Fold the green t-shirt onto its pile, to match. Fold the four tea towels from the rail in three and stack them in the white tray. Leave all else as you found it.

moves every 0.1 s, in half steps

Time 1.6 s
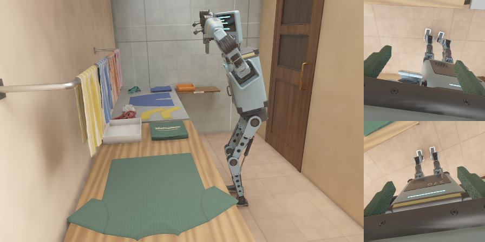C519 R544525806500600500503500600110e569503872 L542538742500600501503499600110e570521680

hold
Re492506501
Re478514501
Re470520500
Re469522498
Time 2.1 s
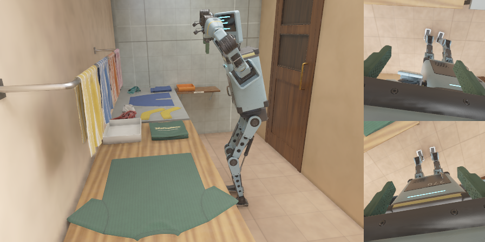C519 R544525806500600500503500600110e565505872 L542538742500600501503499600110e570521680

hold
hold
hold
hold
hold
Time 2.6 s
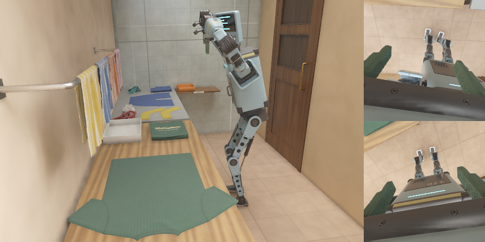C519 R544525806500600500503500600110e563507872 L543538742500600501503499600110e570521680

hold
hold
B500501500
B500503500
B500505501
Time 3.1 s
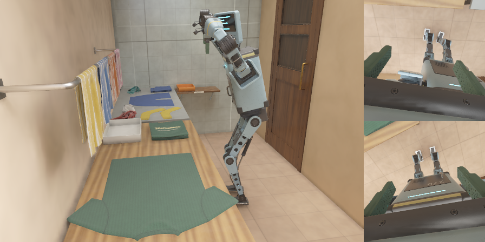C519 R544525806500600500503500600110e563507871 L542538742500600500503500600110e569521680

B501507501
B501508501
B501510501
B500511502
B500513502
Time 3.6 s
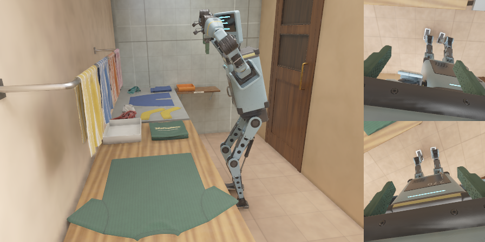C519 R543525800500600500502500600110e562507866 L542538736500600501502499600110e569521675

B501515502
B501517502
B501519502
B501520502
B502521503
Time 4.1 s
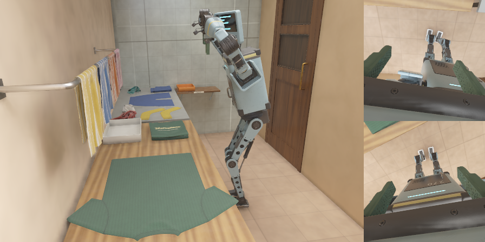C519 R542525790500600500502500600110e560507856 L542538725500600501502499600110e570521665

B502523503
B501525503
B501526503
B502527504
B502528504
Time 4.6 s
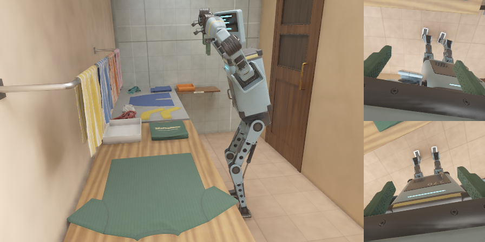C519 R541525775500600500500500600110e558507842 L542538710500600501500499600110e570521651

B502530504
B502531503
B502532504
B502533504
B502534505
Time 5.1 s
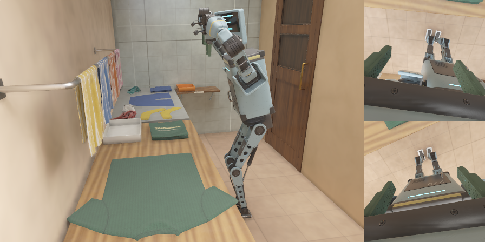C519 R540525756500600500499500600110e556507825 L541538692500600501499499600110e570521634

B502535504
B502536504
B502538505
B502538505
B502539505
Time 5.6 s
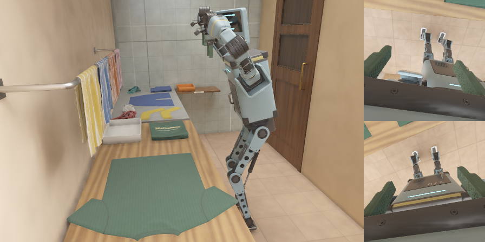C519 R539525737500600500497500600110e554507804 L541538673500600501497499600110e572521613

B502539505
B502539505
B502540505
B503541505
B503541505
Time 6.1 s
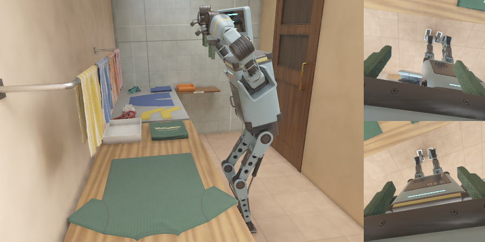C519 R538525712500600500495500600110e552507781 L542538648500600501495499600110e573521591

B502541505
B502541505
B502541505
B502541506
B503541506
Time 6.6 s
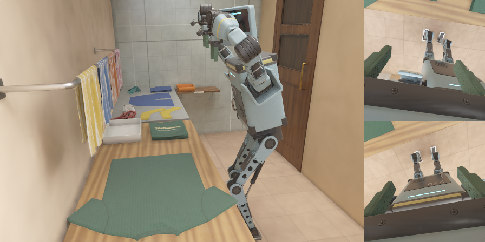C519 R538525691500600500493500600110e550507758 L543538626500600501493499600110e575521568

B503541505
B502541505
B502541505
R502500500 B502541505
B502540505
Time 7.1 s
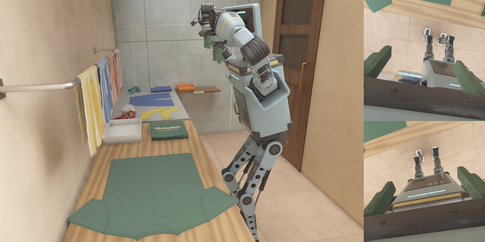C519 R538525667500600500491500600110e549507734 L544538603500600501492499600110e578521545

B503539505
B503538505
B502538505
B502538505
B502537504
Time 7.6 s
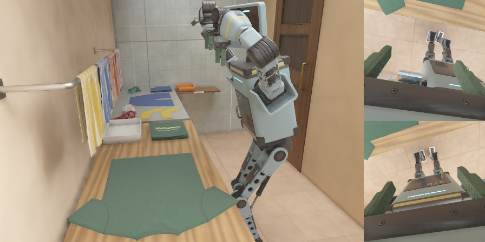C519 R538525642500600500489500599110e548507712 L546538578500600501489499599110e581521523

B502535504
B502534504
B502533505
B502533504
B502532504
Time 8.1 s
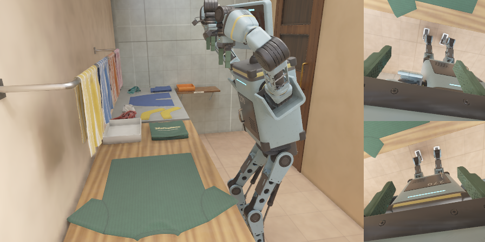C519 R539525625500600500488500599110e548507692 L547538561500600501488499599110e583521504

B502531504
B502529504
B501528503
B501526503
B501525503
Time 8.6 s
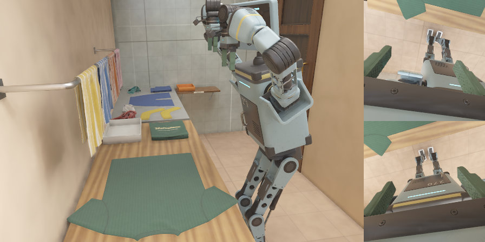C519 R540525607500600500487500599110e548507676 L549538543500600501487499599110e586521488

B502523503
B502522503
B501521503
B501519503
B501517502
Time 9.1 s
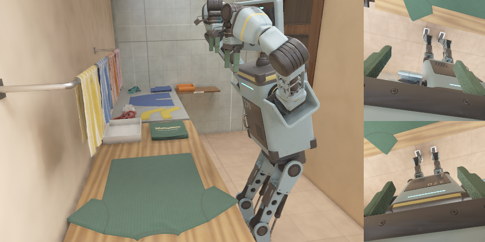C519 R541525594500600500485500599110e548507663 L551538531500600501486499599110e588521476

B501516502
B501514502
B501512502
B501510501
B500509501
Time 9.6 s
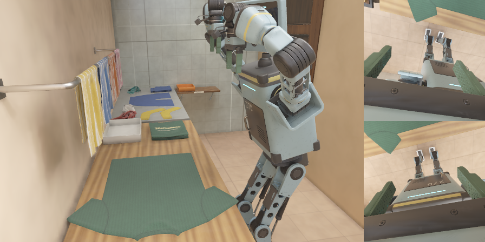C519 R541525587500600500485500599110e548507656 L552538524500600501485499599110e589521469

B500507501
B500506501
hold
B500502500
hold
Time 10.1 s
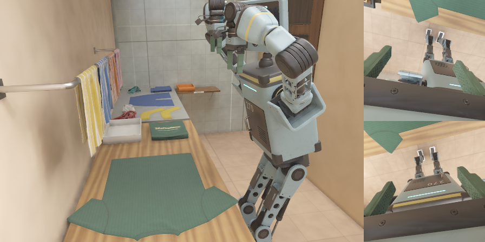C519 R542525585500600500485500599110e548507653 L552538522500600501485499599110e590521466

hold
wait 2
R500502498
R501504496498500498500
R503508490495502495500
R502510486493502493500
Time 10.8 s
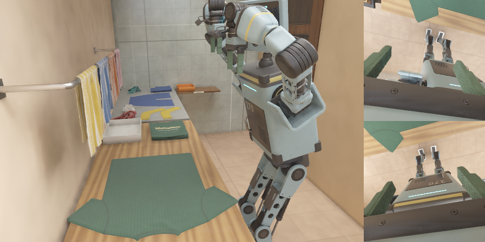C519 R542526584501600498485502599110e548507653 L552538522500600501485499599110e590521466

R503514481492502489500
R507518477490504485500
R508522473488506484500
R510522470485506482500e472526502
R513522466483508478500e468530501
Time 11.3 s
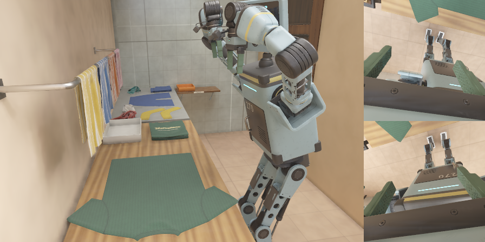C519 R544531578514598488490513599110e542512653 L552538522500600501485499599110e590521466

R517522461482508474500e466536503
R521518461482510470500e468534501
R522518458481512464500e464542503
R524512458480514460500e464544503
R524508458482518456500e462550501
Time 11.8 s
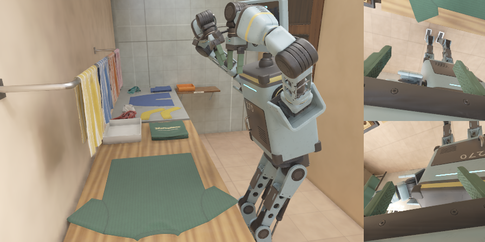C519 R550535567540586470507530595110e533522653 L552538522500600501485499599110e590521466

R527500460483518452500e462554501
R525498460484520448500e460566504
R525488462486520443500e464564503
R521478465487522437500e468564505
R512476468490522431500e466578505
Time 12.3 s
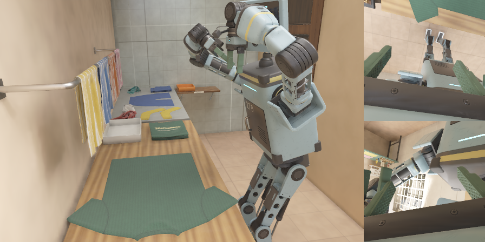C519 R557533557568553450541529586110e524538654 L552538522500600501485499599110e590521466

R502466473492522428500e471580506
R491462479496522426500e475584508
R479462483499520419500e477590507
R468458488500518415500e483590508
R452464493503516411500e487594510
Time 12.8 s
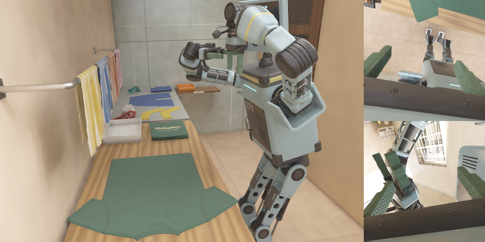C519 R553523551575497434565490575110e517561656 L552538522500600501485499599110e590521466

R437468499505514408500e495596511
R422480503507512406500e499600510
R410488509509508404500e508600511
R400506510510506400500e514602512
R395520515508504398500e520598515
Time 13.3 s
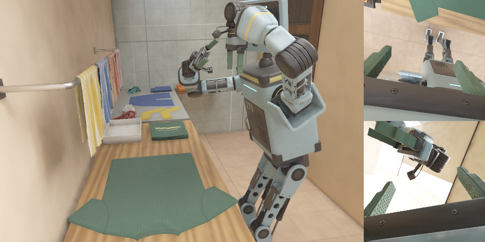C519 R532518552542449425537434566110e518587659 L552538522500600501485499599110e590521466

R389544518508502398500e527600516
R388564522508500398500e533598516
R393580525507498396500
R401600526505496396500
R411616529504496398500
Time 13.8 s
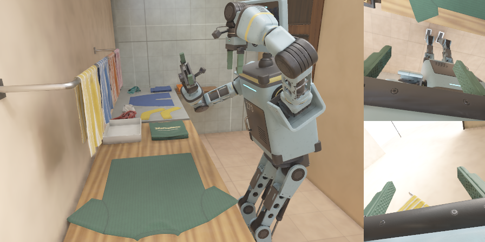C519 R503536558486442420463428559110e527612664 L552538522500600501485499599110e590521466

R423634529501496397500e559584518
R440646531502498399500
R458656534502498401500
R477664536502500401500
R497666537502502403500
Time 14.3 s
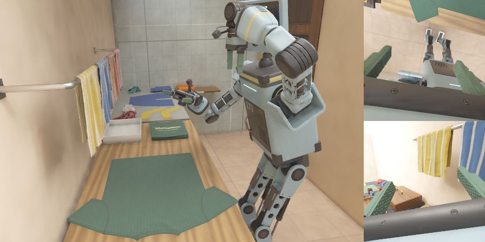C519 R488576567448478418418488556110e544632670 L552538522500600501485499599110e590521466

R516662538501502407500
R532662540503504411500
R547656544508506414500e574538520
R555646547511508422500e571534516
R554634551516510431500e564526513
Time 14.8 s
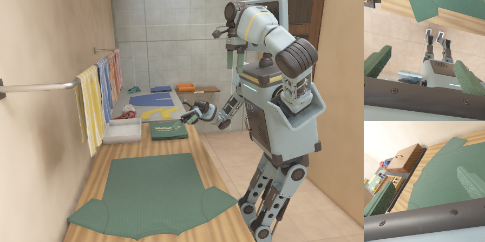C519 R498619578446528421436548560110e565644676 L552538522500600501485499599110e590521466

R546618556522512442500e554520509
R537600559526514456500e543514504
R527592563531514465500e534512499
R516578566533512473500e525510494
R508566568535510479500e517508494
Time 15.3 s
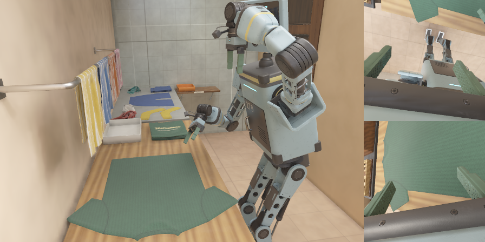C519 R506646595456566439466551579110e577648677 L552538522500600501485499599110e590521466

R506558570536510483500e513508490
R502548568535508487500e509506491
R500544569535506487500e505506489
R499534565533506489500e502504488
R501528561531506490500e500504488
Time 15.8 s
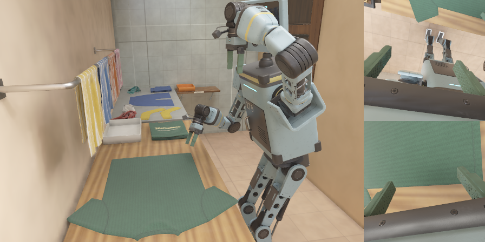C519 R507659613463586466477527594110e579650674 L552538522500600501485499599110e590521466

R502524556527506490500e499504490
R503520550525506490500e499504490
R505516546521504491500e499502490
R504510540519504491500e499500490
R505510534517502492500e497502492
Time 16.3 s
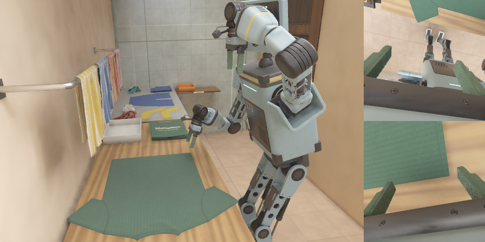C519 R508664627469594487483508598110e579651672 L552538522500600501485499599110e590521466

R504508528513502492500e497502494
R505508521509502493500e499502494
R504502516507502495500e499500496
R503502510
hold
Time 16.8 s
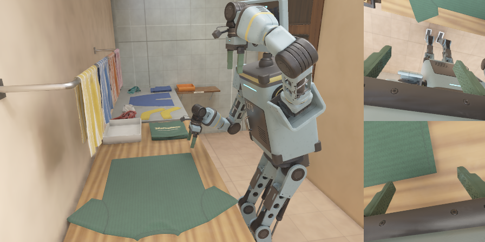C519 R509665632474597496485500599110e579651671 L552538522500600501485499599110e590521466

hold
hold
hold
L500502502502500500500
L499504506504500497500
L500508512505500495500
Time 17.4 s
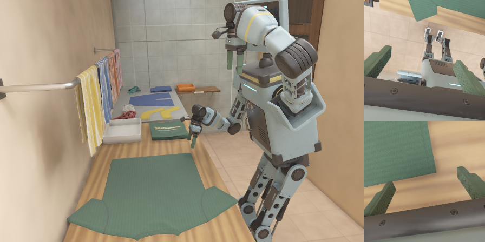C519 R509665632474597496485500599110e579651671 L552539523501600502485498599110e590521466

L498512516507500495500
L499514520509502495500
L501516524513502492500
L502518530515500490500e479518497
L503520534516498488500e475522495
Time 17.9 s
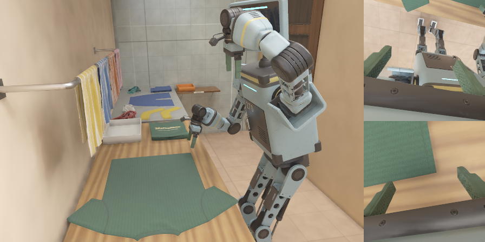C519 R509665632474597496485500599110e579651671 L552542528507599512485489598110e586524465

L503522536520498485500
L506520540522500483500
L508522543523498479500e473528496
L511518547525496478500e469530498
L511516551527494476500e471536494
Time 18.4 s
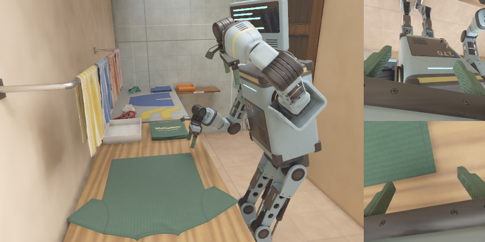C519 R509665632474597496485500599110e579651671 L554549541525591534479471593110e580531464

L513512551528494472500e473534496
L515510550528492468500e471538496
L518504552529492466500e473542496
L518498552529490462500e473548494
L515492548528488458500e473552494
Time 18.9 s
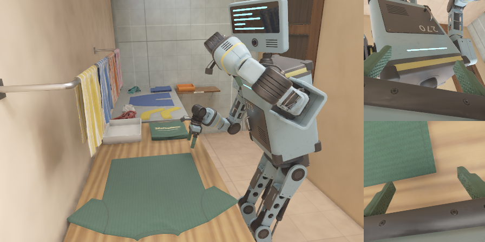C519 R509665632474597496485500599110e579651671 L558550555546567559460457581110e572541463

L515486546530486455500e477552495
L510484543529486451500e477558495
L506474540529484447500e481560495
L497472535526484442500e481564497
L490468530526484440500e485566496
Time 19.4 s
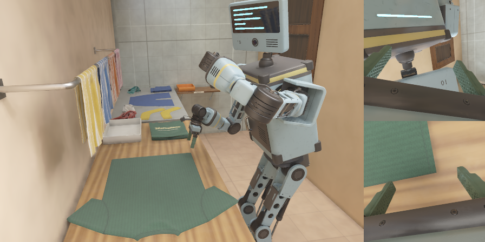C519 R509665632474597496485500599110e579651671 L559544566558522578429466562110e566557462

L483466525523484436500e489570495
L472468518521484432500e492574497
L463470511520486430500e497572496
L454476505518486427500e504574497
L445482500517486423500e510576497
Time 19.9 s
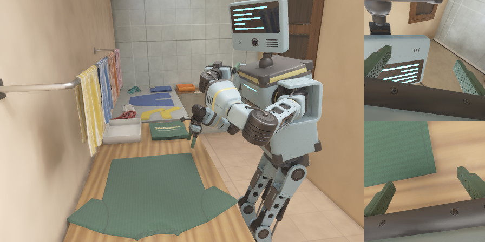C519 R509665632474597496485500599110e579651671 L550536569543471586412509547110e565576461

L435492495515488421500e512576498
L426506492512490417500e516574500
L417520488512490413500e524572499
L406540481511490406500e534570495
L398568476507490396500
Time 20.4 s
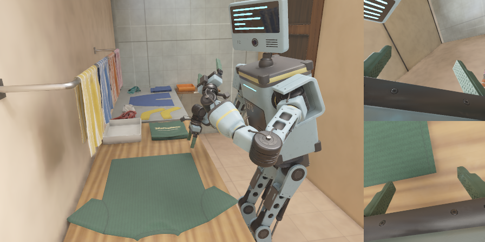C519 R509665632474597496485500599110e579651671 L527542566496443582441568544110e570595460

L395600474505490390500
L406632475502492385500
L428656480500496385500
L458662490497500391500
L484656500494500404500
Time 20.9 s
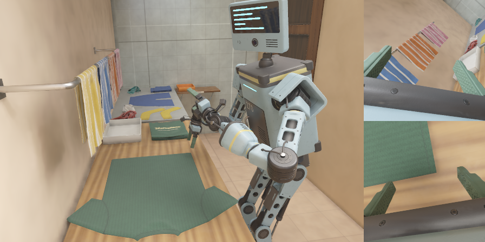C519 R509665632474597496485500599110e579651671 L509581560446476581527586543110e585609458

L499636510493500420500
L506616515491496437500
L504598514490492447500
L501588506491486451500
L499582496491482453500e519554538
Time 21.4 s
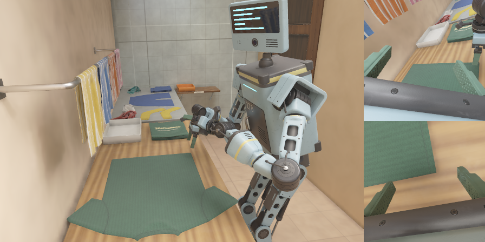C519 R509665632474597496485500599110e579651671 L510609563437515576566561543110e592623464

L500578486494476454500e524554539
L499574476496472456500e528552538
L502574469498468458500e530550540
L505572463498466458500e532546540
L508570458498464458500e532540540
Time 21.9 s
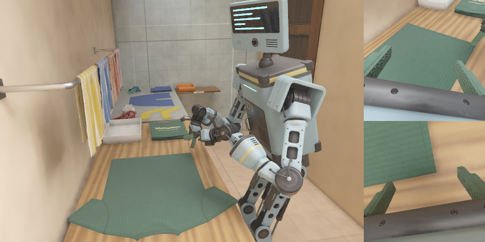C519 R509665632474597496485500599110e579651671 L511629555430544557571534562110e599636474

L512566454498462460500e532536540
L517564451501460462500e534534538
L523562448501458464500e536532537
L529558447501458464500e535528535
L533556447501458465500e533524536
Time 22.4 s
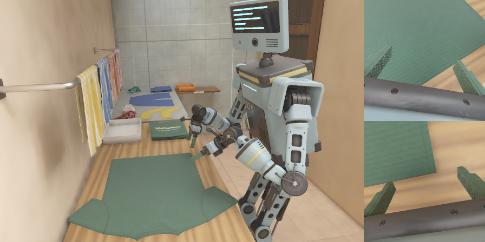C519 R509665632474597496485500599110e579651671 L518646542433567531550511586110e609645484

L537554450501460467500e533522534
L540548452502462469500e533518532
L542544454500462472500e531516530
L542540458500464472500e528514528
L543538462500466474500e526512527
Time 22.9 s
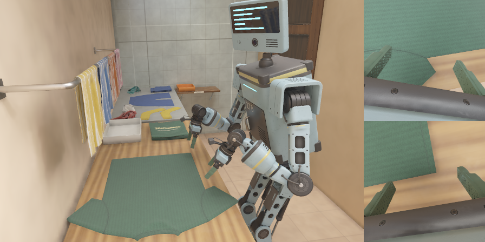C519 R509665632474597496485500599110e579651671 L529658529446584510518500598110e618650493

L542530466499468478500e523508523
L542528470499472480500e523508521
L539522474499474482500e521506519
L535520477500478484500e517506518
L530516482500482486500
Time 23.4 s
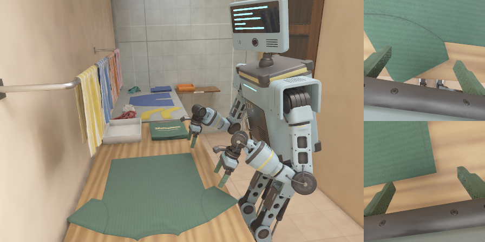C519 R509665632474597496485500599110e579651671 L540664522460592499494499600110e624651498

L526516484498484488500
L521508489499486492500
L515506494499492494500
L507504495499496496500
hold
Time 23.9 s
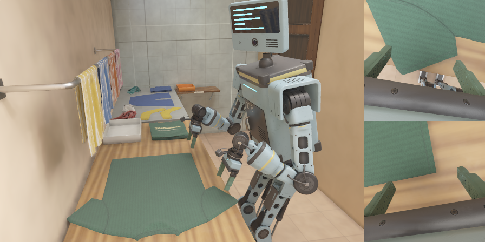C519 R509665632474597496485500599110e579651671 L544666520466594495485500599110e626652500

L500500500
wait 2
R498514498502500498488 L504514497500500498488
R495530497501500496476 L507530495501500496476
R495538495501500496500 L509536493501500496500
R495536495499500496485 L509532493499500496482
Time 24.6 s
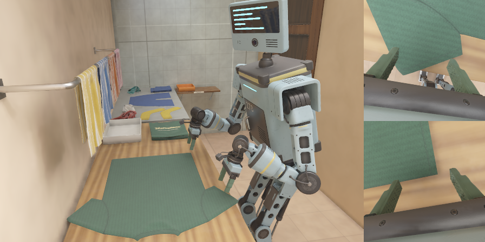C519 R508671631477597497485500599086e579651670 L545671519468595495485500599086e629651500

R493536497499500496500 L509534493499500496500
R493536497501500496488 L507534495501500496488
R495536495501500496500 L509534495501500496500
R495536495501500496488 L509534493501500496489
R495536497501500496500 L509534493501500496500
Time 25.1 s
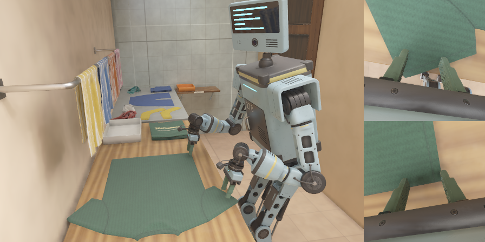C519 R507680630481598497485500599049e580652669 L548680517472596496485500599050e634650499

R493534497499500496500 L507530495499500496500
R495520497 L506520497499500496500
hold
hold
hold
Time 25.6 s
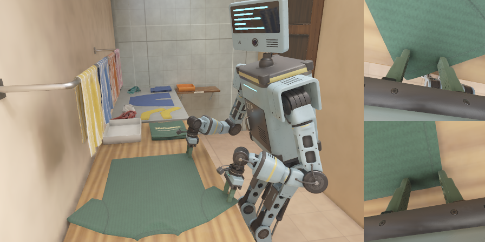C519 R506684629482598497485500599049e579652668 L549685516475597496485500599050e635650499

hold
hold
L496498499
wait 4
L498502500
R502504500
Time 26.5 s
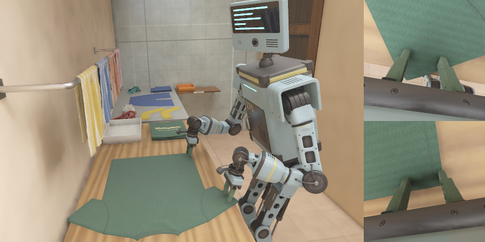C519 R506684629482598497485500599049e579652668 L549685516475597496485500599050e635650499

L500502500
hold
L500500500
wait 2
L500504500
L500506500
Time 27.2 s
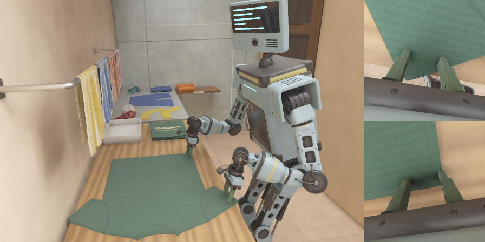C519 R506684629482598497485500599049e580652668 L549685516475597496485500599050e635650499

hold
hold
R501504494500500498493 L498504502500500500492
R503504490500500498490 L499504504500500500490
R502504488500500500490 L499504504500500500490
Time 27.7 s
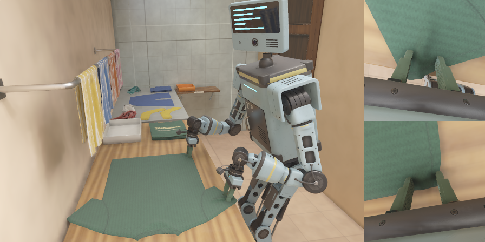C519 R506684628483598497485500599040e579652668 L549685517474597496485500599035e635650499

R503504490500500500490 L501504504502500500490
R503504490 L501504504
R503504492500500500494 L501504504500500500493
R503504492 L501504506
R503504492500500500494 L501504504500500500494
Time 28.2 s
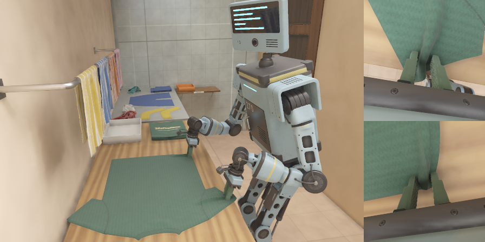C519 R506684626482598497485500599018e579652666 L549685518474596496485500599018e635650500

R503504492 L501504504
R501504492500500498494 L500504502502500498493
R501504494 L500504502
R501504494500500500495 L500504502500500500496
R503504493
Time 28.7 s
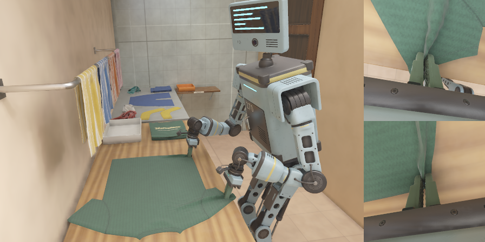C519 R506684624483598498485499599006e579652665 L549685518474596496485500599005e635651500

L500504502500500500503
hold
R502504498500500498495 L500504502500500498495
hold
hold
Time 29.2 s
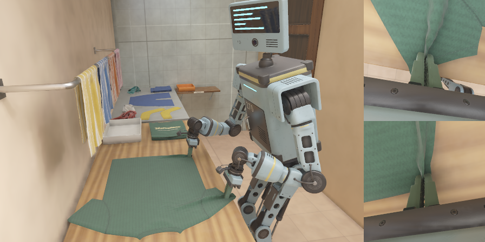C519 R506684624483599498485499599004e578652665 L549685518474597496485500599003e634651500

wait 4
R502504498498500500500
hold
hold
R500490500 L498476500500500502500
R498474498 L496448499499500506500
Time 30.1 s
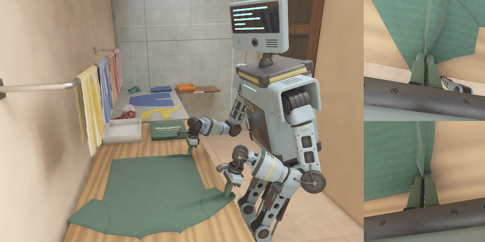C519 R506682624483598497485500599004e579652665 L548682518473596496485500599003e634651500

R494466499 L492434497499500508500
R494470499 L488438498499500506500
R492472499 L481440497499500506500
R490472499 L477442497499500506500
R488472500 L473444496499500506500
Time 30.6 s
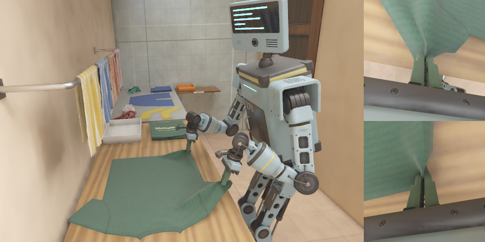C519 R504675624483598497485500599004e574651663 L544667518467594495485500599003e626652499

R486474498 L469448494499500506500
R482476499 L465450495499500506500
R482478499 L461452495
R479478497 L455456494500502502500e428484474
R477480497 L451460493e424464436
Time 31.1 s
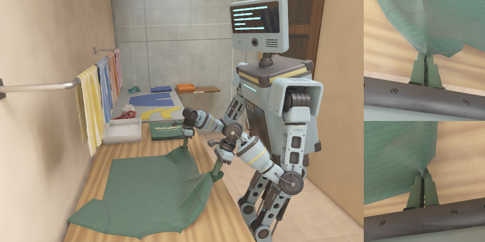C519 R499667623483598497485500599004e568649661 L533652516463593495485500599003e609651497

R475482497 L448462489e425454428
R475484497 L448466489e430458449
R473486498502500498500 L444470492e437462467
R471488498501500496500 L441474494e441460468
R471490496 L438478493e444454463
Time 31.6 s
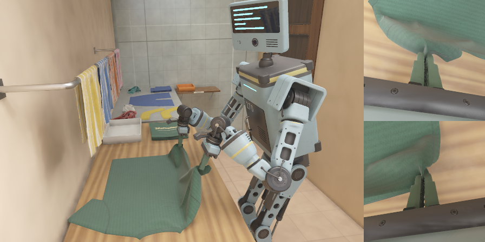C519 R492663622485599498485500599004e560646659 L517644513463593494485500599003e591639483

R471492496500500498500 L440482490e450450463
R471492496499500496500 L438486491e453448466
R471494498 L436490491e458452474
R471500498501500496500 L436498489e460466491
R469500496 L436500489500500500500e463478507
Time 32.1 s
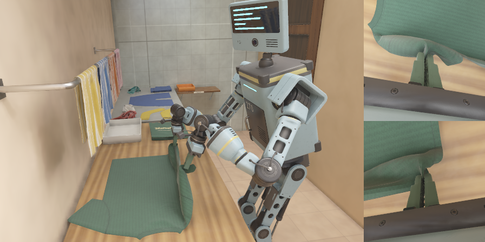C519 R484662621488599498485500599004e553642656 L500641510464593494485500599003e578627476

R469502496500500498500 L436506491
R473504498500500498500 L442508492
R484504500 L465506495
L488500498
R500498500
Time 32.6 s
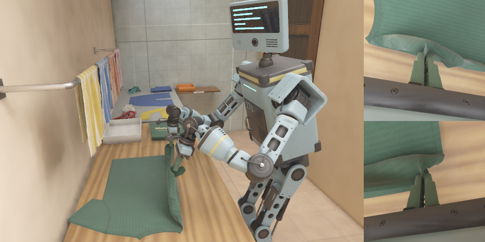C519 R479663621489599498485500599004e549639654 L490643508463593494485500599003e572624479

hold
hold
hold
hold
L502502500
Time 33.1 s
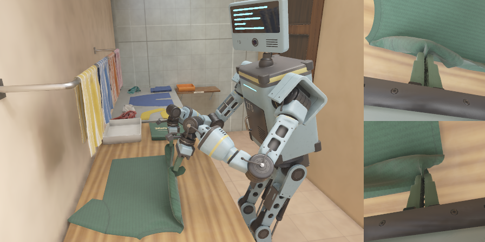C519 R479663621489599498485500599004e549639654 L491643509463593494485500599003e572625479

hold
hold
hold
hold
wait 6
R502500500 L502500500 B501500500
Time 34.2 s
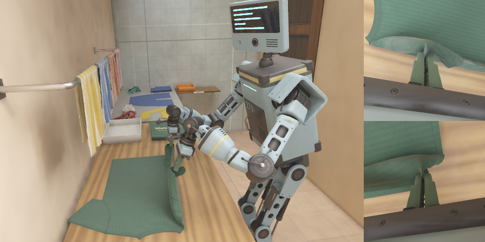C519 R479663621489599498485500599004e549639654 L491643509463593494485500599003e572625479

R506500501 L504500501 B502500500
R508500501 L508500501 B504500500
R510502503 L510500501 B506500500
R512502502 L512500500 B507500500
R514502502 L514500502 B508500500
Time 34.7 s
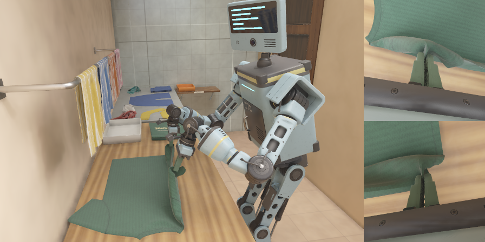C519 R480663621489599498485500599004e548640654 L491643509463593494485500599003e571625478

R519500503 L519500503 B509500500
R521498503 L523500503 B511500500
R523500503e507504523 L523502503 B512500500
R525500503500500498500e505500536 L525502503 B513500500
R527502504e505498538 L527502502 B514500500
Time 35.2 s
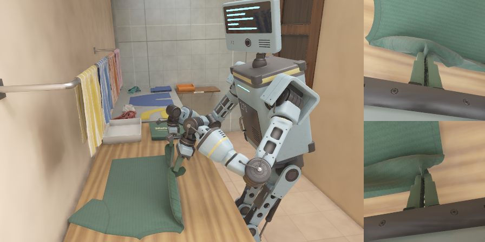C519 R479663621489599499485500599004e545641658 L491643509463593494485500599003e569627475

R529500504e509498535 L529498504 B515500500
R531500504e511500533 L529500504 B515500500
R531500504e511500533 L531502504500500498500 B516500500
R531502504e510500531 L533502503 B516500500
R531500506e510498531 L531500506 B517500500
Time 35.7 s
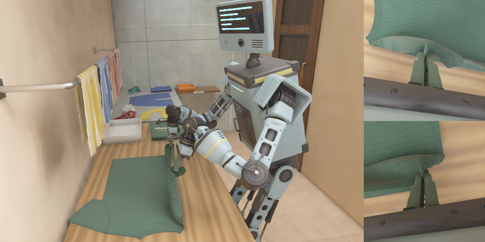C519 R479663621489599498485500599004e539641666 L491643508464593494485500599003e566628472

R533500505e512500529 L531500506 B517500500
R533500505e512500527 L533498503 B517500500
R533500503e514498524 L533500503 B516500500
R531500504e513498522 L531500504 B516500500
R531500504e513498522 L533500503 B516500500
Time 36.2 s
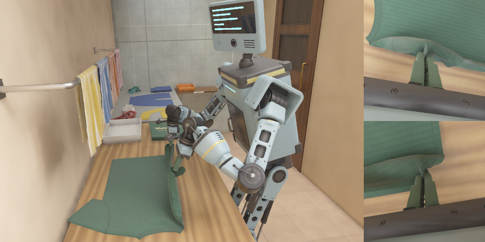C519 R479663621490599498485500599004e534641672 L490643508464593494485500599003e562630469

R531502504e511500521 L531502504 B515500500
R527498504e511498519 L527500504 B515500500
R527500504e512500516 L527500504 B514500501
R525500503e510498515 L525500505 B513500501
R523500503e510500515 L523502503 B512500500
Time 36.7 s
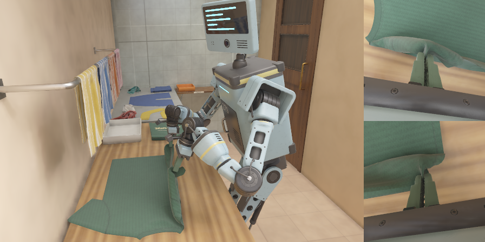C519 R479663620490599498485500599004e529641676 L490643508464593494485500599003e559631466

R521498503e510498513 L520498501 B511500499
R519500503e508500511 L518500501 B509500500
R517500504e507500509 L516500502 B508500500
R514500502e505500507 L514500502 B507500500
R508498501 L510498503 B505500500
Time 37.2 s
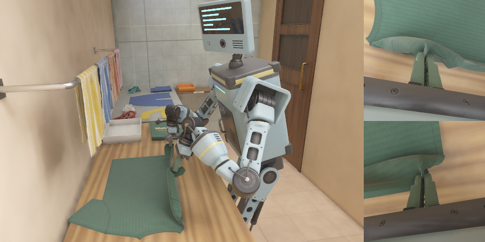C519 R479663621490599499485500599004e526640678 L490643508464593494485500599003e557631465

R506502501 L506502501 B503500500
R506500501 L504500501 B502500500
hold
hold
hold
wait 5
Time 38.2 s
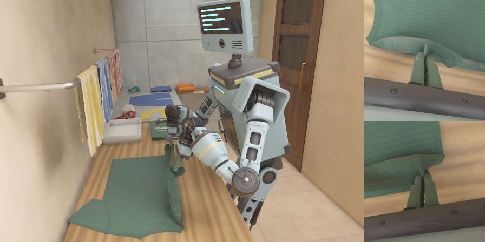C519 R479663621490599498485500599004e526641678 L490643508464593494485500599003e556631465

R498504500501500492500e483488506 L492508499501500490500e483488496
R498508502502500484500e467476511 L482516499503500479500e467478493
R495508505503500479500e463474509 L475518495505500475500e460472491
R497510505503500477500e466476505 L477520495505500475500e463472493
R498508502503500477500e468478503 L481520497505502475500e465472495
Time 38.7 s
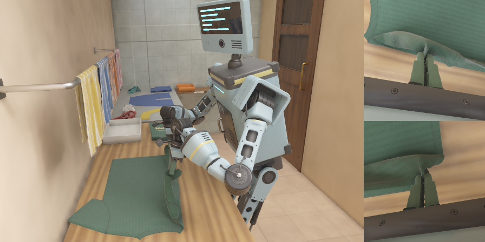C519 R478665621504600501485500599004e519636680 L486647508480598497485500599003e548626463

R496510503503500479500e470478500 L481520497503502477500e463474497
R497510505503500479500e472480500 L479520497503500477500e464474499
R497510505503502479500e473482498 L478522499505500475500e462474501
R496510503503502479500e475482495 L480522499505500475500e464476505
R496510503503500477500e475482493 L481524497503500477500e465476507
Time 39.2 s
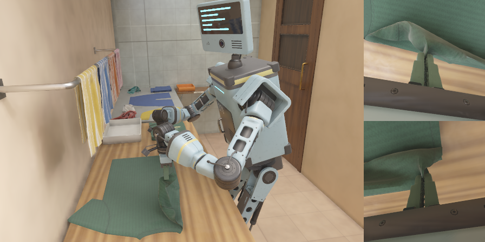C519 R477667622524597504485500599004e511630679 L480653507503600501485500599003e539619463

R496510503501500480500e475482492 L479522497503500477500e465476509
R497512505503500479500e477484491 L480524499503500477500e465478511
R495510505503500479500e476484489 L480524499503500479500e465478513
R496510503503500479500e476484487 L481526497503500481500e468478515
R496512503503500479500e476484487 L481526497503502479500e466480517
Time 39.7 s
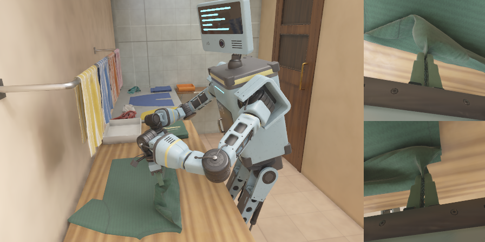C519 R476670623542590507485500599004e505626676 L475659506523597504485500599003e529613466

R497512505503500479500e476484485 L482528499503500479500e463480523
R495512505503500479500e477484483 L482528499503500479500e464482527
R494510503501500480500e477482481 L481528497501500480500e462480532
R496512503503500479500e477484479 L481532497501500480500e461484538
R497510505503500481500e479484479 L482528499501500482500e461486540
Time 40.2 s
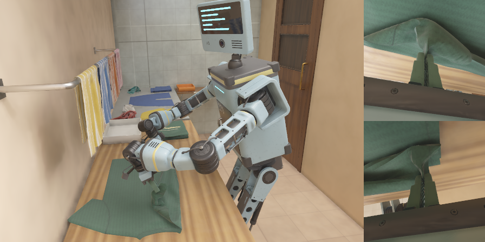C519 R475673623559580509485500599004e498621671 L470667505542590506485500599003e519608474

R496506503502500488500e486490486 L490516499503500490500e476490528
R498502502 L496504499
hold
hold
hold
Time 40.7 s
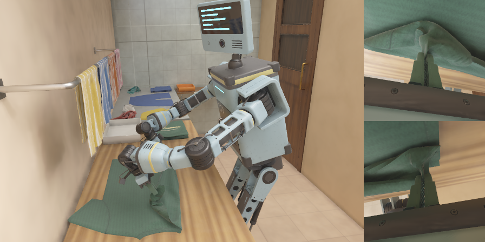C519 R475674624564576510485500599004e497620669 L469669505546588508485500599003e516607478

hold
hold
hold
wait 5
R502496498498500512500e503490524 L512488502497500510500
R504492497495500525500e505480546 L527476504495500523500
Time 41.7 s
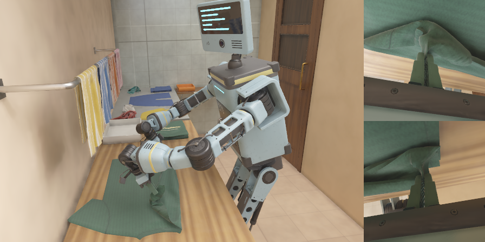C519 R475674624561579510485500599004e497619671 L470669505544590507485500599003e517607475

R508490499496500529500e508474553 L535472503496500529500
R510492499496500527500e509474547 L535474503496500529500
R508492497496500529500e512480545 L533476503496500529500
R510492497496500529500 L531478504496500529500
R512494498496500527500 L533482505498500527500
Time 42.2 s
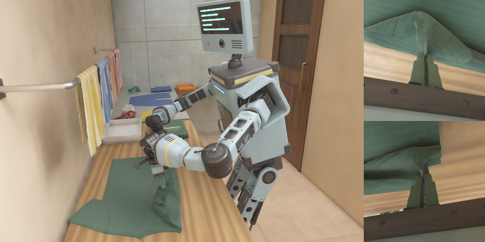C519 R477672623540592507485500599004e500614684 L478662506520598503485500599003e531606460

R510492499494500527500 L531480506498500527500
R512494498496500527500 L531484504496500527500
R514496498497500525500 L531486504495500525500
R516496498497500523500 L531486504497500523500
R516496496497498521500 L533486505497500523500
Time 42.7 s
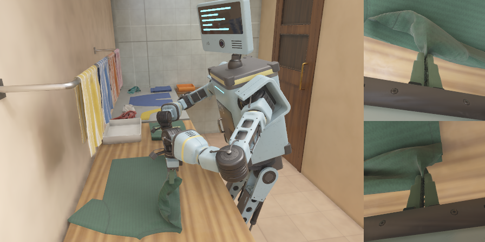C519 R481670623514599502485500599004e505613692 L487657508493600499485500599003e542604451

R518496497497498521500 L533488505497500525500
R520496497497500523500 L533490503497500525500
R520496499497500525500 L531492504497500523500
R520498499497500521500 L529492504497500521500
R512500500498500512500 L519496503498500512500
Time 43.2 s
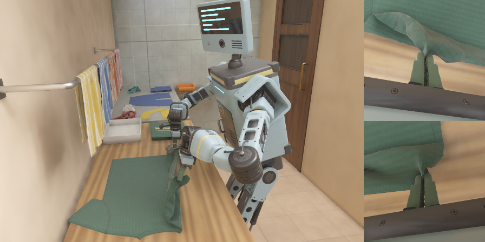C519 R486669622494600499485500599004e510613697 L495654509472596496485500599003e552602446

L506498501499500504500
hold
hold
hold
R500498500
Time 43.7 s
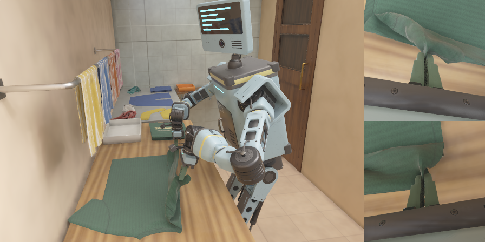C519 R486669622492600499485500599004e511613698 L496654509470595495485500599003e553602446

hold
R498500498 L498500500 B499500500
R494500499 L494500499 B498500500
R492500499 L492500499 B496500500
R490500499 L490500499 B495500500
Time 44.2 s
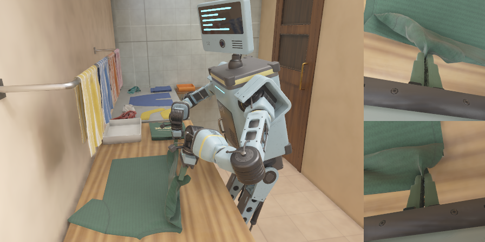C519 R486669622492600499485500599004e511613697 L496654509470595495485500599003e553603446

R490500497 L488500498 B493500500
R486500498 L484500498 B492500500
R481500497 L482500499 B491500500
R477500497 L479500497 B489500500
R477500497 L477500495 B488500500
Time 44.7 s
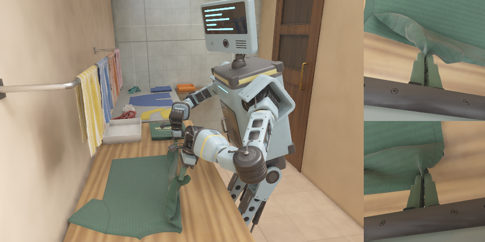C519 R486669622492600499485500599004e514613696 L496654509470595495485500599003e556603448

R475500497 L475498497 B487500500
R473498496 L473498498500500502500e486494504 B487500500
R471500496 L471500496 B486500500
R469500496 L469500494 B485500500
R469500496 L469500496 B484500500
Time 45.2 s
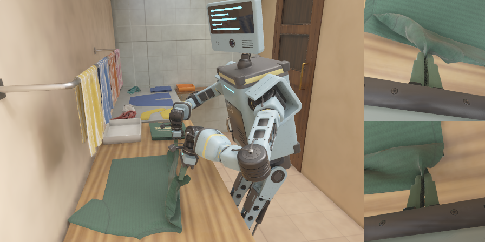C519 R486670622492600499485500599004e519613695 L496654509469595495485500599003e559603451

R469498496 L469498496 B483500500
R469500496e486494490 L469500496 B483500500
R467500497e484492488 L467500495 B483500499
R467500495 L467500495 B483500499
R467500495 L467498495 B483500500
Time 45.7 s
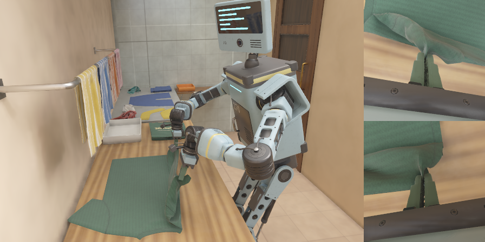C519 R487669622492600499485500599004e525612693 L496654509469595495485500599003e564603454

R467500497 L467498497 B484500500
R467500497500500502500 L467498497 B484500500
R469500496 L469500496 B485500500
R471500496 L471500496 B485500500
R471500496 L471500496 B486500500
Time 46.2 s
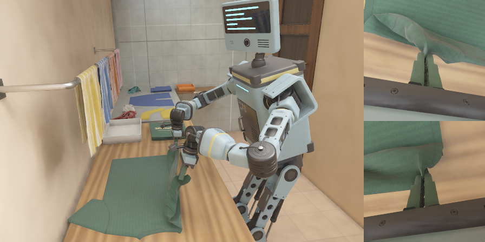C519 R486669622491600499485500599004e530612690 L496654509469595495485500599003e568604458

R473500496 L473500496 B486500500
R475500497 L475500497 B487500500
R480500499 L479500497 B489500500
R481500497 L481500497 B490500500
R481500497 L482500499 B491500500
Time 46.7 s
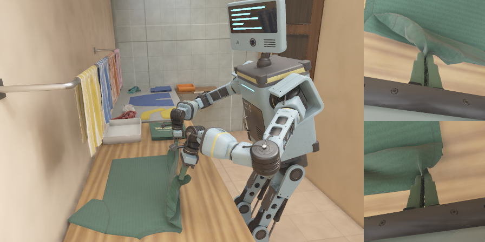C519 R487669622491600499485500599004e534612687 L496654509469595495485500599003e571604462

R486500498 L484500498 B493500500
R488498500 L488500498 B494500500
R490500499 L490500497 B495500500
R494502499 B497500500
L498500500
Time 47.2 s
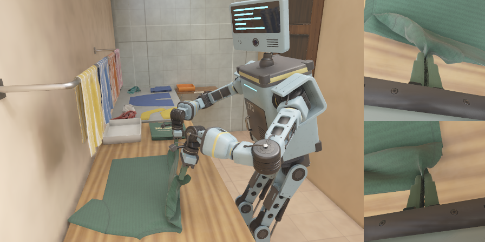C519 R487669622491600499485500599004e536612686 L497654509469595495485500599003e573604463

hold
R498500500
hold
hold
hold
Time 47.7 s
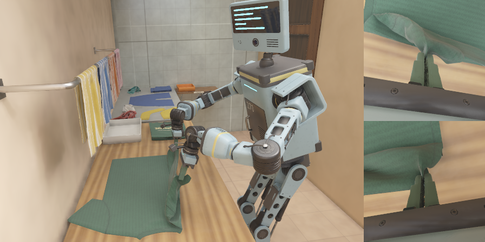C519 R487669622491600499485500599004e536611686 L496654509469595495485500599003e573604463

hold
hold
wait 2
R512502500500500502500 L531500504
R524502501 L562502509500500502500
R531504502498500502500 L574506512
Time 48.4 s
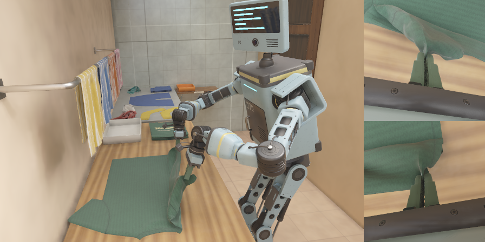C519 R490670622490600499485500599004e537612687 L505655511468595495485500599003e576604461

R529504502499500504500 L572508510500500502500
R527506502 L566510509
R524506501500500502500 L562512509498500500500
R522508501499500504500 L560512510498500502500
R522510501 L558514510
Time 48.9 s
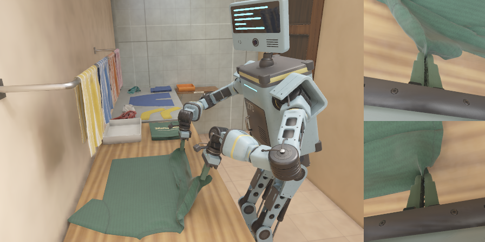C519 R497672623487599498485500599004e541614692 L522657514466594495485500599003e586606456

R520508501 L554518509e525498488
R518508501 L551522507502500498500
R516512502 L549530507501500496500
R516514502 L548534507501500494500
R516514500 L544538508
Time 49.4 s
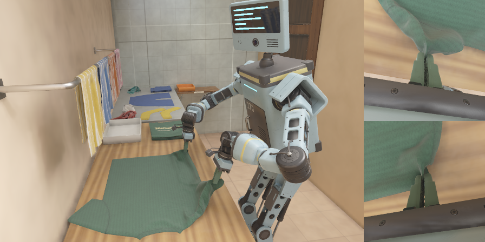C519 R501674623487599498485500599004e543615694 L535665516469595495485500599003e593607454

R516514500 L541540506499500496500
R514516500 L537540507
R512514502 L533538505501500496500
R510514503 L527536504501500494500
R510516501 L525536503501500494500
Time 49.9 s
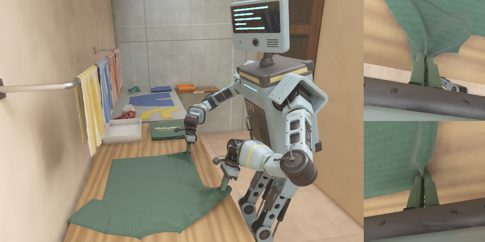C519 R505678624487599498485500599004e545617695 L544675517473596496485500599003e598610454

R508518501 L523534503501500492500
R508516501 L520534501501500492500
R506516501 L516534502501500492500
R506516501 L514532502501500494500
L508518501501500496500
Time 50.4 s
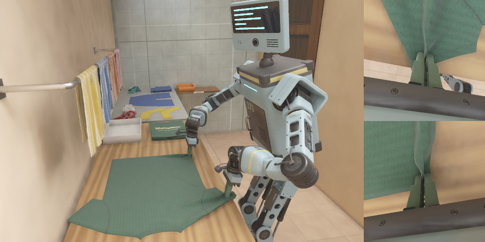C519 R507683624487599498485500599004e547618695 L549684518479598497485500599003e599613455

L502506500
R500500500
hold
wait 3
R500506500 L500506500
R500510500500498500510 L500512500500500500510
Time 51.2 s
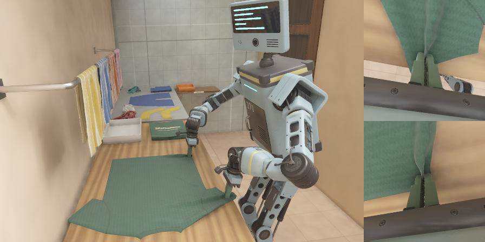C519 R507684624487599498485500599004e547619695 L549685518480598497485500599003e599614455

R500508500500498500505 L500510500500500500505
R500504500500500500506 L500504500500500500507
R500504502
R501504504500500500511 L502504498500500500513
R499504506
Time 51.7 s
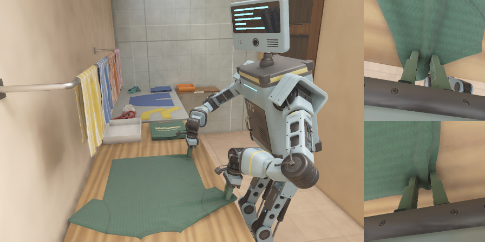C519 R507684624486599497484500599022e547619695 L549685518479598497485499599022e600614455

R499504506500500500507 L501504496498500500507
R499504508
R499504508502502500508 L499504496500500498508
R497504510 L501504496
R497504510500500500507 L499504494500498500508e497492496
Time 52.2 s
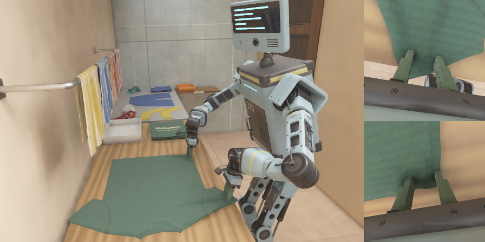C519 R506684625486599498485500599037e548619696 L549685517480598497485500599037e600614455

R498504514 L501504494
R498504514500500500508 L499504494500500500507
R498504514 L501504494
R498504512 L501504492
R499504510
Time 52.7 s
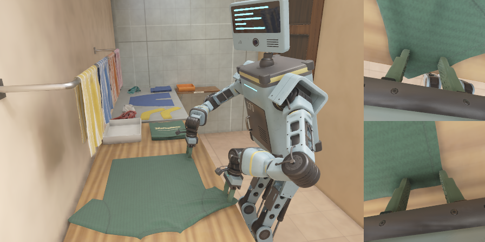C519 R506684629486599497485500599052e549617698 L550685516479598497485500599051e600612454

hold
hold
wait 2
R498488502502490498497e490486501 L500488498499510496500
R498474500503482495500 L500474498497518492497
R496468499504478497500 L496470499497522490500
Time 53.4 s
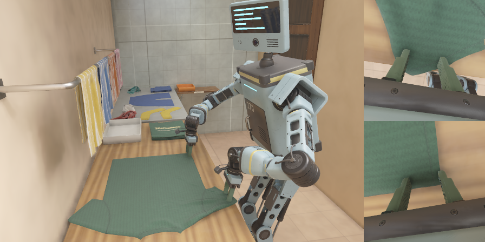C519 R506681629488599498478499598049e547615699 L549683516482598497491501600048e599611454

R500476500503476495500 L498476498497524490500
R500484502503470495500 L498482500497530492500
R500490500504466497500 L500488500497534494500
R500494500504464497500 L498492500497536496500
R500494500502464498497 L498492500498538498500
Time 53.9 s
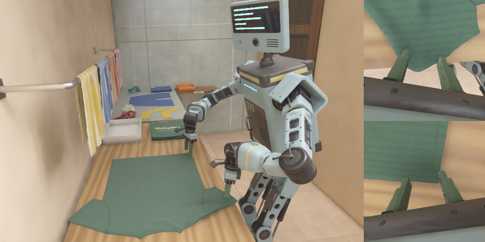C519 R506677629491600498451497587049e545612699 L549678516488599499520504598048e596607453

R498494502502462498500 L498492498497538496500
R500496502502462498500 L500494498497536496497
R500496500502464498500 L500494498497536496500
R498496500502464498500 L500494500497536496500
R498496500504464497500 L498494500497538496500
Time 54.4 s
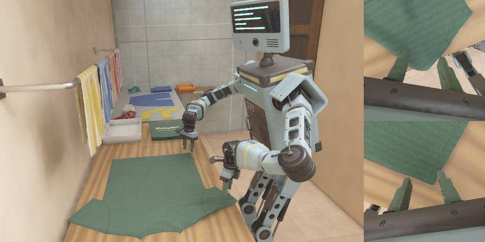C519 R506676629493600497427497568046e544609699 L549676516491600501549504587048e595605452

R500498502504464497500 L498496500497538496495
R500498500502464498497 L500496498497536496500
R500496500502464498500e492486501 L500496498500536498500
R500496502502462498500 L500498500500536498500
R500498502502462498500 L498498500497536496500
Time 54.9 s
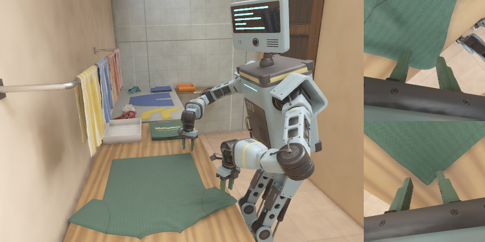C519 R505675629496600498408497539043e542607699 L548675515494600502576503565043e593603452

R500500502502464498500 L498498500497536496500e484490502
R498498502504464497500 L498498498497538496497
R498498502504464497497 L500498498497538496500
R500500500502464498500 L500498500497536496500
R500500502502462498500 L500500500498536498500
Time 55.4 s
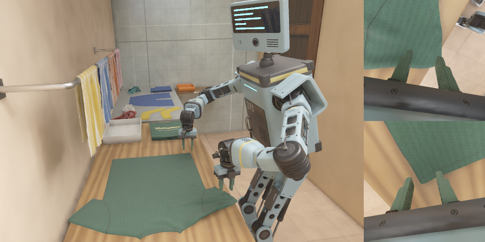C519 R505674630499600499400499505040e541605698 L548674515498600501594501535040e590601452

R500500502502466498500 L500500500498534498500
R500500500502478500500 L500500500498522498500
R500500500
hold
hold
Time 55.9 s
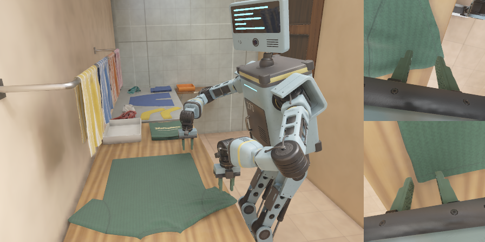C519 R505674630500600500401500484040e540604698 L548674515500600500599500515040e589601453

R498516502500500500497 L501520496500500500497
R495532507500500500496 L503540492500500500495
R497536507 L503542493
R496530503 L499534496
R498526502 L500528498
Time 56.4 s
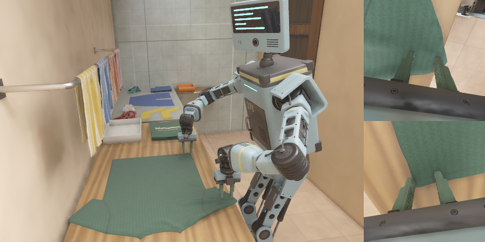C519 R504681631500600500401500484036e541607697 L548682514500600500599500515035e590604454

R500520502 L500522500
R500514500 L500516500
R500512500 L500512500
hold
hold
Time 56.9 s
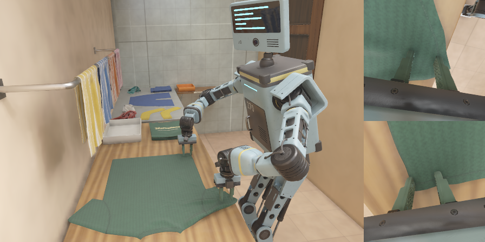C519 R504684631500600500401500484036e541608696 L548686514500600500599500515035e590605454

hold
hold
hold
R496504501500500498494 L496506499500500500495
R494504499500500498490 L494506499500500500490
R492504499 L492504499
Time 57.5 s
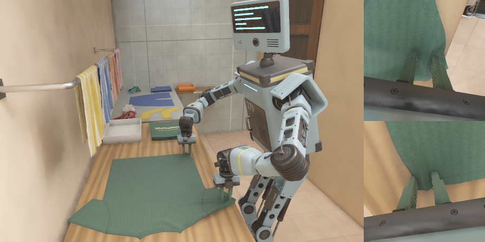C519 R503684631500600500401500484025e541608696 L548686514500600500599500515025e589605454

R492504499500500500494 L492504497500500500494
R490504499 L490506497
R492504499500500500495 L492504497500498500495
R492504499 L492504497
R494504499500500500496 L492506497500500500495
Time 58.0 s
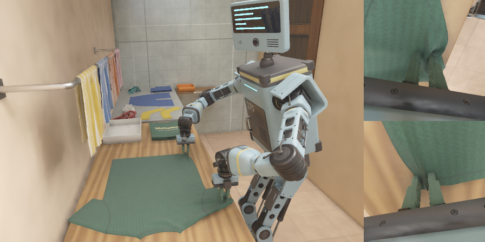C519 R501684631500600500401500484011e540609695 L546686513500600500599500516010e589605455

R494504499 L492506497
R496504501500500500497 L494504499500500500497
R494504499 L494504499
hold
R496504501500500498495 L496506499500500500495
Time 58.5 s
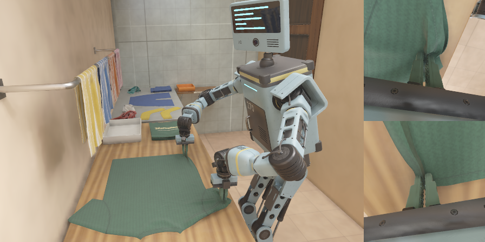C519 R501684631500600500401499484005e540609695 L545686513500600500599500515005e588605455

hold
hold
hold
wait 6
R498494500500500502500 L496480499499500506500
R498484500501500506500e497486507 L493456497499500510500
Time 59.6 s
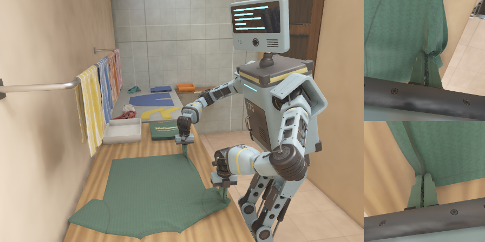C519 R500683631499600500401499484002e540608695 L544683513498600500599502515003e588605455

R496478499499500506500 L490446497498500512500
R494478499499500506500 L488448498497500510500
R492480499499500506500 L481450497497500510500
R490482499 L475450495499500510500
R488484498499500504500 L469454496500500512500e493478495
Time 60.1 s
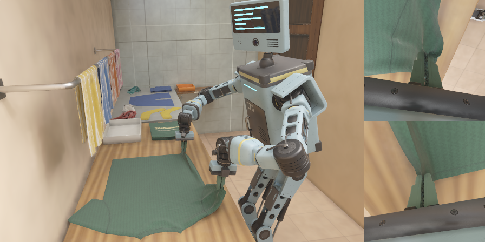C519 R498678631494600499401494485002e539605697 L540670512488599498598512515003e590599452

R486484498501500504500 L465456495497500510500e490478497
R486484498502500500500 L461458493499500504500e482484503
R481484497501500494500 L457462494500500498500e477486505
R482490499501500490500 L455468494501500494500
R477486497501500490500 L449466493501500494500
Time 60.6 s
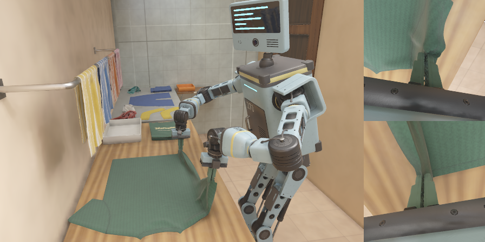C519 R494674630496600500401496485002e537604694 L529659511486599498598514515003e585595452

R479490497502500488500 L447472493501500494500
R479490497502500488500 L444476492501500494500
R477492497503500490500 L440480492501500494500
R477494497503500490500 L440484492501500494500
R475496495501500490500 L438488493501500494500
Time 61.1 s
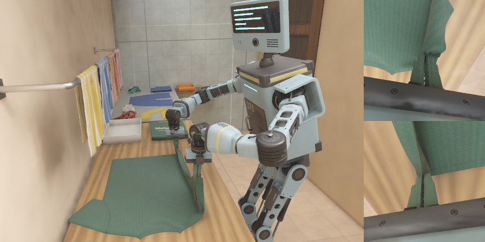C519 R487671629508600502402508484002e532603688 L512653508493600499599507515003e575593457

R475496495500500488500 L438492491499500494500
R475498497502500488500 L438498491499500494500
R475500497503500490500 L438502491501500496500
R477502497503500490500 L440506490501500494500
R479502497503500490500 L442508492
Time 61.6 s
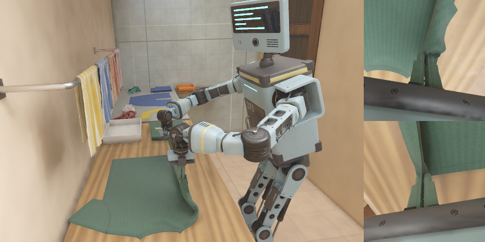C519 R481671628519598503403519485002e527602678 L496653505499600500599501515003e564593466

R486502498 L465506497500500498500
hold
hold
hold
hold
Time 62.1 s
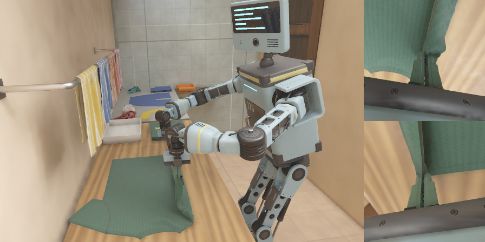C519 R480671628520598504403520485002e526602675 L493653505500600500599500516003e561594469

hold
hold
L500500500
hold
R500500500500500498500
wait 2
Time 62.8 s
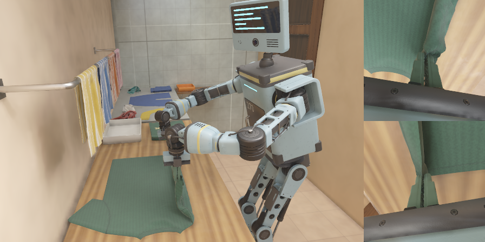C519 R480671628521598503403521485002e526602675 L493653505500600500599500516003e561594469

hold
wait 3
R492506499 L477516497500500502500e488498514
R486512498 L454532492501500504500
R482516499 L446538491499500506500
R482516499 L451538493499500506500
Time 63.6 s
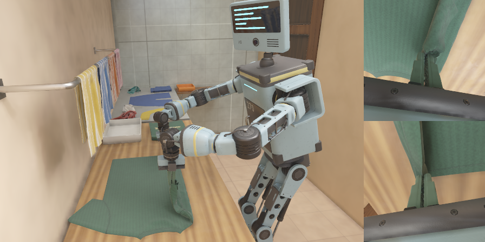C519 R477673627521598503403521485002e526603671 L485659504498600500599502516003e557595474

R484512498 L457534494499500506500
R485510496 L463534495499500506500
R488512498 L467536497499500506500
R488514498 L469536496
R490514499 L471534496
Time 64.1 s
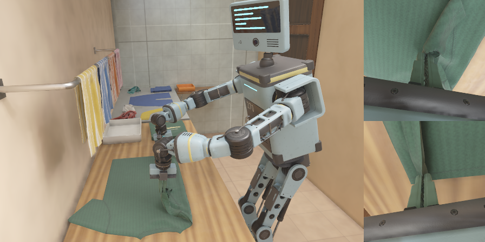C519 R473677627521598503403521485002e525604665 L475668502493600499599507515003e552599483

R490512499 L473534498
R492510499 L477534497
R492510499 L479534497
R494512499 L481532497
R496512499 L486530498
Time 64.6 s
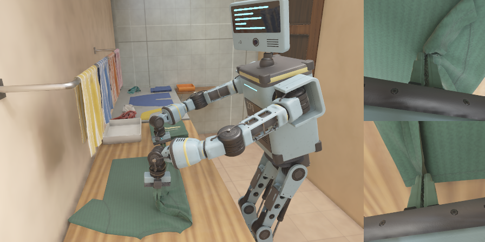C519 R471680626521598503403521485002e524605661 L469677501493600499599507515003e547602495

R498506500 L492520499
hold
hold
R500500500
hold
hold
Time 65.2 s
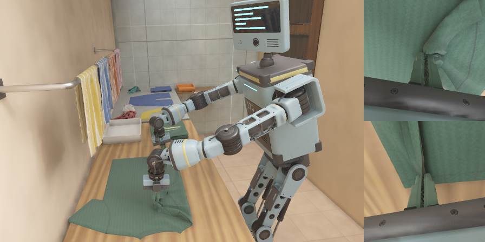C519 R470680626521598503403521485002e524605660 L468680501493600499599507515003e546602498

hold
R498500500500500502510 L498500500500500502510
R496500499500500502518 L496500501499500504516
R494502499500500502500 L494500499499500504500
R492500499498500502512 L490500499501500504510
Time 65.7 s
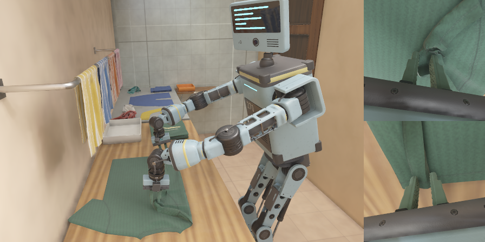C519 R469681626519598503403520485027e524605659 L467680501491600498598509515026e546603498

R488500500498500502500 L488500498501500504500
R486500500500500502510 L488500500499500504510
R488500498501500504500 L488500498499500504500
R486498498 L485500496499500506500
R481498497499500506500 L481498497499500508500
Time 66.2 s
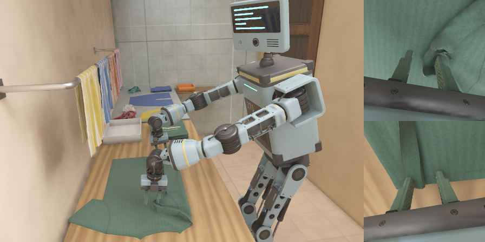C519 R466680626517599503403517485040e524604656 L464680500486599498598514515040e545602500

R477498495497500510503 L478498499497500510504
R473496498498500512500 L473496498498500512500
R471494498500500512500 L471494496498500512500
R473492496500500512500 L473490496498500512500
R479490495498500512500 L477488497500500512500
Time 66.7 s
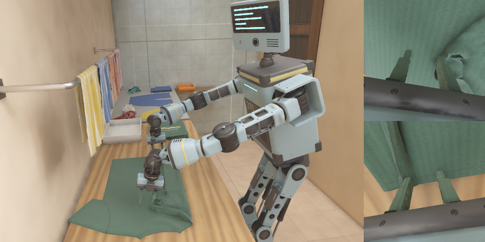C519 R459679625507600501401507485043e523603655 L458679500477597496596524515044e544602503

R488482498497500510500 L485480496499500510500
R494472499499500506503 L490470499499500506500
R496458501499500504500e494478531 L494456499499500506500
R498454500499500504500 L498452498e508478454
R500470500 L502470498500500502500
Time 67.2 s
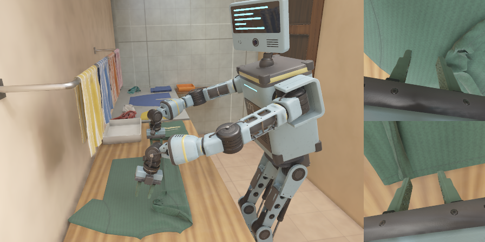C519 R457670624500600500401500485046e522599663 L455669499470595495594531514044e546599494

hold
L500502500
R498500500
hold
hold
hold
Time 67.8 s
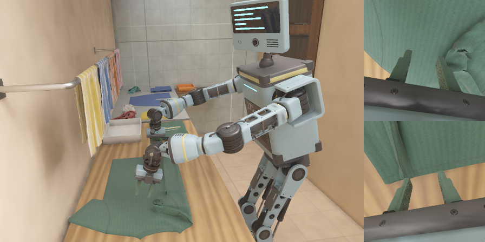C519 R457669624500600500401500485046e522599664 L455668499470595495594531515044e546598493

R500498500 L498498500
R500496500 L498496500
R498496500e494506513 L498494500e499504482
Re491514521 L500496500e499514468
R502500500e488522528 Le498522460
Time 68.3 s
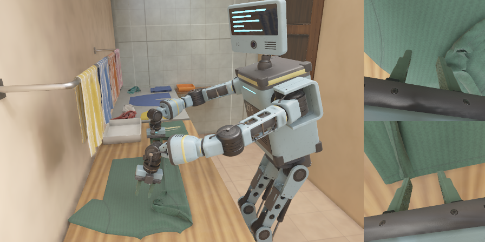C519 R458670624501600500401501485046e521601666 L455669499470595495594530515044e546600490

R495488497500500502500e486518530 Le498518460
Re486524528 L500494498e497522462
R500498500e486530526 Le497528464
R500498500e487530524 L500496500e495528466
Re487530520 Le496528472
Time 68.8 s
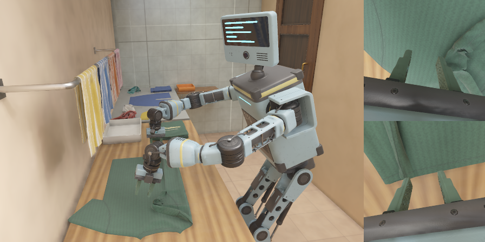C519 R457669624500600500401500485046e517608673 L455668499470595495594531515044e545606481

Re488530516 Le495530477
R500498498e490530514 L500498500e495528480
R500500498e489526510 Le496526484
Re491522507 L500500500e496522488
R500502500e493520505 L500502500e497518492
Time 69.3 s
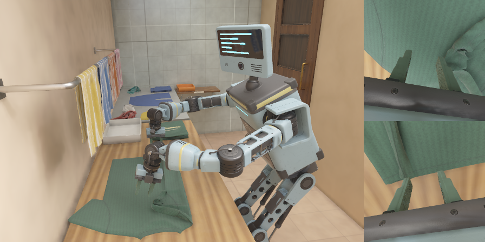C519 R457669624500600500401500484046e515615676 L455668499470595495594531515044e544614476

Re494516503 Le497514494
R500502500
L500502500
hold
hold
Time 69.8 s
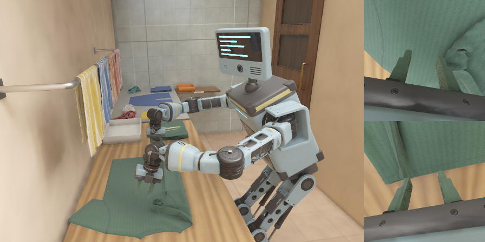C519 R457669624499600500401500485046e514617677 L455668499469595496594531515044e544615475

hold
hold
R504502497500508498500 L514502502504486501500
R509502495500514498500 L529502504510470503500
R511500492500516500500 L537502505512462502500
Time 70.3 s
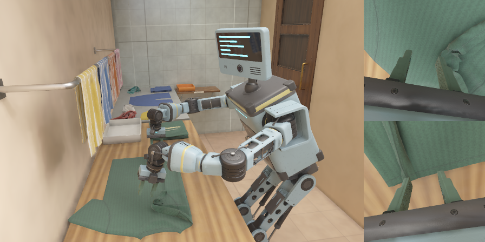C519 R459669623500600500400500491046e514617677 L459668500469595496590531529044e546616472

R511500492500516500500 L535502505512462502500
R511502492500514500500 L533502505512464502500
R513502492500514500500 L531502506512464502500
R513500492500516500500 L531504506512464502500
R513500492500516500500 L529502506512464502500
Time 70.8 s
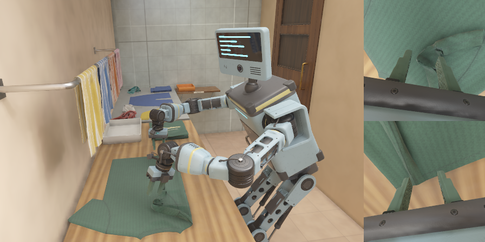C519 R462669621500600500400500506046e515618678 L467669501467594495574529561044e552619467

R511502492500516500500 L529504506512464502500
R513502490500514500500 L527504504512464502500
R513500490500514500500 L527504504512464502500
R513500490500516500500 L525504505512464502500
R513502490500524498500 L525506505513464504500
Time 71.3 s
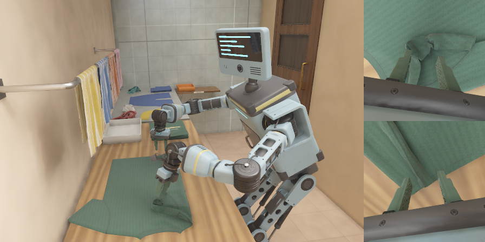C519 R465669619500600500402500521046e515620678 L475669503466594495547522585044e556623463

R515502490500530498500 L525506507513466508500
R515502490500532500500 L527508504514466510500e523510480
R515502490500532500500e501504504 L527510504515466508500
R515502490500532500500 L525514505515466508500
R514498488500532500500 L523514507516466510500
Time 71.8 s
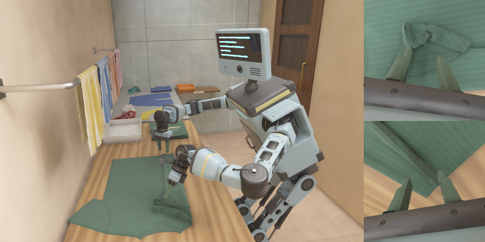C519 R469670616500600500413500549046e515621678 L481672504459591494516513598044e563626459

R516506488500532500500 L521518505515466508500
R516504488500532500500 L517518504513466508500
R518504487500532500500 L514520502513466508500
R518504485500532500500 L510520503513470508500
R518504483500534500500 L506520501509480507500
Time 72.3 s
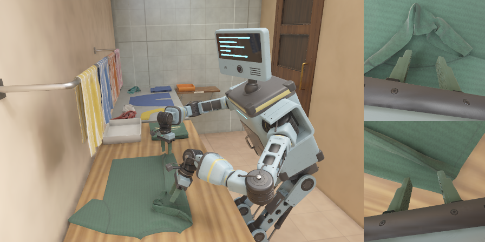C519 R474671613500600500432500573046e516624677 L485677505454588493486501599044e568631458

R518504481500534500500 L504522499
R521506479500534500500 L504526499
R521506479500532500500 L502526500
R512504486500520500500 L500518500
R503502495 L500506500
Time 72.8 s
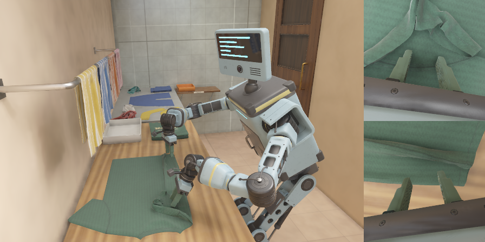C519 R478672608500600500452500588046e516627675 L486682505453588492484500599044e569634459

hold
hold
L488498498
L475496497500500502503
L471496496501500504500
L471498496499500504505
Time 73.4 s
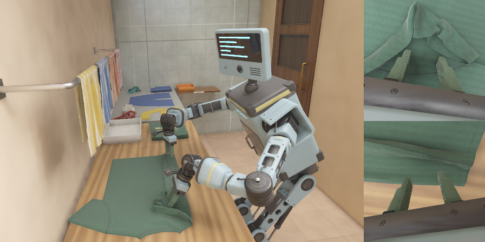C519 R478672608500600500452500588046e516627675 L482682505452588492485500599047e568634460

L471500496
L471500496500500502500e485494508
L471500494500500502500
L469500494499500504503
L471500494
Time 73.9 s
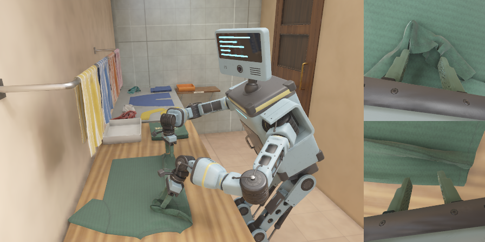C519 R478672608500600500452500588046e516626675 L474682503450586492485501599052e564634462

L469498494500500502500
L469500494500500502500
L469500494501500504503
L469500492
L471500492498500502500
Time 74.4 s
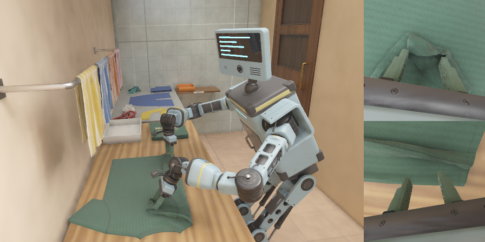C519 R478672608500600500452500588046e516626675 L466682501448585492485500599055e560634466

L481500497
hold
hold
hold
hold
L487500496500500502500
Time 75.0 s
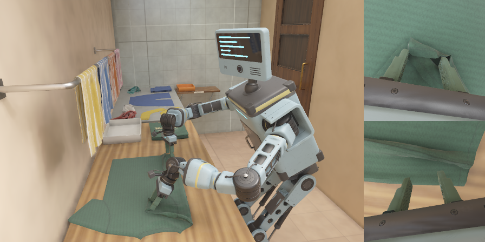C519 R478672608500600500452500588046e516626675 L463682501448585491485501599055e558634467

L477500493501500504503
L471500492
L471500494498500502500
L473498494499500504500
L473500492
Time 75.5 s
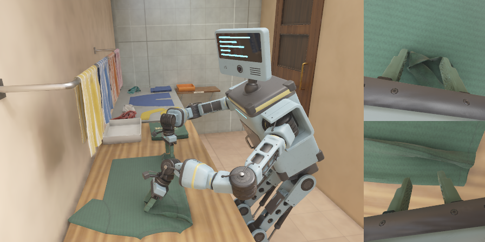C519 R478672608500600500452500588046e516626675 L456682499445583491485501599058e555634470

L473500492501500504500
L473500494501500504503
L483500496
hold
hold
hold
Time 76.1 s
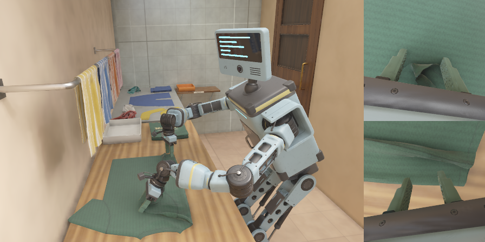C519 R478672608500600500452500588046e516626675 L451682498444582491485500599061e553634472

hold
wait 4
L496480499500500498500e493484497
L492462497499500496504e488474498
L493456497499500496500
R500500500500502500505 L500464500501500494504
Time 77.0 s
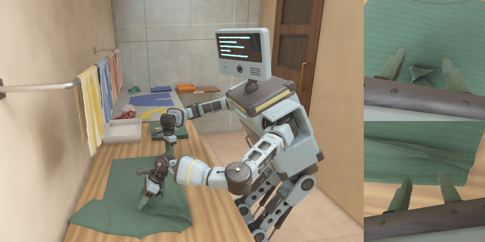C519 R478672608500600500452500588046e516627675 L450676497445583491485501599065e551630472

R500500502500506500500 L512466500502500488500
R503502504500512500509 L528470500502500484504
R505502505500514500500 L550472499503500479500
R505502507500514500506 L566474499503500479503
R505500507500514500500e504498512 L579478499503500479500
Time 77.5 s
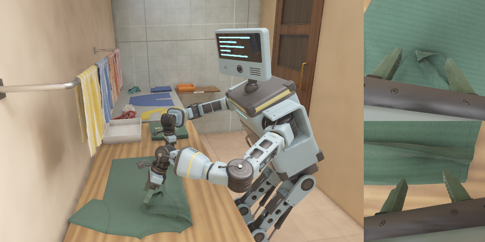C519 R479672609500600500459500591063e517627676 L458668497457590493484500599076e552626468

R507502507500514500507e502496512 L587484500503500477504
R505502507500514500500 L583488498503500477500e528486468
R505502507500512500505 L577492499503500479503
R505502505500512500500 L568498498503500479500
R505504505500510500505 L562504497503500479500
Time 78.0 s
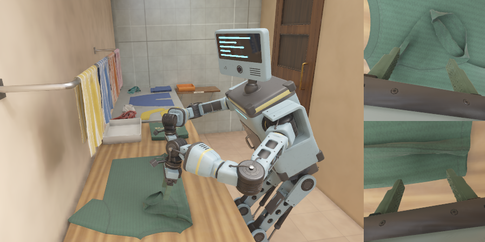C519 R481673611500600500472500596075e517627679 L481665497476597496485500599083e559623461

R505504503500510500500 L556510496503500481500
R505504503500508500505 L554516496502500484505
R503504504500508500500 L554520494501500482500
R503504504500510500505 L552524497503500481500
R504504501500510498500 L548530495503500481500
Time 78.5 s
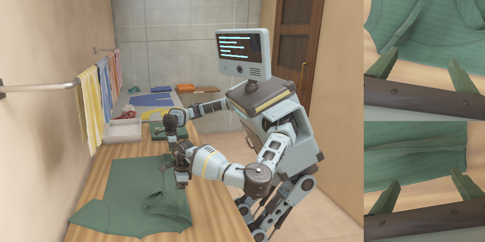C519 R481674612500600500481500598090e518628680 L496669496492600499484500599088e565624457

R504504501500508498500 L544532494502500484500
R502504502500504500500 L528522496501500490500
L508506499501500496503
L500500500
hold
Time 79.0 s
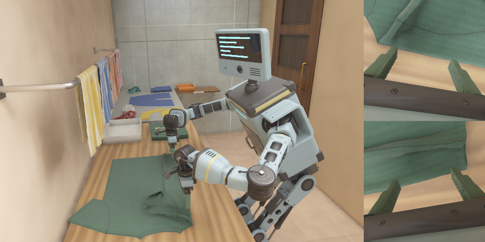C519 R482674613500600500485500599090e519629680 L502673496500600500484500599091e567626456

hold
hold
R496516501 L496522503
R494530499 L494544503
R496534499 L494548501e501512506
R498528498 L494536501e501506504
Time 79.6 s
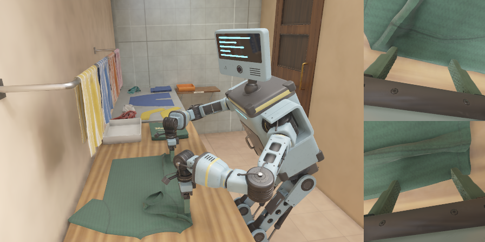C519 R481679613501600500485500599090e519631680 L501680496501600500485500599091e567628457

R500524500 L498530500
R500520500 L500524502
R500514500 L500514500500500502497
R500510500 L500510500500500500509
R500506500 L500508500500500500500
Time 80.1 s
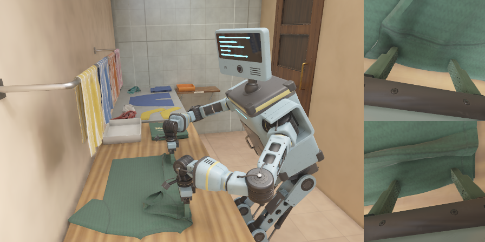C519 R481684612500600500484500599090e520632679 L501685496500600500485500599089e567629458

R500506500
hold
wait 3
R510506503 L510504501
R521506503 L520504501
R525504505 L525506503
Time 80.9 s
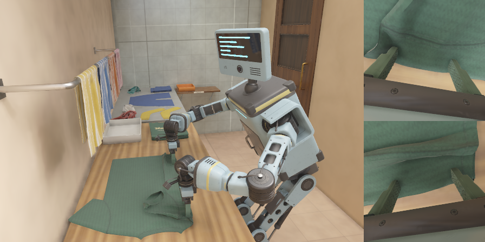C519 R483684613500600500484500599090e520633680 L502685496500600500485500599090e569629457

R527504504 L525506505
R525506505 L525504505
R523506503 L525504503
R516504502 L516506502
L508506501
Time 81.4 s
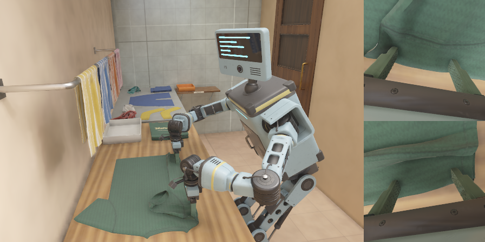C519 R488684613500600500484500599090e522633683 L508685497499600500485500599090e572629455

hold
hold
hold
hold
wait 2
R517506504 L516504502
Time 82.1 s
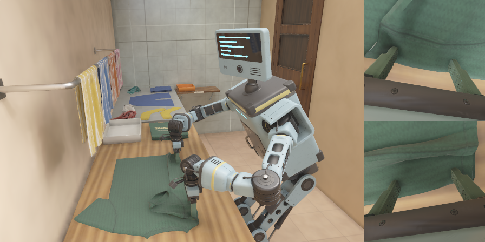C519 R488684614500600500484500599090e522634683 L508685497499600500485500599090e572629455

R531506504 L531504504
R537504505 L537506505
R537504505 L537506505
R535504505 L537506505
R535504507 L537506505
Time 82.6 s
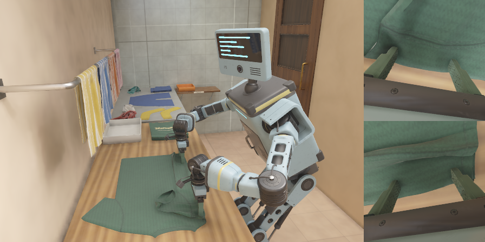C519 R496684615500600500484500599090e525635687 L516685498499600499485500599090e577629452

R535504507 L537506505
R537504505 L537506505
R537504505 L537506505
R537504505e508498515 L537506505
R535504505 L537506505
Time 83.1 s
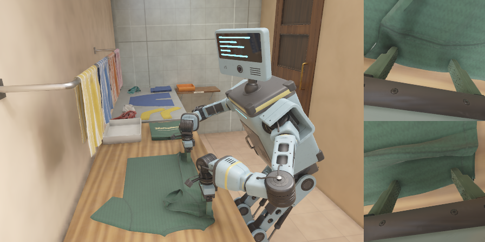C519 R505684616500600500484500599090e527635690 L525685500499600499485500599090e583627449

R535504505 L537506505
R535504505 L537506505
R537504505 L537506507e519488489
R537504505 L537506505
R537504507 L537506505
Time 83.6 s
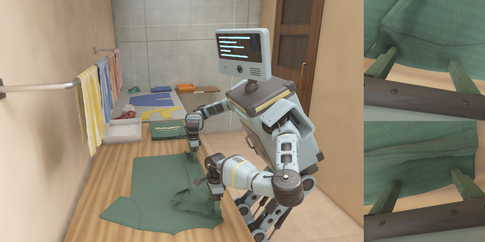C519 R513684617500600500484500599090e530636693 L533685501499600499485501599090e588625447

R537504507 L539506505
R537504505 L539506507
R535504505 L537506505
R533504505 L535506505
R523504503 L525506503
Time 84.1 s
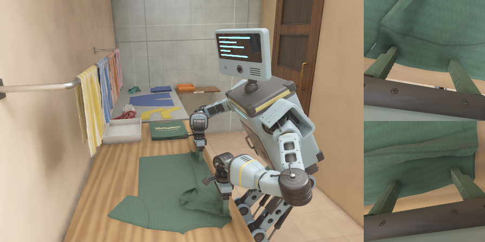C519 R523684619500600500484500599090e532637695 L543685502499600499485500599090e593623445

hold
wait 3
L502506502
hold
R502504502500500498497 L502506502500500498497
R502494502500500500500 L502496502500500500500
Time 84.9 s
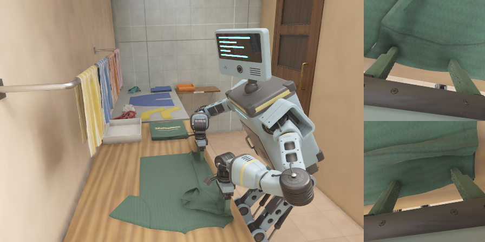C519 R524684619500600500484500599087e532637696 L544685503500600499485501599087e594623445

R500478500499500504497 L502480500501500504497
R498468500499500506500 L500468498501500506500
R498466500499500506496 L498464500499500506496
R492470499499492506500 L492468499499510506500
R486474500500476502495 L484472500499526504495
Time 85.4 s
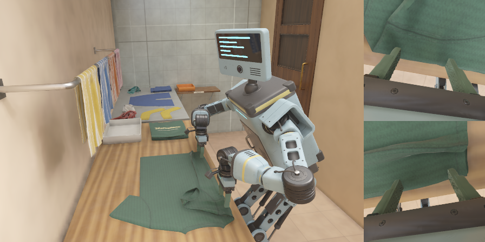C519 R523676619495600499482500598080e531635696 L543678503495600499487500599080e595620444

R478476503502466500500 L472474502496534503500
R470478504502462500495e488472504 L460476502496536501495
R462480505502462502500e488470504 L448476501496538501500
R456482506502464502495 L439478501496538501495
R453484509502464500500 L434482501498536502500
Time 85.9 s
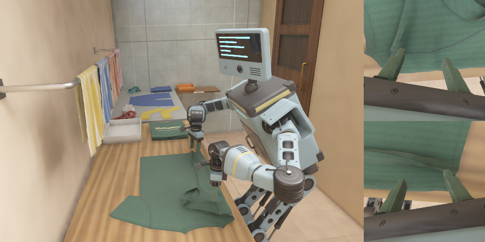C519 R515671620495600499451498587065e528628696 L531671503493600498521503598065e586621446

R451486509502462500495 L430484502498536502495
R451490509500462500500 L429486500496538503500
R453494509500464500496 L433492499496538503496e454498519
R457496508502464502500 L435496499496538501500
R461498508502462500496 L437498499498538500496
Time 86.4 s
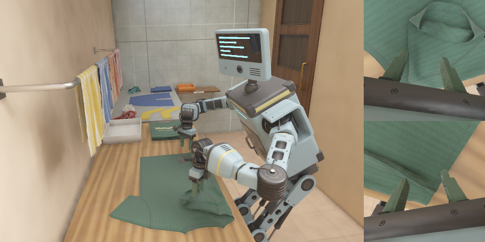C519 R502668622496600499424497565056e526624696 L513668502492600498553506584056e573622451

R461500508502460498500 L439500497498538498500
R463500507502460498496 L439500497498538498496
R463500507500462500500 L437500497498538498500
R461500508500462500496 L437500495498538498496
R461502510502462498500 L435500495498538498500
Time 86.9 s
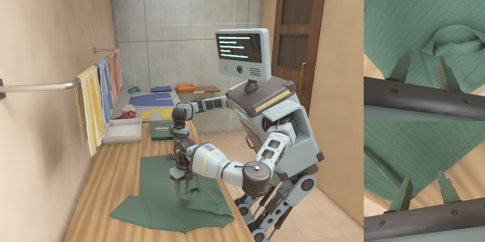C519 R492668624498600498406498534044e525623695 L496668501494600500580505560044e562622458

R463502509502460498496 L435500495498540500496
R463500509502460500500 L432500493496540501500
R461500510502462500496e491486491 L432500493496538499496
R461500510502462498500 L430498494498538498500
R463500509500462498500 L430500492498538498500
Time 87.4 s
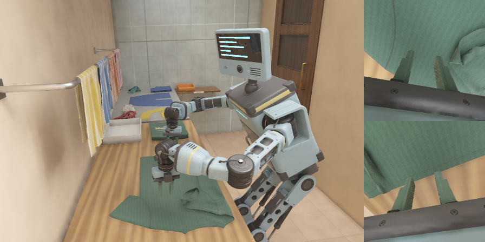C519 R481668627500600500400500498036e522620692 L478668499497600499596503528036e550620468

R475500506500472500500 L449500493498528500500
R488500502500486500500 L477500497498514500500
R498500500
hold
hold
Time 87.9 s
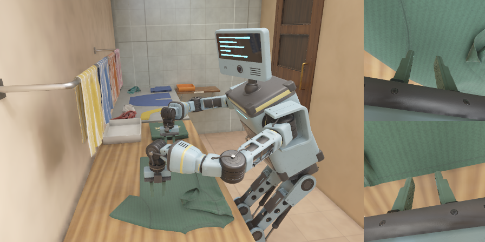C519 R478668627501600500401501484036e521619691 L472668498497600499599503515036e545619473

B505500500
B516500500
B532500500
B546500500
B555500501
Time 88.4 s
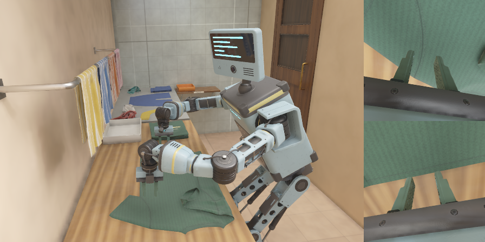C519 R470668626500600499401500484036e509619689 L463668497496600499599504515036e534619471

B557500501
B555500500
L502498502 B547500500
B535500500
B519500500
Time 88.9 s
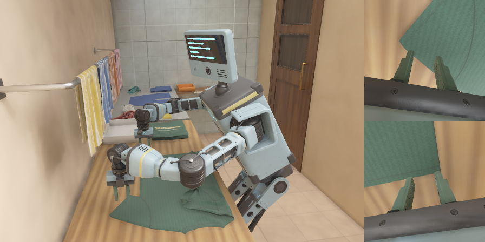C519 R438669621501600500401501484036e483619685 L432669492497600499599503515036e507619467

L506494501500500502500
hold
hold
hold
hold
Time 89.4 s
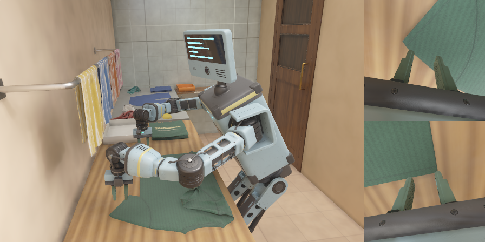C519 R438668621501600499401501484036e482619685 L432668492497600499599504515036e506619467

hold
hold
R502522502 L489526495
R503544504 L479552491502500498500
R501552504 L477560491501500496500
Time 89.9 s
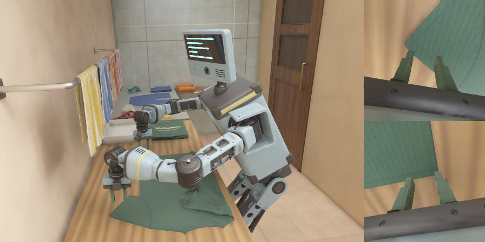C519 R439673622501600500401501484036e482622685 L430674492498600500599502515036e505621469

R501544504500500502500 L479548493
R503538504 L485540494500500498500
R502530502 L492532497
R500524500 L496524499500500498500
R500520500 L498520498
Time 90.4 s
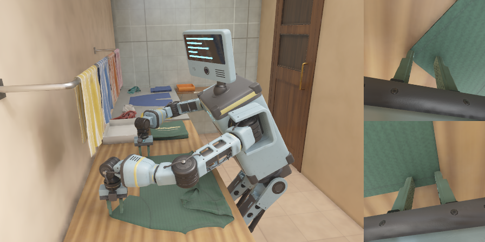C519 R439682622500600500401500484036e483626685 L427684490500600500599500515036e502624475

R500514500 L498516500
R500510500 L500510500
L500506500
hold
hold
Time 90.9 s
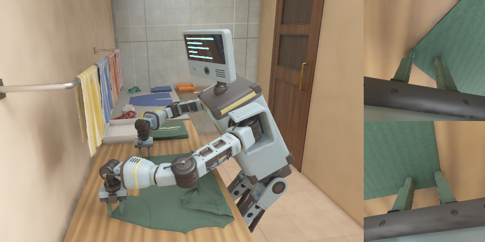C519 R439684622500600500401500484036e484626685 L426686490500600500599500515036e501625476

R504504499500500500494 L504504499500500500494
R508504501500500500490 L508502501500500500490
R508504501 L510502501
R508504501500500500493 L508504501500500500494
R508504503 L508504501
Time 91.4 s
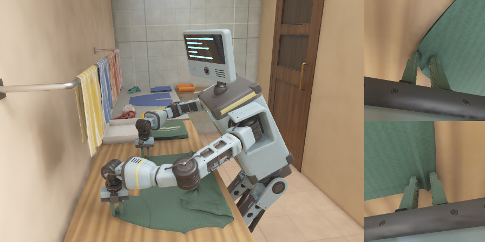C519 R440684622500600500401500484019e484627686 L428686490500600500599500515020e503625474

R507504503500500500496 L508504501500500500495
R506504501 L506502501
R506504501502500500495 L506504501500500500495
R506504501
R506504501500500500497 L504502499500500500497
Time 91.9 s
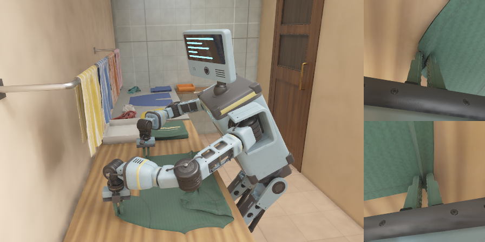C519 R441684622500600500401500484010e485627687 L429686491499600500599501515010e504626472

R506504501 L504504499
R504504501 L504504499
hold
hold
R502504502500500498495 L502504500500498498495
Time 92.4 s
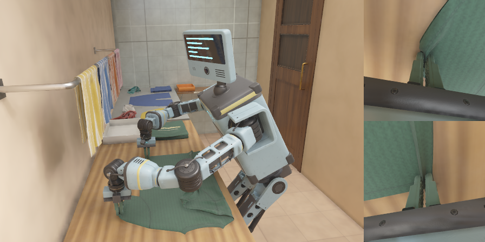C519 R442684623499600500401499484006e485627687 L430686491499600500599501515005e505626472

hold
hold
hold
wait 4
R502494500500500502500 L504474499500500502500
R502484502501500506500 L508444501501500504500
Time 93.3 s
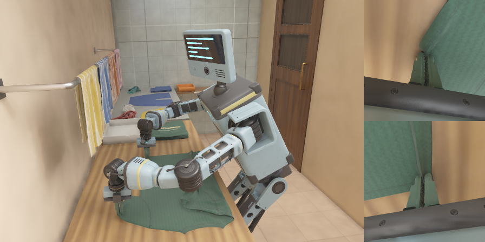C519 R442684623500600500401500484004e485626688 L431684491500600500599501516003e505626471

R504478501499500506500 L512430500501500506500e512470470
R506478501499500506500 L518434501499500504500
R508480501499500506500 L525440505499500504500
R510482501499500506500 L531442506499500504500
R512482500499500506500 L537444505501500504500
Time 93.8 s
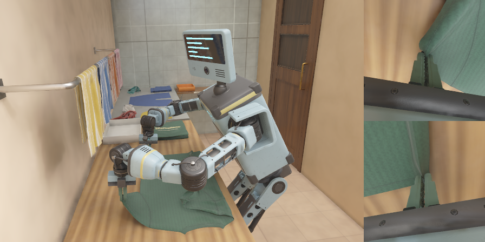C519 R444678623494600499401493484004e487624691 L436667492494600499599506516003e510619463

R512484502499500506500 L541446504501500504500
R514484502499500506500 L547450505499500504500
R516486502499500506500 L553452507499500504500
R517486504499500506500 L558456508501500504500
R519488503499500506500 L562462509501500504500
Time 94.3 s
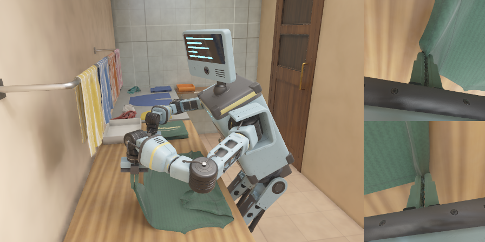C519 R448674624488599498402488484004e489623694 L449653494489599498598511516003e518616454

R521490503499500506500 L564466509499500504500e536484469
R523492503499500506500e510492515 L568470510499500504500
R523492503501500506500e508490513 L570476510501500504500
R523492503501500506500 L572482510501500504500
R523494503499500506500 L574486510499500504500
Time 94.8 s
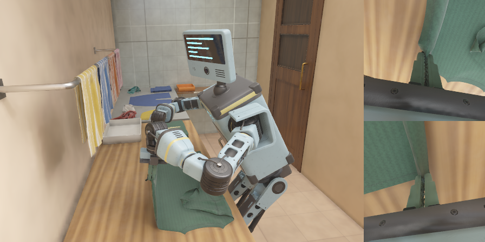C519 R454672624482598497403482484004e492621698 L467645497484599498597516516003e529613446

R523498503 L570490510
R514498502499500504500 L543494506500500502500
R504500501500500502500 L514500502
hold
hold
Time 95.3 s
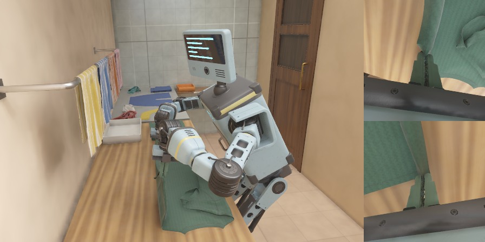C519 R457671625480598497403479485004e494621700 L477644498483598497597518515003e534612443

hold
hold
hold
R498500498 L496500501 B499500500
R496500499 L494500501 B498500500
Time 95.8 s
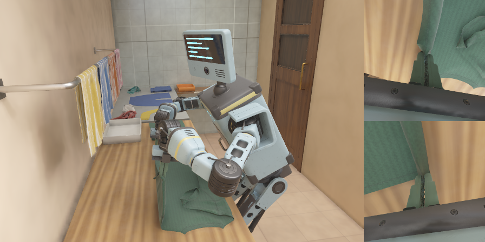C519 R457671625480598497403479485004e494621700 L477644498483598497597517515003e534612443

R494500499 L494500499 B497500500
R492500499 L492498499 B496500500
R488500498 L490500499 B494500500
R486500498 L486500498 B493500500
R484498498 L483500496 B492500500
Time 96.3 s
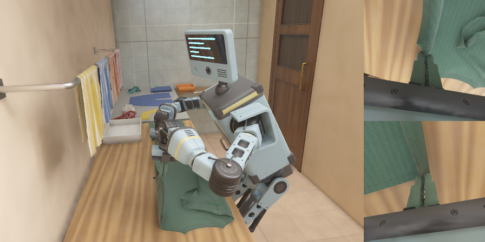C519 R457672625480598497403480485004e495621699 L477644498483598497597517515003e535612445

R482498499 L481498497 B491500500
R477500497 L479500497 B489500500
R477500497 L477500497 B488500500
R475500497 L475498497 B488500500
R473500496 L471498496 B487500500
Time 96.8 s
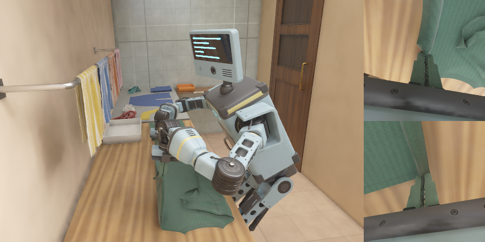C519 R457671625480598497403479485004e499622698 L477644498483598497597517515003e537613447

R471500496 L469500496 B486500500
R469500496 L469500496 B485500500
R467500497 L469498496 B485500499
R467500497 L469498496 B484500499
R467500495 L467500495 B484500500
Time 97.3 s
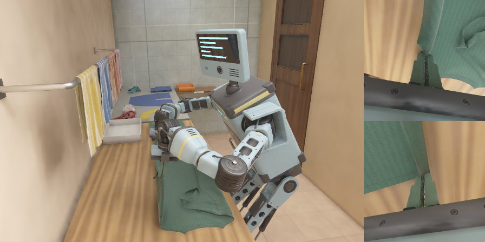C519 R457671625480598497403480485004e504622695 L476644498483599497597517515003e540613451

R467498495 L465500495 B483500500
R465498497 L465500495 B483500500
R465500495 L465500497 B483500500
R465502495 L465500497e483492510 B483500500
R465500495500500502500e485494482 L465500495 B483500500
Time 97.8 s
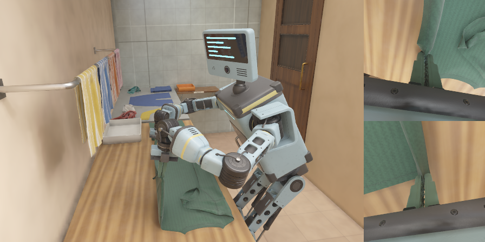C519 R456671625480598497403480485004e509622692 L476644498483599497597517515003e544612456

R467500497e488492484 L467498495 B483500500
R467498497 L467498497 B484500500
R469502496 L467500497 B484500500
R467500497 L467502495 B485500500
R469500496 L471500496 B485500500
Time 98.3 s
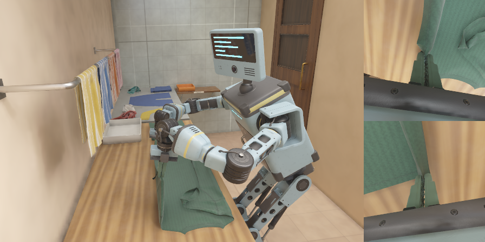C519 R456672625480598497403479485004e515621688 L476644498483599497597517515003e548611461

R471498496 L473498496 B486500500
R475500495 L473498498 B487500500
R475500497 L473500498 B488500500
R475500497 L475502497 B489500499
R477500497 L479500497 B490500499
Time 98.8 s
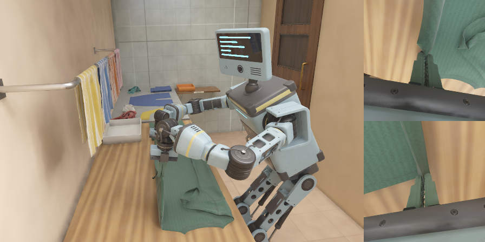C519 R456671625479598497403479485004e519621684 L475644498483599497597517515003e551610466

R482500499 L481500497 B491500500
R486500498 L484500498 B492500500
R488500498 L486500498 B493500500
R488500500 L490500497 B495500500
R492500499 L492500499 B496500500
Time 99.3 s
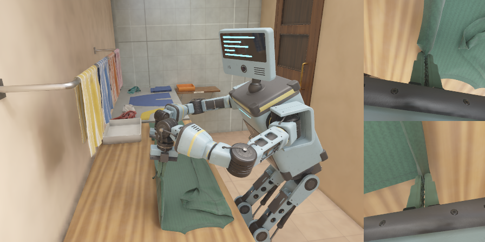C519 R456671625479598497403479485004e522621682 L475644498483598497597517515003e552610469

R494500499 L494500501
B499500500
hold
hold
hold
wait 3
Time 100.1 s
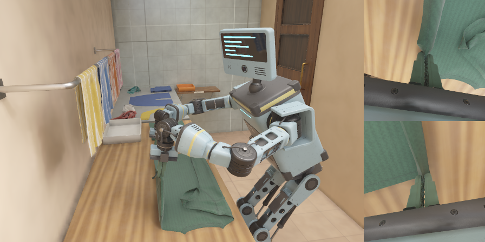C519 R456671625479598497403479485004e522621682 L475644499483598497597517515003e553610470

R516500500499500506500 L539500503499500506500
R530500498498500512500 L576502505498500512500
R534500499498500514500 L590506505498500514500
R527500502498500514500 L580510509500500514500
R521506503498500514500 L572518510500500512500
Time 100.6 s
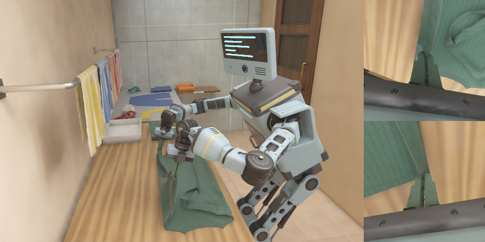C519 R462671625470595495406469485004e526622689 L492645500473596496595528515003e566614459

R521508503498500514500 L568522510498500512500
R521506503498500514500 L566526511498500514500
R521508503498500514500 L564530509500500514500
R519510503498500514500 L560534508500500514500
R518510501498500512500 L554538509498500512500e551502477
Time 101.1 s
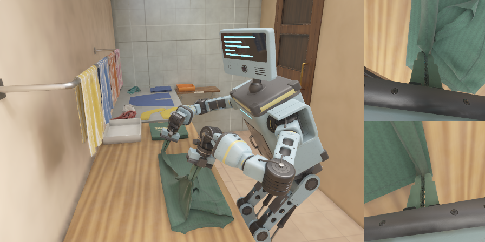C519 R468673626457590494411457486004e532625696 L509652503460592494590540514003e581617450

R514512502498500514500 L548542509498500512500
R512514502498500514500 L544544508498500514500
R512516502498500514500 L539548505498500514500
R512512500498498514500 L533548503498500514500
R508514501498498514500 L527552504498500514500
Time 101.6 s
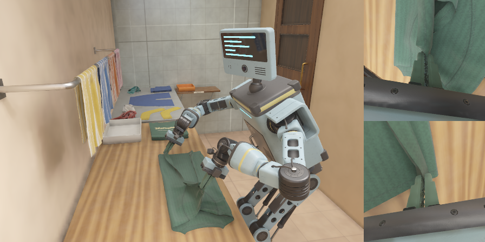C519 R471677627446584491417445487004e536628700 L520665505449586492585552513003e593619447

R506516501498500514500 L521554503498500514500
R504516499498500514500 L512554502498500514500
R504514501498500514500 L508552501500500512500
R502508500 L504532501499500508500
L502510500
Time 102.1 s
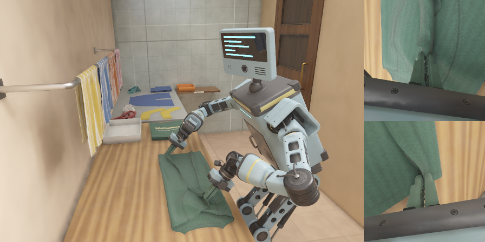C519 R472680627437577490424436488004e540631702 L524677505439579491578561512003e599624446

R498500500
hold
hold
hold
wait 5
R502500502502500488500 L500504500502500488500
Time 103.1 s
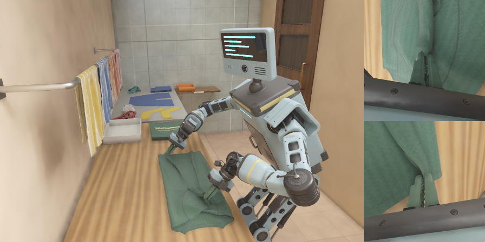C519 R472681627438578490423437488004e540631702 L524678505440580491579560512003e599624446

R504500501504500473500 L500506500503500475500
R504500499503500467500 L500506500504500469500
R502502500505500465500 L502504500504500469500
R502500500505500465500e470482474 L502504500504500469500
R500498500505502467510 L500504500504500469510
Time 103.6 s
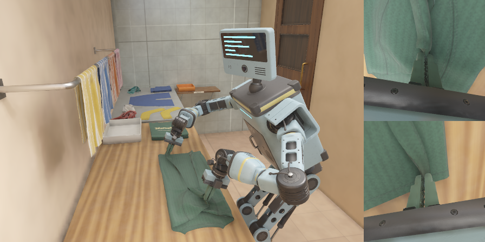C519 R473681627461592494409461485004e534627697 L524679505462592494591539514003e592624448

R498500500504502473506 L496502501505500475507
R494502499503500477510 L494502499503500479508e475494508
R490504499501500482500 L490502497503500481500
R488502498502500484512 L486502498503500481519
R486504498503500481500 L486502498501500482500
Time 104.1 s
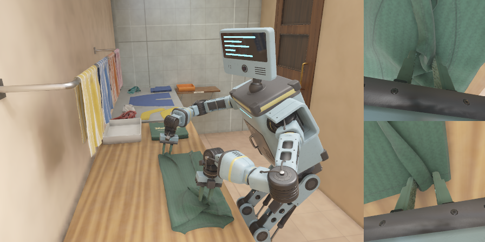C519 R471681627483599497403483485030e528625691 L522680505483599498597517515030e585624450

R486504498503500481510 L486500498501500482510
R490502497503500481500 L490502499501500482500
R494502499502500484500 L494502499502500484500
R502502500501500490500 L500500500503500490500
R510500501501500496497 L508500501501500496500
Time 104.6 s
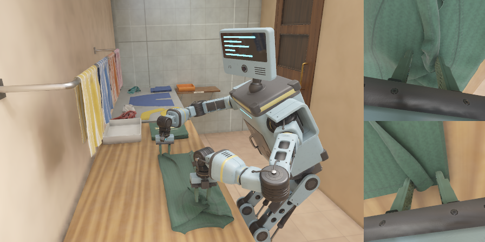C519 R470682626497600499401497484040e524625683 L520680505497600500599503516040e579624453

R519500503502500500496 L519500503
R527502504500500500490 L525502503500500498497
R535502505500500498500 L531502504
R539500505500500498509 L535500505
R539500507500500498500 L537500505
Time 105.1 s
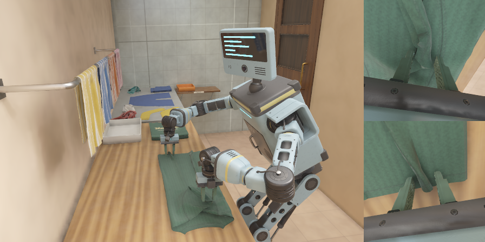C519 R478682628498600499401498484036e527625688 L528680506498600500599502515037e582624452

R539500507 L537500505500500498497
R539500507e511496523 L535500505
R535500505502500498500 L531500506502500498500
R527500504 L527500504502500498500
R521498503499500496500 L521498503
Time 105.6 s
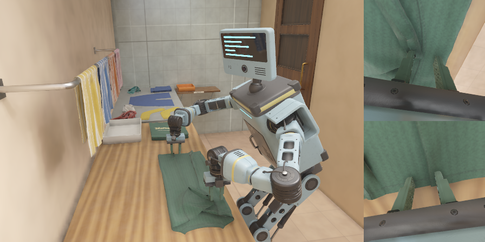C519 R487682629499600500401499484036e530625693 L536680507499600500599501515034e587624450

R514482502 L516486502500500498500
R510462501 L513468504
R506440499 L509448505
R504430499 L505440505
R502450500 L503458504
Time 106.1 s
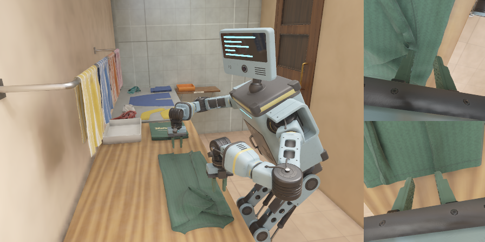C519 R489669630500600500401500484036e530621695 L539669509500600500599500515034e587620449

hold
hold
hold
R488498490500516500500 L493498535500486500500e464506517
R479496479500530500500 L488494570500470500503
R472498476500534500500 L484492583500466500500
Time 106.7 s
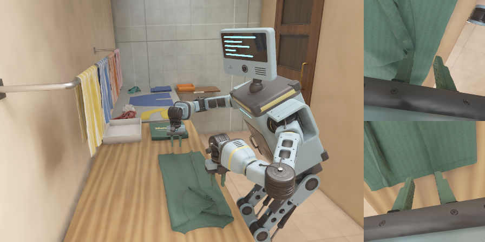C519 R487668627500600500400500495036e528620693 L537667516500600500597500526036e579621452

R475498477500534500500 L483494581500466500500
R477496477500536502500 L485494581500464500500e425516557
R479496477500536502500 L485496581500464500500e427500557
R479498477500534500500 L485496581500466500500e431490556
R479500479500534500503 L487496579502466500503e435484558
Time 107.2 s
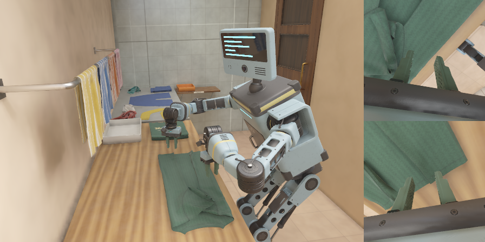C519 R481667621500600500404500528036e524621685 L533666538500600499583501555037e559624467

R481500480500534500500e489496477 L487498577502464500500e442492561
R483500482500534500500 L487498577502464500500e449500566
R485498482500534500500 L489498576502466500500e451488566
R487500482500534500500 L491498576500466500500e454486563
R487500482500532502500 L490498574500468500500e461494568
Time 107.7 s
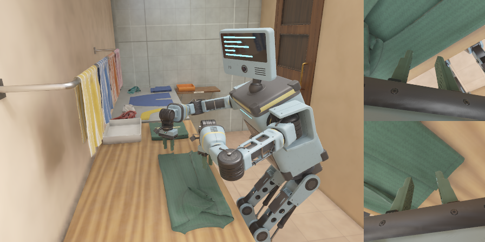C519 R476667616501600500418500557039e521621678 L529666559500600500561500579040e545621484

R488500484500532502500 L488500574502470500500e467504569
R490502483500530500500 L490502572502470500500
R490502483500528500503 L490502572500470500500
R490500485498528500500 L490502572500470500500
R490502485500530500500 L490504570500470500503
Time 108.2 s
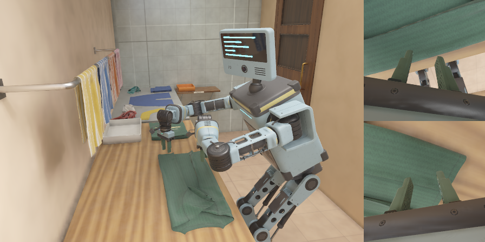C519 R473667611500600500437500577042e519622673 L526666579500600499536500593040e537623504

R490502485500530500500 L490504570502470500500
R492502485500530500500 L491504568502472500500
R492504487500530500500 L491506568500470500500
R494506487500530502500 L492506570500470500500
R494506489500528502500 L491506568502472500500
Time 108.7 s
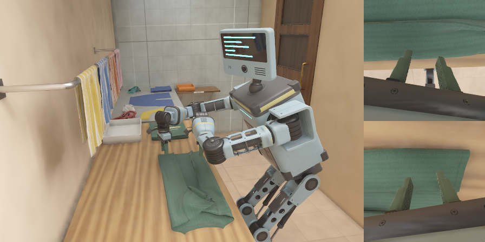C519 R471668608500600500459500591042e518623668 L524667595500600499511501599043e535625523

R494506489500530500500 L491506566502470502500e501496563
R496506488500530500500 L491508566500470502500e503494564
R498506488500526500500 L492508560500474500500e506496560
R497502494500516500500 L495506537500484500500
R498500498 L498502512
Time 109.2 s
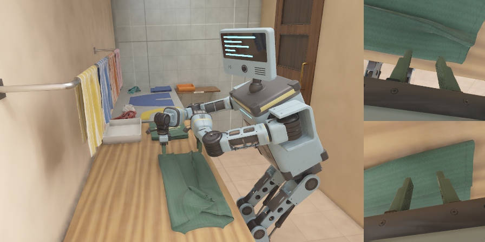C519 R470669605500600500484500599042e518624665 L521669613500600499485501599043e536624538

hold
L500500500502500500500
hold
B500495500
B501487501
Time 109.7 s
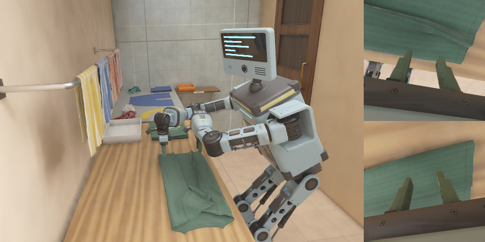C519 R470669605500600500484500599042e518624666 L521669613500600500485500599043e536624539

L500500502 B501479502
B501473502
B501471502
B501473502
B501478502
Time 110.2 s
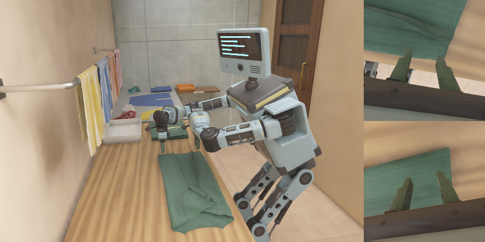C519 R467669618500600500483500599042e515624678 L519669626500600500484500599043e534624551

B501486501
hold
R501498496500502500500
R501498496
R500500500500500500500
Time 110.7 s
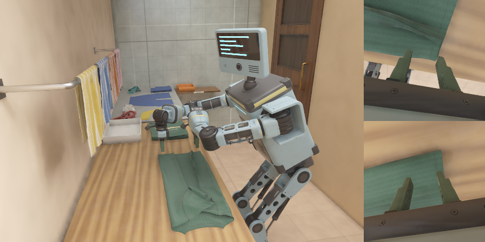C519 R467669620500600500484500599042e514624681 L518669629500600500484500599043e533624554

hold
hold
hold
R500502500 L500504500
R503520506 L503522504
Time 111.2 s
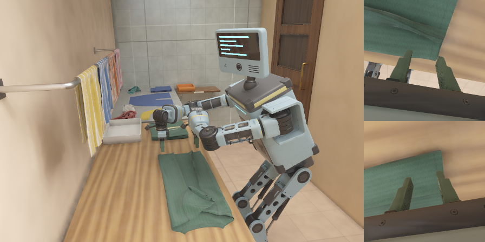C519 R467669621500600500484500599042e514624681 L518670629500600500484500599043e533624554

R506538511 L503542506
R506544511 L503548506
R503538510500502500500 L503544504
R503532508 L503536504
R503528506 L500530502
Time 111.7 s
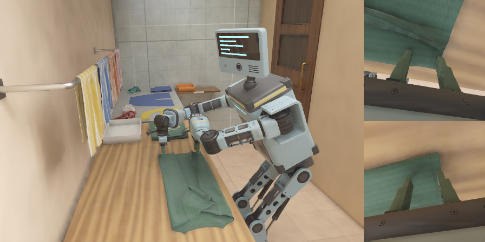C519 R468679623500600500485500599042e516629683 L518681630500600500484500599043e535630555

R500522502 L500524502500502500500
R500520500 L500520500
R500516500 L500514500
R500510500 L500510500
R500506500 L500506500
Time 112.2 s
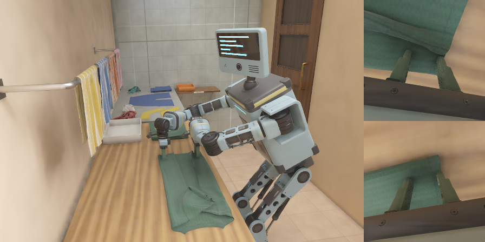C519 R468683623500600500485500599042e517631683 L519685630500600500485500599043e536632556

hold
hold
R501506496500500500495 L501504496500500500495
R501506492500500500490 L501504492500500500490
R503506490 L501504490
R501506492500500500494 L501504490500500500493
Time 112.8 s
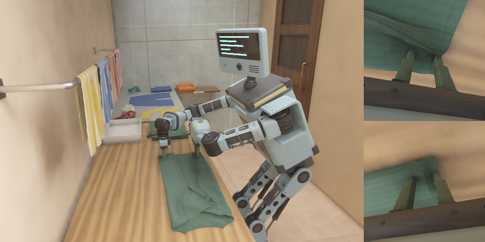C519 R468684623500600500485500599033e517631682 L519685630500600500485500599033e536632554

R501506492 L501504490
R501506492500500500494 L501504492500498500495
R503506490 L501504492
R503506492500500498494 L501504492500500498494
R501506492 L501504492
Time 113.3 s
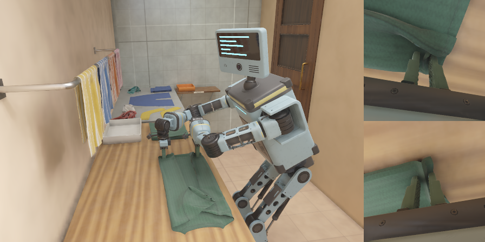C519 R468684620500600501485499599016e516631681 L519685628500600501484499599016e536633552

R501506494498500500494 L501504494500500500494
R501506494 L499504494
R501506496 L499504494
hold
hold
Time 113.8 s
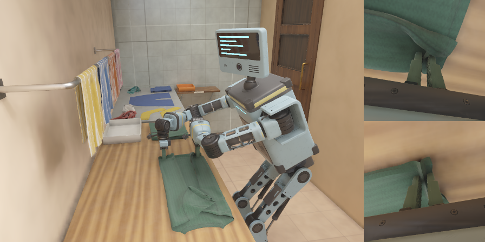C519 R468683619499600500485500599012e516631680 L519685627499600501485499599010e536633551

R502506498500500498496 L500504498498500498497
hold
L500504498
R500506498 L499504496500500500500
L499504496500500500495
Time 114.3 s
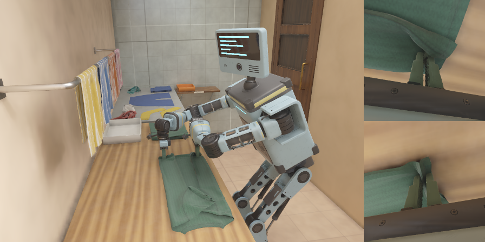C519 R468683619500600500485500599009e516631680 L519685626500600500485500599005e536633551

R501506496
hold
hold
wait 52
L500504502500500500510
L499504506500500500511
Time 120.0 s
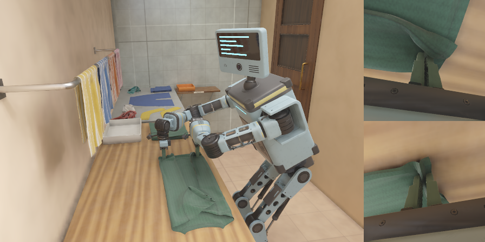C519 R468683619500600500485500599009e516631680 L519685626500600500485500599005e536633551

L499504508
R500506500 L499504508500500498508
L499504510e499494508
L499504508500500500508
L497504508
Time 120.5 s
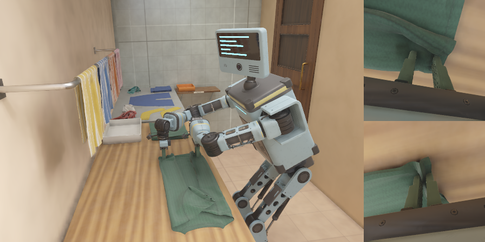C519 R468683619500600500485500599009e516631680 L519685629500600500485500599029e535632554

L497504507500500500507
L499504506
L499504504500500500508
L499504504
L498504502
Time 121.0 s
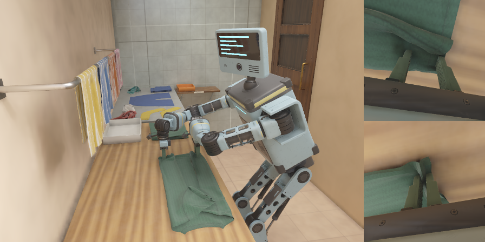C519 R468683619500600500485500599009e516631680 L519685630500600500485500599044e536632555

L498496502498500500500
L498488502496500499500
L498484502496500499500
L498482502496500499505
L497490507496500499500
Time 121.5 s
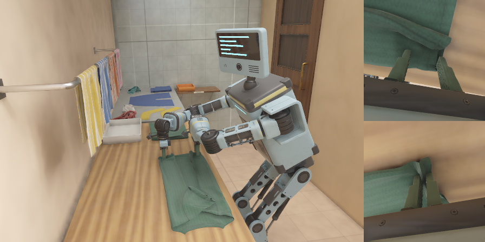C519 R468683619500600500485500599009e516631680 L518682631501600497485503599049e535629557

L494498513494500499503
L494502517
L496504515496500501500
L497510508
L498512502498500500500
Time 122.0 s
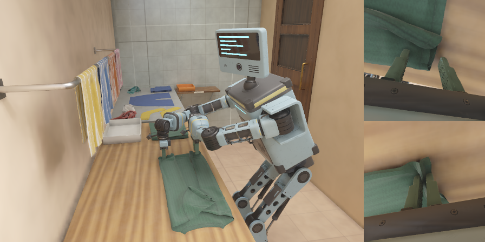C519 R468683619500600500485500599009e516631680 L517683634501600493485507599052e536628563

hold
hold
hold
L500506498
L497512496
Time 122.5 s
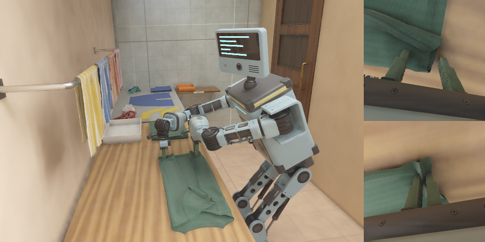C519 R468683619500600500485500599009e516631680 L517684634501600492485508599052e536629564

L497514496502498500500
L497512496
L499508496
hold
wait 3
L499506494500500500494
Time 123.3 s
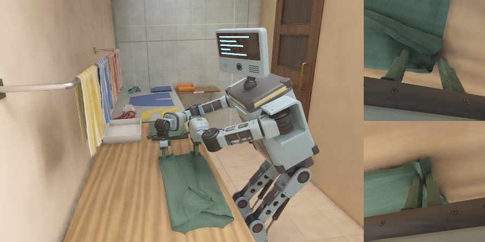C519 R468683619500600500485500599009e516631680 L517686633501600493484507598052e537630563

L501506490500500500487
L500506488498500498500
L499506490498500498492
L501506490
L501506490500500500494
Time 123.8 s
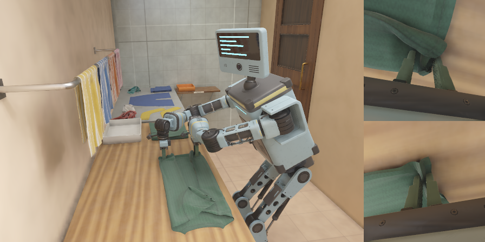C519 R468683619500600500485500599009e516631680 L518686631502600492484508598031e536630561

L500506488
L499508490498500500493
L499508492
L499508494498500498493
L499508492
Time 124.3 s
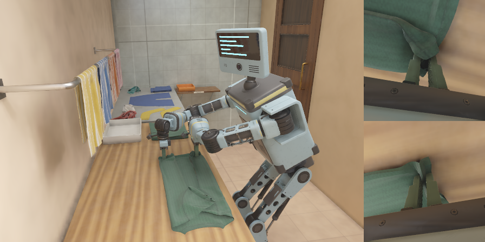C519 R468683619500600500485500599009e516631680 L518686629502600490485510598013e536630560

L499508492498500500494
hold
L499508494
L499510494498498498500
hold
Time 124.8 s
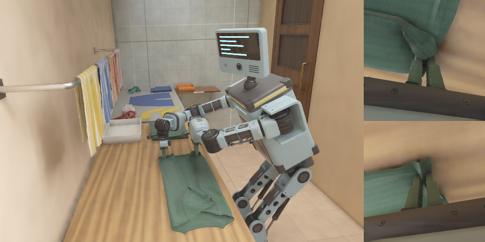C519 R468683619500600500485500599009e516631680 L518686628502599489484511598009e536630560

L499508494498500498500
hold
hold
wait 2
R502490498 L499492494500500500500
R501474496 L501474494502500502500e492486485
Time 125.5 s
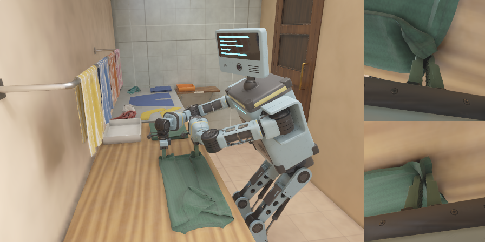C519 R469682619500600500485500599009e516631680 L518684627502599489485511598007e536630559

R499462494 L501462492504500501500e489480481
R501460494 L503458492504500499500
R503458490 L503458492504500499500
R502458488 L503458490504500501500e487474478
R504458483e491476491 L502456486506500501500e484460470
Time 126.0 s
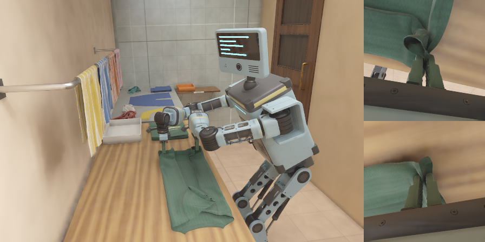C519 R469671616500600500485500599009e514627679 L519673625501600493485507599007e533624554

R503458481 L505456479e487468467
R505456475 L507456475504500499500e491476467
R506456471 L506456469504500499500e488468461
R505454467 L507454465504500499500e489458453
R507454461 L509454460504500499500e493466450
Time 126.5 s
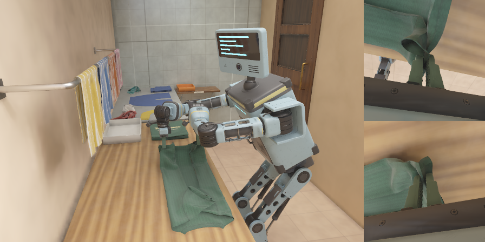C519 R471659609500600500485500599009e512620674 L520660617500600498484502599007e530615544

R508452456e489460467 L510454456504500501500e497476448
R510456456e490458469 L508458454504500501500e497472448
R504472473e493472481 L506472471e499476466
R501492492
L500500502500500498500
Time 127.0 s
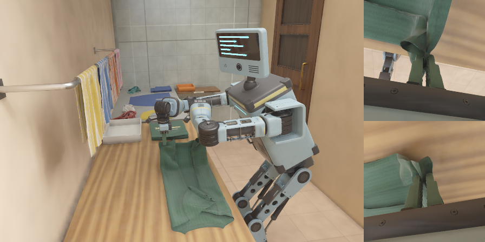C519 R472651602500600500485500599009e510613667 L522653610500600500484500599007e529609534

hold
hold
hold
hold
R500500500 B500503500
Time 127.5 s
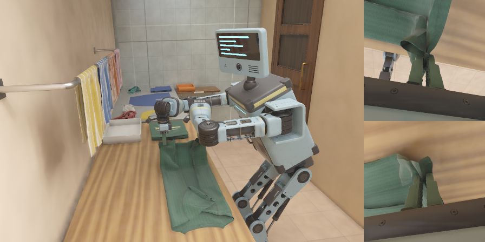C519 R472652602500600500485500599009e510613667 L522653610500600500484500599007e529609534

B500507500
B500511500
B500514500
B500517500
B500521499
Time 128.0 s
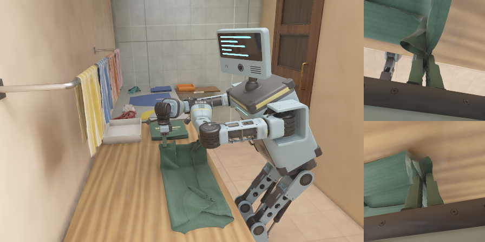C519 R473652595500600500485500599009e511613661 L523653603500600500484500599007e530609528

B499524499
B499527500
B500530500
B500532500
B500534499
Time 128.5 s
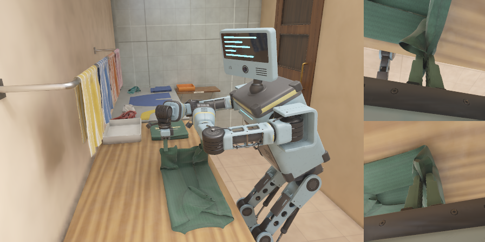C519 R476652579500600500485500599009e514613647 L525653587500600500484500599007e533609513

B499536499
B499537499
B499537500
B500538500
B500539500
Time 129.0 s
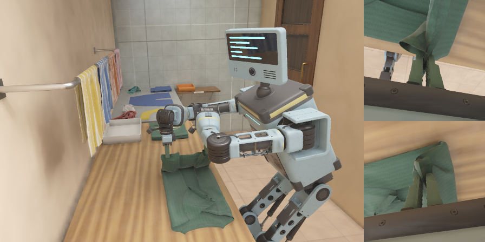C519 R479652560500600500485500599009e517613627 L529653568500600500485500599007e536609494

B500539499
B499539499
B499538500
B500536500
B500534500
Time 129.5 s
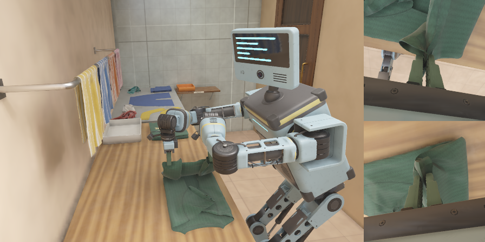C519 R483651540500600500485500599009e520613607 L532653547500600500485500599007e539609474

B500532499
B500530499
B499528500
B499525500
B500522500
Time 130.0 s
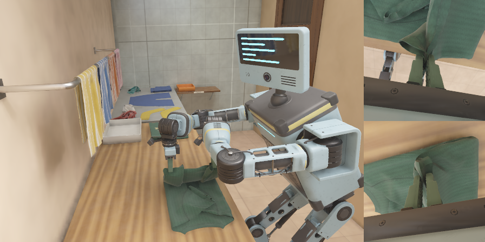C519 R485651525500600500485500599009e523613591 L535653533500600500485500599007e541609458

B500518499
B500515500
B500511500
B500508500
hold
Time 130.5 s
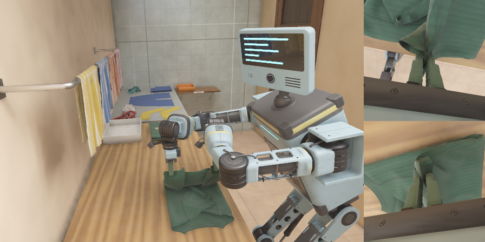C519 R486652518500600500485500599009e524613584 L536653526500600500485500599007e542609451

hold
hold
hold
hold
hold
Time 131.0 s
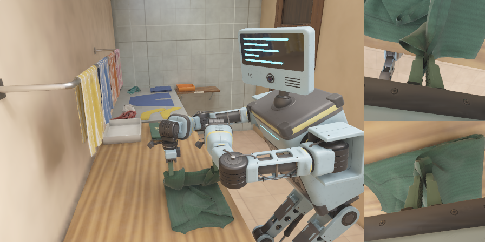C519 R486652519500600500485500599009e524613584 L535653526500600500485500599007e542609451

hold
R501502496 L501502496
R505508477 L505508477
R508516454 L508516454
R510520444 L510520444
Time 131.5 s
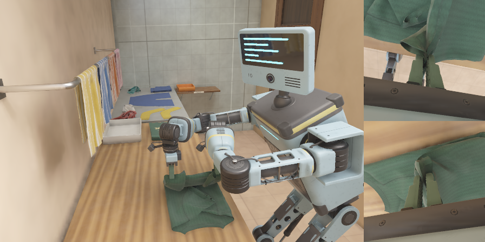C519 R487654512500600500485500599009e524614580 L537655520500600500485500599007e543611446

R512522446 L510520446
R509522452 L509520452
R508522456 L508522456
R508524458 L509524460
R509524462 L507524463
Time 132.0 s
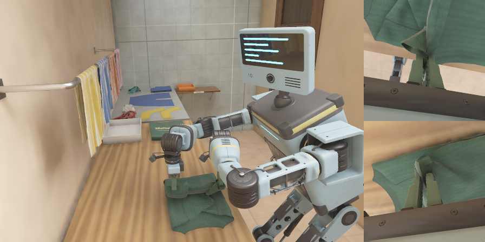C519 R490660500500600500485500599009e526616568 L539661508500600500485500599007e547615433

R508524469 L505524467
R506524471502500502500 L506524471502500500500
R506526471 L506524473
R506528473502498502500 L506526473502498502500
R505530475 L507528475504498501500e518510467
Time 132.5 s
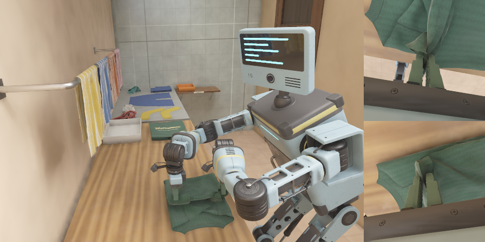C519 R492667492499600502485498599009e528618560 L541668500500600502484498599007e551619424

R505528477502500500500 L505528477
R503528479504500499500 L503526479502500500500
R503530481504500501500 L503528481502500500500
R504532483 L504530485502500500500
R504530487502498502500 L502528488504500499500
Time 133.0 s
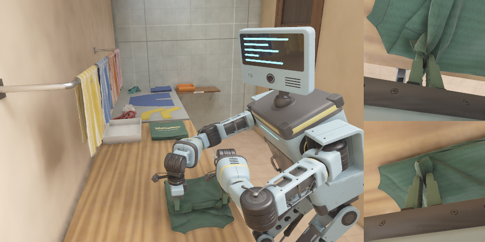C519 R493674487499600504485496599009e532620552 L542675495500600504484496599007e555622417

R501518494 L501518494
R500506498500500500500
hold
hold
hold
hold
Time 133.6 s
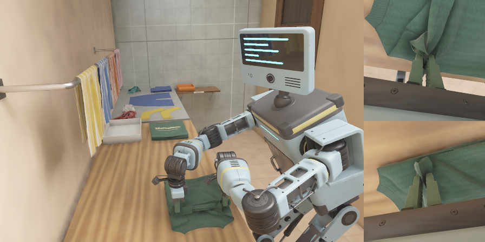C519 R493677487499600505484495599009e532621551 L542678495500600505484495599007e557624416

R500500500498500500500 L502500486496500501500
R500500500494500499500 L507500475494500501500
R500500500494500499500 L507500475494500499500
R500500500494500499503e494498515 L504502483494500499504
R498500502494500499500 L501502494494500499500
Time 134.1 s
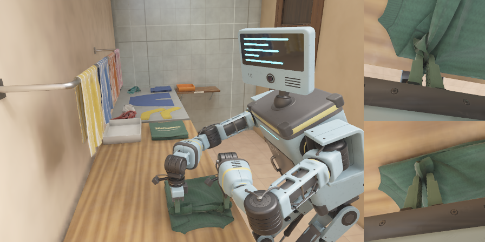C519 R493677487500600501484499599012e531622553 L543678490500600501484499599008e558623414

R497502508496500499511 L501502504494500499514
R500502512496500499500 L499502510
R498504514496500501511 L498502514496500501512
R498504514 L498502516
R498504516498500498512 L496502517498500498511
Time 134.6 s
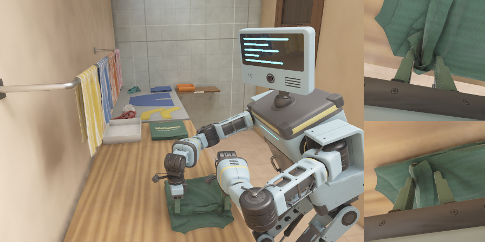C519 R492677490500600497484503599034e530623559 L543678493500600497484503599034e555623418

R500502512496500499500 L498502512498500498500
R497502508496500499497 L499502506496500501497
R499502496496500499500 L500502498496500501500
R502500488494500499494 L501500492494500499500
R505500475492500499500 L503500481494500499497
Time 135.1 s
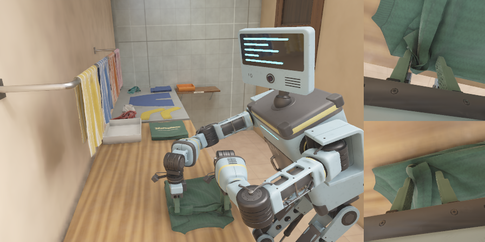C519 R492678491501600494485507599039e530625562 L543679494501600494484506599043e554623421

R505500467494500499497 L504502473496500499494
R508502458494500499500 L505502465496500499500e511490476
R510500454494500499497 L507502461494500499497e510488474
R509500452492500499500 L506500459494500499500
R509500452492500501497 L506500459494500499497
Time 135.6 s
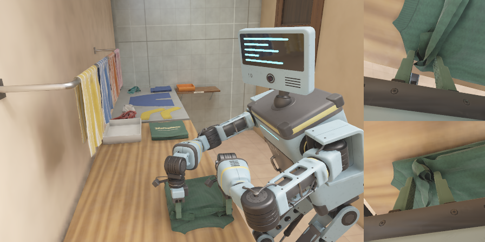C519 R494678479503599486485514598033e532624554 L545679484502599488485512598034e556621415

R508500456494500501500 L505500463494500499500
R507502463494500499497 L505502467
R504500473492500499490 L504500471496500501500
R504498483494500499505 L503498479494500499500
R501482492 L502482486498500500500
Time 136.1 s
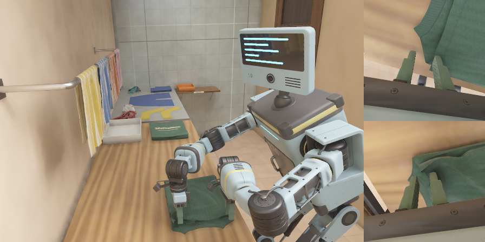C519 R496678471503598480485520597021e535624548 L546679476503599484485517597031e560620410

R499462496498500500514 L501464490502500500504
R500440498 L501442492504500501500
R500430500 L501432496e498460488
R498452502 L502452500502500500500
R498482500
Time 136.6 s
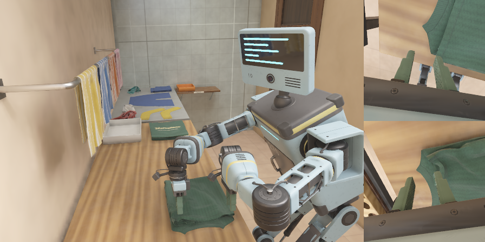C519 R496664470503598479485521597035e533618548 L546666474502599486484514598035e560613407

R500500500
hold
hold
L500500500
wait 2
R494500529500500500503e486500532 L495500533500500500503
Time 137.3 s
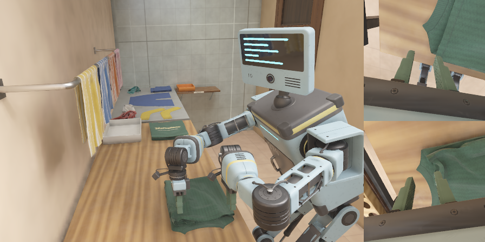C519 R496664470503598480485521597035e533618548 L546665474502599486485514598035e560613407

R490500558502500500505 L489500564500500500506
R488498572502500500500 L485500581e452482574
R490500572504500499508 L485498581e454474575
R490498570 L487498577e462486574
R490500568504500499503 L489500576500500500505e469500577
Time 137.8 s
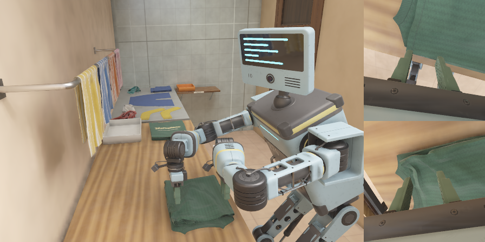C519 R493664488503598482485518597043e528621565 L542665494502599486484514598041e549610425

R488498568 L487498577e474500574
R488500570504500499503 L485498579502500500503
R488498570 L485498579
R490500568504500499503 L487500577500500500503
R490500568 L487500577
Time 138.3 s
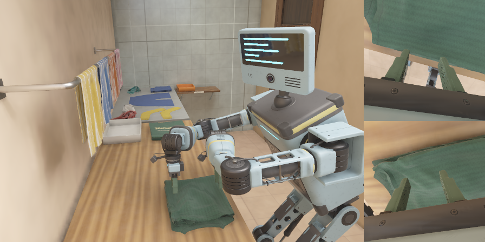C519 R490664506503599485485515598052e526622581 L538665515503599486484514598052e543611446

R491498564502500502500 L488500572
R494498541502500502500 L492500546
L498500516
hold
hold
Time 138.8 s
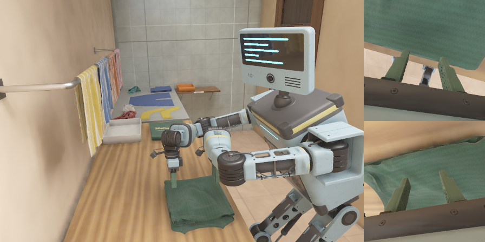C519 R488664515502599486484514598052e527623588 L537665525503599486484514598052e542611456

hold
hold
B500499500
B500494500
B500486501
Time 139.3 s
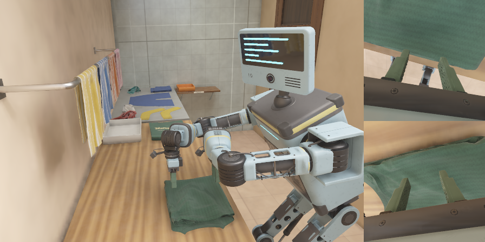C519 R488663515502599486485514598052e526623589 L536665525502599486484514598052e542611457

B500478502
B500472502
B500469502
B501468502
B501468502
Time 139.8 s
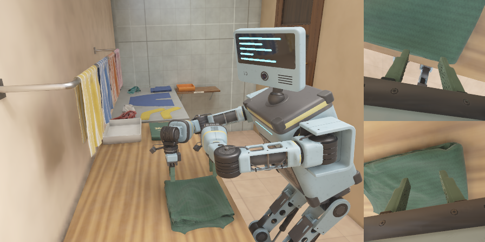C519 R486663529502599486484514598052e524623602 L534665539502599486484514598052e540611471

B500470501
B500474501
B500480501
B500487501
B500494501
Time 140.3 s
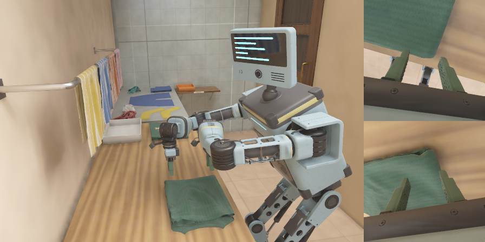C519 R484664542502599486483514598052e521623615 L532665552503599486483514598052e539611483

hold
hold
hold
hold
hold
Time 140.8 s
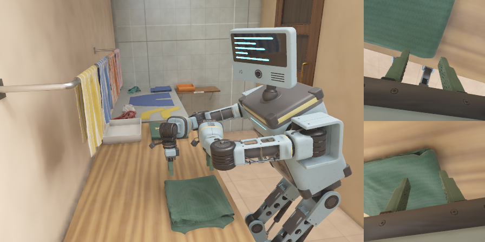C519 R484664541502599486483514598052e521623615 L532665552503599486483514598052e539611483

R499526504 L496526503
R497550508498500500500 L495552505498500500500
R495560511498502498500 L495560505
R495552509 L495550505498502500500
R499546506498500500500 L496544503
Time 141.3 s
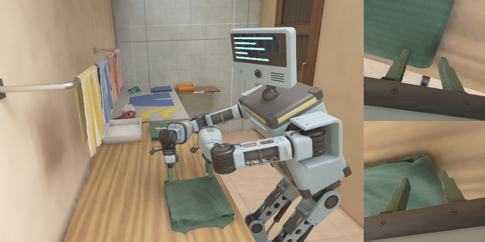C519 R483673543503599485484515598052e523628616 L531675553503599485483516597052e540617485

R501538504498500500500 L498538502498502500500
R500532502 L498532502
R500526500 L498526502
R500522500 L500522498
R500518500 L500516498
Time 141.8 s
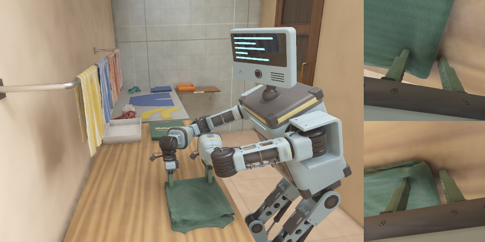C519 R483683543503599484484516597052e525632617 L531684553503599484485517597052e541621486

L500510500
hold
R500506500 L500506500
hold
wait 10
R501506496496500499494 L499506496498500498495
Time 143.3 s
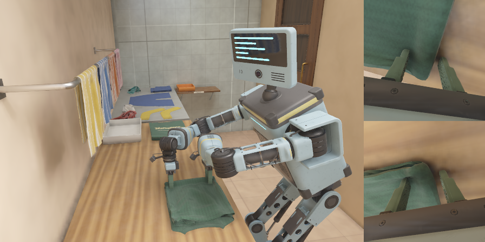C519 R483683543502599484484516597052e525633616 L531685553502599484485516597051e541621486

R501504492494500499489 L501506492496500499490
R502506488 L500504488494500499500
R502504488496500499493 L502504486494500499494
R502504488494500499500 L502504486494500499500
R501504492494500499495 L500504488494500499493e498492502
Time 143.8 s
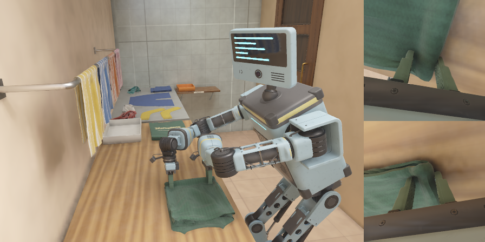C519 R483683541503598479484521596030e525634616 L531685550503598479485521597030e541621486

R501504492494500499500 L501504490494500499500
R501502492496500499494 L501502492494500499494
R501504492496500499500 L501504492
R501504494496500499493 L501504494496500499494
R501502496494500499500 L501502494494500499500
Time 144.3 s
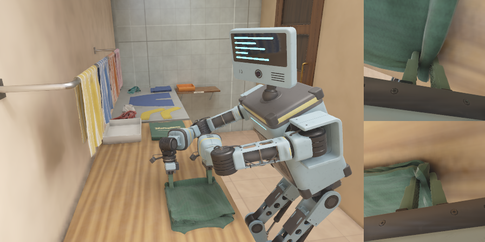C519 R484683539504597475485526595019e526635616 L531685549504597475485526596019e540620487

R501504496494500499494 L501504494494500499493
L501504496496500499500
R500506498498502500500 L501504496496500499500
R500506498498502500500
R500506500498500498500 L500504498498500500500
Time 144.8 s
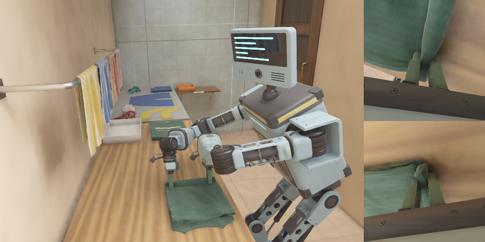C519 R484683539504596471485529594014e526635618 L531685548504596472485529595014e540619489

L500504498498500500496
R500506500500500500493 L500504498500500500490
L500504498500500500495
L502508498
hold
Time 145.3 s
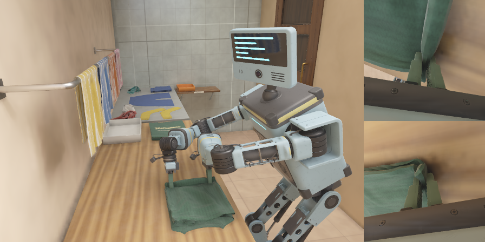C519 R484683539504595470485530594009e526636618 L531684549504596471485529594010e540619489

R500508502502500500495 L502506498500500498495
L502506498500500498495
hold
hold
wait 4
R498490502506502499500 L502490498506500499500
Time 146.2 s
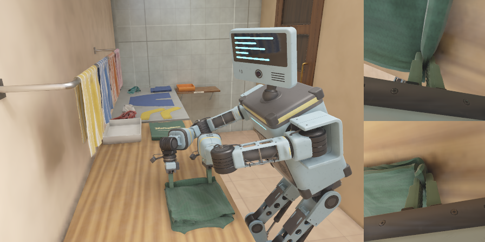C519 R484682538504595470484530594008e526636618 L531684548504595471485530594008e540619489

R498472500512502500500e486472490 L502470498510500501500
R498460498512500502500 L501458496512500502500
R500456498510500503500 L502458498512500502500
R502472500508500501500 L500474500
R500490500 L500490500
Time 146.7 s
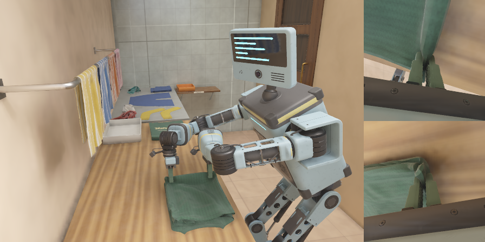C519 R484674538503598479485521597007e523629615 L531676548503598480485521597007e539616483

hold
L500500500
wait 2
R500498500 L500498500
R500486498e507502493 L498488500e506504499
R498468498e514496486 L498470500e512506500
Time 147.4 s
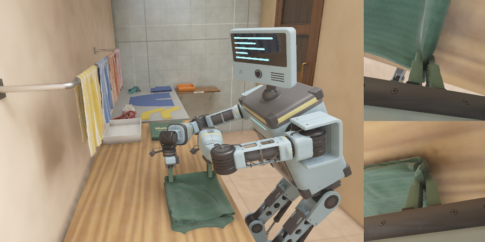C519 R484673538503598480485521597007e524629614 L531674548503598479485521597007e540616483

R498452500500498502500e518484483 L498456500500500502500e518500501
R498442502e518474483 L498446500e521490503
R498444500500500502500e518466483 L498446500e519482505
R500456500e518466485 L500454500e521478505
R500460500e520464485 L500458500500500502500e521476507
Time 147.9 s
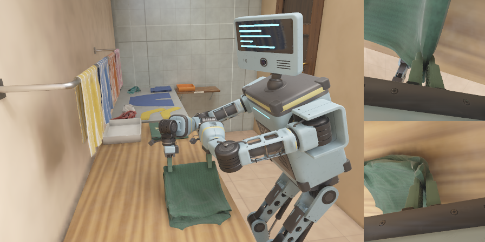C519 R483658538502598479484521597007e528622610 L531660548502598479485521597007e545613484

R500462500e520462485 L500462500e523476507
R502466500e522462483 L500464500e527480508
R504474499e527466480 L502472502500500498500e532484512
R504492501500500498500e531474475 Le536496513
R504510501e522496481 L504504499499500496500e525514508
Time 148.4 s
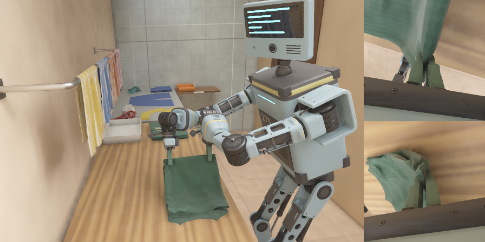C519 R483650538502598479485521597007e535612604 L531652548502598479484521597007e552608486

R502514502502500498500 L504508499
hold
hold
hold
hold
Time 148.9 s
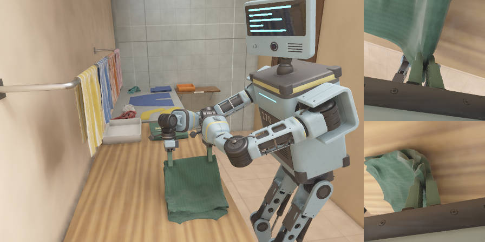C519 R484652538503598480485520597007e536613603 L532653548503598479485521597007e554610487

hold
hold
hold
R500474502502500502500 L500476502504500501500e493482491
R501452504506500501500 L501454504508500501500e484464484
R501442506508500501500 L501444506510500501500e481452482
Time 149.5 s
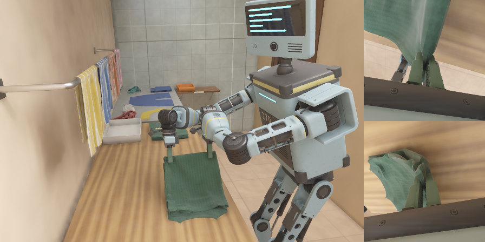C519 R484645539502598483485518597007e535611603 L531647548503599483485517597007e552606485

R503446508510500501500 L503448508510500501500e484452486
R501444510510498503500 L503446510508500503500e484450488
R502446512508498501500e486464504 L504448512508500501500e486448490
R500450514508500501500e483458510 L504450512508500501500e489450492
R498446514508500503500e484452512 L502448514510500501500e491446491
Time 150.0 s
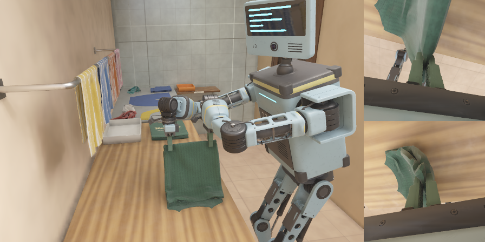C519 R484631542501600491484509598007e531602604 L532633551501600491484509598007e548592482

R502452514510500501500e485454510 L502452514510500501500e491448491
R502450516510500501500e485452510 L502452514510500501500e493448493
R501450518508500501500e488450512 L502452514510500501500e495446495
R501450518508500503500e490450512 L502452516510500501500e497448496
R501452518510500503500e491450509 L503452518510500501500e498462500
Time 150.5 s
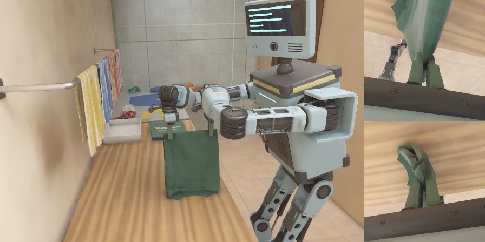C519 R485618547499600500484500599007e528589607 L532620555500600501484499599007e547578480

R501454518510500501500e493450507 L503456518510500501500
R501456520510500501500e495450509 L503456520510500503500
R501454522510500501500e497450510 L503456522510500503500
R501456524510500501500e500454512 L503456524510500501500
R502456526510500503500e500450512 L501456524510500501500
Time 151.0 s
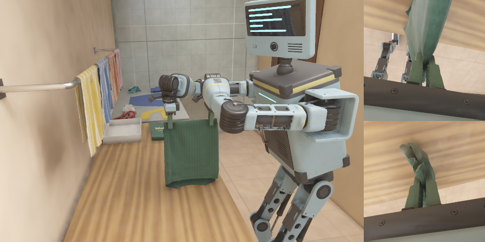C519 R485606553498600509484490598007e526576609 L533608561498599510484490598007e546573482

R502456528510500503500e502450514 L502458526510500503500
R502456528510500501500e504450514 L502458528512500502500
R500460530510500501500e504452514 L502460530510502501500
R501460532510500503500e506452515 L503460532510502501500
R501460534510498503500e506454513 L503460532510500503500
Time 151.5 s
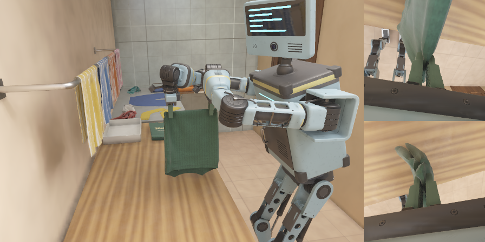C519 R485595561496598519485481597007e527563613 L533597569497598519485480597007e546568486

R501458536510500501500e508454515 L503460534512500502500
R501462536510500501500e510456515 L501464534512500502500
R501460536510500503500e512454514 L501462536510500503500
R501462538510500503500e512454512 L501462538510500501500
R501470538510500501500e512462514 L503468536510500501500
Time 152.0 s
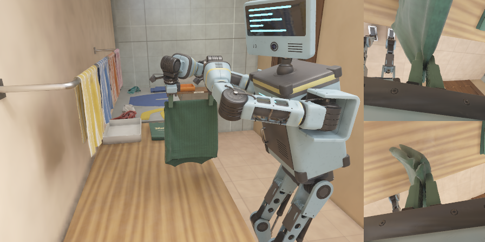C519 R485586570495596527485472595007e530551618 L533588578495596528485472595007e547564492

R501478522e507476507 L501478522
Re502494502
R500500500502500500500 L500498500
hold
R500500500
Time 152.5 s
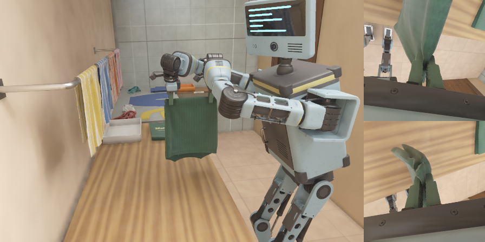C519 R486584573495595530485470594007e531548619 L533585581495595531485469594007e547563494

hold
hold
hold
hold
hold
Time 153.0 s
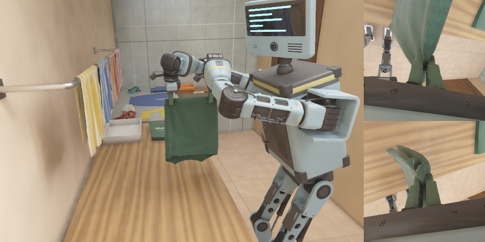C519 R486584573495595530485470594007e531548619 L533585581495595530485469594007e547563494

hold
hold
hold
hold
hold
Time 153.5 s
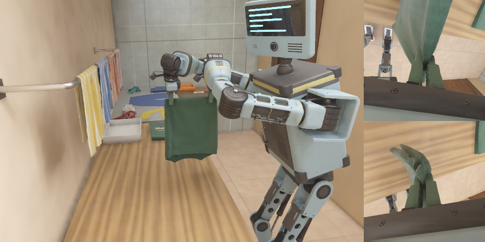C519 R486584573495595530485470594007e531548619 L533585581495595530485469594007e547563494

hold
hold
hold
hold
hold
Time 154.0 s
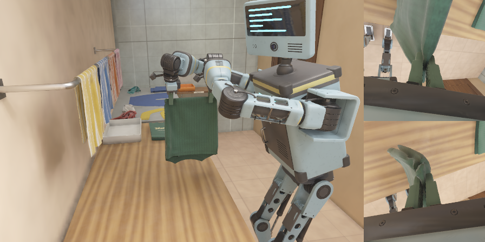C519 R486584573495595530485470594007e531548619 L533585581495595530485469594007e547563494

hold
hold
hold
hold
hold
hold
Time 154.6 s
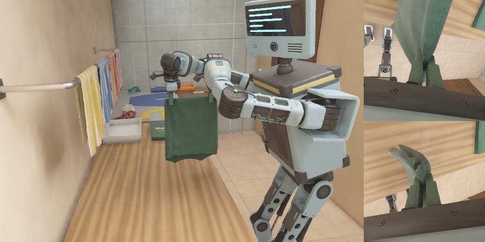C519 R486584573495595530485470594007e531548619 L533585581495595530485469594007e547563494

B500499500
B500496500
B501494500
B501492500
B501491500
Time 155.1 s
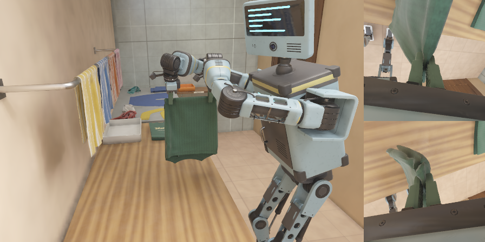C519 R485584575495595530485470594007e530548621 L533585583495595530485469594007e547563496

B501489500
B501487500
B501485500
B502483500
B502481500
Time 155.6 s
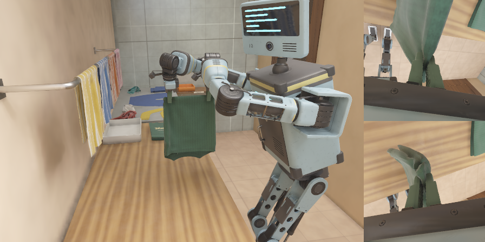C519 R483584582495595530485470594007e529548628 L531585590495595530485469594007e545563503

B502480501
B502478501
B502477500
B502475500
B503474500
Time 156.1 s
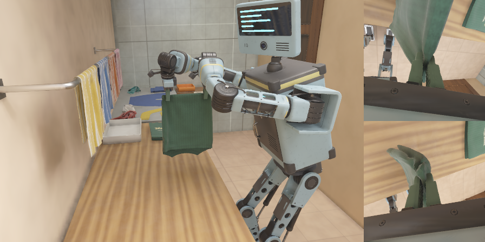C519 R480584594495595530485470594007e526548640 L528585601495595530485469594007e542563515

B503472500
B503471500
B503469501
B503468501
B503467500
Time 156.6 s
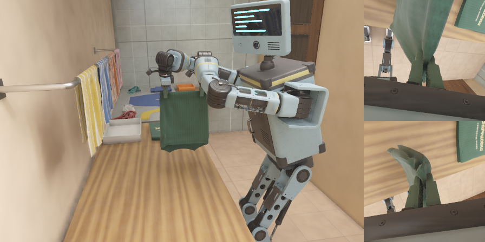C519 R476584609495595530485470594007e521548655 L524585617495595530485469594007e538563530

B503466500
B504465500
B504464500
B504463500
B503463501
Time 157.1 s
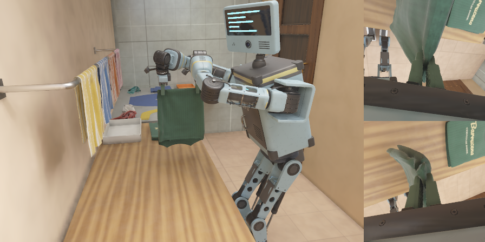C519 R471584626495595530485470594007e516548674 L519585634495595530485469594007e533563549

B503462501
B504461500
B504460500
B504460500
B504459501
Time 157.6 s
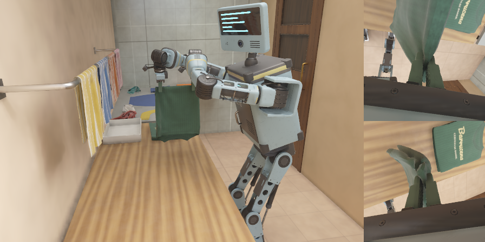C519 R465584648495595530484470594007e511548694 L513585656495595530485469594007e528563569

B504459501
B504459500
B504459500
B504458500
B504459500
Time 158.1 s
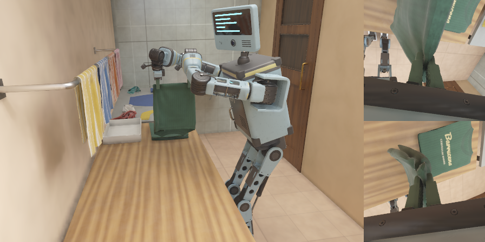C519 R460584669495595530484470594007e505548716 L507585677495595530485469594007e522563591

B504459500
B504459501
B504459501
B504460500
B504461500
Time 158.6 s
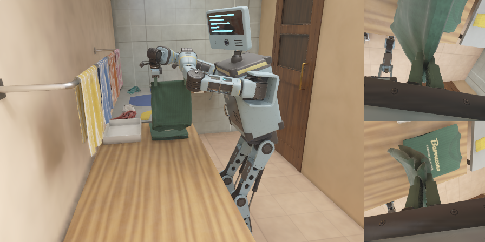C519 R454584691495595530484470594007e499548737 L502585699495595530484469594007e516563612

B504461501
B504461501
B503463500
B503463500
B504464500
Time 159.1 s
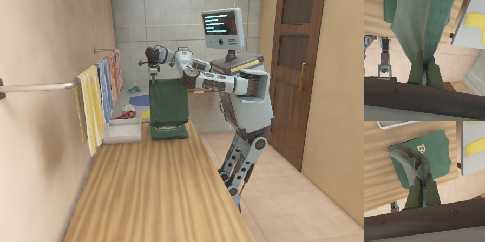C519 R448584711495595530484470594007e493548757 L496585719495595530484469594007e511563632

B504465500
B503466500
B503468501
B503469501
B503470500
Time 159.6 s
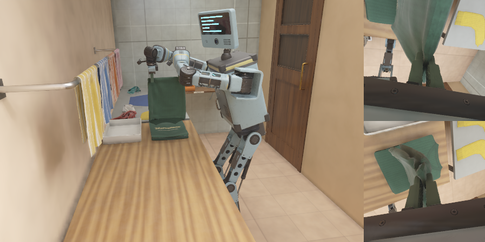C519 R444584728495595530484470594007e489548774 L491585736494595530484469594007e506563649

B503471500
B503472500
B503473500
B502475500
B502477500
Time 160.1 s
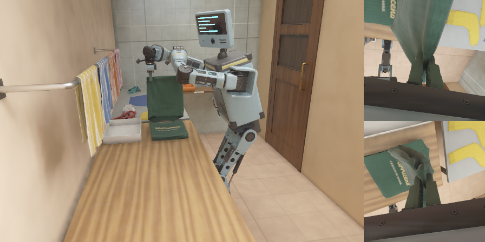C519 R439584742495595530484470594007e485548789 L487585751494595530484469594007e502563664

B502479501
B502480501
B502482500
B502484500
B501486500
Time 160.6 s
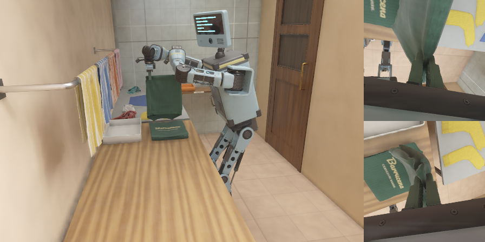C519 R437584752495595530484470594007e482548798 L484585760494595530484469594007e499563674

B501487500
B501489500
B501491500
B501493500
B500494500
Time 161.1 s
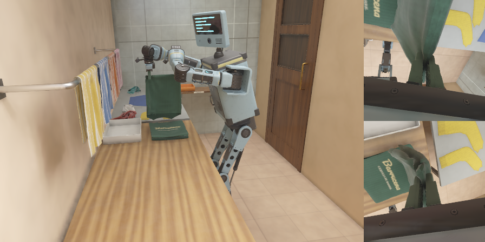C519 R435584757495595530484470594007e480548804 L483585766494595530484469594007e498563679

hold
B500498500
hold
hold
hold
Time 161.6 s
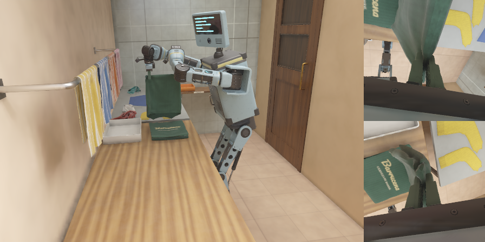C519 R435584758495595530484470594007e480548805 L483585767494595530484469594007e498563680

hold
hold
hold
hold
hold
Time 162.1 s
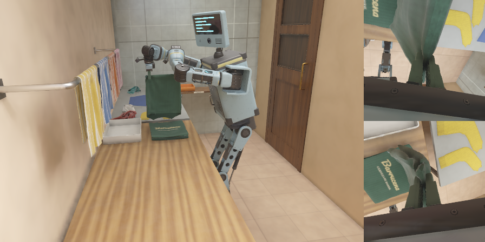C519 R435584758495595530484470594007e480548805 L483585767494595530484469594007e498563680

hold
hold
hold
R500500500 L500500500
hold
hold
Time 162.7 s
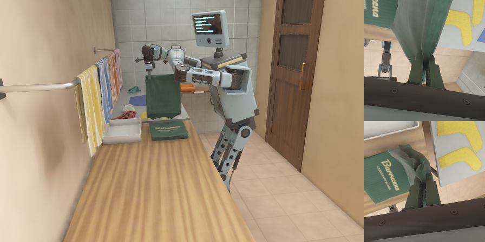C519 R435584758495595530484470594007e480548805 L483585767494595530484469594007e498563680

hold
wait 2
R499500524506500501500e504492514 L499500524504500501500
R497500549510500501500e510482529 L499500549510500501500
R498502559510500503500e515472536 L500502559512500500500
R497504553510500503500e514474528 L500504555512500500500
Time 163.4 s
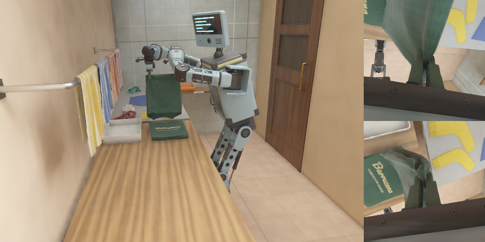C519 R435584765494594534484465592007e482545810 L482585773494594534484465592007e498563685

R498504545512500502500e513478520 L499506547512500502500
R499504536512500502500e512478514 L497506539512500502500
R498506531512500502500e511480508 L498506531512500502500
R500512526512500500500e504490501 L499508524512500502500
R499504518512500502500e505486495 L501504518512502502500
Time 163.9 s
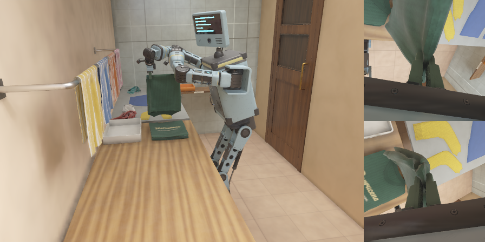C519 R434586776492589545485454588007e485539814 L482587785492589545485454588007e499566689

R499514510510500501500e501492490 L501514510510502501500
R500510502506500501500e503490492 L500512502506500501500
R501518496e501494490 L500518498
R501522492e503492490 L501522494
R501530490 L503530490
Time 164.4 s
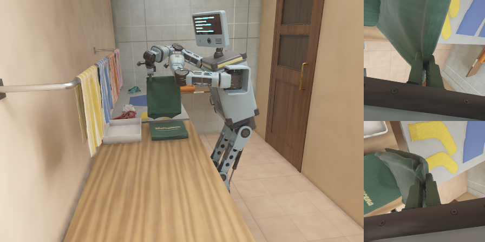C519 R434590777492587549486450585007e485538811 L482592785492587549486450586007e498571687

R503530490 L502532488
R502532488 L500532488
R502528484498500500500 L502528486
R503528479 L503528481498500498500
R503528475496500501500 L505526475496500499500
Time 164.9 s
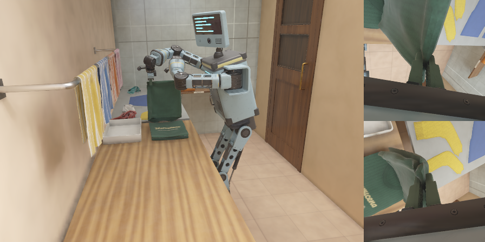C519 R435599773492587548486451586007e483541809 L483600782492587549486451586007e497577683

R504528473496500499500 L506528473494500499500
R504528471496500499500 L504528469
R504528469496500501500 L504528469496500499500
R505530467494500501500 L505530467494500499500
R505528467494500499500 L505530467494500499500
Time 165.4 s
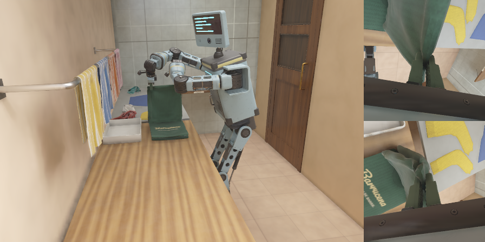C519 R436607765492589544486455588007e481545806 L484608773493589544485455588007e497581676

R505530465494500499500e495510479 L505530465496500499500
R505532461494500499500 L505530463496500499500
R506530459496500499500 L506532459494500499500
R508532458496500499500 L506532459494500499500e503508465
R506532457494500499500 L508532456494500499500
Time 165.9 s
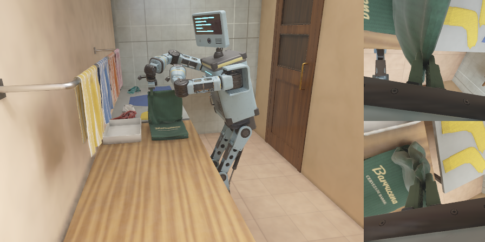C519 R438615755494592540485460590007e479550799 L486616763493592540485460590007e498585667

R506530459494500501500 L506530459494500499500
R504520473496500501500 L504520473
hold
hold
hold
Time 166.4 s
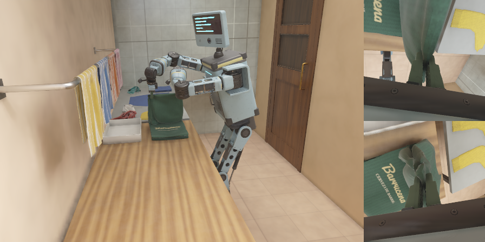C519 R439619749494593537485463592007e479552795 L487621757494593537485462591007e498586662

hold
hold
hold
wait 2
R502508488498500500500 L502508486498500500500
R504518473496500499500 L504518473496500501500
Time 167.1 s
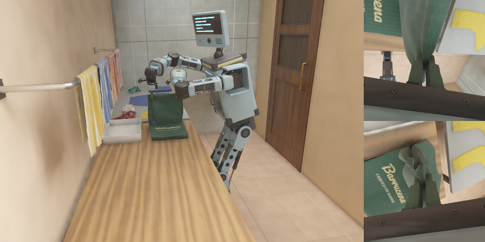C519 R439620748494593536485463592007e478553795 L487621756494593536485463592007e499587662

R505522465496500499500 L505522465494500499500
R505520465496500499500 L503520465494500499500
R503520467494500499500 L504520469496500499500
R504522469494500501500e499510478 L506522469496500499500
R505522467494500501500e501508478 L505522467494500499500
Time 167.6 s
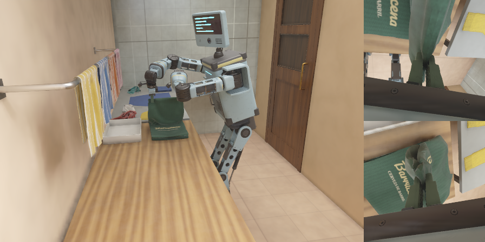C519 R440625740495595532485468593007e478557789 L488626749495594533484467593007e500589655

R505520467494498499500 L505522467494500499500
R505520467494498499500 L506520469494500499500
R504522469494500499500 L503522467494500499500
R506522469 L503520467494500499500
R504520469496500501500 L506520469494500499500
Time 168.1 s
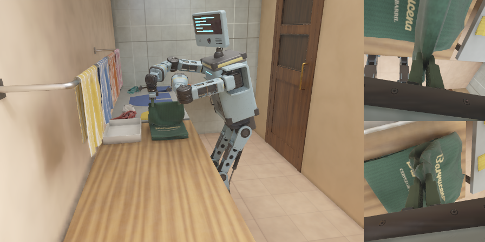C519 R442632731496596527484473595007e478561783 L490633739496596527484473595007e503591649

R503510479496500501500 L503512481
R501504494
hold
hold
hold
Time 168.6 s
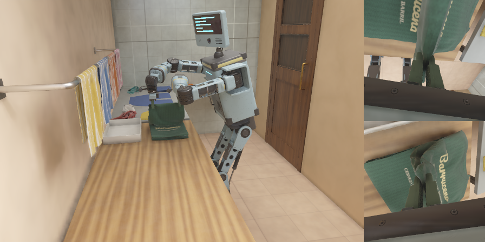C519 R442633728496597526484474595007e478563782 L490634737496597525484474595007e503592647

hold
hold
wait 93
R502512486498500498500 L502512486498500500500
R504524471496500499500 L504524471496500499500
R505530465494500499500 L505530465494500499500
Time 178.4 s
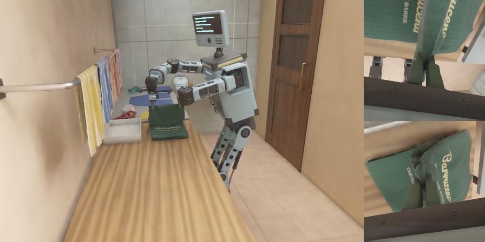C519 R443636725496597524484476596007e478565779 L491637734496597524484476596007e504593645

R505528465494500501500 L505528467494500499500
R506528469494500501500 L506530469494500499500e509502479
R506528471494500499500 L506530469494500499500
R504528471492500499500e503514479 L504528469494500499500
R504528469492500499500 L504528471494500499500
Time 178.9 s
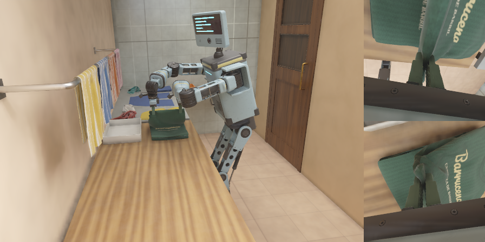C519 R444643717497598519484481597007e479570774 L492645725497598519484481597007e507595639

R504528471494500499500 L504528471494500499500
R504530471494498499500 L504528473494500499500
R504528473494498501500 L504528473494500499500
R505528475494500499500 L504530473494500499500
R503528475494500499500 L503528475494500499500
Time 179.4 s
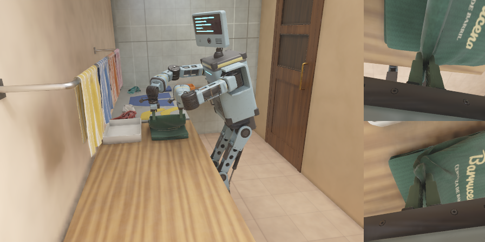C519 R446651709498599513484486598007e481576768 L493652718498599514484486598007e510597635

R503530475494500499500 L503528477494500499500
R505528475494500501500 L503528477492500501500
R503528477494500501500 L505528477494500501500
R503528477492500499500 L503528477494500499500
R503528479 L503528477494500499500
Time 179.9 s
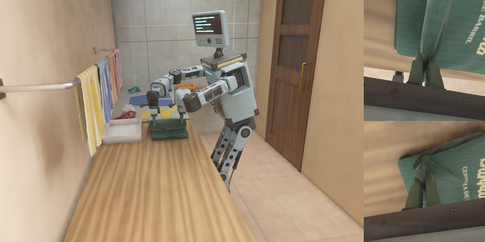C519 R447659703499600508484492598007e483583764 L494660711499600508484492598007e513600632

R503528479494500499500 L503528479494500499500
R503528479492500499500 L503528479494500499500
R503528481 L503528481494500499500
R503528481494500499500 L503528481494500499500
R503528479494500499500 L501528482494500499500
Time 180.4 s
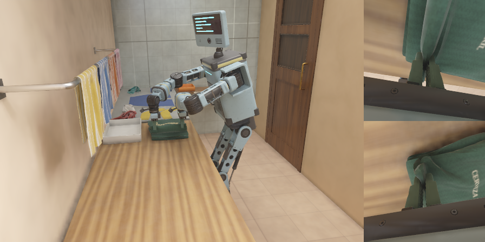C519 R448667698500600503484497599007e487589759 L495668706500600503484497599007e515603631

R500526484494500501500 L502526484494500499500e502502498
R501518490 L503516490
L499506496
R500502500
hold
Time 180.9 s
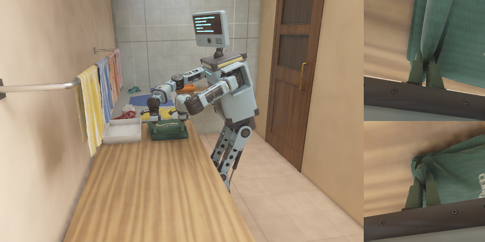C519 R448670696500600500484500599007e488592757 L495671704500600500484500599007e515603630

L500500500
hold
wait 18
R501502494496500499505 L501502494496500501505
R502500488492500497517 L503502490492500499517
R500500486492500499500 L500500488492500499500
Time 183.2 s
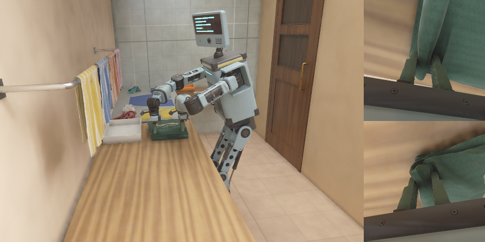C519 R448670694501600497484503599024e488592757 L496672702500600497484503599024e515603631

R500498488492500499512 L500498488492500499511
R502500488492500499500 L502498488492500499500
R502500488492500499512 L502500488492500499512
R502500486490500499500 L502500488492500497500
R500498488490500499511 L502500488492500497512
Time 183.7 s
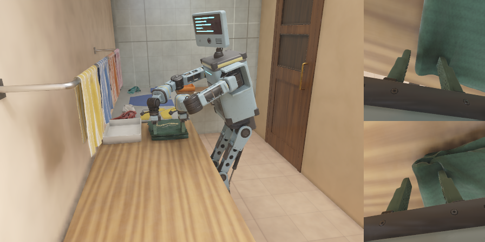C519 R449670691501599489484511598055e487593759 L496671699502599489484511598054e514602631

R500498488492500499500 L502500488492500499500
R502500488494500499500 L502500488492500499500
R503500492496500499500
hold
hold
hold
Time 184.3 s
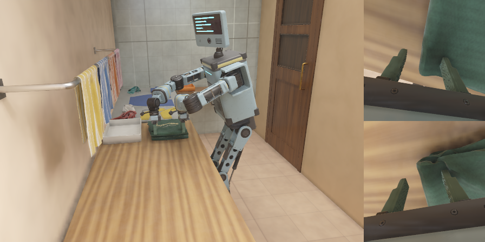C519 R449670689502599485484515598059e487593760 L497671697502599485484515598060e513601632

hold
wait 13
R500468502498494500500e486472514 L499468496500504500500
R499436504498490500500e476450528 L499434492502510500500
R497422508496488503500e474446532 L495422493502512500500
R499436510498488502500 L497434494502512498500
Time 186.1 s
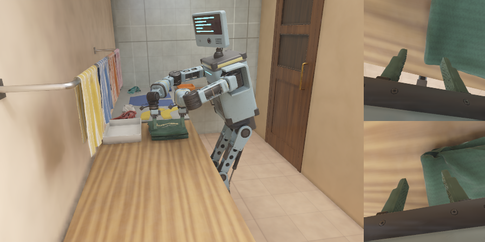C519 R449657690502599483477517596059e483586764 L496659696502599486490514599060e513596629

R494440517501484510500 L491440493503518506500
R496452527504480516500 L489450493502522512500
R495454539505480520500 L483452492502524516500
R493456551505480521500 L479454493504524516500e507464481
R492462558507480521500 L475460493504524516500
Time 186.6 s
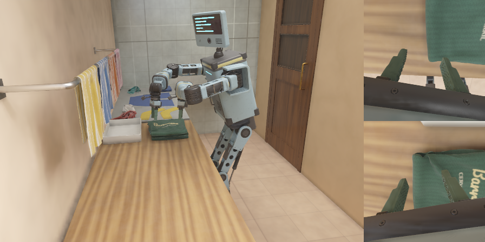C519 R447645698490598486460509591059e478573777 L492646694489599489508511599060e514586625

R492466558507480519500e490450558 L473462494503524518500
R491470554505480520500 L473466494505524518500
R491470552507480521500 L475470493502524516500
R492472544509480523500 L475472497494522517500
R495478535511484523500 L478478499486518518500
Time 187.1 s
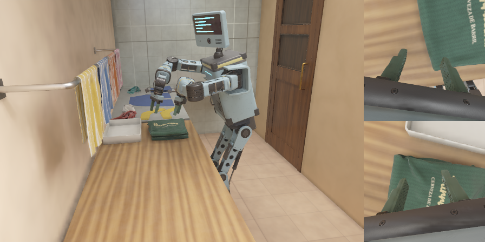C519 R445636713471595489442492581059e477561791 L485636693471595493529516594060e517581620

R497488523508490515500 L488488498488510514500
L496496499
hold
hold
hold
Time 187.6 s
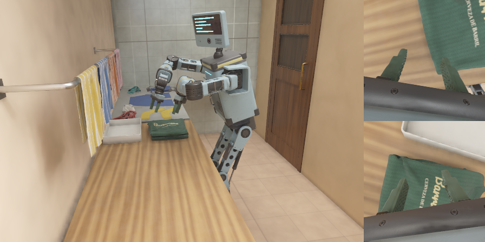C519 R444635715467594490440487579059e477559793 L484635692466594490531520593060e515579622

R496492515508494511500 L492492499493508509500
R492484529513486522500 L482484499484514516500
R491478536514484528500e510462513 L478480501479518521500
R493480535514484528500 L478482501479518521500
R491482534514482526500 L478482501481518521500
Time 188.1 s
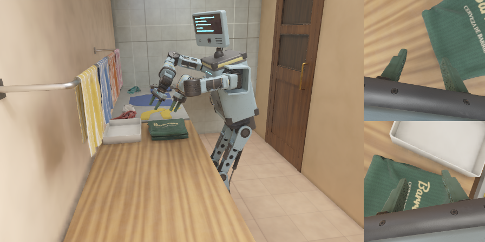C519 R442631723448585495436466569059e479552795 L479631692450585482538540583060e513576625

R490488532516484526500 L478486499481516521500
R488484530516484528500 L476484501481518521500
R490484530516484528500 L476484501481518521500
R490484530514484526500 L478484503481518523500e490480516
R488486530514484526500 L478486503481518523500
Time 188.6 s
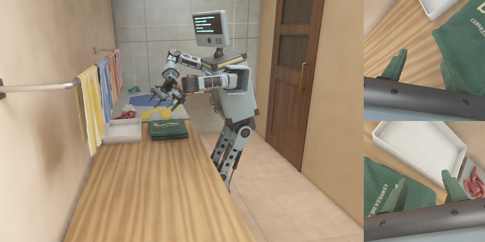C519 R440627730431572496438443554059e480547798 L473627693433571478541559569060e510572629

R488486530514484526500 L476486503481516521500
R488486526514482526500e497510525 L476486503481516521500
R489488524516482526500e493524533 L476486501481518521500
R488490526516484528500e492528531 L476488501481518521500
R487486522514484528500e494526531 L476486503481518521500
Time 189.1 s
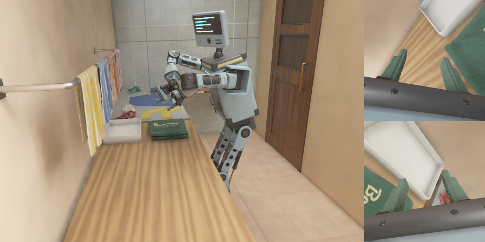C519 R436623738414551491449421534059e479550805 L466623693416550480536580548060e509568632

R491488521514484526500e496528531 L476488501481518521500
R491488520514484528500e497528533 L476488501481518521500
R488484518514484528500e499530533 L474484502481516523500
R489490520510492531500e494540527 L474488502483508525500
R488486518505498534503e493546519 L472486500486500528503
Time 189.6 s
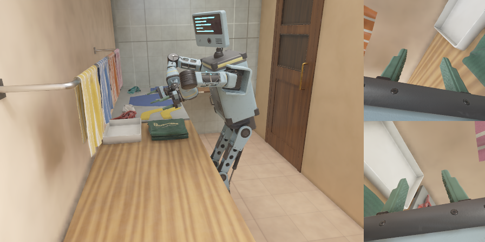C519 R433620743405528485470407520059e478558813 L459620694405528484522593529060e507566635

R490488516503502534500e493552511 L472488500486498532500
R490484516503502534504e497548507 L474484502486498532500
R490486516503502534500e497548508 L474486502488498532500e487524524
R490490516503502534500e497552508 L472488500488498532500e490538514
R490488514503502536500e499550508 L472488500486498532500e493542509
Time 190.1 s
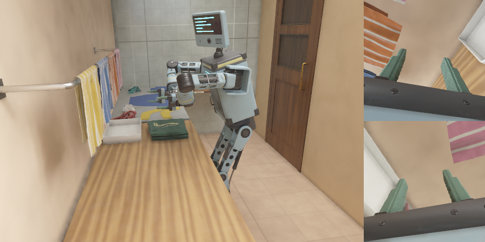C519 R430616747401497487501402518063e477571816 L452616694402496480493598517063e503572642

R490486514503502536500e501546508 L472486500486498532503e497540508
R490486514503502534500e503544508 L472486500488498532500e497540508
R490488512503502534503e503544508 L472488502488498532503e499540508
R489488510503500534500e505544505 L472488502486498532500e499540508
R489488510503500534500e505540505 L470486500486498532500e501536508
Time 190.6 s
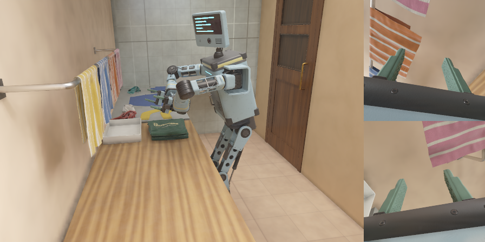C519 R427612751407466488532407516066e478583818 L444612694408465481464593504066e503583644

R489490510505502534500e507540503 L470488500488498530500e501538508
R489488510505502536500e506540501 L470488500488498530500e501538510
R489488508503502536500e508540499 L470488500486498532503e502538514
R489490508503502534503e507538495 L470488500486500532500e502538516
R489488506503500534500e507536493 L470488500488500532500e503538518
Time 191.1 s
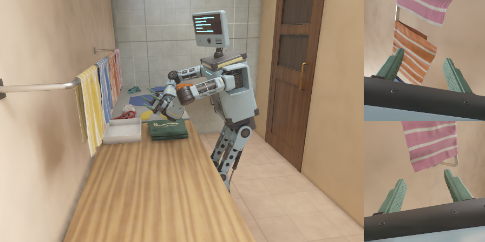C519 R424609753422438489561422512069e480594818 L436609694423438486438578492069e503593647

R490490503502500530500e507534491 L472492500488498528500e503538520
R494494501503500520500e505522493 L484496500492498517500
hold
R502500500500500500500
L500500500
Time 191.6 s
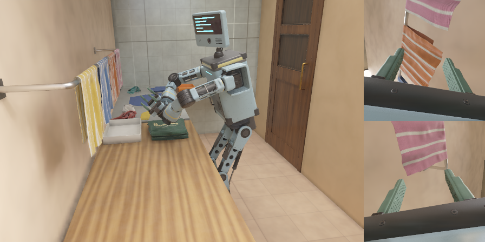C519 R423608753430429488570429512069e481599817 L433608694430429488430571489069e504598650

hold
hold
hold
hold
B503498500
B513491498
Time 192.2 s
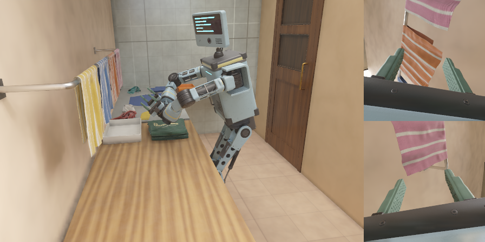C519 R423608753430429488570429511069e480599817 L432608694430429488430571489069e503598651

B525483497
B533478496
B532478497
B523484497
hold
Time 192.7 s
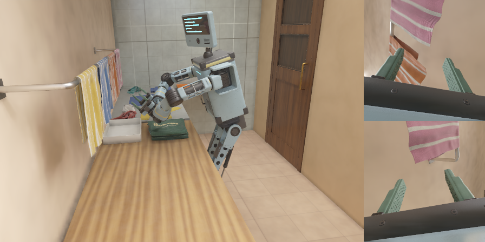C519 R405609764430430489569429511069e466599826 L414609704430430489431571489069e486598659

hold
hold
hold
hold
hold
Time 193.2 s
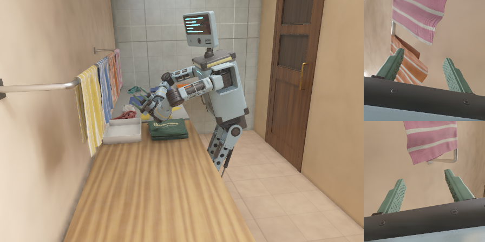C519 R407608763430430489570429511069e466599825 L416608703430430489430571489069e487598659

hold
R497498496500500500495 L498498498500500500495
R468496490500500502500e503514490 L471490496500500502500e502512502
R441492484499500504495e500520474 L444482492499500504493e505522507
R431490482499500506500 L436478487499500506500
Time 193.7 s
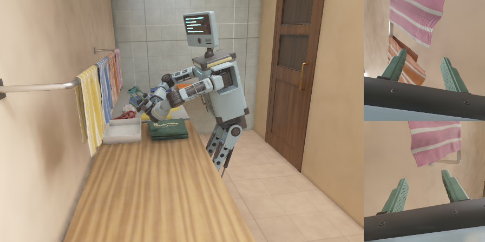C519 R399607760432428490571431511059e466601823 L408605702432428489429569489060e487600659

R434486479499498506496 L439476486499500506495
R441484482499498504500 L444476492499498506500
R445482486501498504495 L449474493499498506495
R452480489501500506500 L455476494499500504500
R456480490499500504500 L458474492501500504500
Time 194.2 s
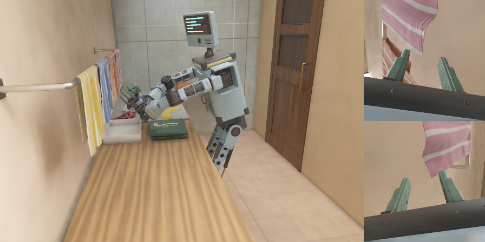C519 R384602756436424489575435512050e465603810 L394598699436424490425565488050e485601668

R462480491498500502500 L463474493500500502500
R467476495 L467472497
R471472496 L471470498
R473470498 L475470497
R477470497 L479470497
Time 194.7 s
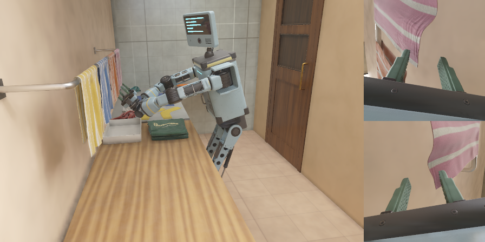C519 R376595755437423490576436512050e464602803 L386591698437423490424564488050e484599674

R483468496 L483472496
R492480497 L490484497
R498494500
L500500500
hold
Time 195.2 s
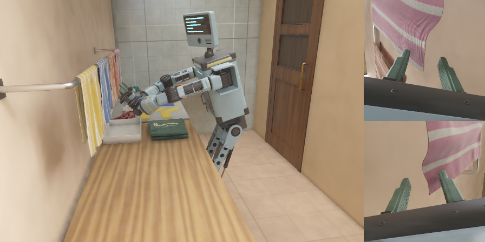C519 R374591754437423490576436512050e464599803 L385588698436424490425564488050e483597674

hold
hold
hold
hold
hold
R504496499500500500491 L504496501500500500491
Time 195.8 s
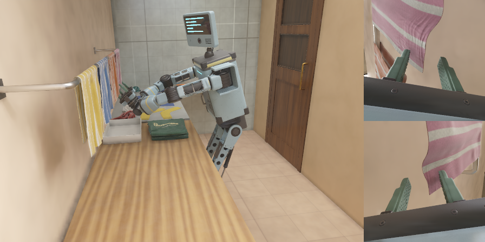C519 R374591754437423490576436512050e464599803 L385588698436424490425564488050e483597674

R510492501500500500483 L510492503500500500483
R512490502 L512488502
R510490503500500500492e494484517 L510490503500500500491
R508492501e496484513 L508492501
R506494501500500500491 L508494501500500500492e499488492
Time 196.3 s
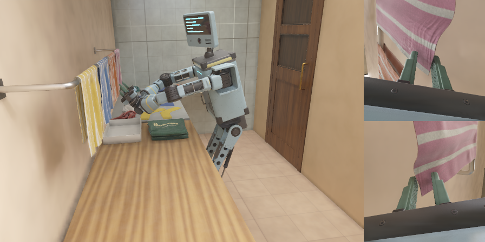C519 R377589754436423490575436513025e463596807 L387586698436424489425565488024e483595670

R506494501 L508492501e499486494
R508494501500500500492 L506494501500500502492e499492494
R506498501 L504498501500500500500e499498494
R504496501 L504496501
hold
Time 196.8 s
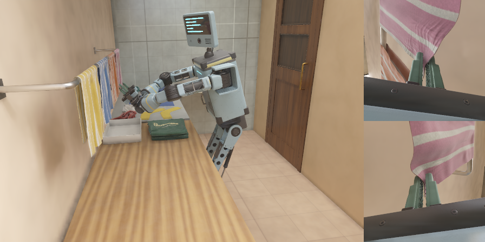C519 R378588755436424490575435512007e462595809 L389584698436424489425564488007e483592668

hold
hold
R500498500500500500495 L500500500500500500495
hold
L502498500
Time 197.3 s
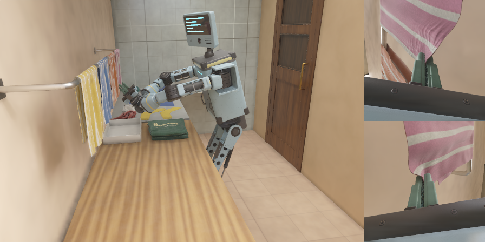C519 R379588755436424490575436512002e462595809 L389584698436424489425564488002e483592668

hold
L500500500
hold
hold
hold
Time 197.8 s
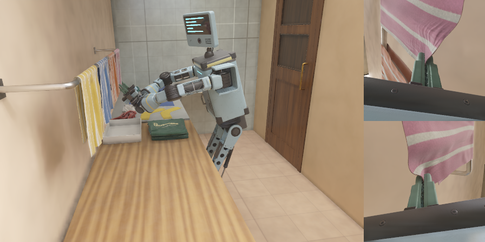C519 R379588755436424490575436512002e462595809 L389584698436424489425564488002e483592667

hold
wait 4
R517486504501500492500 L516490502501500492500
R535470507503500481500 L533478503501500482500
R546458510503500477500 L545468504503500477500
R552458509505500475500 L551468507505502475500
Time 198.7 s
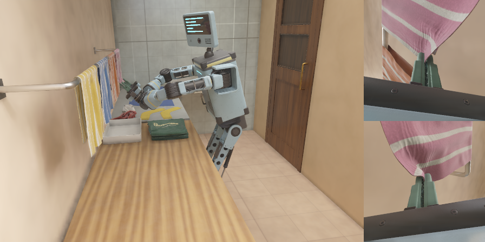C519 R385582756428431489568427511002e462588822 L395580699428431488432573489002e485586657

R554454509504500471500e513444575 L555466506504502471500e517448437
R556450510504500469500e516442568 L555462506504500469500e520446443
R560450508505500467500e519446562 L558462508503500467500e520452453
R560454508506500469500e520452554 L558464508506500469500e521456461
R558452508504500469500e521450546 L558460508506500469500
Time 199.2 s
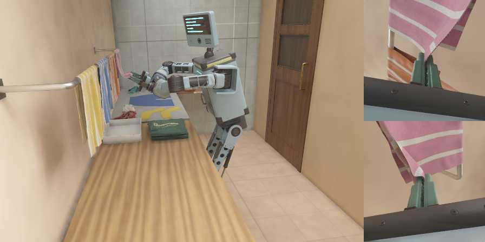C519 R400570759412456486544410507002e467574839 L410570701412455485456589493002e490573642

R556454508503500467500e521450537 L556462510506500469500
R556456508503500467500e521450531 L556462510503500467500
R558454508504500469500e520450525 L558458508503502467500
R556458508503500467500e521446521 L558460508505500467500
R556456508503500467500 L558456508506500469500
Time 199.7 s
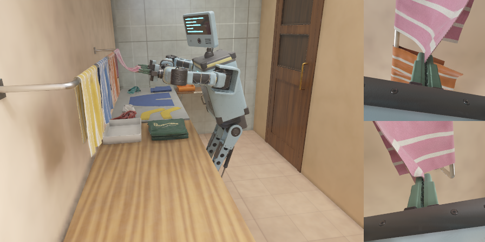C519 R416558762403484484516401503002e472560847 L425560703403484484485599498002e495561637

R556458508505500467500 L556458510503500467500
R554464509505500465500 L554464509503500467500
R551464507503500467500 L554462509505500467500
R549466507503500467500 L552466509505500467500
R549468507505500467500 L550470509504500469500e510454513
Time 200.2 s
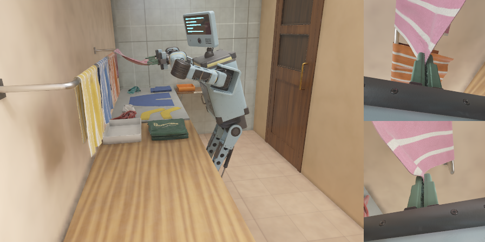C519 R430547764402514484486401498002e478547850 L440549706402515484514599502002e497550638

R547472505504500469500 L546472508504500471500e518444512
R545474506502500473500 L545472506504500473500e523442509
R543474506503500475500 L545474506504500473500e525442507
R543476506505500475500e506482497 L543478506503500475500e529444508
R541478506504500473500e517466494 L541478506503498475500e531446506
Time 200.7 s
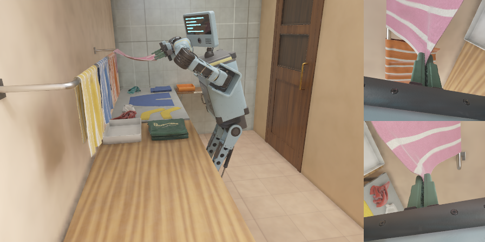C519 R442540766408536485464407494002e482538849 L451542707408537485536593506002e503534640

R541478506504500473500 L541478506505500475500e531452508
R543472506503500475500 L544474508505500475500e536448509
R539484505505500475500 L539486505502500473500e531460506
R537480505505500475500 L537480505503500475500e525466508
R535484505505500475500 L535484505504500473500e523472507
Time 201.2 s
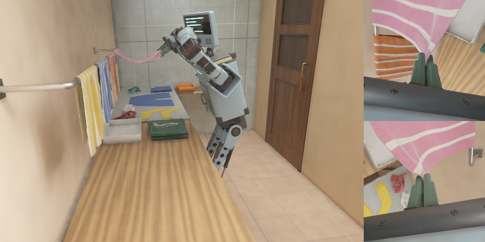C519 R454534768420559487442419490002e486530846 L463536709420559487558581509002e512523642

R533484505503500475500 L533484505505500475500e525470508
R531488506503500477500 L529488506503500477500e517480506
R519492503 L519492503
R504500501501500496500 L506498501501500496500
hold
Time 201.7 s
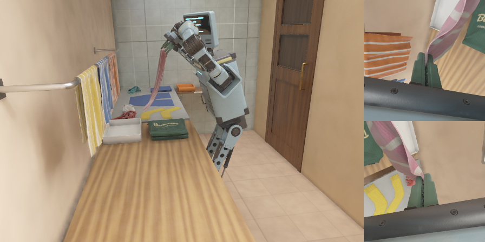C519 R460532769430571488430429488002e487526844 L470533711430570489570571511002e515518644

hold
hold
hold
hold
hold
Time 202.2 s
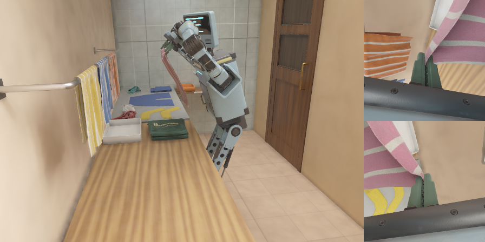C519 R460532769430571488431429488002e487526844 L470533711430571489570571512002e515518644

hold
hold
hold
hold
hold
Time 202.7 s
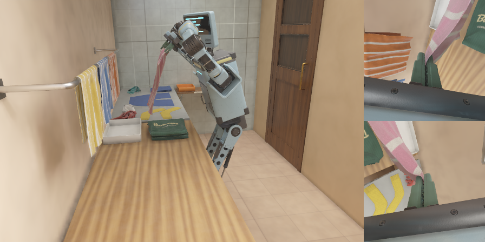C519 R460532769430571488431429488002e487526844 L469533711430570489570571512002e515518644

hold
hold
hold
hold
hold
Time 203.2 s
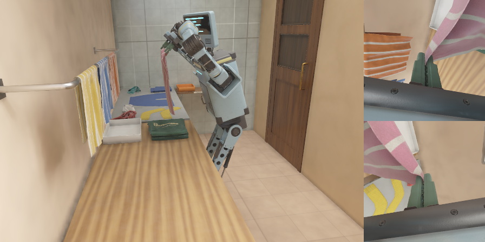C519 R460532769430571488431429488002e487526844 L469533711430571489570571512002e515518644

hold
hold
hold
hold
hold
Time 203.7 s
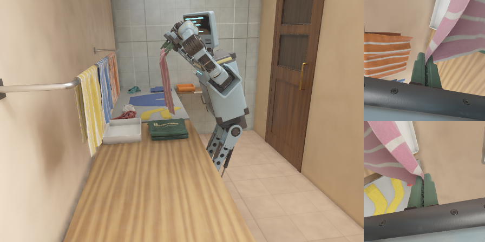C519 R460532769430571488431429488002e487526844 L469533711430570489570571512002e515518644

hold
hold
hold
hold
hold
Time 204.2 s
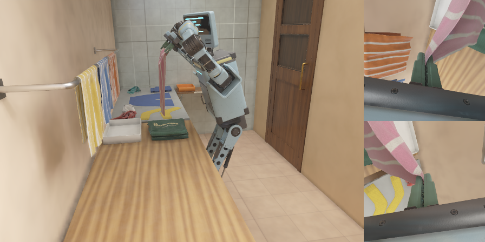C519 R460532769430571488431429488002e487526844 L469533711430570489570571512002e515518644

hold
hold
hold
hold
hold
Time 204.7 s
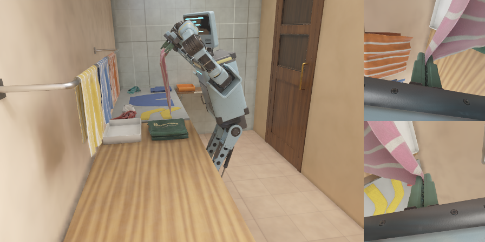C519 R460532769430571488431429488002e487526844 L469533711430571489570571512002e515518644

hold
hold
hold
hold
hold
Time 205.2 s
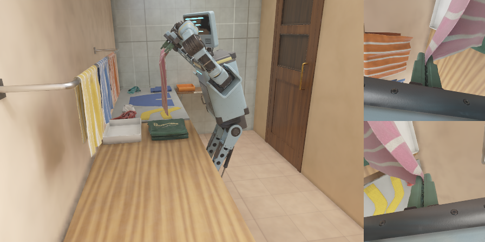C519 R460532769430571488431429488002e487526844 L469533711430571489570571512002e515518644

hold
hold
hold
hold
hold
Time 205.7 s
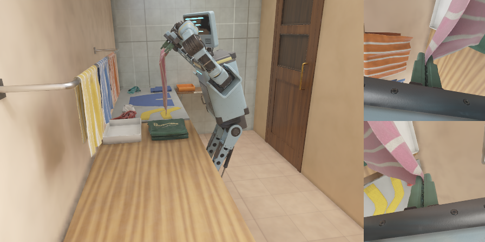C519 R460532769430571488431429488002e487526844 L469533711430570489570571512002e515518644

hold
hold
hold
hold
hold
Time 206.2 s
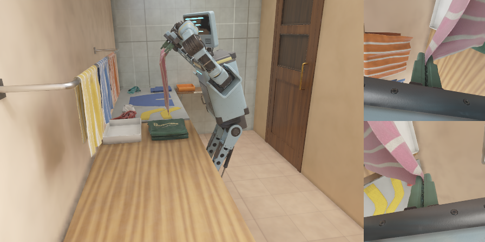C519 R460532769430571488431429488002e487526844 L469533711430571489570571512002e515518644

hold
hold
hold
hold
hold
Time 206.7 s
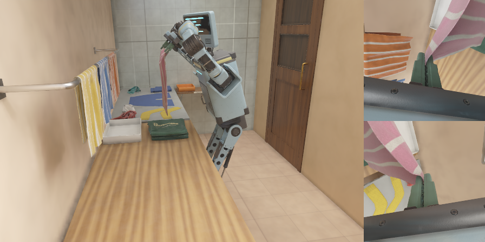C519 R460532769430571488431429488002e487526844 L469533711430570489570571512002e515518644

hold
hold
hold
hold
hold
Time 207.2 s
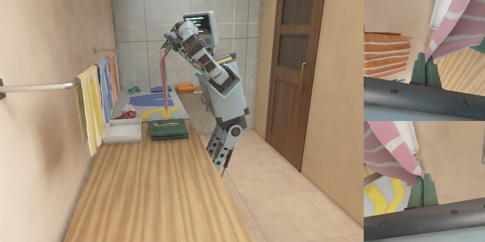C519 R460532769430571488431429488002e487526844 L469533711430571489570571512002e515518644

hold
hold
hold
hold
hold
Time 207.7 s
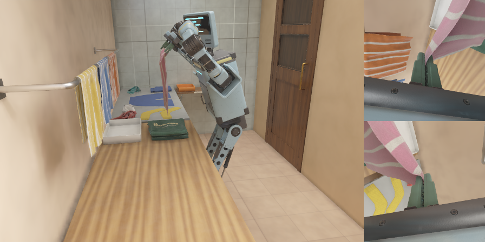C519 R460532769430571488431429488002e487526844 L469533711430571489570571512002e515518644

hold
hold
hold
hold
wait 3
B500501500
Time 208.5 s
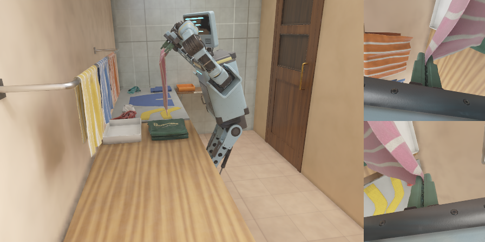C519 R460532769430571488431429488002e487526844 L469533711430571489570571512002e515518644

B500503500
B500507500
B500511500
B500515500
B500518500
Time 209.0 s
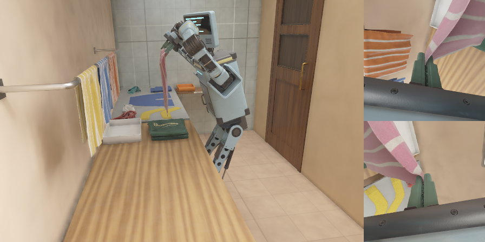C519 R460532765430570488431429488002e488526840 L470533707430571489570571512002e516518640

B500521500
B500524500
B500527500
B500529500
B500532500
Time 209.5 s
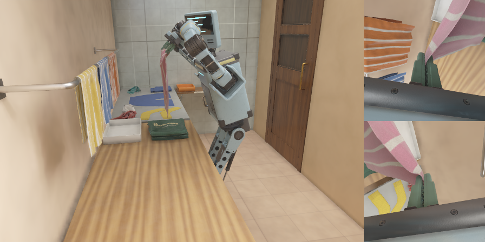C519 R463532751430571488431429488002e490526827 L472533693430571489570571512002e518518627

B499534500
B499535500
B500537500
B500538500
B500539500
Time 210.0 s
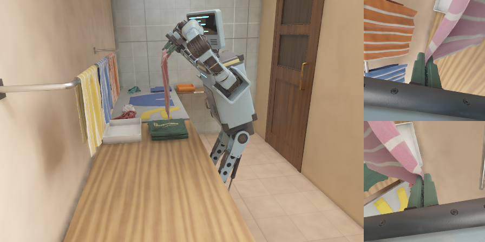C519 R466532732430570488431429488002e493526807 L476533674430570489570571512002e521518607

R500500498 B500539500
B500539500
L500500500 B500538500
B500538500
B500537500
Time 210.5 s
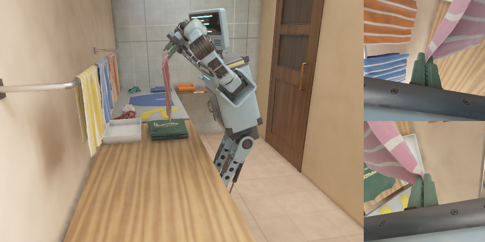C519 R469532711430570488431429488002e497526787 L479533653430570489570571512002e525518587

B500536500
B500534500
B500531500
B500529500
B500526500
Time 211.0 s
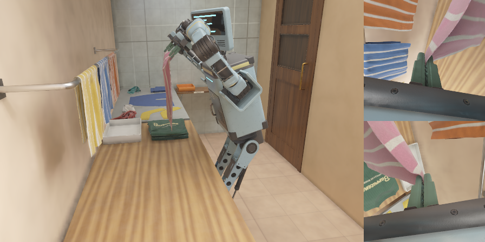C519 R472532693430571488431429488002e499526769 L482533635430570489570571512002e527518569

B500524500
B500521500
B500517500
B500514500
B500510500
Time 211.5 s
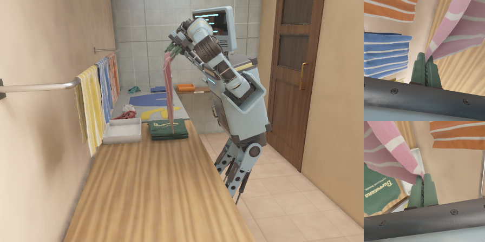C519 R474532683430571488431429488002e501526759 L483533625430570489570571512002e529518559

B500507500
hold
hold
hold
hold
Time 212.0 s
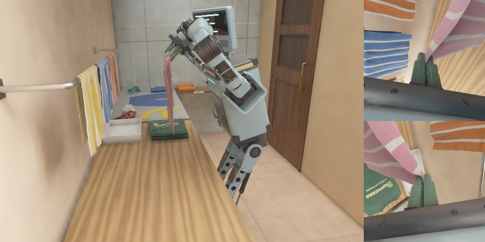C519 R474532682430571488431429488002e501526757 L484533623430570489570571512002e529518557

hold
hold
hold
hold
hold
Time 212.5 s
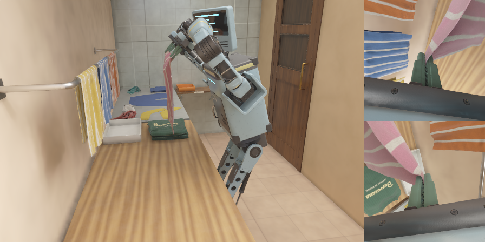C519 R474532681430571488431429488002e501526757 L484533623430570489570571512002e529518557

hold
R462512485 L463510481
R425522470 L426522462
R408532461 L409530454
R412530462 L413528456
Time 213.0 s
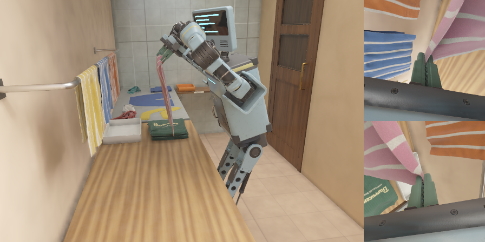C519 R459537675431571489430430488002e496530752 L469538616430571489570570512002e526524553

R423528469e476516475 L424528462e489530479
R430528474 L432528465
R436530475 L437528469
R438532476 L439530470
R443534480 L444534476
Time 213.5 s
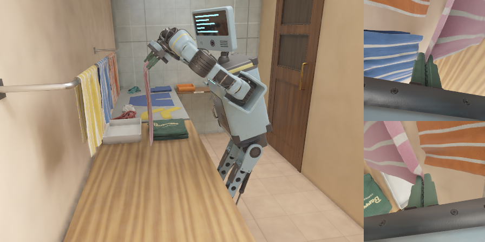C519 R441545668430571488430429488002e490535746 L451546606430571489570571511002e522533549

R451534483 L453534480
R462534487 L462532487
R468534490 L468532490
R473536496500500498500 L473536492502498498500
R477536497e493512497 L477536495e492512499
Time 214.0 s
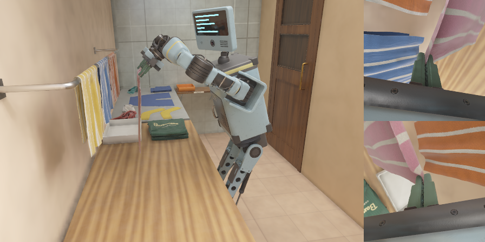C519 R431554665431571488430430488002e485540743 L442555603431571488570570512002e519539547

R480538499502500498500 L480538499499500496500
R484538498501500496500 L484538498499500496500
R486544498 L486542498501500496500
R486540498499500496500 L488540498
R490542499 L490542497501500496500
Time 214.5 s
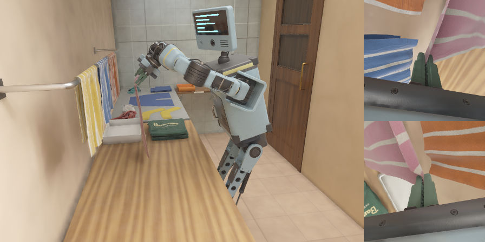C519 R427565664433574488427432488002e483545742 L437566603433573489572568512002e517544547

R496542499501500496500 L494542499501500496500
R504544499503500492500 L502544500501500492500
R510544501502500488500 L510546501502500488500
R519548503502500486500e497510505 L521546503502500484500e499510496
R527548504502500484500 L529546504502500484500e501508494
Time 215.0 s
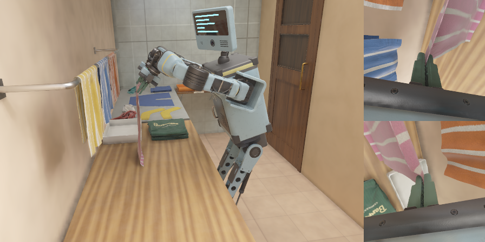C519 R429577664440580490421440487002e482550743 L440579603441580490579560513002e515548546

R537548505502500484500 L537548507502500484500e503512490
R545548506502500484500 L544550508502500486500
R550552509504500483500 L549554507502500484500
R554550509504500485500 L553550507504500483500
R558552508502500486500 L558550508504500483500
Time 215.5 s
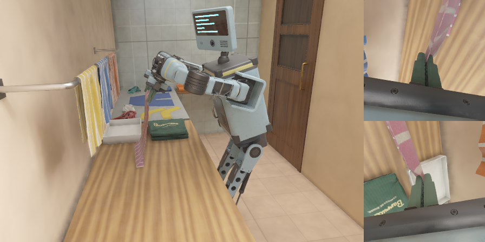C519 R442591666452587492414451485002e481554746 L453592605452588492586548515002e516552543

R560552510502500484500 L560552510502500486500
R562550509502500484500 L560550510502500486500
R562550509504500483500 L562550509502500484500e505510491
R562550509504500483500 L562550509502500484500
R560548508502500484500e501514508 L560548510502500484500
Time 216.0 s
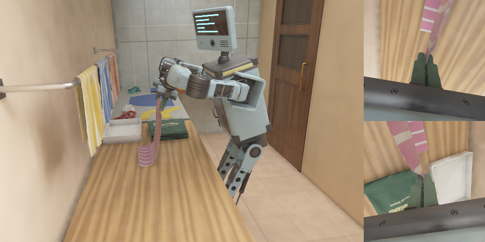C519 R459604669465594494408465484002e481559749 L469606608465593494592536516002e517557540

R556550508502500484500e501516508 L558550508504500483500
R554548509502500486500 L552546509504500485500
R551548507504500485500 L549546507502500484500
R548546507504500483500 L548546507502500484500
R548544507502500484500 L548544507502500484500
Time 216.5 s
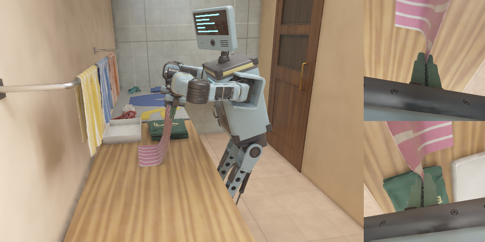C519 R473617672479598497404478484002e481565751 L483618610479598496596522517002e517562539

R548542507502500484500 L548544507504502485500
R548542507502500484500 L548544507504500485500
R547544505502500486500 L546542508502500484500
R546544508502500486500 L546542508502500484500
R546542508504500483500e498518500 L548542507502500486500
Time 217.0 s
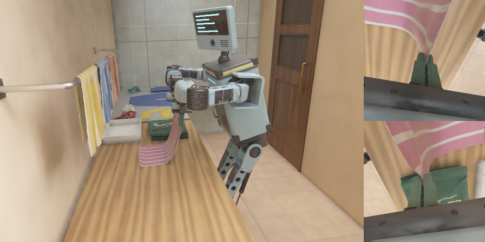C519 R485629674492600499402492483002e481572751 L496630612493600499598508517002e516569538

R548540507504500483500 L547542505502500486500
R549542507502500486500 L548540507504500483500
R548542507502500486500 L546540508504500483500e498522500
R546540508502500484500 L546540508502500486500
R546540508502500484500 L546540508502500486500
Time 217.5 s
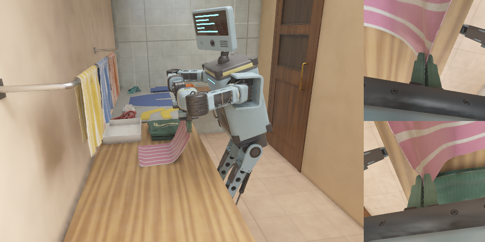C519 R498640676507600501402507483002e481579751 L508641615506600501598494517002e516576538

R546538508502500486500 L546538508502500486500
R548540507502500486500 L548538507504500483500
R545536506502500486500 L545536506502500486500
R529522504 L527522504501500492500
R510508503501500496500 L508508503
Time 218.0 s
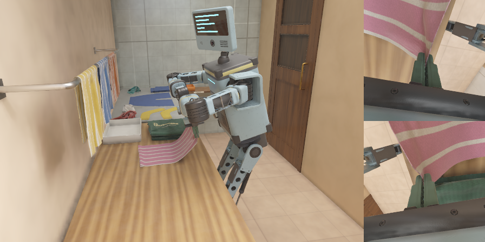C519 R508648678517599503403517484002e481586751 L518649616517599503597483517002e516584539

hold
hold
hold
hold
R473472496499500508500 L473472496499500508500
R444444492496500517500e496450501 L446444491498500516500
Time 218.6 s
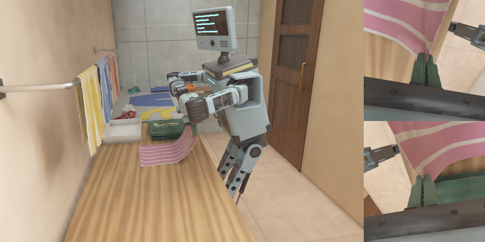C519 R504644677513599502402514484002e481585751 L514645616513599503598487517002e516582539

R434432489497500521500 L436432489497500519500
R436434489497500521500 L438436489497500519500
R438434489497500521500 L438436489497500519500e502450500
R436434491497500521500 L436436491497500521500
R436436491497500521500 L438436491497500521500
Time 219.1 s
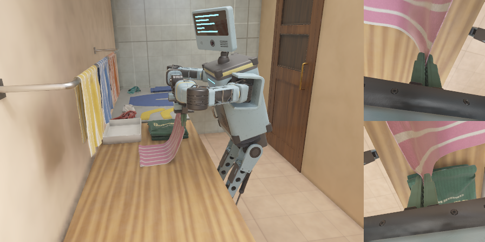C519 R487626674495600499402494483002e481572751 L497628613495600499598505517002e516569538

R436438491497500521500 L438438491497500521500
R438438491497500521500 L438438491497500521500
R438438491497500521500 L438438491495500521500
R438438491497500521500 L438438491495500521500
R438440491497500521500e505462493 L438440491497500521500
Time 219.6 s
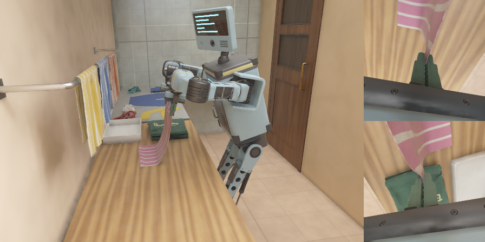C519 R472611672478598496404478484002e481563751 L482612610478598496596522516002e517561539

R436440489497500519500e505464493 L436440491499500520500
R436438489499500518500 L436438491499500518500
R432438490499500518500 L434438489496500517500
R430438490497500519500 L432438490496500517500
R430436490496500517500 L430436490497500519500e498474512
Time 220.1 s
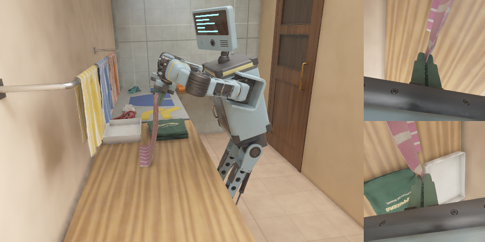C519 R452593668461592493409460485002e482555748 L463594607461592493591539515002e517554541

R432438490496500517500 L430438490497500519500e498472514
R434438491499500518500 L434440489497500519500e498474514
R436440491499500518500 L436440491499500518500
R440446490497500519500 L442444492499500518500
R446450491497500519500 L446448491499500518500
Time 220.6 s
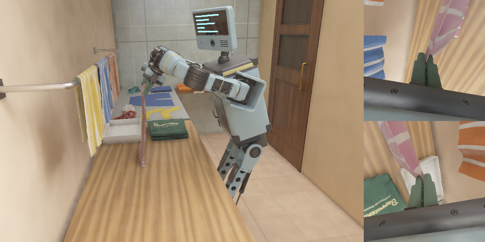C519 R435577665447585491417447486002e482550744 L446578604447584491583554514002e516548545

R457454494497500519500 L457456494496500517500
R465458495496500517500 L463460495496500517500
R471464496498500512500 L471464496498500514500
R475472497499500508500 L477470497499500508500
R481476497501500506500e503486492 L481476497499500506500
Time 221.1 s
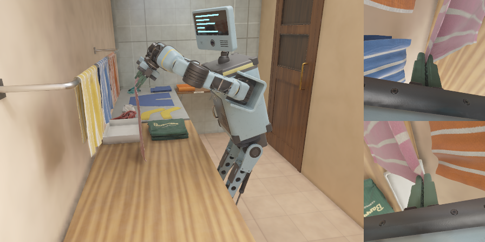C519 R427567664438578489423437487002e482547741 L437569602438578489577563513002e515545548

R486480498499500506500e503486493 L486480498
R494486499 L494488499
L500496500500500502500
L500500500
hold
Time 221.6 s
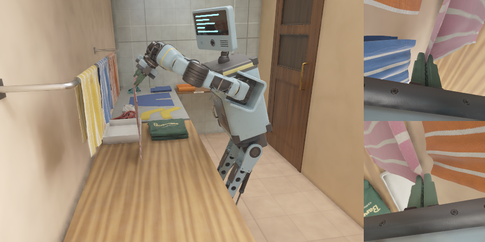C519 R425565664437577489425436487002e483545741 L436567602437577489575564513002e515544549

hold
hold
hold
hold
hold
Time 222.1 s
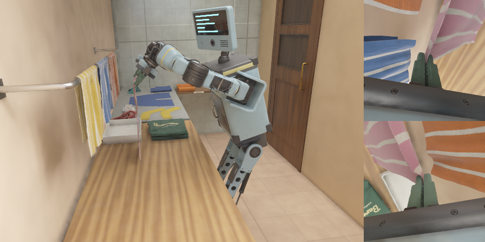C519 R425565664437577489425436487002e483545741 L436567602437577489575564513002e515544549

hold
hold
hold
hold
hold
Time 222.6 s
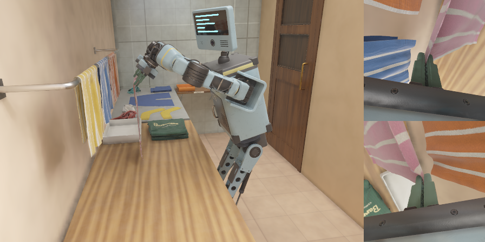C519 R425565664437577489424436487002e483545741 L436567602437577489576564513002e515544549

hold
hold
hold
hold
hold
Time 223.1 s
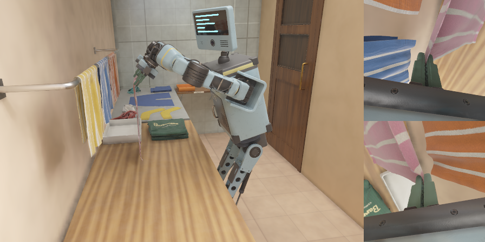C519 R425565664437577489424436487002e483545741 L436567602437577489576564513002e515544549

hold
hold
hold
R527500504501500494500 L527500504501500494500
R554502509503500490500 L556502508502500488500
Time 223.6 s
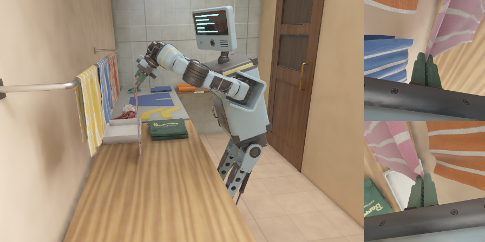C519 R427566664438578489423437487002e483545741 L438567603438578490577563513002e515544548

R568500509502500488500 L568500510502500488500e516486488
R568500509502500486500 L568502510502500486500e517484490
R566500511502500486500 L566502509502500486500
R564500511502500486500 L564502509502500486500
R564506509504500483500 L566506509502500484500
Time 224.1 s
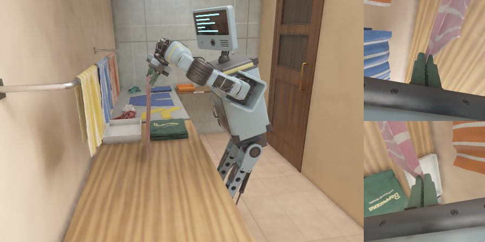C519 R447566667449586491416448486002e485543745 L457567606449586492584552515002e519541545

R566500509502500486500 L566500509502500486500
R566500509502500486500e509486509 L566500509502500486500
R566502511502500486500 L566502511502500486500e510488497
R566502509502500486500 L566502511500500486500e510486497
R566498509502500486500e513478506 L564498509502500486500e512486496
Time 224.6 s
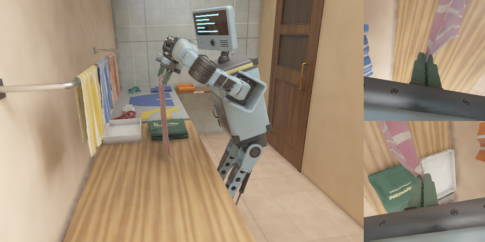C519 R465566670460591493410459485002e487540747 L475567609460591493590540515002e522539544

R564502509502500484500e518474510 L564504509502500484500
R564502509502500484500e516478510 L564504509502500486500e504492499
R566500509502500486500 L564502511502500486500
R566504511504500485500 L564506509502500484500
R566498509502500486500 L566500509502500486500
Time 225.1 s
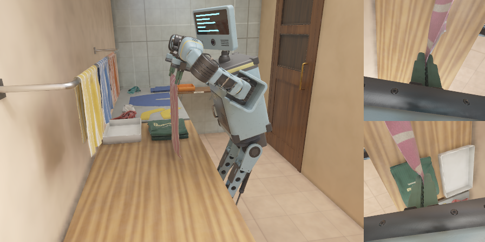C519 R482566673472596496405472484002e491536750 L493568612473596495595528516002e524537543

R564500509502500486500e504496501 L566500509502500486500e512486498
R566502511502500486500e511488505 L566502509502500486500
R566502511502500484500 L566502511502500486500
R566498509502500486500 L566498511502500486500
R560500510502500486500 L560502510502500486500
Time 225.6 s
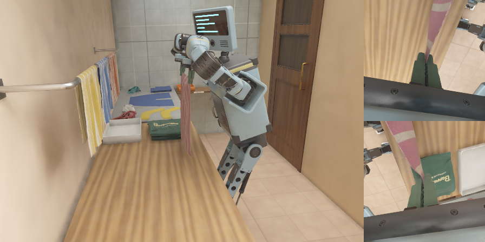C519 R500567676485599498403485484002e493533751 L510568615485599497597515517002e527534543

R537500505 L535502505
R512502502501500496500 L512500502501500496500
hold
hold
hold
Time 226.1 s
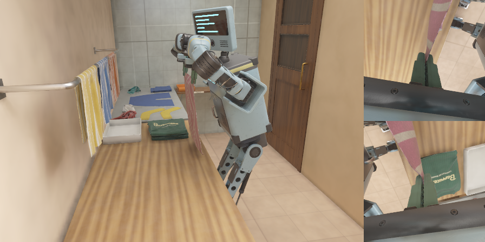C519 R503567677488599498402488484002e493532751 L513568615488599498598512517002e527534543

hold
hold
hold
hold
hold
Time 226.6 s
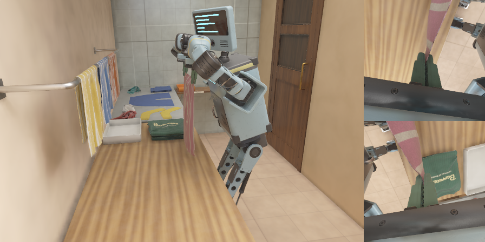C519 R503567677488599498402488484002e493532751 L513568615488599498598512517002e527534543

hold
hold
hold
hold
hold
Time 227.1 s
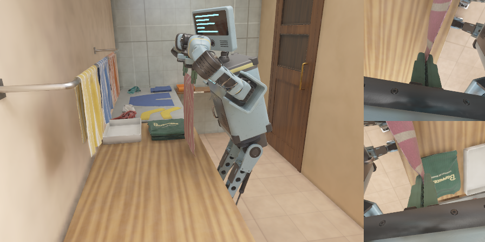C519 R503567677488599498402488484002e493532751 L513568615488599498598512517002e527534543

hold
hold
hold
hold
hold
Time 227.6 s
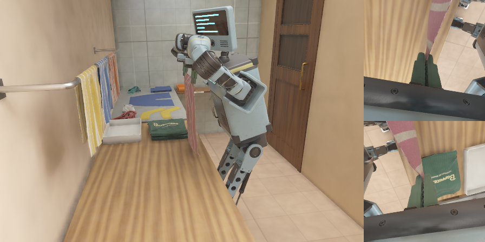C519 R503567677488599498402488484002e493532751 L513568615488599498598512517002e527534543

hold
R481526497 L481528497
R463552493 L463552495e486530490
R457558494 L457558494e487530492
R461546495498500502500 L461546493500500502500e489526492
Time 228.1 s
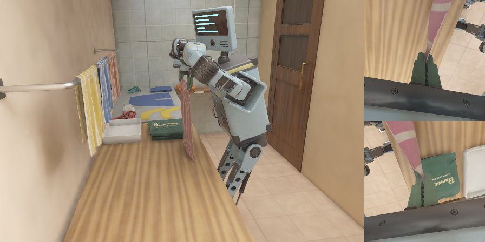C519 R496576676488599498402488484002e490538751 L506578614488599498598512517002e525539541

R467540495 L467540495
R467540495500500502500 L467538495501500504500
R461540493501500504500 L461538493
R457544494 L457542494498500502500
R452544493498500502500e492522501 L453544495499500504500
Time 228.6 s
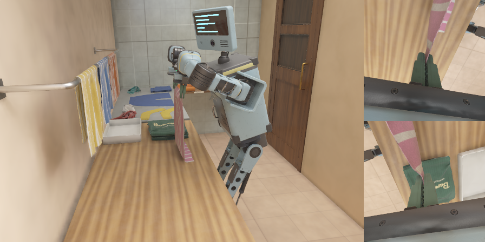C519 R487586674486599498402485484002e487545751 L497588612486599498598514517002e521546540

R451544493499500504500 L451544493
R449544493 L448544491501500504500
R447550493501500504500 L446548491
R444548492 L445544494501500504500
R444548492501500504500 L444546492
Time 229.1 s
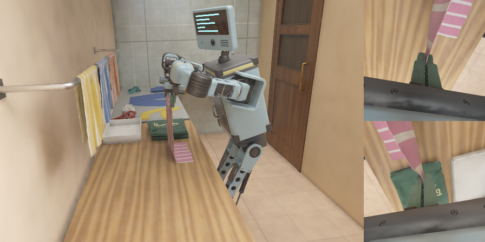C519 R471600671483598497403483484002e484553750 L482601610483598497597518517002e518554540

R444548492499500504500 L444546492501500504500
R446548491499500504500 L446548491499500504500e488522504
R449548493e491524491 L449548493499500504500e487520506
R451550493501500504500e490520489 L451548493501500504500e489524506
R452548493 L453546495
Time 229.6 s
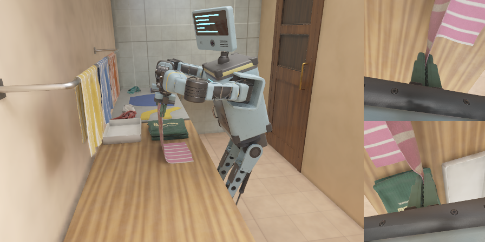C519 R457614669480598497403480484002e481560748 L467615608480598497596521516002e515561541

R457552494 L455550494
R455550494 L454552492
R455552494 L455552494
R457552494 L457552494
R459554494 L457552494
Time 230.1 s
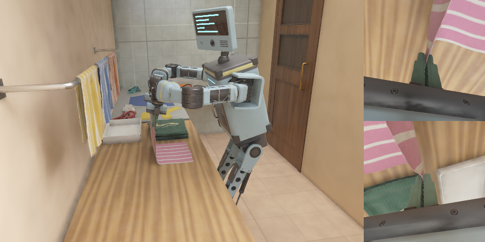C519 R445627667480598497403480484002e478568743 L456629606480598497597520516002e511569544

R459554496 L459552494
R461554493 L459552494
R461554493e495522479 L459554494e488522518
R461554493 L461556495
R461554495 L461554495
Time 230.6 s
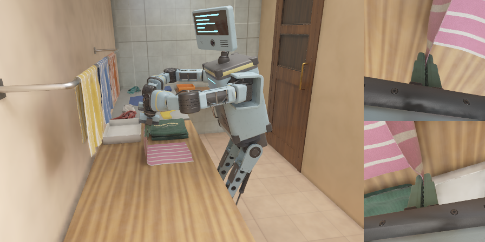C519 R435641665480598497403480484002e476575738 L446642604480598497597521516002e508577549

R463558497 L463558493
R463556495 L463556495
R467554495 L467552497
R479534497 L479532497
L492512499
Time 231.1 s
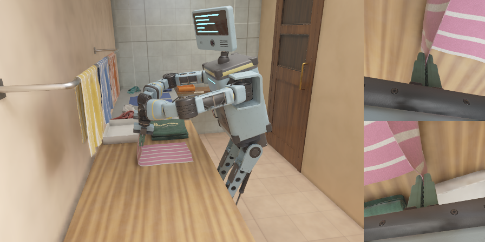C519 R426655664480598497403480484002e476584731 L437656603480598496597521516002e505585555

hold
hold
hold
hold
hold
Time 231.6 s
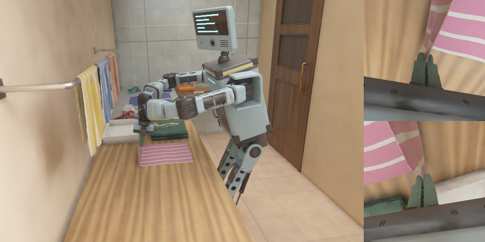C519 R427654664480598496403479484002e476584731 L437656603480598496596521516002e505585555

hold
hold
hold
hold
hold
R508488501501500504500 L512488502501500504500
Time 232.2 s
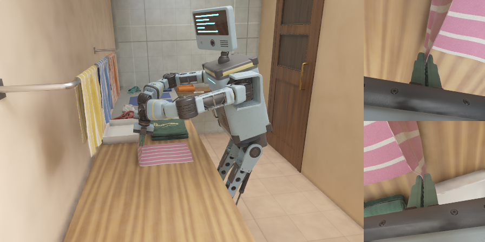C519 R427654664479598496404479484002e476584731 L437656603479598497596521516002e505585555

R519476503499500508500 L527476502499500508500
R525476505499500510500 L533476503499500508500
R527486504499500508500 L535488505499500508500e513484476
R529498504497500508500e503490524 L535502507497500510500
R533508505497500510500 L537510505497500510500
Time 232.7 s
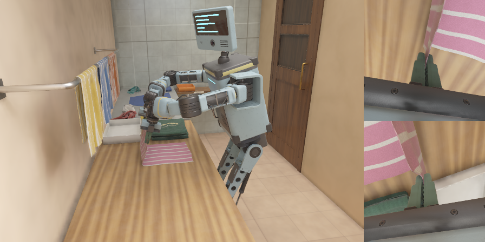C519 R434650665471595495406470484002e476581738 L446652604470595495594530516002e508581548

R539520505498500512500 L539518507497500510500
R541526504498500512500 L539524507498500512500
R541532506500500512500 L537530507500500512500
R537534507500500512500 L537534505500500512500
R535534505497500510500 L535536505498500512500
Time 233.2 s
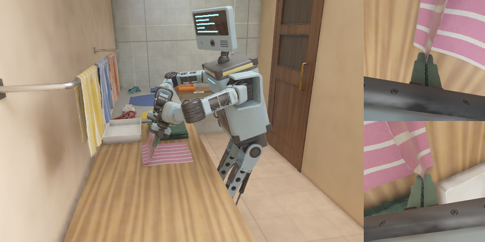C519 R444658667460591494410459485002e478584743 L456660606460591494590541515002e512586544

R535536505497498510500 L533536505497500510500
R533538505497500510500 L531538506497500510500
R531540506499500510500 L531540504499498510500
R527540504500500512500e506526499 L529540504499498510500
R523538503500500512500e506524497 L523538503497500510500
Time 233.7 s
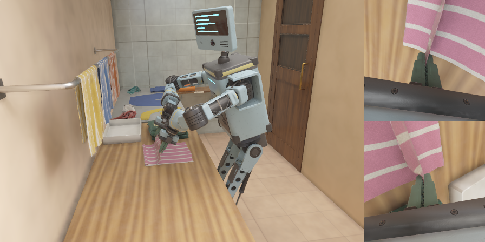C519 R452668668451587492415450486002e480592745 L465670607451587492586550515002e514594543

R519538503499500508500e506526497 L519538503497502510500
R515536504499500506500 L514536502499500508500
R512532502499500506500 L510532503499500506500
R512530500499500506500 L508530501499500506500e501518508
R508530501499500506500 L508530501499500506500
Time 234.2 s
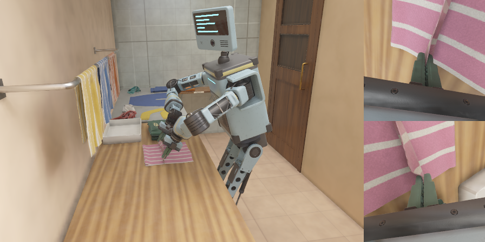C519 R456677669446583491418445486002e482599744 L468679608445583491582556514002e516601545

R504528501499500506500 L504526501499500506500
R502516500 L502516502
hold
R500500500
hold
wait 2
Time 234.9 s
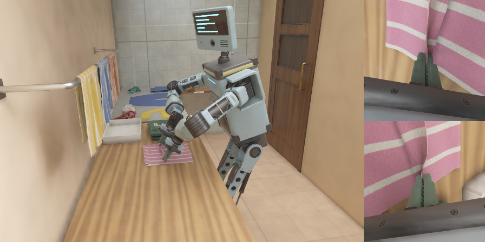C519 R457680669444582491419443487002e483602744 L469682608444582490581557513002e516603546

R488462500501500494500 L490464497501500494500
R475426497502500488500 L479428495502500488500
R463414493502500486500e482430505 L469414494504500483500
R456426492502500484500e483436496 L463424493502500484500
R442424490501500482500 L444424492502500484500
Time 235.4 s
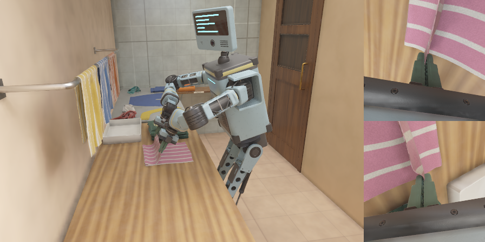C519 R450664668452588492414452486002e479589745 L462666607453588492586548515002e514592543

R430426490503500481500 L432428491503500481500e481440511
R419438487503500481500 L422440489503500481500
R417456486502500484500 L417456488504500483500
R422486489500500488500 L419484487502500488500
R426506490501500494500 L426504488501500494500
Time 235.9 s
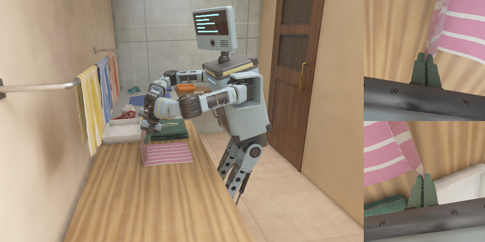C519 R429651664467594494407466484002e476581737 L442653603467594495593534516002e508582549

R440522492501500496500 L440520492499500496500
R459526494 L457528494500500498500
R481530497 L481532497
R502534502501500504500 L502534500501500504500e500512502
R516536502 L516536502
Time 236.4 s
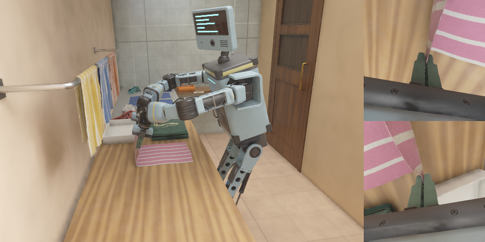C519 R420658663468595495407468484002e476586730 L433660602468595495593532516002e505586555

R523534503499500504500 L523534503499500504500
R527532504499500506500e505508518 L529532504499500506500
R531528506499500510500e505506520 L531528506499500510500
R537526507499500510500e505508521 L537526507499500510500
R541526506497500510500 L541526506497500510500
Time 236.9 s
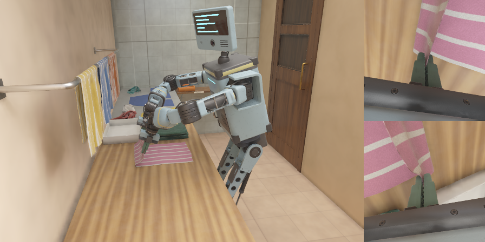C519 R428666664461592494409461484002e477589735 L441668603461592494591539515002e508590551

R541526506497500510500 L541526506497500510500
R541524506497500510500 L539524505497500510500
R539524507499500510500 L539524505499500510500
R539524507499500510500 L539524507499500510500
R539524507499500510500 L539522507497500510500
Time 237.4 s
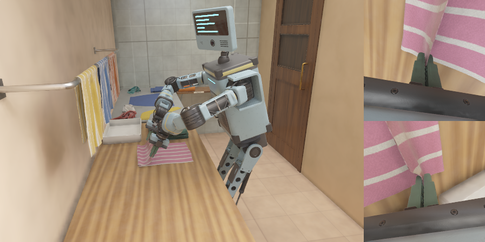C519 R439673666452587492414452485002e479594740 L451675605452588492586548515002e512596547

R539522507497500510500 L539522507497500510500e509518495
R539520505497500510500 L537520505499500510500
R537518505499500510500e507516507 L537518505499500510500
R535514505499500508500e507514505 L535516505497498508500
R533512505499500506500e507514505 L531512504497498507500
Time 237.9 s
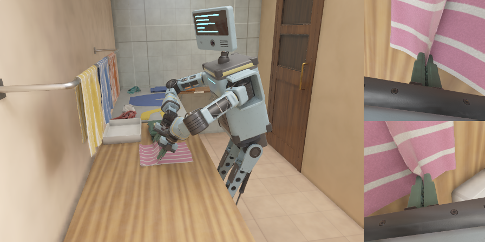C519 R449678667444583491419444486002e481599742 L462680607444583491581556514002e515601546

R531512506499500506500 L531510506499500506500
R531508506499500506500 L531508504499500506500
R531506504499500506500 L531508504499500506500
R527506504501500506500 L527504504499500506500
R514504502501500504500 L516502502
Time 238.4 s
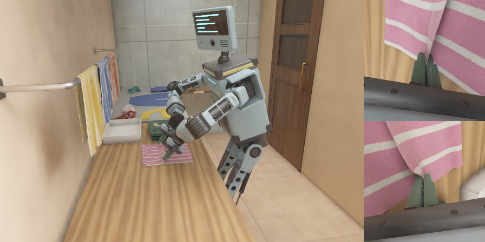C519 R457680669440579490422439487002e483603744 L470682608440579490578561513002e517605545

R506502499 L504500501500500502500
R500500500
hold
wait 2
R502500500501500492510 L502502502503500490510
R504500499503500481500 L504502501503500481500
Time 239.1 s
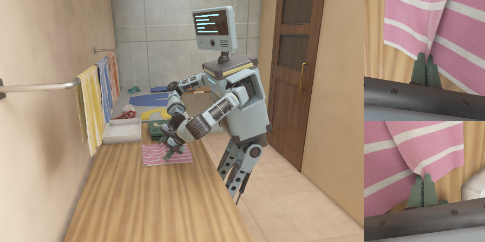C519 R458680669441580490421440487007e483603744 L471682608442581490579559514006e517605545

R504500501503500477500 L504500501503500477500
R506504501503500475507 L508502501503502475507
R507504503504500473500 L508504501504502473500e488476502
R508504501506500469506 L508504501506500469506
R510506501505500467500e490478489 L510506503505500467500
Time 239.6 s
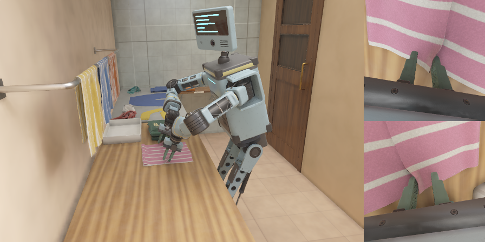C519 R460681670462592494409462485025e481599744 L472683608463592494591538515025e515600545

R510504501505500467504 L510504503506500469504
R510504501504500471500 L508504501504500471500
R508504503504500471503 L510504501504500471503
R510504503504500471500 L510502503504500471500
R512502502505500475500 L512502502504500473500
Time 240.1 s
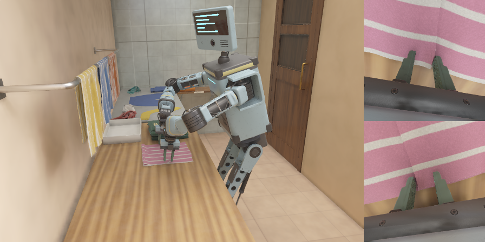C519 R462682670490599498402489483032e480596741 L475684609489599498598511517032e513597547

R521502503504500483500 L521502503503500481500
R529500504501502490504 L529502504503500492504
R539500507501502494500 L539500507501500496500
R546500508501500496500 L548498507499500496500
R554492510e503494518 L555492504
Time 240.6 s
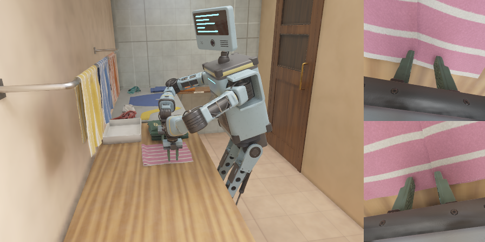C519 R471682671500600500401500484036e480597742 L484684610500600500599500517036e514598546

R559482514500500500504e503488524 L559484504500500498504e509490480
R563478515500500500500e506490525 L565478503
R567480517e507494523 L567478503
R567488515e506500517 L568488507
R564496511 L566496509
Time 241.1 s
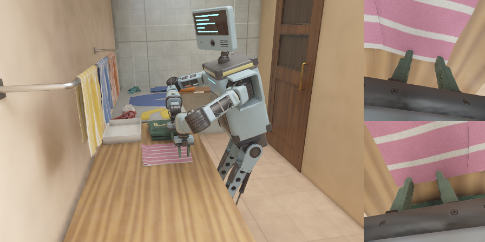C519 R488678676500600500401500483040e482595748 L501679612500600500599500517040e517597542

R564500509 L564502509
R560500508 L558500508
R535500505 L535500505
R512500502
hold
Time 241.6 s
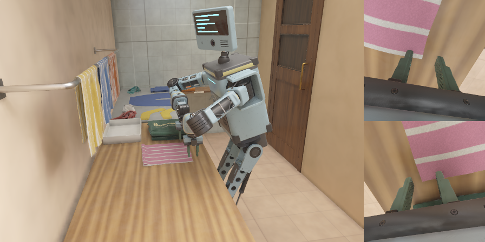C519 R499678678500600500401500483040e483598749 L512679614500600500599500517040e519600541

L500500500
R498502500500500500506 L498502500500500500506
R496510501 L488510498500500502500
R492518501500500502506 L477518493501500504506
R490520501499500504500 L477520491499500504500
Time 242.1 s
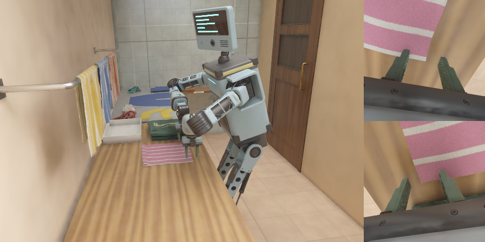C519 R498680678499600500401499484052e483599749 L510681613499600500599501517052e519600541

R492518501 L483518494
R496518501 L492518499
R500516500 L498516500
R502514500 L500514500
R500512500 L498512500
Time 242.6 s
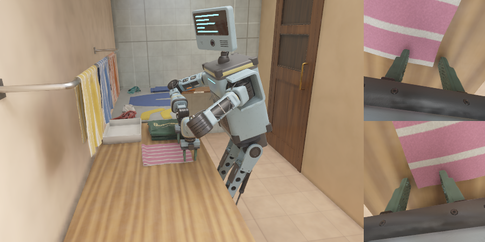C519 R497684678498600500401498484052e484601749 L508686612498600499599502517052e519602542

hold
hold
R494504499500500500493 L494506499500500500493
R488504498500500500485 L490504497500500500485
R486504498 L486504498
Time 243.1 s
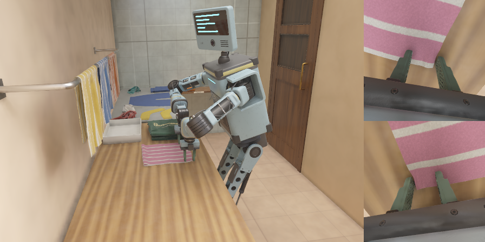C519 R496685677498600499401497483037e484601748 L506686612497600499599503517037e519602542

R486504500500500500492 L488504498502500500491
R488504500 L486506498
R488504500500500500493 L490506497500500500494
R488504500 L490506497
R490504499500500500493e495494495 L490506497500500498492
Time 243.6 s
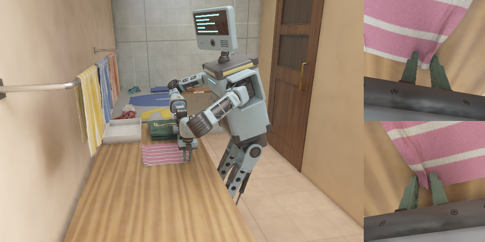C519 R494685677497600499401497483021e484601748 L504686612497600500599503516021e519602542

R490504499 L490504497
R492504499500500498494 L493506497500500500495
R492504499 L493506497
R494504501 L495506497e498494502
R494504501500502500495
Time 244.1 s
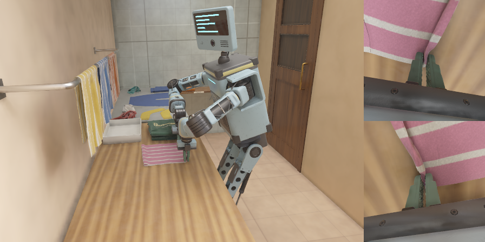C519 R492685677498600499401498483006e483599748 L502686612497600499599503516008e518601542

L496506499
hold
hold
hold
hold
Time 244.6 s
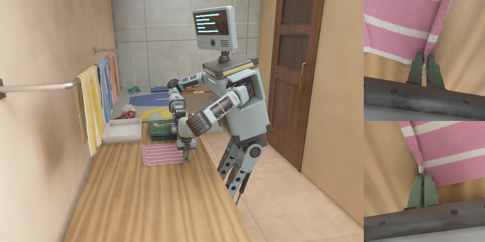C519 R492685677498600499401498484003e483599747 L502686611497600499599503516008e518601542

hold
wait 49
R492488499 L496490499502500498500
R485474496502500498500 L494476499501500496500
R481466495501500496500 L492466499501500496495
R479468497 L490466499499500496500
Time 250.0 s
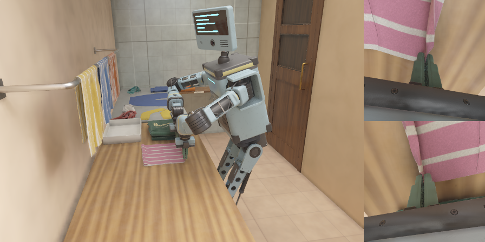C519 R489679676500600500401500484002e482596747 L500681611500600500599500516002e517598542

R473466496499500496500 L481466497499500496500
R469466494501500494500 L473466496501500494500
R461468493501500494500 L463468493501500494500
R454470492501500494500 L454470492501500494500
R451476493501500494500 L451476493501500494500
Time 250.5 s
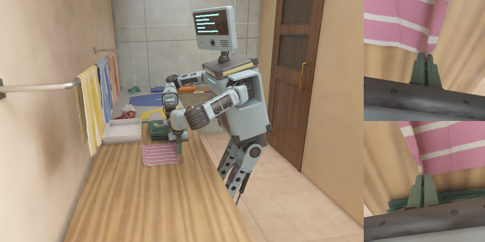C519 R479670674505600501402505483002e481591747 L491672610505600501598495517002e516592541

R451484493501500494500 L449482493501500494500
R451494493501500494500 L451494493501500494500
R449498493501500494500 L448500491501500494500e484494516
R448502491501500494500e490498475 L446504491501500494500e483496521
R446504491501500496500e490498473 L444504492501500496500e483500523
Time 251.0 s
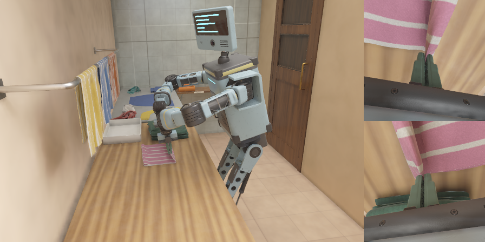C519 R465669672511599502402511483002e479590742 L477671607511599502598489517002e512590545

R444506492501500496500e492502471 L447504493501500496500
R447508493501500494500e494508469 L446508491501500494500
R444516492501500494500e495514462 L444516492501500494500
R444524492501500494500e496518456 L444524492499500494500
R449532493501500494500 L448532491499500494500
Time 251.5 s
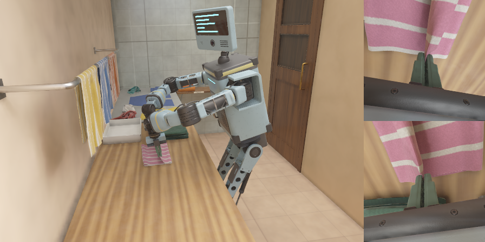C519 R450673670517599503403517483002e477592732 L462675605517599503597483516002e507593554

R453532495501500496500 L452532493501500494500
R463530495501502496500 L463530495
R471524496 L469524496500500498500
R477520497500500498500 L477520495500500498500
R484516498 L483516496
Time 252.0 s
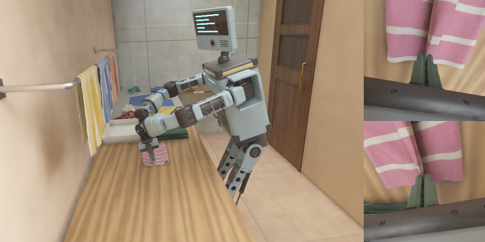C519 R441680668520598503403521484002e477598721 L454682603520598504597479516002e504598564

R492510499 L492510499
L498504500500500500500
R500500500
hold
hold
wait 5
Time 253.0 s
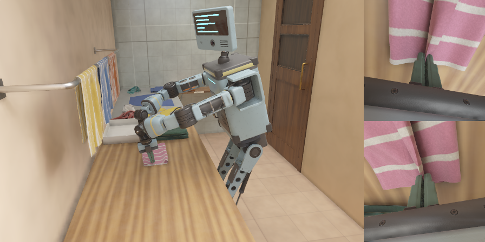C519 R441681668520598503403520484002e478599720 L453683603520598504597480516002e503599565

R496502499499500510510 L498500498497500510510
R494502499497500523517 L496500499497500523518
R492500499496500527500 L494500499496500527500
R492498499496500527513 L494500499496500527512
R492500499495500525500e497484525 L492500499497500523500e507486477
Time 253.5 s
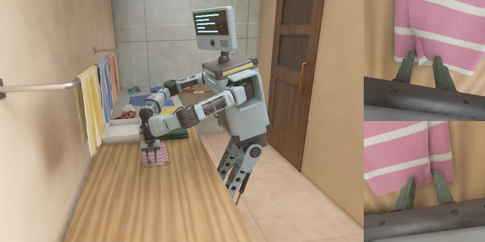C519 R439681668500600500401500484032e477597727 L452683603500600500599500516032e506597559

R490502499497500521512 L492500499497500521512
R488500498497500519500 L488500500497500519500
R486500498496500517505 L488502498498500516505
R479498497498500512500 L479500497498500514500
R471498496499500508505 L471498496499500510505
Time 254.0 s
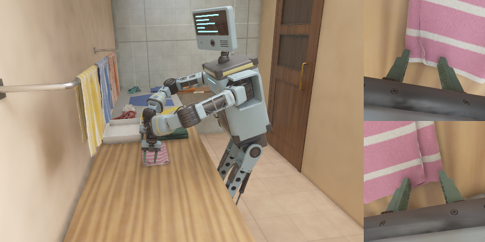C519 R434681667485599498402485484055e477595730 L447683602484599497597516516054e507596556

R465498493499500508500 L463498495499500506500
R461496493499500506500 L461496493499500506500
R461494493499500506500 L461494495499500506500
R463492493499500506500 L461492493499500506500
R469492496 L467492497
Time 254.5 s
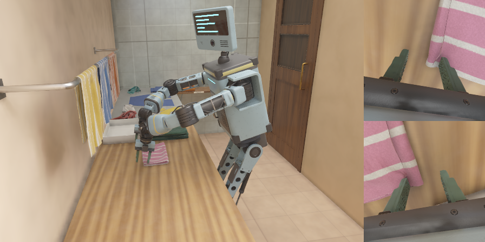C519 R424680665479598497403479484055e477595726 L437681601479598497597521516055e505596560

R475490497501500504500 L477490495501500504500
R488486498500500500500 L490486497500498500500
R500482500501500492500 L500484500501500492500
R510480503502500488500 L510480503502500488500e494484503
R519482503503500490500 L517480504503500490500
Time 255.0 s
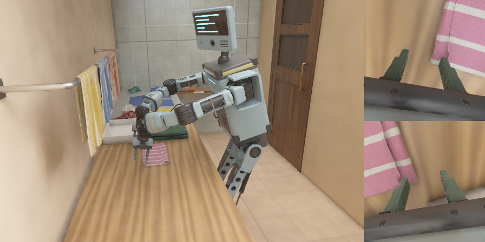C519 R424675665485599498403484484055e476594724 L436677601485599498597516517055e503594561

R514488502501500494500 L514486502501500494500
hold
hold
hold
R518506483501500490500 L509506519501500490503
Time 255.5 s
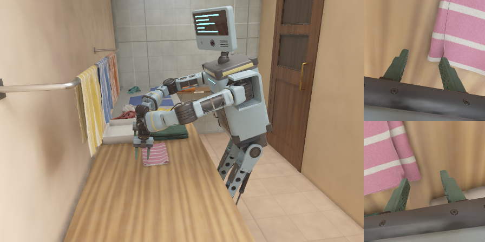C519 R425674665487599498402487484055e476593724 L438676601487599498598513517055e504593560

R534512471503500481503e501506462 L519512536503500481500
R534518471503500477500e501510453 L518518538503500477500
R522518481503500479500 L511518523503500479500
R513520490502500486500 L508520513502500486500
R506518497501500494500 L503520504501500494500
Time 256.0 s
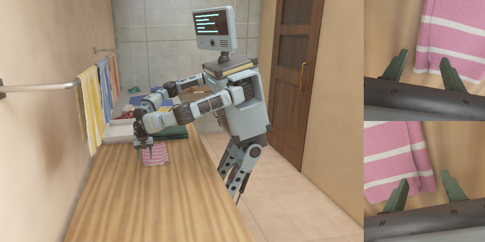C519 R432678660503600500401503484058e477597714 L441680608503600501598497517058e501597570

R502520500502500498500 L500520500500500498500
R500522500502500498500 L500520500500500498500
R498522500500500498500 L500524500502500498500
R500522500500500498500 L500522500502500498500
R500516500 L500514500
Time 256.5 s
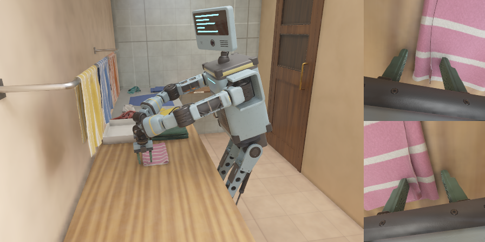C519 R432684660506600501402506484057e479601710 L441686608506600501598494517057e501601574

hold
hold
R502502502500500498493 L502506502500500498493
R506502501500500498486 L507504503500500498486
R508502501 L508504503
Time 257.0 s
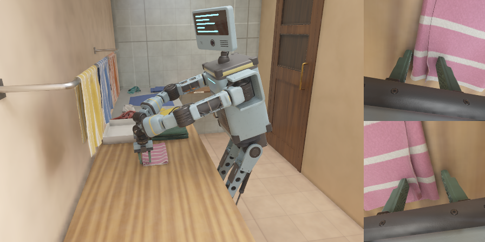C519 R432684660506600501402506484058e479601711 L441686608506600501598494517044e501601574

R510502503502500498479 L512504502502502498493
R512502502 L514504502
R512502502502500498472 L512504502499500496490
R512502502 L512504502499500496490
R510500503499500496490 L510502501500500498494
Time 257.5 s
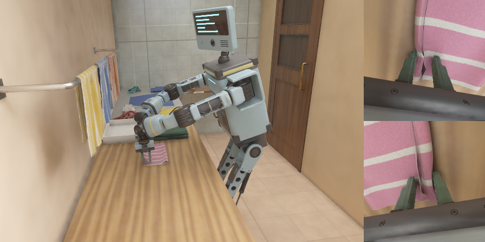C519 R435685660507600501402507484024e478601713 L444686609507600501598493516022e501601573

R508500503 L512502500502500498500
R508500503502500498490 L512502498501500496492
R510500503502500498490 L512502500
R510500503499500496496 L512502500499500496494
R510500503499500496500 L512502500499500496500
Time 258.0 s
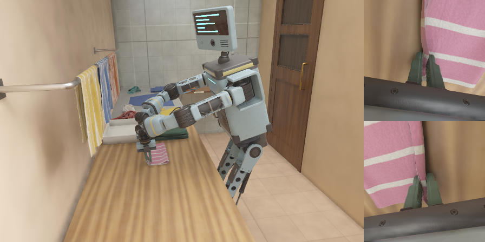C519 R438684661510599501402510484010e478601714 L447686609510599502598490516009e502601571

R510500503501500496495 L512502500
R508500501502500498495 L510502501499500496500
R504500499500500498500 L506502499
hold
R500500500
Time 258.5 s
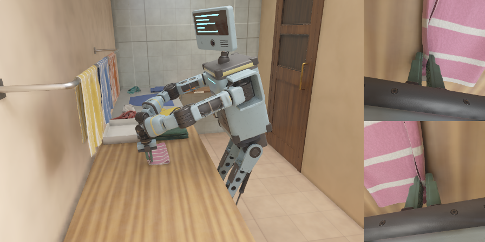C519 R439684661512599502402512484008e478601715 L448686609512599502598488516009e502601571

hold
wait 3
R506480501501500506500 L508482499501500504500e501480476
R512458500499500510500 L514460500499500510500
R510444503498500512500e488454546 L512446500498500514495
R508444501498500512500e491454540 L510444503498500514500
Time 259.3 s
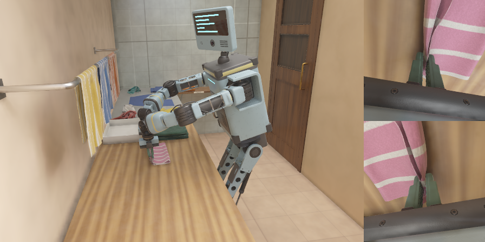C519 R441677661505600501401505484008e476595722 L450679609505600501599495516003e503595563

R504444501498500512500e495460535 L504444501498500512500
R502442500498500514500e496462531 L500442500498500512500
R498438498498500516500e498460529 L498438498498500514500
R496438499496500517500e499462524 L498436498498500516500
R492434497496500517500e499460522 L492432497497498519500
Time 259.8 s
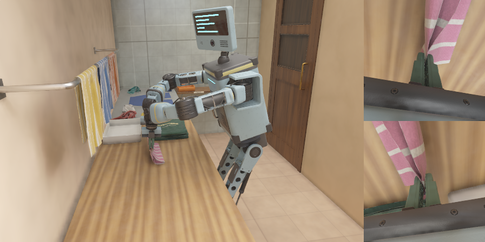C519 R441661661490600499402490484006e475584730 L450662609491600499598509516003e505585555

R486432498496500517500e501460518 L486432498497500519500
R480432499498500516500e500462514 L481432497497500519500
R473424496499500518500e501458510 L475424495497500519500
R473424494498500516500e501462508 L473426494496500517500
R471424494496500517500e503462508 L469426494498500516500
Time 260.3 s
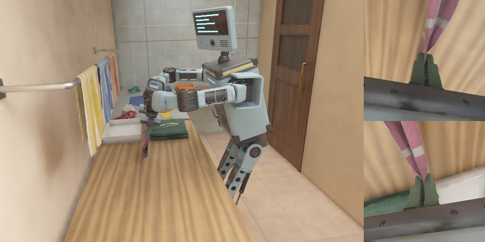C519 R435641660474597496405474484004e476573734 L445642608474597496595526516003e506574552

R482456499497500510500 L482456499497500510500
R492484499 L494484501
hold
hold
hold
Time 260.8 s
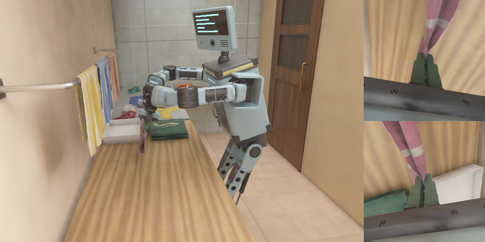C519 R433635660470595495406469484004e476570734 L442637608470595494594531516003e506571552

L500500500
hold
hold
hold
hold
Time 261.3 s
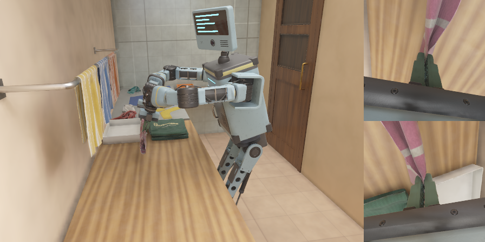C519 R433635660470595495406469484004e476570734 L442637608470595495594531516003e506572552

hold
L500500500500500502500
hold
hold
hold
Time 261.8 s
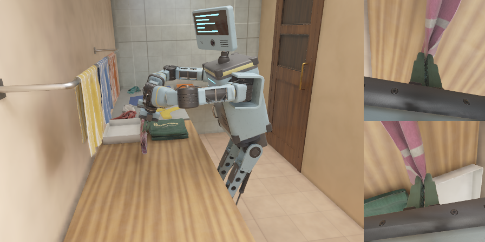C519 R433635660470595495406469484004e476570734 L442637608469595495594531516003e506572551

hold
hold
hold
hold
hold
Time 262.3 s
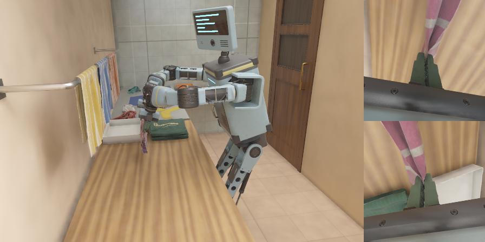C519 R433635660470595495406469484004e476570734 L442637608469595495594531516003e506572551

hold
B500497500
B501492500
B501487500
B502482500
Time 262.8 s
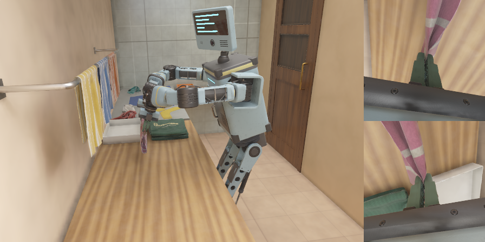C519 R432635662470595495406469484004e475570737 L442637611469595495594531516003e506572554

B502477500
R500500502 B503473500
B503469500
B503467501
B504465501
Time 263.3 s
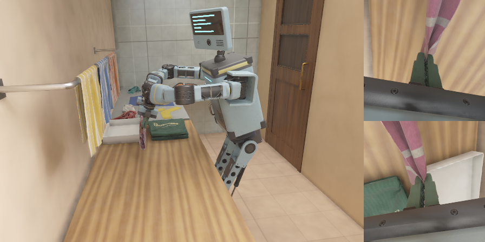C519 R428635677470595495406469484004e471570752 L438637625469595495594531516003e502572569

B504464500
B504463500
B503464500
B503464500
B503465500
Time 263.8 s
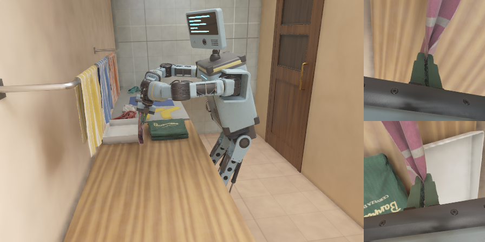C519 R424635694470595495406469484004e466570771 L433637643469595495594531516003e497572588

B504468501
B503471500
B503475500
B502479500
B502484500
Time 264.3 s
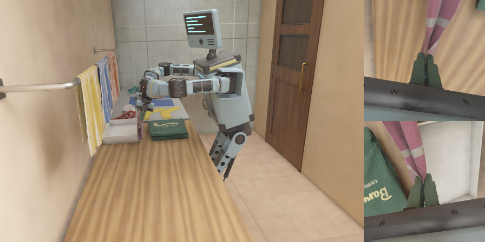C519 R419635711470595495406469484004e462570785 L429637659469595494594531516003e493572602

B501488500
B500494500
hold
B500499500
hold
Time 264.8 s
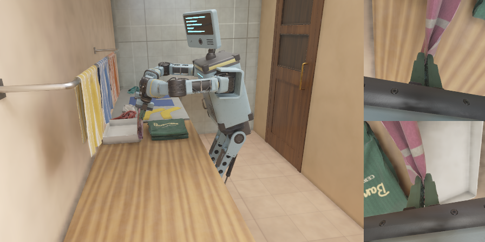C519 R419635714470595495406469484004e461570788 L428637662469595495594531516003e492572606

B501497500
B501496500
B500495500
B500495500
B501494500
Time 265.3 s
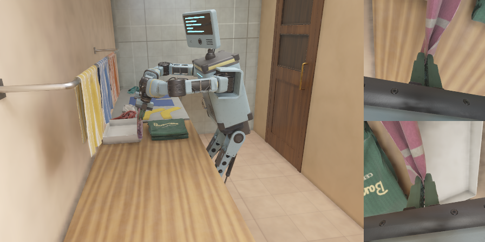C519 R418635716470595495406469484004e461570790 L428637664469595495594531516003e492572607

B501493500
B501492500
B501491500
B501491500
B501491500
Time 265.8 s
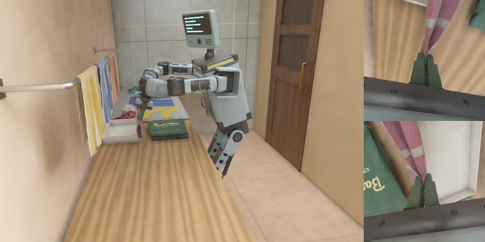C519 R417635720470595495406469484004e460570795 L426637668469595495594531516003e490572612

B501490500
B501490501
B501490501
B501489500
B501489500
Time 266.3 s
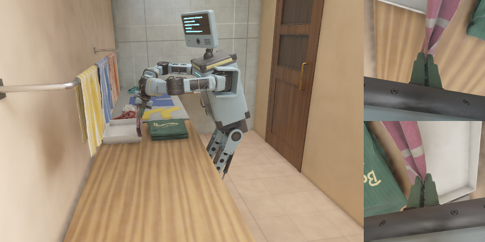C519 R415635725470595495406469484004e458570800 L425637673469595495594531516003e489572617

B501489500
B501489500
B501490500
B501490500
B501490500
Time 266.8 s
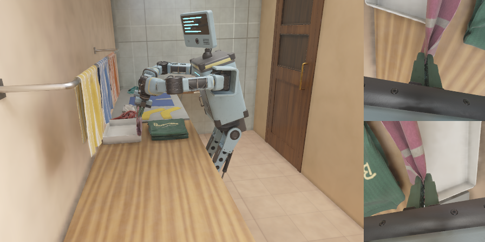C519 R414635730470595495406469484004e457570805 L424637679469595495594531516003e488572622

B501490500
B501490500
B501491500
B501492500
B501493500
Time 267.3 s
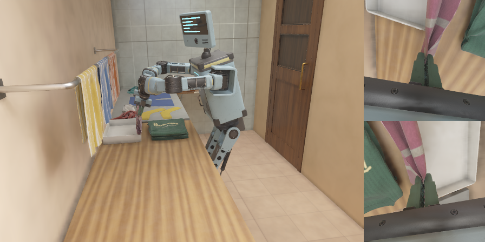C519 R413635735470595495406469484004e455570810 L422637683469595494594531516003e486572627

B500493500
B500494500
B500495500
B501496500
B501496500
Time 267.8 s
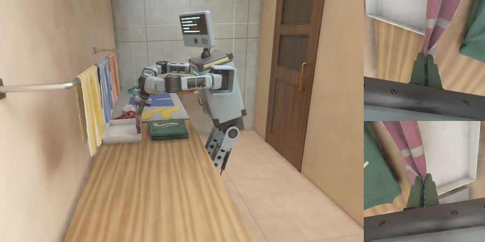C519 R412635738470595495406469484004e455570813 L422637687469595495594531516003e486572630

hold
B500498500
hold
hold
hold
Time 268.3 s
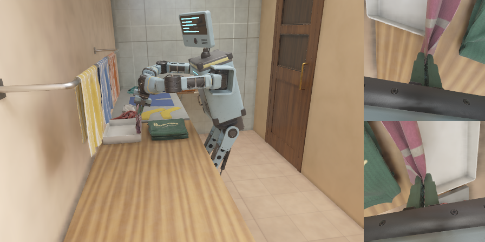C519 R412635739470595495406469484004e454570814 L421637688469595495594531516003e485572631

hold
hold
hold
hold
hold
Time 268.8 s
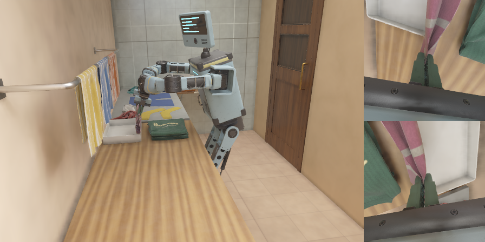C519 R412635739470595495406469484004e454570814 L421637688469595495594531516003e485572631

hold
hold
hold
hold
hold
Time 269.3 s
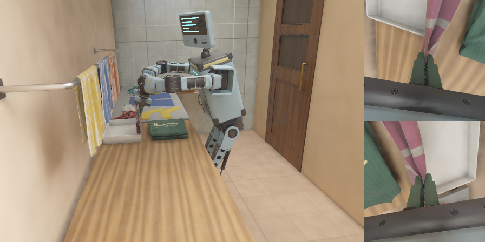C519 R412635739470595495406469484004e454570814 L421637688469595495594531516003e485572631

hold
hold
hold
hold
hold
R462500528497500510500 L462500528497500510500
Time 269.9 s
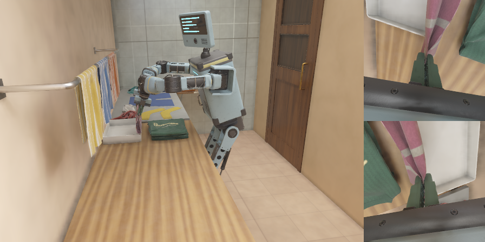C519 R411635739469595494406469484004e454570814 L420637688469595494593532516003e485572631

R423500555497500523500 L423500555497500521500
R406502566496500527500 L408500566496500527500
R413502557496500527500 L411500555496500529500
R421500538498500527500 L418500536496500527500
R426498519498500527500e500508502 L424500519498500527500e484508547
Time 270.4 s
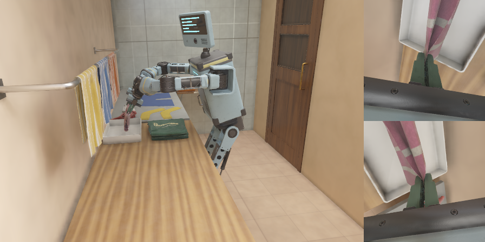C519 R388635753448585491417447486004e456573822 L397637701448585491584553514003e477575649

R432502504497500523500e496508486 L428502504497500525500
R437506495497500519500e493514477 L433506495497500519500
R438512491498500516500e492520469 L436514491498500516500
R440520490498500516500e493526467 L440520488498500516500
R442522490498500516500e495528464 L442522490498500516500
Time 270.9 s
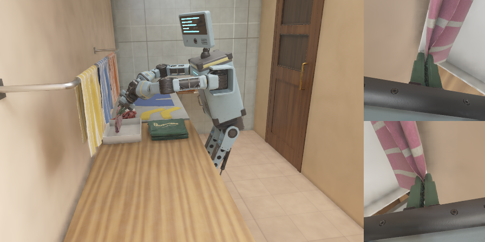C519 R371639751434575489426434487004e454578816 L380640699435575489574566513003e475580658

R444526492496500517500e495530464 L444528492498500516500
R448532491496500515500 L446534491496500517500
R454532492498500514500 L450534491496500515500
R473518496 L471518494499500510500
R492508499 L492506497
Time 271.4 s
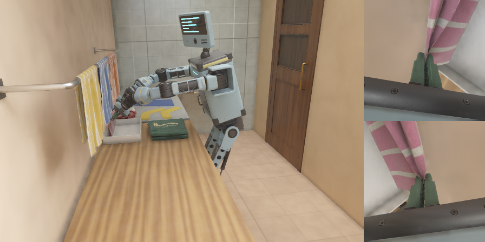C519 R360645749427567488434426489004e454586807 L369647697427567488566574511003e474588668

hold
hold
R500500500
hold
hold
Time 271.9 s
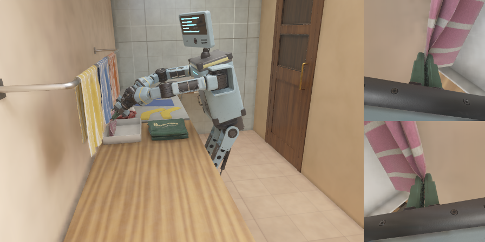C519 R360645749427567488434426489004e454586806 L369647697427567488566574511003e474588668

hold
hold
hold
hold
hold
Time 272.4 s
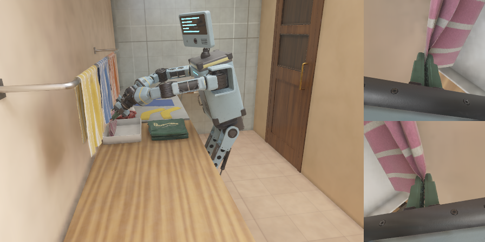C519 R360645749427567488434426489004e454586806 L369647697427567488566574511003e474588668

hold
hold
hold
hold
hold
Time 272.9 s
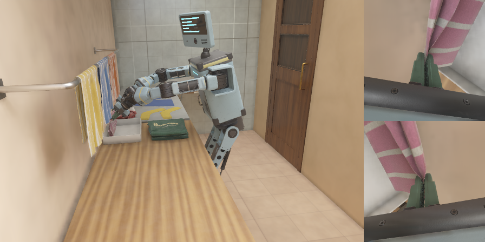C519 R360645749427567488434426489004e454586806 L369647697427567488566574511003e474588668

hold
hold
hold
hold
hold
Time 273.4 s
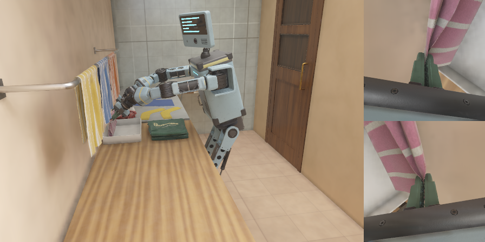C519 R360645749427567488434426489004e454586806 L369647697427567488566574511003e474588668

hold
hold
hold
hold
hold
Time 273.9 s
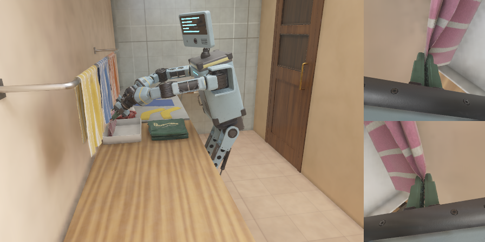C519 R360645749427567488434426489004e454586806 L369647697427567488566574511003e474588668

hold
hold
hold
hold
hold
hold
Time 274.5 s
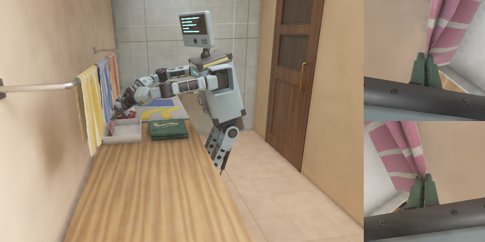C519 R360645749427567488434426489004e454586806 L369647697427567488566574511003e474588668

hold
hold
hold
R486516498499500506500 L484516498499498506500
R473530496498500512500 L471532496498498512500
R475540497498500514500 L475540497498500514500
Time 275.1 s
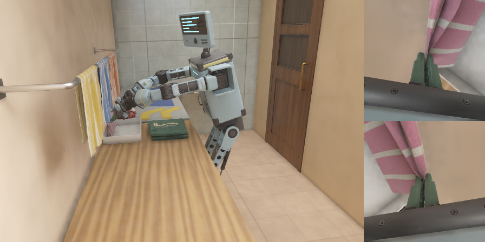C519 R356650748423563487438422490004e454589804 L366651697423563487562578511003e475592673

R484532498498498514500 L484532498498500514500
R496530499 L494532499
R502530500 L502532500
R504526501500500502500 L504526501
R508524501 L506524501
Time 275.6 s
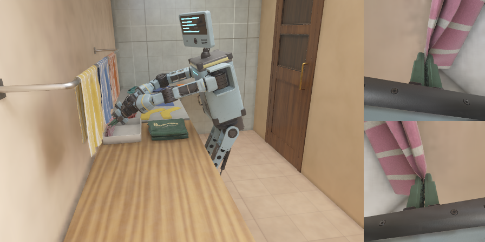C519 R356657748420559486442419490004e455596801 L365659697420559486558581510003e477599680

R510516503500500498500 L510516503499500496500
R515510504501502492500 L516508502501500494500
R521506503503500490500 L521504503501500492500
R527504502503500492500 L527506502501500490500
R531504504501500492500 L531504506501500490500
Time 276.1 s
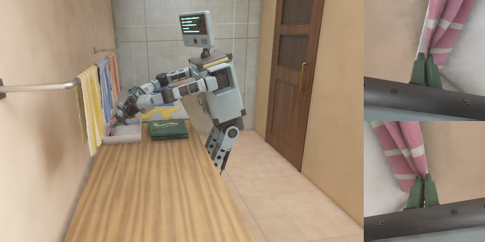C519 R361660749424564487437423489004e455596804 L371661697425564487564576511003e476598674

R535504507501500490500e498484529 L537502505503500492500e496480456
R539502507501500490500e500480530 L541502506503500492500
R541500506501500492500 L541502504501500490500
R527502504501500494500 L527502504
L510500503
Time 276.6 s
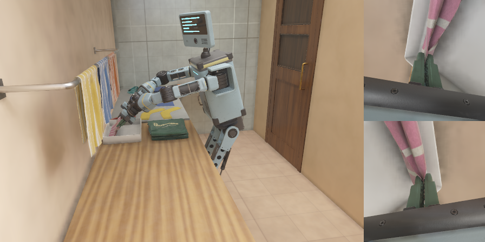C519 R370660751429569488432428488004e456592811 L379662699429569487568572512003e476594664

hold
hold
hold
hold
hold
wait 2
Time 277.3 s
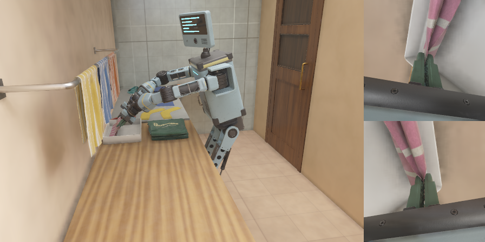C519 R369660751429570488431428488004e455592811 L379662699429569487568572512003e476594664

R516510502501500494500 L514510502501500494500
R531520504503500490500 L529520504502500488500
R535526507502500488500 L535526505502500486500
R533528505502500486500 L533528507502502486500
R531528506502500484500 L531530506504500483500
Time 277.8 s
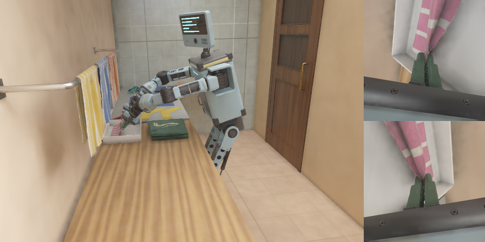C519 R376665752436576489425435487004e456593813 L386667700436576489575565513003e477595662

R529530504503500481500 L529530504504500483500
R525532505503500481500 L527530504503500481500
R523532503503500481500 L525530503503500481500
R523530503503500481500 L521530503501500482500
R519528503502500484500 L519528503502500484500
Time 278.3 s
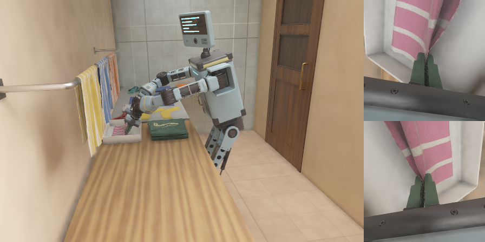C519 R383673753450586491415449485004e456594812 L393675701449586491585551515003e477598663

R515526504502500484500 L515526504504500483500
R510524503502502486500 L512524502504500485500
R508514501503500492500 L506516501501500490500
R504506499501500496500 L502504500
hold
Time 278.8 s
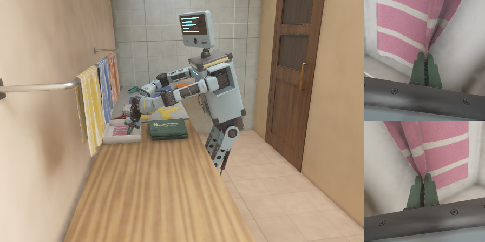C519 R386678753458591493411458485004e456596809 L395680702459591493590542515003e478601667

R500500500
hold
R500500500500500500506 L500500500500500500510
R506500501501500496500 L502502500501500496507
R512502502503500490511 L506502501503500490510
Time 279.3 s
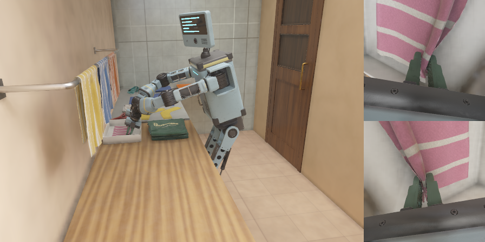C519 R386678754460591493410459485010e456597809 L396680702460591493590541516010e478601667

R512504502502500486500 L507504503502500486500
R510504503502500486508e496496488 L506504501502500486514
R508506503502500488500e496496486 L506504501502500486500
R506504499502500488508 L506504501502500486508
R506504501502500486500 L504504501502500488500
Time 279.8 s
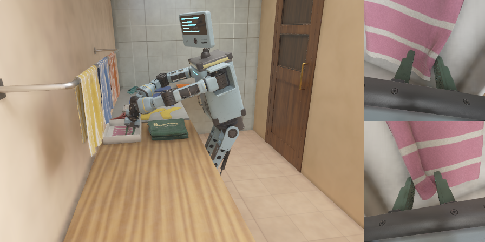C519 R389679754471596495406471484036e456596806 L397681702472596495594528517036e477602673

R508504501502500486497 L506506501502500488497
R512504502502500488500 L510504503502500488500
R516502502502500488495 L517502504502502488497
R519502503502500488500 L521502503502502488500
R521502503501500490494 L521502503501500490494
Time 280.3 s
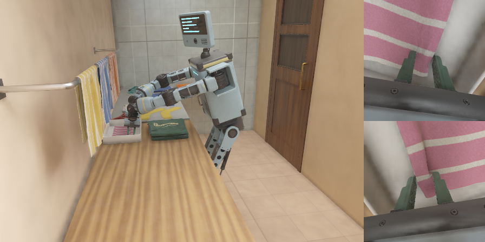C519 R392680755484599497403483483030e456597803 L401682703484599498597517516030e478602678

R521502503501500492500 L521502503501500492500
R521500505501502494493 L521500503501500494494
R518500501501500496494 L518498501501500496500
R512496502501500496500 L514496500499500496500e498490484
R506486501500500498500 L508486501500500498500
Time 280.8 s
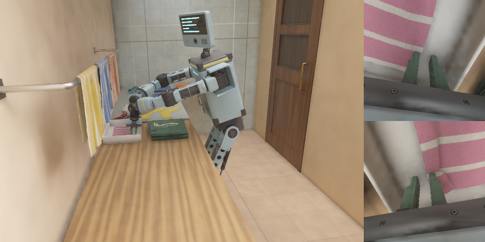C519 R397680755489599498402489483018e456597805 L406682703489599498598511516018e477602673

R500472500498500502500 L500472500500500502500
R498458500499500504500 L498458498501500504500
R496446499499500506512 L496446501499500506512
R496440499498500516500e497456537 L498438498496500517500
R500438500496500527510e501452550 L500438500496500527516
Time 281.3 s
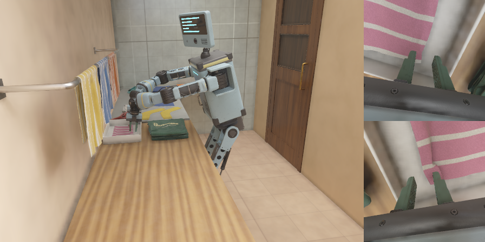C519 R397668755482598497403482483030e455589812 L405670704482598497597518516030e476594663

R504432499494500531500e506454556 L504434499496500531500
R504432499494500529500e507460550 L506434501496500529500
R502460500496500517500 L504458501496500517500
R500486500 L500486500499500506500
R498500500500500500500
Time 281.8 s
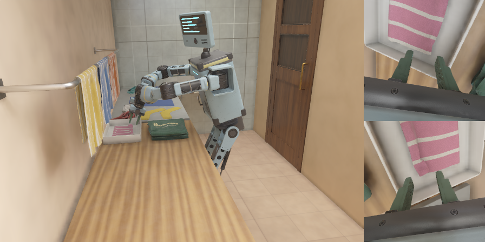C519 R398656755463593493409463485040e456581822 L406657704463593494591538515039e477586652

L500502500
hold
R496504501500500500488
R467522509
R438544517500500500485
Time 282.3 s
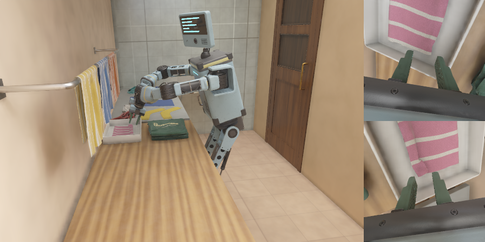C519 R395657756463593493409463485028e456583821 L406657704463593494591538515039e477586652

R430552518
R439550515500500502491
R455546512
R473544508
R486544504502500498500
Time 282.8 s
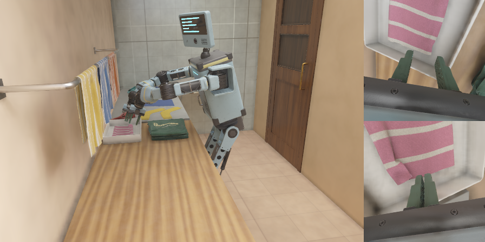C519 R381671760463593494409462485003e455593811 L406657704463593494591538515039e477586652

R496544501501500496500
R500538498501500496500
R502530502501500496500
R514518502501500492500
R527508506502500488500
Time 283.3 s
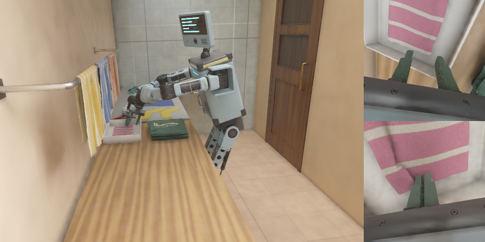C519 R381680760468595495407468484003e456599805 L406657704463593494591538515039e477586652

R543504506502500486500e499486520
R556502508502500486500
R554500509502500484500
R544500508502500486509
R529488502500500500500
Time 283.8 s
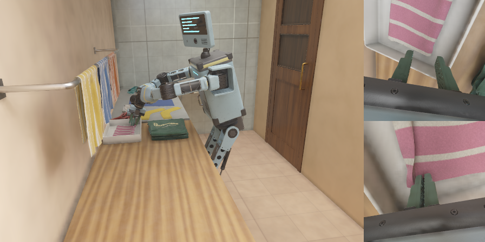C519 R394680762481598497403481483009e456596812 L406657704463593494591538515039e477586652

R518470499498500514513
R513444494495500521500
R511422490495500523508
R506404487497500523500e504444540
R506402487497500521500e505444532
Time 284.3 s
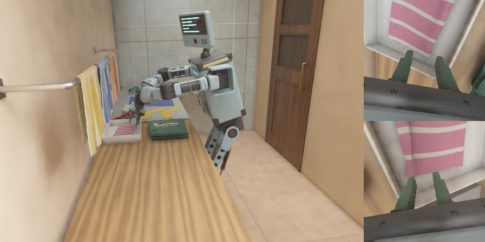C519 R397666761465594494408465484030e457586824 L406657704463593494591538515039e477586652

R503436492498500512500
R501478496
R500502500
hold
R494504499500500502492
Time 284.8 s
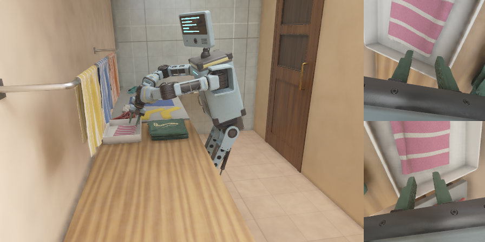C519 R398655759458591493411458485030e458581827 L406657704463593494591538515039e477586653

R469526492499500506500
R439552486497500510484
R429560484498500514500
R437556487498500516494
R452550489498498516500
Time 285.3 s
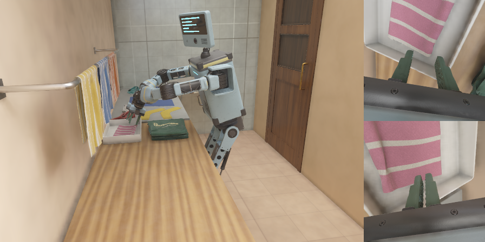C519 R384667756450586492415449486004e456590817 L406657704463593494591538515039e477586653

R465544493498498516500
R477538495
R486536498499500504500
R492530499
R494526501e500512484
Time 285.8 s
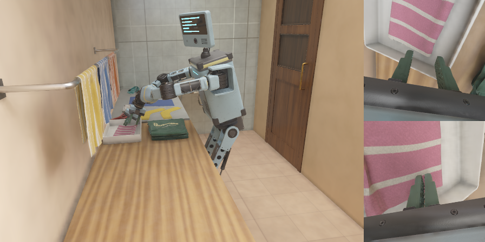C519 R378677755444582490419443486004e457598811 L406657704463593494591538515039e477586653

R496522501
R498518498
R498512500
hold
R500500500
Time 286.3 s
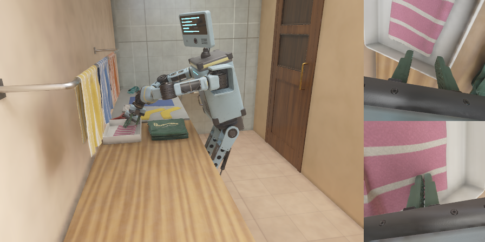C519 R378681755444582490419443486004e457600808 L406657704463593494591538515039e477586653

hold
R498500498
R488500498
R475502495
R471502496
R477500497
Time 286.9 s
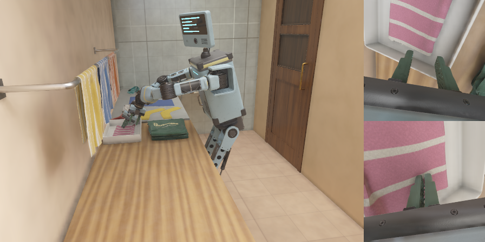C519 R374681754444582490419443486004e457601804 L406657704463593494591538515039e477586653

R484502498
R490500499
R494494499
R498488500
R498490500
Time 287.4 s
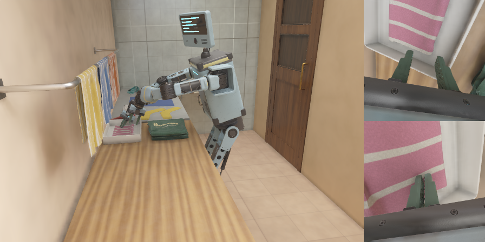C519 R371680753444582490419443486004e457601802 L406657704463593494591538515039e477586653

hold
hold
hold
R510464497500500500508 L499492490500500502503
R517430494500500500516 L497484480499500504505
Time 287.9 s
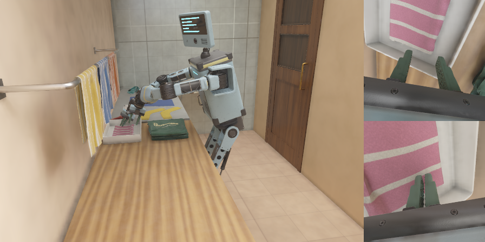C519 R372675753444582490419443486012e457600804 L406656702462592494591539515044e477586652

R521416493e490440544 L498478474499500506500
R529428490500500500508 L503480475499500508500
R533434489500500502500 L503478475498500512500
R537440489499500504508 L505480479498500514503e508480469
R539444490499500504500 L509478479498500516500e510482468
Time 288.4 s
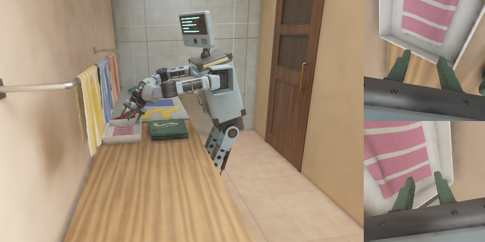C519 R381656751441580490421441486035e455587815 L407651696452588492586548515047e479582644

R545446490499500504507 L511478478496498517500
R551446487499500506500 L511476478497500519500
R557456486499500506508 L515480478496500517500
R559458486e503476520 L515476478498500516500
R557464486501500504500e502476514 L516476482498500516503
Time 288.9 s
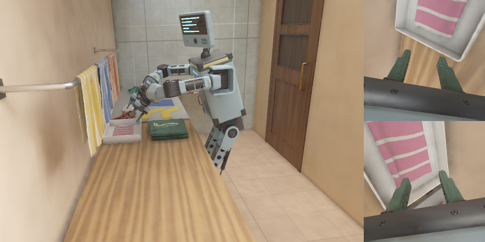C519 R396643748438577489424437487050e456579823 L410644690439578490577562513047e483579635

R537480491501500504500 L510486488
hold
hold
hold
hold
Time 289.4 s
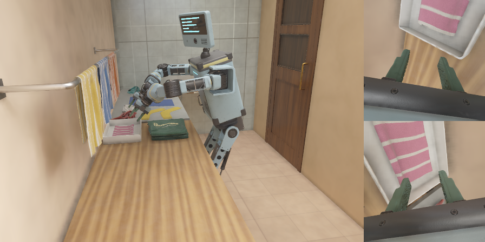C519 R399642747436576489425435487050e456578824 L411643689437577490576564513050e485579632

hold
B500501500
B500504500
B499507500
B499511500
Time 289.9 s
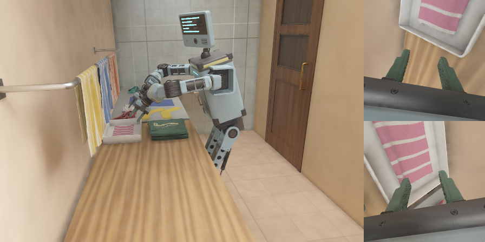C519 R399642745436576489425436487050e457578822 L412643688437577489576564513050e485579631

B498516500
B498520500
B498523500
B498526500
B497529501
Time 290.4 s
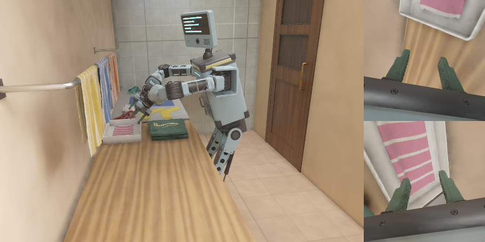C519 R402642733436576489425436487050e460578812 L415643676437577489576564513050e488579620

B497531501
L502500498 B497533500
B497535500
B496537500
B496538500
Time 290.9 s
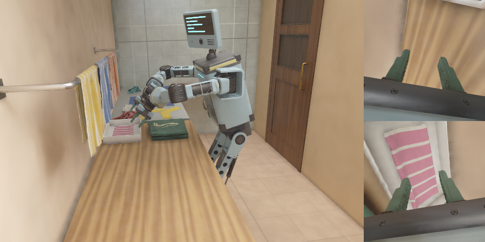C519 R407642715437576489425436487050e464578794 L420643657437577489576564513050e493579602

B496538500
B497538501
B497538501
B496538500
B496537500
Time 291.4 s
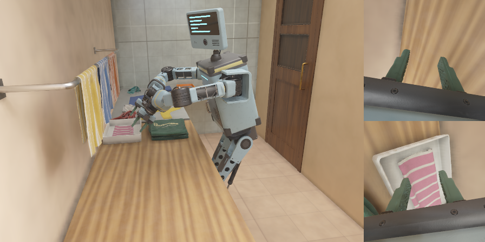C519 R412642694437576489425436487050e469578773 L425643637437577489576564513050e498579582

B497535500
B497533500
B497531500
B497528501
B497526501
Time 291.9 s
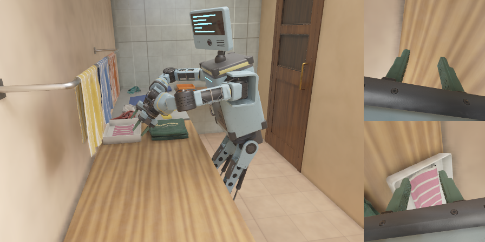C519 R417642678436576489425436486050e474578756 L430643620437577489576564513050e503579565

B498523500
B499519500
B499515500
B499512500
B499508500
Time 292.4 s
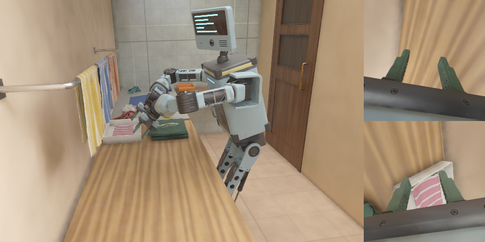C519 R419642669436576489425436486050e476578747 L432643612437577489576564513050e505579555

hold
hold
hold
hold
hold
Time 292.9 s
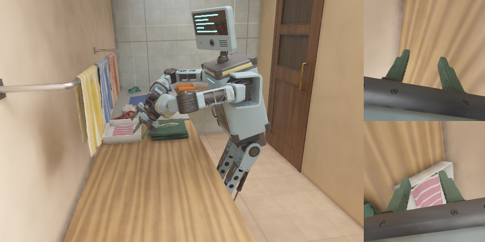C519 R419642669437576489425436486050e477578746 L432643611437577489576564513050e506579555

R499490508498500516500 L499490504498500516500
R497482521494500531500 L496478513495500533500
R500478526493500537500 L494474517493500537500
R499476524493500539500 L494472515493500537500
R497476521493500539500 L494474513493500539500
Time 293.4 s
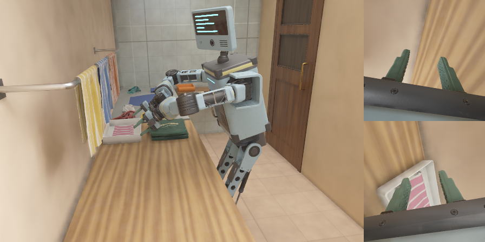C519 R419637674419557486444418490050e479582753 L431638614420558486557582510050e506581555

R497476519495500537500 L493476511495500539500
R496474517495500539500e511520519 L493474511495498539500e494516515
R498476516493500539500e510520515 L493474509493498539500e492514517
R498476514493500539500 L493472509493500539500e494516517
R497476510495500537500 L495474507493500537500e494518515
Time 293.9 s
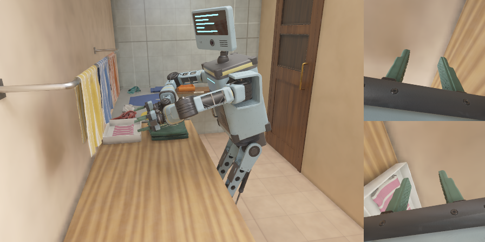C519 R418630678404521483480402496050e482588758 L429630617404521484520598504050e504586559

R499472506495500539500 L494472503493500537500e494518517
R499474504493500539500 L494474501493500539500e494520517
R498472502493500539500 L494470499493498539500e496516517
R498474500495500537500 L494474499495498537500e497516519
R498470498495500537500 L494472499495500537500e495514519
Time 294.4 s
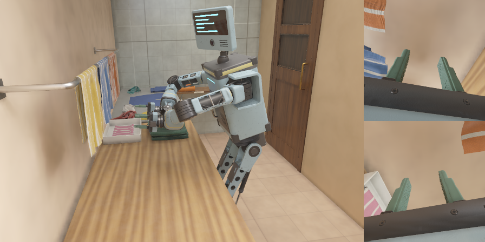C519 R417622679403485483515401502050e483594756 L427622618403485483485599498050e503591564

R496474499493500537500 L495474497493500535500
R496474499493498537500 L494472499493500535500
R496468499495498537500 L494468499495500537500e499524518
R494472499495500535500 L494472499495500537500e504534516
R493472497493500535500 L494472499495498537500e506538515
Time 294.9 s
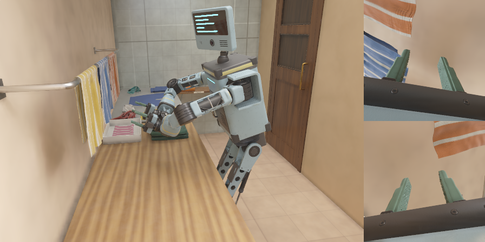C519 R416614679413452485547412508050e482599751 L426614617413452485453588492050e502597568

R494470499493500537500 L493470497495498537500e505534518
R492472499495500537500 L493472497493500535500e501526522
R492470499495500537500 L494470499493500537500e499522524
R492472499495500533500 L496472499495500535500e500524526
R496486499497500521500 L498488500497500521500e500518516
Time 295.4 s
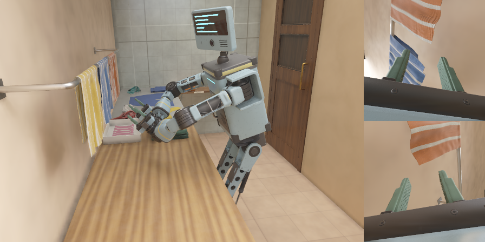C519 R414607679433427488572432513050e480603742 L425607617433426488427568488050e503604574

Le501504506
hold
L500498500
hold
hold
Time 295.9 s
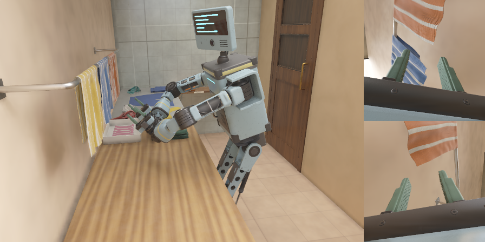C519 R414607679434426488573433513050e480603741 L424607617434426488427567488050e503605575

R468490490 L467488497
R437480481500500502500 L434476493500500502500
R426474476499500504500 L422470493499500504500
R432478479 L428476494
R445476484500500502500 L443474496500500502500
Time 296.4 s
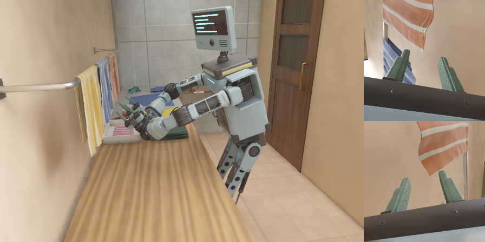C519 R399602674436424489575435513050e478604730 L408601615436424489425565487050e500604584

R454474488500502502500 L453472497500500502500
R461474493 L461472495
R465474495 L465474495
R471474496 L471474494
R475474495 L475474497
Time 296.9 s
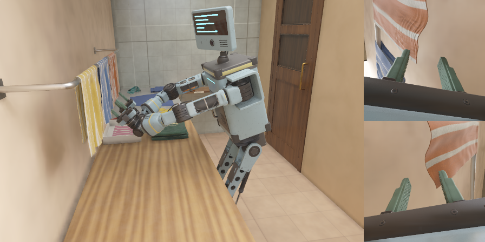C519 R390595672437423489576436513050e477602722 L400594614437423489424564487050e499603593

R481474497e494482487 L481474497
R488476498 L488476500
R494484501 L494486499
hold
L500500500
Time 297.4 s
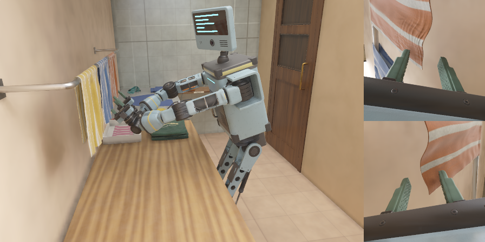C519 R387591671437423489575436513050e476599720 L397589614436424489425564487050e498601595

R500498500
hold
hold
R506496501500500500490 L506496501500500500489
R512492502500500500480 L510490503500500500479
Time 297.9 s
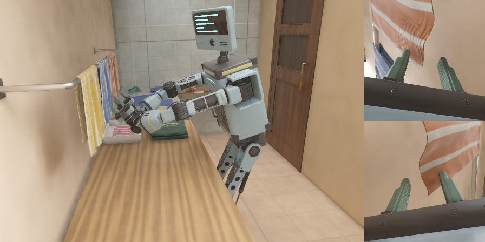C519 R387590671437424489575436513050e476599721 L397589614437424489425564487050e498600594

R512488502 L512488500
R512490500500500500484 L512490502500500500485
R510492501 L510492503
R508492501500498500490 L510490501500500500490
R507494503 L508492501
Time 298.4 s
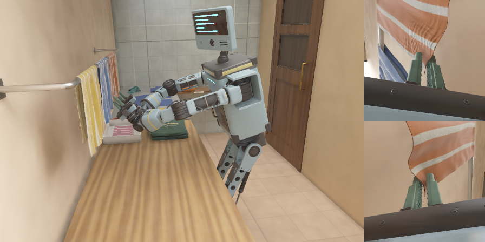C519 R391587672437424489575436513010e476596726 L400586614436424489425565487010e498597587

R506494501500500500495 L506494501500500500495
R504496499500500500495 L504498501500500502495e498492498
R502496500 Le498492500
hold
hold
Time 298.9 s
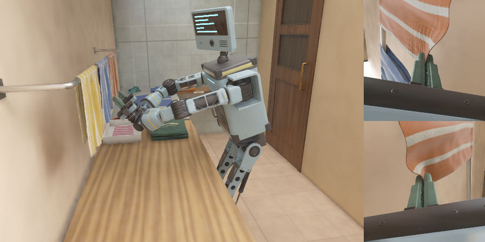C519 R391586672437424489575436513002e476595728 L401585614437423489424564487002e497596586

hold
hold
hold
hold
hold
hold
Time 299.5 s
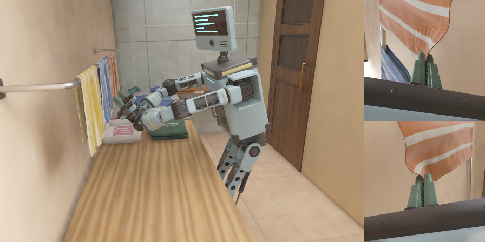C519 R391586672437424489575436513002e476595728 L401585614437423489424564487002e497596586

hold
R517488504501500492500 L516490502501500492500
R531476508502502486500 L533480503502500484500
R540466510503502481500e506458568 L543470504501500482500
R546466508503500477500e508454570 L548470507503500477500
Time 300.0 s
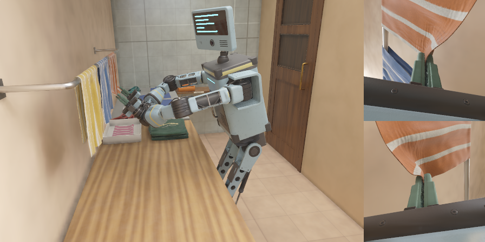C519 R398581673428432488567427511002e476590738 L408581615428431487432573488002e498591575

R550460511504500473500e513450575 L553464507504500473500
R556460512506500469500e519454574 L560464508504502469500
R560450512504500469500e522450568 L564456507506502469500
R560452510504500469500e522454555 L564460509506500469500
R560456510506498469500e523454549 L562462509504500469500
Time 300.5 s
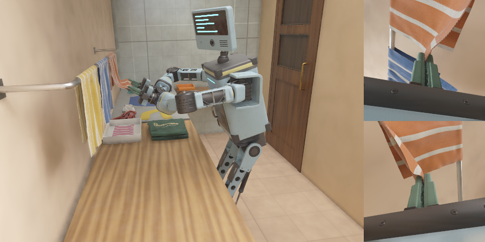C519 R413570677412456485544410507002e481577756 L424571617412456484456590492002e504580559

R558454510504498469500e522452541 L558458508504502469500
R556458508504500469500e521454535 L557460506506502469500
R556456508504500469500e520452525 L557458506506500469500
R556454508503500467500 L557456506506500469500
R554460509505500467500 L555462506505500467500
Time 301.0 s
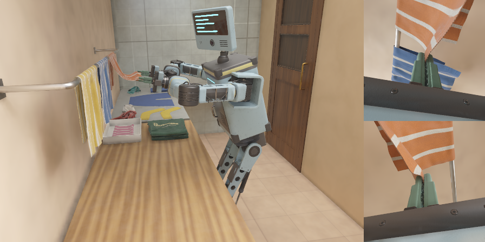C519 R429558679403484483516401503002e486564766 L440560619403484483484599498002e507569553

R554458509505500467500 L555458504503500467500
R554460509505500467500 L555462504503500467500
R554462509503502467500 L555462502506500469500e507452505
R552464509503502467500 L553464503506500469500
R551466507505500467500e522446501 L553466503503500467500e506452513
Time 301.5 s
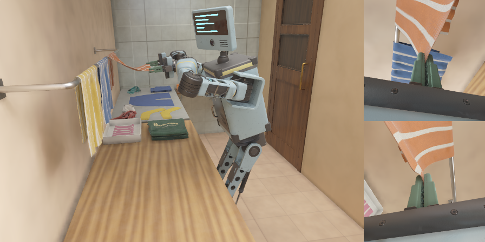C519 R444548682402514483486401497002e491551768 L454549620402514483514599503002e509557553

R549470507505500467500 L553470505503500467500e515436508
R551470507504500469500 L551470503504500469500e527422506
R551472505504500469500 L551472501506498469500e534422499
R551472503504500469500 L551474501506498469500e538424501
R549474501504500469500 L551474501504500469500
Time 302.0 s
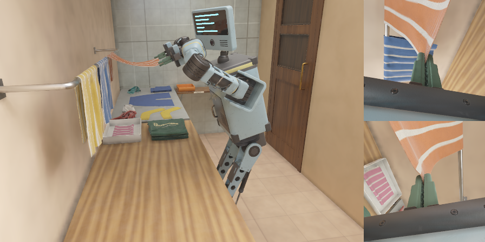C519 R456540684409539484462408493002e496538767 L467542621409539484539592507002e516538555

R549474501506500469500 L550476499504500469500
R547476501506500469500e502480488 L548478499506500469500e544442500
R546476499504500471500e509468480 L546478499506500471500e558432496
R550478499504500471500 L550476499504500471500e548448497
R550474497504500471500 L550476499504500471500e539458503
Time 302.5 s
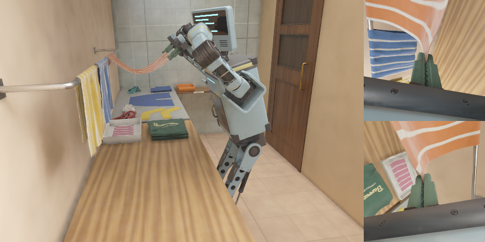C519 R471533684425565487436424489002e499529762 L482534621425565487564576511002e527524555

R532492497505500475500 L532492497503500477500e525476503
R512494500 L512494500503500490500
hold
hold
hold
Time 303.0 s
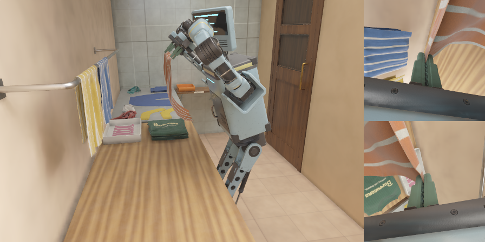C519 R473532684430571488430429488002e500527759 L484533621430571488570571512002e530521555

hold
hold
L500500500
R500500500
hold
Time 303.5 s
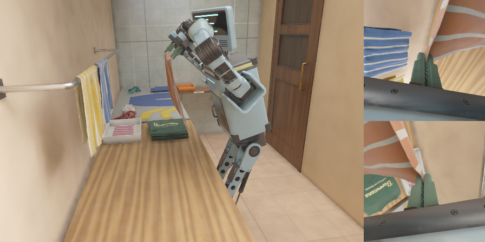C519 R474532684430571488430429488002e500527759 L485533621430571488570571512002e530520555

hold
hold
hold
hold
hold
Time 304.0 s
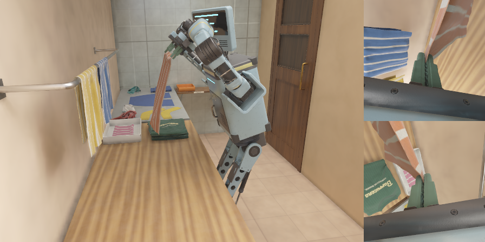C519 R474532684430571488430429488002e500527759 L485533621430571488570571512002e530520555

hold
hold
hold
hold
hold
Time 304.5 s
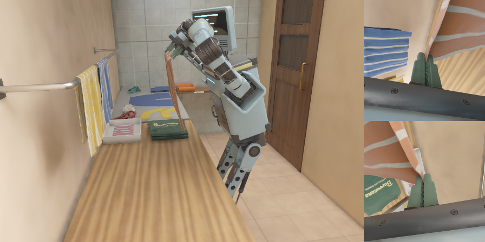C519 R474532684430571488430429488002e500527759 L485533621430571488570571512002e530520555

hold
hold
hold
hold
hold
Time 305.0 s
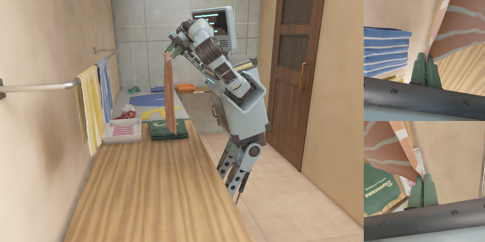C519 R474532684430571488430429488002e500527759 L485533621430571488570571512002e530520555

hold
hold
hold
hold
hold
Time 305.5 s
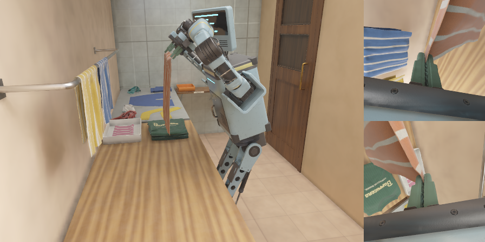C519 R474532684430571488430429488002e500527759 L485533621430571488570571512002e530520555

hold
hold
hold
hold
hold
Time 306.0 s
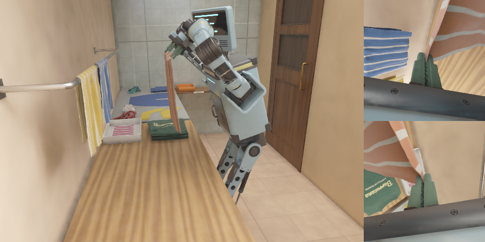C519 R474532684430571488430429488002e500527759 L485533621430571488570571512002e530520555

hold
hold
hold
hold
hold
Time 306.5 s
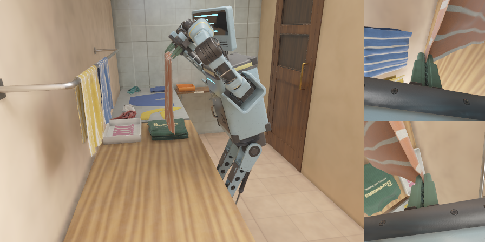C519 R474532684430571488430429488002e500527759 L485533621430571488570571512002e530520555

hold
hold
hold
hold
hold
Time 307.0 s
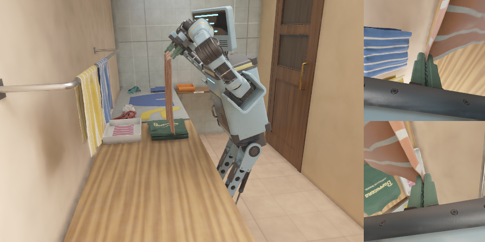C519 R474532684430571488430429488002e500527759 L485533621430571488570571512002e530520555

hold
hold
hold
hold
hold
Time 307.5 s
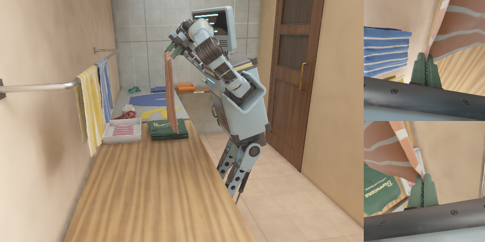C519 R474532684430571488430429488002e500527759 L485533621430571488570571512002e530520555

hold
hold
hold
hold
hold
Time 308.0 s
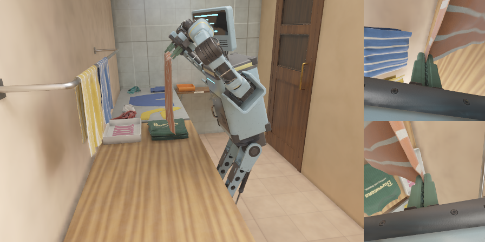C519 R474532684430571488430429488002e500527759 L485533621430571488570571512002e530520555

hold
hold
hold
hold
hold
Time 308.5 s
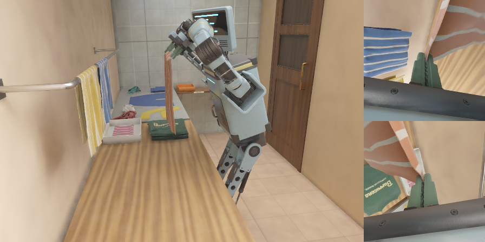C519 R474532684430571488430429488002e500527759 L485533621430571488570571512002e530520555

hold
hold
hold
hold
hold
R522522497502500486500e512488502 L522522497502500486500e505500493
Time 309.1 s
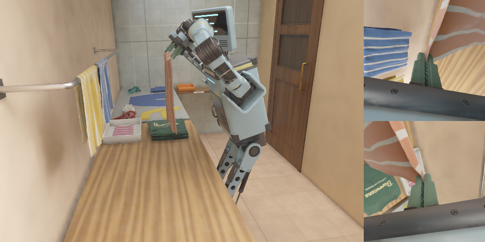C519 R474532684431572488430430488002e500527759 L485534621431572488570570513002e530520555

R544546496504500471500e512486502 L544546494504500471500e518496487
R556554494505500467500e501494496 L553554492505500465500e514502484
R556556494505500465500e491502491 L556556494505500465500e502512484
R551554493505500465500e488506490 L554556494505500465500e494518485
R552554495505498465500e486508490 L552554495505500465500e494520485
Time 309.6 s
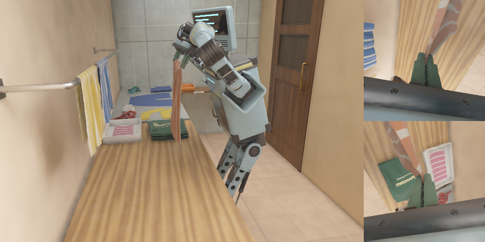C519 R488547683456590493412456485002e500526758 L499549620457590493589544515002e532522551

R554556494507498465500e484510488 L552554495505500465500
R556552494505500465500e485512492 L554552494505500465500
R554556494505500463500e485514492 L554556494505500465500
R552556495505500465500 L552556495505500465500
R552552495505500465500 L552552495505500465500
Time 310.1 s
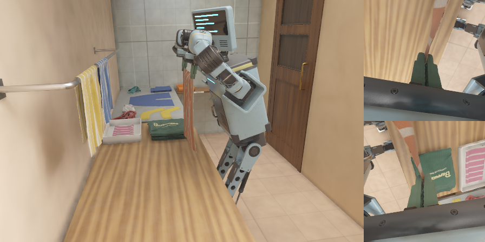C519 R503562682487599498402487483002e496529756 L514563618487599498598513517002e530529547

R550550495505500467500 L550550495505498467500
R532532495503500479500 L532530497505500479500
L512510498
hold
hold
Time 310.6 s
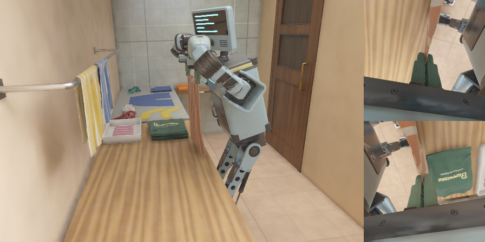C519 R508567681500600500401500483002e493532754 L520569618500600501599500517002e528534544

hold
L498500500
R498500500 L498500500
L496500503
hold
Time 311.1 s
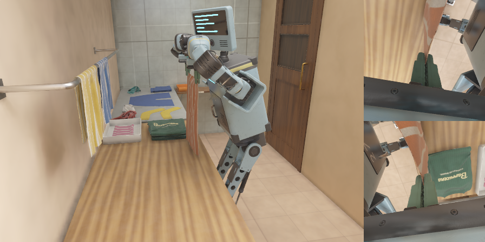C519 R508567681500600500401500483002e493532754 L519569618500600501599500517002e528534544

hold
hold
hold
hold
hold
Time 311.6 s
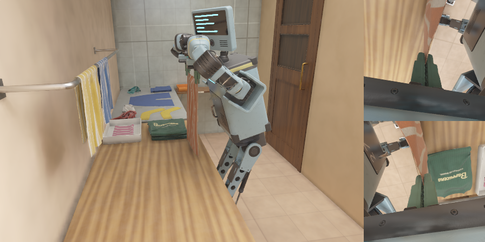C519 R508567681500600500401500483002e493532754 L519569618500600501599500517002e528534544

hold
hold
hold
hold
hold
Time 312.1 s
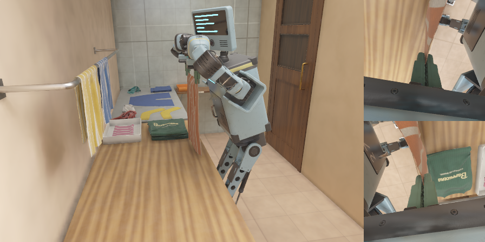C519 R508567681500600500401499483002e493532754 L519569618500600501599500517002e528534544

hold
hold
hold
hold
hold
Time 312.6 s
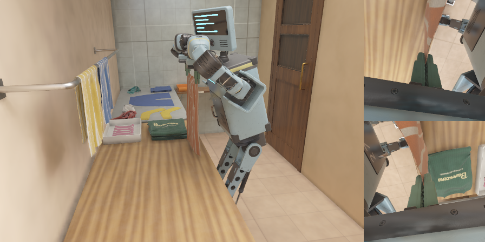C519 R508567681500600500401499483002e493532754 L519569618500600501599500517002e528534544

hold
hold
hold
hold
hold
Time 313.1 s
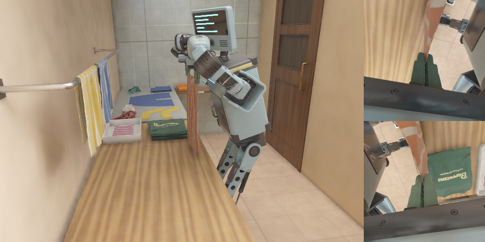C519 R508567681500600500401499483002e493532754 L519569618500600501599500517002e528534544

hold
hold
hold
hold
hold
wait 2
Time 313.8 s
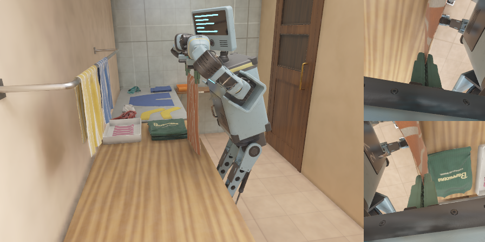C519 R508567681500600500401499483002e493532754 L519569618500600501599500517002e528534544

R471512496501500504500 L473510494499500504500
R440526490499500506500 L442524490499500506500
R424542489499500508500 L424540489499500508500e485526496
R419552487499500510500 L419550487497500510500
R426562488497500510500e482534503 L426560488497500510500
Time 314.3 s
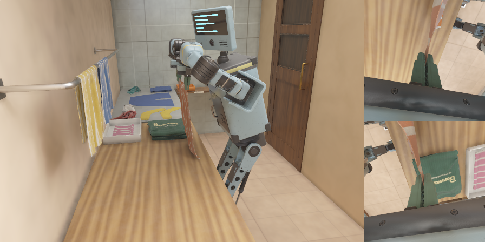C519 R493575679494600499402494483002e489539754 L504576616494600499598506517002e525539543

R432568490497500510500 L432568490499500508500
R436568491499500508500 L436568491499500508500
R438562491499500506500 L438562491499500508500
R442560492499500506500 L442558492501500506500e490530497
R444556492499500506500 L444556492501500506500e492524499
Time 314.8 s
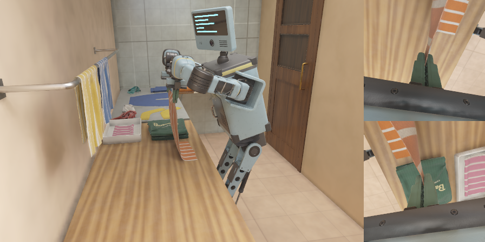C519 R475594675487599498402487483002e484549754 L486595612487599498598513517002e520550542

R446554491499500508500 L448552491499500508500e490528499
R449556493499500506500 L449554493499500506500e486530502
R451550493499500506500 L449550493499500506500
R451550493499500506500 L451550493499500506500
R452556493499500506500 L452554493501500506500
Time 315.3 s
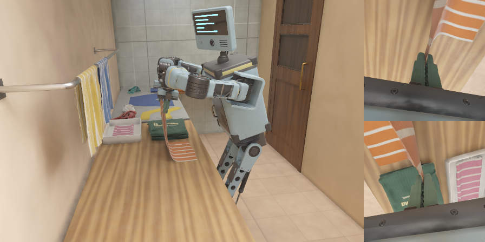C519 R461609673482598497403481483002e481557752 L472610610482598497597518517002e517557543

R452556493499500506500 L451554493501500506500
R451558493499500506500 L451556493499500506500
R451558493e490526485 L451558493
R452560493501500504500e490526485 L452560493501498504500
R452560493e492528483 L452560493501498504500
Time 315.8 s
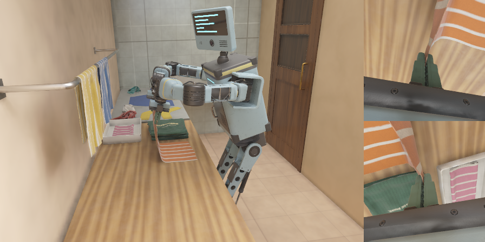C519 R448625671478598496404478483002e478565748 L459626608478598496596522517002e513567545

R454560492499500504500 L452560493501500504500
R455560494499500504500 L453560495499500504500
R455568494501500504500 L455566494499500504500
R455562494 L455562494
R454564492499500504500 L454564492501500504500e486530518
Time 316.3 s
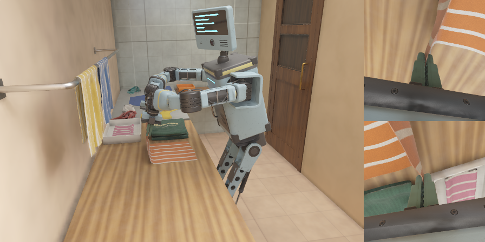C519 R436642669476597496405475483002e476574743 L447643606476597496595525517002e509576549

R454564492499500504500 L455564494501500504500e487530520
R459566494499500504500 L457564494501500504500e487534522
R461560495 L461560493501500504500e489532524
R477540497500500502500 L475540495
hold
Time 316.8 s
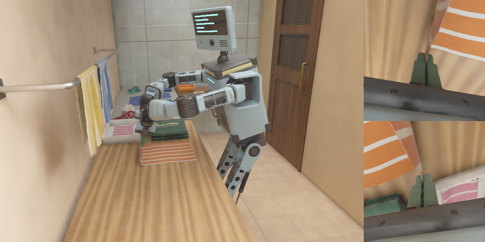C519 R426655667473596496405473484002e475583737 L437657604473596496595527516002e506583555

R500500500
hold
R500500500
hold
hold
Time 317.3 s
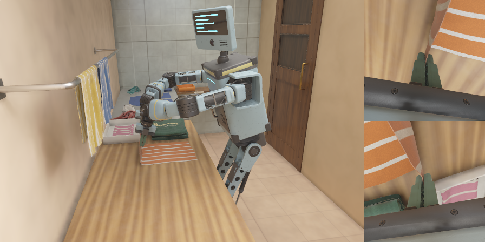C519 R426656667473596495405473484002e475583737 L438657604473596496595527517002e506583555

R502498500 L502498500
hold
hold
hold
hold
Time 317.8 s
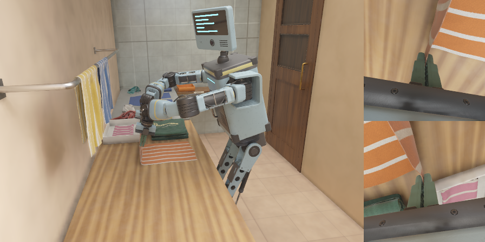C519 R427655667473596495405473484002e475583737 L438657604473596496595527517002e506583555

hold
hold
R501516504499500504500 L505518503499500504500
R499532508499500508500 L507534509499500508500
R499538508499500510500 L514540510499500510500
R501532506497500510500e503510508 L515532508497500510500
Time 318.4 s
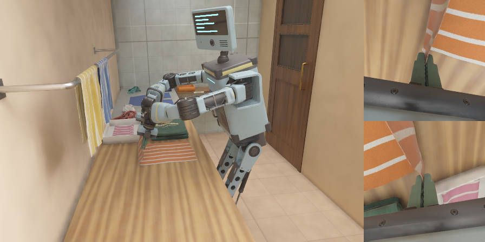C519 R426660668468595495407468484002e475586738 L439662606468595495593532516002e507587555

R509532505497500510500 L521530505497500510500
R517528504497500510500 L525528507499500510500
R529526504499498510500 L533528505499500510500
R537524505499498510500 L535524505497500510500
R541524506497500510500 L537524505497500510500
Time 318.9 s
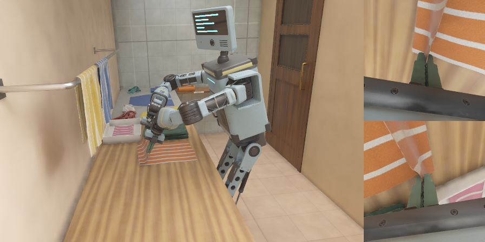C519 R432668669460591493410459484002e477589742 L447670607459591493590541516002e509591552

R544522508497500510500 L539524507499500510500
R541522506499500510500 L537522507499500510500
R537524507499500510500 L537522505497500510500e507516495
R537524505497500510500 L537524505497500510500
R537522507497500510500e507518509 L537524505497498510500
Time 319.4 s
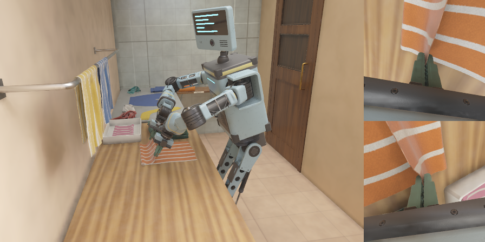C519 R442674671452587491414451485002e479595746 L456675609451587492586549515002e512596549

R535518507499500510500 L535518505497498510500
R535518505499500510500 L535516505499500510500
R535516505499500510500 L533514505499500508500
R533512505499500508500 L533512505499500506500
R531510506499500506500 L531510506499500506500
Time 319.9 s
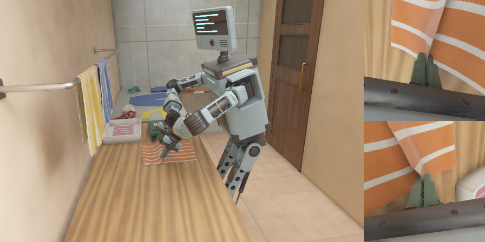C519 R452678673443582490420442486002e482600748 L466680611443582490581557514002e515602548

R531508506499500506500 L531510504499500506500
R529506504499500506500 L529508504499500506500
R527506504499500504500 L527506504499500506500
R516504502 L516502502e498504502
R506502501500500502500 L506500501
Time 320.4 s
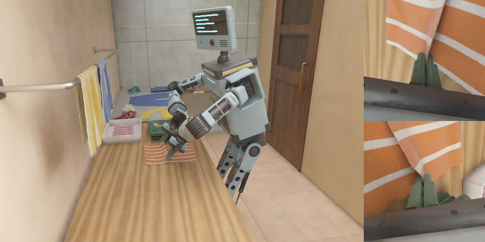C519 R459680674440579489422439487002e483604750 L473682612439579490578562514002e517606548

R500500500e497496496
hold
hold
hold
hold
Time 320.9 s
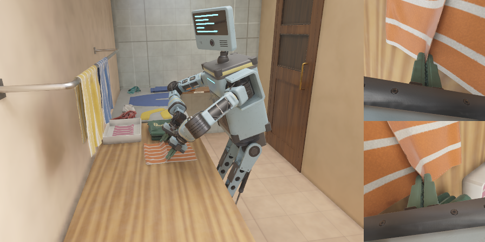C519 R459680674439579489423438486002e483604749 L473682612439579490578562514002e517606548

R502500500503500490506 L502500500501500490506
R504500499503500481510 L504502501503500481510
R504500499503500477500 L504502501505500477500
R507504503503500475506 L508504501505500475506
R507504503504502473500 L508502501504500473500
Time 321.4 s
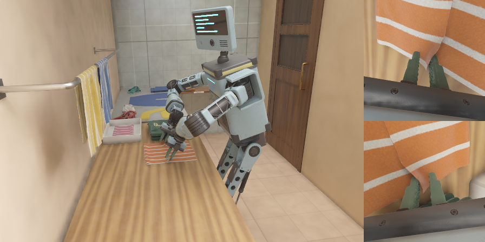C519 R461681674452588491414452485018e482601750 L475682612453588492586548515018e516603548

R508504503506502471507 L508504501504502471507
R510504501506500469500 L510506503506502469500
R510504501505500467503 L510504503505500467503
R508504501504500469500e490484489 L508504503504500469500
R508504501504500471504e492486487 L508504503504500471504
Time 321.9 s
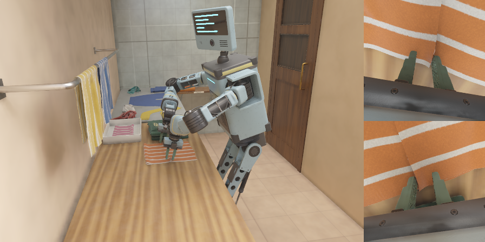C519 R463682675479598496404479483028e480596747 L477683612479598496596521517028e514599549

R510504503504500473500 L510502501504500473500
R512502502504500473500 L512500502505500475500
R521504505503500481500 L523504503503500481500
R529500504501500492504 L529502506503500490504e500496498
R539500505501500496500 L537500507501500494500
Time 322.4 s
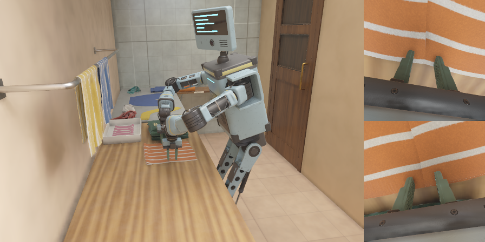C519 R468682676498600500402498483036e479596746 L482684613498600500598502517036e513598549

R548500509501500496500 L546498508
R555492516 L554492509500500498500
R560484522500500498504 L556484510500500498504
R566480525e508490531 L558482512
R570482524e508492527 L563484513500500500500
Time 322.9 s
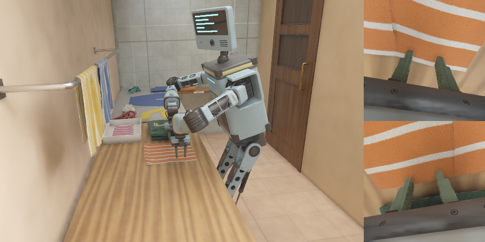C519 R481680680500600500402500483040e482595752 L494682616500600500599500517040e515598547

R567490519500500502500e509502521 L562490511500500502500
R564498513500500502504e510510513 L562496509500500502504
R564504511500500502500e509516507 L564504509498500502500
R558506508e507518503 L558506510498500502500
R537506505500500502500e504514501 L537506507
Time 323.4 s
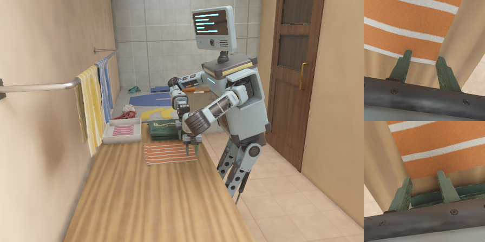C519 R500679685498600500402498483044e484598756 L512680619498600500598502517044e517602546

R512502502e500504500
L500500500
hold
R500500498500500498505 L498500498500500500505
R501512494 L497512490
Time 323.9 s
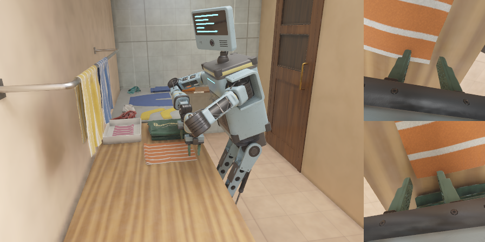C519 R502679685497600500402497483044e484599755 L514681620498600500599502517046e517602546

R501522490500500500500 L494524485
R499524492 L494524489
R498518498 L497518496
R500514500 L500514500
R502512500 L502512502
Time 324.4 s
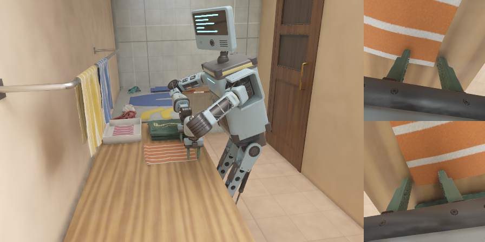C519 R501684683497600500402497483049e484602753 L513685617498600499598502517049e519604546

hold
L500504500
hold
hold
R494502499500500500493 L496504499500500500493
R490502499500500500486 L490504499500500500486
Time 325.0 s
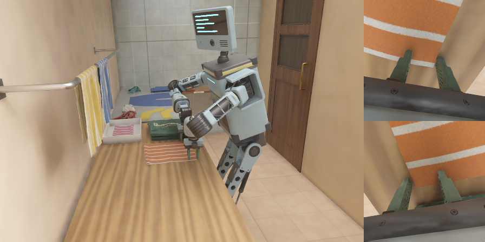C519 R501685683497600500402497483039e484602753 L512686617497600499598503517036e519604546

R486502498 L488504498
R488502500500500500492 L488504498502500500492
R488502498 L488504498
R490502497500500500493 L490504497500500500493
R490502497 L490504497
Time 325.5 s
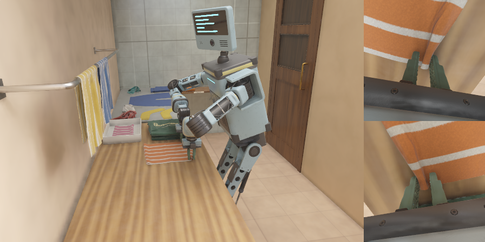C519 R498685683497600500402497483020e484601753 L510686617497600500599503517019e518604545

R490502499500500500493 L492504497500500498494
R490502499 L492504497
R492502499500500500496 L494504499500500500495
R492502499 L494504499
L494504499
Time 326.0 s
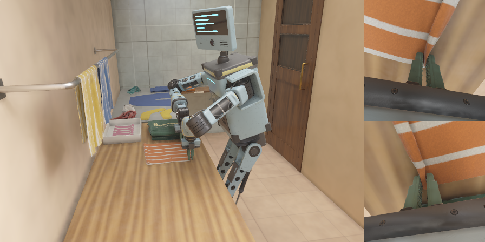C519 R497685682497600500402497482010e484601753 L508686617497600500599503517008e518603546

hold
R496502501500502500497
R496502501500502500495
R498502500500500500500
hold
R498502500
hold
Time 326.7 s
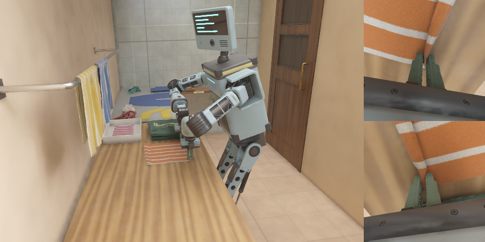C519 R496685682497600500402497483008e484601753 L508686617497600500599503517008e518603546

hold
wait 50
R496488499500500498500 L495490497e495486497
R491474495 L491476495502500498500
R485466494500500498500 L487466496501500496500
R483466494501500496500 L485466494
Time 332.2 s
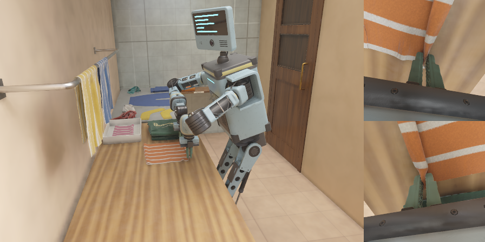C519 R495680682499600500402499483008e483598753 L506682616499600500599501517007e517599544

R477464493501500494500 L477464495499500496500
R469464492501500494500e492468497 L467464495501500494500
R457464494501500494500e491466495 L456464492501500492500
R448466491501500494500e491470495 L448466491501500494500
R446476491501500494500e491480491 L446474491501500494500
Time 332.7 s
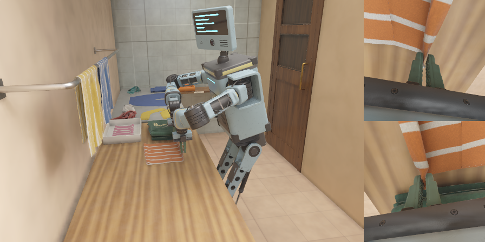C519 R485671680504600501402504483008e481591752 L496672614504600501598496517007e516592544

R442482490501500496500 L444482492501500494500
R442492492501500494500 L442492492501500494500
R440498492501500494500 L442498490501500494500
R440504490501500494500 L440504490501500494500
R440506490501500496500 L440506490501500496500
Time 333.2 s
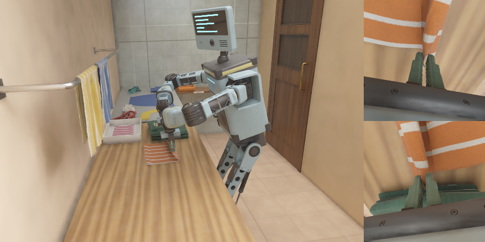C519 R470668677510599502402511483008e478589748 L481670611510599502598490517007e512591547

R438506491499502496500 L440506490499500496500
R440508490501500496500 L438508491499500494500e480500531
R438518493501500494500 L438516491501500494500e477506538
R438526491501500494500 L436526491501500494500
R442534492501500494500 L442534492501500494500
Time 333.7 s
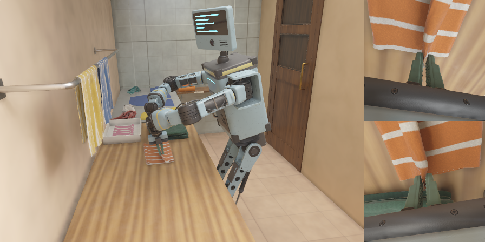C519 R453672674516599503403516483008e476592738 L464674608516599503597484517007e507593556

R446534491501500496500 L446534491501500496500
R457532494 L456530492501500496500
R465524495500500498500 L465526495
R473520498 L473520496
R482516499502500500500 L481516497500500500500
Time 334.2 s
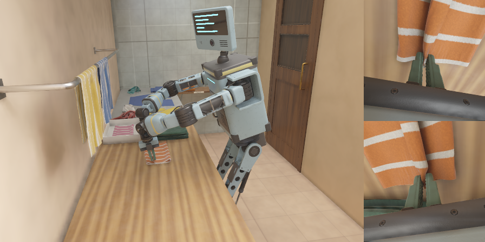C519 R442680672520598503404520483007e476598727 L453681606520598504597480516007e503599567

R490508499502500500500 L490510497
hold
R500500500
hold
hold
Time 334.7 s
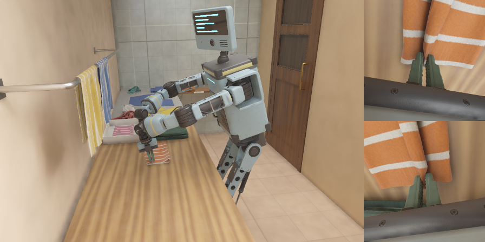C519 R441681672520598504404521483007e477599724 L452682606520598504597480516007e503600569

hold
hold
R500502500
hold
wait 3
R498500500497500510505e497486519 L498500500497500510505
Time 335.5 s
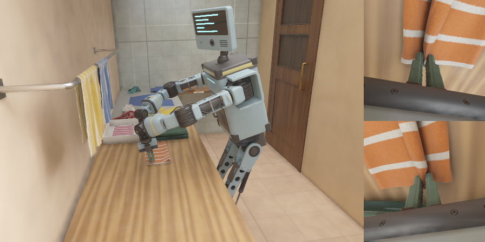C519 R441681672519598504403520483007e477599724 L452682606519598504597481517007e503600568

R494500501495500523512 L496500499495500521512
R494498501496500527500 L496500499496498527500
R494498499496500527513 L494500501496498527513e510482468
R493500497495500525500 L494500499497500525500
R492502497497500521512 L490500497497500521512
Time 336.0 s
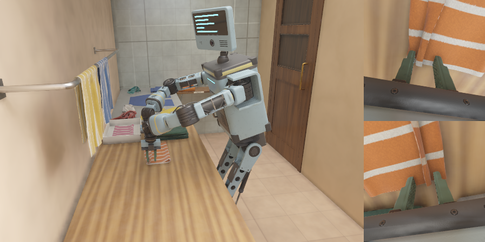C519 R439681672496600499402496483039e476595733 L450682606496600499598504517039e505596560

R488502498497500519500 L490502497497500519500
R486500498496500517505 L486500498498500516505
R479498497498500512500 L479498497498500512500
R471496496499500508505 L471498496497500508505
R463496493499500506500 L465496495499500508500
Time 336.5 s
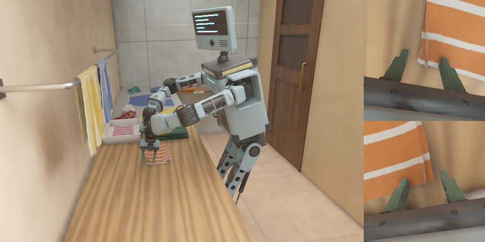C519 R433681671484599497403483483055e476595735 L445682605484599497597517517055e506596560

R461494493499500506500 L461494493499500508500
R461492493499500506500 L461494493499500506500
R463492495499500506500 L463492495501500504500
R469492494499500506500 L467490497501500504500
R477490495 L475490495499500504500
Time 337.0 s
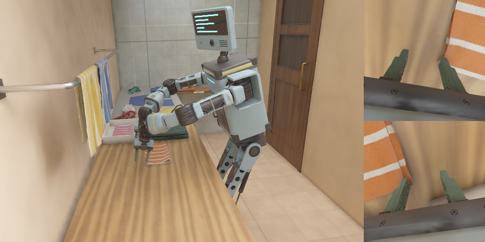C519 R424679669479598496404478483055e476595730 L435680603479598497596521517055e504596563

R489488495502500498500 L488490502500500498500
R501488494503500490500e497490482 L499488508501500490500
R512488488502500488500e497490480 L508488515502500486500
R520488483502500486497e497492482 L515488522502500486497
R533488479502500486500 L524488529502500488500
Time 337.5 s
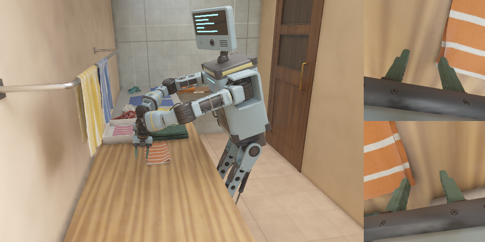C519 R425676667487599498402487483052e475593726 L436677606487599498598513517052e502595567

R537488479502500488500 L531486530502500488500e493488507
R524490486 L519488520
L507498509
R502502502500500498500 L502504502
hold
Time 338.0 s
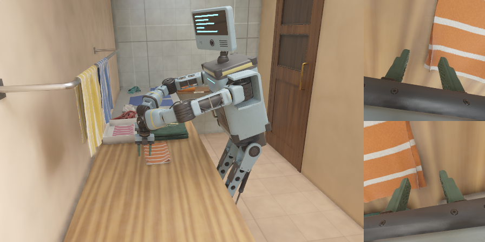C519 R430674664493600499402493483052e475593725 L440676611493600499598507517052e501593568

hold
hold
R508508497501500494497 L508508503501500494497
R516516496502500488493 L517516506502500488493
R516520498502500488500 L517522506502500486500
R510522499502500488500 L510520503502500488500
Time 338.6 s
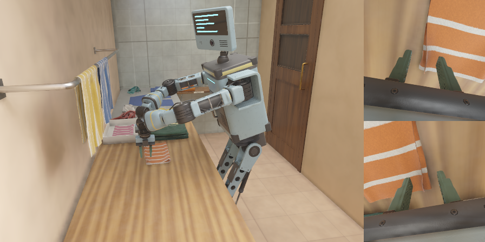C519 R433677663500600500401500483045e475595722 L442678611500600500598500517045e501596570

R506524501503500490500 L507524503503500490500
R504526499501500492500 L504528501501500492500
R500530500 L500530500501500494500
R500530500501500496500 L498528500501500496500
R500520500 L500518500
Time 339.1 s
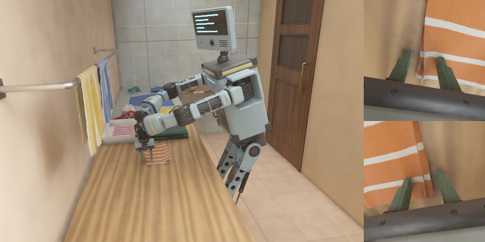C519 R434684663507600501402507483045e477600717 L443686612507600502598493517045e501601576

L500506500
hold
hold
R504502499500500498493 L504504499500500498493
R506502501500500498485 L508504501500500498485
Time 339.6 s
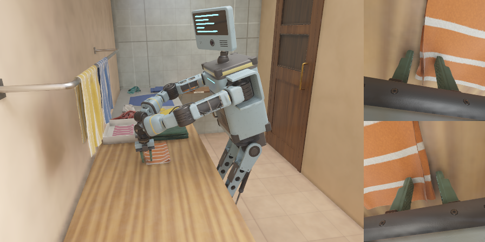C519 R434684663507600501402508483034e477601716 L443686612507600501598493517032e501601576

R510502501 L510502503
R512502500500500498493 L512502502502500498492
R512502502 L512502502501500496500
R508500503500500498493 L510502501499500496494
R508500503502500498500 L508502501
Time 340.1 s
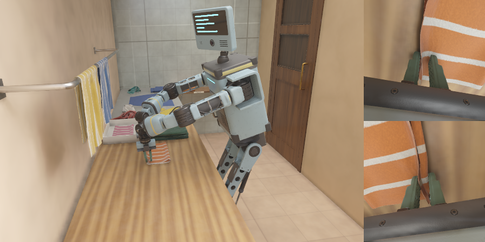C519 R437684664509600501402509483016e477601718 L446686612509600502598491517017e501601575

R508500503502500498494 L508500499500500498493
R508500501 L510500499
R508500503500500498496 L510500499502500498497
R508500503 L508500501
R507500503500500498495 L508500501500500498495
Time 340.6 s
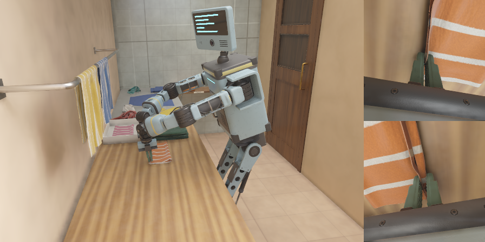C519 R439684664510599502402510483006e477601720 L448686613511599502598489517002e502601573

R504500501502500498495 L506500501500500498500
R502500502502500498500 L502500500500500498500
hold
hold
L502500500
hold
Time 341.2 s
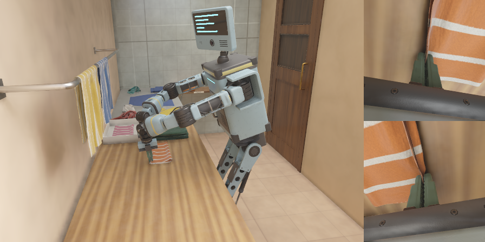C519 R439684664512599502402512483003e477601720 L449686613512599502598488517002e502601573

hold
hold
R504478499499500504500e494478517 L504478499499500504500e500478484
R510454501499500508500e489462536 L510454501499500508500e501462465
R512442502497500510500e490458542 L512442502499500510500
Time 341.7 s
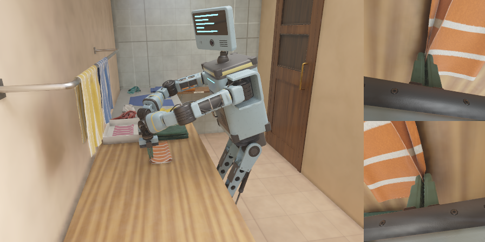C519 R441678664507600502402507483003e476596723 L450679613507600502598493517002e502597569

R514448502497500510500 L516448502497500508500
R510444501497500510500 L512444500497500510500
R510448501499500508500 L510448501499500510500
R508468501 L506468501
R502490502500500502500
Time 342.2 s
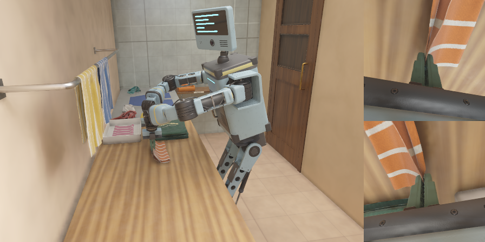C519 R443666665500600500401500483003e475588732 L453668613500600501598500517002e504589560

hold
hold
hold
hold
hold
R490466497499500508500 L490466497497500508500
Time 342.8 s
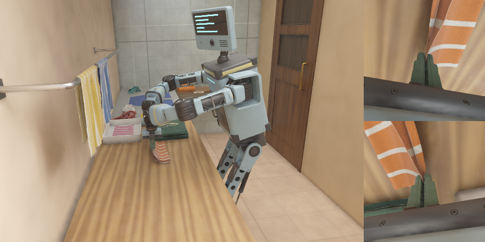C519 R443666665499600500401499483003e475588732 L453667613500600500599500517002e504589561

R477432495496500517500 L479432495496500517500
R473414496495500521500e499446518 L475416495497500521500e503446481
R477422497497500521500 L477422495497500521500
R473418496497500521500 L475420495495500521500
R473420496497500521500 L475420495497500521500
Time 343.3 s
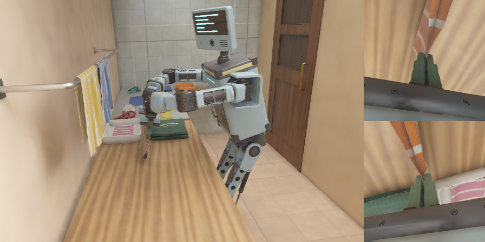C519 R437646664482598497403482483003e474577736 L446648612482598497597518517002e505577556

R473420496497500521500 L473420496497500521500
R477424495499500518500e503458508 L475424495497500521500
R486452498500500512500e503470504 L485452496498500512500
R496484499
hold
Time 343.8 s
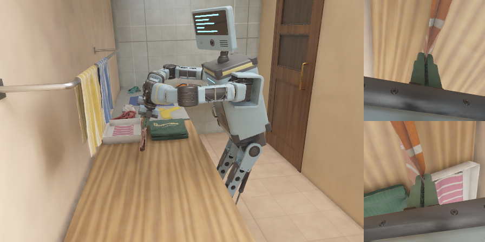C519 R432631663469595495406469483003e475569738 L442633611470595495594531516002e506570554

hold
hold
hold
hold
L500500500 B500498500
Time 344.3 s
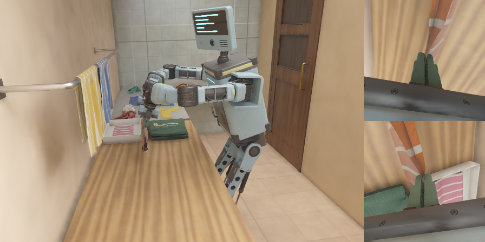C519 R432631663469595495406469483003e475569738 L442633611470595495594531516002e506570554

B501494500
B501490500
B501487500
B502483500
B502479500
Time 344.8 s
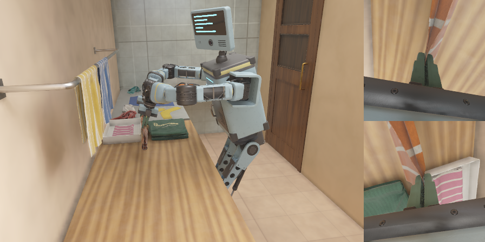C519 R431631669469595495406469483003e473569743 L440633618470595495594531516002e504570560

B502475500
B503472500
B503470500
B503468501
B504466501
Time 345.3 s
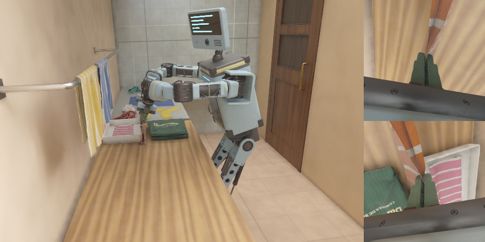C519 R426631685469595495406469483003e469569758 L436633633470595495594531516002e501570575

B504464500
B504462500
B504462500
B504461500
B503462500
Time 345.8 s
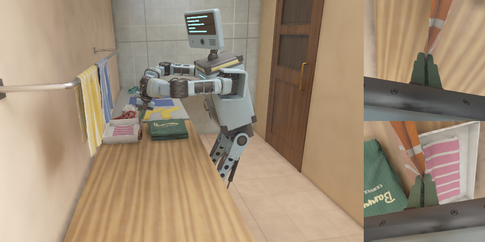C519 R421631705469595495406469483003e464569778 L430633653470595495594531516002e495570594

B503463501
B504464501
B504464500
B503466500
B503469500
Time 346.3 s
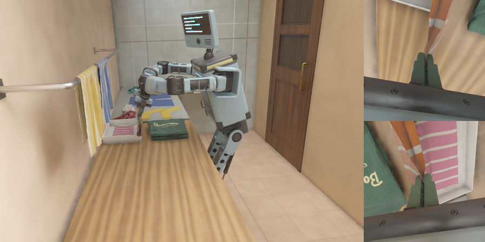C519 R415632723470595495406469483003e458569797 L425633672470595495594531516002e490570613

B503472500
B503474500
B502477500
B502481500
B501485500
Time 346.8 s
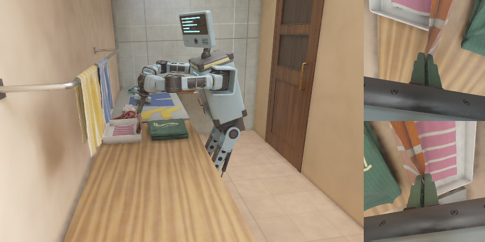C519 R412631736470595495406469483003e455569810 L422633684470595495594531516002e486570626

B501489500
B501493500
B501496500
hold
hold
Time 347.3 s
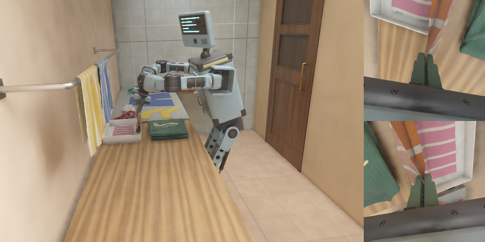C519 R411631738470595495406469483003e454569813 L421633686470595495594531516002e485570630

hold
hold
hold
R471500526499500508500 L471500526499500508500
R445500550498500516500 L443500551496500517500
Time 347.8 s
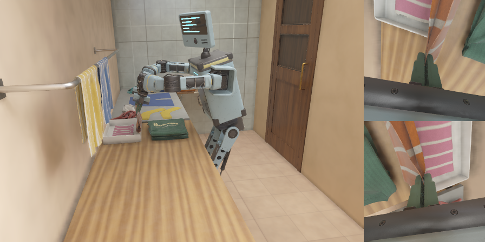C519 R407631741466594495408465483003e454569814 L417633689466594495593534516002e484571631

R432504562497500519500 L432502560495500521500
R431504556495500521500 L431502556497500521500
R436502546497500521500 L434502544497500521500
R438500535497500521500 L436502533497500521500
R441502523497500521500e503506508 L438504521497498523500e486506544
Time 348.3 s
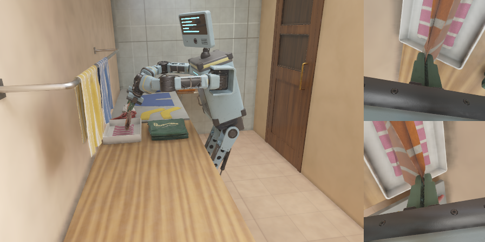C519 R390632753450586491415449485003e456572824 L399634702450586491585551515002e477574648

R441506512497500521500e500506498 L439506511497498523500
R443506500497500519500 L441506500497500519500
R447512493498500516500 L444510492498500516500
R446514491498500516500 L444514490498500516500
R446518491498500514500 L444520490498500516500
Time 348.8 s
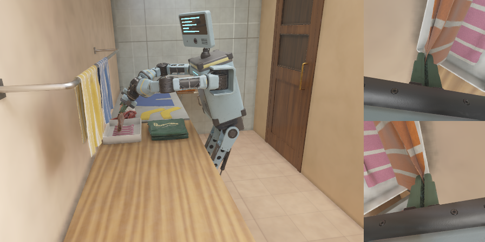C519 R375635753437577489425436486003e455576820 L384637701437577489576564514002e475578656

R446522491498500514500 L444524492496500517500
R446526491498500516500 L446528491496500517500
R446530491498500516500 L446530490498500516500
R451530493498500514500 L450528491498500514500
R471518496497500508500 L469518494499500510500
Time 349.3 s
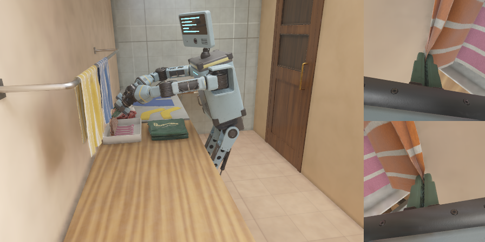C519 R362642750428568487433427488003e454584810 L371643699428568487567573512002e474586667

R492506499499500504500
L498498498
hold
hold
L500500500
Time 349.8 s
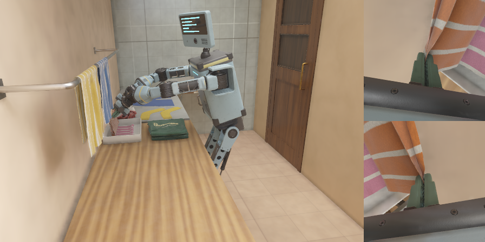C519 R361643750427567487434426488003e454585810 L370644698427567488566574512002e474588668

hold
hold
hold
hold
hold
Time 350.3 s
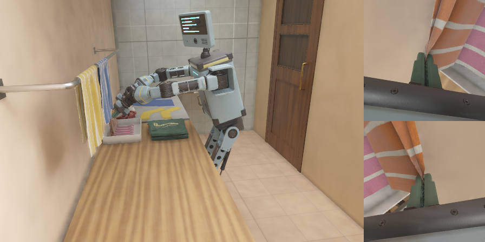C519 R361643750427567487434426488003e454585810 L370644698427567488566574512002e474588668

hold
hold
hold
hold
hold
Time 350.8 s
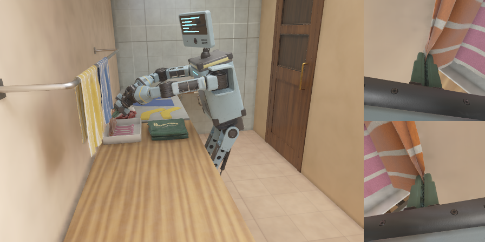C519 R361643750427567487434426488003e454585810 L370644698427567488566574512002e474588668

hold
hold
hold
hold
hold
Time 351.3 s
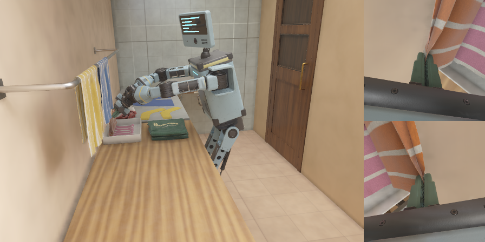C519 R361643750427567487434426488003e454585810 L370644698427567488566574512002e474588668

hold
hold
hold
hold
hold
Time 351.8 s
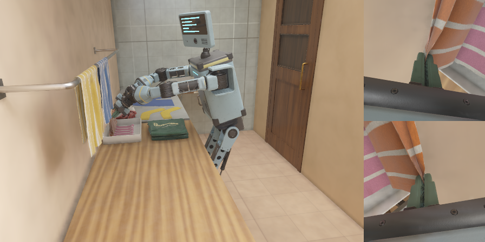C519 R361643750427567487434426488003e454585810 L370644698427567488566574512002e474588668

hold
hold
R496510499499500504500 L493510497499500504500
R492520497499500508500 L487520496497500508500
R493526497499500508500 L489528495497500508500
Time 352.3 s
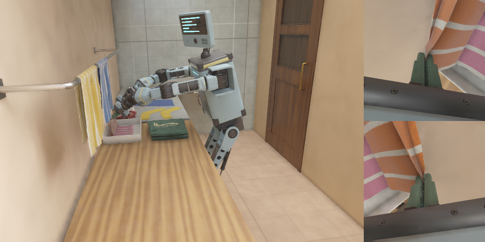C519 R360646749425564487437423488003e454587809 L368647698424564487563577511002e475589669

R496524499499500508500e501514494 L492526497499498508500
R500526500499500506500e501512494 L498526498499498506500
R502528500e501516496 L502528500
R504526501 L502524500
R504522501 L504522501
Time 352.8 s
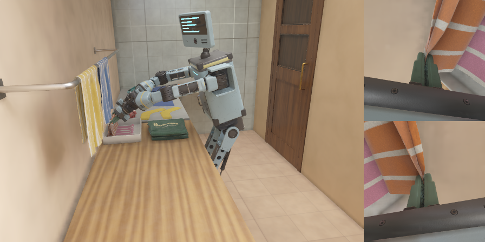C519 R360652749422562486439421489003e454591808 L368654698423562486561579511002e476595672

R506514501502500498500 L508514501502500498500
R512512502501500494500 L512512502501500494500
R519508503501500492500 L516508502501500492500e498490488
R523506505501502492500 L523506503501500492500e497486480
R527506504501502492500 L529504504501500492500
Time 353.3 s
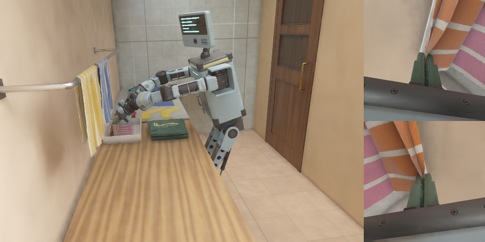C519 R364655750426566487435425489003e454591810 L372656698426566487565576512002e475594670

R531504504501500492500 L533504503501500492500
R537504507503500492500 L537502505501500492500
R537502507501500492500 L537502505501500492500
R525500505 L525502505
hold
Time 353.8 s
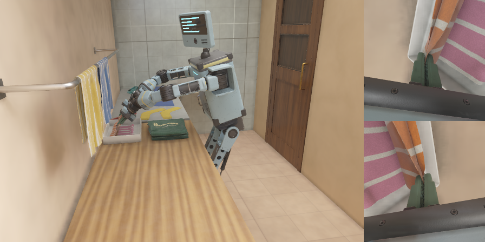C519 R372656752430570487431429488003e455590815 L380657700430571487569571512002e476592662

hold
R498500500502500500500
hold
hold
hold
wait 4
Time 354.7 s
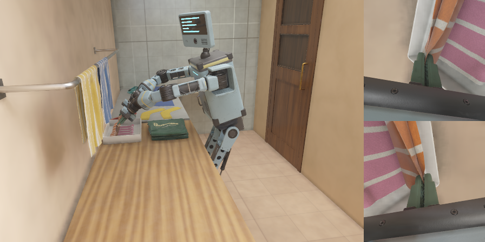C519 R372656752430571488430429487003e455590815 L380657700430571487569571512002e476592662

R514512502501500494500 L514510502501500494500
R527524504500500488500 L529522504502500488500
R533530505502500486500 L533530505502500486500
R531530506502500486500 L531532506502500486500
R529532506502500486500e500498498 L529532506504500483500
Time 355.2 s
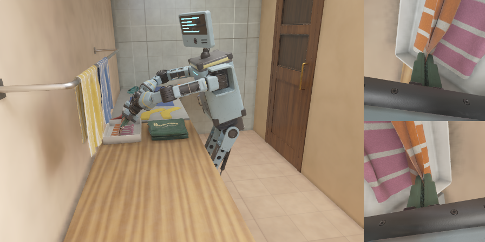C519 R378661753437577489424436486003e456591817 L387663701437577489576564513002e476593661

R527534506504500483500e499500494 L527534504504500483500
R525532503503500481500e499504492 L525534503503500481500
R525538505503502481500 L525538505503500481500
R521534503504500483500 L519530503502500484500
R517530504502500484500 L517528504502500486500
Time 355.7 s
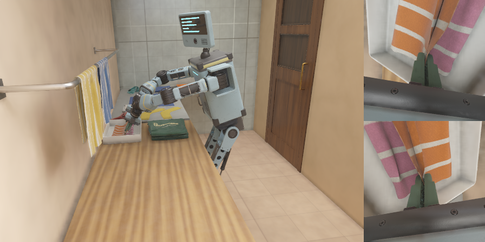C519 R385671754450586492415450485003e456592815 L393672702451586491585550515002e477597662

R514528502502500486500 L514530502502500486500
R510526503502500488500 L512528500502500488500
R506516501501500492500 L506514501501500492500
hold
L500500500
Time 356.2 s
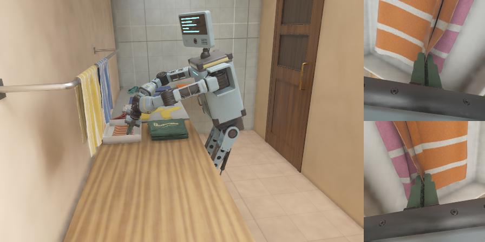C519 R387676754458591492411458484003e456594813 L395677702458591492589542516002e477599665

hold
hold
hold
R504500501501500494506 L504500499501500494510
R508502503503500490515 L508500501503500490516
R508500501502500488500 L510502503502500488500
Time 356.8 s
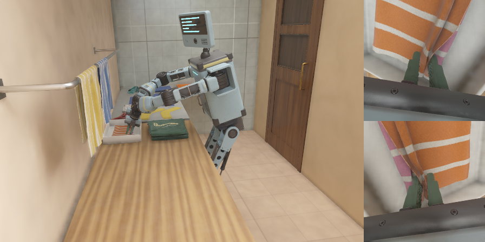C519 R388676755462592493409461484018e456594812 L396677702462592493591539516018e477600666

R510502501502500486506 L508502503502500486505
R506500501502500486500 L506500501502502486500
R504500501502500486506 L504500499502502486507
R504500501502500486500 L504500501502500486500
R506502501504500487500 L506500501502500488500
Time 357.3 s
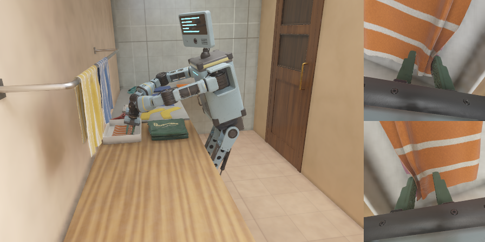C519 R390676755473596495405473483030e455595808 L398678703473596495595527516030e477600672

R510502503502500488500 L510502503502500488500
R516502500502500488496 L514504502502500488495
R518502501502502488500 L519502503502500488500
R519502503503500490495 L521502503503500490496
R521502505501500492500e499494506 L521502503501500492500
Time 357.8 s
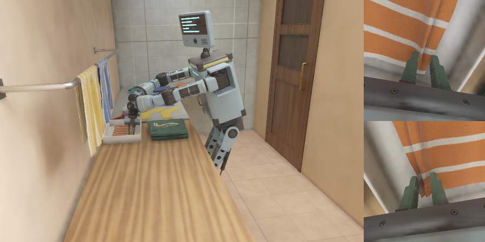C519 R394676755485599498403485483021e455595806 L402678704485599498597515517021e477600674

R521502505501500494495e499492510 L521502503501500494495
R517502504501500496500 L519502503501500496500e498494486
R514500502499500496500 L514500500499500496500e498492488
R508486499498500500500 L506484501498500500500
R502472500499500506504 L502472502499500506504
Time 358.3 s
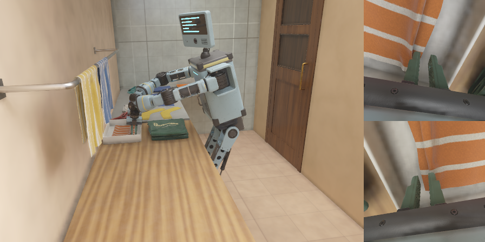C519 R398676756489599498402489483016e455593809 L406678704489599498598511517016e477599670

R498454500499500510500 L498452498499500510500
R498446498499500510510 L500448498499500510509
R498446498496500517500 L499446496496500517500
R498446498495500525507 L501446496495500525506
R500450498496500527500e506464540 L503448492496500527500e502460445
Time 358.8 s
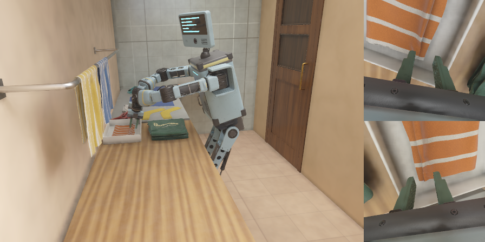C519 R398662756474596496405474483033e455586818 L406664704474596495595526516032e476591657

R501446494496500527506 L504446487496500527507e505458449
R501446492496500529500 L505444481496500529500
R499444492494500529506 L505444479496500529506
R501444492494500527500 L507444477496500527500
R501444492495500525500 L507446477495500525500
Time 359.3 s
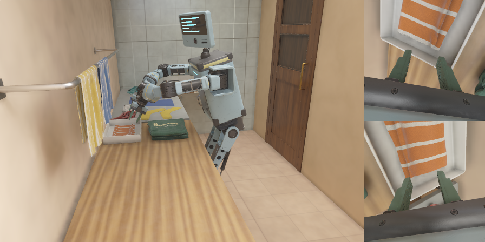C519 R398647754450586491415449485045e457578826 L407649699450586491585551515045e479581643

R501466494498500516500 L504464485498500516500
R499488496
R498500500
hold
L500500500
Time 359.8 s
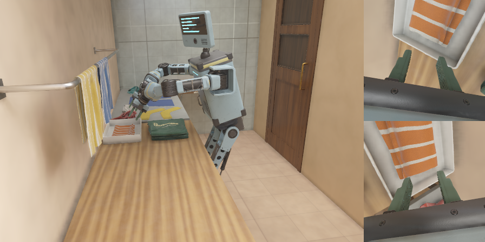C519 R398643753444582490419443486045e458577828 L408644697443582491581557514045e480579640

B500501500
B500503500
B500506500
B499508500
B499511500
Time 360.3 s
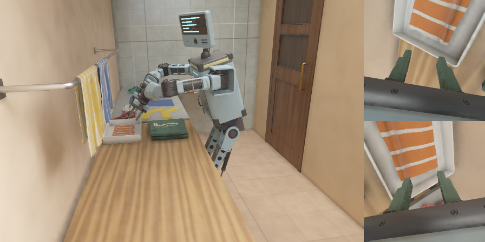C519 R398643751444582490419443486045e458577826 L408644695444582491581557514045e480579638

B499513500
B499515500
B499517500
B499520501
B499522501
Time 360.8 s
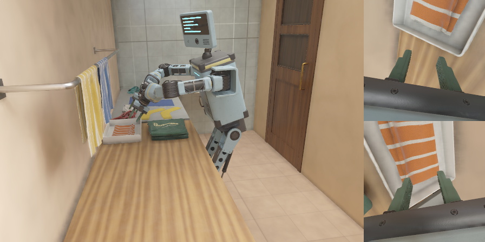C519 R400643743444582490419443486045e460577817 L410644687444582491581557514045e483579630

B499524500
B499525500
B498527500
B498529500
B498531500
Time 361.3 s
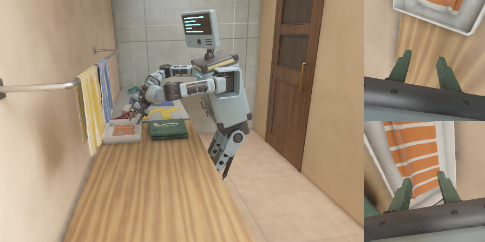C519 R403643729444582490419443486045e463577803 L414644673444582491581557514045e486579616

B498532501
B498534501
B498535501
B498536500
B498537500
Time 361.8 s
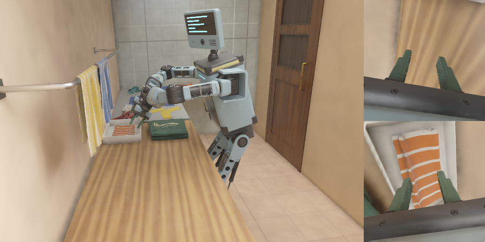C519 R408643711444582490419443485045e467577785 L418644654444582490581557515045e490579598

B498538500
B498538501
B498539501
B498540501
B498541500
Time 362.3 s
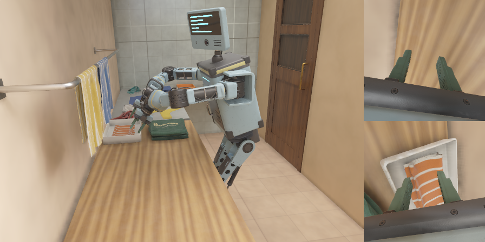C519 R412643690444582490419443485045e472577764 L423644634444582490581557515045e495579577

B498541500
B497540500
B497540501
B498541501
B498541501
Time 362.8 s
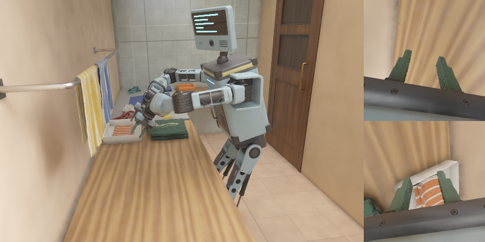C519 R418643668444582490419443485045e477577743 L428644612444582490581557515045e501579555

B498540500
B498538500
B498538500
B498537501
B498536501
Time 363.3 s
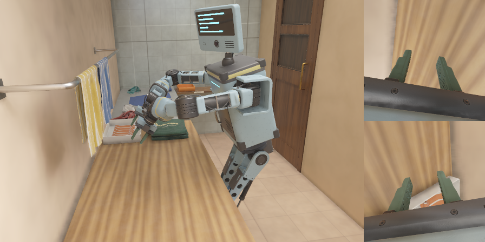C519 R422643648444582490419443485045e482577722 L433644591444582490581557515045e505579535

B498535500
B498534500
B498533500
B498531501
B498529501
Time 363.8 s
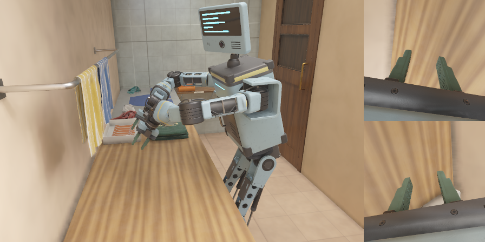C519 R427643630444582490419443485045e486577705 L437644573444582490581557515045e510579517

B498527500
B499525500
B499524500
B499522500
B499520500
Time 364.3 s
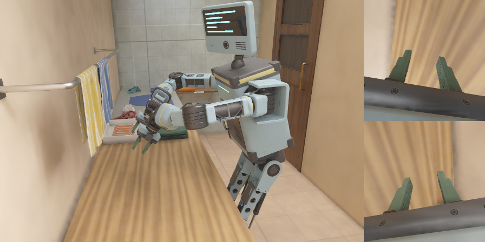C519 R430643616444582490419443485045e489577691 L440644560444582490581557515045e513579504

B499518501
B499515501
B499513500
B499511500
B499508500
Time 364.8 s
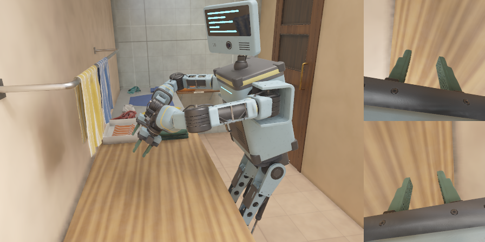C519 R432643608444582489419443485045e491577683 L442644552444582490581557515045e515579496

B500506500
hold
hold
hold
hold
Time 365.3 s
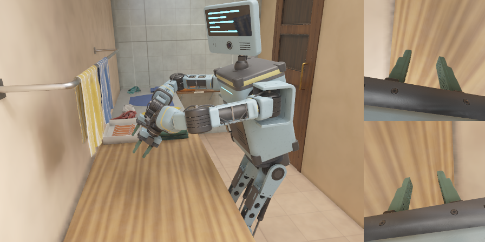C519 R432643607444582489419443485045e491577682 L443644551444582490581557515045e515579494

hold
hold
R500492488498500514500 L502492484498500514500
R501484478496500529500 L502482469494500529500
R504480473495500533500 L505476461493500533500
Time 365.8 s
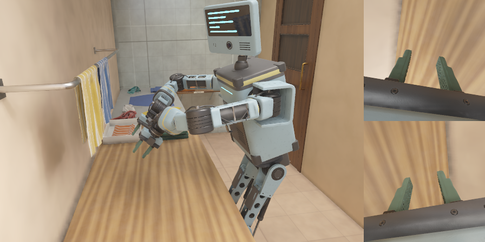C519 R432642605438578488424437485045e491578682 L443643548438578489576563514045e517579491

R504478473495500533503 L503476463495500533503
R502480473493500535500 L501476465495500535500
R501480476493500535500 L501478467495500535500
R501478478495500535500 L502476469495500535500e517508475
R499476480495500535500 L500476472493498533500
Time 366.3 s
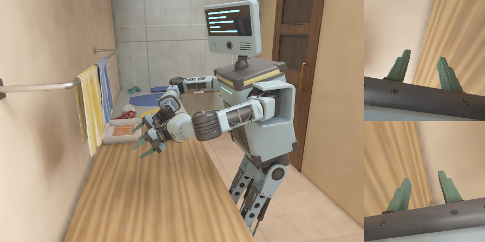C519 R433635598415551484450414491048e491584680 L444636538415551485550586510048e523581482

R499478482495500533500e496516484 L500474474493498533500
R500478484495500533500 L499476478495500533500
R498474486495500535500 L497474480495500535500
R498476488495500535503 L497474482495500535503
R497476492493500535500 L499476490493500535500e502516502
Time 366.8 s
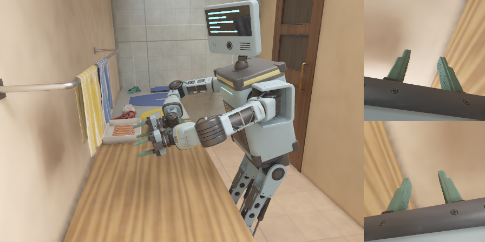C519 R432629594404521483480402496051e490590676 L444629533404521483521598504050e526586478

R497476494493500535500 L495474495493500535500
R495474497495500537500 L495474497493500535500
R496476499495500537500e500516484 L496474499495500537500
R496472499493500539500e499514482 L494472499493498539500
R496472499493500539500e499516482 L494472499493498539500
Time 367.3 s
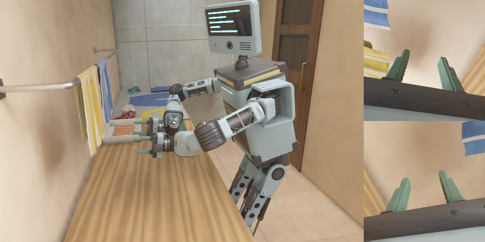C519 R431622593402490482510401502051e490595672 L443622532402490482490599498051e525591481

R496474499493498539500e499518480 L494472499493500539500
R494472499493500539500 L495472497493500539500
R494470499493500539500 L494472499493500539500
R496470499493500539500 L494472499493500539500e486514530
R494470499493500539500 L494470499493500539500e488516530
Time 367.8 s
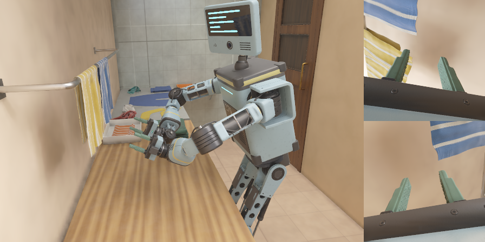C519 R430614593414451484548413509051e490600665 L441614531414451485452587491051e522596487

R494470499493500539500 L493468497493498539500e495530525
R494470499493500537500 L493472497493498537500e496532527
R494472499495500535500 L494474499495500535500e496528529
R496480499497500523500 L496480501497500523500e497516519
L500494500499500508500
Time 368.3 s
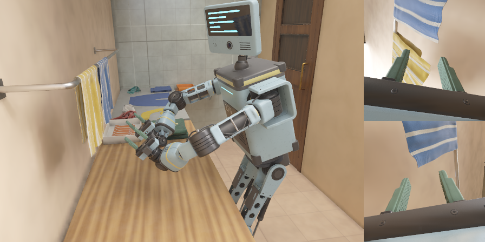C519 R428607592434426488573433513051e490603657 L439607531434426488427567487051e521603494

hold
hold
hold
hold
L500502498
R498502500 L500502498
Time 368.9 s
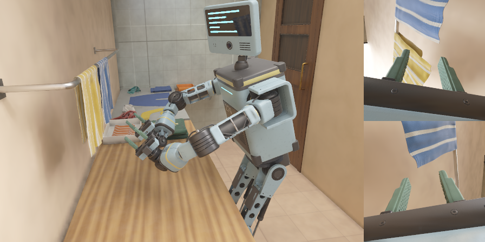C519 R428607592434426488573433513051e490603657 L440607531434426488427567487051e521603494

hold
hold
hold
R469488492500500502500 L462492501
R437478485 L425484501498500502500
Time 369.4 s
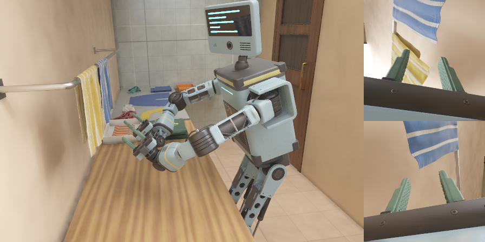C519 R424605591435425488574434513051e490603655 L434606531434425488427567487051e520603496

R427472482498500502500 L415478502499500504500
R435474485498500502500 L423480501
R446472488 L435478499500500502500
R454474490500500502500 L447476497500500502500
R460474491 L457476498
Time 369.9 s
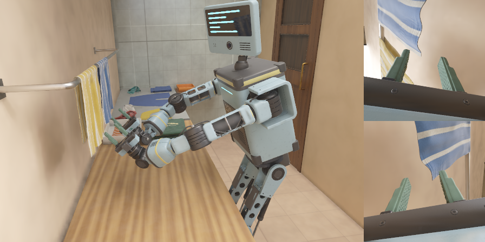C519 R408598587437423488575436514051e491603643 L417600531437423489425564486051e515605512

R465474493 L465476495
R471472496 L471474494
R477472495 L475474495
R481472497 L481472497
R488476498 L488474500
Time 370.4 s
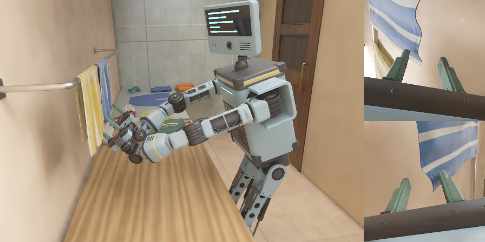C519 R402591586437423488575436514051e491601637 L410593529437424489425564486051e513603520

R494486499 L494484499
hold
hold
hold
hold
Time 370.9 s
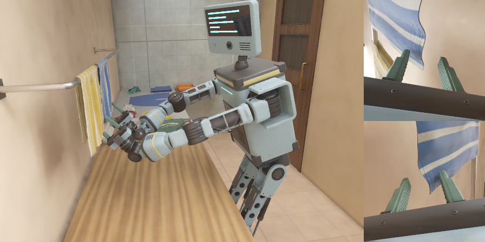C519 R401590586437424488575436514051e490600637 L409591529436424489425565486051e513602520

hold
hold
L502498502
R500498500
hold
hold
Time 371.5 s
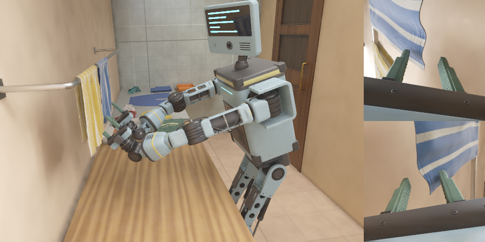C519 R401589586437424488575436514051e490599638 L410591529436424488425565486051e513601519

hold
R506496501500500500489 L504496501500500500489
R512492502500500500479 L510490503500500500479
R512488502 L514486500
R512490502500500500487 L514490500500500502469
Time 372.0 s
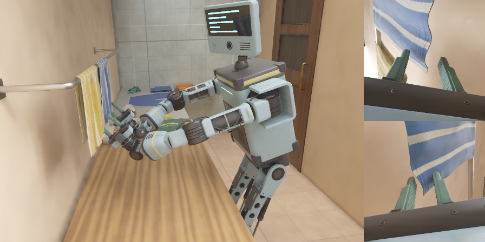C519 R404588586437424488575435514023e489598641 L412589530436424488425565486051e513599514

R510492503 L510492503e500486486
R508492503500500500490 L508492503500500500463e498484486
R506492501 L508492501
R506494501500500502495 L506496499500500500491
R504498501500500502495 L504496501500500500490
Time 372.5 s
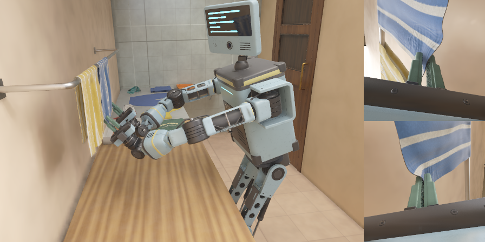C519 R406586587437423488575436514002e488596645 L414588530437424488425564486009e513597510

R502498500
hold
hold
hold
L500500500
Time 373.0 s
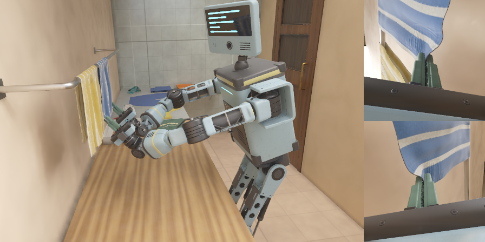C519 R406586587437423488576436514002e488596645 L414587530437424488425564486002e513596509

hold
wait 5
R512490502501500492500 L514488502501500492500
R525480507502502484500e490462558 L529478504502500484500
R532470510503502481500 L537468503503500481500
R535472507503500479500 L541470504503500479500
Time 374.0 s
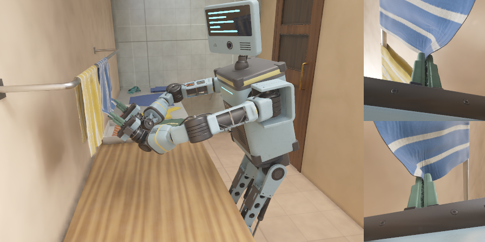C519 R410582588430430487569429512002e487590655 L419583531430430487431572487002e515590498

R540466509504500473500 L548466507503500475500
R546458510504500469500 L554460509504502471500
R554456510506500469500e507448564 L560454510506502469500e529448437
R556458510505498467500e510446557 L562456509505502467500e529446447
R556456512505498465500e511448551 L562456509505500465500e530448455
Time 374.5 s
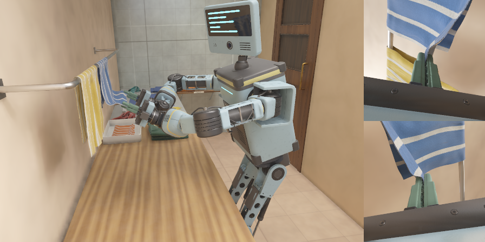C519 R423572591413453484546412508002e488577672 L433573533413453484453588491002e523578481

R556458512505500465500e514452542 L562458509505500465500e527452464
R558458512505500467500e513452535 L562460509505500465500e524452470
R558456512505500467500e514450528 L562460509507500465500e523450477
R556460512505500465500e515450522 L562462507507500465500e522450483
R559458514505500465500e515446518 L562458507505500467500e523446489
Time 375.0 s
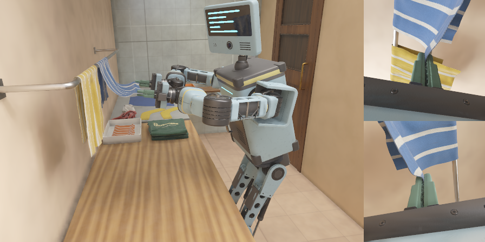C519 R440559595403487482513401502002e492563682 L452560535403487482487599498002e530564473

R558464512505500465500 L560464508505500465500e519448491
R559462514505502465500 L558464508505500465500e516448500
R559462514505500463500 L558464508505500465500
R558466512505500463500 L560468508507500463500
R556468512505500465500 L558472508507500463500
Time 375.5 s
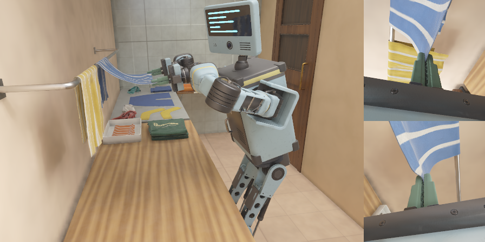C519 R457549599404520482481402496002e496550684 L468551538404520482519598504002e535551472

R554470510505500465500 L554472509505500463500
R552474511505500463500 L552474509505500465500
R550474511507500463500e517456492 L552476509507500463500e512454514
R550476511507500463500e526446496 L552478509507500463500e518448514
R550478511505500463500 L550478509505500463500
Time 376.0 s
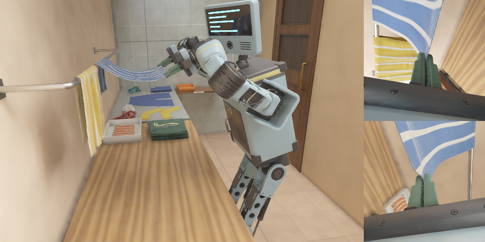C519 R469543602414548484453412491002e501538683 L481544540414548485547588509002e538539475

R550478511505500463500 L549480507505500463500
R546484510507500463500e534448499 L546484508505500463500
R544480510507500465500e545438504 L546480508507498463500e546434512
R546480512505500465500e536454499 L548480507507498463500e554430510
R548480511505500465500e519472489 L549478507507500467500e528458514
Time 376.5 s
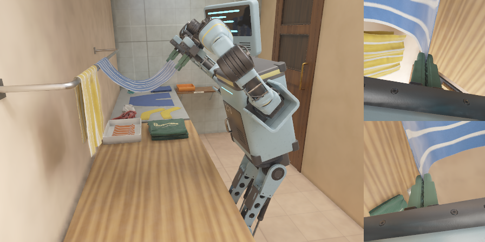C519 R483537605437577488425436486002e509526683 L495538543437577488576564514002e546525479

R538488509505500467500e506484487 L537492507506500469500e502486514
R517494504503500481500 L519492503503500481500
R504500501501500494500
hold
hold
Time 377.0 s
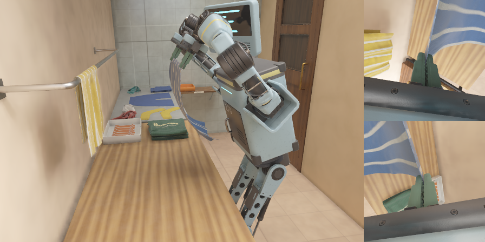C519 R487536606446584490418446485002e510524681 L499537543446584491583554515002e546523481

hold
hold
R498500500
hold
hold
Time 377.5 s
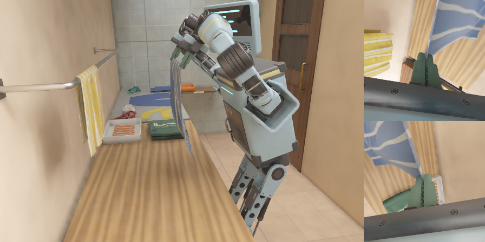C519 R487535606446584490418445485002e510523681 L499537543446584491582555515002e546523481

hold
hold
hold
hold
hold
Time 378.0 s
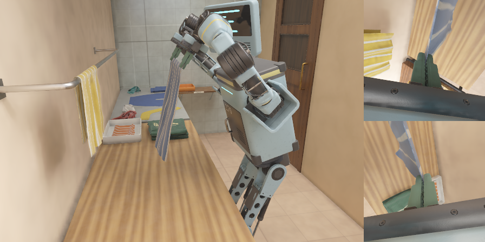C519 R487535606446584490418445485002e510523681 L499537543446584491582555515002e546523481

hold
hold
hold
hold
hold
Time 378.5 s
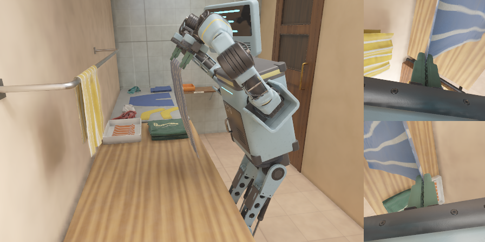C519 R487535606446584490418445485002e510523681 L499537543446584491582555515002e546523481

hold
hold
hold
hold
hold
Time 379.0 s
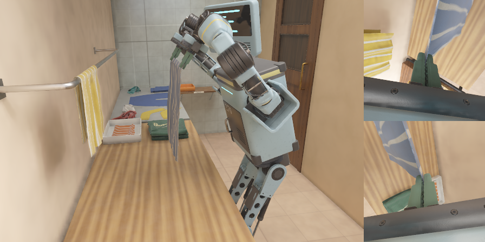C519 R487535606446584490418445485002e510523681 L499537543446584491582555515002e546523481

hold
hold
hold
hold
hold
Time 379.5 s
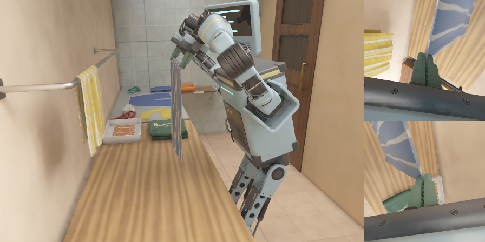C519 R487535606446584490418445485002e510523681 L499537543446584491582555515002e546523481

hold
hold
hold
hold
hold
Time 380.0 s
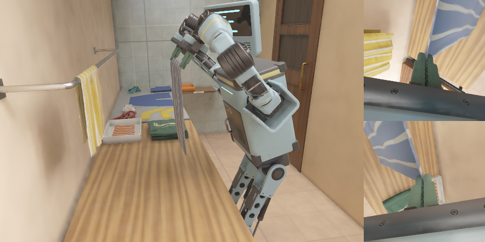C519 R487535606446584490418445485002e510523681 L499537543446584491582555515002e546523481

hold
hold
hold
hold
hold
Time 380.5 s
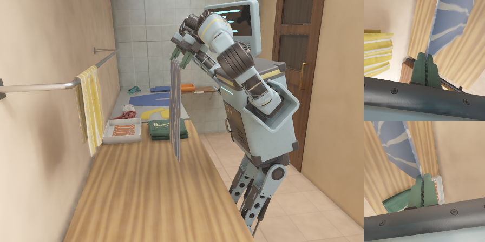C519 R487535606446584490418445485002e510523681 L499537543446584491582555515002e546523481

hold
hold
hold
hold
hold
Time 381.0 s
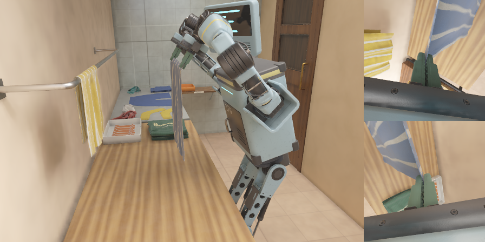C519 R487535606446584490418445485002e510523681 L499537543446584491582555515002e546523481

R504504501500500498500 L504504499500500498500
R523520503503500490500 L522520501501500490500e514492496
R543538506503500479500e505498507 L543538504503500479500e519492491
R553546507505500475500e512494512 L553546507505500475500e511500490
R556546508505500475500e508498511 L555548506504500473500e501508492
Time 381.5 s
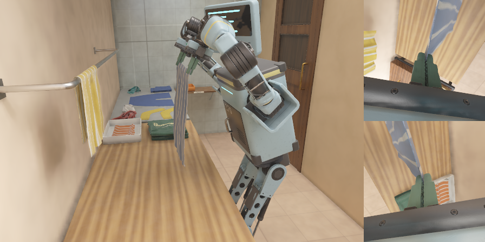C519 R496543607459591492411458484002e511523683 L508545545458591493589542516002e548523480

R554548509504500473500e499506506 L553548507504500473500
R551546507504500473500 L553548507504500473500
R551548507504500473500 L553548507504500473500
R553548507504500473500 L553548507504500473500
R555546506505500475500 L553548507504500473500
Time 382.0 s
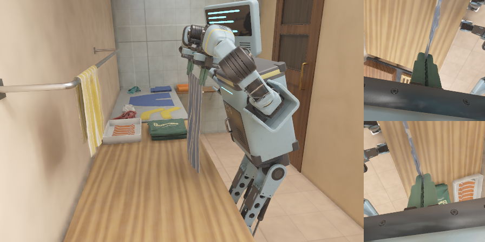C519 R510556610482598496403481482002e509526684 L522558547481598497597519518002e547527477

R555546506505500475500 L553546507504500473500
R553546507504500473500 L553546507504500473500
R549544507505500475500e493514505 L549544505503500475500e497512492
R531528506504500483500 L531528504502500484500
hold
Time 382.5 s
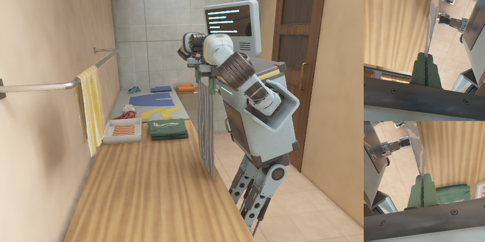C519 R522566611500600500402500482002e507530685 L533568548500600500598500518002e546530475

hold
hold
hold
hold
R500500500
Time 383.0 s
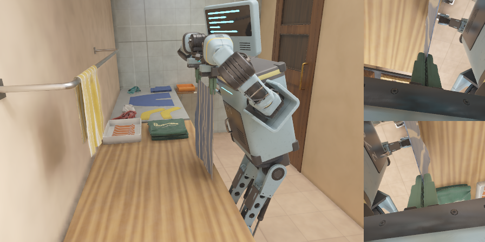C519 R522566611500600500402500482002e507530685 L533567548500600500598500518002e546530475

hold
hold
hold
hold
hold
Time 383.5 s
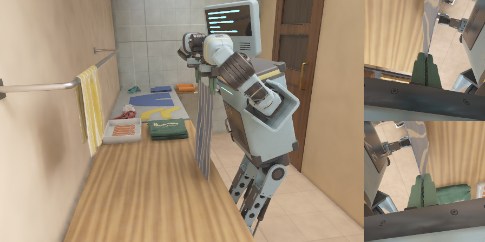C519 R522566611500600500402500482002e507530685 L533567548500600500598500518002e546530475

hold
hold
hold
hold
hold
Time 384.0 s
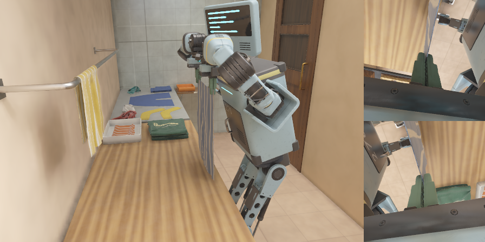C519 R522566611500600500402500482002e507530685 L533567548500600500598500518002e546530475

hold
hold
hold
hold
hold
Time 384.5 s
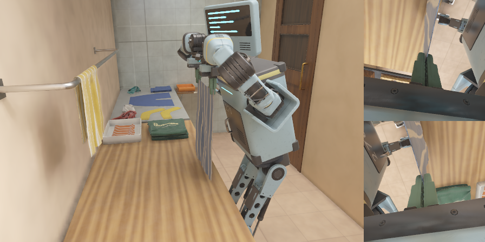C519 R522566611500600500402500482002e507530685 L533567548500600500598500518002e546530475

hold
hold
hold
hold
hold
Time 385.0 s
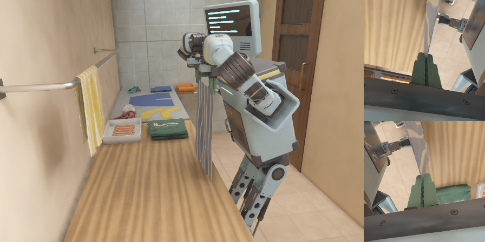C519 R522566611500600500402500482002e507530685 L533567548500600500598500518002e546530475

hold
hold
hold
hold
hold
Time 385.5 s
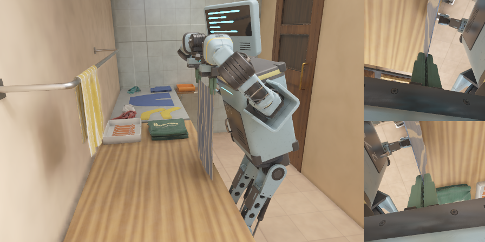C519 R522566611500600500402500482002e507530685 L533567548500600500598500518002e546530475

hold
hold
hold
hold
hold
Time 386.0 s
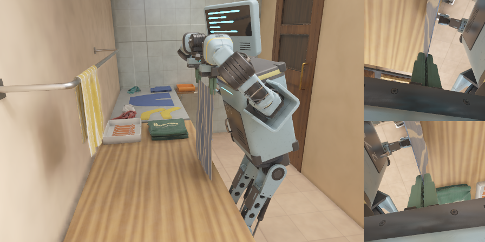C519 R522566611500600500402500482002e507530685 L533567548500600500598500518002e546530475

hold
hold
hold
R471516496499500504500 L473516494499500504500
R442532490499500508500 L442532490499500508500
R423548487499500508500 L423546487499500508500
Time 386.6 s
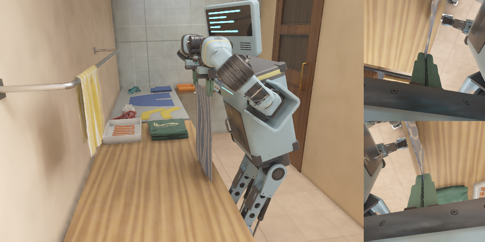C519 R516569610497600500402497482002e505532685 L528571547497600500598503518002e544533474

R419554487499500510500e478534499 L419552487499500508500
R424562489499500510500e480534503 L426562488499500510500
R430568490497500510500e480534503 L432568490499500510500
R436570489497500508500e480538501 L436568489499500508500
R440562490499500508500e482534499 L438560489499500508500e486530500
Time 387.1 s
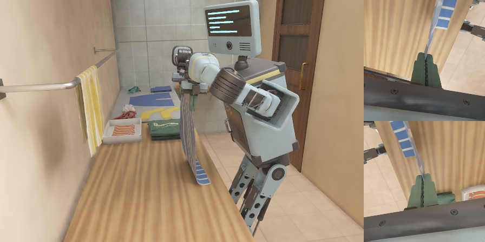C519 R496586607489599498402489482002e499542684 L508587544490599498598510518002e538544472

R442560492501500506500e483534494 L442560490499500506500e488526498
R446552491499500506500e487528496 L444552492499500506500
R448558491499500506500e487528496 L448556491499500506500
R447554493499500506500e487530494 L449552493499500506500
R449550493499500506500e489526493 L449550493499500506500
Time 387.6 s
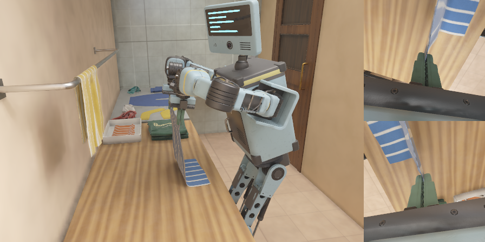C519 R482601604484599497403484482002e495550683 L493603541484599497597516518002e534551473

R451554493499500506500e487532492 L450552491499500506500
R452554491499500508500e487532492 L450552491499500506500
R452556491499500506500e488530490 L451556493499500506500
R451556493499500506500 L452556493501500506500
R451558493 L452558493501500504500
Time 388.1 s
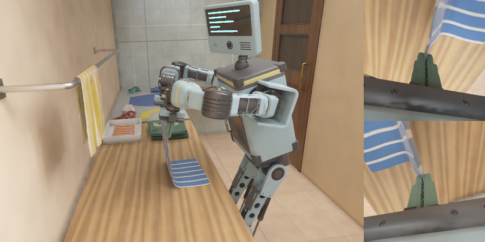C519 R468616601479598496404479482002e492559680 L480617539480598496596521517002e530559474

R452562493501500504500 L452562493501500504500
R452560493 L451560493
R454562492501500504500 L452560493499498504500
R455562494499500504500 L454560492499498504500
R455562494499500504500e491528481 L454562492501500504500
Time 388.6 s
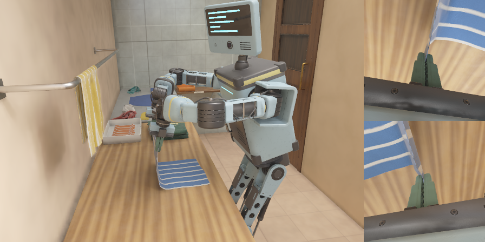C519 R456633599477597496404476482002e489568675 L467634536477597495596523518002e525569478

R455564494499500504500 L454564492501500504500e486530516
R454564492 L454564492499500504500e485528520
R457566494501500504500 L454562492499500506500e485532522
R457566494501500504500 L457566494e487538522
R461560493499500504500 L459562494501500504500e487536522
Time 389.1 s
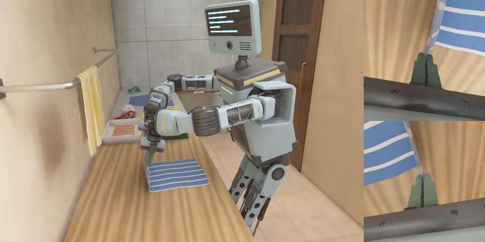C519 R444651597474597496405474483002e487577668 L455652534474597495595526517002e521578483

R477538495 L475538495
R492514499500500502500 L492512499
hold
L502500500
hold
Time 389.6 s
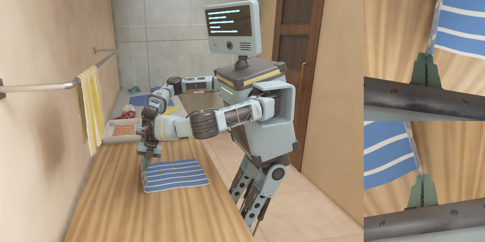C519 R441655596473596495405473483002e487581666 L452657534473596495595527517002e520581485

hold
hold
hold
hold
hold
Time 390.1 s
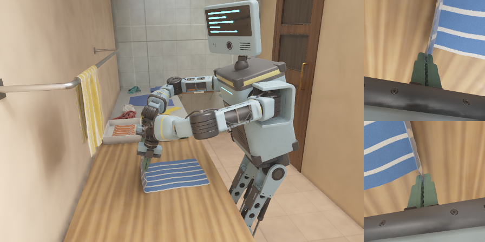C519 R441656596473596495405473483002e487581666 L452657533473596495595527517002e520581485

L500500500
hold
R499506504500500502500 L501506504500500502500
R492520511499500506500 L502522512499500506500
R488534514499500508500 L505534518497500508500
R490536514499500508500 L508536517497500510500
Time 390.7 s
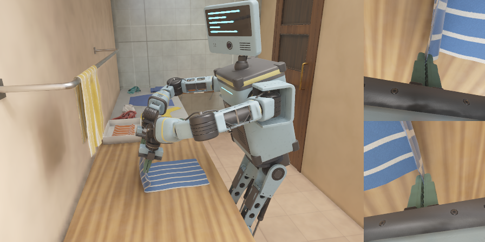C519 R439659598470595495406469483002e487583667 L453661536470595494594530517002e520584486

R497532510497500510500 L514532512499500510500
R509530507497500510500 L521532507499500510500
R521528505497500510500 L525528505497500510500
R531526506497500510500 L533526503497500510500
R539524507499500510500 L537524505497500510500
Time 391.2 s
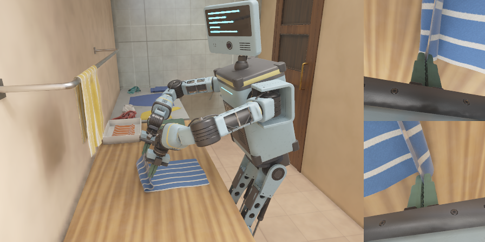C519 R442667600461592492410460484002e488587671 L459669538461592493590540516002e522588485

R543524506499500510500e506510515 L539524505499498510500
R539522507498500512500e506510515 L537522505499498510500
R540524509497500510500 L537522507497500510500
R540524509499500510500 L537524507497500510500e507516495
R537522507499500510500 L535522505498500512500
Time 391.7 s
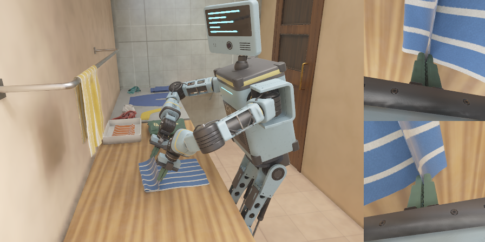C519 R453674602452587491414451484002e490591676 L469675540452587491586549516002e525593482

R535520505499500510500 L537520505497500510500
R535520507499500510500 L537520505497500510500
R535516507497500510500 L535516505497500510500
R533514507499500508500 L533514505499500508500
R533512505499500506500 L531510506499500506500
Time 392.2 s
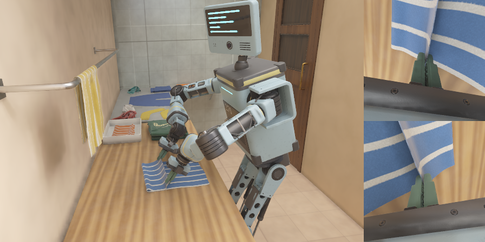C519 R463678604444582490419443485002e493598678 L478680542444582490581557515002e527600481

R531510506499500506500 L531510506499500506500
R531508506499500506500 L531508504499500506500
R529506506499500506500e504510501 L529506504499500506500
R525504505501500506500 L525504503499500506500
R512502502
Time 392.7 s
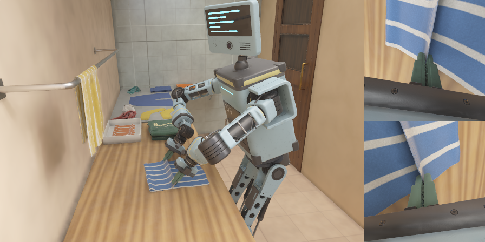C519 R471680605440579489422439486002e494601679 L486682543440579489578561514002e529604481

hold
hold
L500500500
R500500500500500500506 L500500500500500500510
R502500500501500492500 L502500502501500492506e494488503
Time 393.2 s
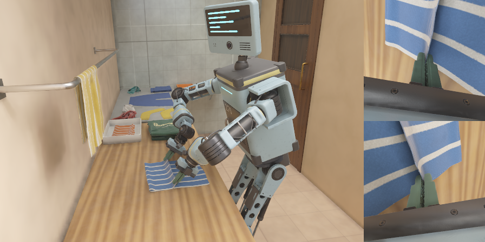C519 R471680605439579489423438486006e495601679 L487682543439579489578562514002e530604481

R504500499502500484506 L504500501502500484510e492480501
R504500499503500477500 L504500501503500477500
R506504501505500475506 L508504501505500475513
R506502501504500473500 L508502501505500475500
R508504501506500471507 L510506501506500471506
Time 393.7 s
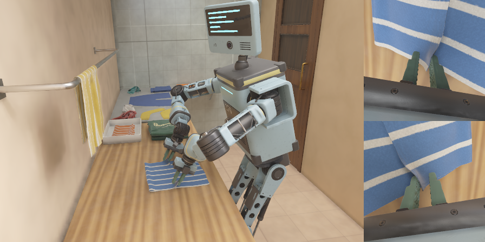C519 R473681606456590492412456484018e493597679 L488682543456589492588545516019e528599480

R508506503506500469500 L508506503505500467500
R510504501506500469503 L508504503505500467504
R510504501504500469500 L510504503506500469500
R508504503504502471504 L508502503504500471503
R508504503504502473500 L508502503504500473500
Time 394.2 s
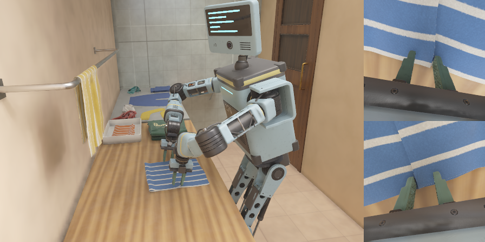C519 R475682606481598496404480482032e492594677 L491684544481598496596519518032e526596481

R512502500504500473500 L512502502504500473500e491492507
R518502501503500479500 L519502503503500481500e494494503
R527500504503500490504e498496498 L527500504503500490504
R537500507501500494500e501494506 L539500505501500494500
R544500510501500496500 L545500506501500496500
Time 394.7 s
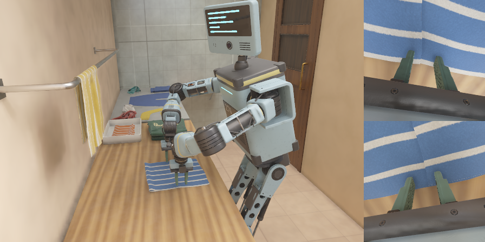C519 R481682607499600500402499482036e491593676 L497684545499600500598501518036e526595482

R555494516 L550496511
R562486524500500498504 L553486515500500498504
R567482529 L557480516
R571482530 L559482516
R570488524500500502500 L561490514500500502500
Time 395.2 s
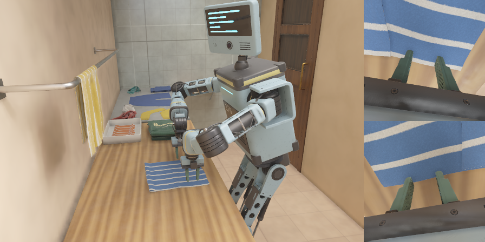C519 R498679614500600500402500482040e494593684 L511680549500600500598500518040e527596479

R567496517500500502504e508504513 L562496511500500502504e502506500
R564502511500500502500 L562502511498500502500
R560506510500500502500 L560504510498500502500
R541506506500500502500 L542506508500500502500
hold
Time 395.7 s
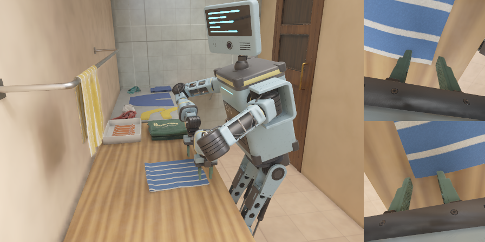C519 R513679617497600500402497482044e496596687 L527681552497600500598503518044e528600480

L502500500
R498500500
R500500500500500500505 L500500498500500500505
R501510494 L499510492
R500520488 L498522484
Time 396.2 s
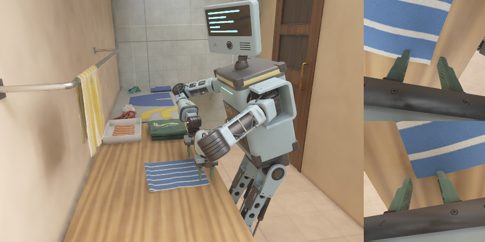C519 R514680617497600500402497482044e496596686 L527681551497600500598503518049e529600479

R500524488 L500526486
R499520494 L501520494
R500516500 L500514500
R500512502 L498510500
L500508500
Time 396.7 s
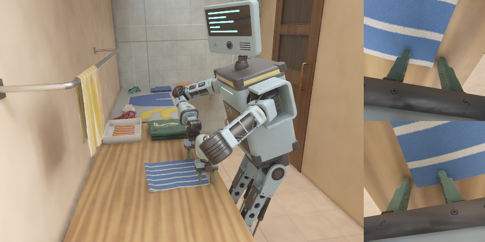C519 R514685615497600500402497482049e496600684 L527686550497600500598503518049e530602478

hold
hold
R496502499500500500493 L494504499500500500493
R490502497500500500486 L490504497500500500486
R485502496 L488504498
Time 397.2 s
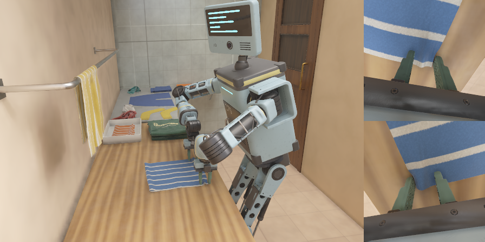C519 R512685615497600500402497482035e496599684 L526686549497600500598503518034e530602478

R488502498500500500490 L490504497500500500492
R488502498 L488504498
R490502499500500500495 L490504497500500498494
R488502500 L488504498
R490502499500500500493 L490504497500500500493
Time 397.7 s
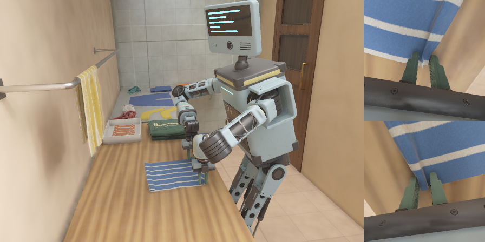C519 R510685614497600499402497482014e495599684 L523686549498600499598503518015e530601478

R490502499 L492504497
R492502499500500498495 L493504497500500500494
L493504497
R494502501 L494504499
hold
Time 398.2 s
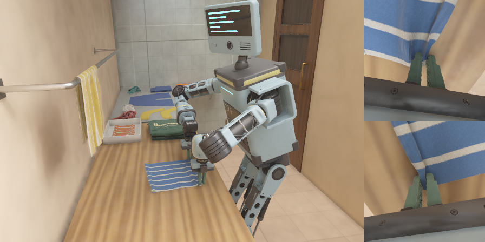C519 R509685614498600499402498482009e495598684 L521686549497600499598503518010e530601478

hold
R498502500500500502495 L498506498500500500495
R498502500500500502495 L498506498500500500495
R498504500
hold
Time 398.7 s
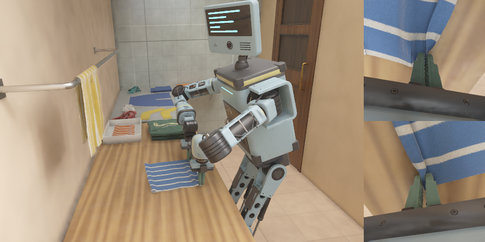C519 R508685614497600499402497482007e495598684 L521686549497600499598503518003e530601478

hold
hold
hold
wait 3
R496488499500500498500 L498490498500500498500
R492474497499500496500e494476501 L494476499501500496500
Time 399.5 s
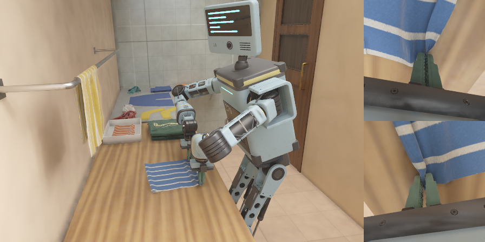C519 R508683614498600499402498482005e495598684 L521684548498600499598502518003e530600478

R485466496501502496500 L488466498
R483466496 L485466496501500496500
R477466493501500496500 L479466495e492468497
R467464493501500494500 L471464494499500494500e490466497
R456464492501500494500 L460464491501500492500e494470499
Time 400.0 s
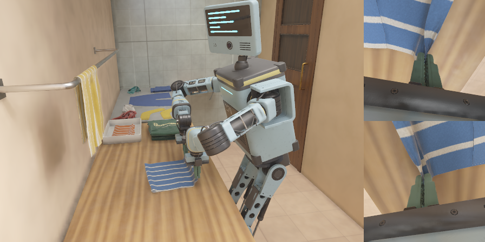C519 R501673612502600501402502482003e493591683 L515675547503600500598497518003e528593477

R450466489501500494500 L452466489501500494500
R443472486501500494500 L448472489501500494500
R444482488501500494500 L448484489501500494500
R444492488501500494500 L448492487501500494500
R444500488501500494500 L448498487501500494500
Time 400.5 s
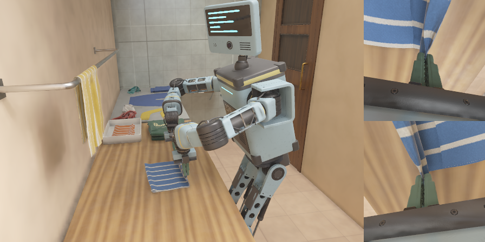C519 R488668609508600502402508482003e491586680 L502670544508600502598492518003e527588477

R442504488501500494500 L446504488501500494500
R439506486501500494500e490500471 L444506488
R439508486e489502467 L444506488501500496500
R439508486501500496500e491506465 L444508488501500494500
R440516488501500494500e492516459 L444518488501500494500
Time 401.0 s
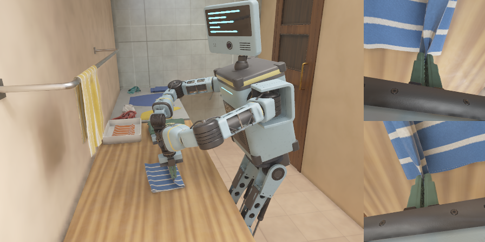C519 R470670605514599503403514482003e489587672 L486672540514599503597486518003e524589482

R437526487501500494500e493522452 L442526488501500494500
R442534488501500494500e497528448 L446534488501500494500
R448536489501500494500e499530448 L452536489501500494500
R456530492e499524454 L460530491
R465526495 L469526492500500498500
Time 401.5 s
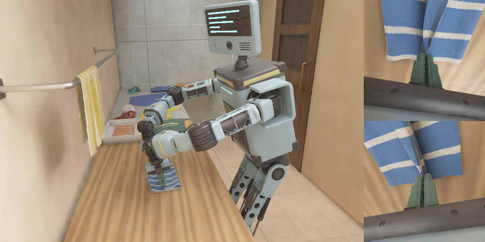C519 R456678602519598503404520482003e488594658 L473680537519598504596480518003e519595492

R473518496500500500500 L475518493
R481516497502500498500 L483516496500500498500
R490510497 L492510497
hold
hold
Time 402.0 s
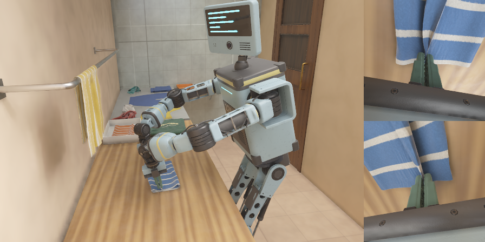C519 R453681601520598504404521482003e488597652 L470683536520598504596479518003e518598496

L500500500
hold
hold
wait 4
R498500500497500510507 L498500498497500510507
R496500501495500523517 L496500499495500523517
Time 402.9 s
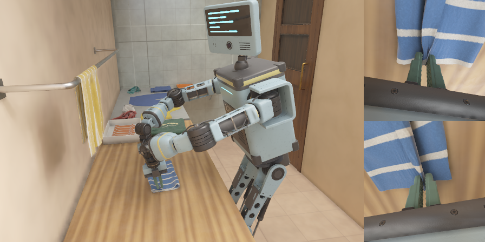C519 R452681601515599503403515482014e488597654 L469683536515599503597485518017e519597495

R494498499496500527500 L494500499496500527500e508480471
R493500497496500527513 L494500499496500527512
R492500497495500523500 L494500499495500525500
R492502499495500519512 L492500499497500521513
R490500497497500519500 L490502497497500519500
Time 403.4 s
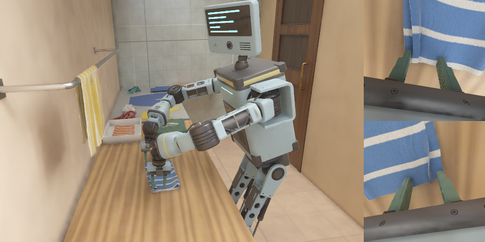C519 R451681600495600499402495482045e488594662 L468683536494600499598506518045e521594488

R486500498499500518505e499490506 L486502498498500516505
R479498495498500514500e498490498 L477500497498500512500
R471498494497500508505 L469496496499500508505
R465496495499500506500 L465496495499500506500
R461494495499500506500 L463494493499500506500
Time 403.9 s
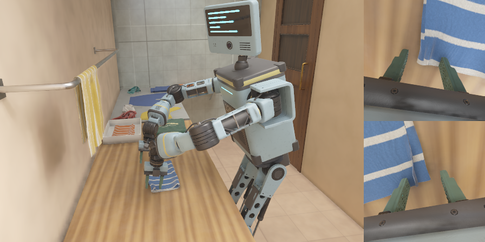C519 R443680599482598497403482482055e488593662 L460682534483598497597517518055e520594489

R461492493499500506500 L461492493499500506500
R463492493499500506500 L461492493499500506500
R467492495 L469492494499500506500
R475490495501500504500 L477490497
R489488493502500498500 L488488502502500498500
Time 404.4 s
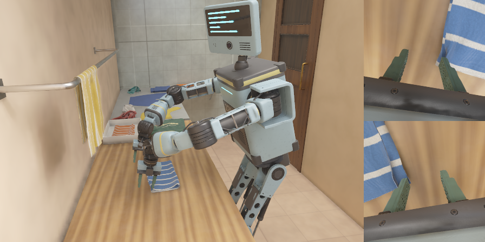C519 R435678597479598496404479482055e488593658 L452680533479598496596521517055e519594492

R503488492501500492497 L499488506503500490497
R514490486502500488500 L508490513502500488500
R521488479502500486500 L515488520502500486500e490488516
R531486475502500486500 L526486525502500486500
R537486477502500488500 L530486526502500488500
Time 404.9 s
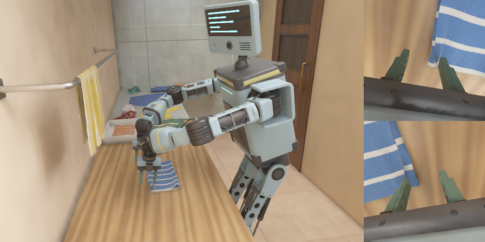C519 R440675593491600498402490482052e487592653 L456676538491600498598509518052e517592495

R528492484501500492500 L521492519501500492500
hold
L500500500
hold
hold
R502500500
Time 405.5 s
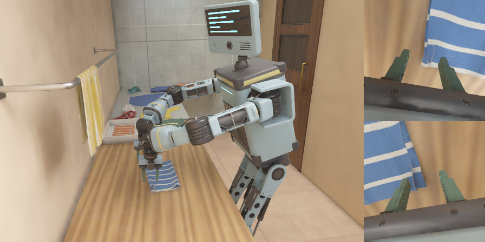C519 R443674591493600498402493482052e487592653 L457675539493600499598507518052e517591495

R508504501501500496497 L502504500500500498496
R516512500503500492500e501502492 L505512503501500492500
R520518499502500488496e502506486 L505518505502500488495
R516520500502500486500 L505522505504500485500
R512524500502500488500 L503522504502500488500
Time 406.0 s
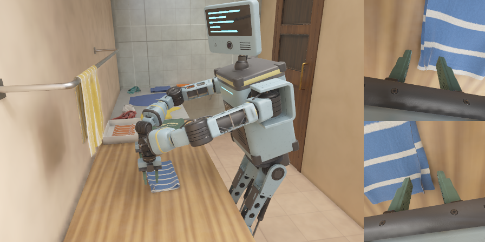C519 R447678591503600500402503482045e488594650 L459679540503600501598497518045e516594499

R506528501501500492500 L502528502501500492500
R500528500501500494500 L500528502501500496500
R500528500501500496500 L500530500501500496500
R502524500501500496500 L500524500501500496500
R500512500 L500512500
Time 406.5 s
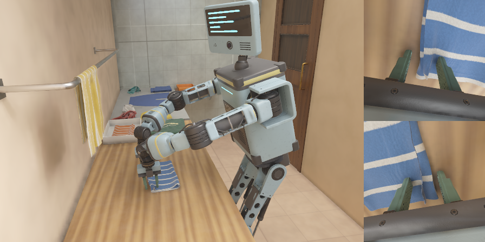C519 R447684592508600501402508482045e489599645 L459686540507600502598493518045e516600504

hold
hold
hold
hold
R502502502500500500493 L504504499500502498493
R506502501500500498485 L508504501500502498485
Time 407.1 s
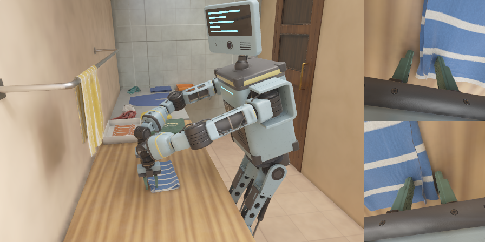C519 R447685591507600501402507482038e489599645 L459686540507600501598493518039e516600504

R508502503 L510504503
R510500503500500498490 L512502502502500498492
R512500502502500498490 L512502502501500496500
R508500501502500498496 L510502501499500496493
R506500501 L510502503
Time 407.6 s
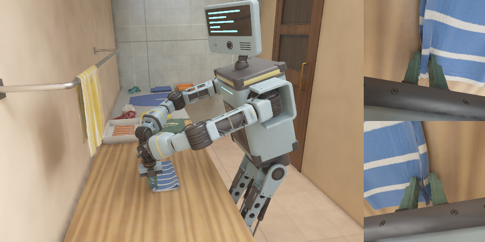C519 R450685592509600502402509482020e489599646 L461686541509600501598491518016e516600503

R508500501500500498490 L510502501502498498494
R508500503 L510500501
R508500501500500498490 L510502501500500498496
R508498501500500498492 L508500501
R506500501500500498495 L506500501500500498495
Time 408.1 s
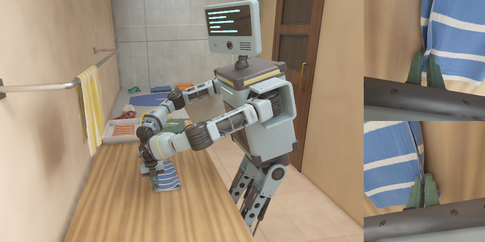C519 R452684592511599502402511482004e489599648 L464686541511599502598489518009e516599502

R504500501502500498500 L506500499502500498495
R504500501 L504502499502500498500
L502502500
hold
R500500500
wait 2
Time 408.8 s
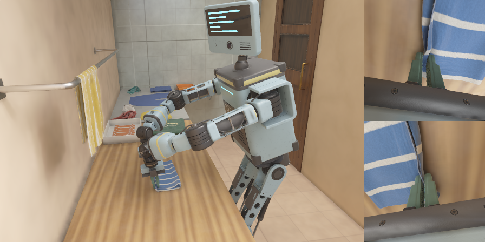C519 R453684593512599502402512482004e489599648 L464686541512599502598488518009e517600501

R504486499498500502500 L504486501498500502500
R506472501499500506500 L508472501499500506500e501474476
R505462503499500508500 L506462501499500508500e500466472
R504462501499500508500e492466525 L506462501499500508500
R502460500497500508500e493466523 L504460501499500506500
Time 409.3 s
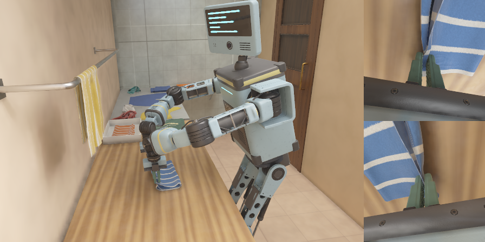C519 R454676593505600501402505482004e487594654 L466678542505600501598494518008e517594496

R502454500497500507500e495468523 L502456500499500506500
R502454502499500506500e497470521 L500454502499500508500
R500454500499500508500e497470519 L500454500497500508500
R498450498497500510500e497466521 L496448499497500510500
R496448499498500514500 L496448499498502512500
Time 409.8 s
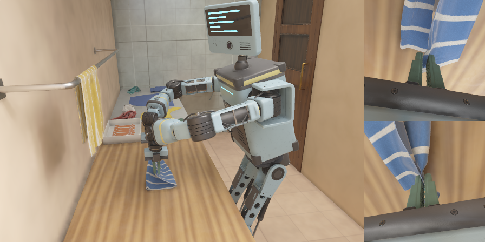C519 R454663593497600499402497482004e486585660 L465665542497600499598503518008e518585491

R490444499498500516500 L490446497498502516500
R485440496496500517500 L484442498498500516500
R479440495496500515500 L479438497496498517500
R475436495498500514500 L475436495496500517500
R473432496498500516500 L469434494496500517500
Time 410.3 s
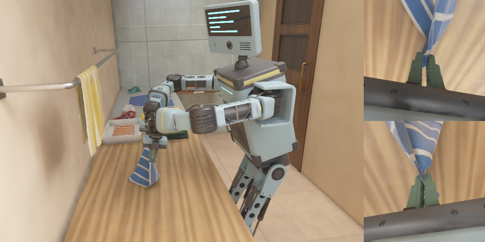C519 R449646592482598497403481482004e486576664 L460648541481598496597519518008e519577486

R471430496496500517500e503458506 L467432493498500516500e502460498
R469428494496500517500 L465428495498500516500
R469430494498500516500 L465430495496500515500
R479460497 L477458497497500508500
R492484499
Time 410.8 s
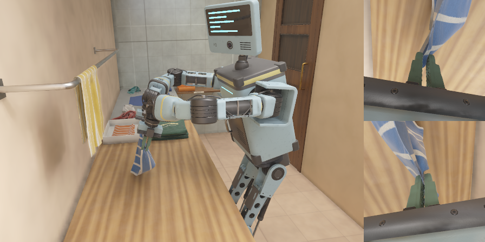C519 R442631591470595495406470483004e487567665 L452633540470595494594531517008e520568486

hold
hold
R500500500
hold
hold
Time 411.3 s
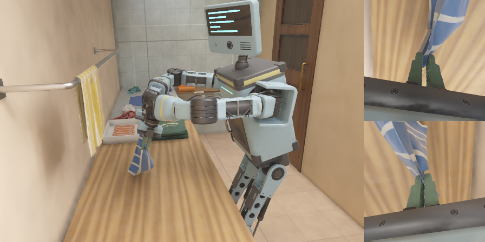C519 R442631591470595495406470483004e487567665 L452633540470595494594531517008e520568486

hold
hold
hold
hold
hold
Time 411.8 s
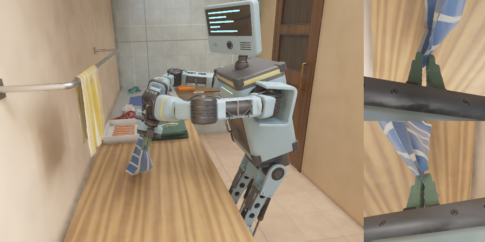C519 R442631591470595495406470483004e487567665 L452633540470595494594531517008e520568486

hold
hold
hold
hold
hold
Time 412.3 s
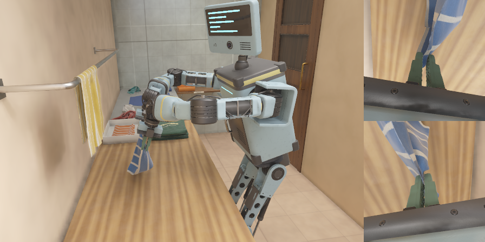C519 R442631591470595495406470483004e487567665 L452633540470595494594531517008e520568486

hold
hold
hold
hold
hold
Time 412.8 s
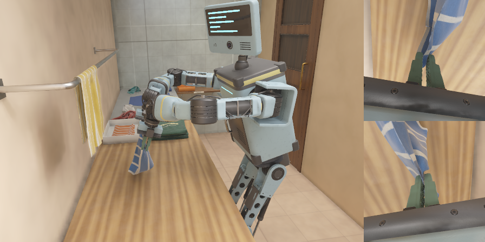C519 R442631591470595495406470483004e487567665 L452633540470595494594531517008e520568486

hold
hold
hold
hold
hold
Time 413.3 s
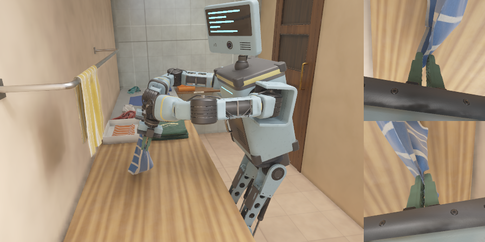C519 R442631591470595495406470483004e487567665 L452633540470595494594531517008e520568486

hold
R530502467500500498500 L530502469500500498500
R558502439499500496500 L558502439501500494500
R571502429501500494500e495494448 L569504430503500492500
R566502436501500492500e497492450 L566506438501500492500e548494439
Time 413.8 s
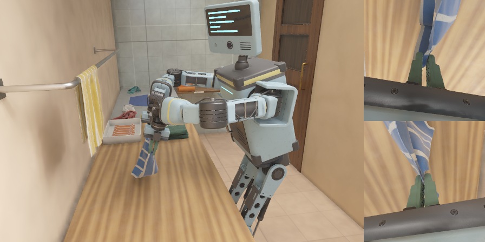C519 R454632579473596495405473482004e486566658 L464634528474596495595527518008e527568476

R559504449501500492500 L560510451501500492500e545496449
R555506460501500492500 L555512462501500492500e540500458
R550506469501500492500 L550512469501500492500
R547510475501500492500 L547514475501500492500
R540508484501500492500 L540514484501500492500
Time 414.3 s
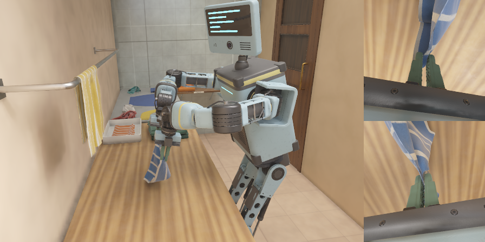C519 R468634570480598496404480482004e486566649 L478637519480598496596520518008e538568465

R535508493501500492500 L536516495501500492500
R531512504501500494500 L529520506501500492500
R526516514501500494500 L526522514501500492500
R520522525501500492500 L522526525501500492500
R517526534501500492500 L519530534501500494500
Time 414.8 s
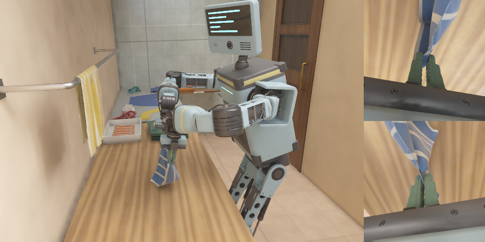C519 R475638574487599497402487482004e486569651 L485643523487599497597513518008e538571464

R516528538501500494500 L514532540501502494500
R512526543501500494500 L512530543501502494500
R512524545501500492500 L512528543501500492500e471510526
R512522545503500492500 L512524543503498493500e472508528
R510518543e503502536 L510522543503500493500
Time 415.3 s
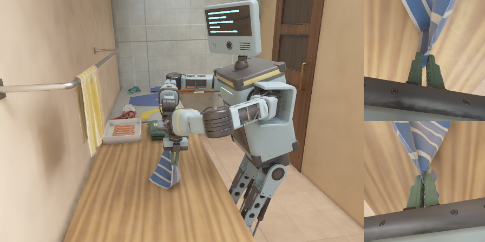C519 R479645585494600499402493482004e486573661 L489650534493600499598507518008e531574471

R510514543501500496500e505500538 L510518543
R510512545501500496500e508502541 L510514545501500496500
R511514547501500494500e508504541 L511514547501500494500
R507512548 L507512548
R505510550501500496500 L507512550499500496500
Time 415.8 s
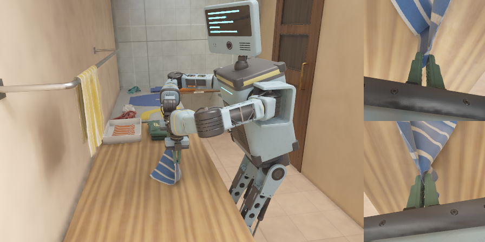C519 R481648598497600499402497482004e488573672 L491654547497600500598503518008e524577479

R505506552501500494500 L505508552501500496500
R505506550 L505508550501500496500
R502504530 L502504530
R501502510 L501502510
hold
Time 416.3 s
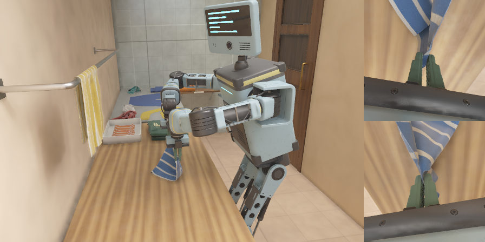C519 R481649606500600500402500482004e490574680 L491656555500600500598500518008e519579486

hold
hold
hold
hold
hold
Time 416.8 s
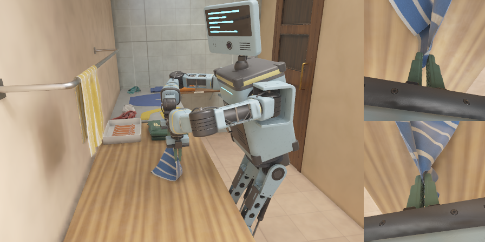C519 R481649606500600500402500482004e490574680 L491656555500600500598500518008e520579486

hold
L500498500500500498500
hold
hold
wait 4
R500500498 L501502496 B500498500
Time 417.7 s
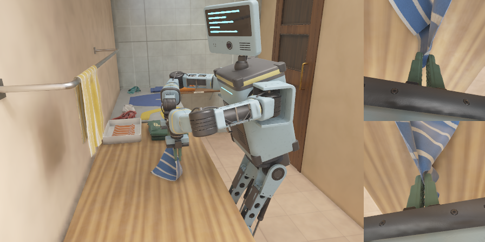C519 R481649606500600500402500482004e490574680 L491656555500600500598500518008e519579486

R501500494 L501502494 B500497500
R503500492 L501500492 B500496500
R503500490 L503498490 B500495500
R502500486 L502500486 B500493500
R502500484 L504500483 B500492500
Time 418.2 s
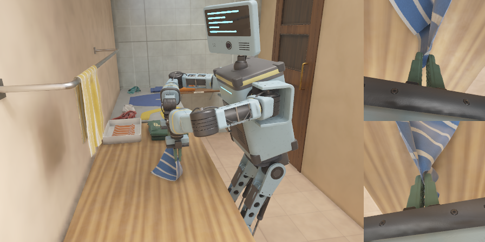C519 R481649606500600500402500482004e489574680 L491656555500600500598500518008e520579487

R503500481 L504500483 B500491500
R505500479 L503500479 B500490500
R505500475 L505500477 B500488500
R505500475 L505500475 B500487500
R504498473e494496473 L505500475e513492480 B500487500
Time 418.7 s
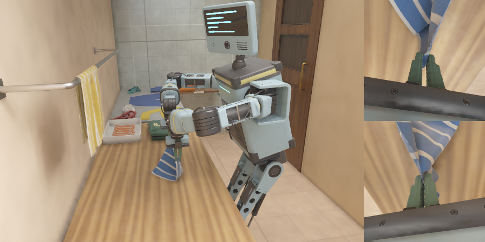C519 R482649606500600500402500482004e486575681 L492656555500600500598500518008e523579488

R504500473e494494471 L504500471e515490480 B500486500
R506500469 L506500469 B500485500
R506500469 L506500469 B500485500
R506500469 L506500469 B501485500
R507500465 L505500465 B501484500
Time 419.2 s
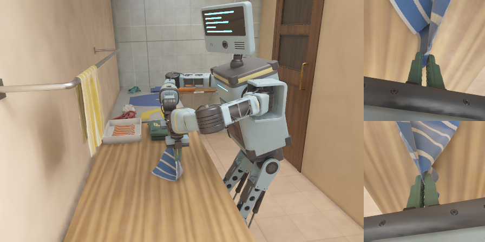C519 R482649605500600500402500482004e483575680 L492656554500600500598500518008e526578489

R505500465 L505500465 B500483500
R505498467 L505500467 B500483500
R507498467 L507500467 B500483500
R507500465 L507500467 B500483499
R507502465 L505500465 B500483499
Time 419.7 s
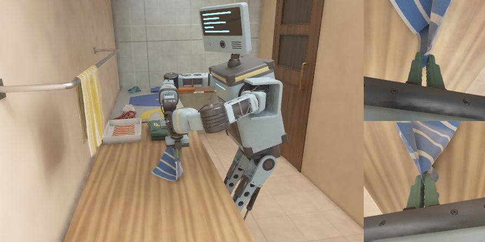C519 R482649605500600500402500482004e481576680 L492656554500600500598499518008e530578492

R505500467 L505500467 B500483500
R505500467 L505500467 B500484500
R505500467e501496465 L505500467e523492480 B500484500
R506500469 L506500469e522492483 B500485500
R506498469 L506500469e522494483 B500485500
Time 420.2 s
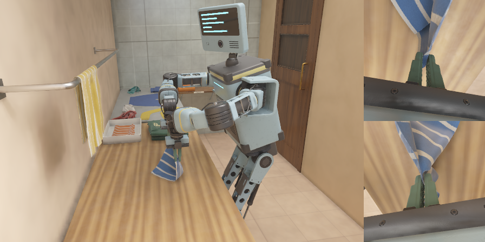C519 R482649605499600500402500482004e479576680 L492656554500600500598500518008e535576495

R506500471 L506502471 B500486500
R506500473 L504500473 B500486500
R505500475 L505498475 B500487500
R505500475 L505500475 B500488500
R503500479 L503500477 B501490500
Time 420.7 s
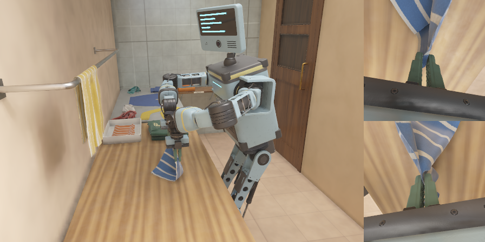C519 R482649605500600500402500482004e479577680 L492656554501600500598499518008e539576498

R503500479 L503500479 B501491500
R501500482 L502500484500500502500 B500492500
R502500486 L502500486 B500493500
R505498489 L505500489 B500494500
R501500490 L503500492 B500495500
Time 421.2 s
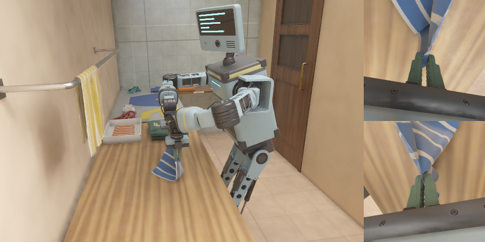C519 R482649604500600500402500482004e478578680 L492656554500600500598500518008e542576500

R499500494 L501502494 B500497500
R501500496 L499500496 B500498500
hold
hold
L500500500
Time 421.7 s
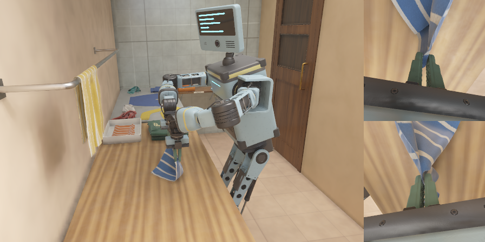C519 R482649604500600500402500482004e479578680 L492656554500600500598500518008e542576501

hold
hold
hold
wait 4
R492504515 L490506516
R482508531 L482512531
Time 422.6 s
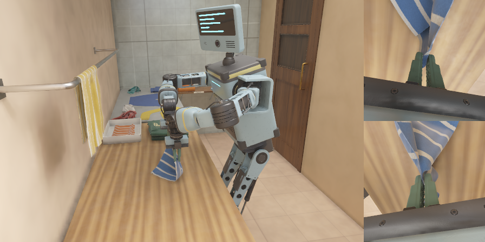C519 R481649606499600500402499482004e478578681 L490657556500600500598500518008e541577501

R475512540 L477516538
R475512540 L477516538
R477514538 L477514538
R477514538 L475514538
R475516538 L475516538
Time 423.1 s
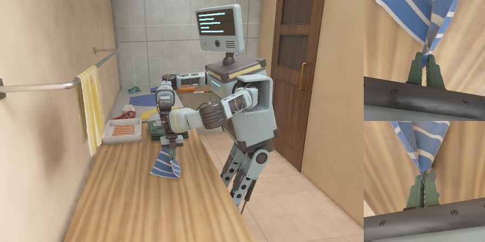C519 R474653617500600500402500482004e477580691 L484661566500600500598500518008e531580509

R473516538 L475516538
R473516538e500500530 L473514536e465506535
R473516538502498498500 L473514536500500498500e463506538
R471516538 L471514536e465508537
R469522539 L471518538
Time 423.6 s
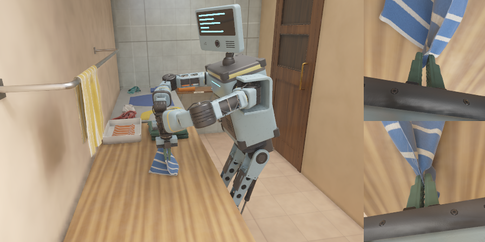C519 R466658627501600501402501481004e477581699 L476665576501600500598499518008e521582518

R467520537 L469514539502500500500
R471520536500502498500 L471514536
R483514523 L481510523
R493504507500500500500 L493502507500500500500
hold
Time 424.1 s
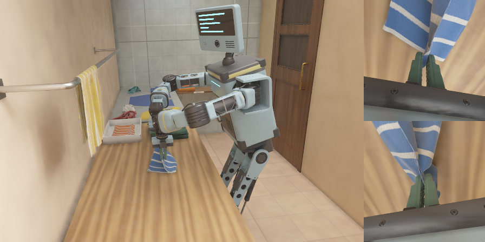C519 R461661633502600500402502482004e477583705 L471667582501600500598499518008e516585525

hold
hold
hold
hold
R488508516 L486506516
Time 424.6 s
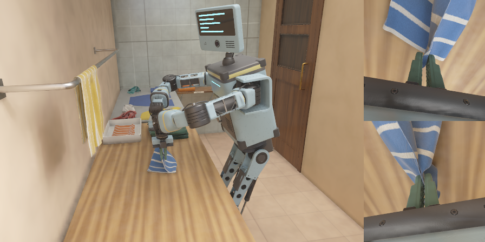C519 R461661633501600500402501482004e477583704 L471667582501600501598499518008e516585525

R474518530500500498500 L474512530500500498500
R467526539 L467516537
R467524537500500498500 L467516535
R468522533 L470516533500500498500
R470522531e503506508 L470516531
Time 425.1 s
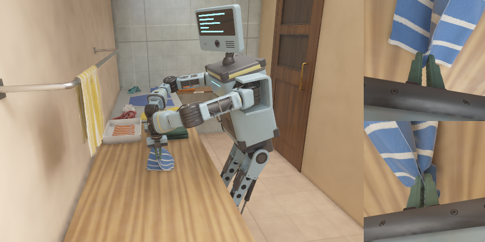C519 R452667642503600500402503482004e478587709 L462672591503600500598497518008e510589536

R470524531502500498500e503506504 L470516529502500498500
R470524529 L470516529
R471526526502500498500 L471518526500500498500
R471522526502500498500 L471514526500500498500
R471522524499500496500 L471514522502500498500
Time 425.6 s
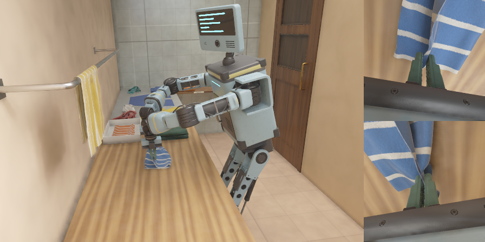C519 R444674649506600501402506482004e479590710 L454676598506600501598494518008e505593549

R471522520 L470518518502500498500
R470520514502500498500 L470518516500500498500
R471520512 L470516514500500498500
R469520510 L467516511
R471518508500500498500 L469516506500500498500
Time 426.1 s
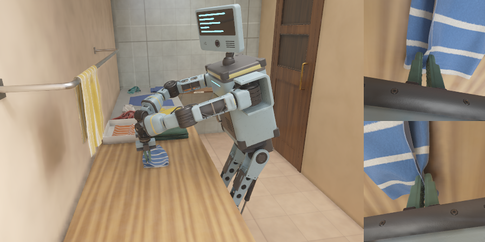C519 R436679653508600502402508482004e479594706 L446680602508600502598492518008e504598562

R482510505 L482510505
hold
R500500500
hold
hold
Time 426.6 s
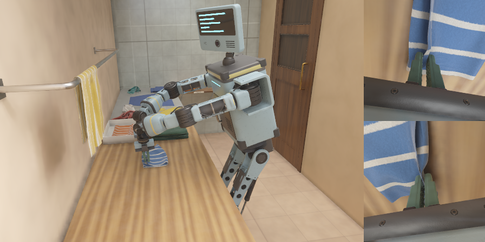C519 R435680653508600501402509482004e480596704 L445681602508600501598491518008e503600567

L498500500
hold
hold
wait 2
L498504498501500504510
L497508496499500510513
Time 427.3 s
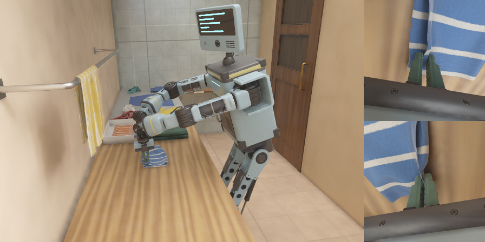C519 R435680653508600501402509482004e480596704 L444681602507600501598493518013e503600566

L495510497498500512500e499492480
L493506497498500512512
L494504499498500512500
L494504499498500512511
L492504497498500512500
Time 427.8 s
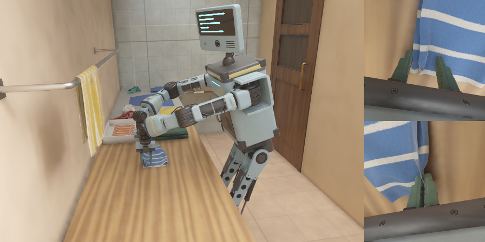C519 R435680653508600501402509482004e479596704 L443683601495600499598505518045e504598562

L490502497498500512505
L481500497497500510500
L473500496499500508505
L467500497499500508500
L465498495499500506500
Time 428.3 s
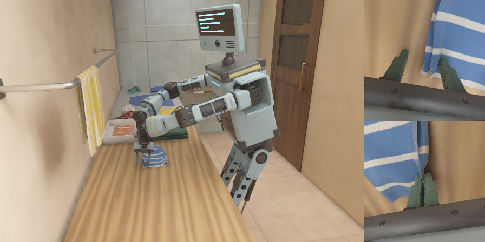C519 R435680653508600502402509482004e479596704 L437684600486599497597514518055e504598563

L465496493499500506500
L467496495499500506500
L473494496
L481492497501500504500
L492490497500500500500
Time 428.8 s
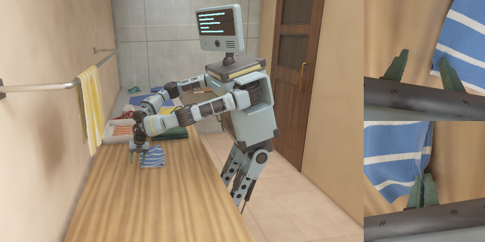C519 R435680653508600502402509482004e479596704 L429682599482598497597518518055e503599568

L502488500501500494497
L511486505503500490497
L519484503503500490500
L529480504501500490500
L533480503501500490500
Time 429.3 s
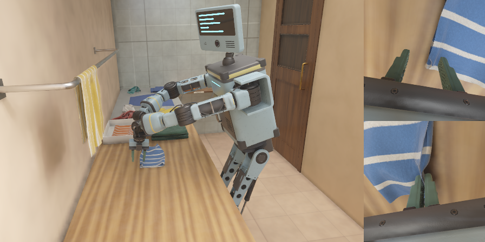C519 R435680653508600501402509482004e479596704 L433678599490599498598510518052e503597566

L523486503501500492500
hold
hold
hold
R502500500 L502500500 B501500500
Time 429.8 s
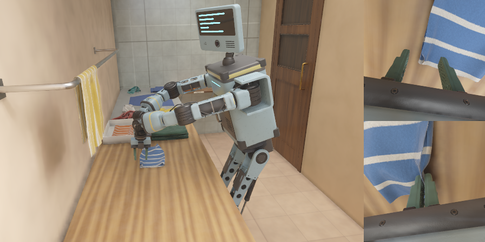C519 R435680653508600501402509482004e479596704 L436676600493600499598507518052e503596564

R508500501 L508500501e499492490 B503500500
R514500500 L514500500e499490482 B506499500
R518500499 L518502501e503492477 B510498500
R522500501 L522502499 B512498500
R525502503 L526502500 B513498500
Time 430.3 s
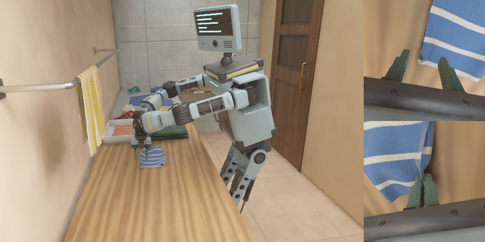C519 R435680653508600502402508482004e476595707 L436676600493600499598507518052e499594559

R526500500 L528500500 B513498500
R526498498e500490512 L524498501 B513498500
R522500501 L520500499 B511498500
R514500500 L514500502 B507499500
R508502501 L510500501 B503499500
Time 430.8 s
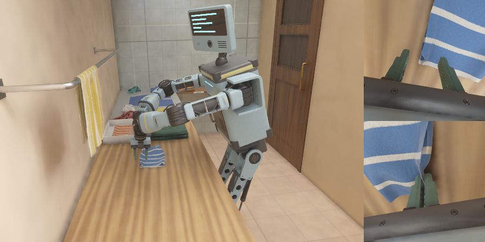C519 R434680653508600502402509482004e470594711 L436677600493600499598507518052e494593554

hold
hold
R500500500
hold
hold
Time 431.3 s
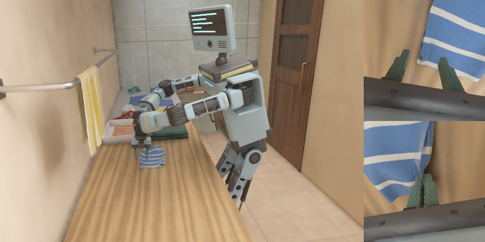C519 R435680653508600502402509482004e470594711 L436676600493600499598507518052e494593554

hold
L497514510503500490494
L497528519503500479500
L500534516503500481500
L499532506503500490500
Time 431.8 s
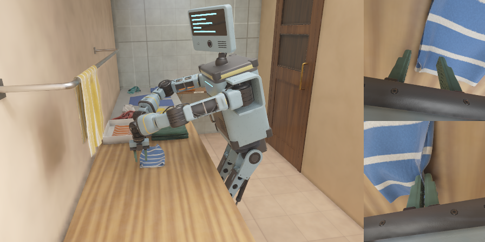C519 R435680653508600502402509482004e470594711 L436681603504600501598496518046e493598562

L500530498501500494500
L500528500501500496500
L500516500
L500506500500500498500
hold
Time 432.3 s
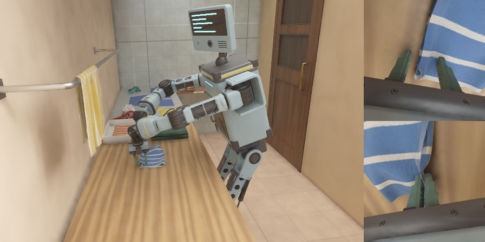C519 R435680653508600502402508482004e470594711 L436686603508600502598492518045e494602567

hold
L504506501500500498493
L508506501502500498485
L512506502
L514504502501500496492
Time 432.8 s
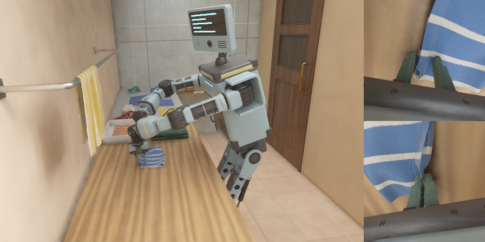C519 R435680653509600502402509482004e470594711 L436686603508600502598492518031e494602566

L517504504
L514504502499500494493
L512502502
L512502502501500496493
L512502502
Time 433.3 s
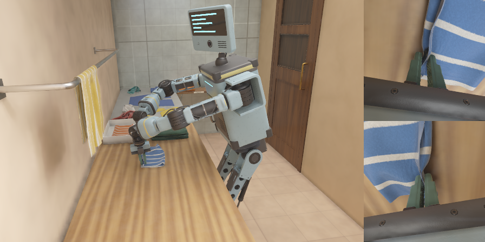C519 R435680653508600502402509482004e470594711 L439686603511599502598489518011e494602565

L510502501502500498497
L508500499500500498500
L508502499500500498500
L506500499500500498500
L506500499
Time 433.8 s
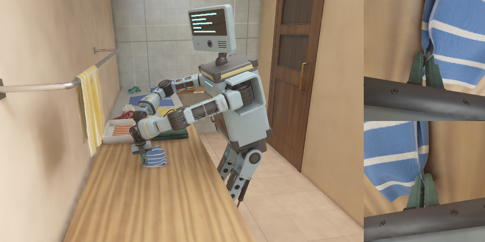C519 R435680653508600502402509482004e470594711 L441686604513599503597487518006e494602564

L502502500500500498495
L500502500
hold
hold
hold
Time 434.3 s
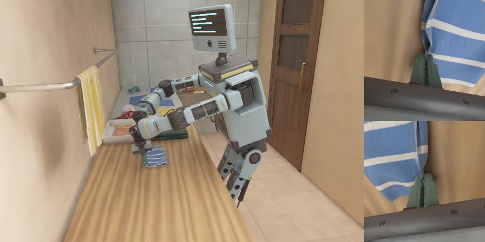C519 R435680653508600502402509482004e470594711 L442685604514599502597486518003e494602564

R502484500500500502500 L504482499499500506500
R502468502499500506500 L508460499497500510500e495464452
R502458502497500508500 L510448497498500512500e497454448
R504460501499500506500 L512448498500500512500e500458456
R502460500499500506500 L510448499500500512500
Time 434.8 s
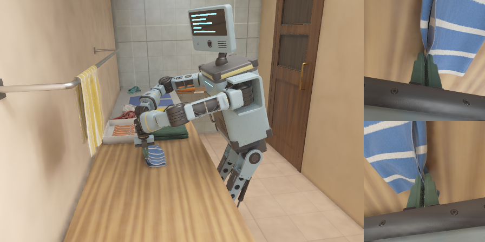C519 R436671654503600501402503482004e470589716 L444674604504600501598496518002e494594554

R504466499499500506500 L510454499497500510500
R504482501 L508472499
R500492502 L502488500
R500500502500500500500 L500500500500500500500
hold
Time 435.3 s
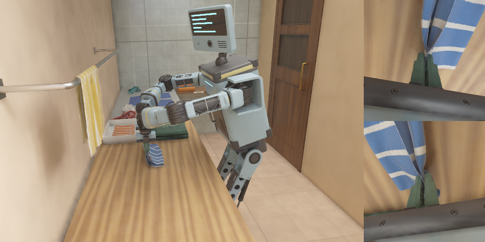C519 R436668654500600500402500482004e470586718 L445669604500600500598500518002e494589550

L500500500
hold
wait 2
R488474498499500506500 L490474497499500506500
R477444495498500514500 L479444493498500514500
R473428494497500519500 L475430492496500517500
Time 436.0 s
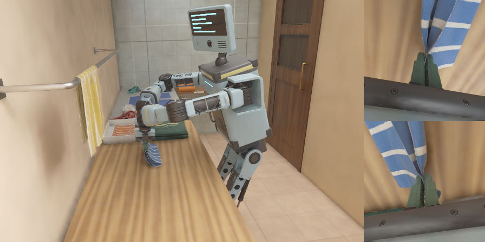C519 R433662653495600499402495482004e470583719 L442663603495600499598505518002e494586548

R475434493498500516500e499460510 L477434491496500517500e500454486
R473434496498500514500e499460508 L475434493496500517500e500454488
R471432496496500515500e501464510 L473432492496500517500e502458488
R471432496496500517500e503468510 L475434492496500517500e503460490
R473434496498500516500e503468508 L475434493498500516500
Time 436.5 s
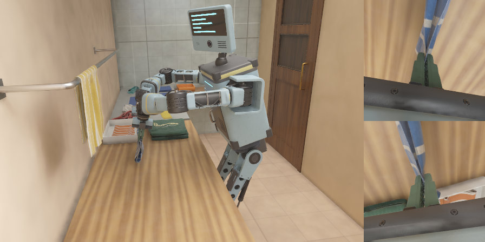C519 R426644652480598496404480482004e470573722 L436645601480598496596521518002e494574545

R473434496498500516500e505468505 L475434492496500517500
R475438495498500516500 L477438491496500515500
R484460498 L485460494
L495490497498500502500
hold
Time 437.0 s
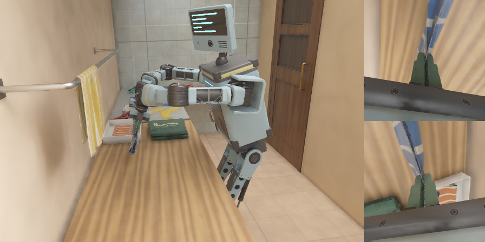C519 R422632651470595495406470482004e471568723 L431633600470595495594530517002e495567544

hold
R500498502
hold
hold
hold
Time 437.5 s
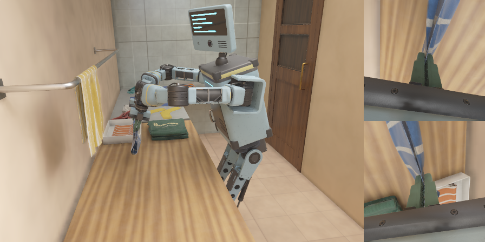C519 R422631651470595495406470482004e471567723 L431633600470595494594531517002e495567544

hold
hold
hold
hold
hold
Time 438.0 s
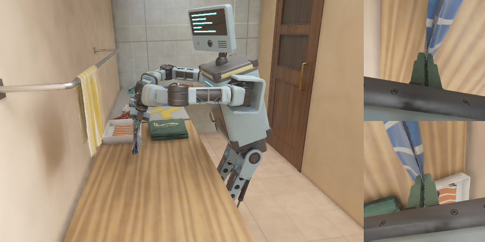C519 R422631651470595495406470482004e471567723 L431633600470595494594531517002e495567544

hold
hold
hold
hold
hold
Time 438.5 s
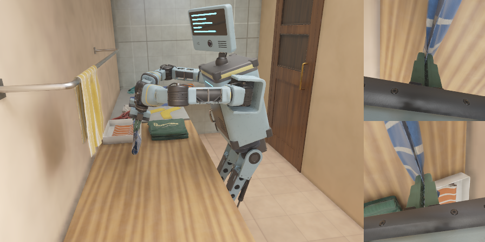C519 R422631651470595494406470482004e471567723 L431633600470595494594531517002e495567544

hold
hold
hold
hold
hold
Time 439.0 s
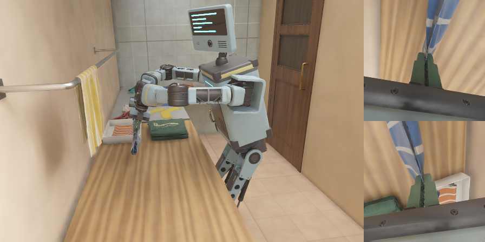C519 R422631651470595494406470482004e471567723 L431633600470595494594531517002e495567544

B500498500
B500494500
B500490500
B500487500
B499484499
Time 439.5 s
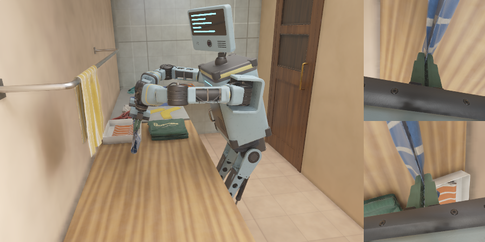C519 R421631655470595495406470482004e470567727 L430633603470595494594531517002e495567547

B499481499
B500479499
B500476500
B499473499
B499470499
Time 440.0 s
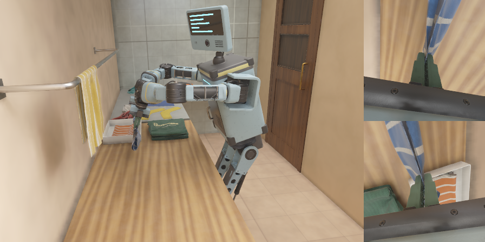C519 R419631665470595495406470483004e469567739 L429633614470595495594531517002e493567559

B499468499
B500466499
L500502500 B500465499
B499463499
B499462499
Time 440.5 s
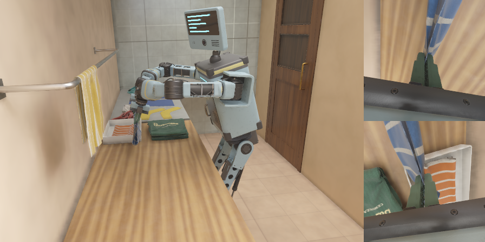C519 R416631686470595495406470483004e466567758 L425633634470595495594531516002e489567578

B499461499
B499460499
B499460499
B500461499
B500461499
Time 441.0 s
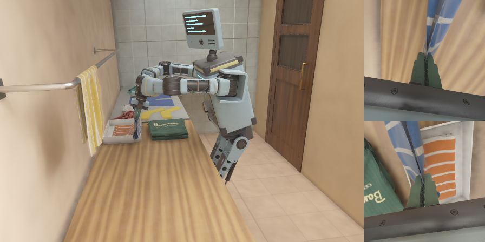C519 R413631705470595495406470483004e463567779 L422633654470595495594531516002e486567599

B499462499
B499462499
B499463499
B499465499
B499467499
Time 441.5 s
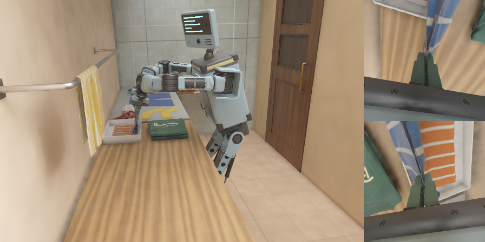C519 R410631728470595495406470484004e461567799 L419633677470595495594531516002e482567620

B500469499
B500471499
B500474499
B499476500
B499479500
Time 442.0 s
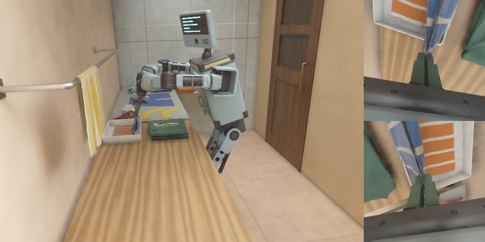C519 R408631744470595495406470484004e459567815 L416633692470595495594531515002e480567635

B500482500
B500485499
B500489499
B500492500
B500495500
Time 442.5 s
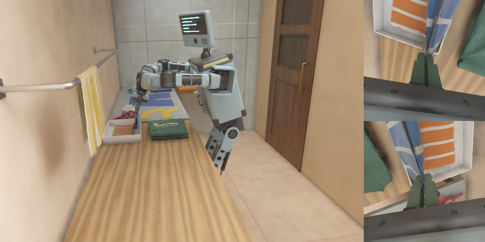C519 R407631751470595495406470484004e458567822 L415633700470595495594531515002e478567642

hold
hold
hold
L500500500
R500500500
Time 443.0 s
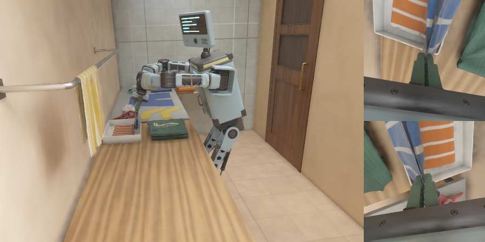C519 R407631751470595495406470484004e458567823 L415633700470595495594531515002e478567643

hold
hold
R465500509497500510500 L469500506497500510500
R432500516497498523500 L435500513497498523500
R418500520496498527500 L424502517496498527500
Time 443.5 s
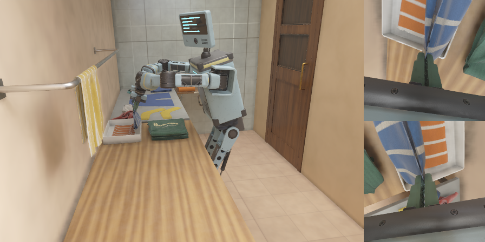C519 R400631753463593494409462484004e458569823 L409633701463593494591538515002e477568646

R422500517496498527500 L425502513496498527500
R426500508496498529500 L430500506496498527500
R432500502496498527500e497508490 L435500499496498527500e494506529
R435504497497500523500 L437504495497498525500e494508527
R437504495499500520500 L438506491497498521500
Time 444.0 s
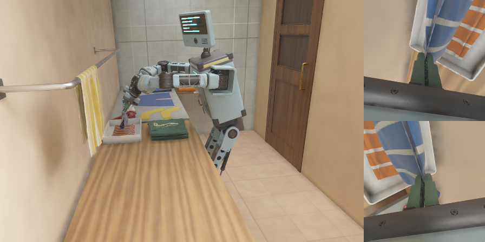C519 R381631754443581489420442485004e457572821 L390633703443581490580558515002e475571655

R442514492498500516500 L442514488496500517500
R442514492496500517500 L444516488496500517500
R446522491498500516500 L446522490496500515500
R449524493498500516500 L448524489498498516500
R451528493498500516500 L448526489498498516500
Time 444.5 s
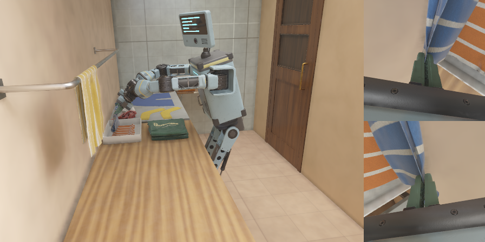C519 R366636751432572487429431486004e455579813 L376638700432572487571569514002e474579663

R457528494498500514500 L454528490496500515500
R473518498497500510500 L473518494497500510500
R490504499 L490506497
R498498500
hold
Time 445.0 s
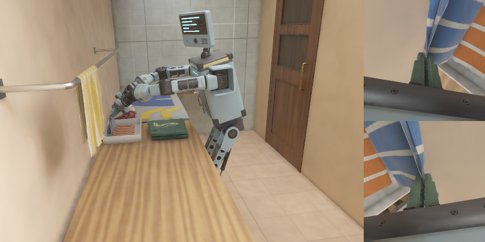C519 R360640750427567486434426488004e454583809 L370642699427567487566574513002e474584669

hold
L500500498
hold
hold
hold
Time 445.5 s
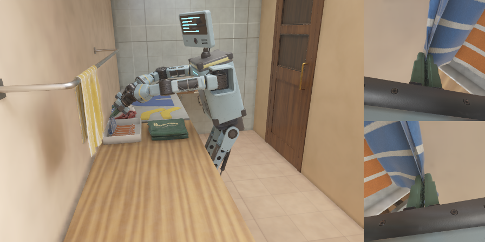C519 R360640750427567486434426488004e454583809 L370642699427567487566574513002e474584668

hold
hold
hold
hold
hold
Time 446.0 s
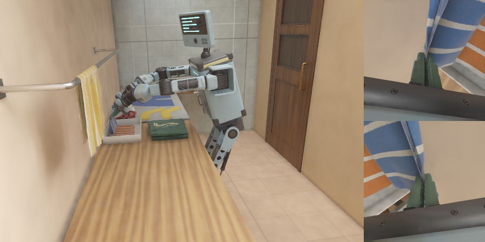C519 R360640750427567486434426488004e454583809 L370642699427567487566574513002e474584668

hold
hold
hold
hold
hold
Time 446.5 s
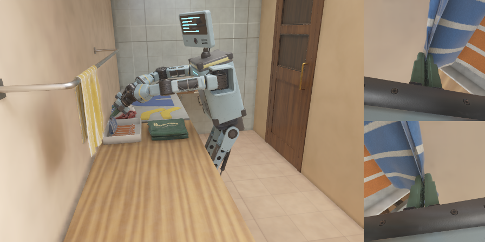C519 R360640750427567486434426488004e454583809 L370642699427567487566574513002e474584668

hold
hold
hold
hold
hold
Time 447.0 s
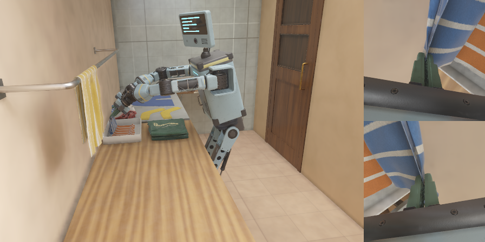C519 R360640750427567486434426488004e454583809 L370642699427567487566574513002e474584668

hold
hold
hold
hold
hold
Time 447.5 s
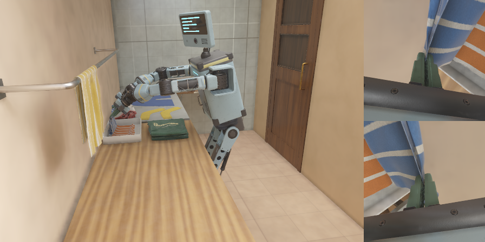C519 R360640750427567486434426488004e454583809 L370642699427567487566574513002e474584668

hold
hold
hold
hold
hold
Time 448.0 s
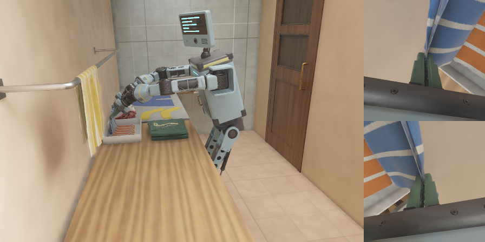C519 R360640750427567486434426488004e454583809 L370642699427567487566574513002e474584668

hold
hold
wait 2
R499512504501502504500 L496512501499500504500
R499524504499502508500 L494524501497500508500
R499530504499500508500 L494530503497500508500
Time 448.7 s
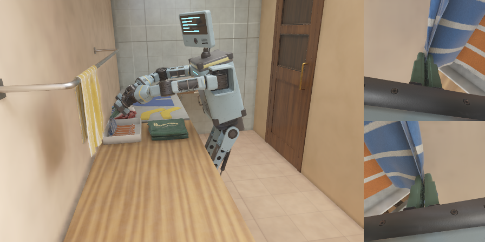C519 R360643750425565486436424488004e455585809 L369644699425565486564576512002e474586669

R499526504499500508500 L496528503499500508500
R501528504499500506500e502514500 L498530500499500506500
R503530504 L502530500
R503526504 L504526499
R505524503 L504522499500498500500
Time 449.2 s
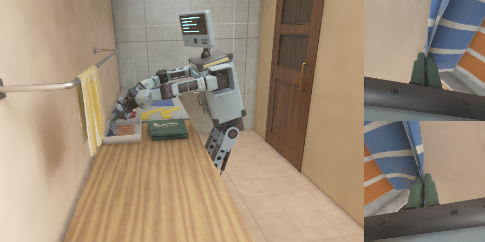C519 R360650751423562485439421489004e455589809 L369652699422562486561579511002e475591672

R507514503502500498500 L508518501499498496500
R510510503503500493500 L512512502501500494500
R517508506503502492500 L516506502501500492500e498488488
R523508505501502492500 L523506503501500492500e498484484
R527504506501500492500 L529506504501498492500
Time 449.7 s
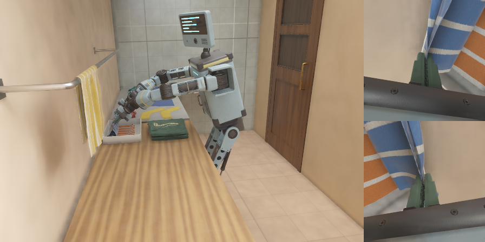C519 R364653751426566486435425488004e455590811 L372655700426566486565575512002e475591670

R531502508501500492500 L533504505501498492500
R538504509503500492500 L537504505501500492500
R538502509503500493500 L539502505501500492500
R523500505501500496500 L525500503
L508500501
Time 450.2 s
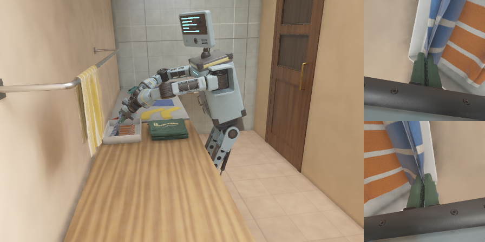C519 R372654753430570487431429487004e456588816 L381655701430571487569571513002e474588663

hold
R500500502 L500500500500500500500
hold
hold
L500500498
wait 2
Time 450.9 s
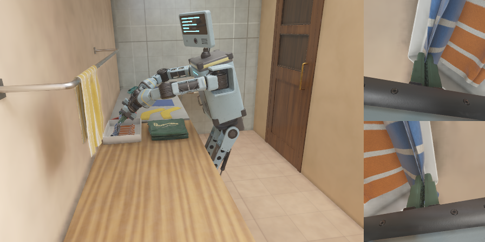C519 R373654753431571487431429487004e456588817 L381656702430571487569571513002e474588663

R513512504501502494500 L514512502501500494500
R527524506502502488500 L529524504502500488500
R533530507504500487500 L533530503502500486500
R531530506502500488500 L531530504502500486500
R529534508504500483500 L529532506502500484500
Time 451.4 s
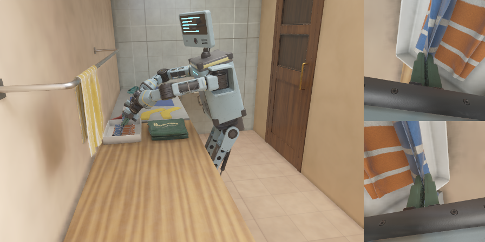C519 R379660754437577488425436486004e457589818 L387661703437577489576564514002e475589662

R527534508503500481500e497498496 L529534506502500484500
R525534507503500481500 L527536504503500481500
R523534505503500481500 L525536503503500481500
R521534505504500483500 L519532503502500484500e502510514
R517532506504502485500 L517532504502500484500e502510516
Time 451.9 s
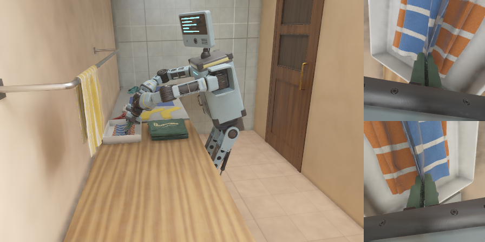C519 R385669755450586490415450484004e457590816 L394670704450586491585551516002e475593663

R515530504504500485500 L514530502502498486500
R512528502502500486500 L512528500502498486500
R507516503 L506516501
R502506502502500498500 L502506500
hold
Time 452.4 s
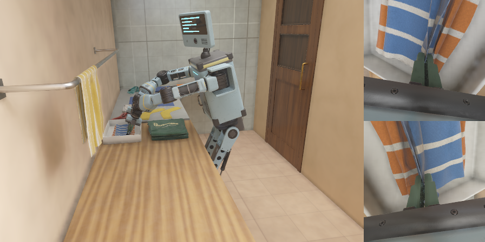C519 R388674756458591492411458483004e456592814 L396676704458591492589542517002e476596666

hold
R502500502501500494506 L504500499501500494510
R507500503502500488514 L508500501502500488515
R508500501502500488500 L508500503502500486500
R508500499502500488506 L507502505502502488506
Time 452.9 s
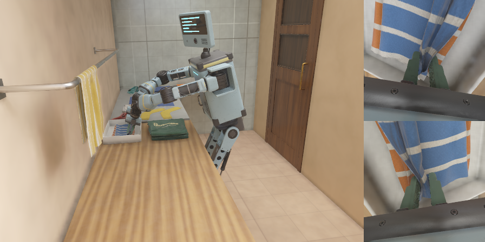C519 R389674757464593493408464483018e456592813 L398676704465593493592536518017e476596667

R506500501502500486500 L507500503502502488500
R506500499502500486506 L504500501502500486506
R504502499504500485500 L504500501502500486500
R506502501502500488500 L507502503502500488500
R510500501502500488500 L510500503502500488497
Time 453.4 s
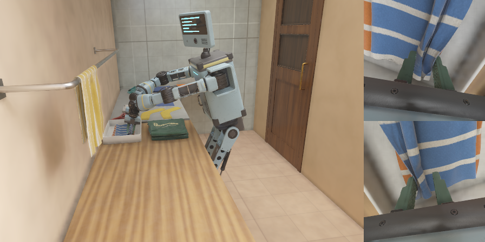C519 R390674757477597496405476482030e456593809 L399676705477597495596524518029e476597673

R514502502502500488496 L514502502502500488496
R518502501502500488500 L517502504503500490500
R521504505503500490494 L519504503503500490495
R521502505501500492500 L521502503501500492500
R521502505501500494494e501492508 L523502503501500494495
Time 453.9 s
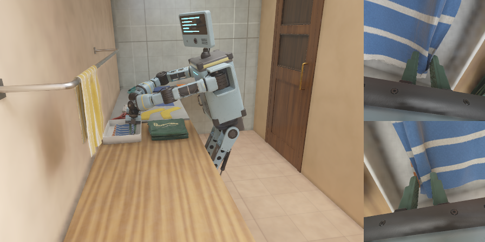C519 R395675758487599497403487481021e456593808 L404677706487599498597514518020e476598674

R519502503501500496500 L518500501501500494500
R512498500 L514498502
R508488501500502500500 L508488503500500500500
R500470500499502504505 L502472500499500506504
R498454498497500508500 L498454498497500510500e493464463
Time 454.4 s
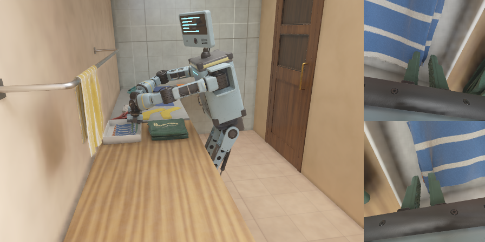C519 R398672758487599498402487482020e456590811 L407674706487599498597513518019e476596668

R498448500497498510506 L500446498497500510507e493458463
R498446500497500519500 L500446498496500517500e496458456
R500450498495500525506 L501450496495500523506
R501452496496500527500 L503450490496500527500
R499448494496500527506 L504448485496500529506
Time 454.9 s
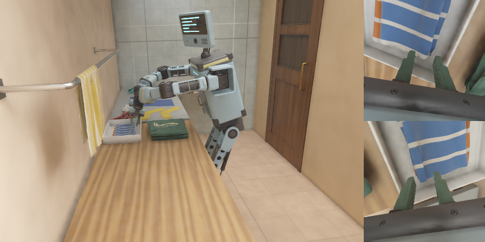C519 R398658758469595494407469483032e457582821 L407660705469595494593531517032e475585656

R499450494496500527500e508472529 L505450481496500529500
R499450492494500529507e510474527 L505450481496500527506
R501448490494500529500e510480525 L507448477496500527500
R501450492496500527500e509484521 L507450477496500527500
R501470496 L506470485496500517500
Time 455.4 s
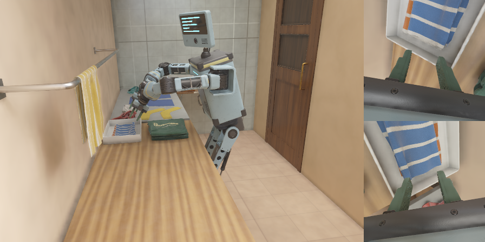C519 R398644756446583490418445485045e459576828 L409646700446583490582555515044e478576643

R500488498499500506500
hold
hold
R500500500
hold
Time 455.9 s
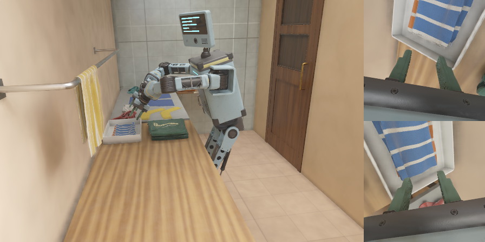C519 R398643755443582490420442485045e460575829 L409644699444582490580557515044e478575643

B500502500
B500505500
B500507500
B499508500
B499509500
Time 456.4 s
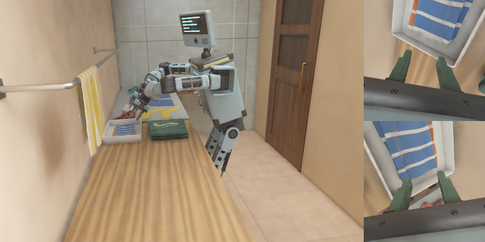C519 R398643753443582490420442485045e460575826 L409644696444582490581557515044e479575640

B499511500
B500513500
B500515500
B499516500
B499518500
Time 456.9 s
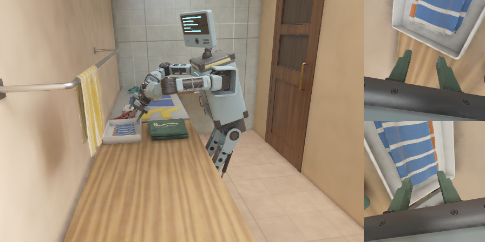C519 R400643746443582490420442485045e462575819 L411644689444582490581557515044e480575633

B499519500
B499521500
B499522500
B499524500
B499525500
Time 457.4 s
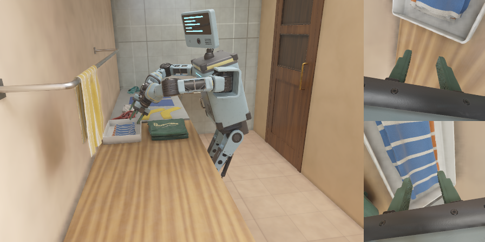C519 R402643735443582490420442485045e464575808 L413644678444582490581557515044e483575622

B498527500
B498528499
B499529499
B499531500
B498532500
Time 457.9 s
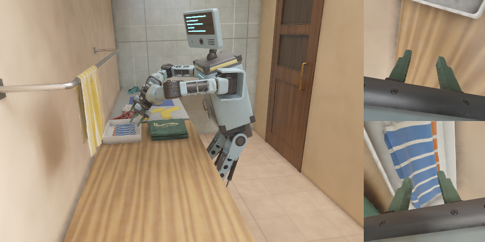C519 R406643720443582490420442485045e467575793 L416644663444582490581557515044e486575607

B498533500
B498534500
B498535500
B498536500
B499536500
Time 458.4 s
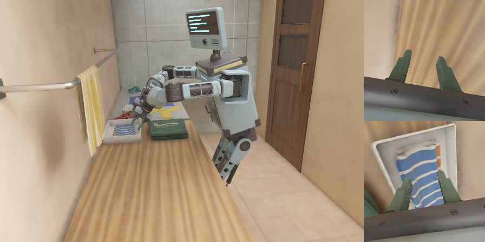C519 R410643702443582490420442485045e472575775 L420644645444582490581557515044e490575589

B499537500
B498538500
B498539500
B498539500
B498540500
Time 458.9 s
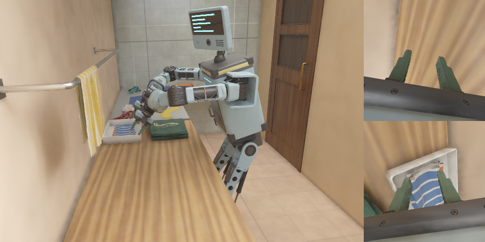C519 R414643681443582490420442485045e476575755 L425644625444582490581557515044e494575568

B498540500
B498541499
B498541499
B498541500
B498541500
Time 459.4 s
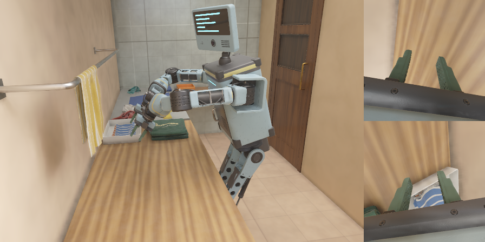C519 R419643660443582490420442485045e480575733 L429644603444582490581557515044e498575547

B498541500
B498541500
B497542500
B497542500
B498541500
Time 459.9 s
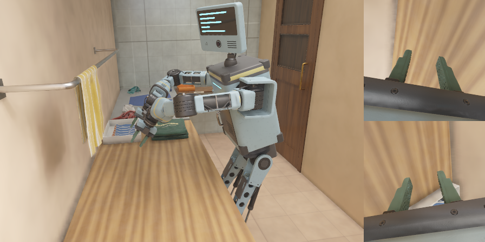C519 R424643638443582490420442485045e485575711 L434644582444582490581557515044e503575525

B498540500
B498540500
B498539500
B498539500
B498539499
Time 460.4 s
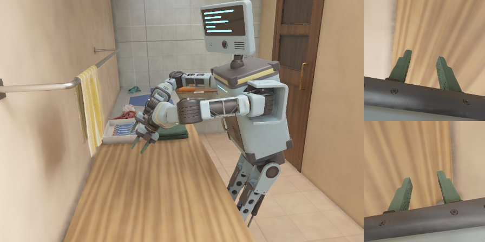C519 R428643617443582490420442485045e490575690 L438644560444582490581557515044e508575504

B499538499
B499537500
B498536500
B498535500
B498534500
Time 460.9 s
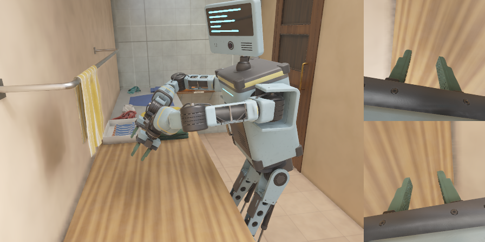C519 R432643598443582490420442486045e494575671 L442644541444582490581557515044e512575484

B498533500
B498532500
B499531500
B499530500
B498529500
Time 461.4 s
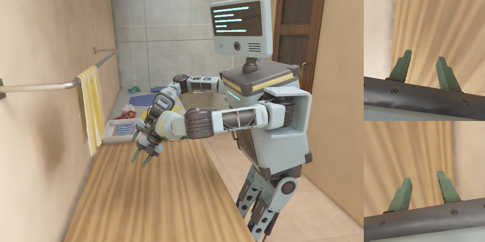C519 R436643581443582490420442486045e497575654 L446644524444582490581557515044e515575468

B498527500
B499526500
B499525500
B499523500
B499521500
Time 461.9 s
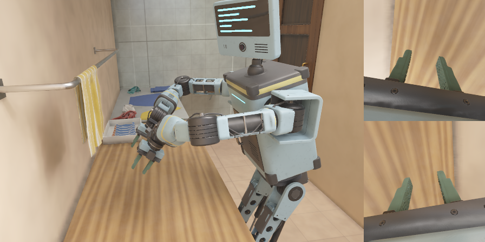C519 R438643568443582490420442486045e500575640 L449644512444582490581557515044e518575454

B499520500
B499519500
B499517500
B499515500
B499514500
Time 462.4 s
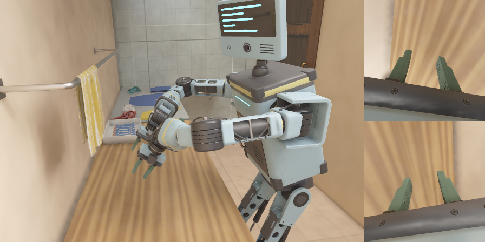C519 R440643558443582490420442485045e502575630 L451644502444582490581557515044e520575444

B500512499
B500510499
B500509500
B499507501
B499505500
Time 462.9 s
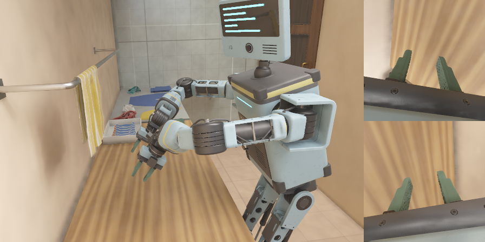C519 R442643552443582490420442486045e504575625 L452644496444582490581557515044e521575439

B500503500
hold
hold
hold
hold
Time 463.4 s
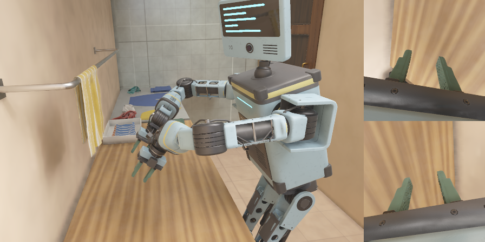C519 R442643552443582490420442486045e504575625 L452644495444582490581557514044e521575438

hold
hold
R506492469498500514500 L507490465498500514500
R513484436496500529500 L516482427496500529500
R519478419495498533500 L522476410495498535500
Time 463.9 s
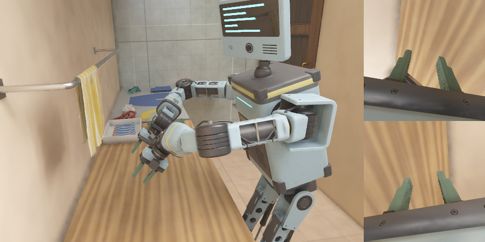C519 R443642545435575489426434487045e502577621 L454642488435575488574566513044e525574431

R515476421493498533503 L518476415495498533503
R514478429493500535500e485520452 L515476423493500533500e541500434
R513480436495500535500e486520447 L516478427493500533500e542502439
R511478438495500535500e489522449 L514474431495500535500e543508445
R512476442495500533500e491522451 L513476434495498535500
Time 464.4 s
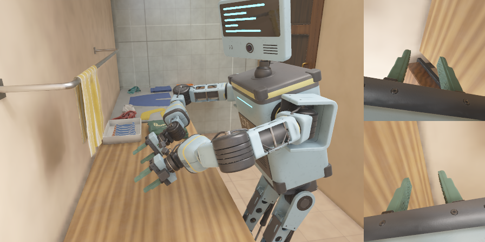C519 R447635527415550484450414491048e499583608 L459636467415551484550586509047e536575413

R509478448495500533500e493522452 L510476442495498535500
R508478456495498535500e496522456 L507474449493498535500
R507476465495498535500e499520462 L506474459493500533500
R506476471495500533500e499520466 L505474465493500533503
R503474477495500533500e500516472 L503472477495498535500
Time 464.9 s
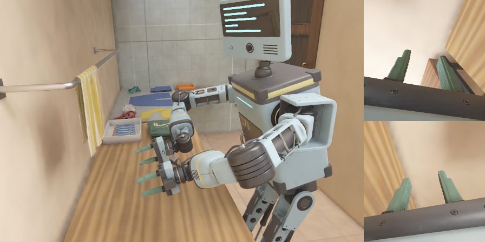C519 R449629515404521482480402496048e498588597 L461629454404521482520598504048e545580404

R502476486495498535500e501516478 L502476486495498535500
R501474494493498537500e503514481 L501472494493500537500
R500474498493500537500e504516483 L500472498493500537500
R498472500493500539500e503516481 L498472498493500539500
R496476501493500539500e503516479 L496476499493500539500
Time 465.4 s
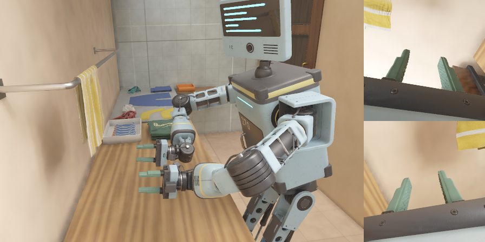C519 R449622513402490481510401502048e499593592 L462622452402490481490599498050e544586405

R496472499491500540500e503514477 L494472499491498540500
R496472499493500537500e506524483 L494470499493498539500e490532518
R494472499493500539500e508534489 L494472499493500539500e496538515
R492470499493500539500e511536490 L494472499493500537500
R494470499493500539500e512534486 L494470499493500537500e489528522
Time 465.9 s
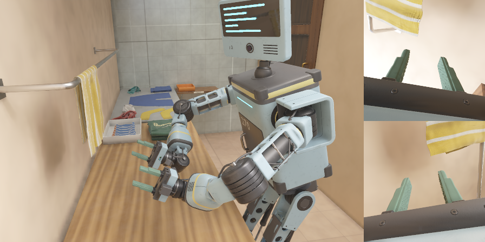C519 R448614513414451483548413509048e501600587 L460614452414451483452587491050e541594410

R494470499493500539500e511526478 L492468499491500540500e493534521
R492470497493498537500e511526476 L492472497493500539500e490532526
R493472497493498535500e512526474 L492474497493498537500e488528526
R496482501497500523500 L496482499495500523500e494518517
hold
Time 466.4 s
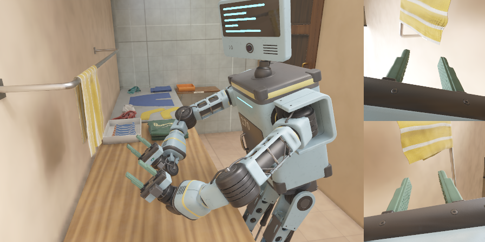C519 R446607513434426487573433514048e503606582 L458607452434426488427567486050e539601416

hold
L500500500
B501500500
B509500504
B520500509
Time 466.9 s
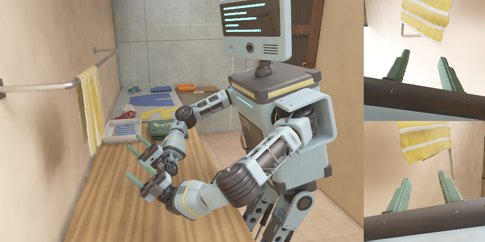C519 R446606512434426486573433514048e502606581 L458606451435425488427567486050e538601416

B526500512
B521500509
hold
hold
hold
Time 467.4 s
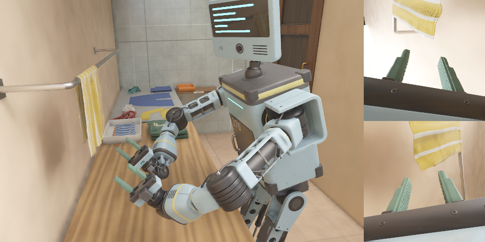C519 R437607507435426485572433516048e493606577 L451607446435426486427567484050e533601413

hold
hold
hold
hold
hold
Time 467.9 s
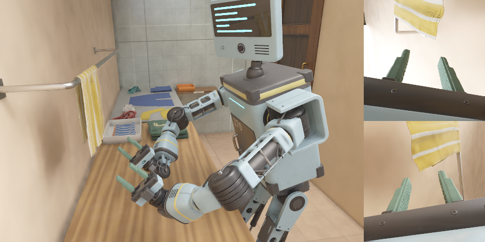C519 R438607507435426485572433516048e493606577 L451607446435426486427567484050e534601413

hold
hold
R471492496500502502500 L464490501500502502500
R446484491498504502500 L430480504500504502500
R438480491498506502500 L418474506500504502500
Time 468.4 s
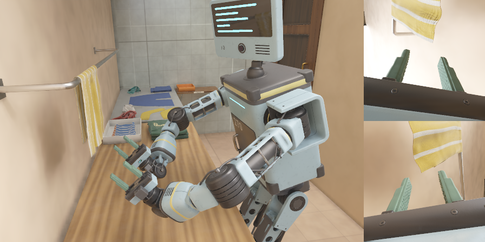C519 R432605506435425486573434515048e494606574 L444604446435425487426566485050e531601417

R442482490498506502500 L426478504500504502500
R450480491 L439476501500504502500e471492538
R458478492500504502500 L449474499500504502500e476488532
R465476495 L459474498e481490525
R469476496 L465476497500502500500
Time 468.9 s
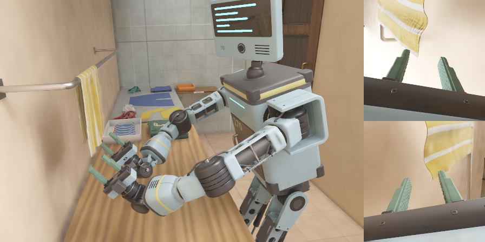C519 R419599504437423489576436513048e496605564 L429598446437423489424564487050e524600426

R473474496 L471474496
R477474495 L475474495
R481474497 L481472497
R486474498 L488474498
R492484499 L494486501
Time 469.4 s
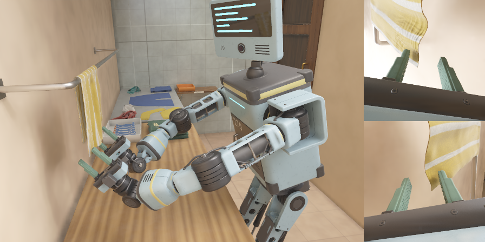C519 R414592503436424489575436513048e496602560 L422591445437423490424564487050e521597428

hold
hold
hold
hold
hold
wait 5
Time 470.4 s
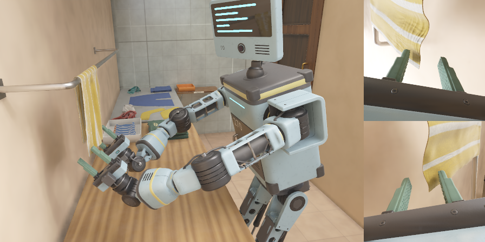C519 R413592503436424489575435513048e496602561 L422590446437423490424564487050e521596428

R506496499500500500492 L506494499500500500489
R512490500500500500482 L512490500500500500479
R512488502 L514486502
R512490502500500500490 L513490504500500500488
R510490503 L510492501
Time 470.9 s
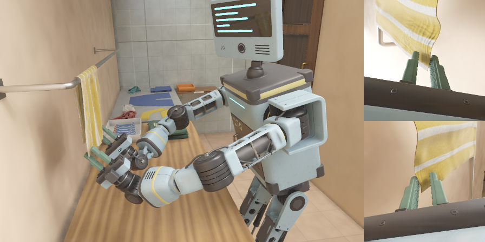C519 R416589503436424489575435512020e494600565 L425588446436424489425564488020e523595425

R508490501500500500490 L508492501500500500490
R506494501 L506494501
R506496501500500500495 L506496501500500500495
R504498501498500500495 L504496501500500500495
R502498500
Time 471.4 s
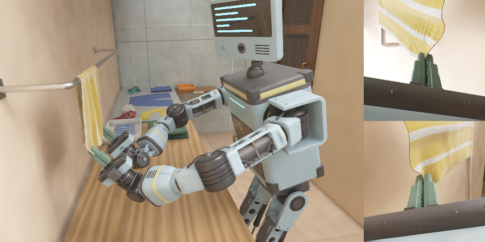C519 R418588504436424490575435513002e493599568 L427586446436424489425564488002e524594422

R502500500500500502500
L500500500
R500500500
hold
hold
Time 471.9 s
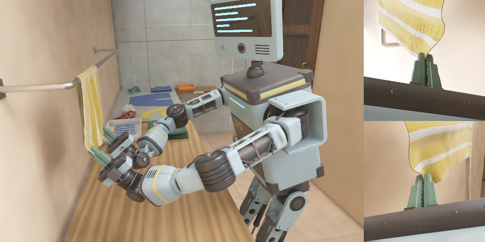C519 R418588504437423490576436513002e493599567 L427586446436424489425564488002e524594422

hold
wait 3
R514488502501500490500e484474533 L516490502501500492500
R531474506501500482500 L533478503502500484500
R540464509503500481500 L543470504503500479500e534458441
R546464508505500477500 L548470507503500477500e537456444
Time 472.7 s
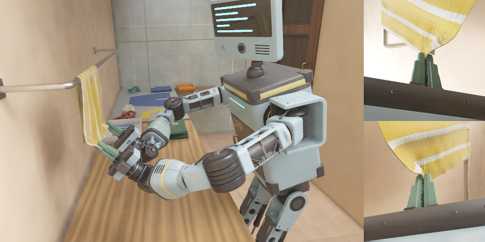C519 R424583505428432488567427511002e489592577 L434582447428432488433573489002e529588414

R550458509504500471500 L553466507504500471500e546454439
R554454510504500469500 L557460506505502467500e552454440
R558452510505500467500 L560456510505502467500e551452446
R556452510505500467500 L558456510503502467500e548454457
R552454511505500467500 L556460510503500467500e545454463
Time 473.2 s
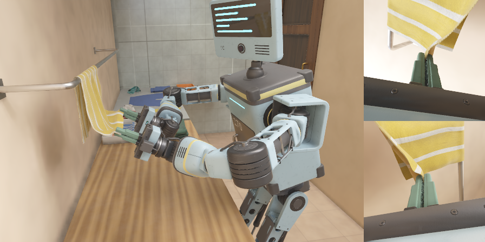C519 R439570508411458485542409507002e486581592 L449571449411458485458591493002e542576399

R550452509503500467500 L552458509505500467500
R548458509503500465500 L548462509505500465500
R544458510503502465500 L546460508505502465500
R542458510505500465500e502458502 L544460508505500465500
R540460510505500465500e502456500 L542462508505500465500
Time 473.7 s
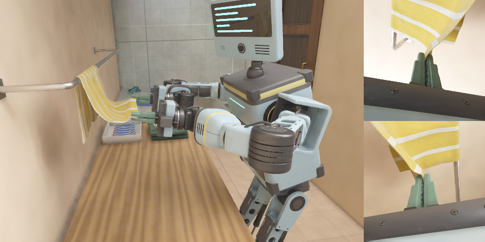C519 R452558511402489483511401502002e486571595 L462560451402489483489599498002e552563393

R538462515505500465500 L540464509505500465500
R538466513505500463500 L539466507505500463500
R538462513505500465500 L539464507505500463500
R538466513505500465500e507458489 L540468509505500465500e521446507
R538470515505502465500e509446493 L540470509505500465500
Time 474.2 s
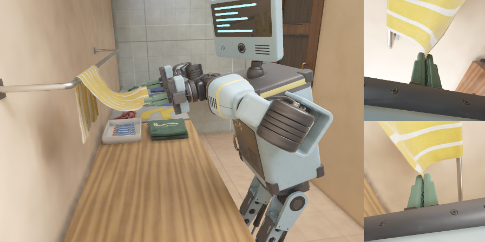C519 R462549515404522483478402496002e487561593 L472550453404521484521598503002e558549393

R541470516505502465500e512440496 L542472508507500463500
R543474516505500463500e516438498 L544478510507500463500
R542474514505500463500e518438501 L544476512505500463500
R545476516505500463500e521440503 L544476514505500463500
R545478518505500463500e523442507 L546478514505500463500
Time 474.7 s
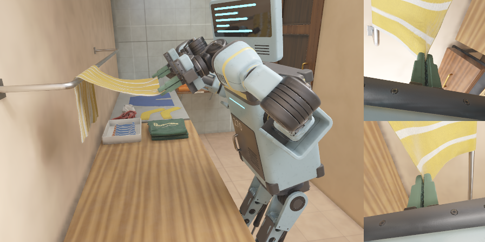C519 R474542519416553486448415491002e492544593 L484543457416553486552585509002e561538397

R545476520505500463500e528440510 L547480516505500463500
R545478520505500463500e530440514 L547480518505498465500
R547482520505500463500e528448512 L547482520507498463500
R547484520505500463500e528454512 L547484520507500463500e496478515
R549482519505498465500e530456514 L547482520505500465500e493472525
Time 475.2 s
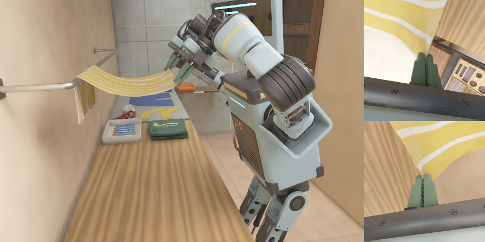C519 R486537525439578490423438488002e500529596 L497538462439578490577562513002e560528403

R536494515504498471500e518476510 L536494513502500471500
R520490509502500488500e513482504 L519492507502500486500
L504500501
hold
hold
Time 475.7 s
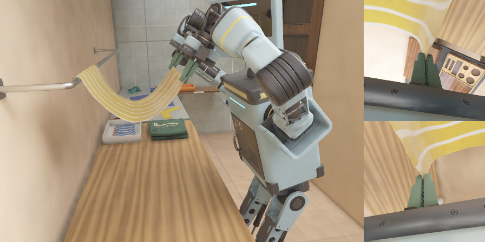C519 R490536526446584491417445486002e502526598 L500537463447584491583554514002e559526406

R500500500
hold
hold
hold
hold
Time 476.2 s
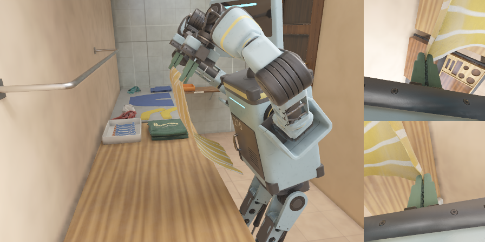C519 R490536526446584491417445486002e502526598 L500537463447584491583554514002e559526406

hold
hold
hold
hold
hold
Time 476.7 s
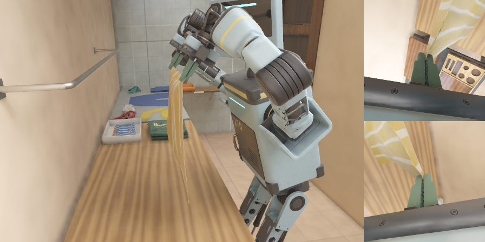C519 R490536526446584491417445486002e502526598 L500537463447584491583554514002e559526406

hold
hold
hold
hold
hold
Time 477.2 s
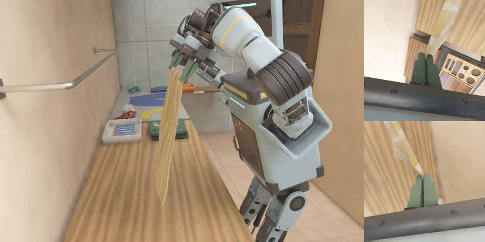C519 R490536526446584491417445486002e502526598 L500537463447584491583554514002e559526406

hold
hold
hold
hold
hold
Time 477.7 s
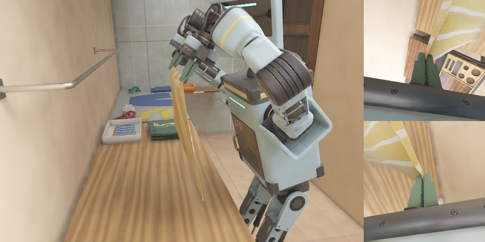C519 R490536526446584491417445486002e502526598 L500537463447584491583554514002e559526406

hold
hold
hold
hold
hold
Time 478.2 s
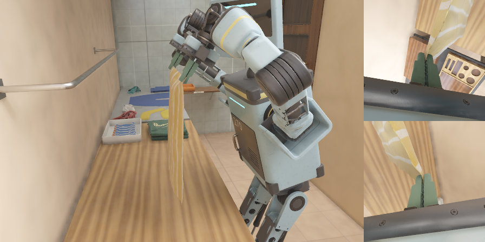C519 R490536526446584491417445486002e502526598 L500537463447584491583554514002e559526406

hold
hold
hold
hold
hold
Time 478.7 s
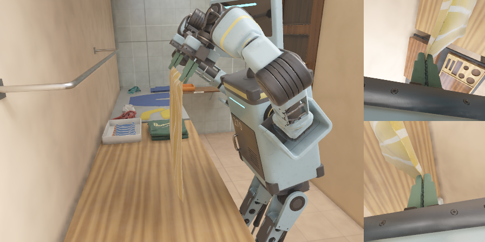C519 R490536526446584491417445486002e502526598 L500537463447584491583554514002e559526406

hold
hold
hold
hold
hold
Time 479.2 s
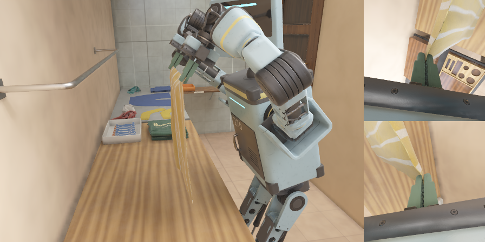C519 R490536526446584491417445486002e502526598 L500537463447584491583554514002e559526406

hold
hold
hold
hold
hold
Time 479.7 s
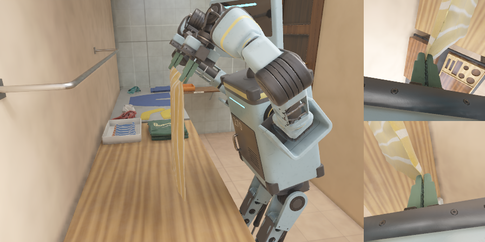C519 R490536526446584491417445486002e502526598 L500537463447584491583554514002e559526406

hold
hold
hold
hold
hold
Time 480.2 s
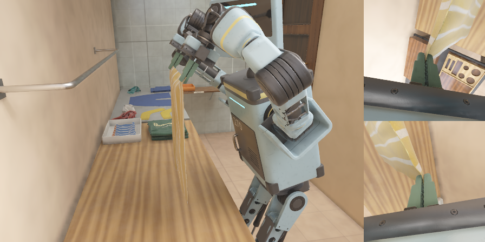C519 R490536526446584491417445486002e502526598 L500537463447584491583554514002e559526406

hold
hold
hold
hold
hold
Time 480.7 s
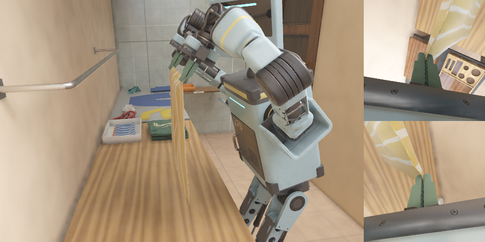C519 R490536526446584491417445486002e502526598 L500537463447584491583554514002e559526406

hold
R520520511502500488500e509492519 L520520511501500490500
R542540524503500477500e516488538 L542540524503500479500
R553546531503500475500e521486546 L551548531503500475500
R553546531503500475500e523486545 L551546531502500473500
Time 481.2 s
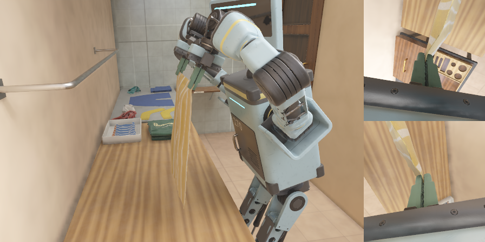C519 R498544531459591493410458485002e505524604 L509545468459591493590542515002e558526407

R551546529504500473500e524486543 L551546529504500473500
R551546529504500473500e516496538 L550546527505500475500
R551548529504500473500e500512530 L550550527504500473500
R549546529504498473500e493520525 L551548529504500473500
R549546529504500473500 L549548531504500473500
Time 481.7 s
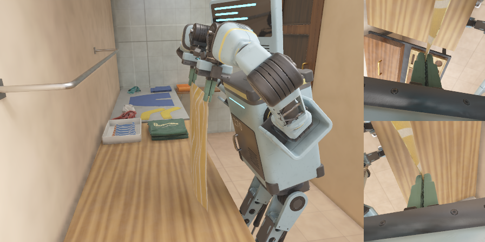C519 R511556540482598497403481484002e508524613 L522558476482598497597519516002e555526408

R551548529504500473500 L549548529504500473500
R551546529503500475500 L551546529505500475500
R546544528503500475500 L548544525505500477500
R529526516502500484500 L529526516502500484500
R511508505 L509508507
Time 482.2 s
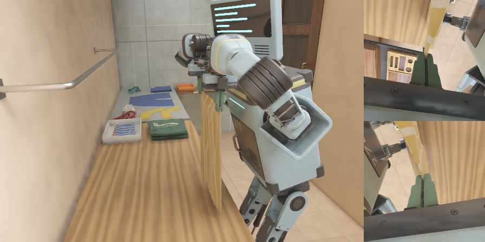C519 R522566546500600500401500484002e505531619 L533567483500600500599500516002e550529410

hold
R500500500
hold
hold
hold
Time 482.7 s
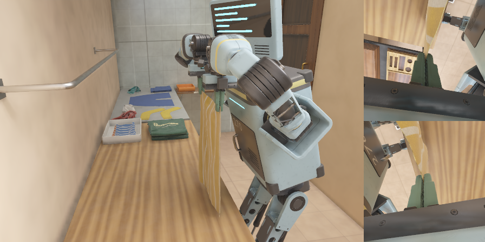C519 R522566546500600500401500484002e505531619 L533567483500600500599500516002e550529410

hold
hold
hold
hold
hold
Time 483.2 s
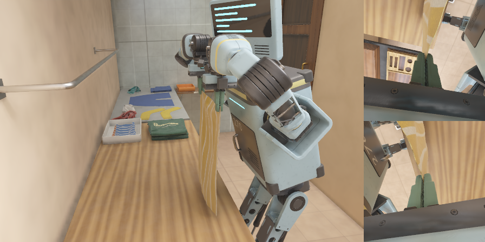C519 R522566546500600500401500484002e505531619 L533567483500600500599500516002e550529410

hold
hold
hold
hold
hold
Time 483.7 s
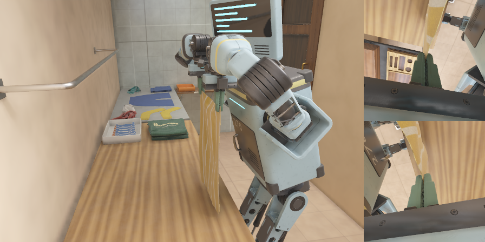C519 R522566546500600500401500484002e505531619 L533567483500600500599500516002e550529410

hold
hold
hold
hold
hold
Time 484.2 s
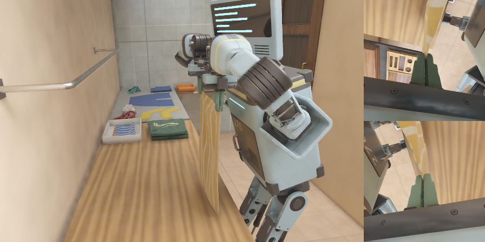C519 R522566546500600500401500484002e505531619 L533567483500600500599500516002e550529410

hold
hold
hold
R471516496501500504500 L471516496501500504500e497506496
R442534490499500508500 L442532492499500508500
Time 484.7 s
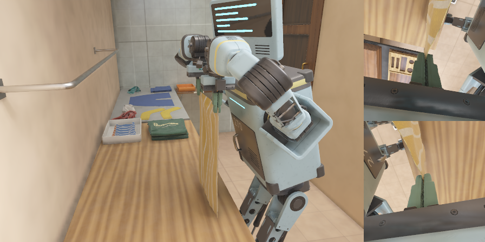C519 R518568545498600500401498484002e505532619 L529570482498600500599502516002e550529410

R424548489499500508500 L424544489499500508500
R420554489499500508500e480534501 L420552489499500510500
R424562489499500510500e482532503 L424562489499500510500
R430568490497500510500 L432568490499500510500e476534499
R436570491499500508500 L438568491499500508500e477532497
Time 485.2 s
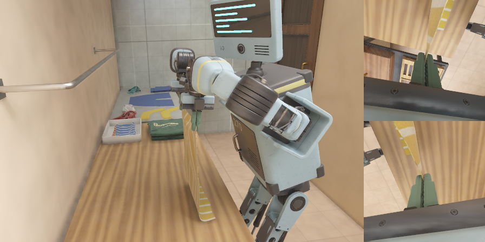C519 R498585542491600498402490484002e499541619 L509586479491600498598510516002e543538409

R440562490499500508500e492516499 L438558493499500508500e482528501
R442562490499500506500e483538496 L442560492499500506500e478530501
R444552492499500508500 L444554492499500508500
R449554493499500506500 L447552493
R449556493499500506500 L449554493501500506500
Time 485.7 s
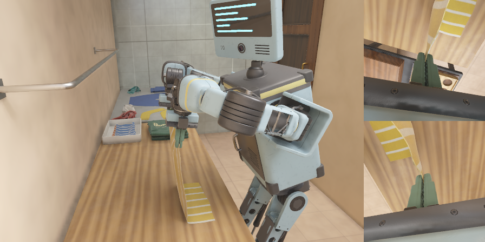C519 R483600540485599498402485484002e495551618 L494601476486599497598515516002e538546409

R449552493499500506500 L451550493499500506500
R451552493499500506500 L451550493499500506500
R452554493499500506500 L451552493499500506500
R452554493499500506500 L451554493501500506500e485522508
R452556493499500506500 L452558493501500506500e485526508
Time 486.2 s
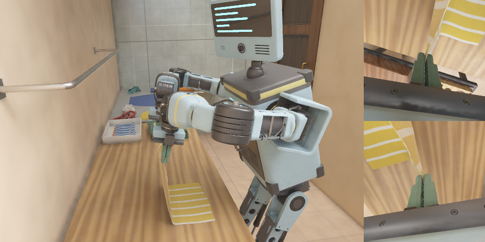C519 R470615537480598497403480484002e492559616 L480616474480598497597520516002e533554411

R452558493 L452558493e483530508
R452562493501500504500e490528485 L452560493499500504500
R453562495501500504500e492526485 L451560493499500504500
R453560495499500504500 L451558495501500504500
R455562494499500504500 L455562494501500504500
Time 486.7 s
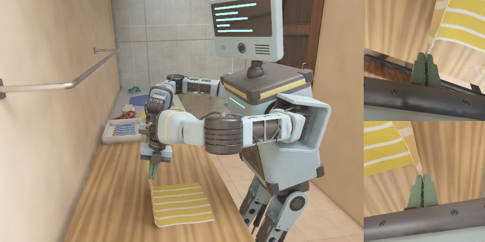C519 R458629535478597496404477484002e490567612 L469631472478597496596523516002e528562415

R455564494 L455564494501500504500
R454562492499500504500 L454562492501500504500
R454564492499500504500 L454564492499500504500
R457566494501500504500 L457566494499500504500
R457566494501500504500e494532473 L457566496501500504500
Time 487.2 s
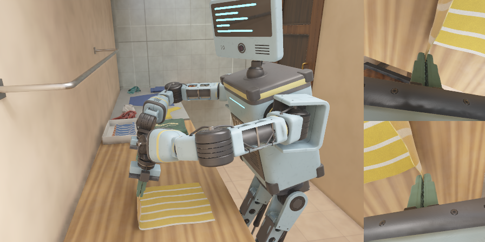C519 R445649533475597496405474484002e488578606 L456650470475597496595526516002e523573420

R461562495499500504500e496528474 L459562494501500504500e485532524
R475538497 L475538495
L490510499
R500500500500500502500
hold
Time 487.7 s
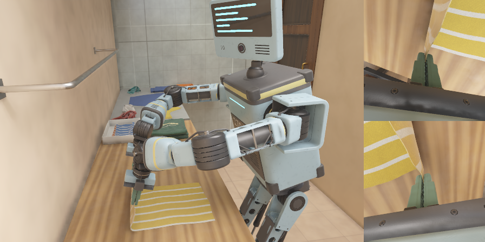C519 R441656532473596496405472484002e488581602 L451657469473596496595527515002e520578424

hold
hold
hold
hold
hold
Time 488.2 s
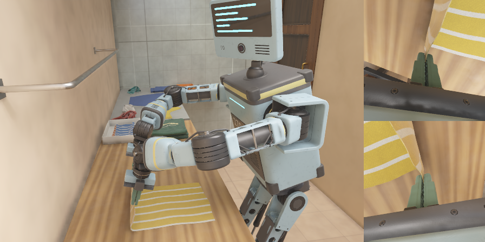C519 R441656532473596496405472484002e487581602 L451657469473596496595527516002e520578424

hold
hold
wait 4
R497516505499500504500 L501516506499500504500
R493532511499500508500 L500532512499500508500
R496538513499500508500 L500540514499500510500
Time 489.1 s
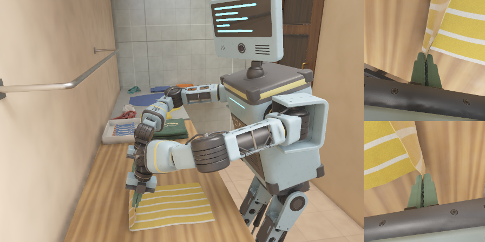C519 R440660534469595495406469484002e488583603 L451661471470595495594531515002e520580424

R499532508499500508500 L499534510499500510500
R507530503497500510500 L509532505499500510500
R517530504497500510500 L518528501497500510500
R529526504497500510500 L529526504497500510500
R539524505497500510500 L537524507499500510500
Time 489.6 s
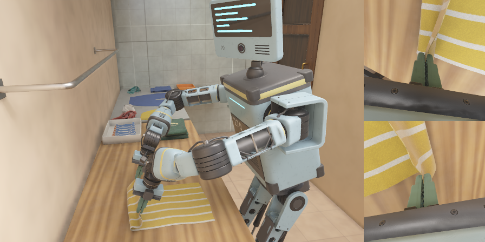C519 R444668535461592493410460485002e489588606 L456669473461592494590540515002e521585423

R543524506499500510500 L541522506499498510500
R542522508499500510500 L541522506497498510500e508512489
R541524506499500510500 L539524505497500510500e509512491
R539524507499500510500 L537524505497500510500
R535522505497500510500 L537522505499500510500
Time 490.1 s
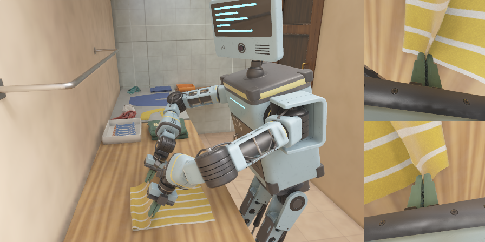C519 R454673537452588492414452486002e491593611 L465675474452588492586548515002e524589420

R537524505497500510500e505518509 L539522507499500510500
R537518505499500510500 L537518505497500510500
R535516505499500510500 L535516505497500510500
R533514505499500510500 L533514505499500508500
R533512505499500508500 L533514505499500506500
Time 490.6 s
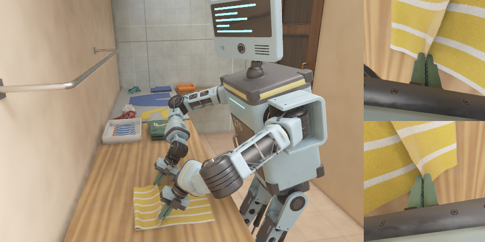C519 R464679539444582491419443487002e493598613 L476680476444582491581557514002e527595417

R531510506499500506500 L531510504499500506500
R531510506499500506500 L531508504499500506500e506512499
R531508506 L529506504499500506500e504510501
R527504504499500504500 L527506504499500506500
R516504502 L516504502
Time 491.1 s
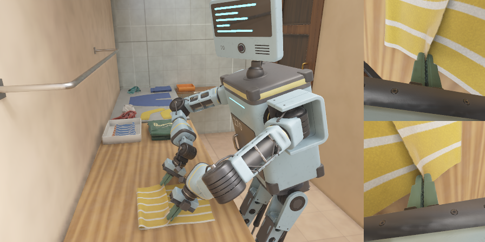C519 R472680540440579490422439487002e495602614 L484682477440579490578561513002e529599417

R506502501500500502500
hold
hold
R502500500501500490506 L502500502501500492506
R504500499503500481510 L504502501503500481510
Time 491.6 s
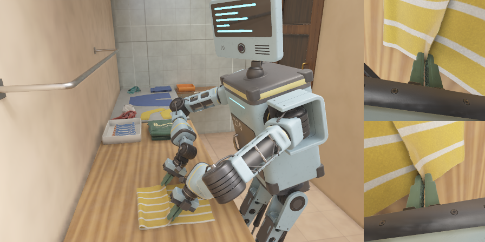C519 R473680540443582490419442487011e495602614 L484682477443582490580558513011e529599417

R504500499503500477500 L506502501505500477500
R506504499503500475506 L508502501503500475506
R507504503504500473500 L508504501502500473500
R508504503506500471507e489476492 L508504503504500469507
R510504501506500469500 L510506503505500467500
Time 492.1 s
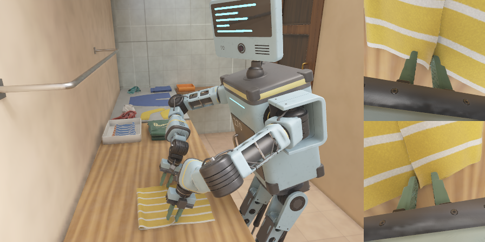C519 R475681540465593494408464485025e493597614 L487683478465594494592535516025e527594417

R510504501505500467503 L510504501505502467503e489478508
R508504503504500469500 L508504501506502469500e489482510
R508504503504500471504 L508502503504500473504
R510504503504500471500 L510504503504500473500
R512502500504500473500 L512502502504500473500
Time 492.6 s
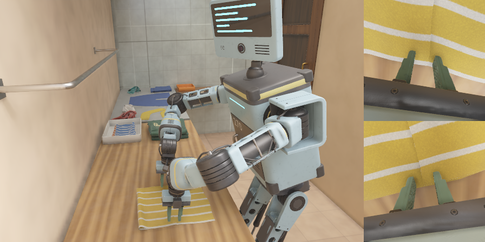C519 R477682541492600499402492483032e492595611 L489684478492600499598508516032e525591419

R520500501504500483500 L521502503503500481500
R529502504501500492504 L529502504503500490504
R539502507501500494500 L539500505
R548500509 L547498505499500496500
R554492510500500498500 L555492504e506492487
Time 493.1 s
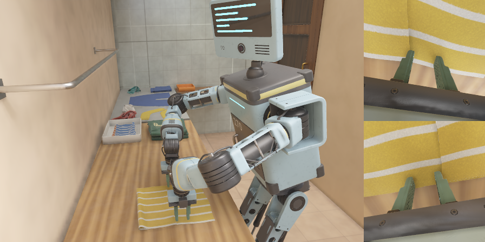C519 R487682543500600500401500483036e492596612 L499684479500600500599500516036e526592418

R558484512500500498504e505490520 L559484504500500498504e510488482
R563480513e505488518 L563480503e513490480
R565480515 L569482502e513494480
R569490514500502502500 L572492506500500502500
R568498510500500502504 L568498509501500504504
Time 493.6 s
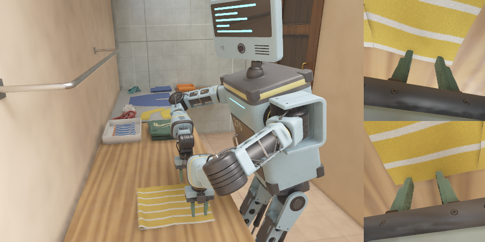C519 R505678546499600500401499484044e494595617 L517680481499600500599501516044e529590413

R566504509500500502500 L566502511498500502500
R560506510498500502500 L560506510498500502500
R539504507 L537504507
L514502502
hold
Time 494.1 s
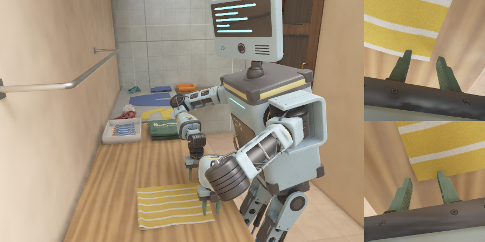C519 R515679548498600499401498484044e495598619 L527681483497600500599503516044e531594413

hold
hold
hold
R500512500500500502505 L496512499500500500505
R498524502 L491522495
R500526502 L493524497
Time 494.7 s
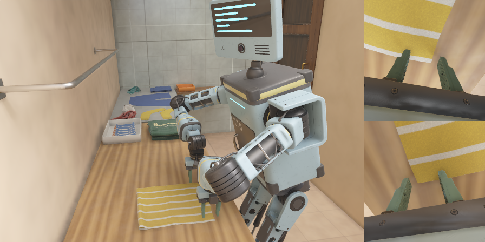C519 R515681548497600499401497483049e496600618 L527682482498600500599502516049e531595413

R498518502 L498520498
R500514500e499500494 L500516500
R500512500 L500510500
hold
L502504500
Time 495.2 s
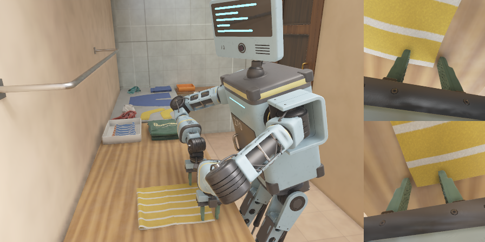C519 R515685548497600499401497483049e496601617 L526686482497600500599503516049e531597413

hold
R500504500500500500500
hold
R498504500500500500493 L500504500500500500493
R494504499 L496504499
R490504497500500500489 L490504499500500500492
R488504498 L488504498
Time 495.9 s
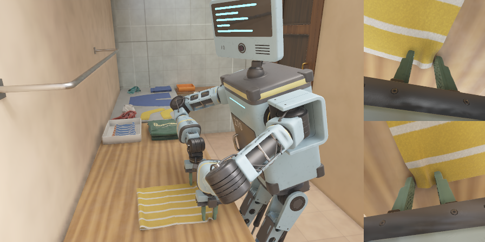C519 R514685548497600500401497483034e496600617 L525686482497600499599503516034e531597413

R488504498500500500493 L488504498500500500492
R486504498 L488504498
R488504500500500500493 L490504497502500498494e494494503
R490504499 L490504497
R492504499500500498493 L490504497500500500493
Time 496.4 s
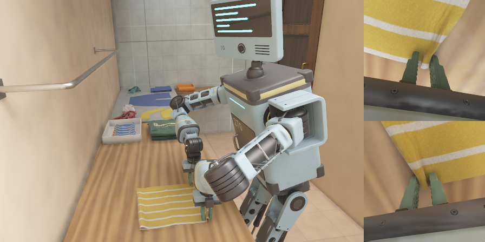C519 R511685548497600499401497483020e495600617 L523686482498600500599502516020e530595414

R490504499 L490504497
R492504499500500500496 L494504499500500500496
R492504499 L494504499
L496504499500498498497
R496504501
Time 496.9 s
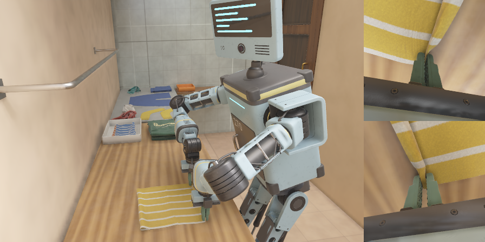C519 R510685547497600499401497483010e495600617 L521686481498600500599502517003e530595414

L498504498500500500506
hold
R498504500500500500495 L498504498500500500495
R498504500500500500495
R498504500
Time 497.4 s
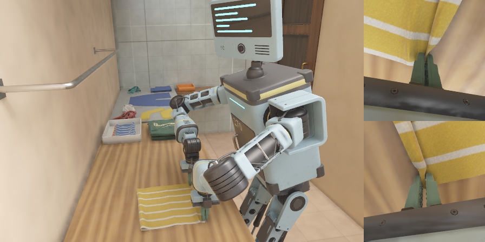C519 R509685547497600499401497483008e495600617 L520686481498600500599503517002e530595414

hold
hold
hold
hold
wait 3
R496490501502500498500 L496490501
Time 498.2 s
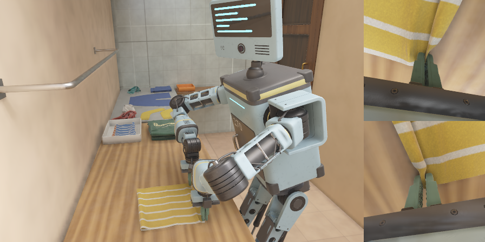C519 R509685547497600499401497483008e495600617 L520686481497600500599503516002e530595414

R492476499 L494476499502500498500
R487466496499500496500 L488466498501500496500
R483464494499500496500 L484466498499500496500
R475464493501500496500 L475466497499500494500
R467466495501500494500 L469466494501500494500
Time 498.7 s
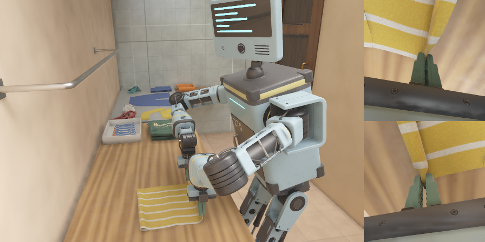C519 R505676546501600500401501483008e494594618 L517678481501600500599499517002e529589413

R456464492501502494500 L458464492501500494500
R448466491501502494500 L452466491501500494500
R442474490501500494500e492474489 L444472492501500494500e491474507
R440484490501500494500e492480485 L444484492501500494500
R440492490501500494500e494490483 L444492492501500494500
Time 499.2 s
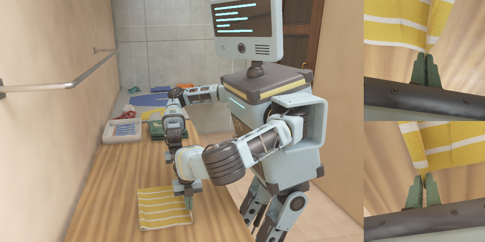C519 R491669544507600501402507484008e492588616 L503670478507600501598493517002e528583414

R442500492501500494500e493500481 L446500491501500494500
R440504490501500496500e493502479 L442502490501500496500
R438506491501500496500e492504473 L442506490501500494500
R438506491501500496500 L440506490501500494500
R438508491501500494500 L440510490501500494500
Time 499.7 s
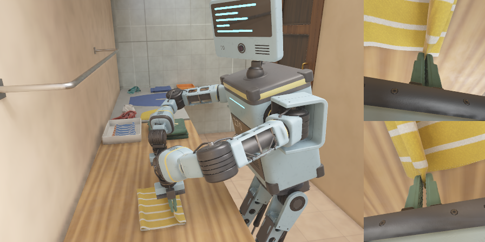C519 R475669541512599502402512484007e490588609 L488671475513599503598487517002e524584419

R438518491501500494500 L440518490501500494500
R436526489499500494500 L438526491501500494500
R440534490501500494500 L442534490499500494500
R444534492501500496500 L448536491499500496500
R457532494502500498500 L456530492502500498500
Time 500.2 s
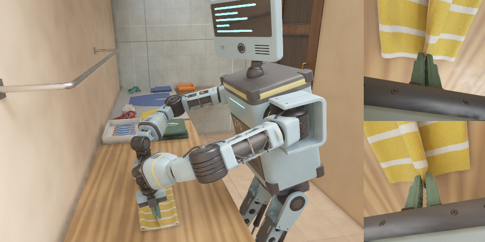C519 R460675538519598503403519484007e489595596 L474677473518598503597481517002e519592430

R465526495500500498500 L467524493500500498500
R473520496 L475520495500500498500
R479514497500500500500 L480516499
R490508499 L490510499
hold
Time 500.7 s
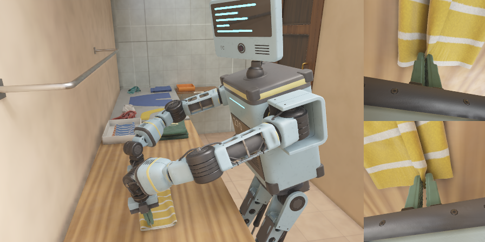C519 R452681537521598503404521484007e490599588 L466683472520598504596479516002e517596437

L500500498
hold
L500500500500500498500
hold
hold
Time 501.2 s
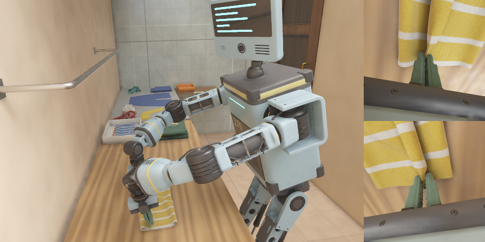C519 R452681537520598503403520484007e490599588 L466683471521598503596479516002e517597438

hold
hold
R492500497501500504500 L498500498499500506500e501488492
R485500496499500510505 L498500498498500512510
R488500498496500517500e497486519 L498498500498500516508
R492502499497500521507e494484531 L498502502499500518518
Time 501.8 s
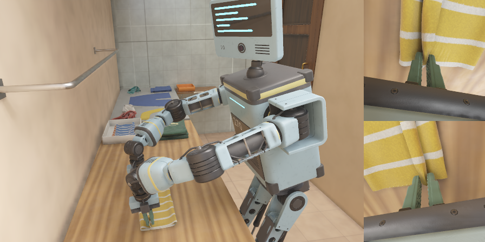C519 R450681536513599502402514484012e490597589 L466683471513599502598487516010e518594435

R494500501497500521500e496486531 L494500501497500521500
R494502499497500521513 L494502499497500521515
R490498499497500521500 L492498497497500521500
R492504499497500519512 L492502497497500519513
R490504499497500519500 L490502497496500517500
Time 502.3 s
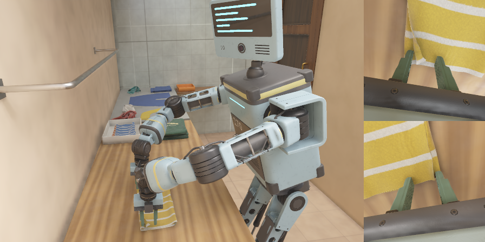C519 R448681536494600499402494484045e489595596 L464683471494600499598506516045e520591429

R486502498496500517505 L486502498498500516505
R477500497498500512500 L477502497500500514500
R471498494499500508505 L471500496499500510505
R465496493499500508500 L465498495499500506500
R461496493499500508500 L461496493499500506500
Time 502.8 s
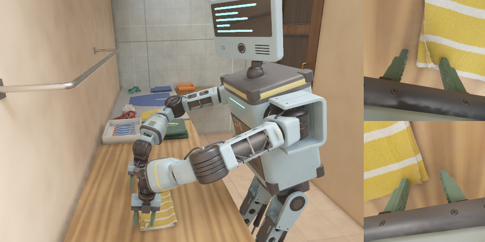C519 R442681535483599497403483484055e489595596 L457683470483599497597517516055e519592429

R463494493499500506500 L461494495499500506500e491498520
R465494495499500504500 L463492495499500506500e490496518
R469492498501500504500 L469490494
R479492497501500504500 L479492497498500502500
R491488493500500498500 L490488501500500498500
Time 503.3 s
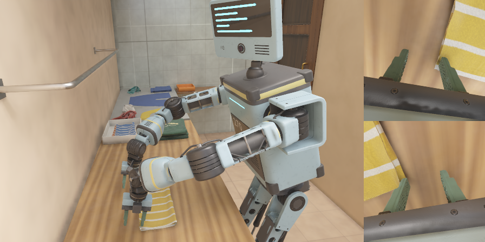C519 R433679534479598497404478484055e489595591 L449681468479598496596521516055e517592433

R503488492501500490500 L499488508503500492497
R514486488502500488500 L508486515502500488500
R524484482502500488497 L515486520502500486500
R535484479502500486500e496486486 L522484525502500486500
R541484478502500486500 L528484526502500488500
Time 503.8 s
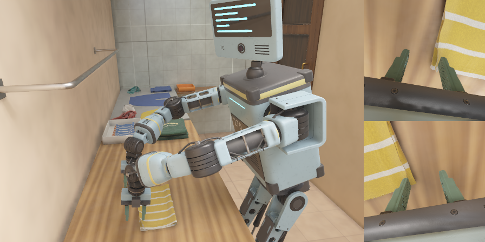C519 R438676530489599498402489484052e488593588 L451677473490599498598510516052e516591436

R528490486 L519490520501500492500
R511496494 L507496507
hold
hold
hold
hold
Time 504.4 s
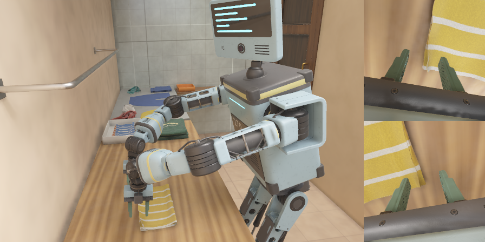C519 R442674528493600499402493484052e488592588 L454676475493600499598507516052e516590437

R512508496501500494497 L504508499501500494496
R521516495502500488493 L510516501503500490493
R521522495502500486500 L510522503502500486500
R514522498502500488500 L506522501502500486500
R508524499501500490500 L504524501501500490500
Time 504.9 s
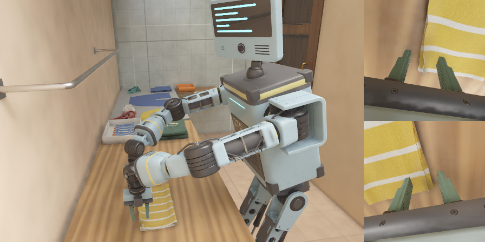C519 R446678527502600500401502483045e489596584 L455680476503600501599497517045e515594441

R504526501501500492500 L502528502501500494500
R500530502501500494500 L500530502501500496500
R500530500501500496500 L500530500501500496500
R500520500 L500518498
L500506500
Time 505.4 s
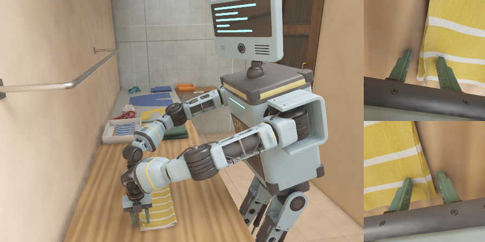C519 R446684527507600501402508484045e491601579 L456686476507600502598493517045e515599446

hold
hold
R504504499500500498493 L504506501500500498492
R506504501500500498485 L506506501500500498485
R510504503 L510506503501500496500
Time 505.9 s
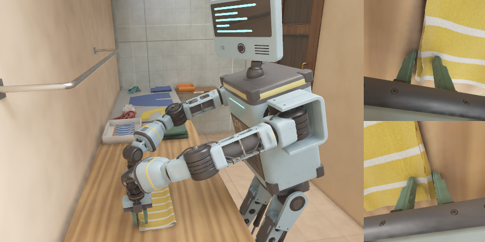C519 R446685527508600501402508484030e491601579 L456686476507600501598493517031e515599446

R512502502502500498490 L514504502501500496492
R514502502501500496490 L516504502
R510502501500500498496 L514504502501500496493e499494494
R508502503500500498500 L512504502e499494496
R508502503502500498493 L510502501500500498494
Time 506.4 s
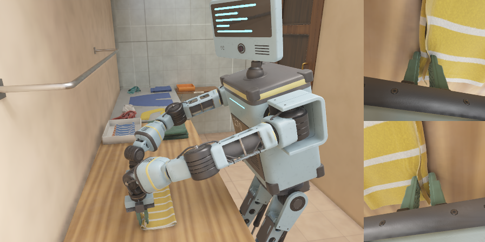C519 R449684528509600501402510484011e491600581 L459686476509600502598491517012e515598444

R510502503502500498500 L512502502499500496500
R510502503502500498496 L512502498499500496495
R509500505500500498500 L510502501
R509502505500500498500 L508502499500500498495
R505502503502500498500 L506502497500500498495
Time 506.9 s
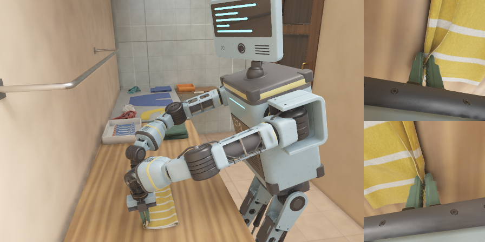C519 R452684528511599501402511484005e490600583 L461685477511599502598488516003e516597443

R503504504502500498500 L506504497500500498500
R502502502
R500502502
hold
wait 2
R500484502501500504500 L504486497498500502500
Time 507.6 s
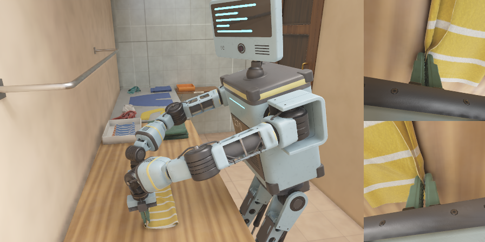C519 R452684528512599502402512484005e490600582 L461686477512599502598488516003e516597443

R503468504499500506500e490470528 L504468499499500506500
R501456504499500508495 L502458500499500508500
R503458504499500508500 L502460502499500508500
R503460506499500508500 L503460504499500508500
R503458504499500506500 L503458504497500507500
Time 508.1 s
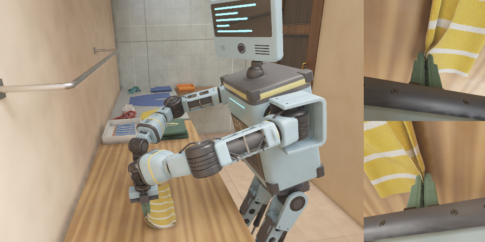C519 R452674529505600501401505483003e488593590 L462676478505600501598495517003e516590435

R503458504499500506500 L502458502497500507500
R503462504499500506500 L502462502499500506500e502468484
R500478502499500504500 L502476502
R498492502 L500492500500500502500
L500502500
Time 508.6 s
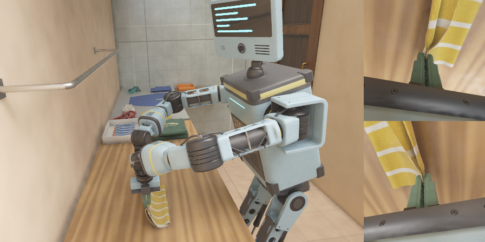C519 R453667530500600500401500484003e487588595 L462668478500600500599500517003e517584432

hold
hold
hold
hold
R493474505499500508500 L493472505499500506500
R484444512498500514500e498460529 L484444512498500512500
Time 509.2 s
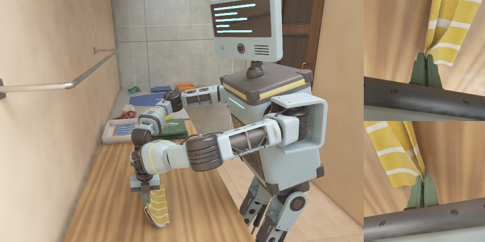C519 R452665530498600500401498483003e487587596 L462666479498600500599502517003e517583431

R480428517496500517500e499450533 L480430517496500517500
R482434517498500516500 L484436516496500517500
R480436517498500516500 L482436515496500517500
R478434515498500516500 L482434515498500516500
R480432515498500516500 L482434515498500516500e500456502
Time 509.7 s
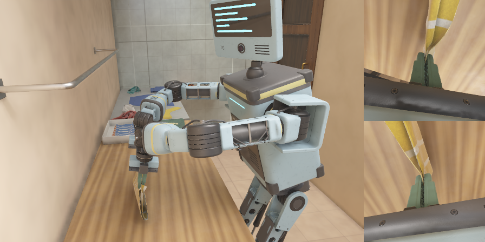C519 R446644535481598497403481484003e488575605 L456646483481598497597519516003e517572431

R480432515498500516500 L482434515496500517500
R480434517496500517500 L482432515496500517500
R480440517498500514500e510466525 L484438514498500514500
R487462510499500508500 L489462510
R496486503 L496488503498500502500
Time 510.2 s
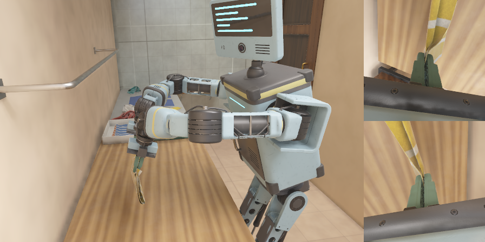C519 R442630538470595495406470484003e490567611 L452632487470595495594530516003e517563432

hold
hold
hold
hold
hold
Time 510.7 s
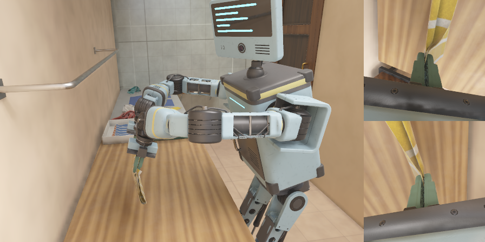C519 R442630538470595495406470484003e489567611 L452632487470595495594531516003e517563432

hold
hold
hold
R500500500500500502500
hold
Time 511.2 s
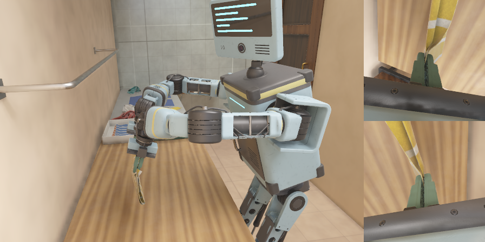C519 R442630538470595495406469484003e490567611 L452632487470595495594531516003e517563432

hold
hold
hold
hold
hold
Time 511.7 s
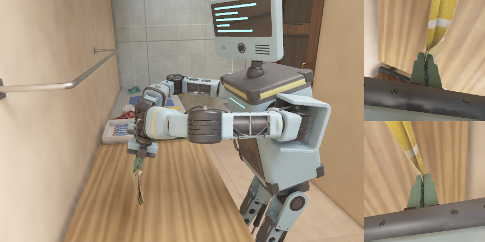C519 R442630538470595495406469484003e490567611 L452632487470595495594530516003e517563432

hold
hold
hold
hold
hold
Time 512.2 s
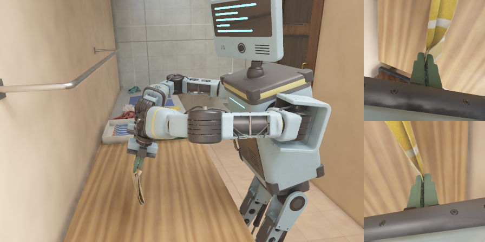C519 R442630538470595495406469484003e490567611 L452632487470595495594531516003e517563432

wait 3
B500499500
B500498500
B500496500
B500494500
B499492500
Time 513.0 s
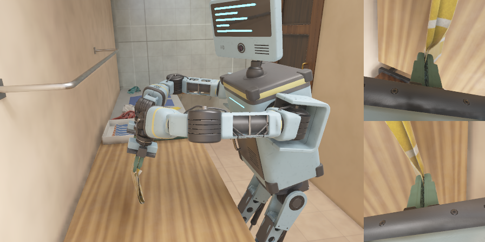C519 R442630540470595495406469484003e489567613 L452632488470595495594531516003e517563434

B499490500
B500488499
B500487499
B500485500
B499484500
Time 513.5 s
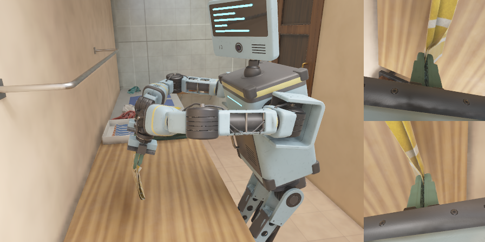C519 R441630546470595495406469484003e488567619 L450632495470595495594530516003e516563440

B499482500
B499481499
B500479499
B500477499
B499475500
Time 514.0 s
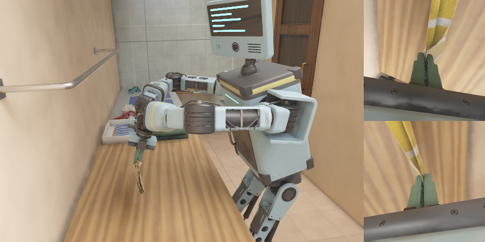C519 R439630557470595495406469484003e487567630 L449632506470595495594530515003e514563451

B499474500
B499473499
B499472499
B499471499
B499470499
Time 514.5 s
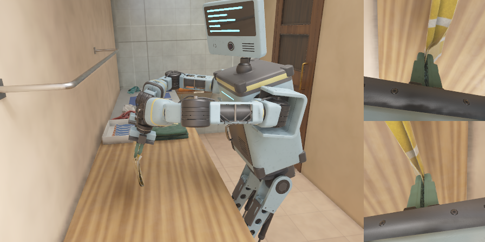C519 R437630572470595495406469485003e485567645 L446632521470595495594530515003e511563466

B499468499
B499467499
B499466499
B499465499
B499464500
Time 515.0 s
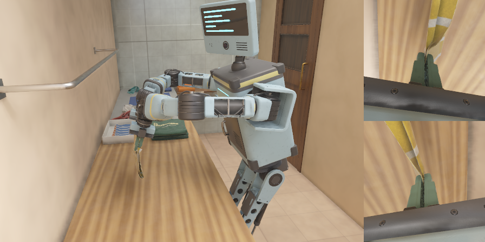C519 R434630591470595495406469485003e483567663 L444632539470595495594530515003e508563484

B499463499
B499462499
B499462499
B499461499
B499460499
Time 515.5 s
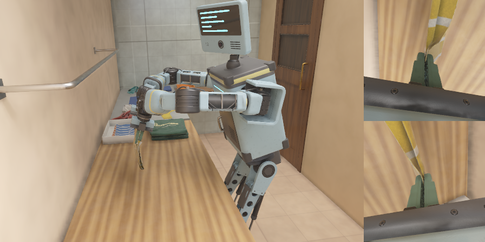C519 R431630611470595495406469485003e480567684 L441632560470595495594530514003e505563504

B499460499
B499460499
B499459499
B499459499
B499459499
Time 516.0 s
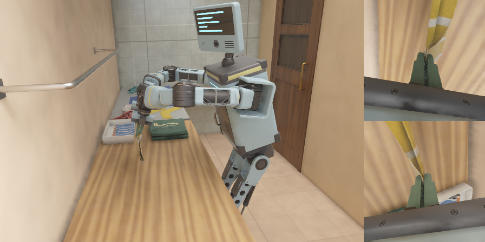C519 R428630634469595495406469486003e477567706 L437632582470595495594530514003e502563527

B499459499
B498458499
B498459499
B499459499
B499459499
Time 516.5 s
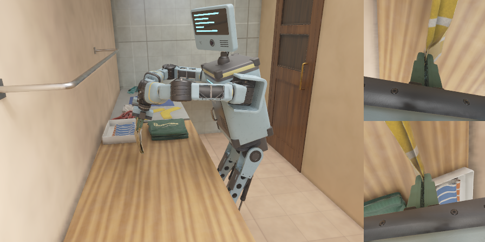C519 R425630657469595496406469486003e474567728 L434632605470595495594531514003e498563549

B499459499
B499460499
B499460499
B499461499
B499461499
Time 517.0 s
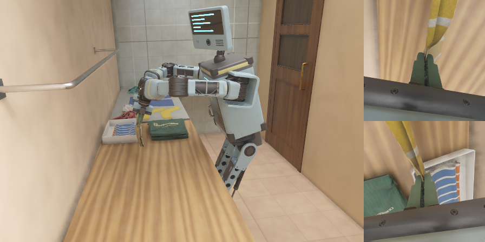C519 R422630679469595496406469486003e472567750 L431632627470595496594531513003e495563571

B499461499
B498462499
B498464499
B499465499
B499465499
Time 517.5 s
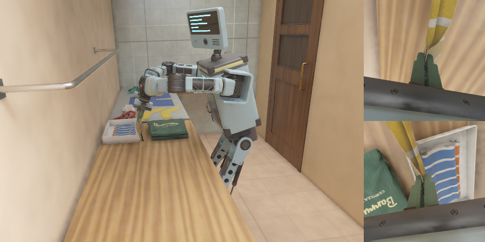C519 R420630699469595496406469487003e470567771 L428632648470595496594531513003e492563591

B499466499
B499467499
B499468499
B499469499
B499471499
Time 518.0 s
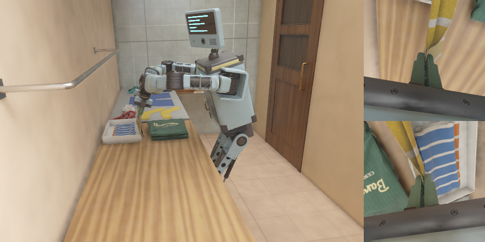C519 R418630716469595496406469487003e468567789 L426632664470595496594531513003e489563609

B500472500
B500473500
B499475499
B499476499
B499477499
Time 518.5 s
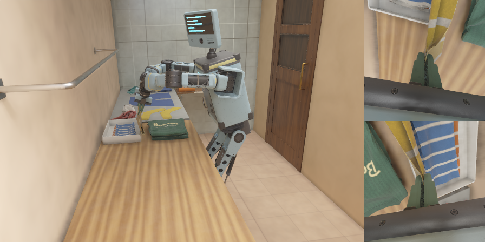C519 R416630732469595496406469487003e466567803 L424632680470595496594530512003e487563623

B499479500
B500481500
B500483500
B500484499
B499485499
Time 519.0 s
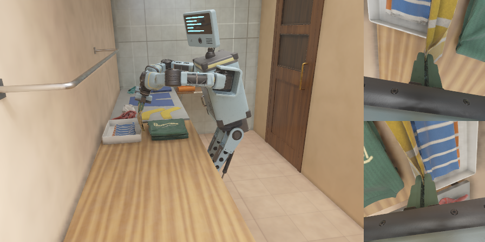C519 R415630742469595496406469487003e465567813 L423632690470595496594530512003e486563634

B499487500
B500489500
B500491500
B500492500
B500494500
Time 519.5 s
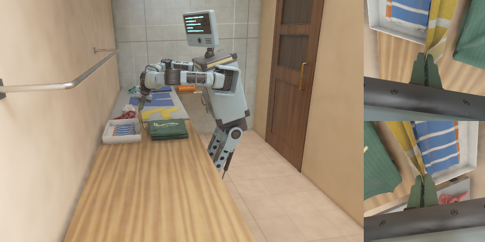C519 R414630748469595496406469487003e464567819 L422632696470595496594530512003e485563639

B500496499
hold
hold
hold
hold
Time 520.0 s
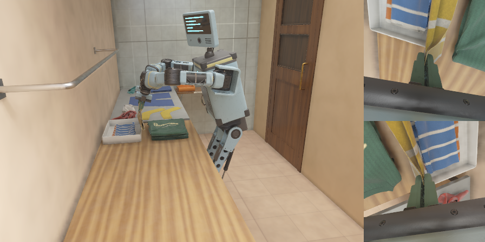C519 R414630749469595496406469488003e464567820 L422632697470595496594530512003e485563640

hold
hold
B506500500
B517500500
B524500500
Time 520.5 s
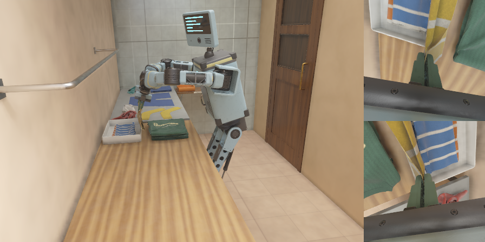C519 R412630749469595496406469488003e461567820 L420631697469595496594531512003e482563640

B521500500
hold
hold
hold
hold
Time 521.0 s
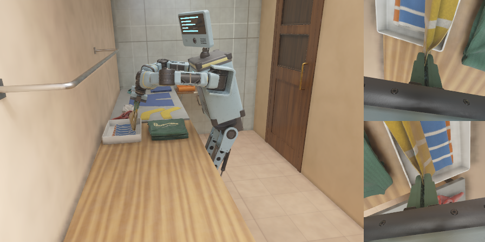C519 R406630748469595496406469488003e456567819 L414631696469595496594531512003e477563639

hold
hold
hold
hold
hold
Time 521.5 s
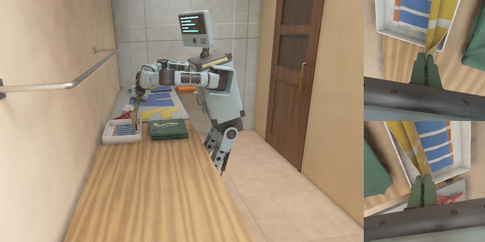C519 R406630748469595496406469488003e456567819 L414632696470595496594531512003e477563639

hold
hold
hold
hold
hold
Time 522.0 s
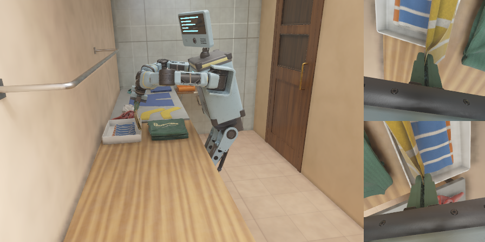C519 R406630748469595496406469488003e456567819 L414632696470595496594531512003e477563639

R464500515498498512500 L464500515498498512500
R430500530497496525500 L427500529498496527500
R419502538496496531500 L416502534496496531500
R424500531495496533500 L419500528494496531500
R428498520495496533500 L426500517495496533500e488510546
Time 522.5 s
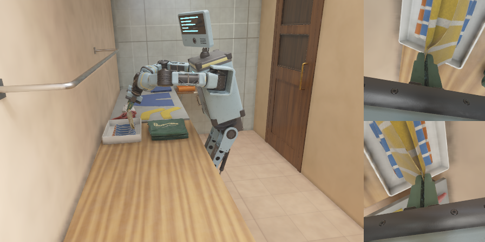C519 R390631754451587492414451487003e457570823 L398632702452587492586549513003e473566650

R435498509496498531500 L430500508497496533500e491510538
R437502501498498527500 L435502499498498527500e494514529
R443506494499498520500 L440508492497500521500
R444510492499500518500 L442510490497500519500
R446514491497500519500 L446514490496500517500
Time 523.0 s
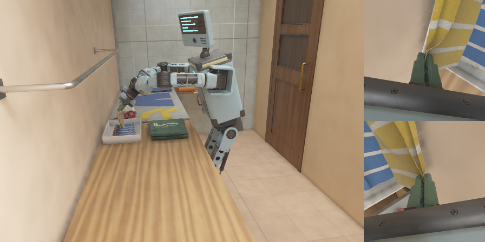C519 R374632754434574489427433487003e456575820 L381633702434574489573567512003e471570658

R451518493497500519500e490520475 L450518491496500517500
R455518494496500517500 L452520493498500516500
R456522492498500516500 L456524492498498516500
R461522493498500516500 L460522491496498517500
R477516497 L475516493497500510500
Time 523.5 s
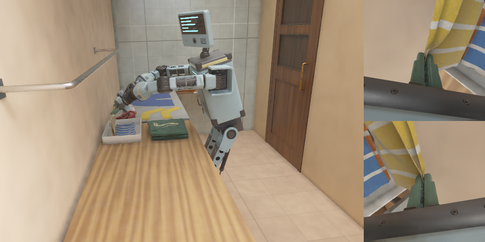C519 R362637752424563487438422489003e454581813 L369639700424563487562577511003e471580665

R492506499499500504500
hold
hold
hold
hold
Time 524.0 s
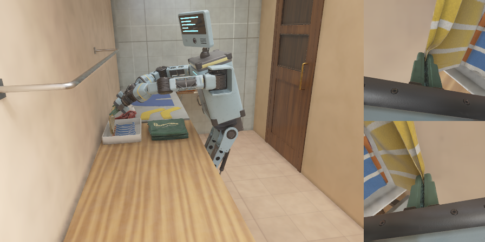C519 R361638751423562486439421489003e454582813 L368639700423562487561578510003e471581666

hold
hold
hold
hold
hold
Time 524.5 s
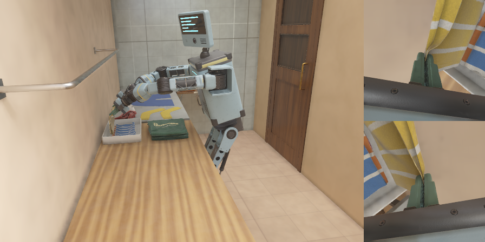C519 R361638751423562486439421489003e454582813 L368639700423562487561578510003e471581666

hold
hold
hold
hold
hold
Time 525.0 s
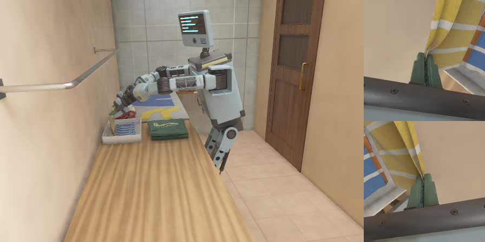C519 R361638751423562486439421489003e454582813 L368639700423562487561578510003e471581666

hold
R499510504500500502500 L498512502501500504500
R495522509501500504500 L495522507499500506500
R495530509499500504500 L497530507
R497526505499500506500 L497526505499500504500
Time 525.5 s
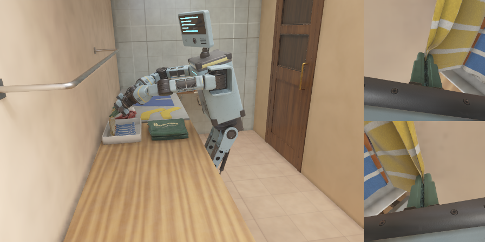C519 R360642753421560486441420490003e455585813 L367643701421560487559580510003e471584668

R501526504 L500528502
R502526502 L502528500
R504524501 L504524499500498500500
R504522501 L504522501e501508510
R506516501501500496500 L506516501500500498500e501500504
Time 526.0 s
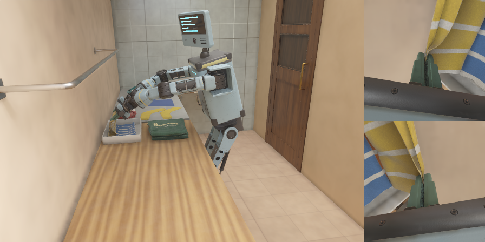C519 R361648753420559486442419490003e455590813 L368650701420559486558581510003e472588670

R512512502501500494500 L512510500501500494500
R519506503501500494500 L518506501501500492500
R523508505501500492500 L523506503501500492500
R527506504501500492500 L529506504501500492500
R531504506501502492500e502486516 L533504503501500492500
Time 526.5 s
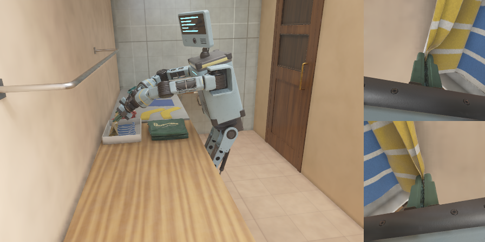C519 R366651754425564487437423489003e456589815 L373652702424564487563577511003e471586667

R537502507501500492500 L537504505501500492500
R537500507503500492500 L537502505501500492500
R525502505 L525500503
hold
hold
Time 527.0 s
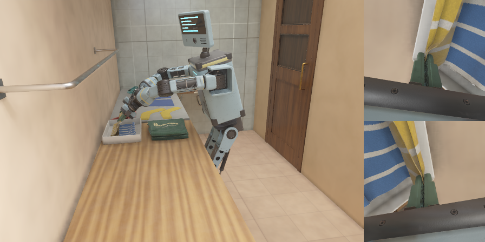C519 R373651755428568488433427488003e457586819 L380653703428568488567573511003e471584662

hold
hold
hold
hold
hold
hold
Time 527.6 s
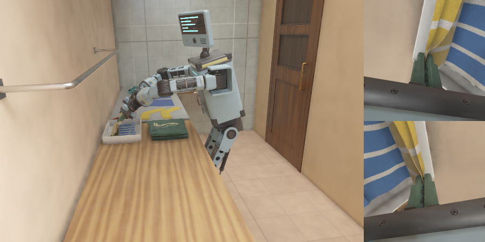C519 R373651755428568488433427488003e457586819 L380653703428568488567573511003e471584662

R514514500501500492500 L514514500501500492500
R528526500502500486500 L528526500502500484500
R535532501503500481500 L534532499503500481500
R533532501503500481500 L532530499503500481500
R531534502503500481500 L531534502503500481500
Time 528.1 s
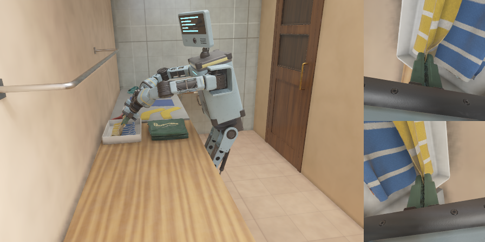C519 R380658755438578489423437486003e457587819 L387660703438578490577563513003e472585660

R529536504503500481500 L527534504503498481500e501508506
R525534505503500481500 L525534505501498482500
R521534505503500481500 L523534505501500482500
R519532503502502484500 L521534503504500483500
R517530504502502486500 L516530502502500486500
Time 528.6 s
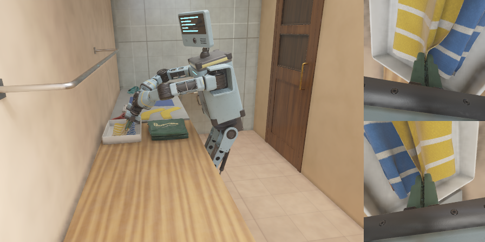C519 R386667756451587492414451485003e457589817 L393669704452587492586549515003e472589662

R515528504502500486500 L514528502502500486500
R512526502502500486500e496504486 L512526502502500488500
R506516501e496498488 L506516501501500492500
Re499498496
hold
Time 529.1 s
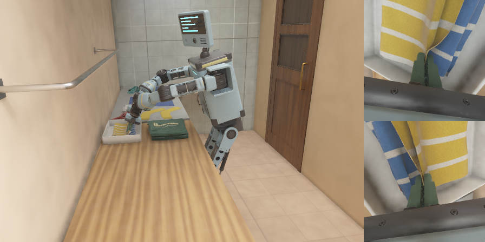C519 R388672757458590493411457485003e456590815 L395673705458591493589542516003e473592664

L502500500
hold
hold
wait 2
L498500498
L497500496
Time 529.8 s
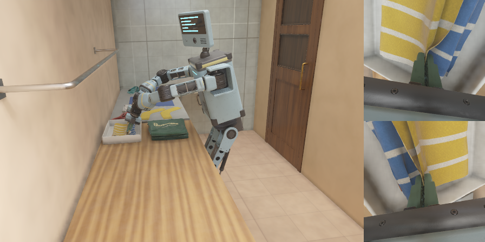C519 R388672757458590493411457485003e456590815 L395673705458591493589542515003e473592664

hold
hold
hold
hold
R504500501501500494510 L508500501501500494506
R508498503502500488515 L514498502502500488515
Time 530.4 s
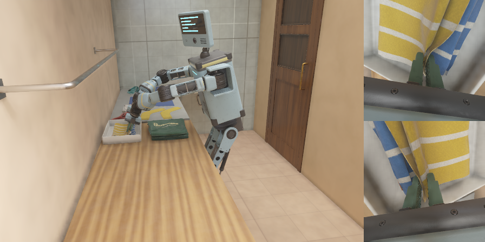C519 R389672757461592493410460485018e456590815 L396673705461592493591539516014e473592664

R510496501502500486500 L514498502502500486500
R510500501502500486506 L512498502502500488506
R506500499502500486500 L508500503502500488500
R506500499502500488506 L506500501502500486506
R504500499502500488500 L505502503502500486500
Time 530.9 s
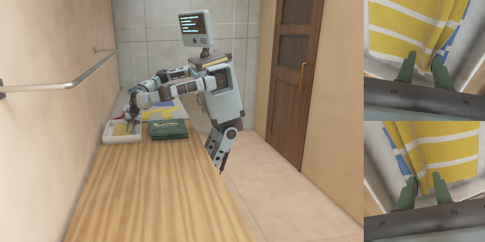C519 R391671757473596495405472484030e455590812 L399673705473596495595527517030e473593666

R506502501502500486500 L506502501502500486500
R510502501502500486500 L510502503502500488500
R514502502502500488496 L514502502503500490496
R519502503503500490500 L517502504503502490500
R521502503503500490495 L519502503502500488494
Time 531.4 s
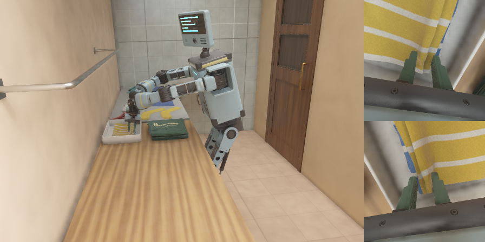C519 R394672758484599497403484483021e455590810 L402674706484599498597516517021e473594669

R521502503501500492500 L521502503501500490500
R521502503501500494495 L523502503499500494495
R517502504501500496500 L518500501499500496500
R512498502501500496500 L514498502e497490490
R508486501500500500500 L508486503500500502500
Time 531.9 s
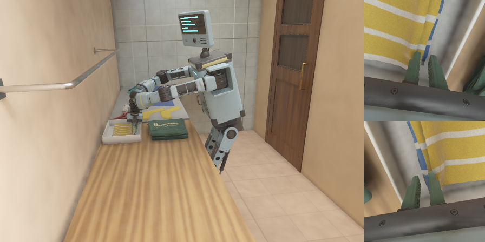C519 R399672759489599498402489483016e455590811 L407674707489599498598512517015e473594667

R502470502499500506504e501476520 L502472500499500506504
R498456500497500508500e501466524 L500456498499500508500
R498448500497500510506 L498446498499500510508
R498448498498500516500 L497448496498500516500
R495452497497500525507 L497452494495500523507
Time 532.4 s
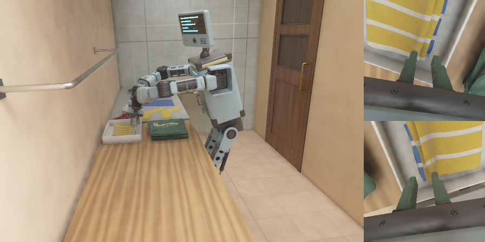C519 R399661759479598497404479483026e456583818 L406662706479598497596521517026e472585658

R495456495496500529500 L499456490494500527500
R495456495494500529506 L498454486496500529506e503456461
R493454493494500529500 L499454480496500529500e505456461
R493456491496500527506 L497454478496500529506e507462465
R490456489496500527500 L497456476496500527500
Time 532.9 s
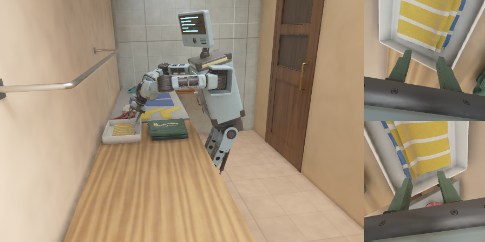C519 R397649757454589492413454485045e458577826 L406650702454588492587547515045e473574648

R490458489496498527500 L496460474495500525500
R495474493496498517500 L499476482496500517500
R497490496499500506500 L499490494
hold
R500502500
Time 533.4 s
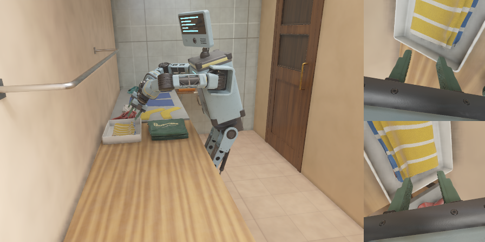C519 R396643755443582490419442486045e459576828 L405644699443582490581557513045e475570643

hold
hold
hold
R500502502 L502502502
hold
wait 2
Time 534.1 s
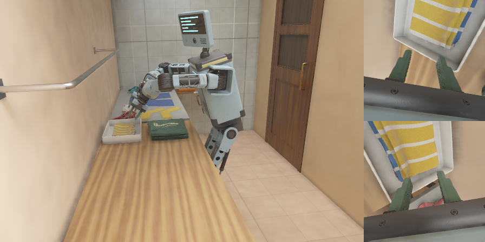C519 R396643756443582490419443486045e459576828 L406645699444582490581557513045e475571644

R521480507500500500509 L525480478500500502509
R544460514500500502518e517472534 L552460454500500502518
R555448516 L565448444
R555452516500500502509 L567452444500500502509
R551454517 L565454444e543460433
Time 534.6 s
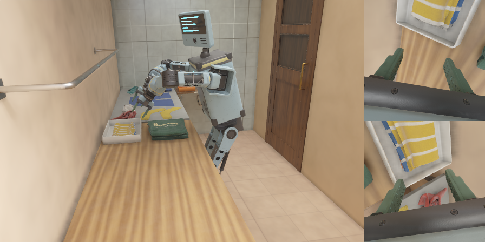C519 R408632760442581490420441486072e463571836 L420634687442581491580559513071e482563629

R549454517498500500509 L563452445498500500509
R551452517 L565452444498498500500
R553452519500500502509 L567452444500498502509
R553452517 L565452444500500502500
R553454517500500502509e524476525 L563452445498500502509
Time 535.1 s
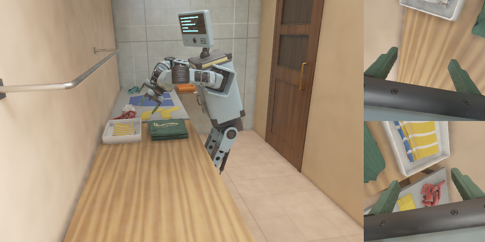C519 R422620765441580490421440486097e470566845 L438621673440580490578560514096e497555612

R551454517e526472527 L563454447
R551452517500502500509 L565454446500500500509
R551450517498502502500 L565450444500500502500
R549456515 L559456447e585492456
R530474510 L536474469e553494474
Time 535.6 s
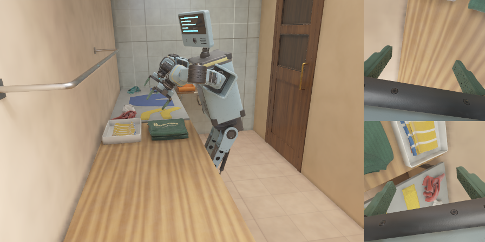C519 R435607769439579489423438487108e477560852 L454608659439579490577562514107e519552597

R509492505 L511492490e517500492
R498502500
hold
L500498500498500500500
L502498500
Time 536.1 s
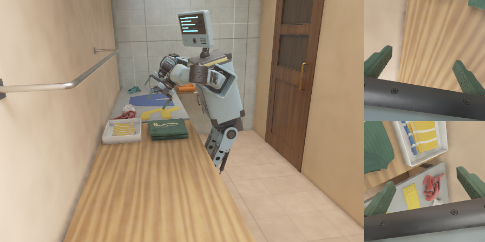C519 R435607770439579490422438487108e477559852 L454608659439579489578562513107e521552596

R500498498
R500498498
hold
hold
hold
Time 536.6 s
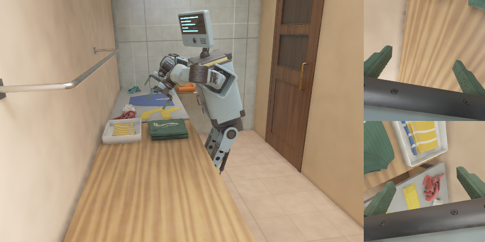C519 R435607769439579490422438487108e477559852 L454608659439579489578562513107e521552596

hold
hold
hold
hold
hold
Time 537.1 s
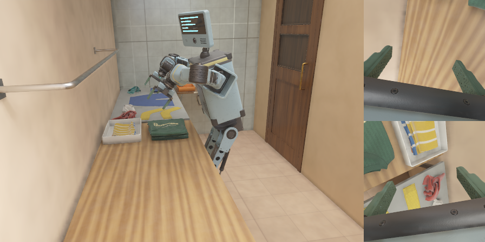C519 R435607769439579490422438487108e477559852 L454608659439579489578562513107e521552596

done
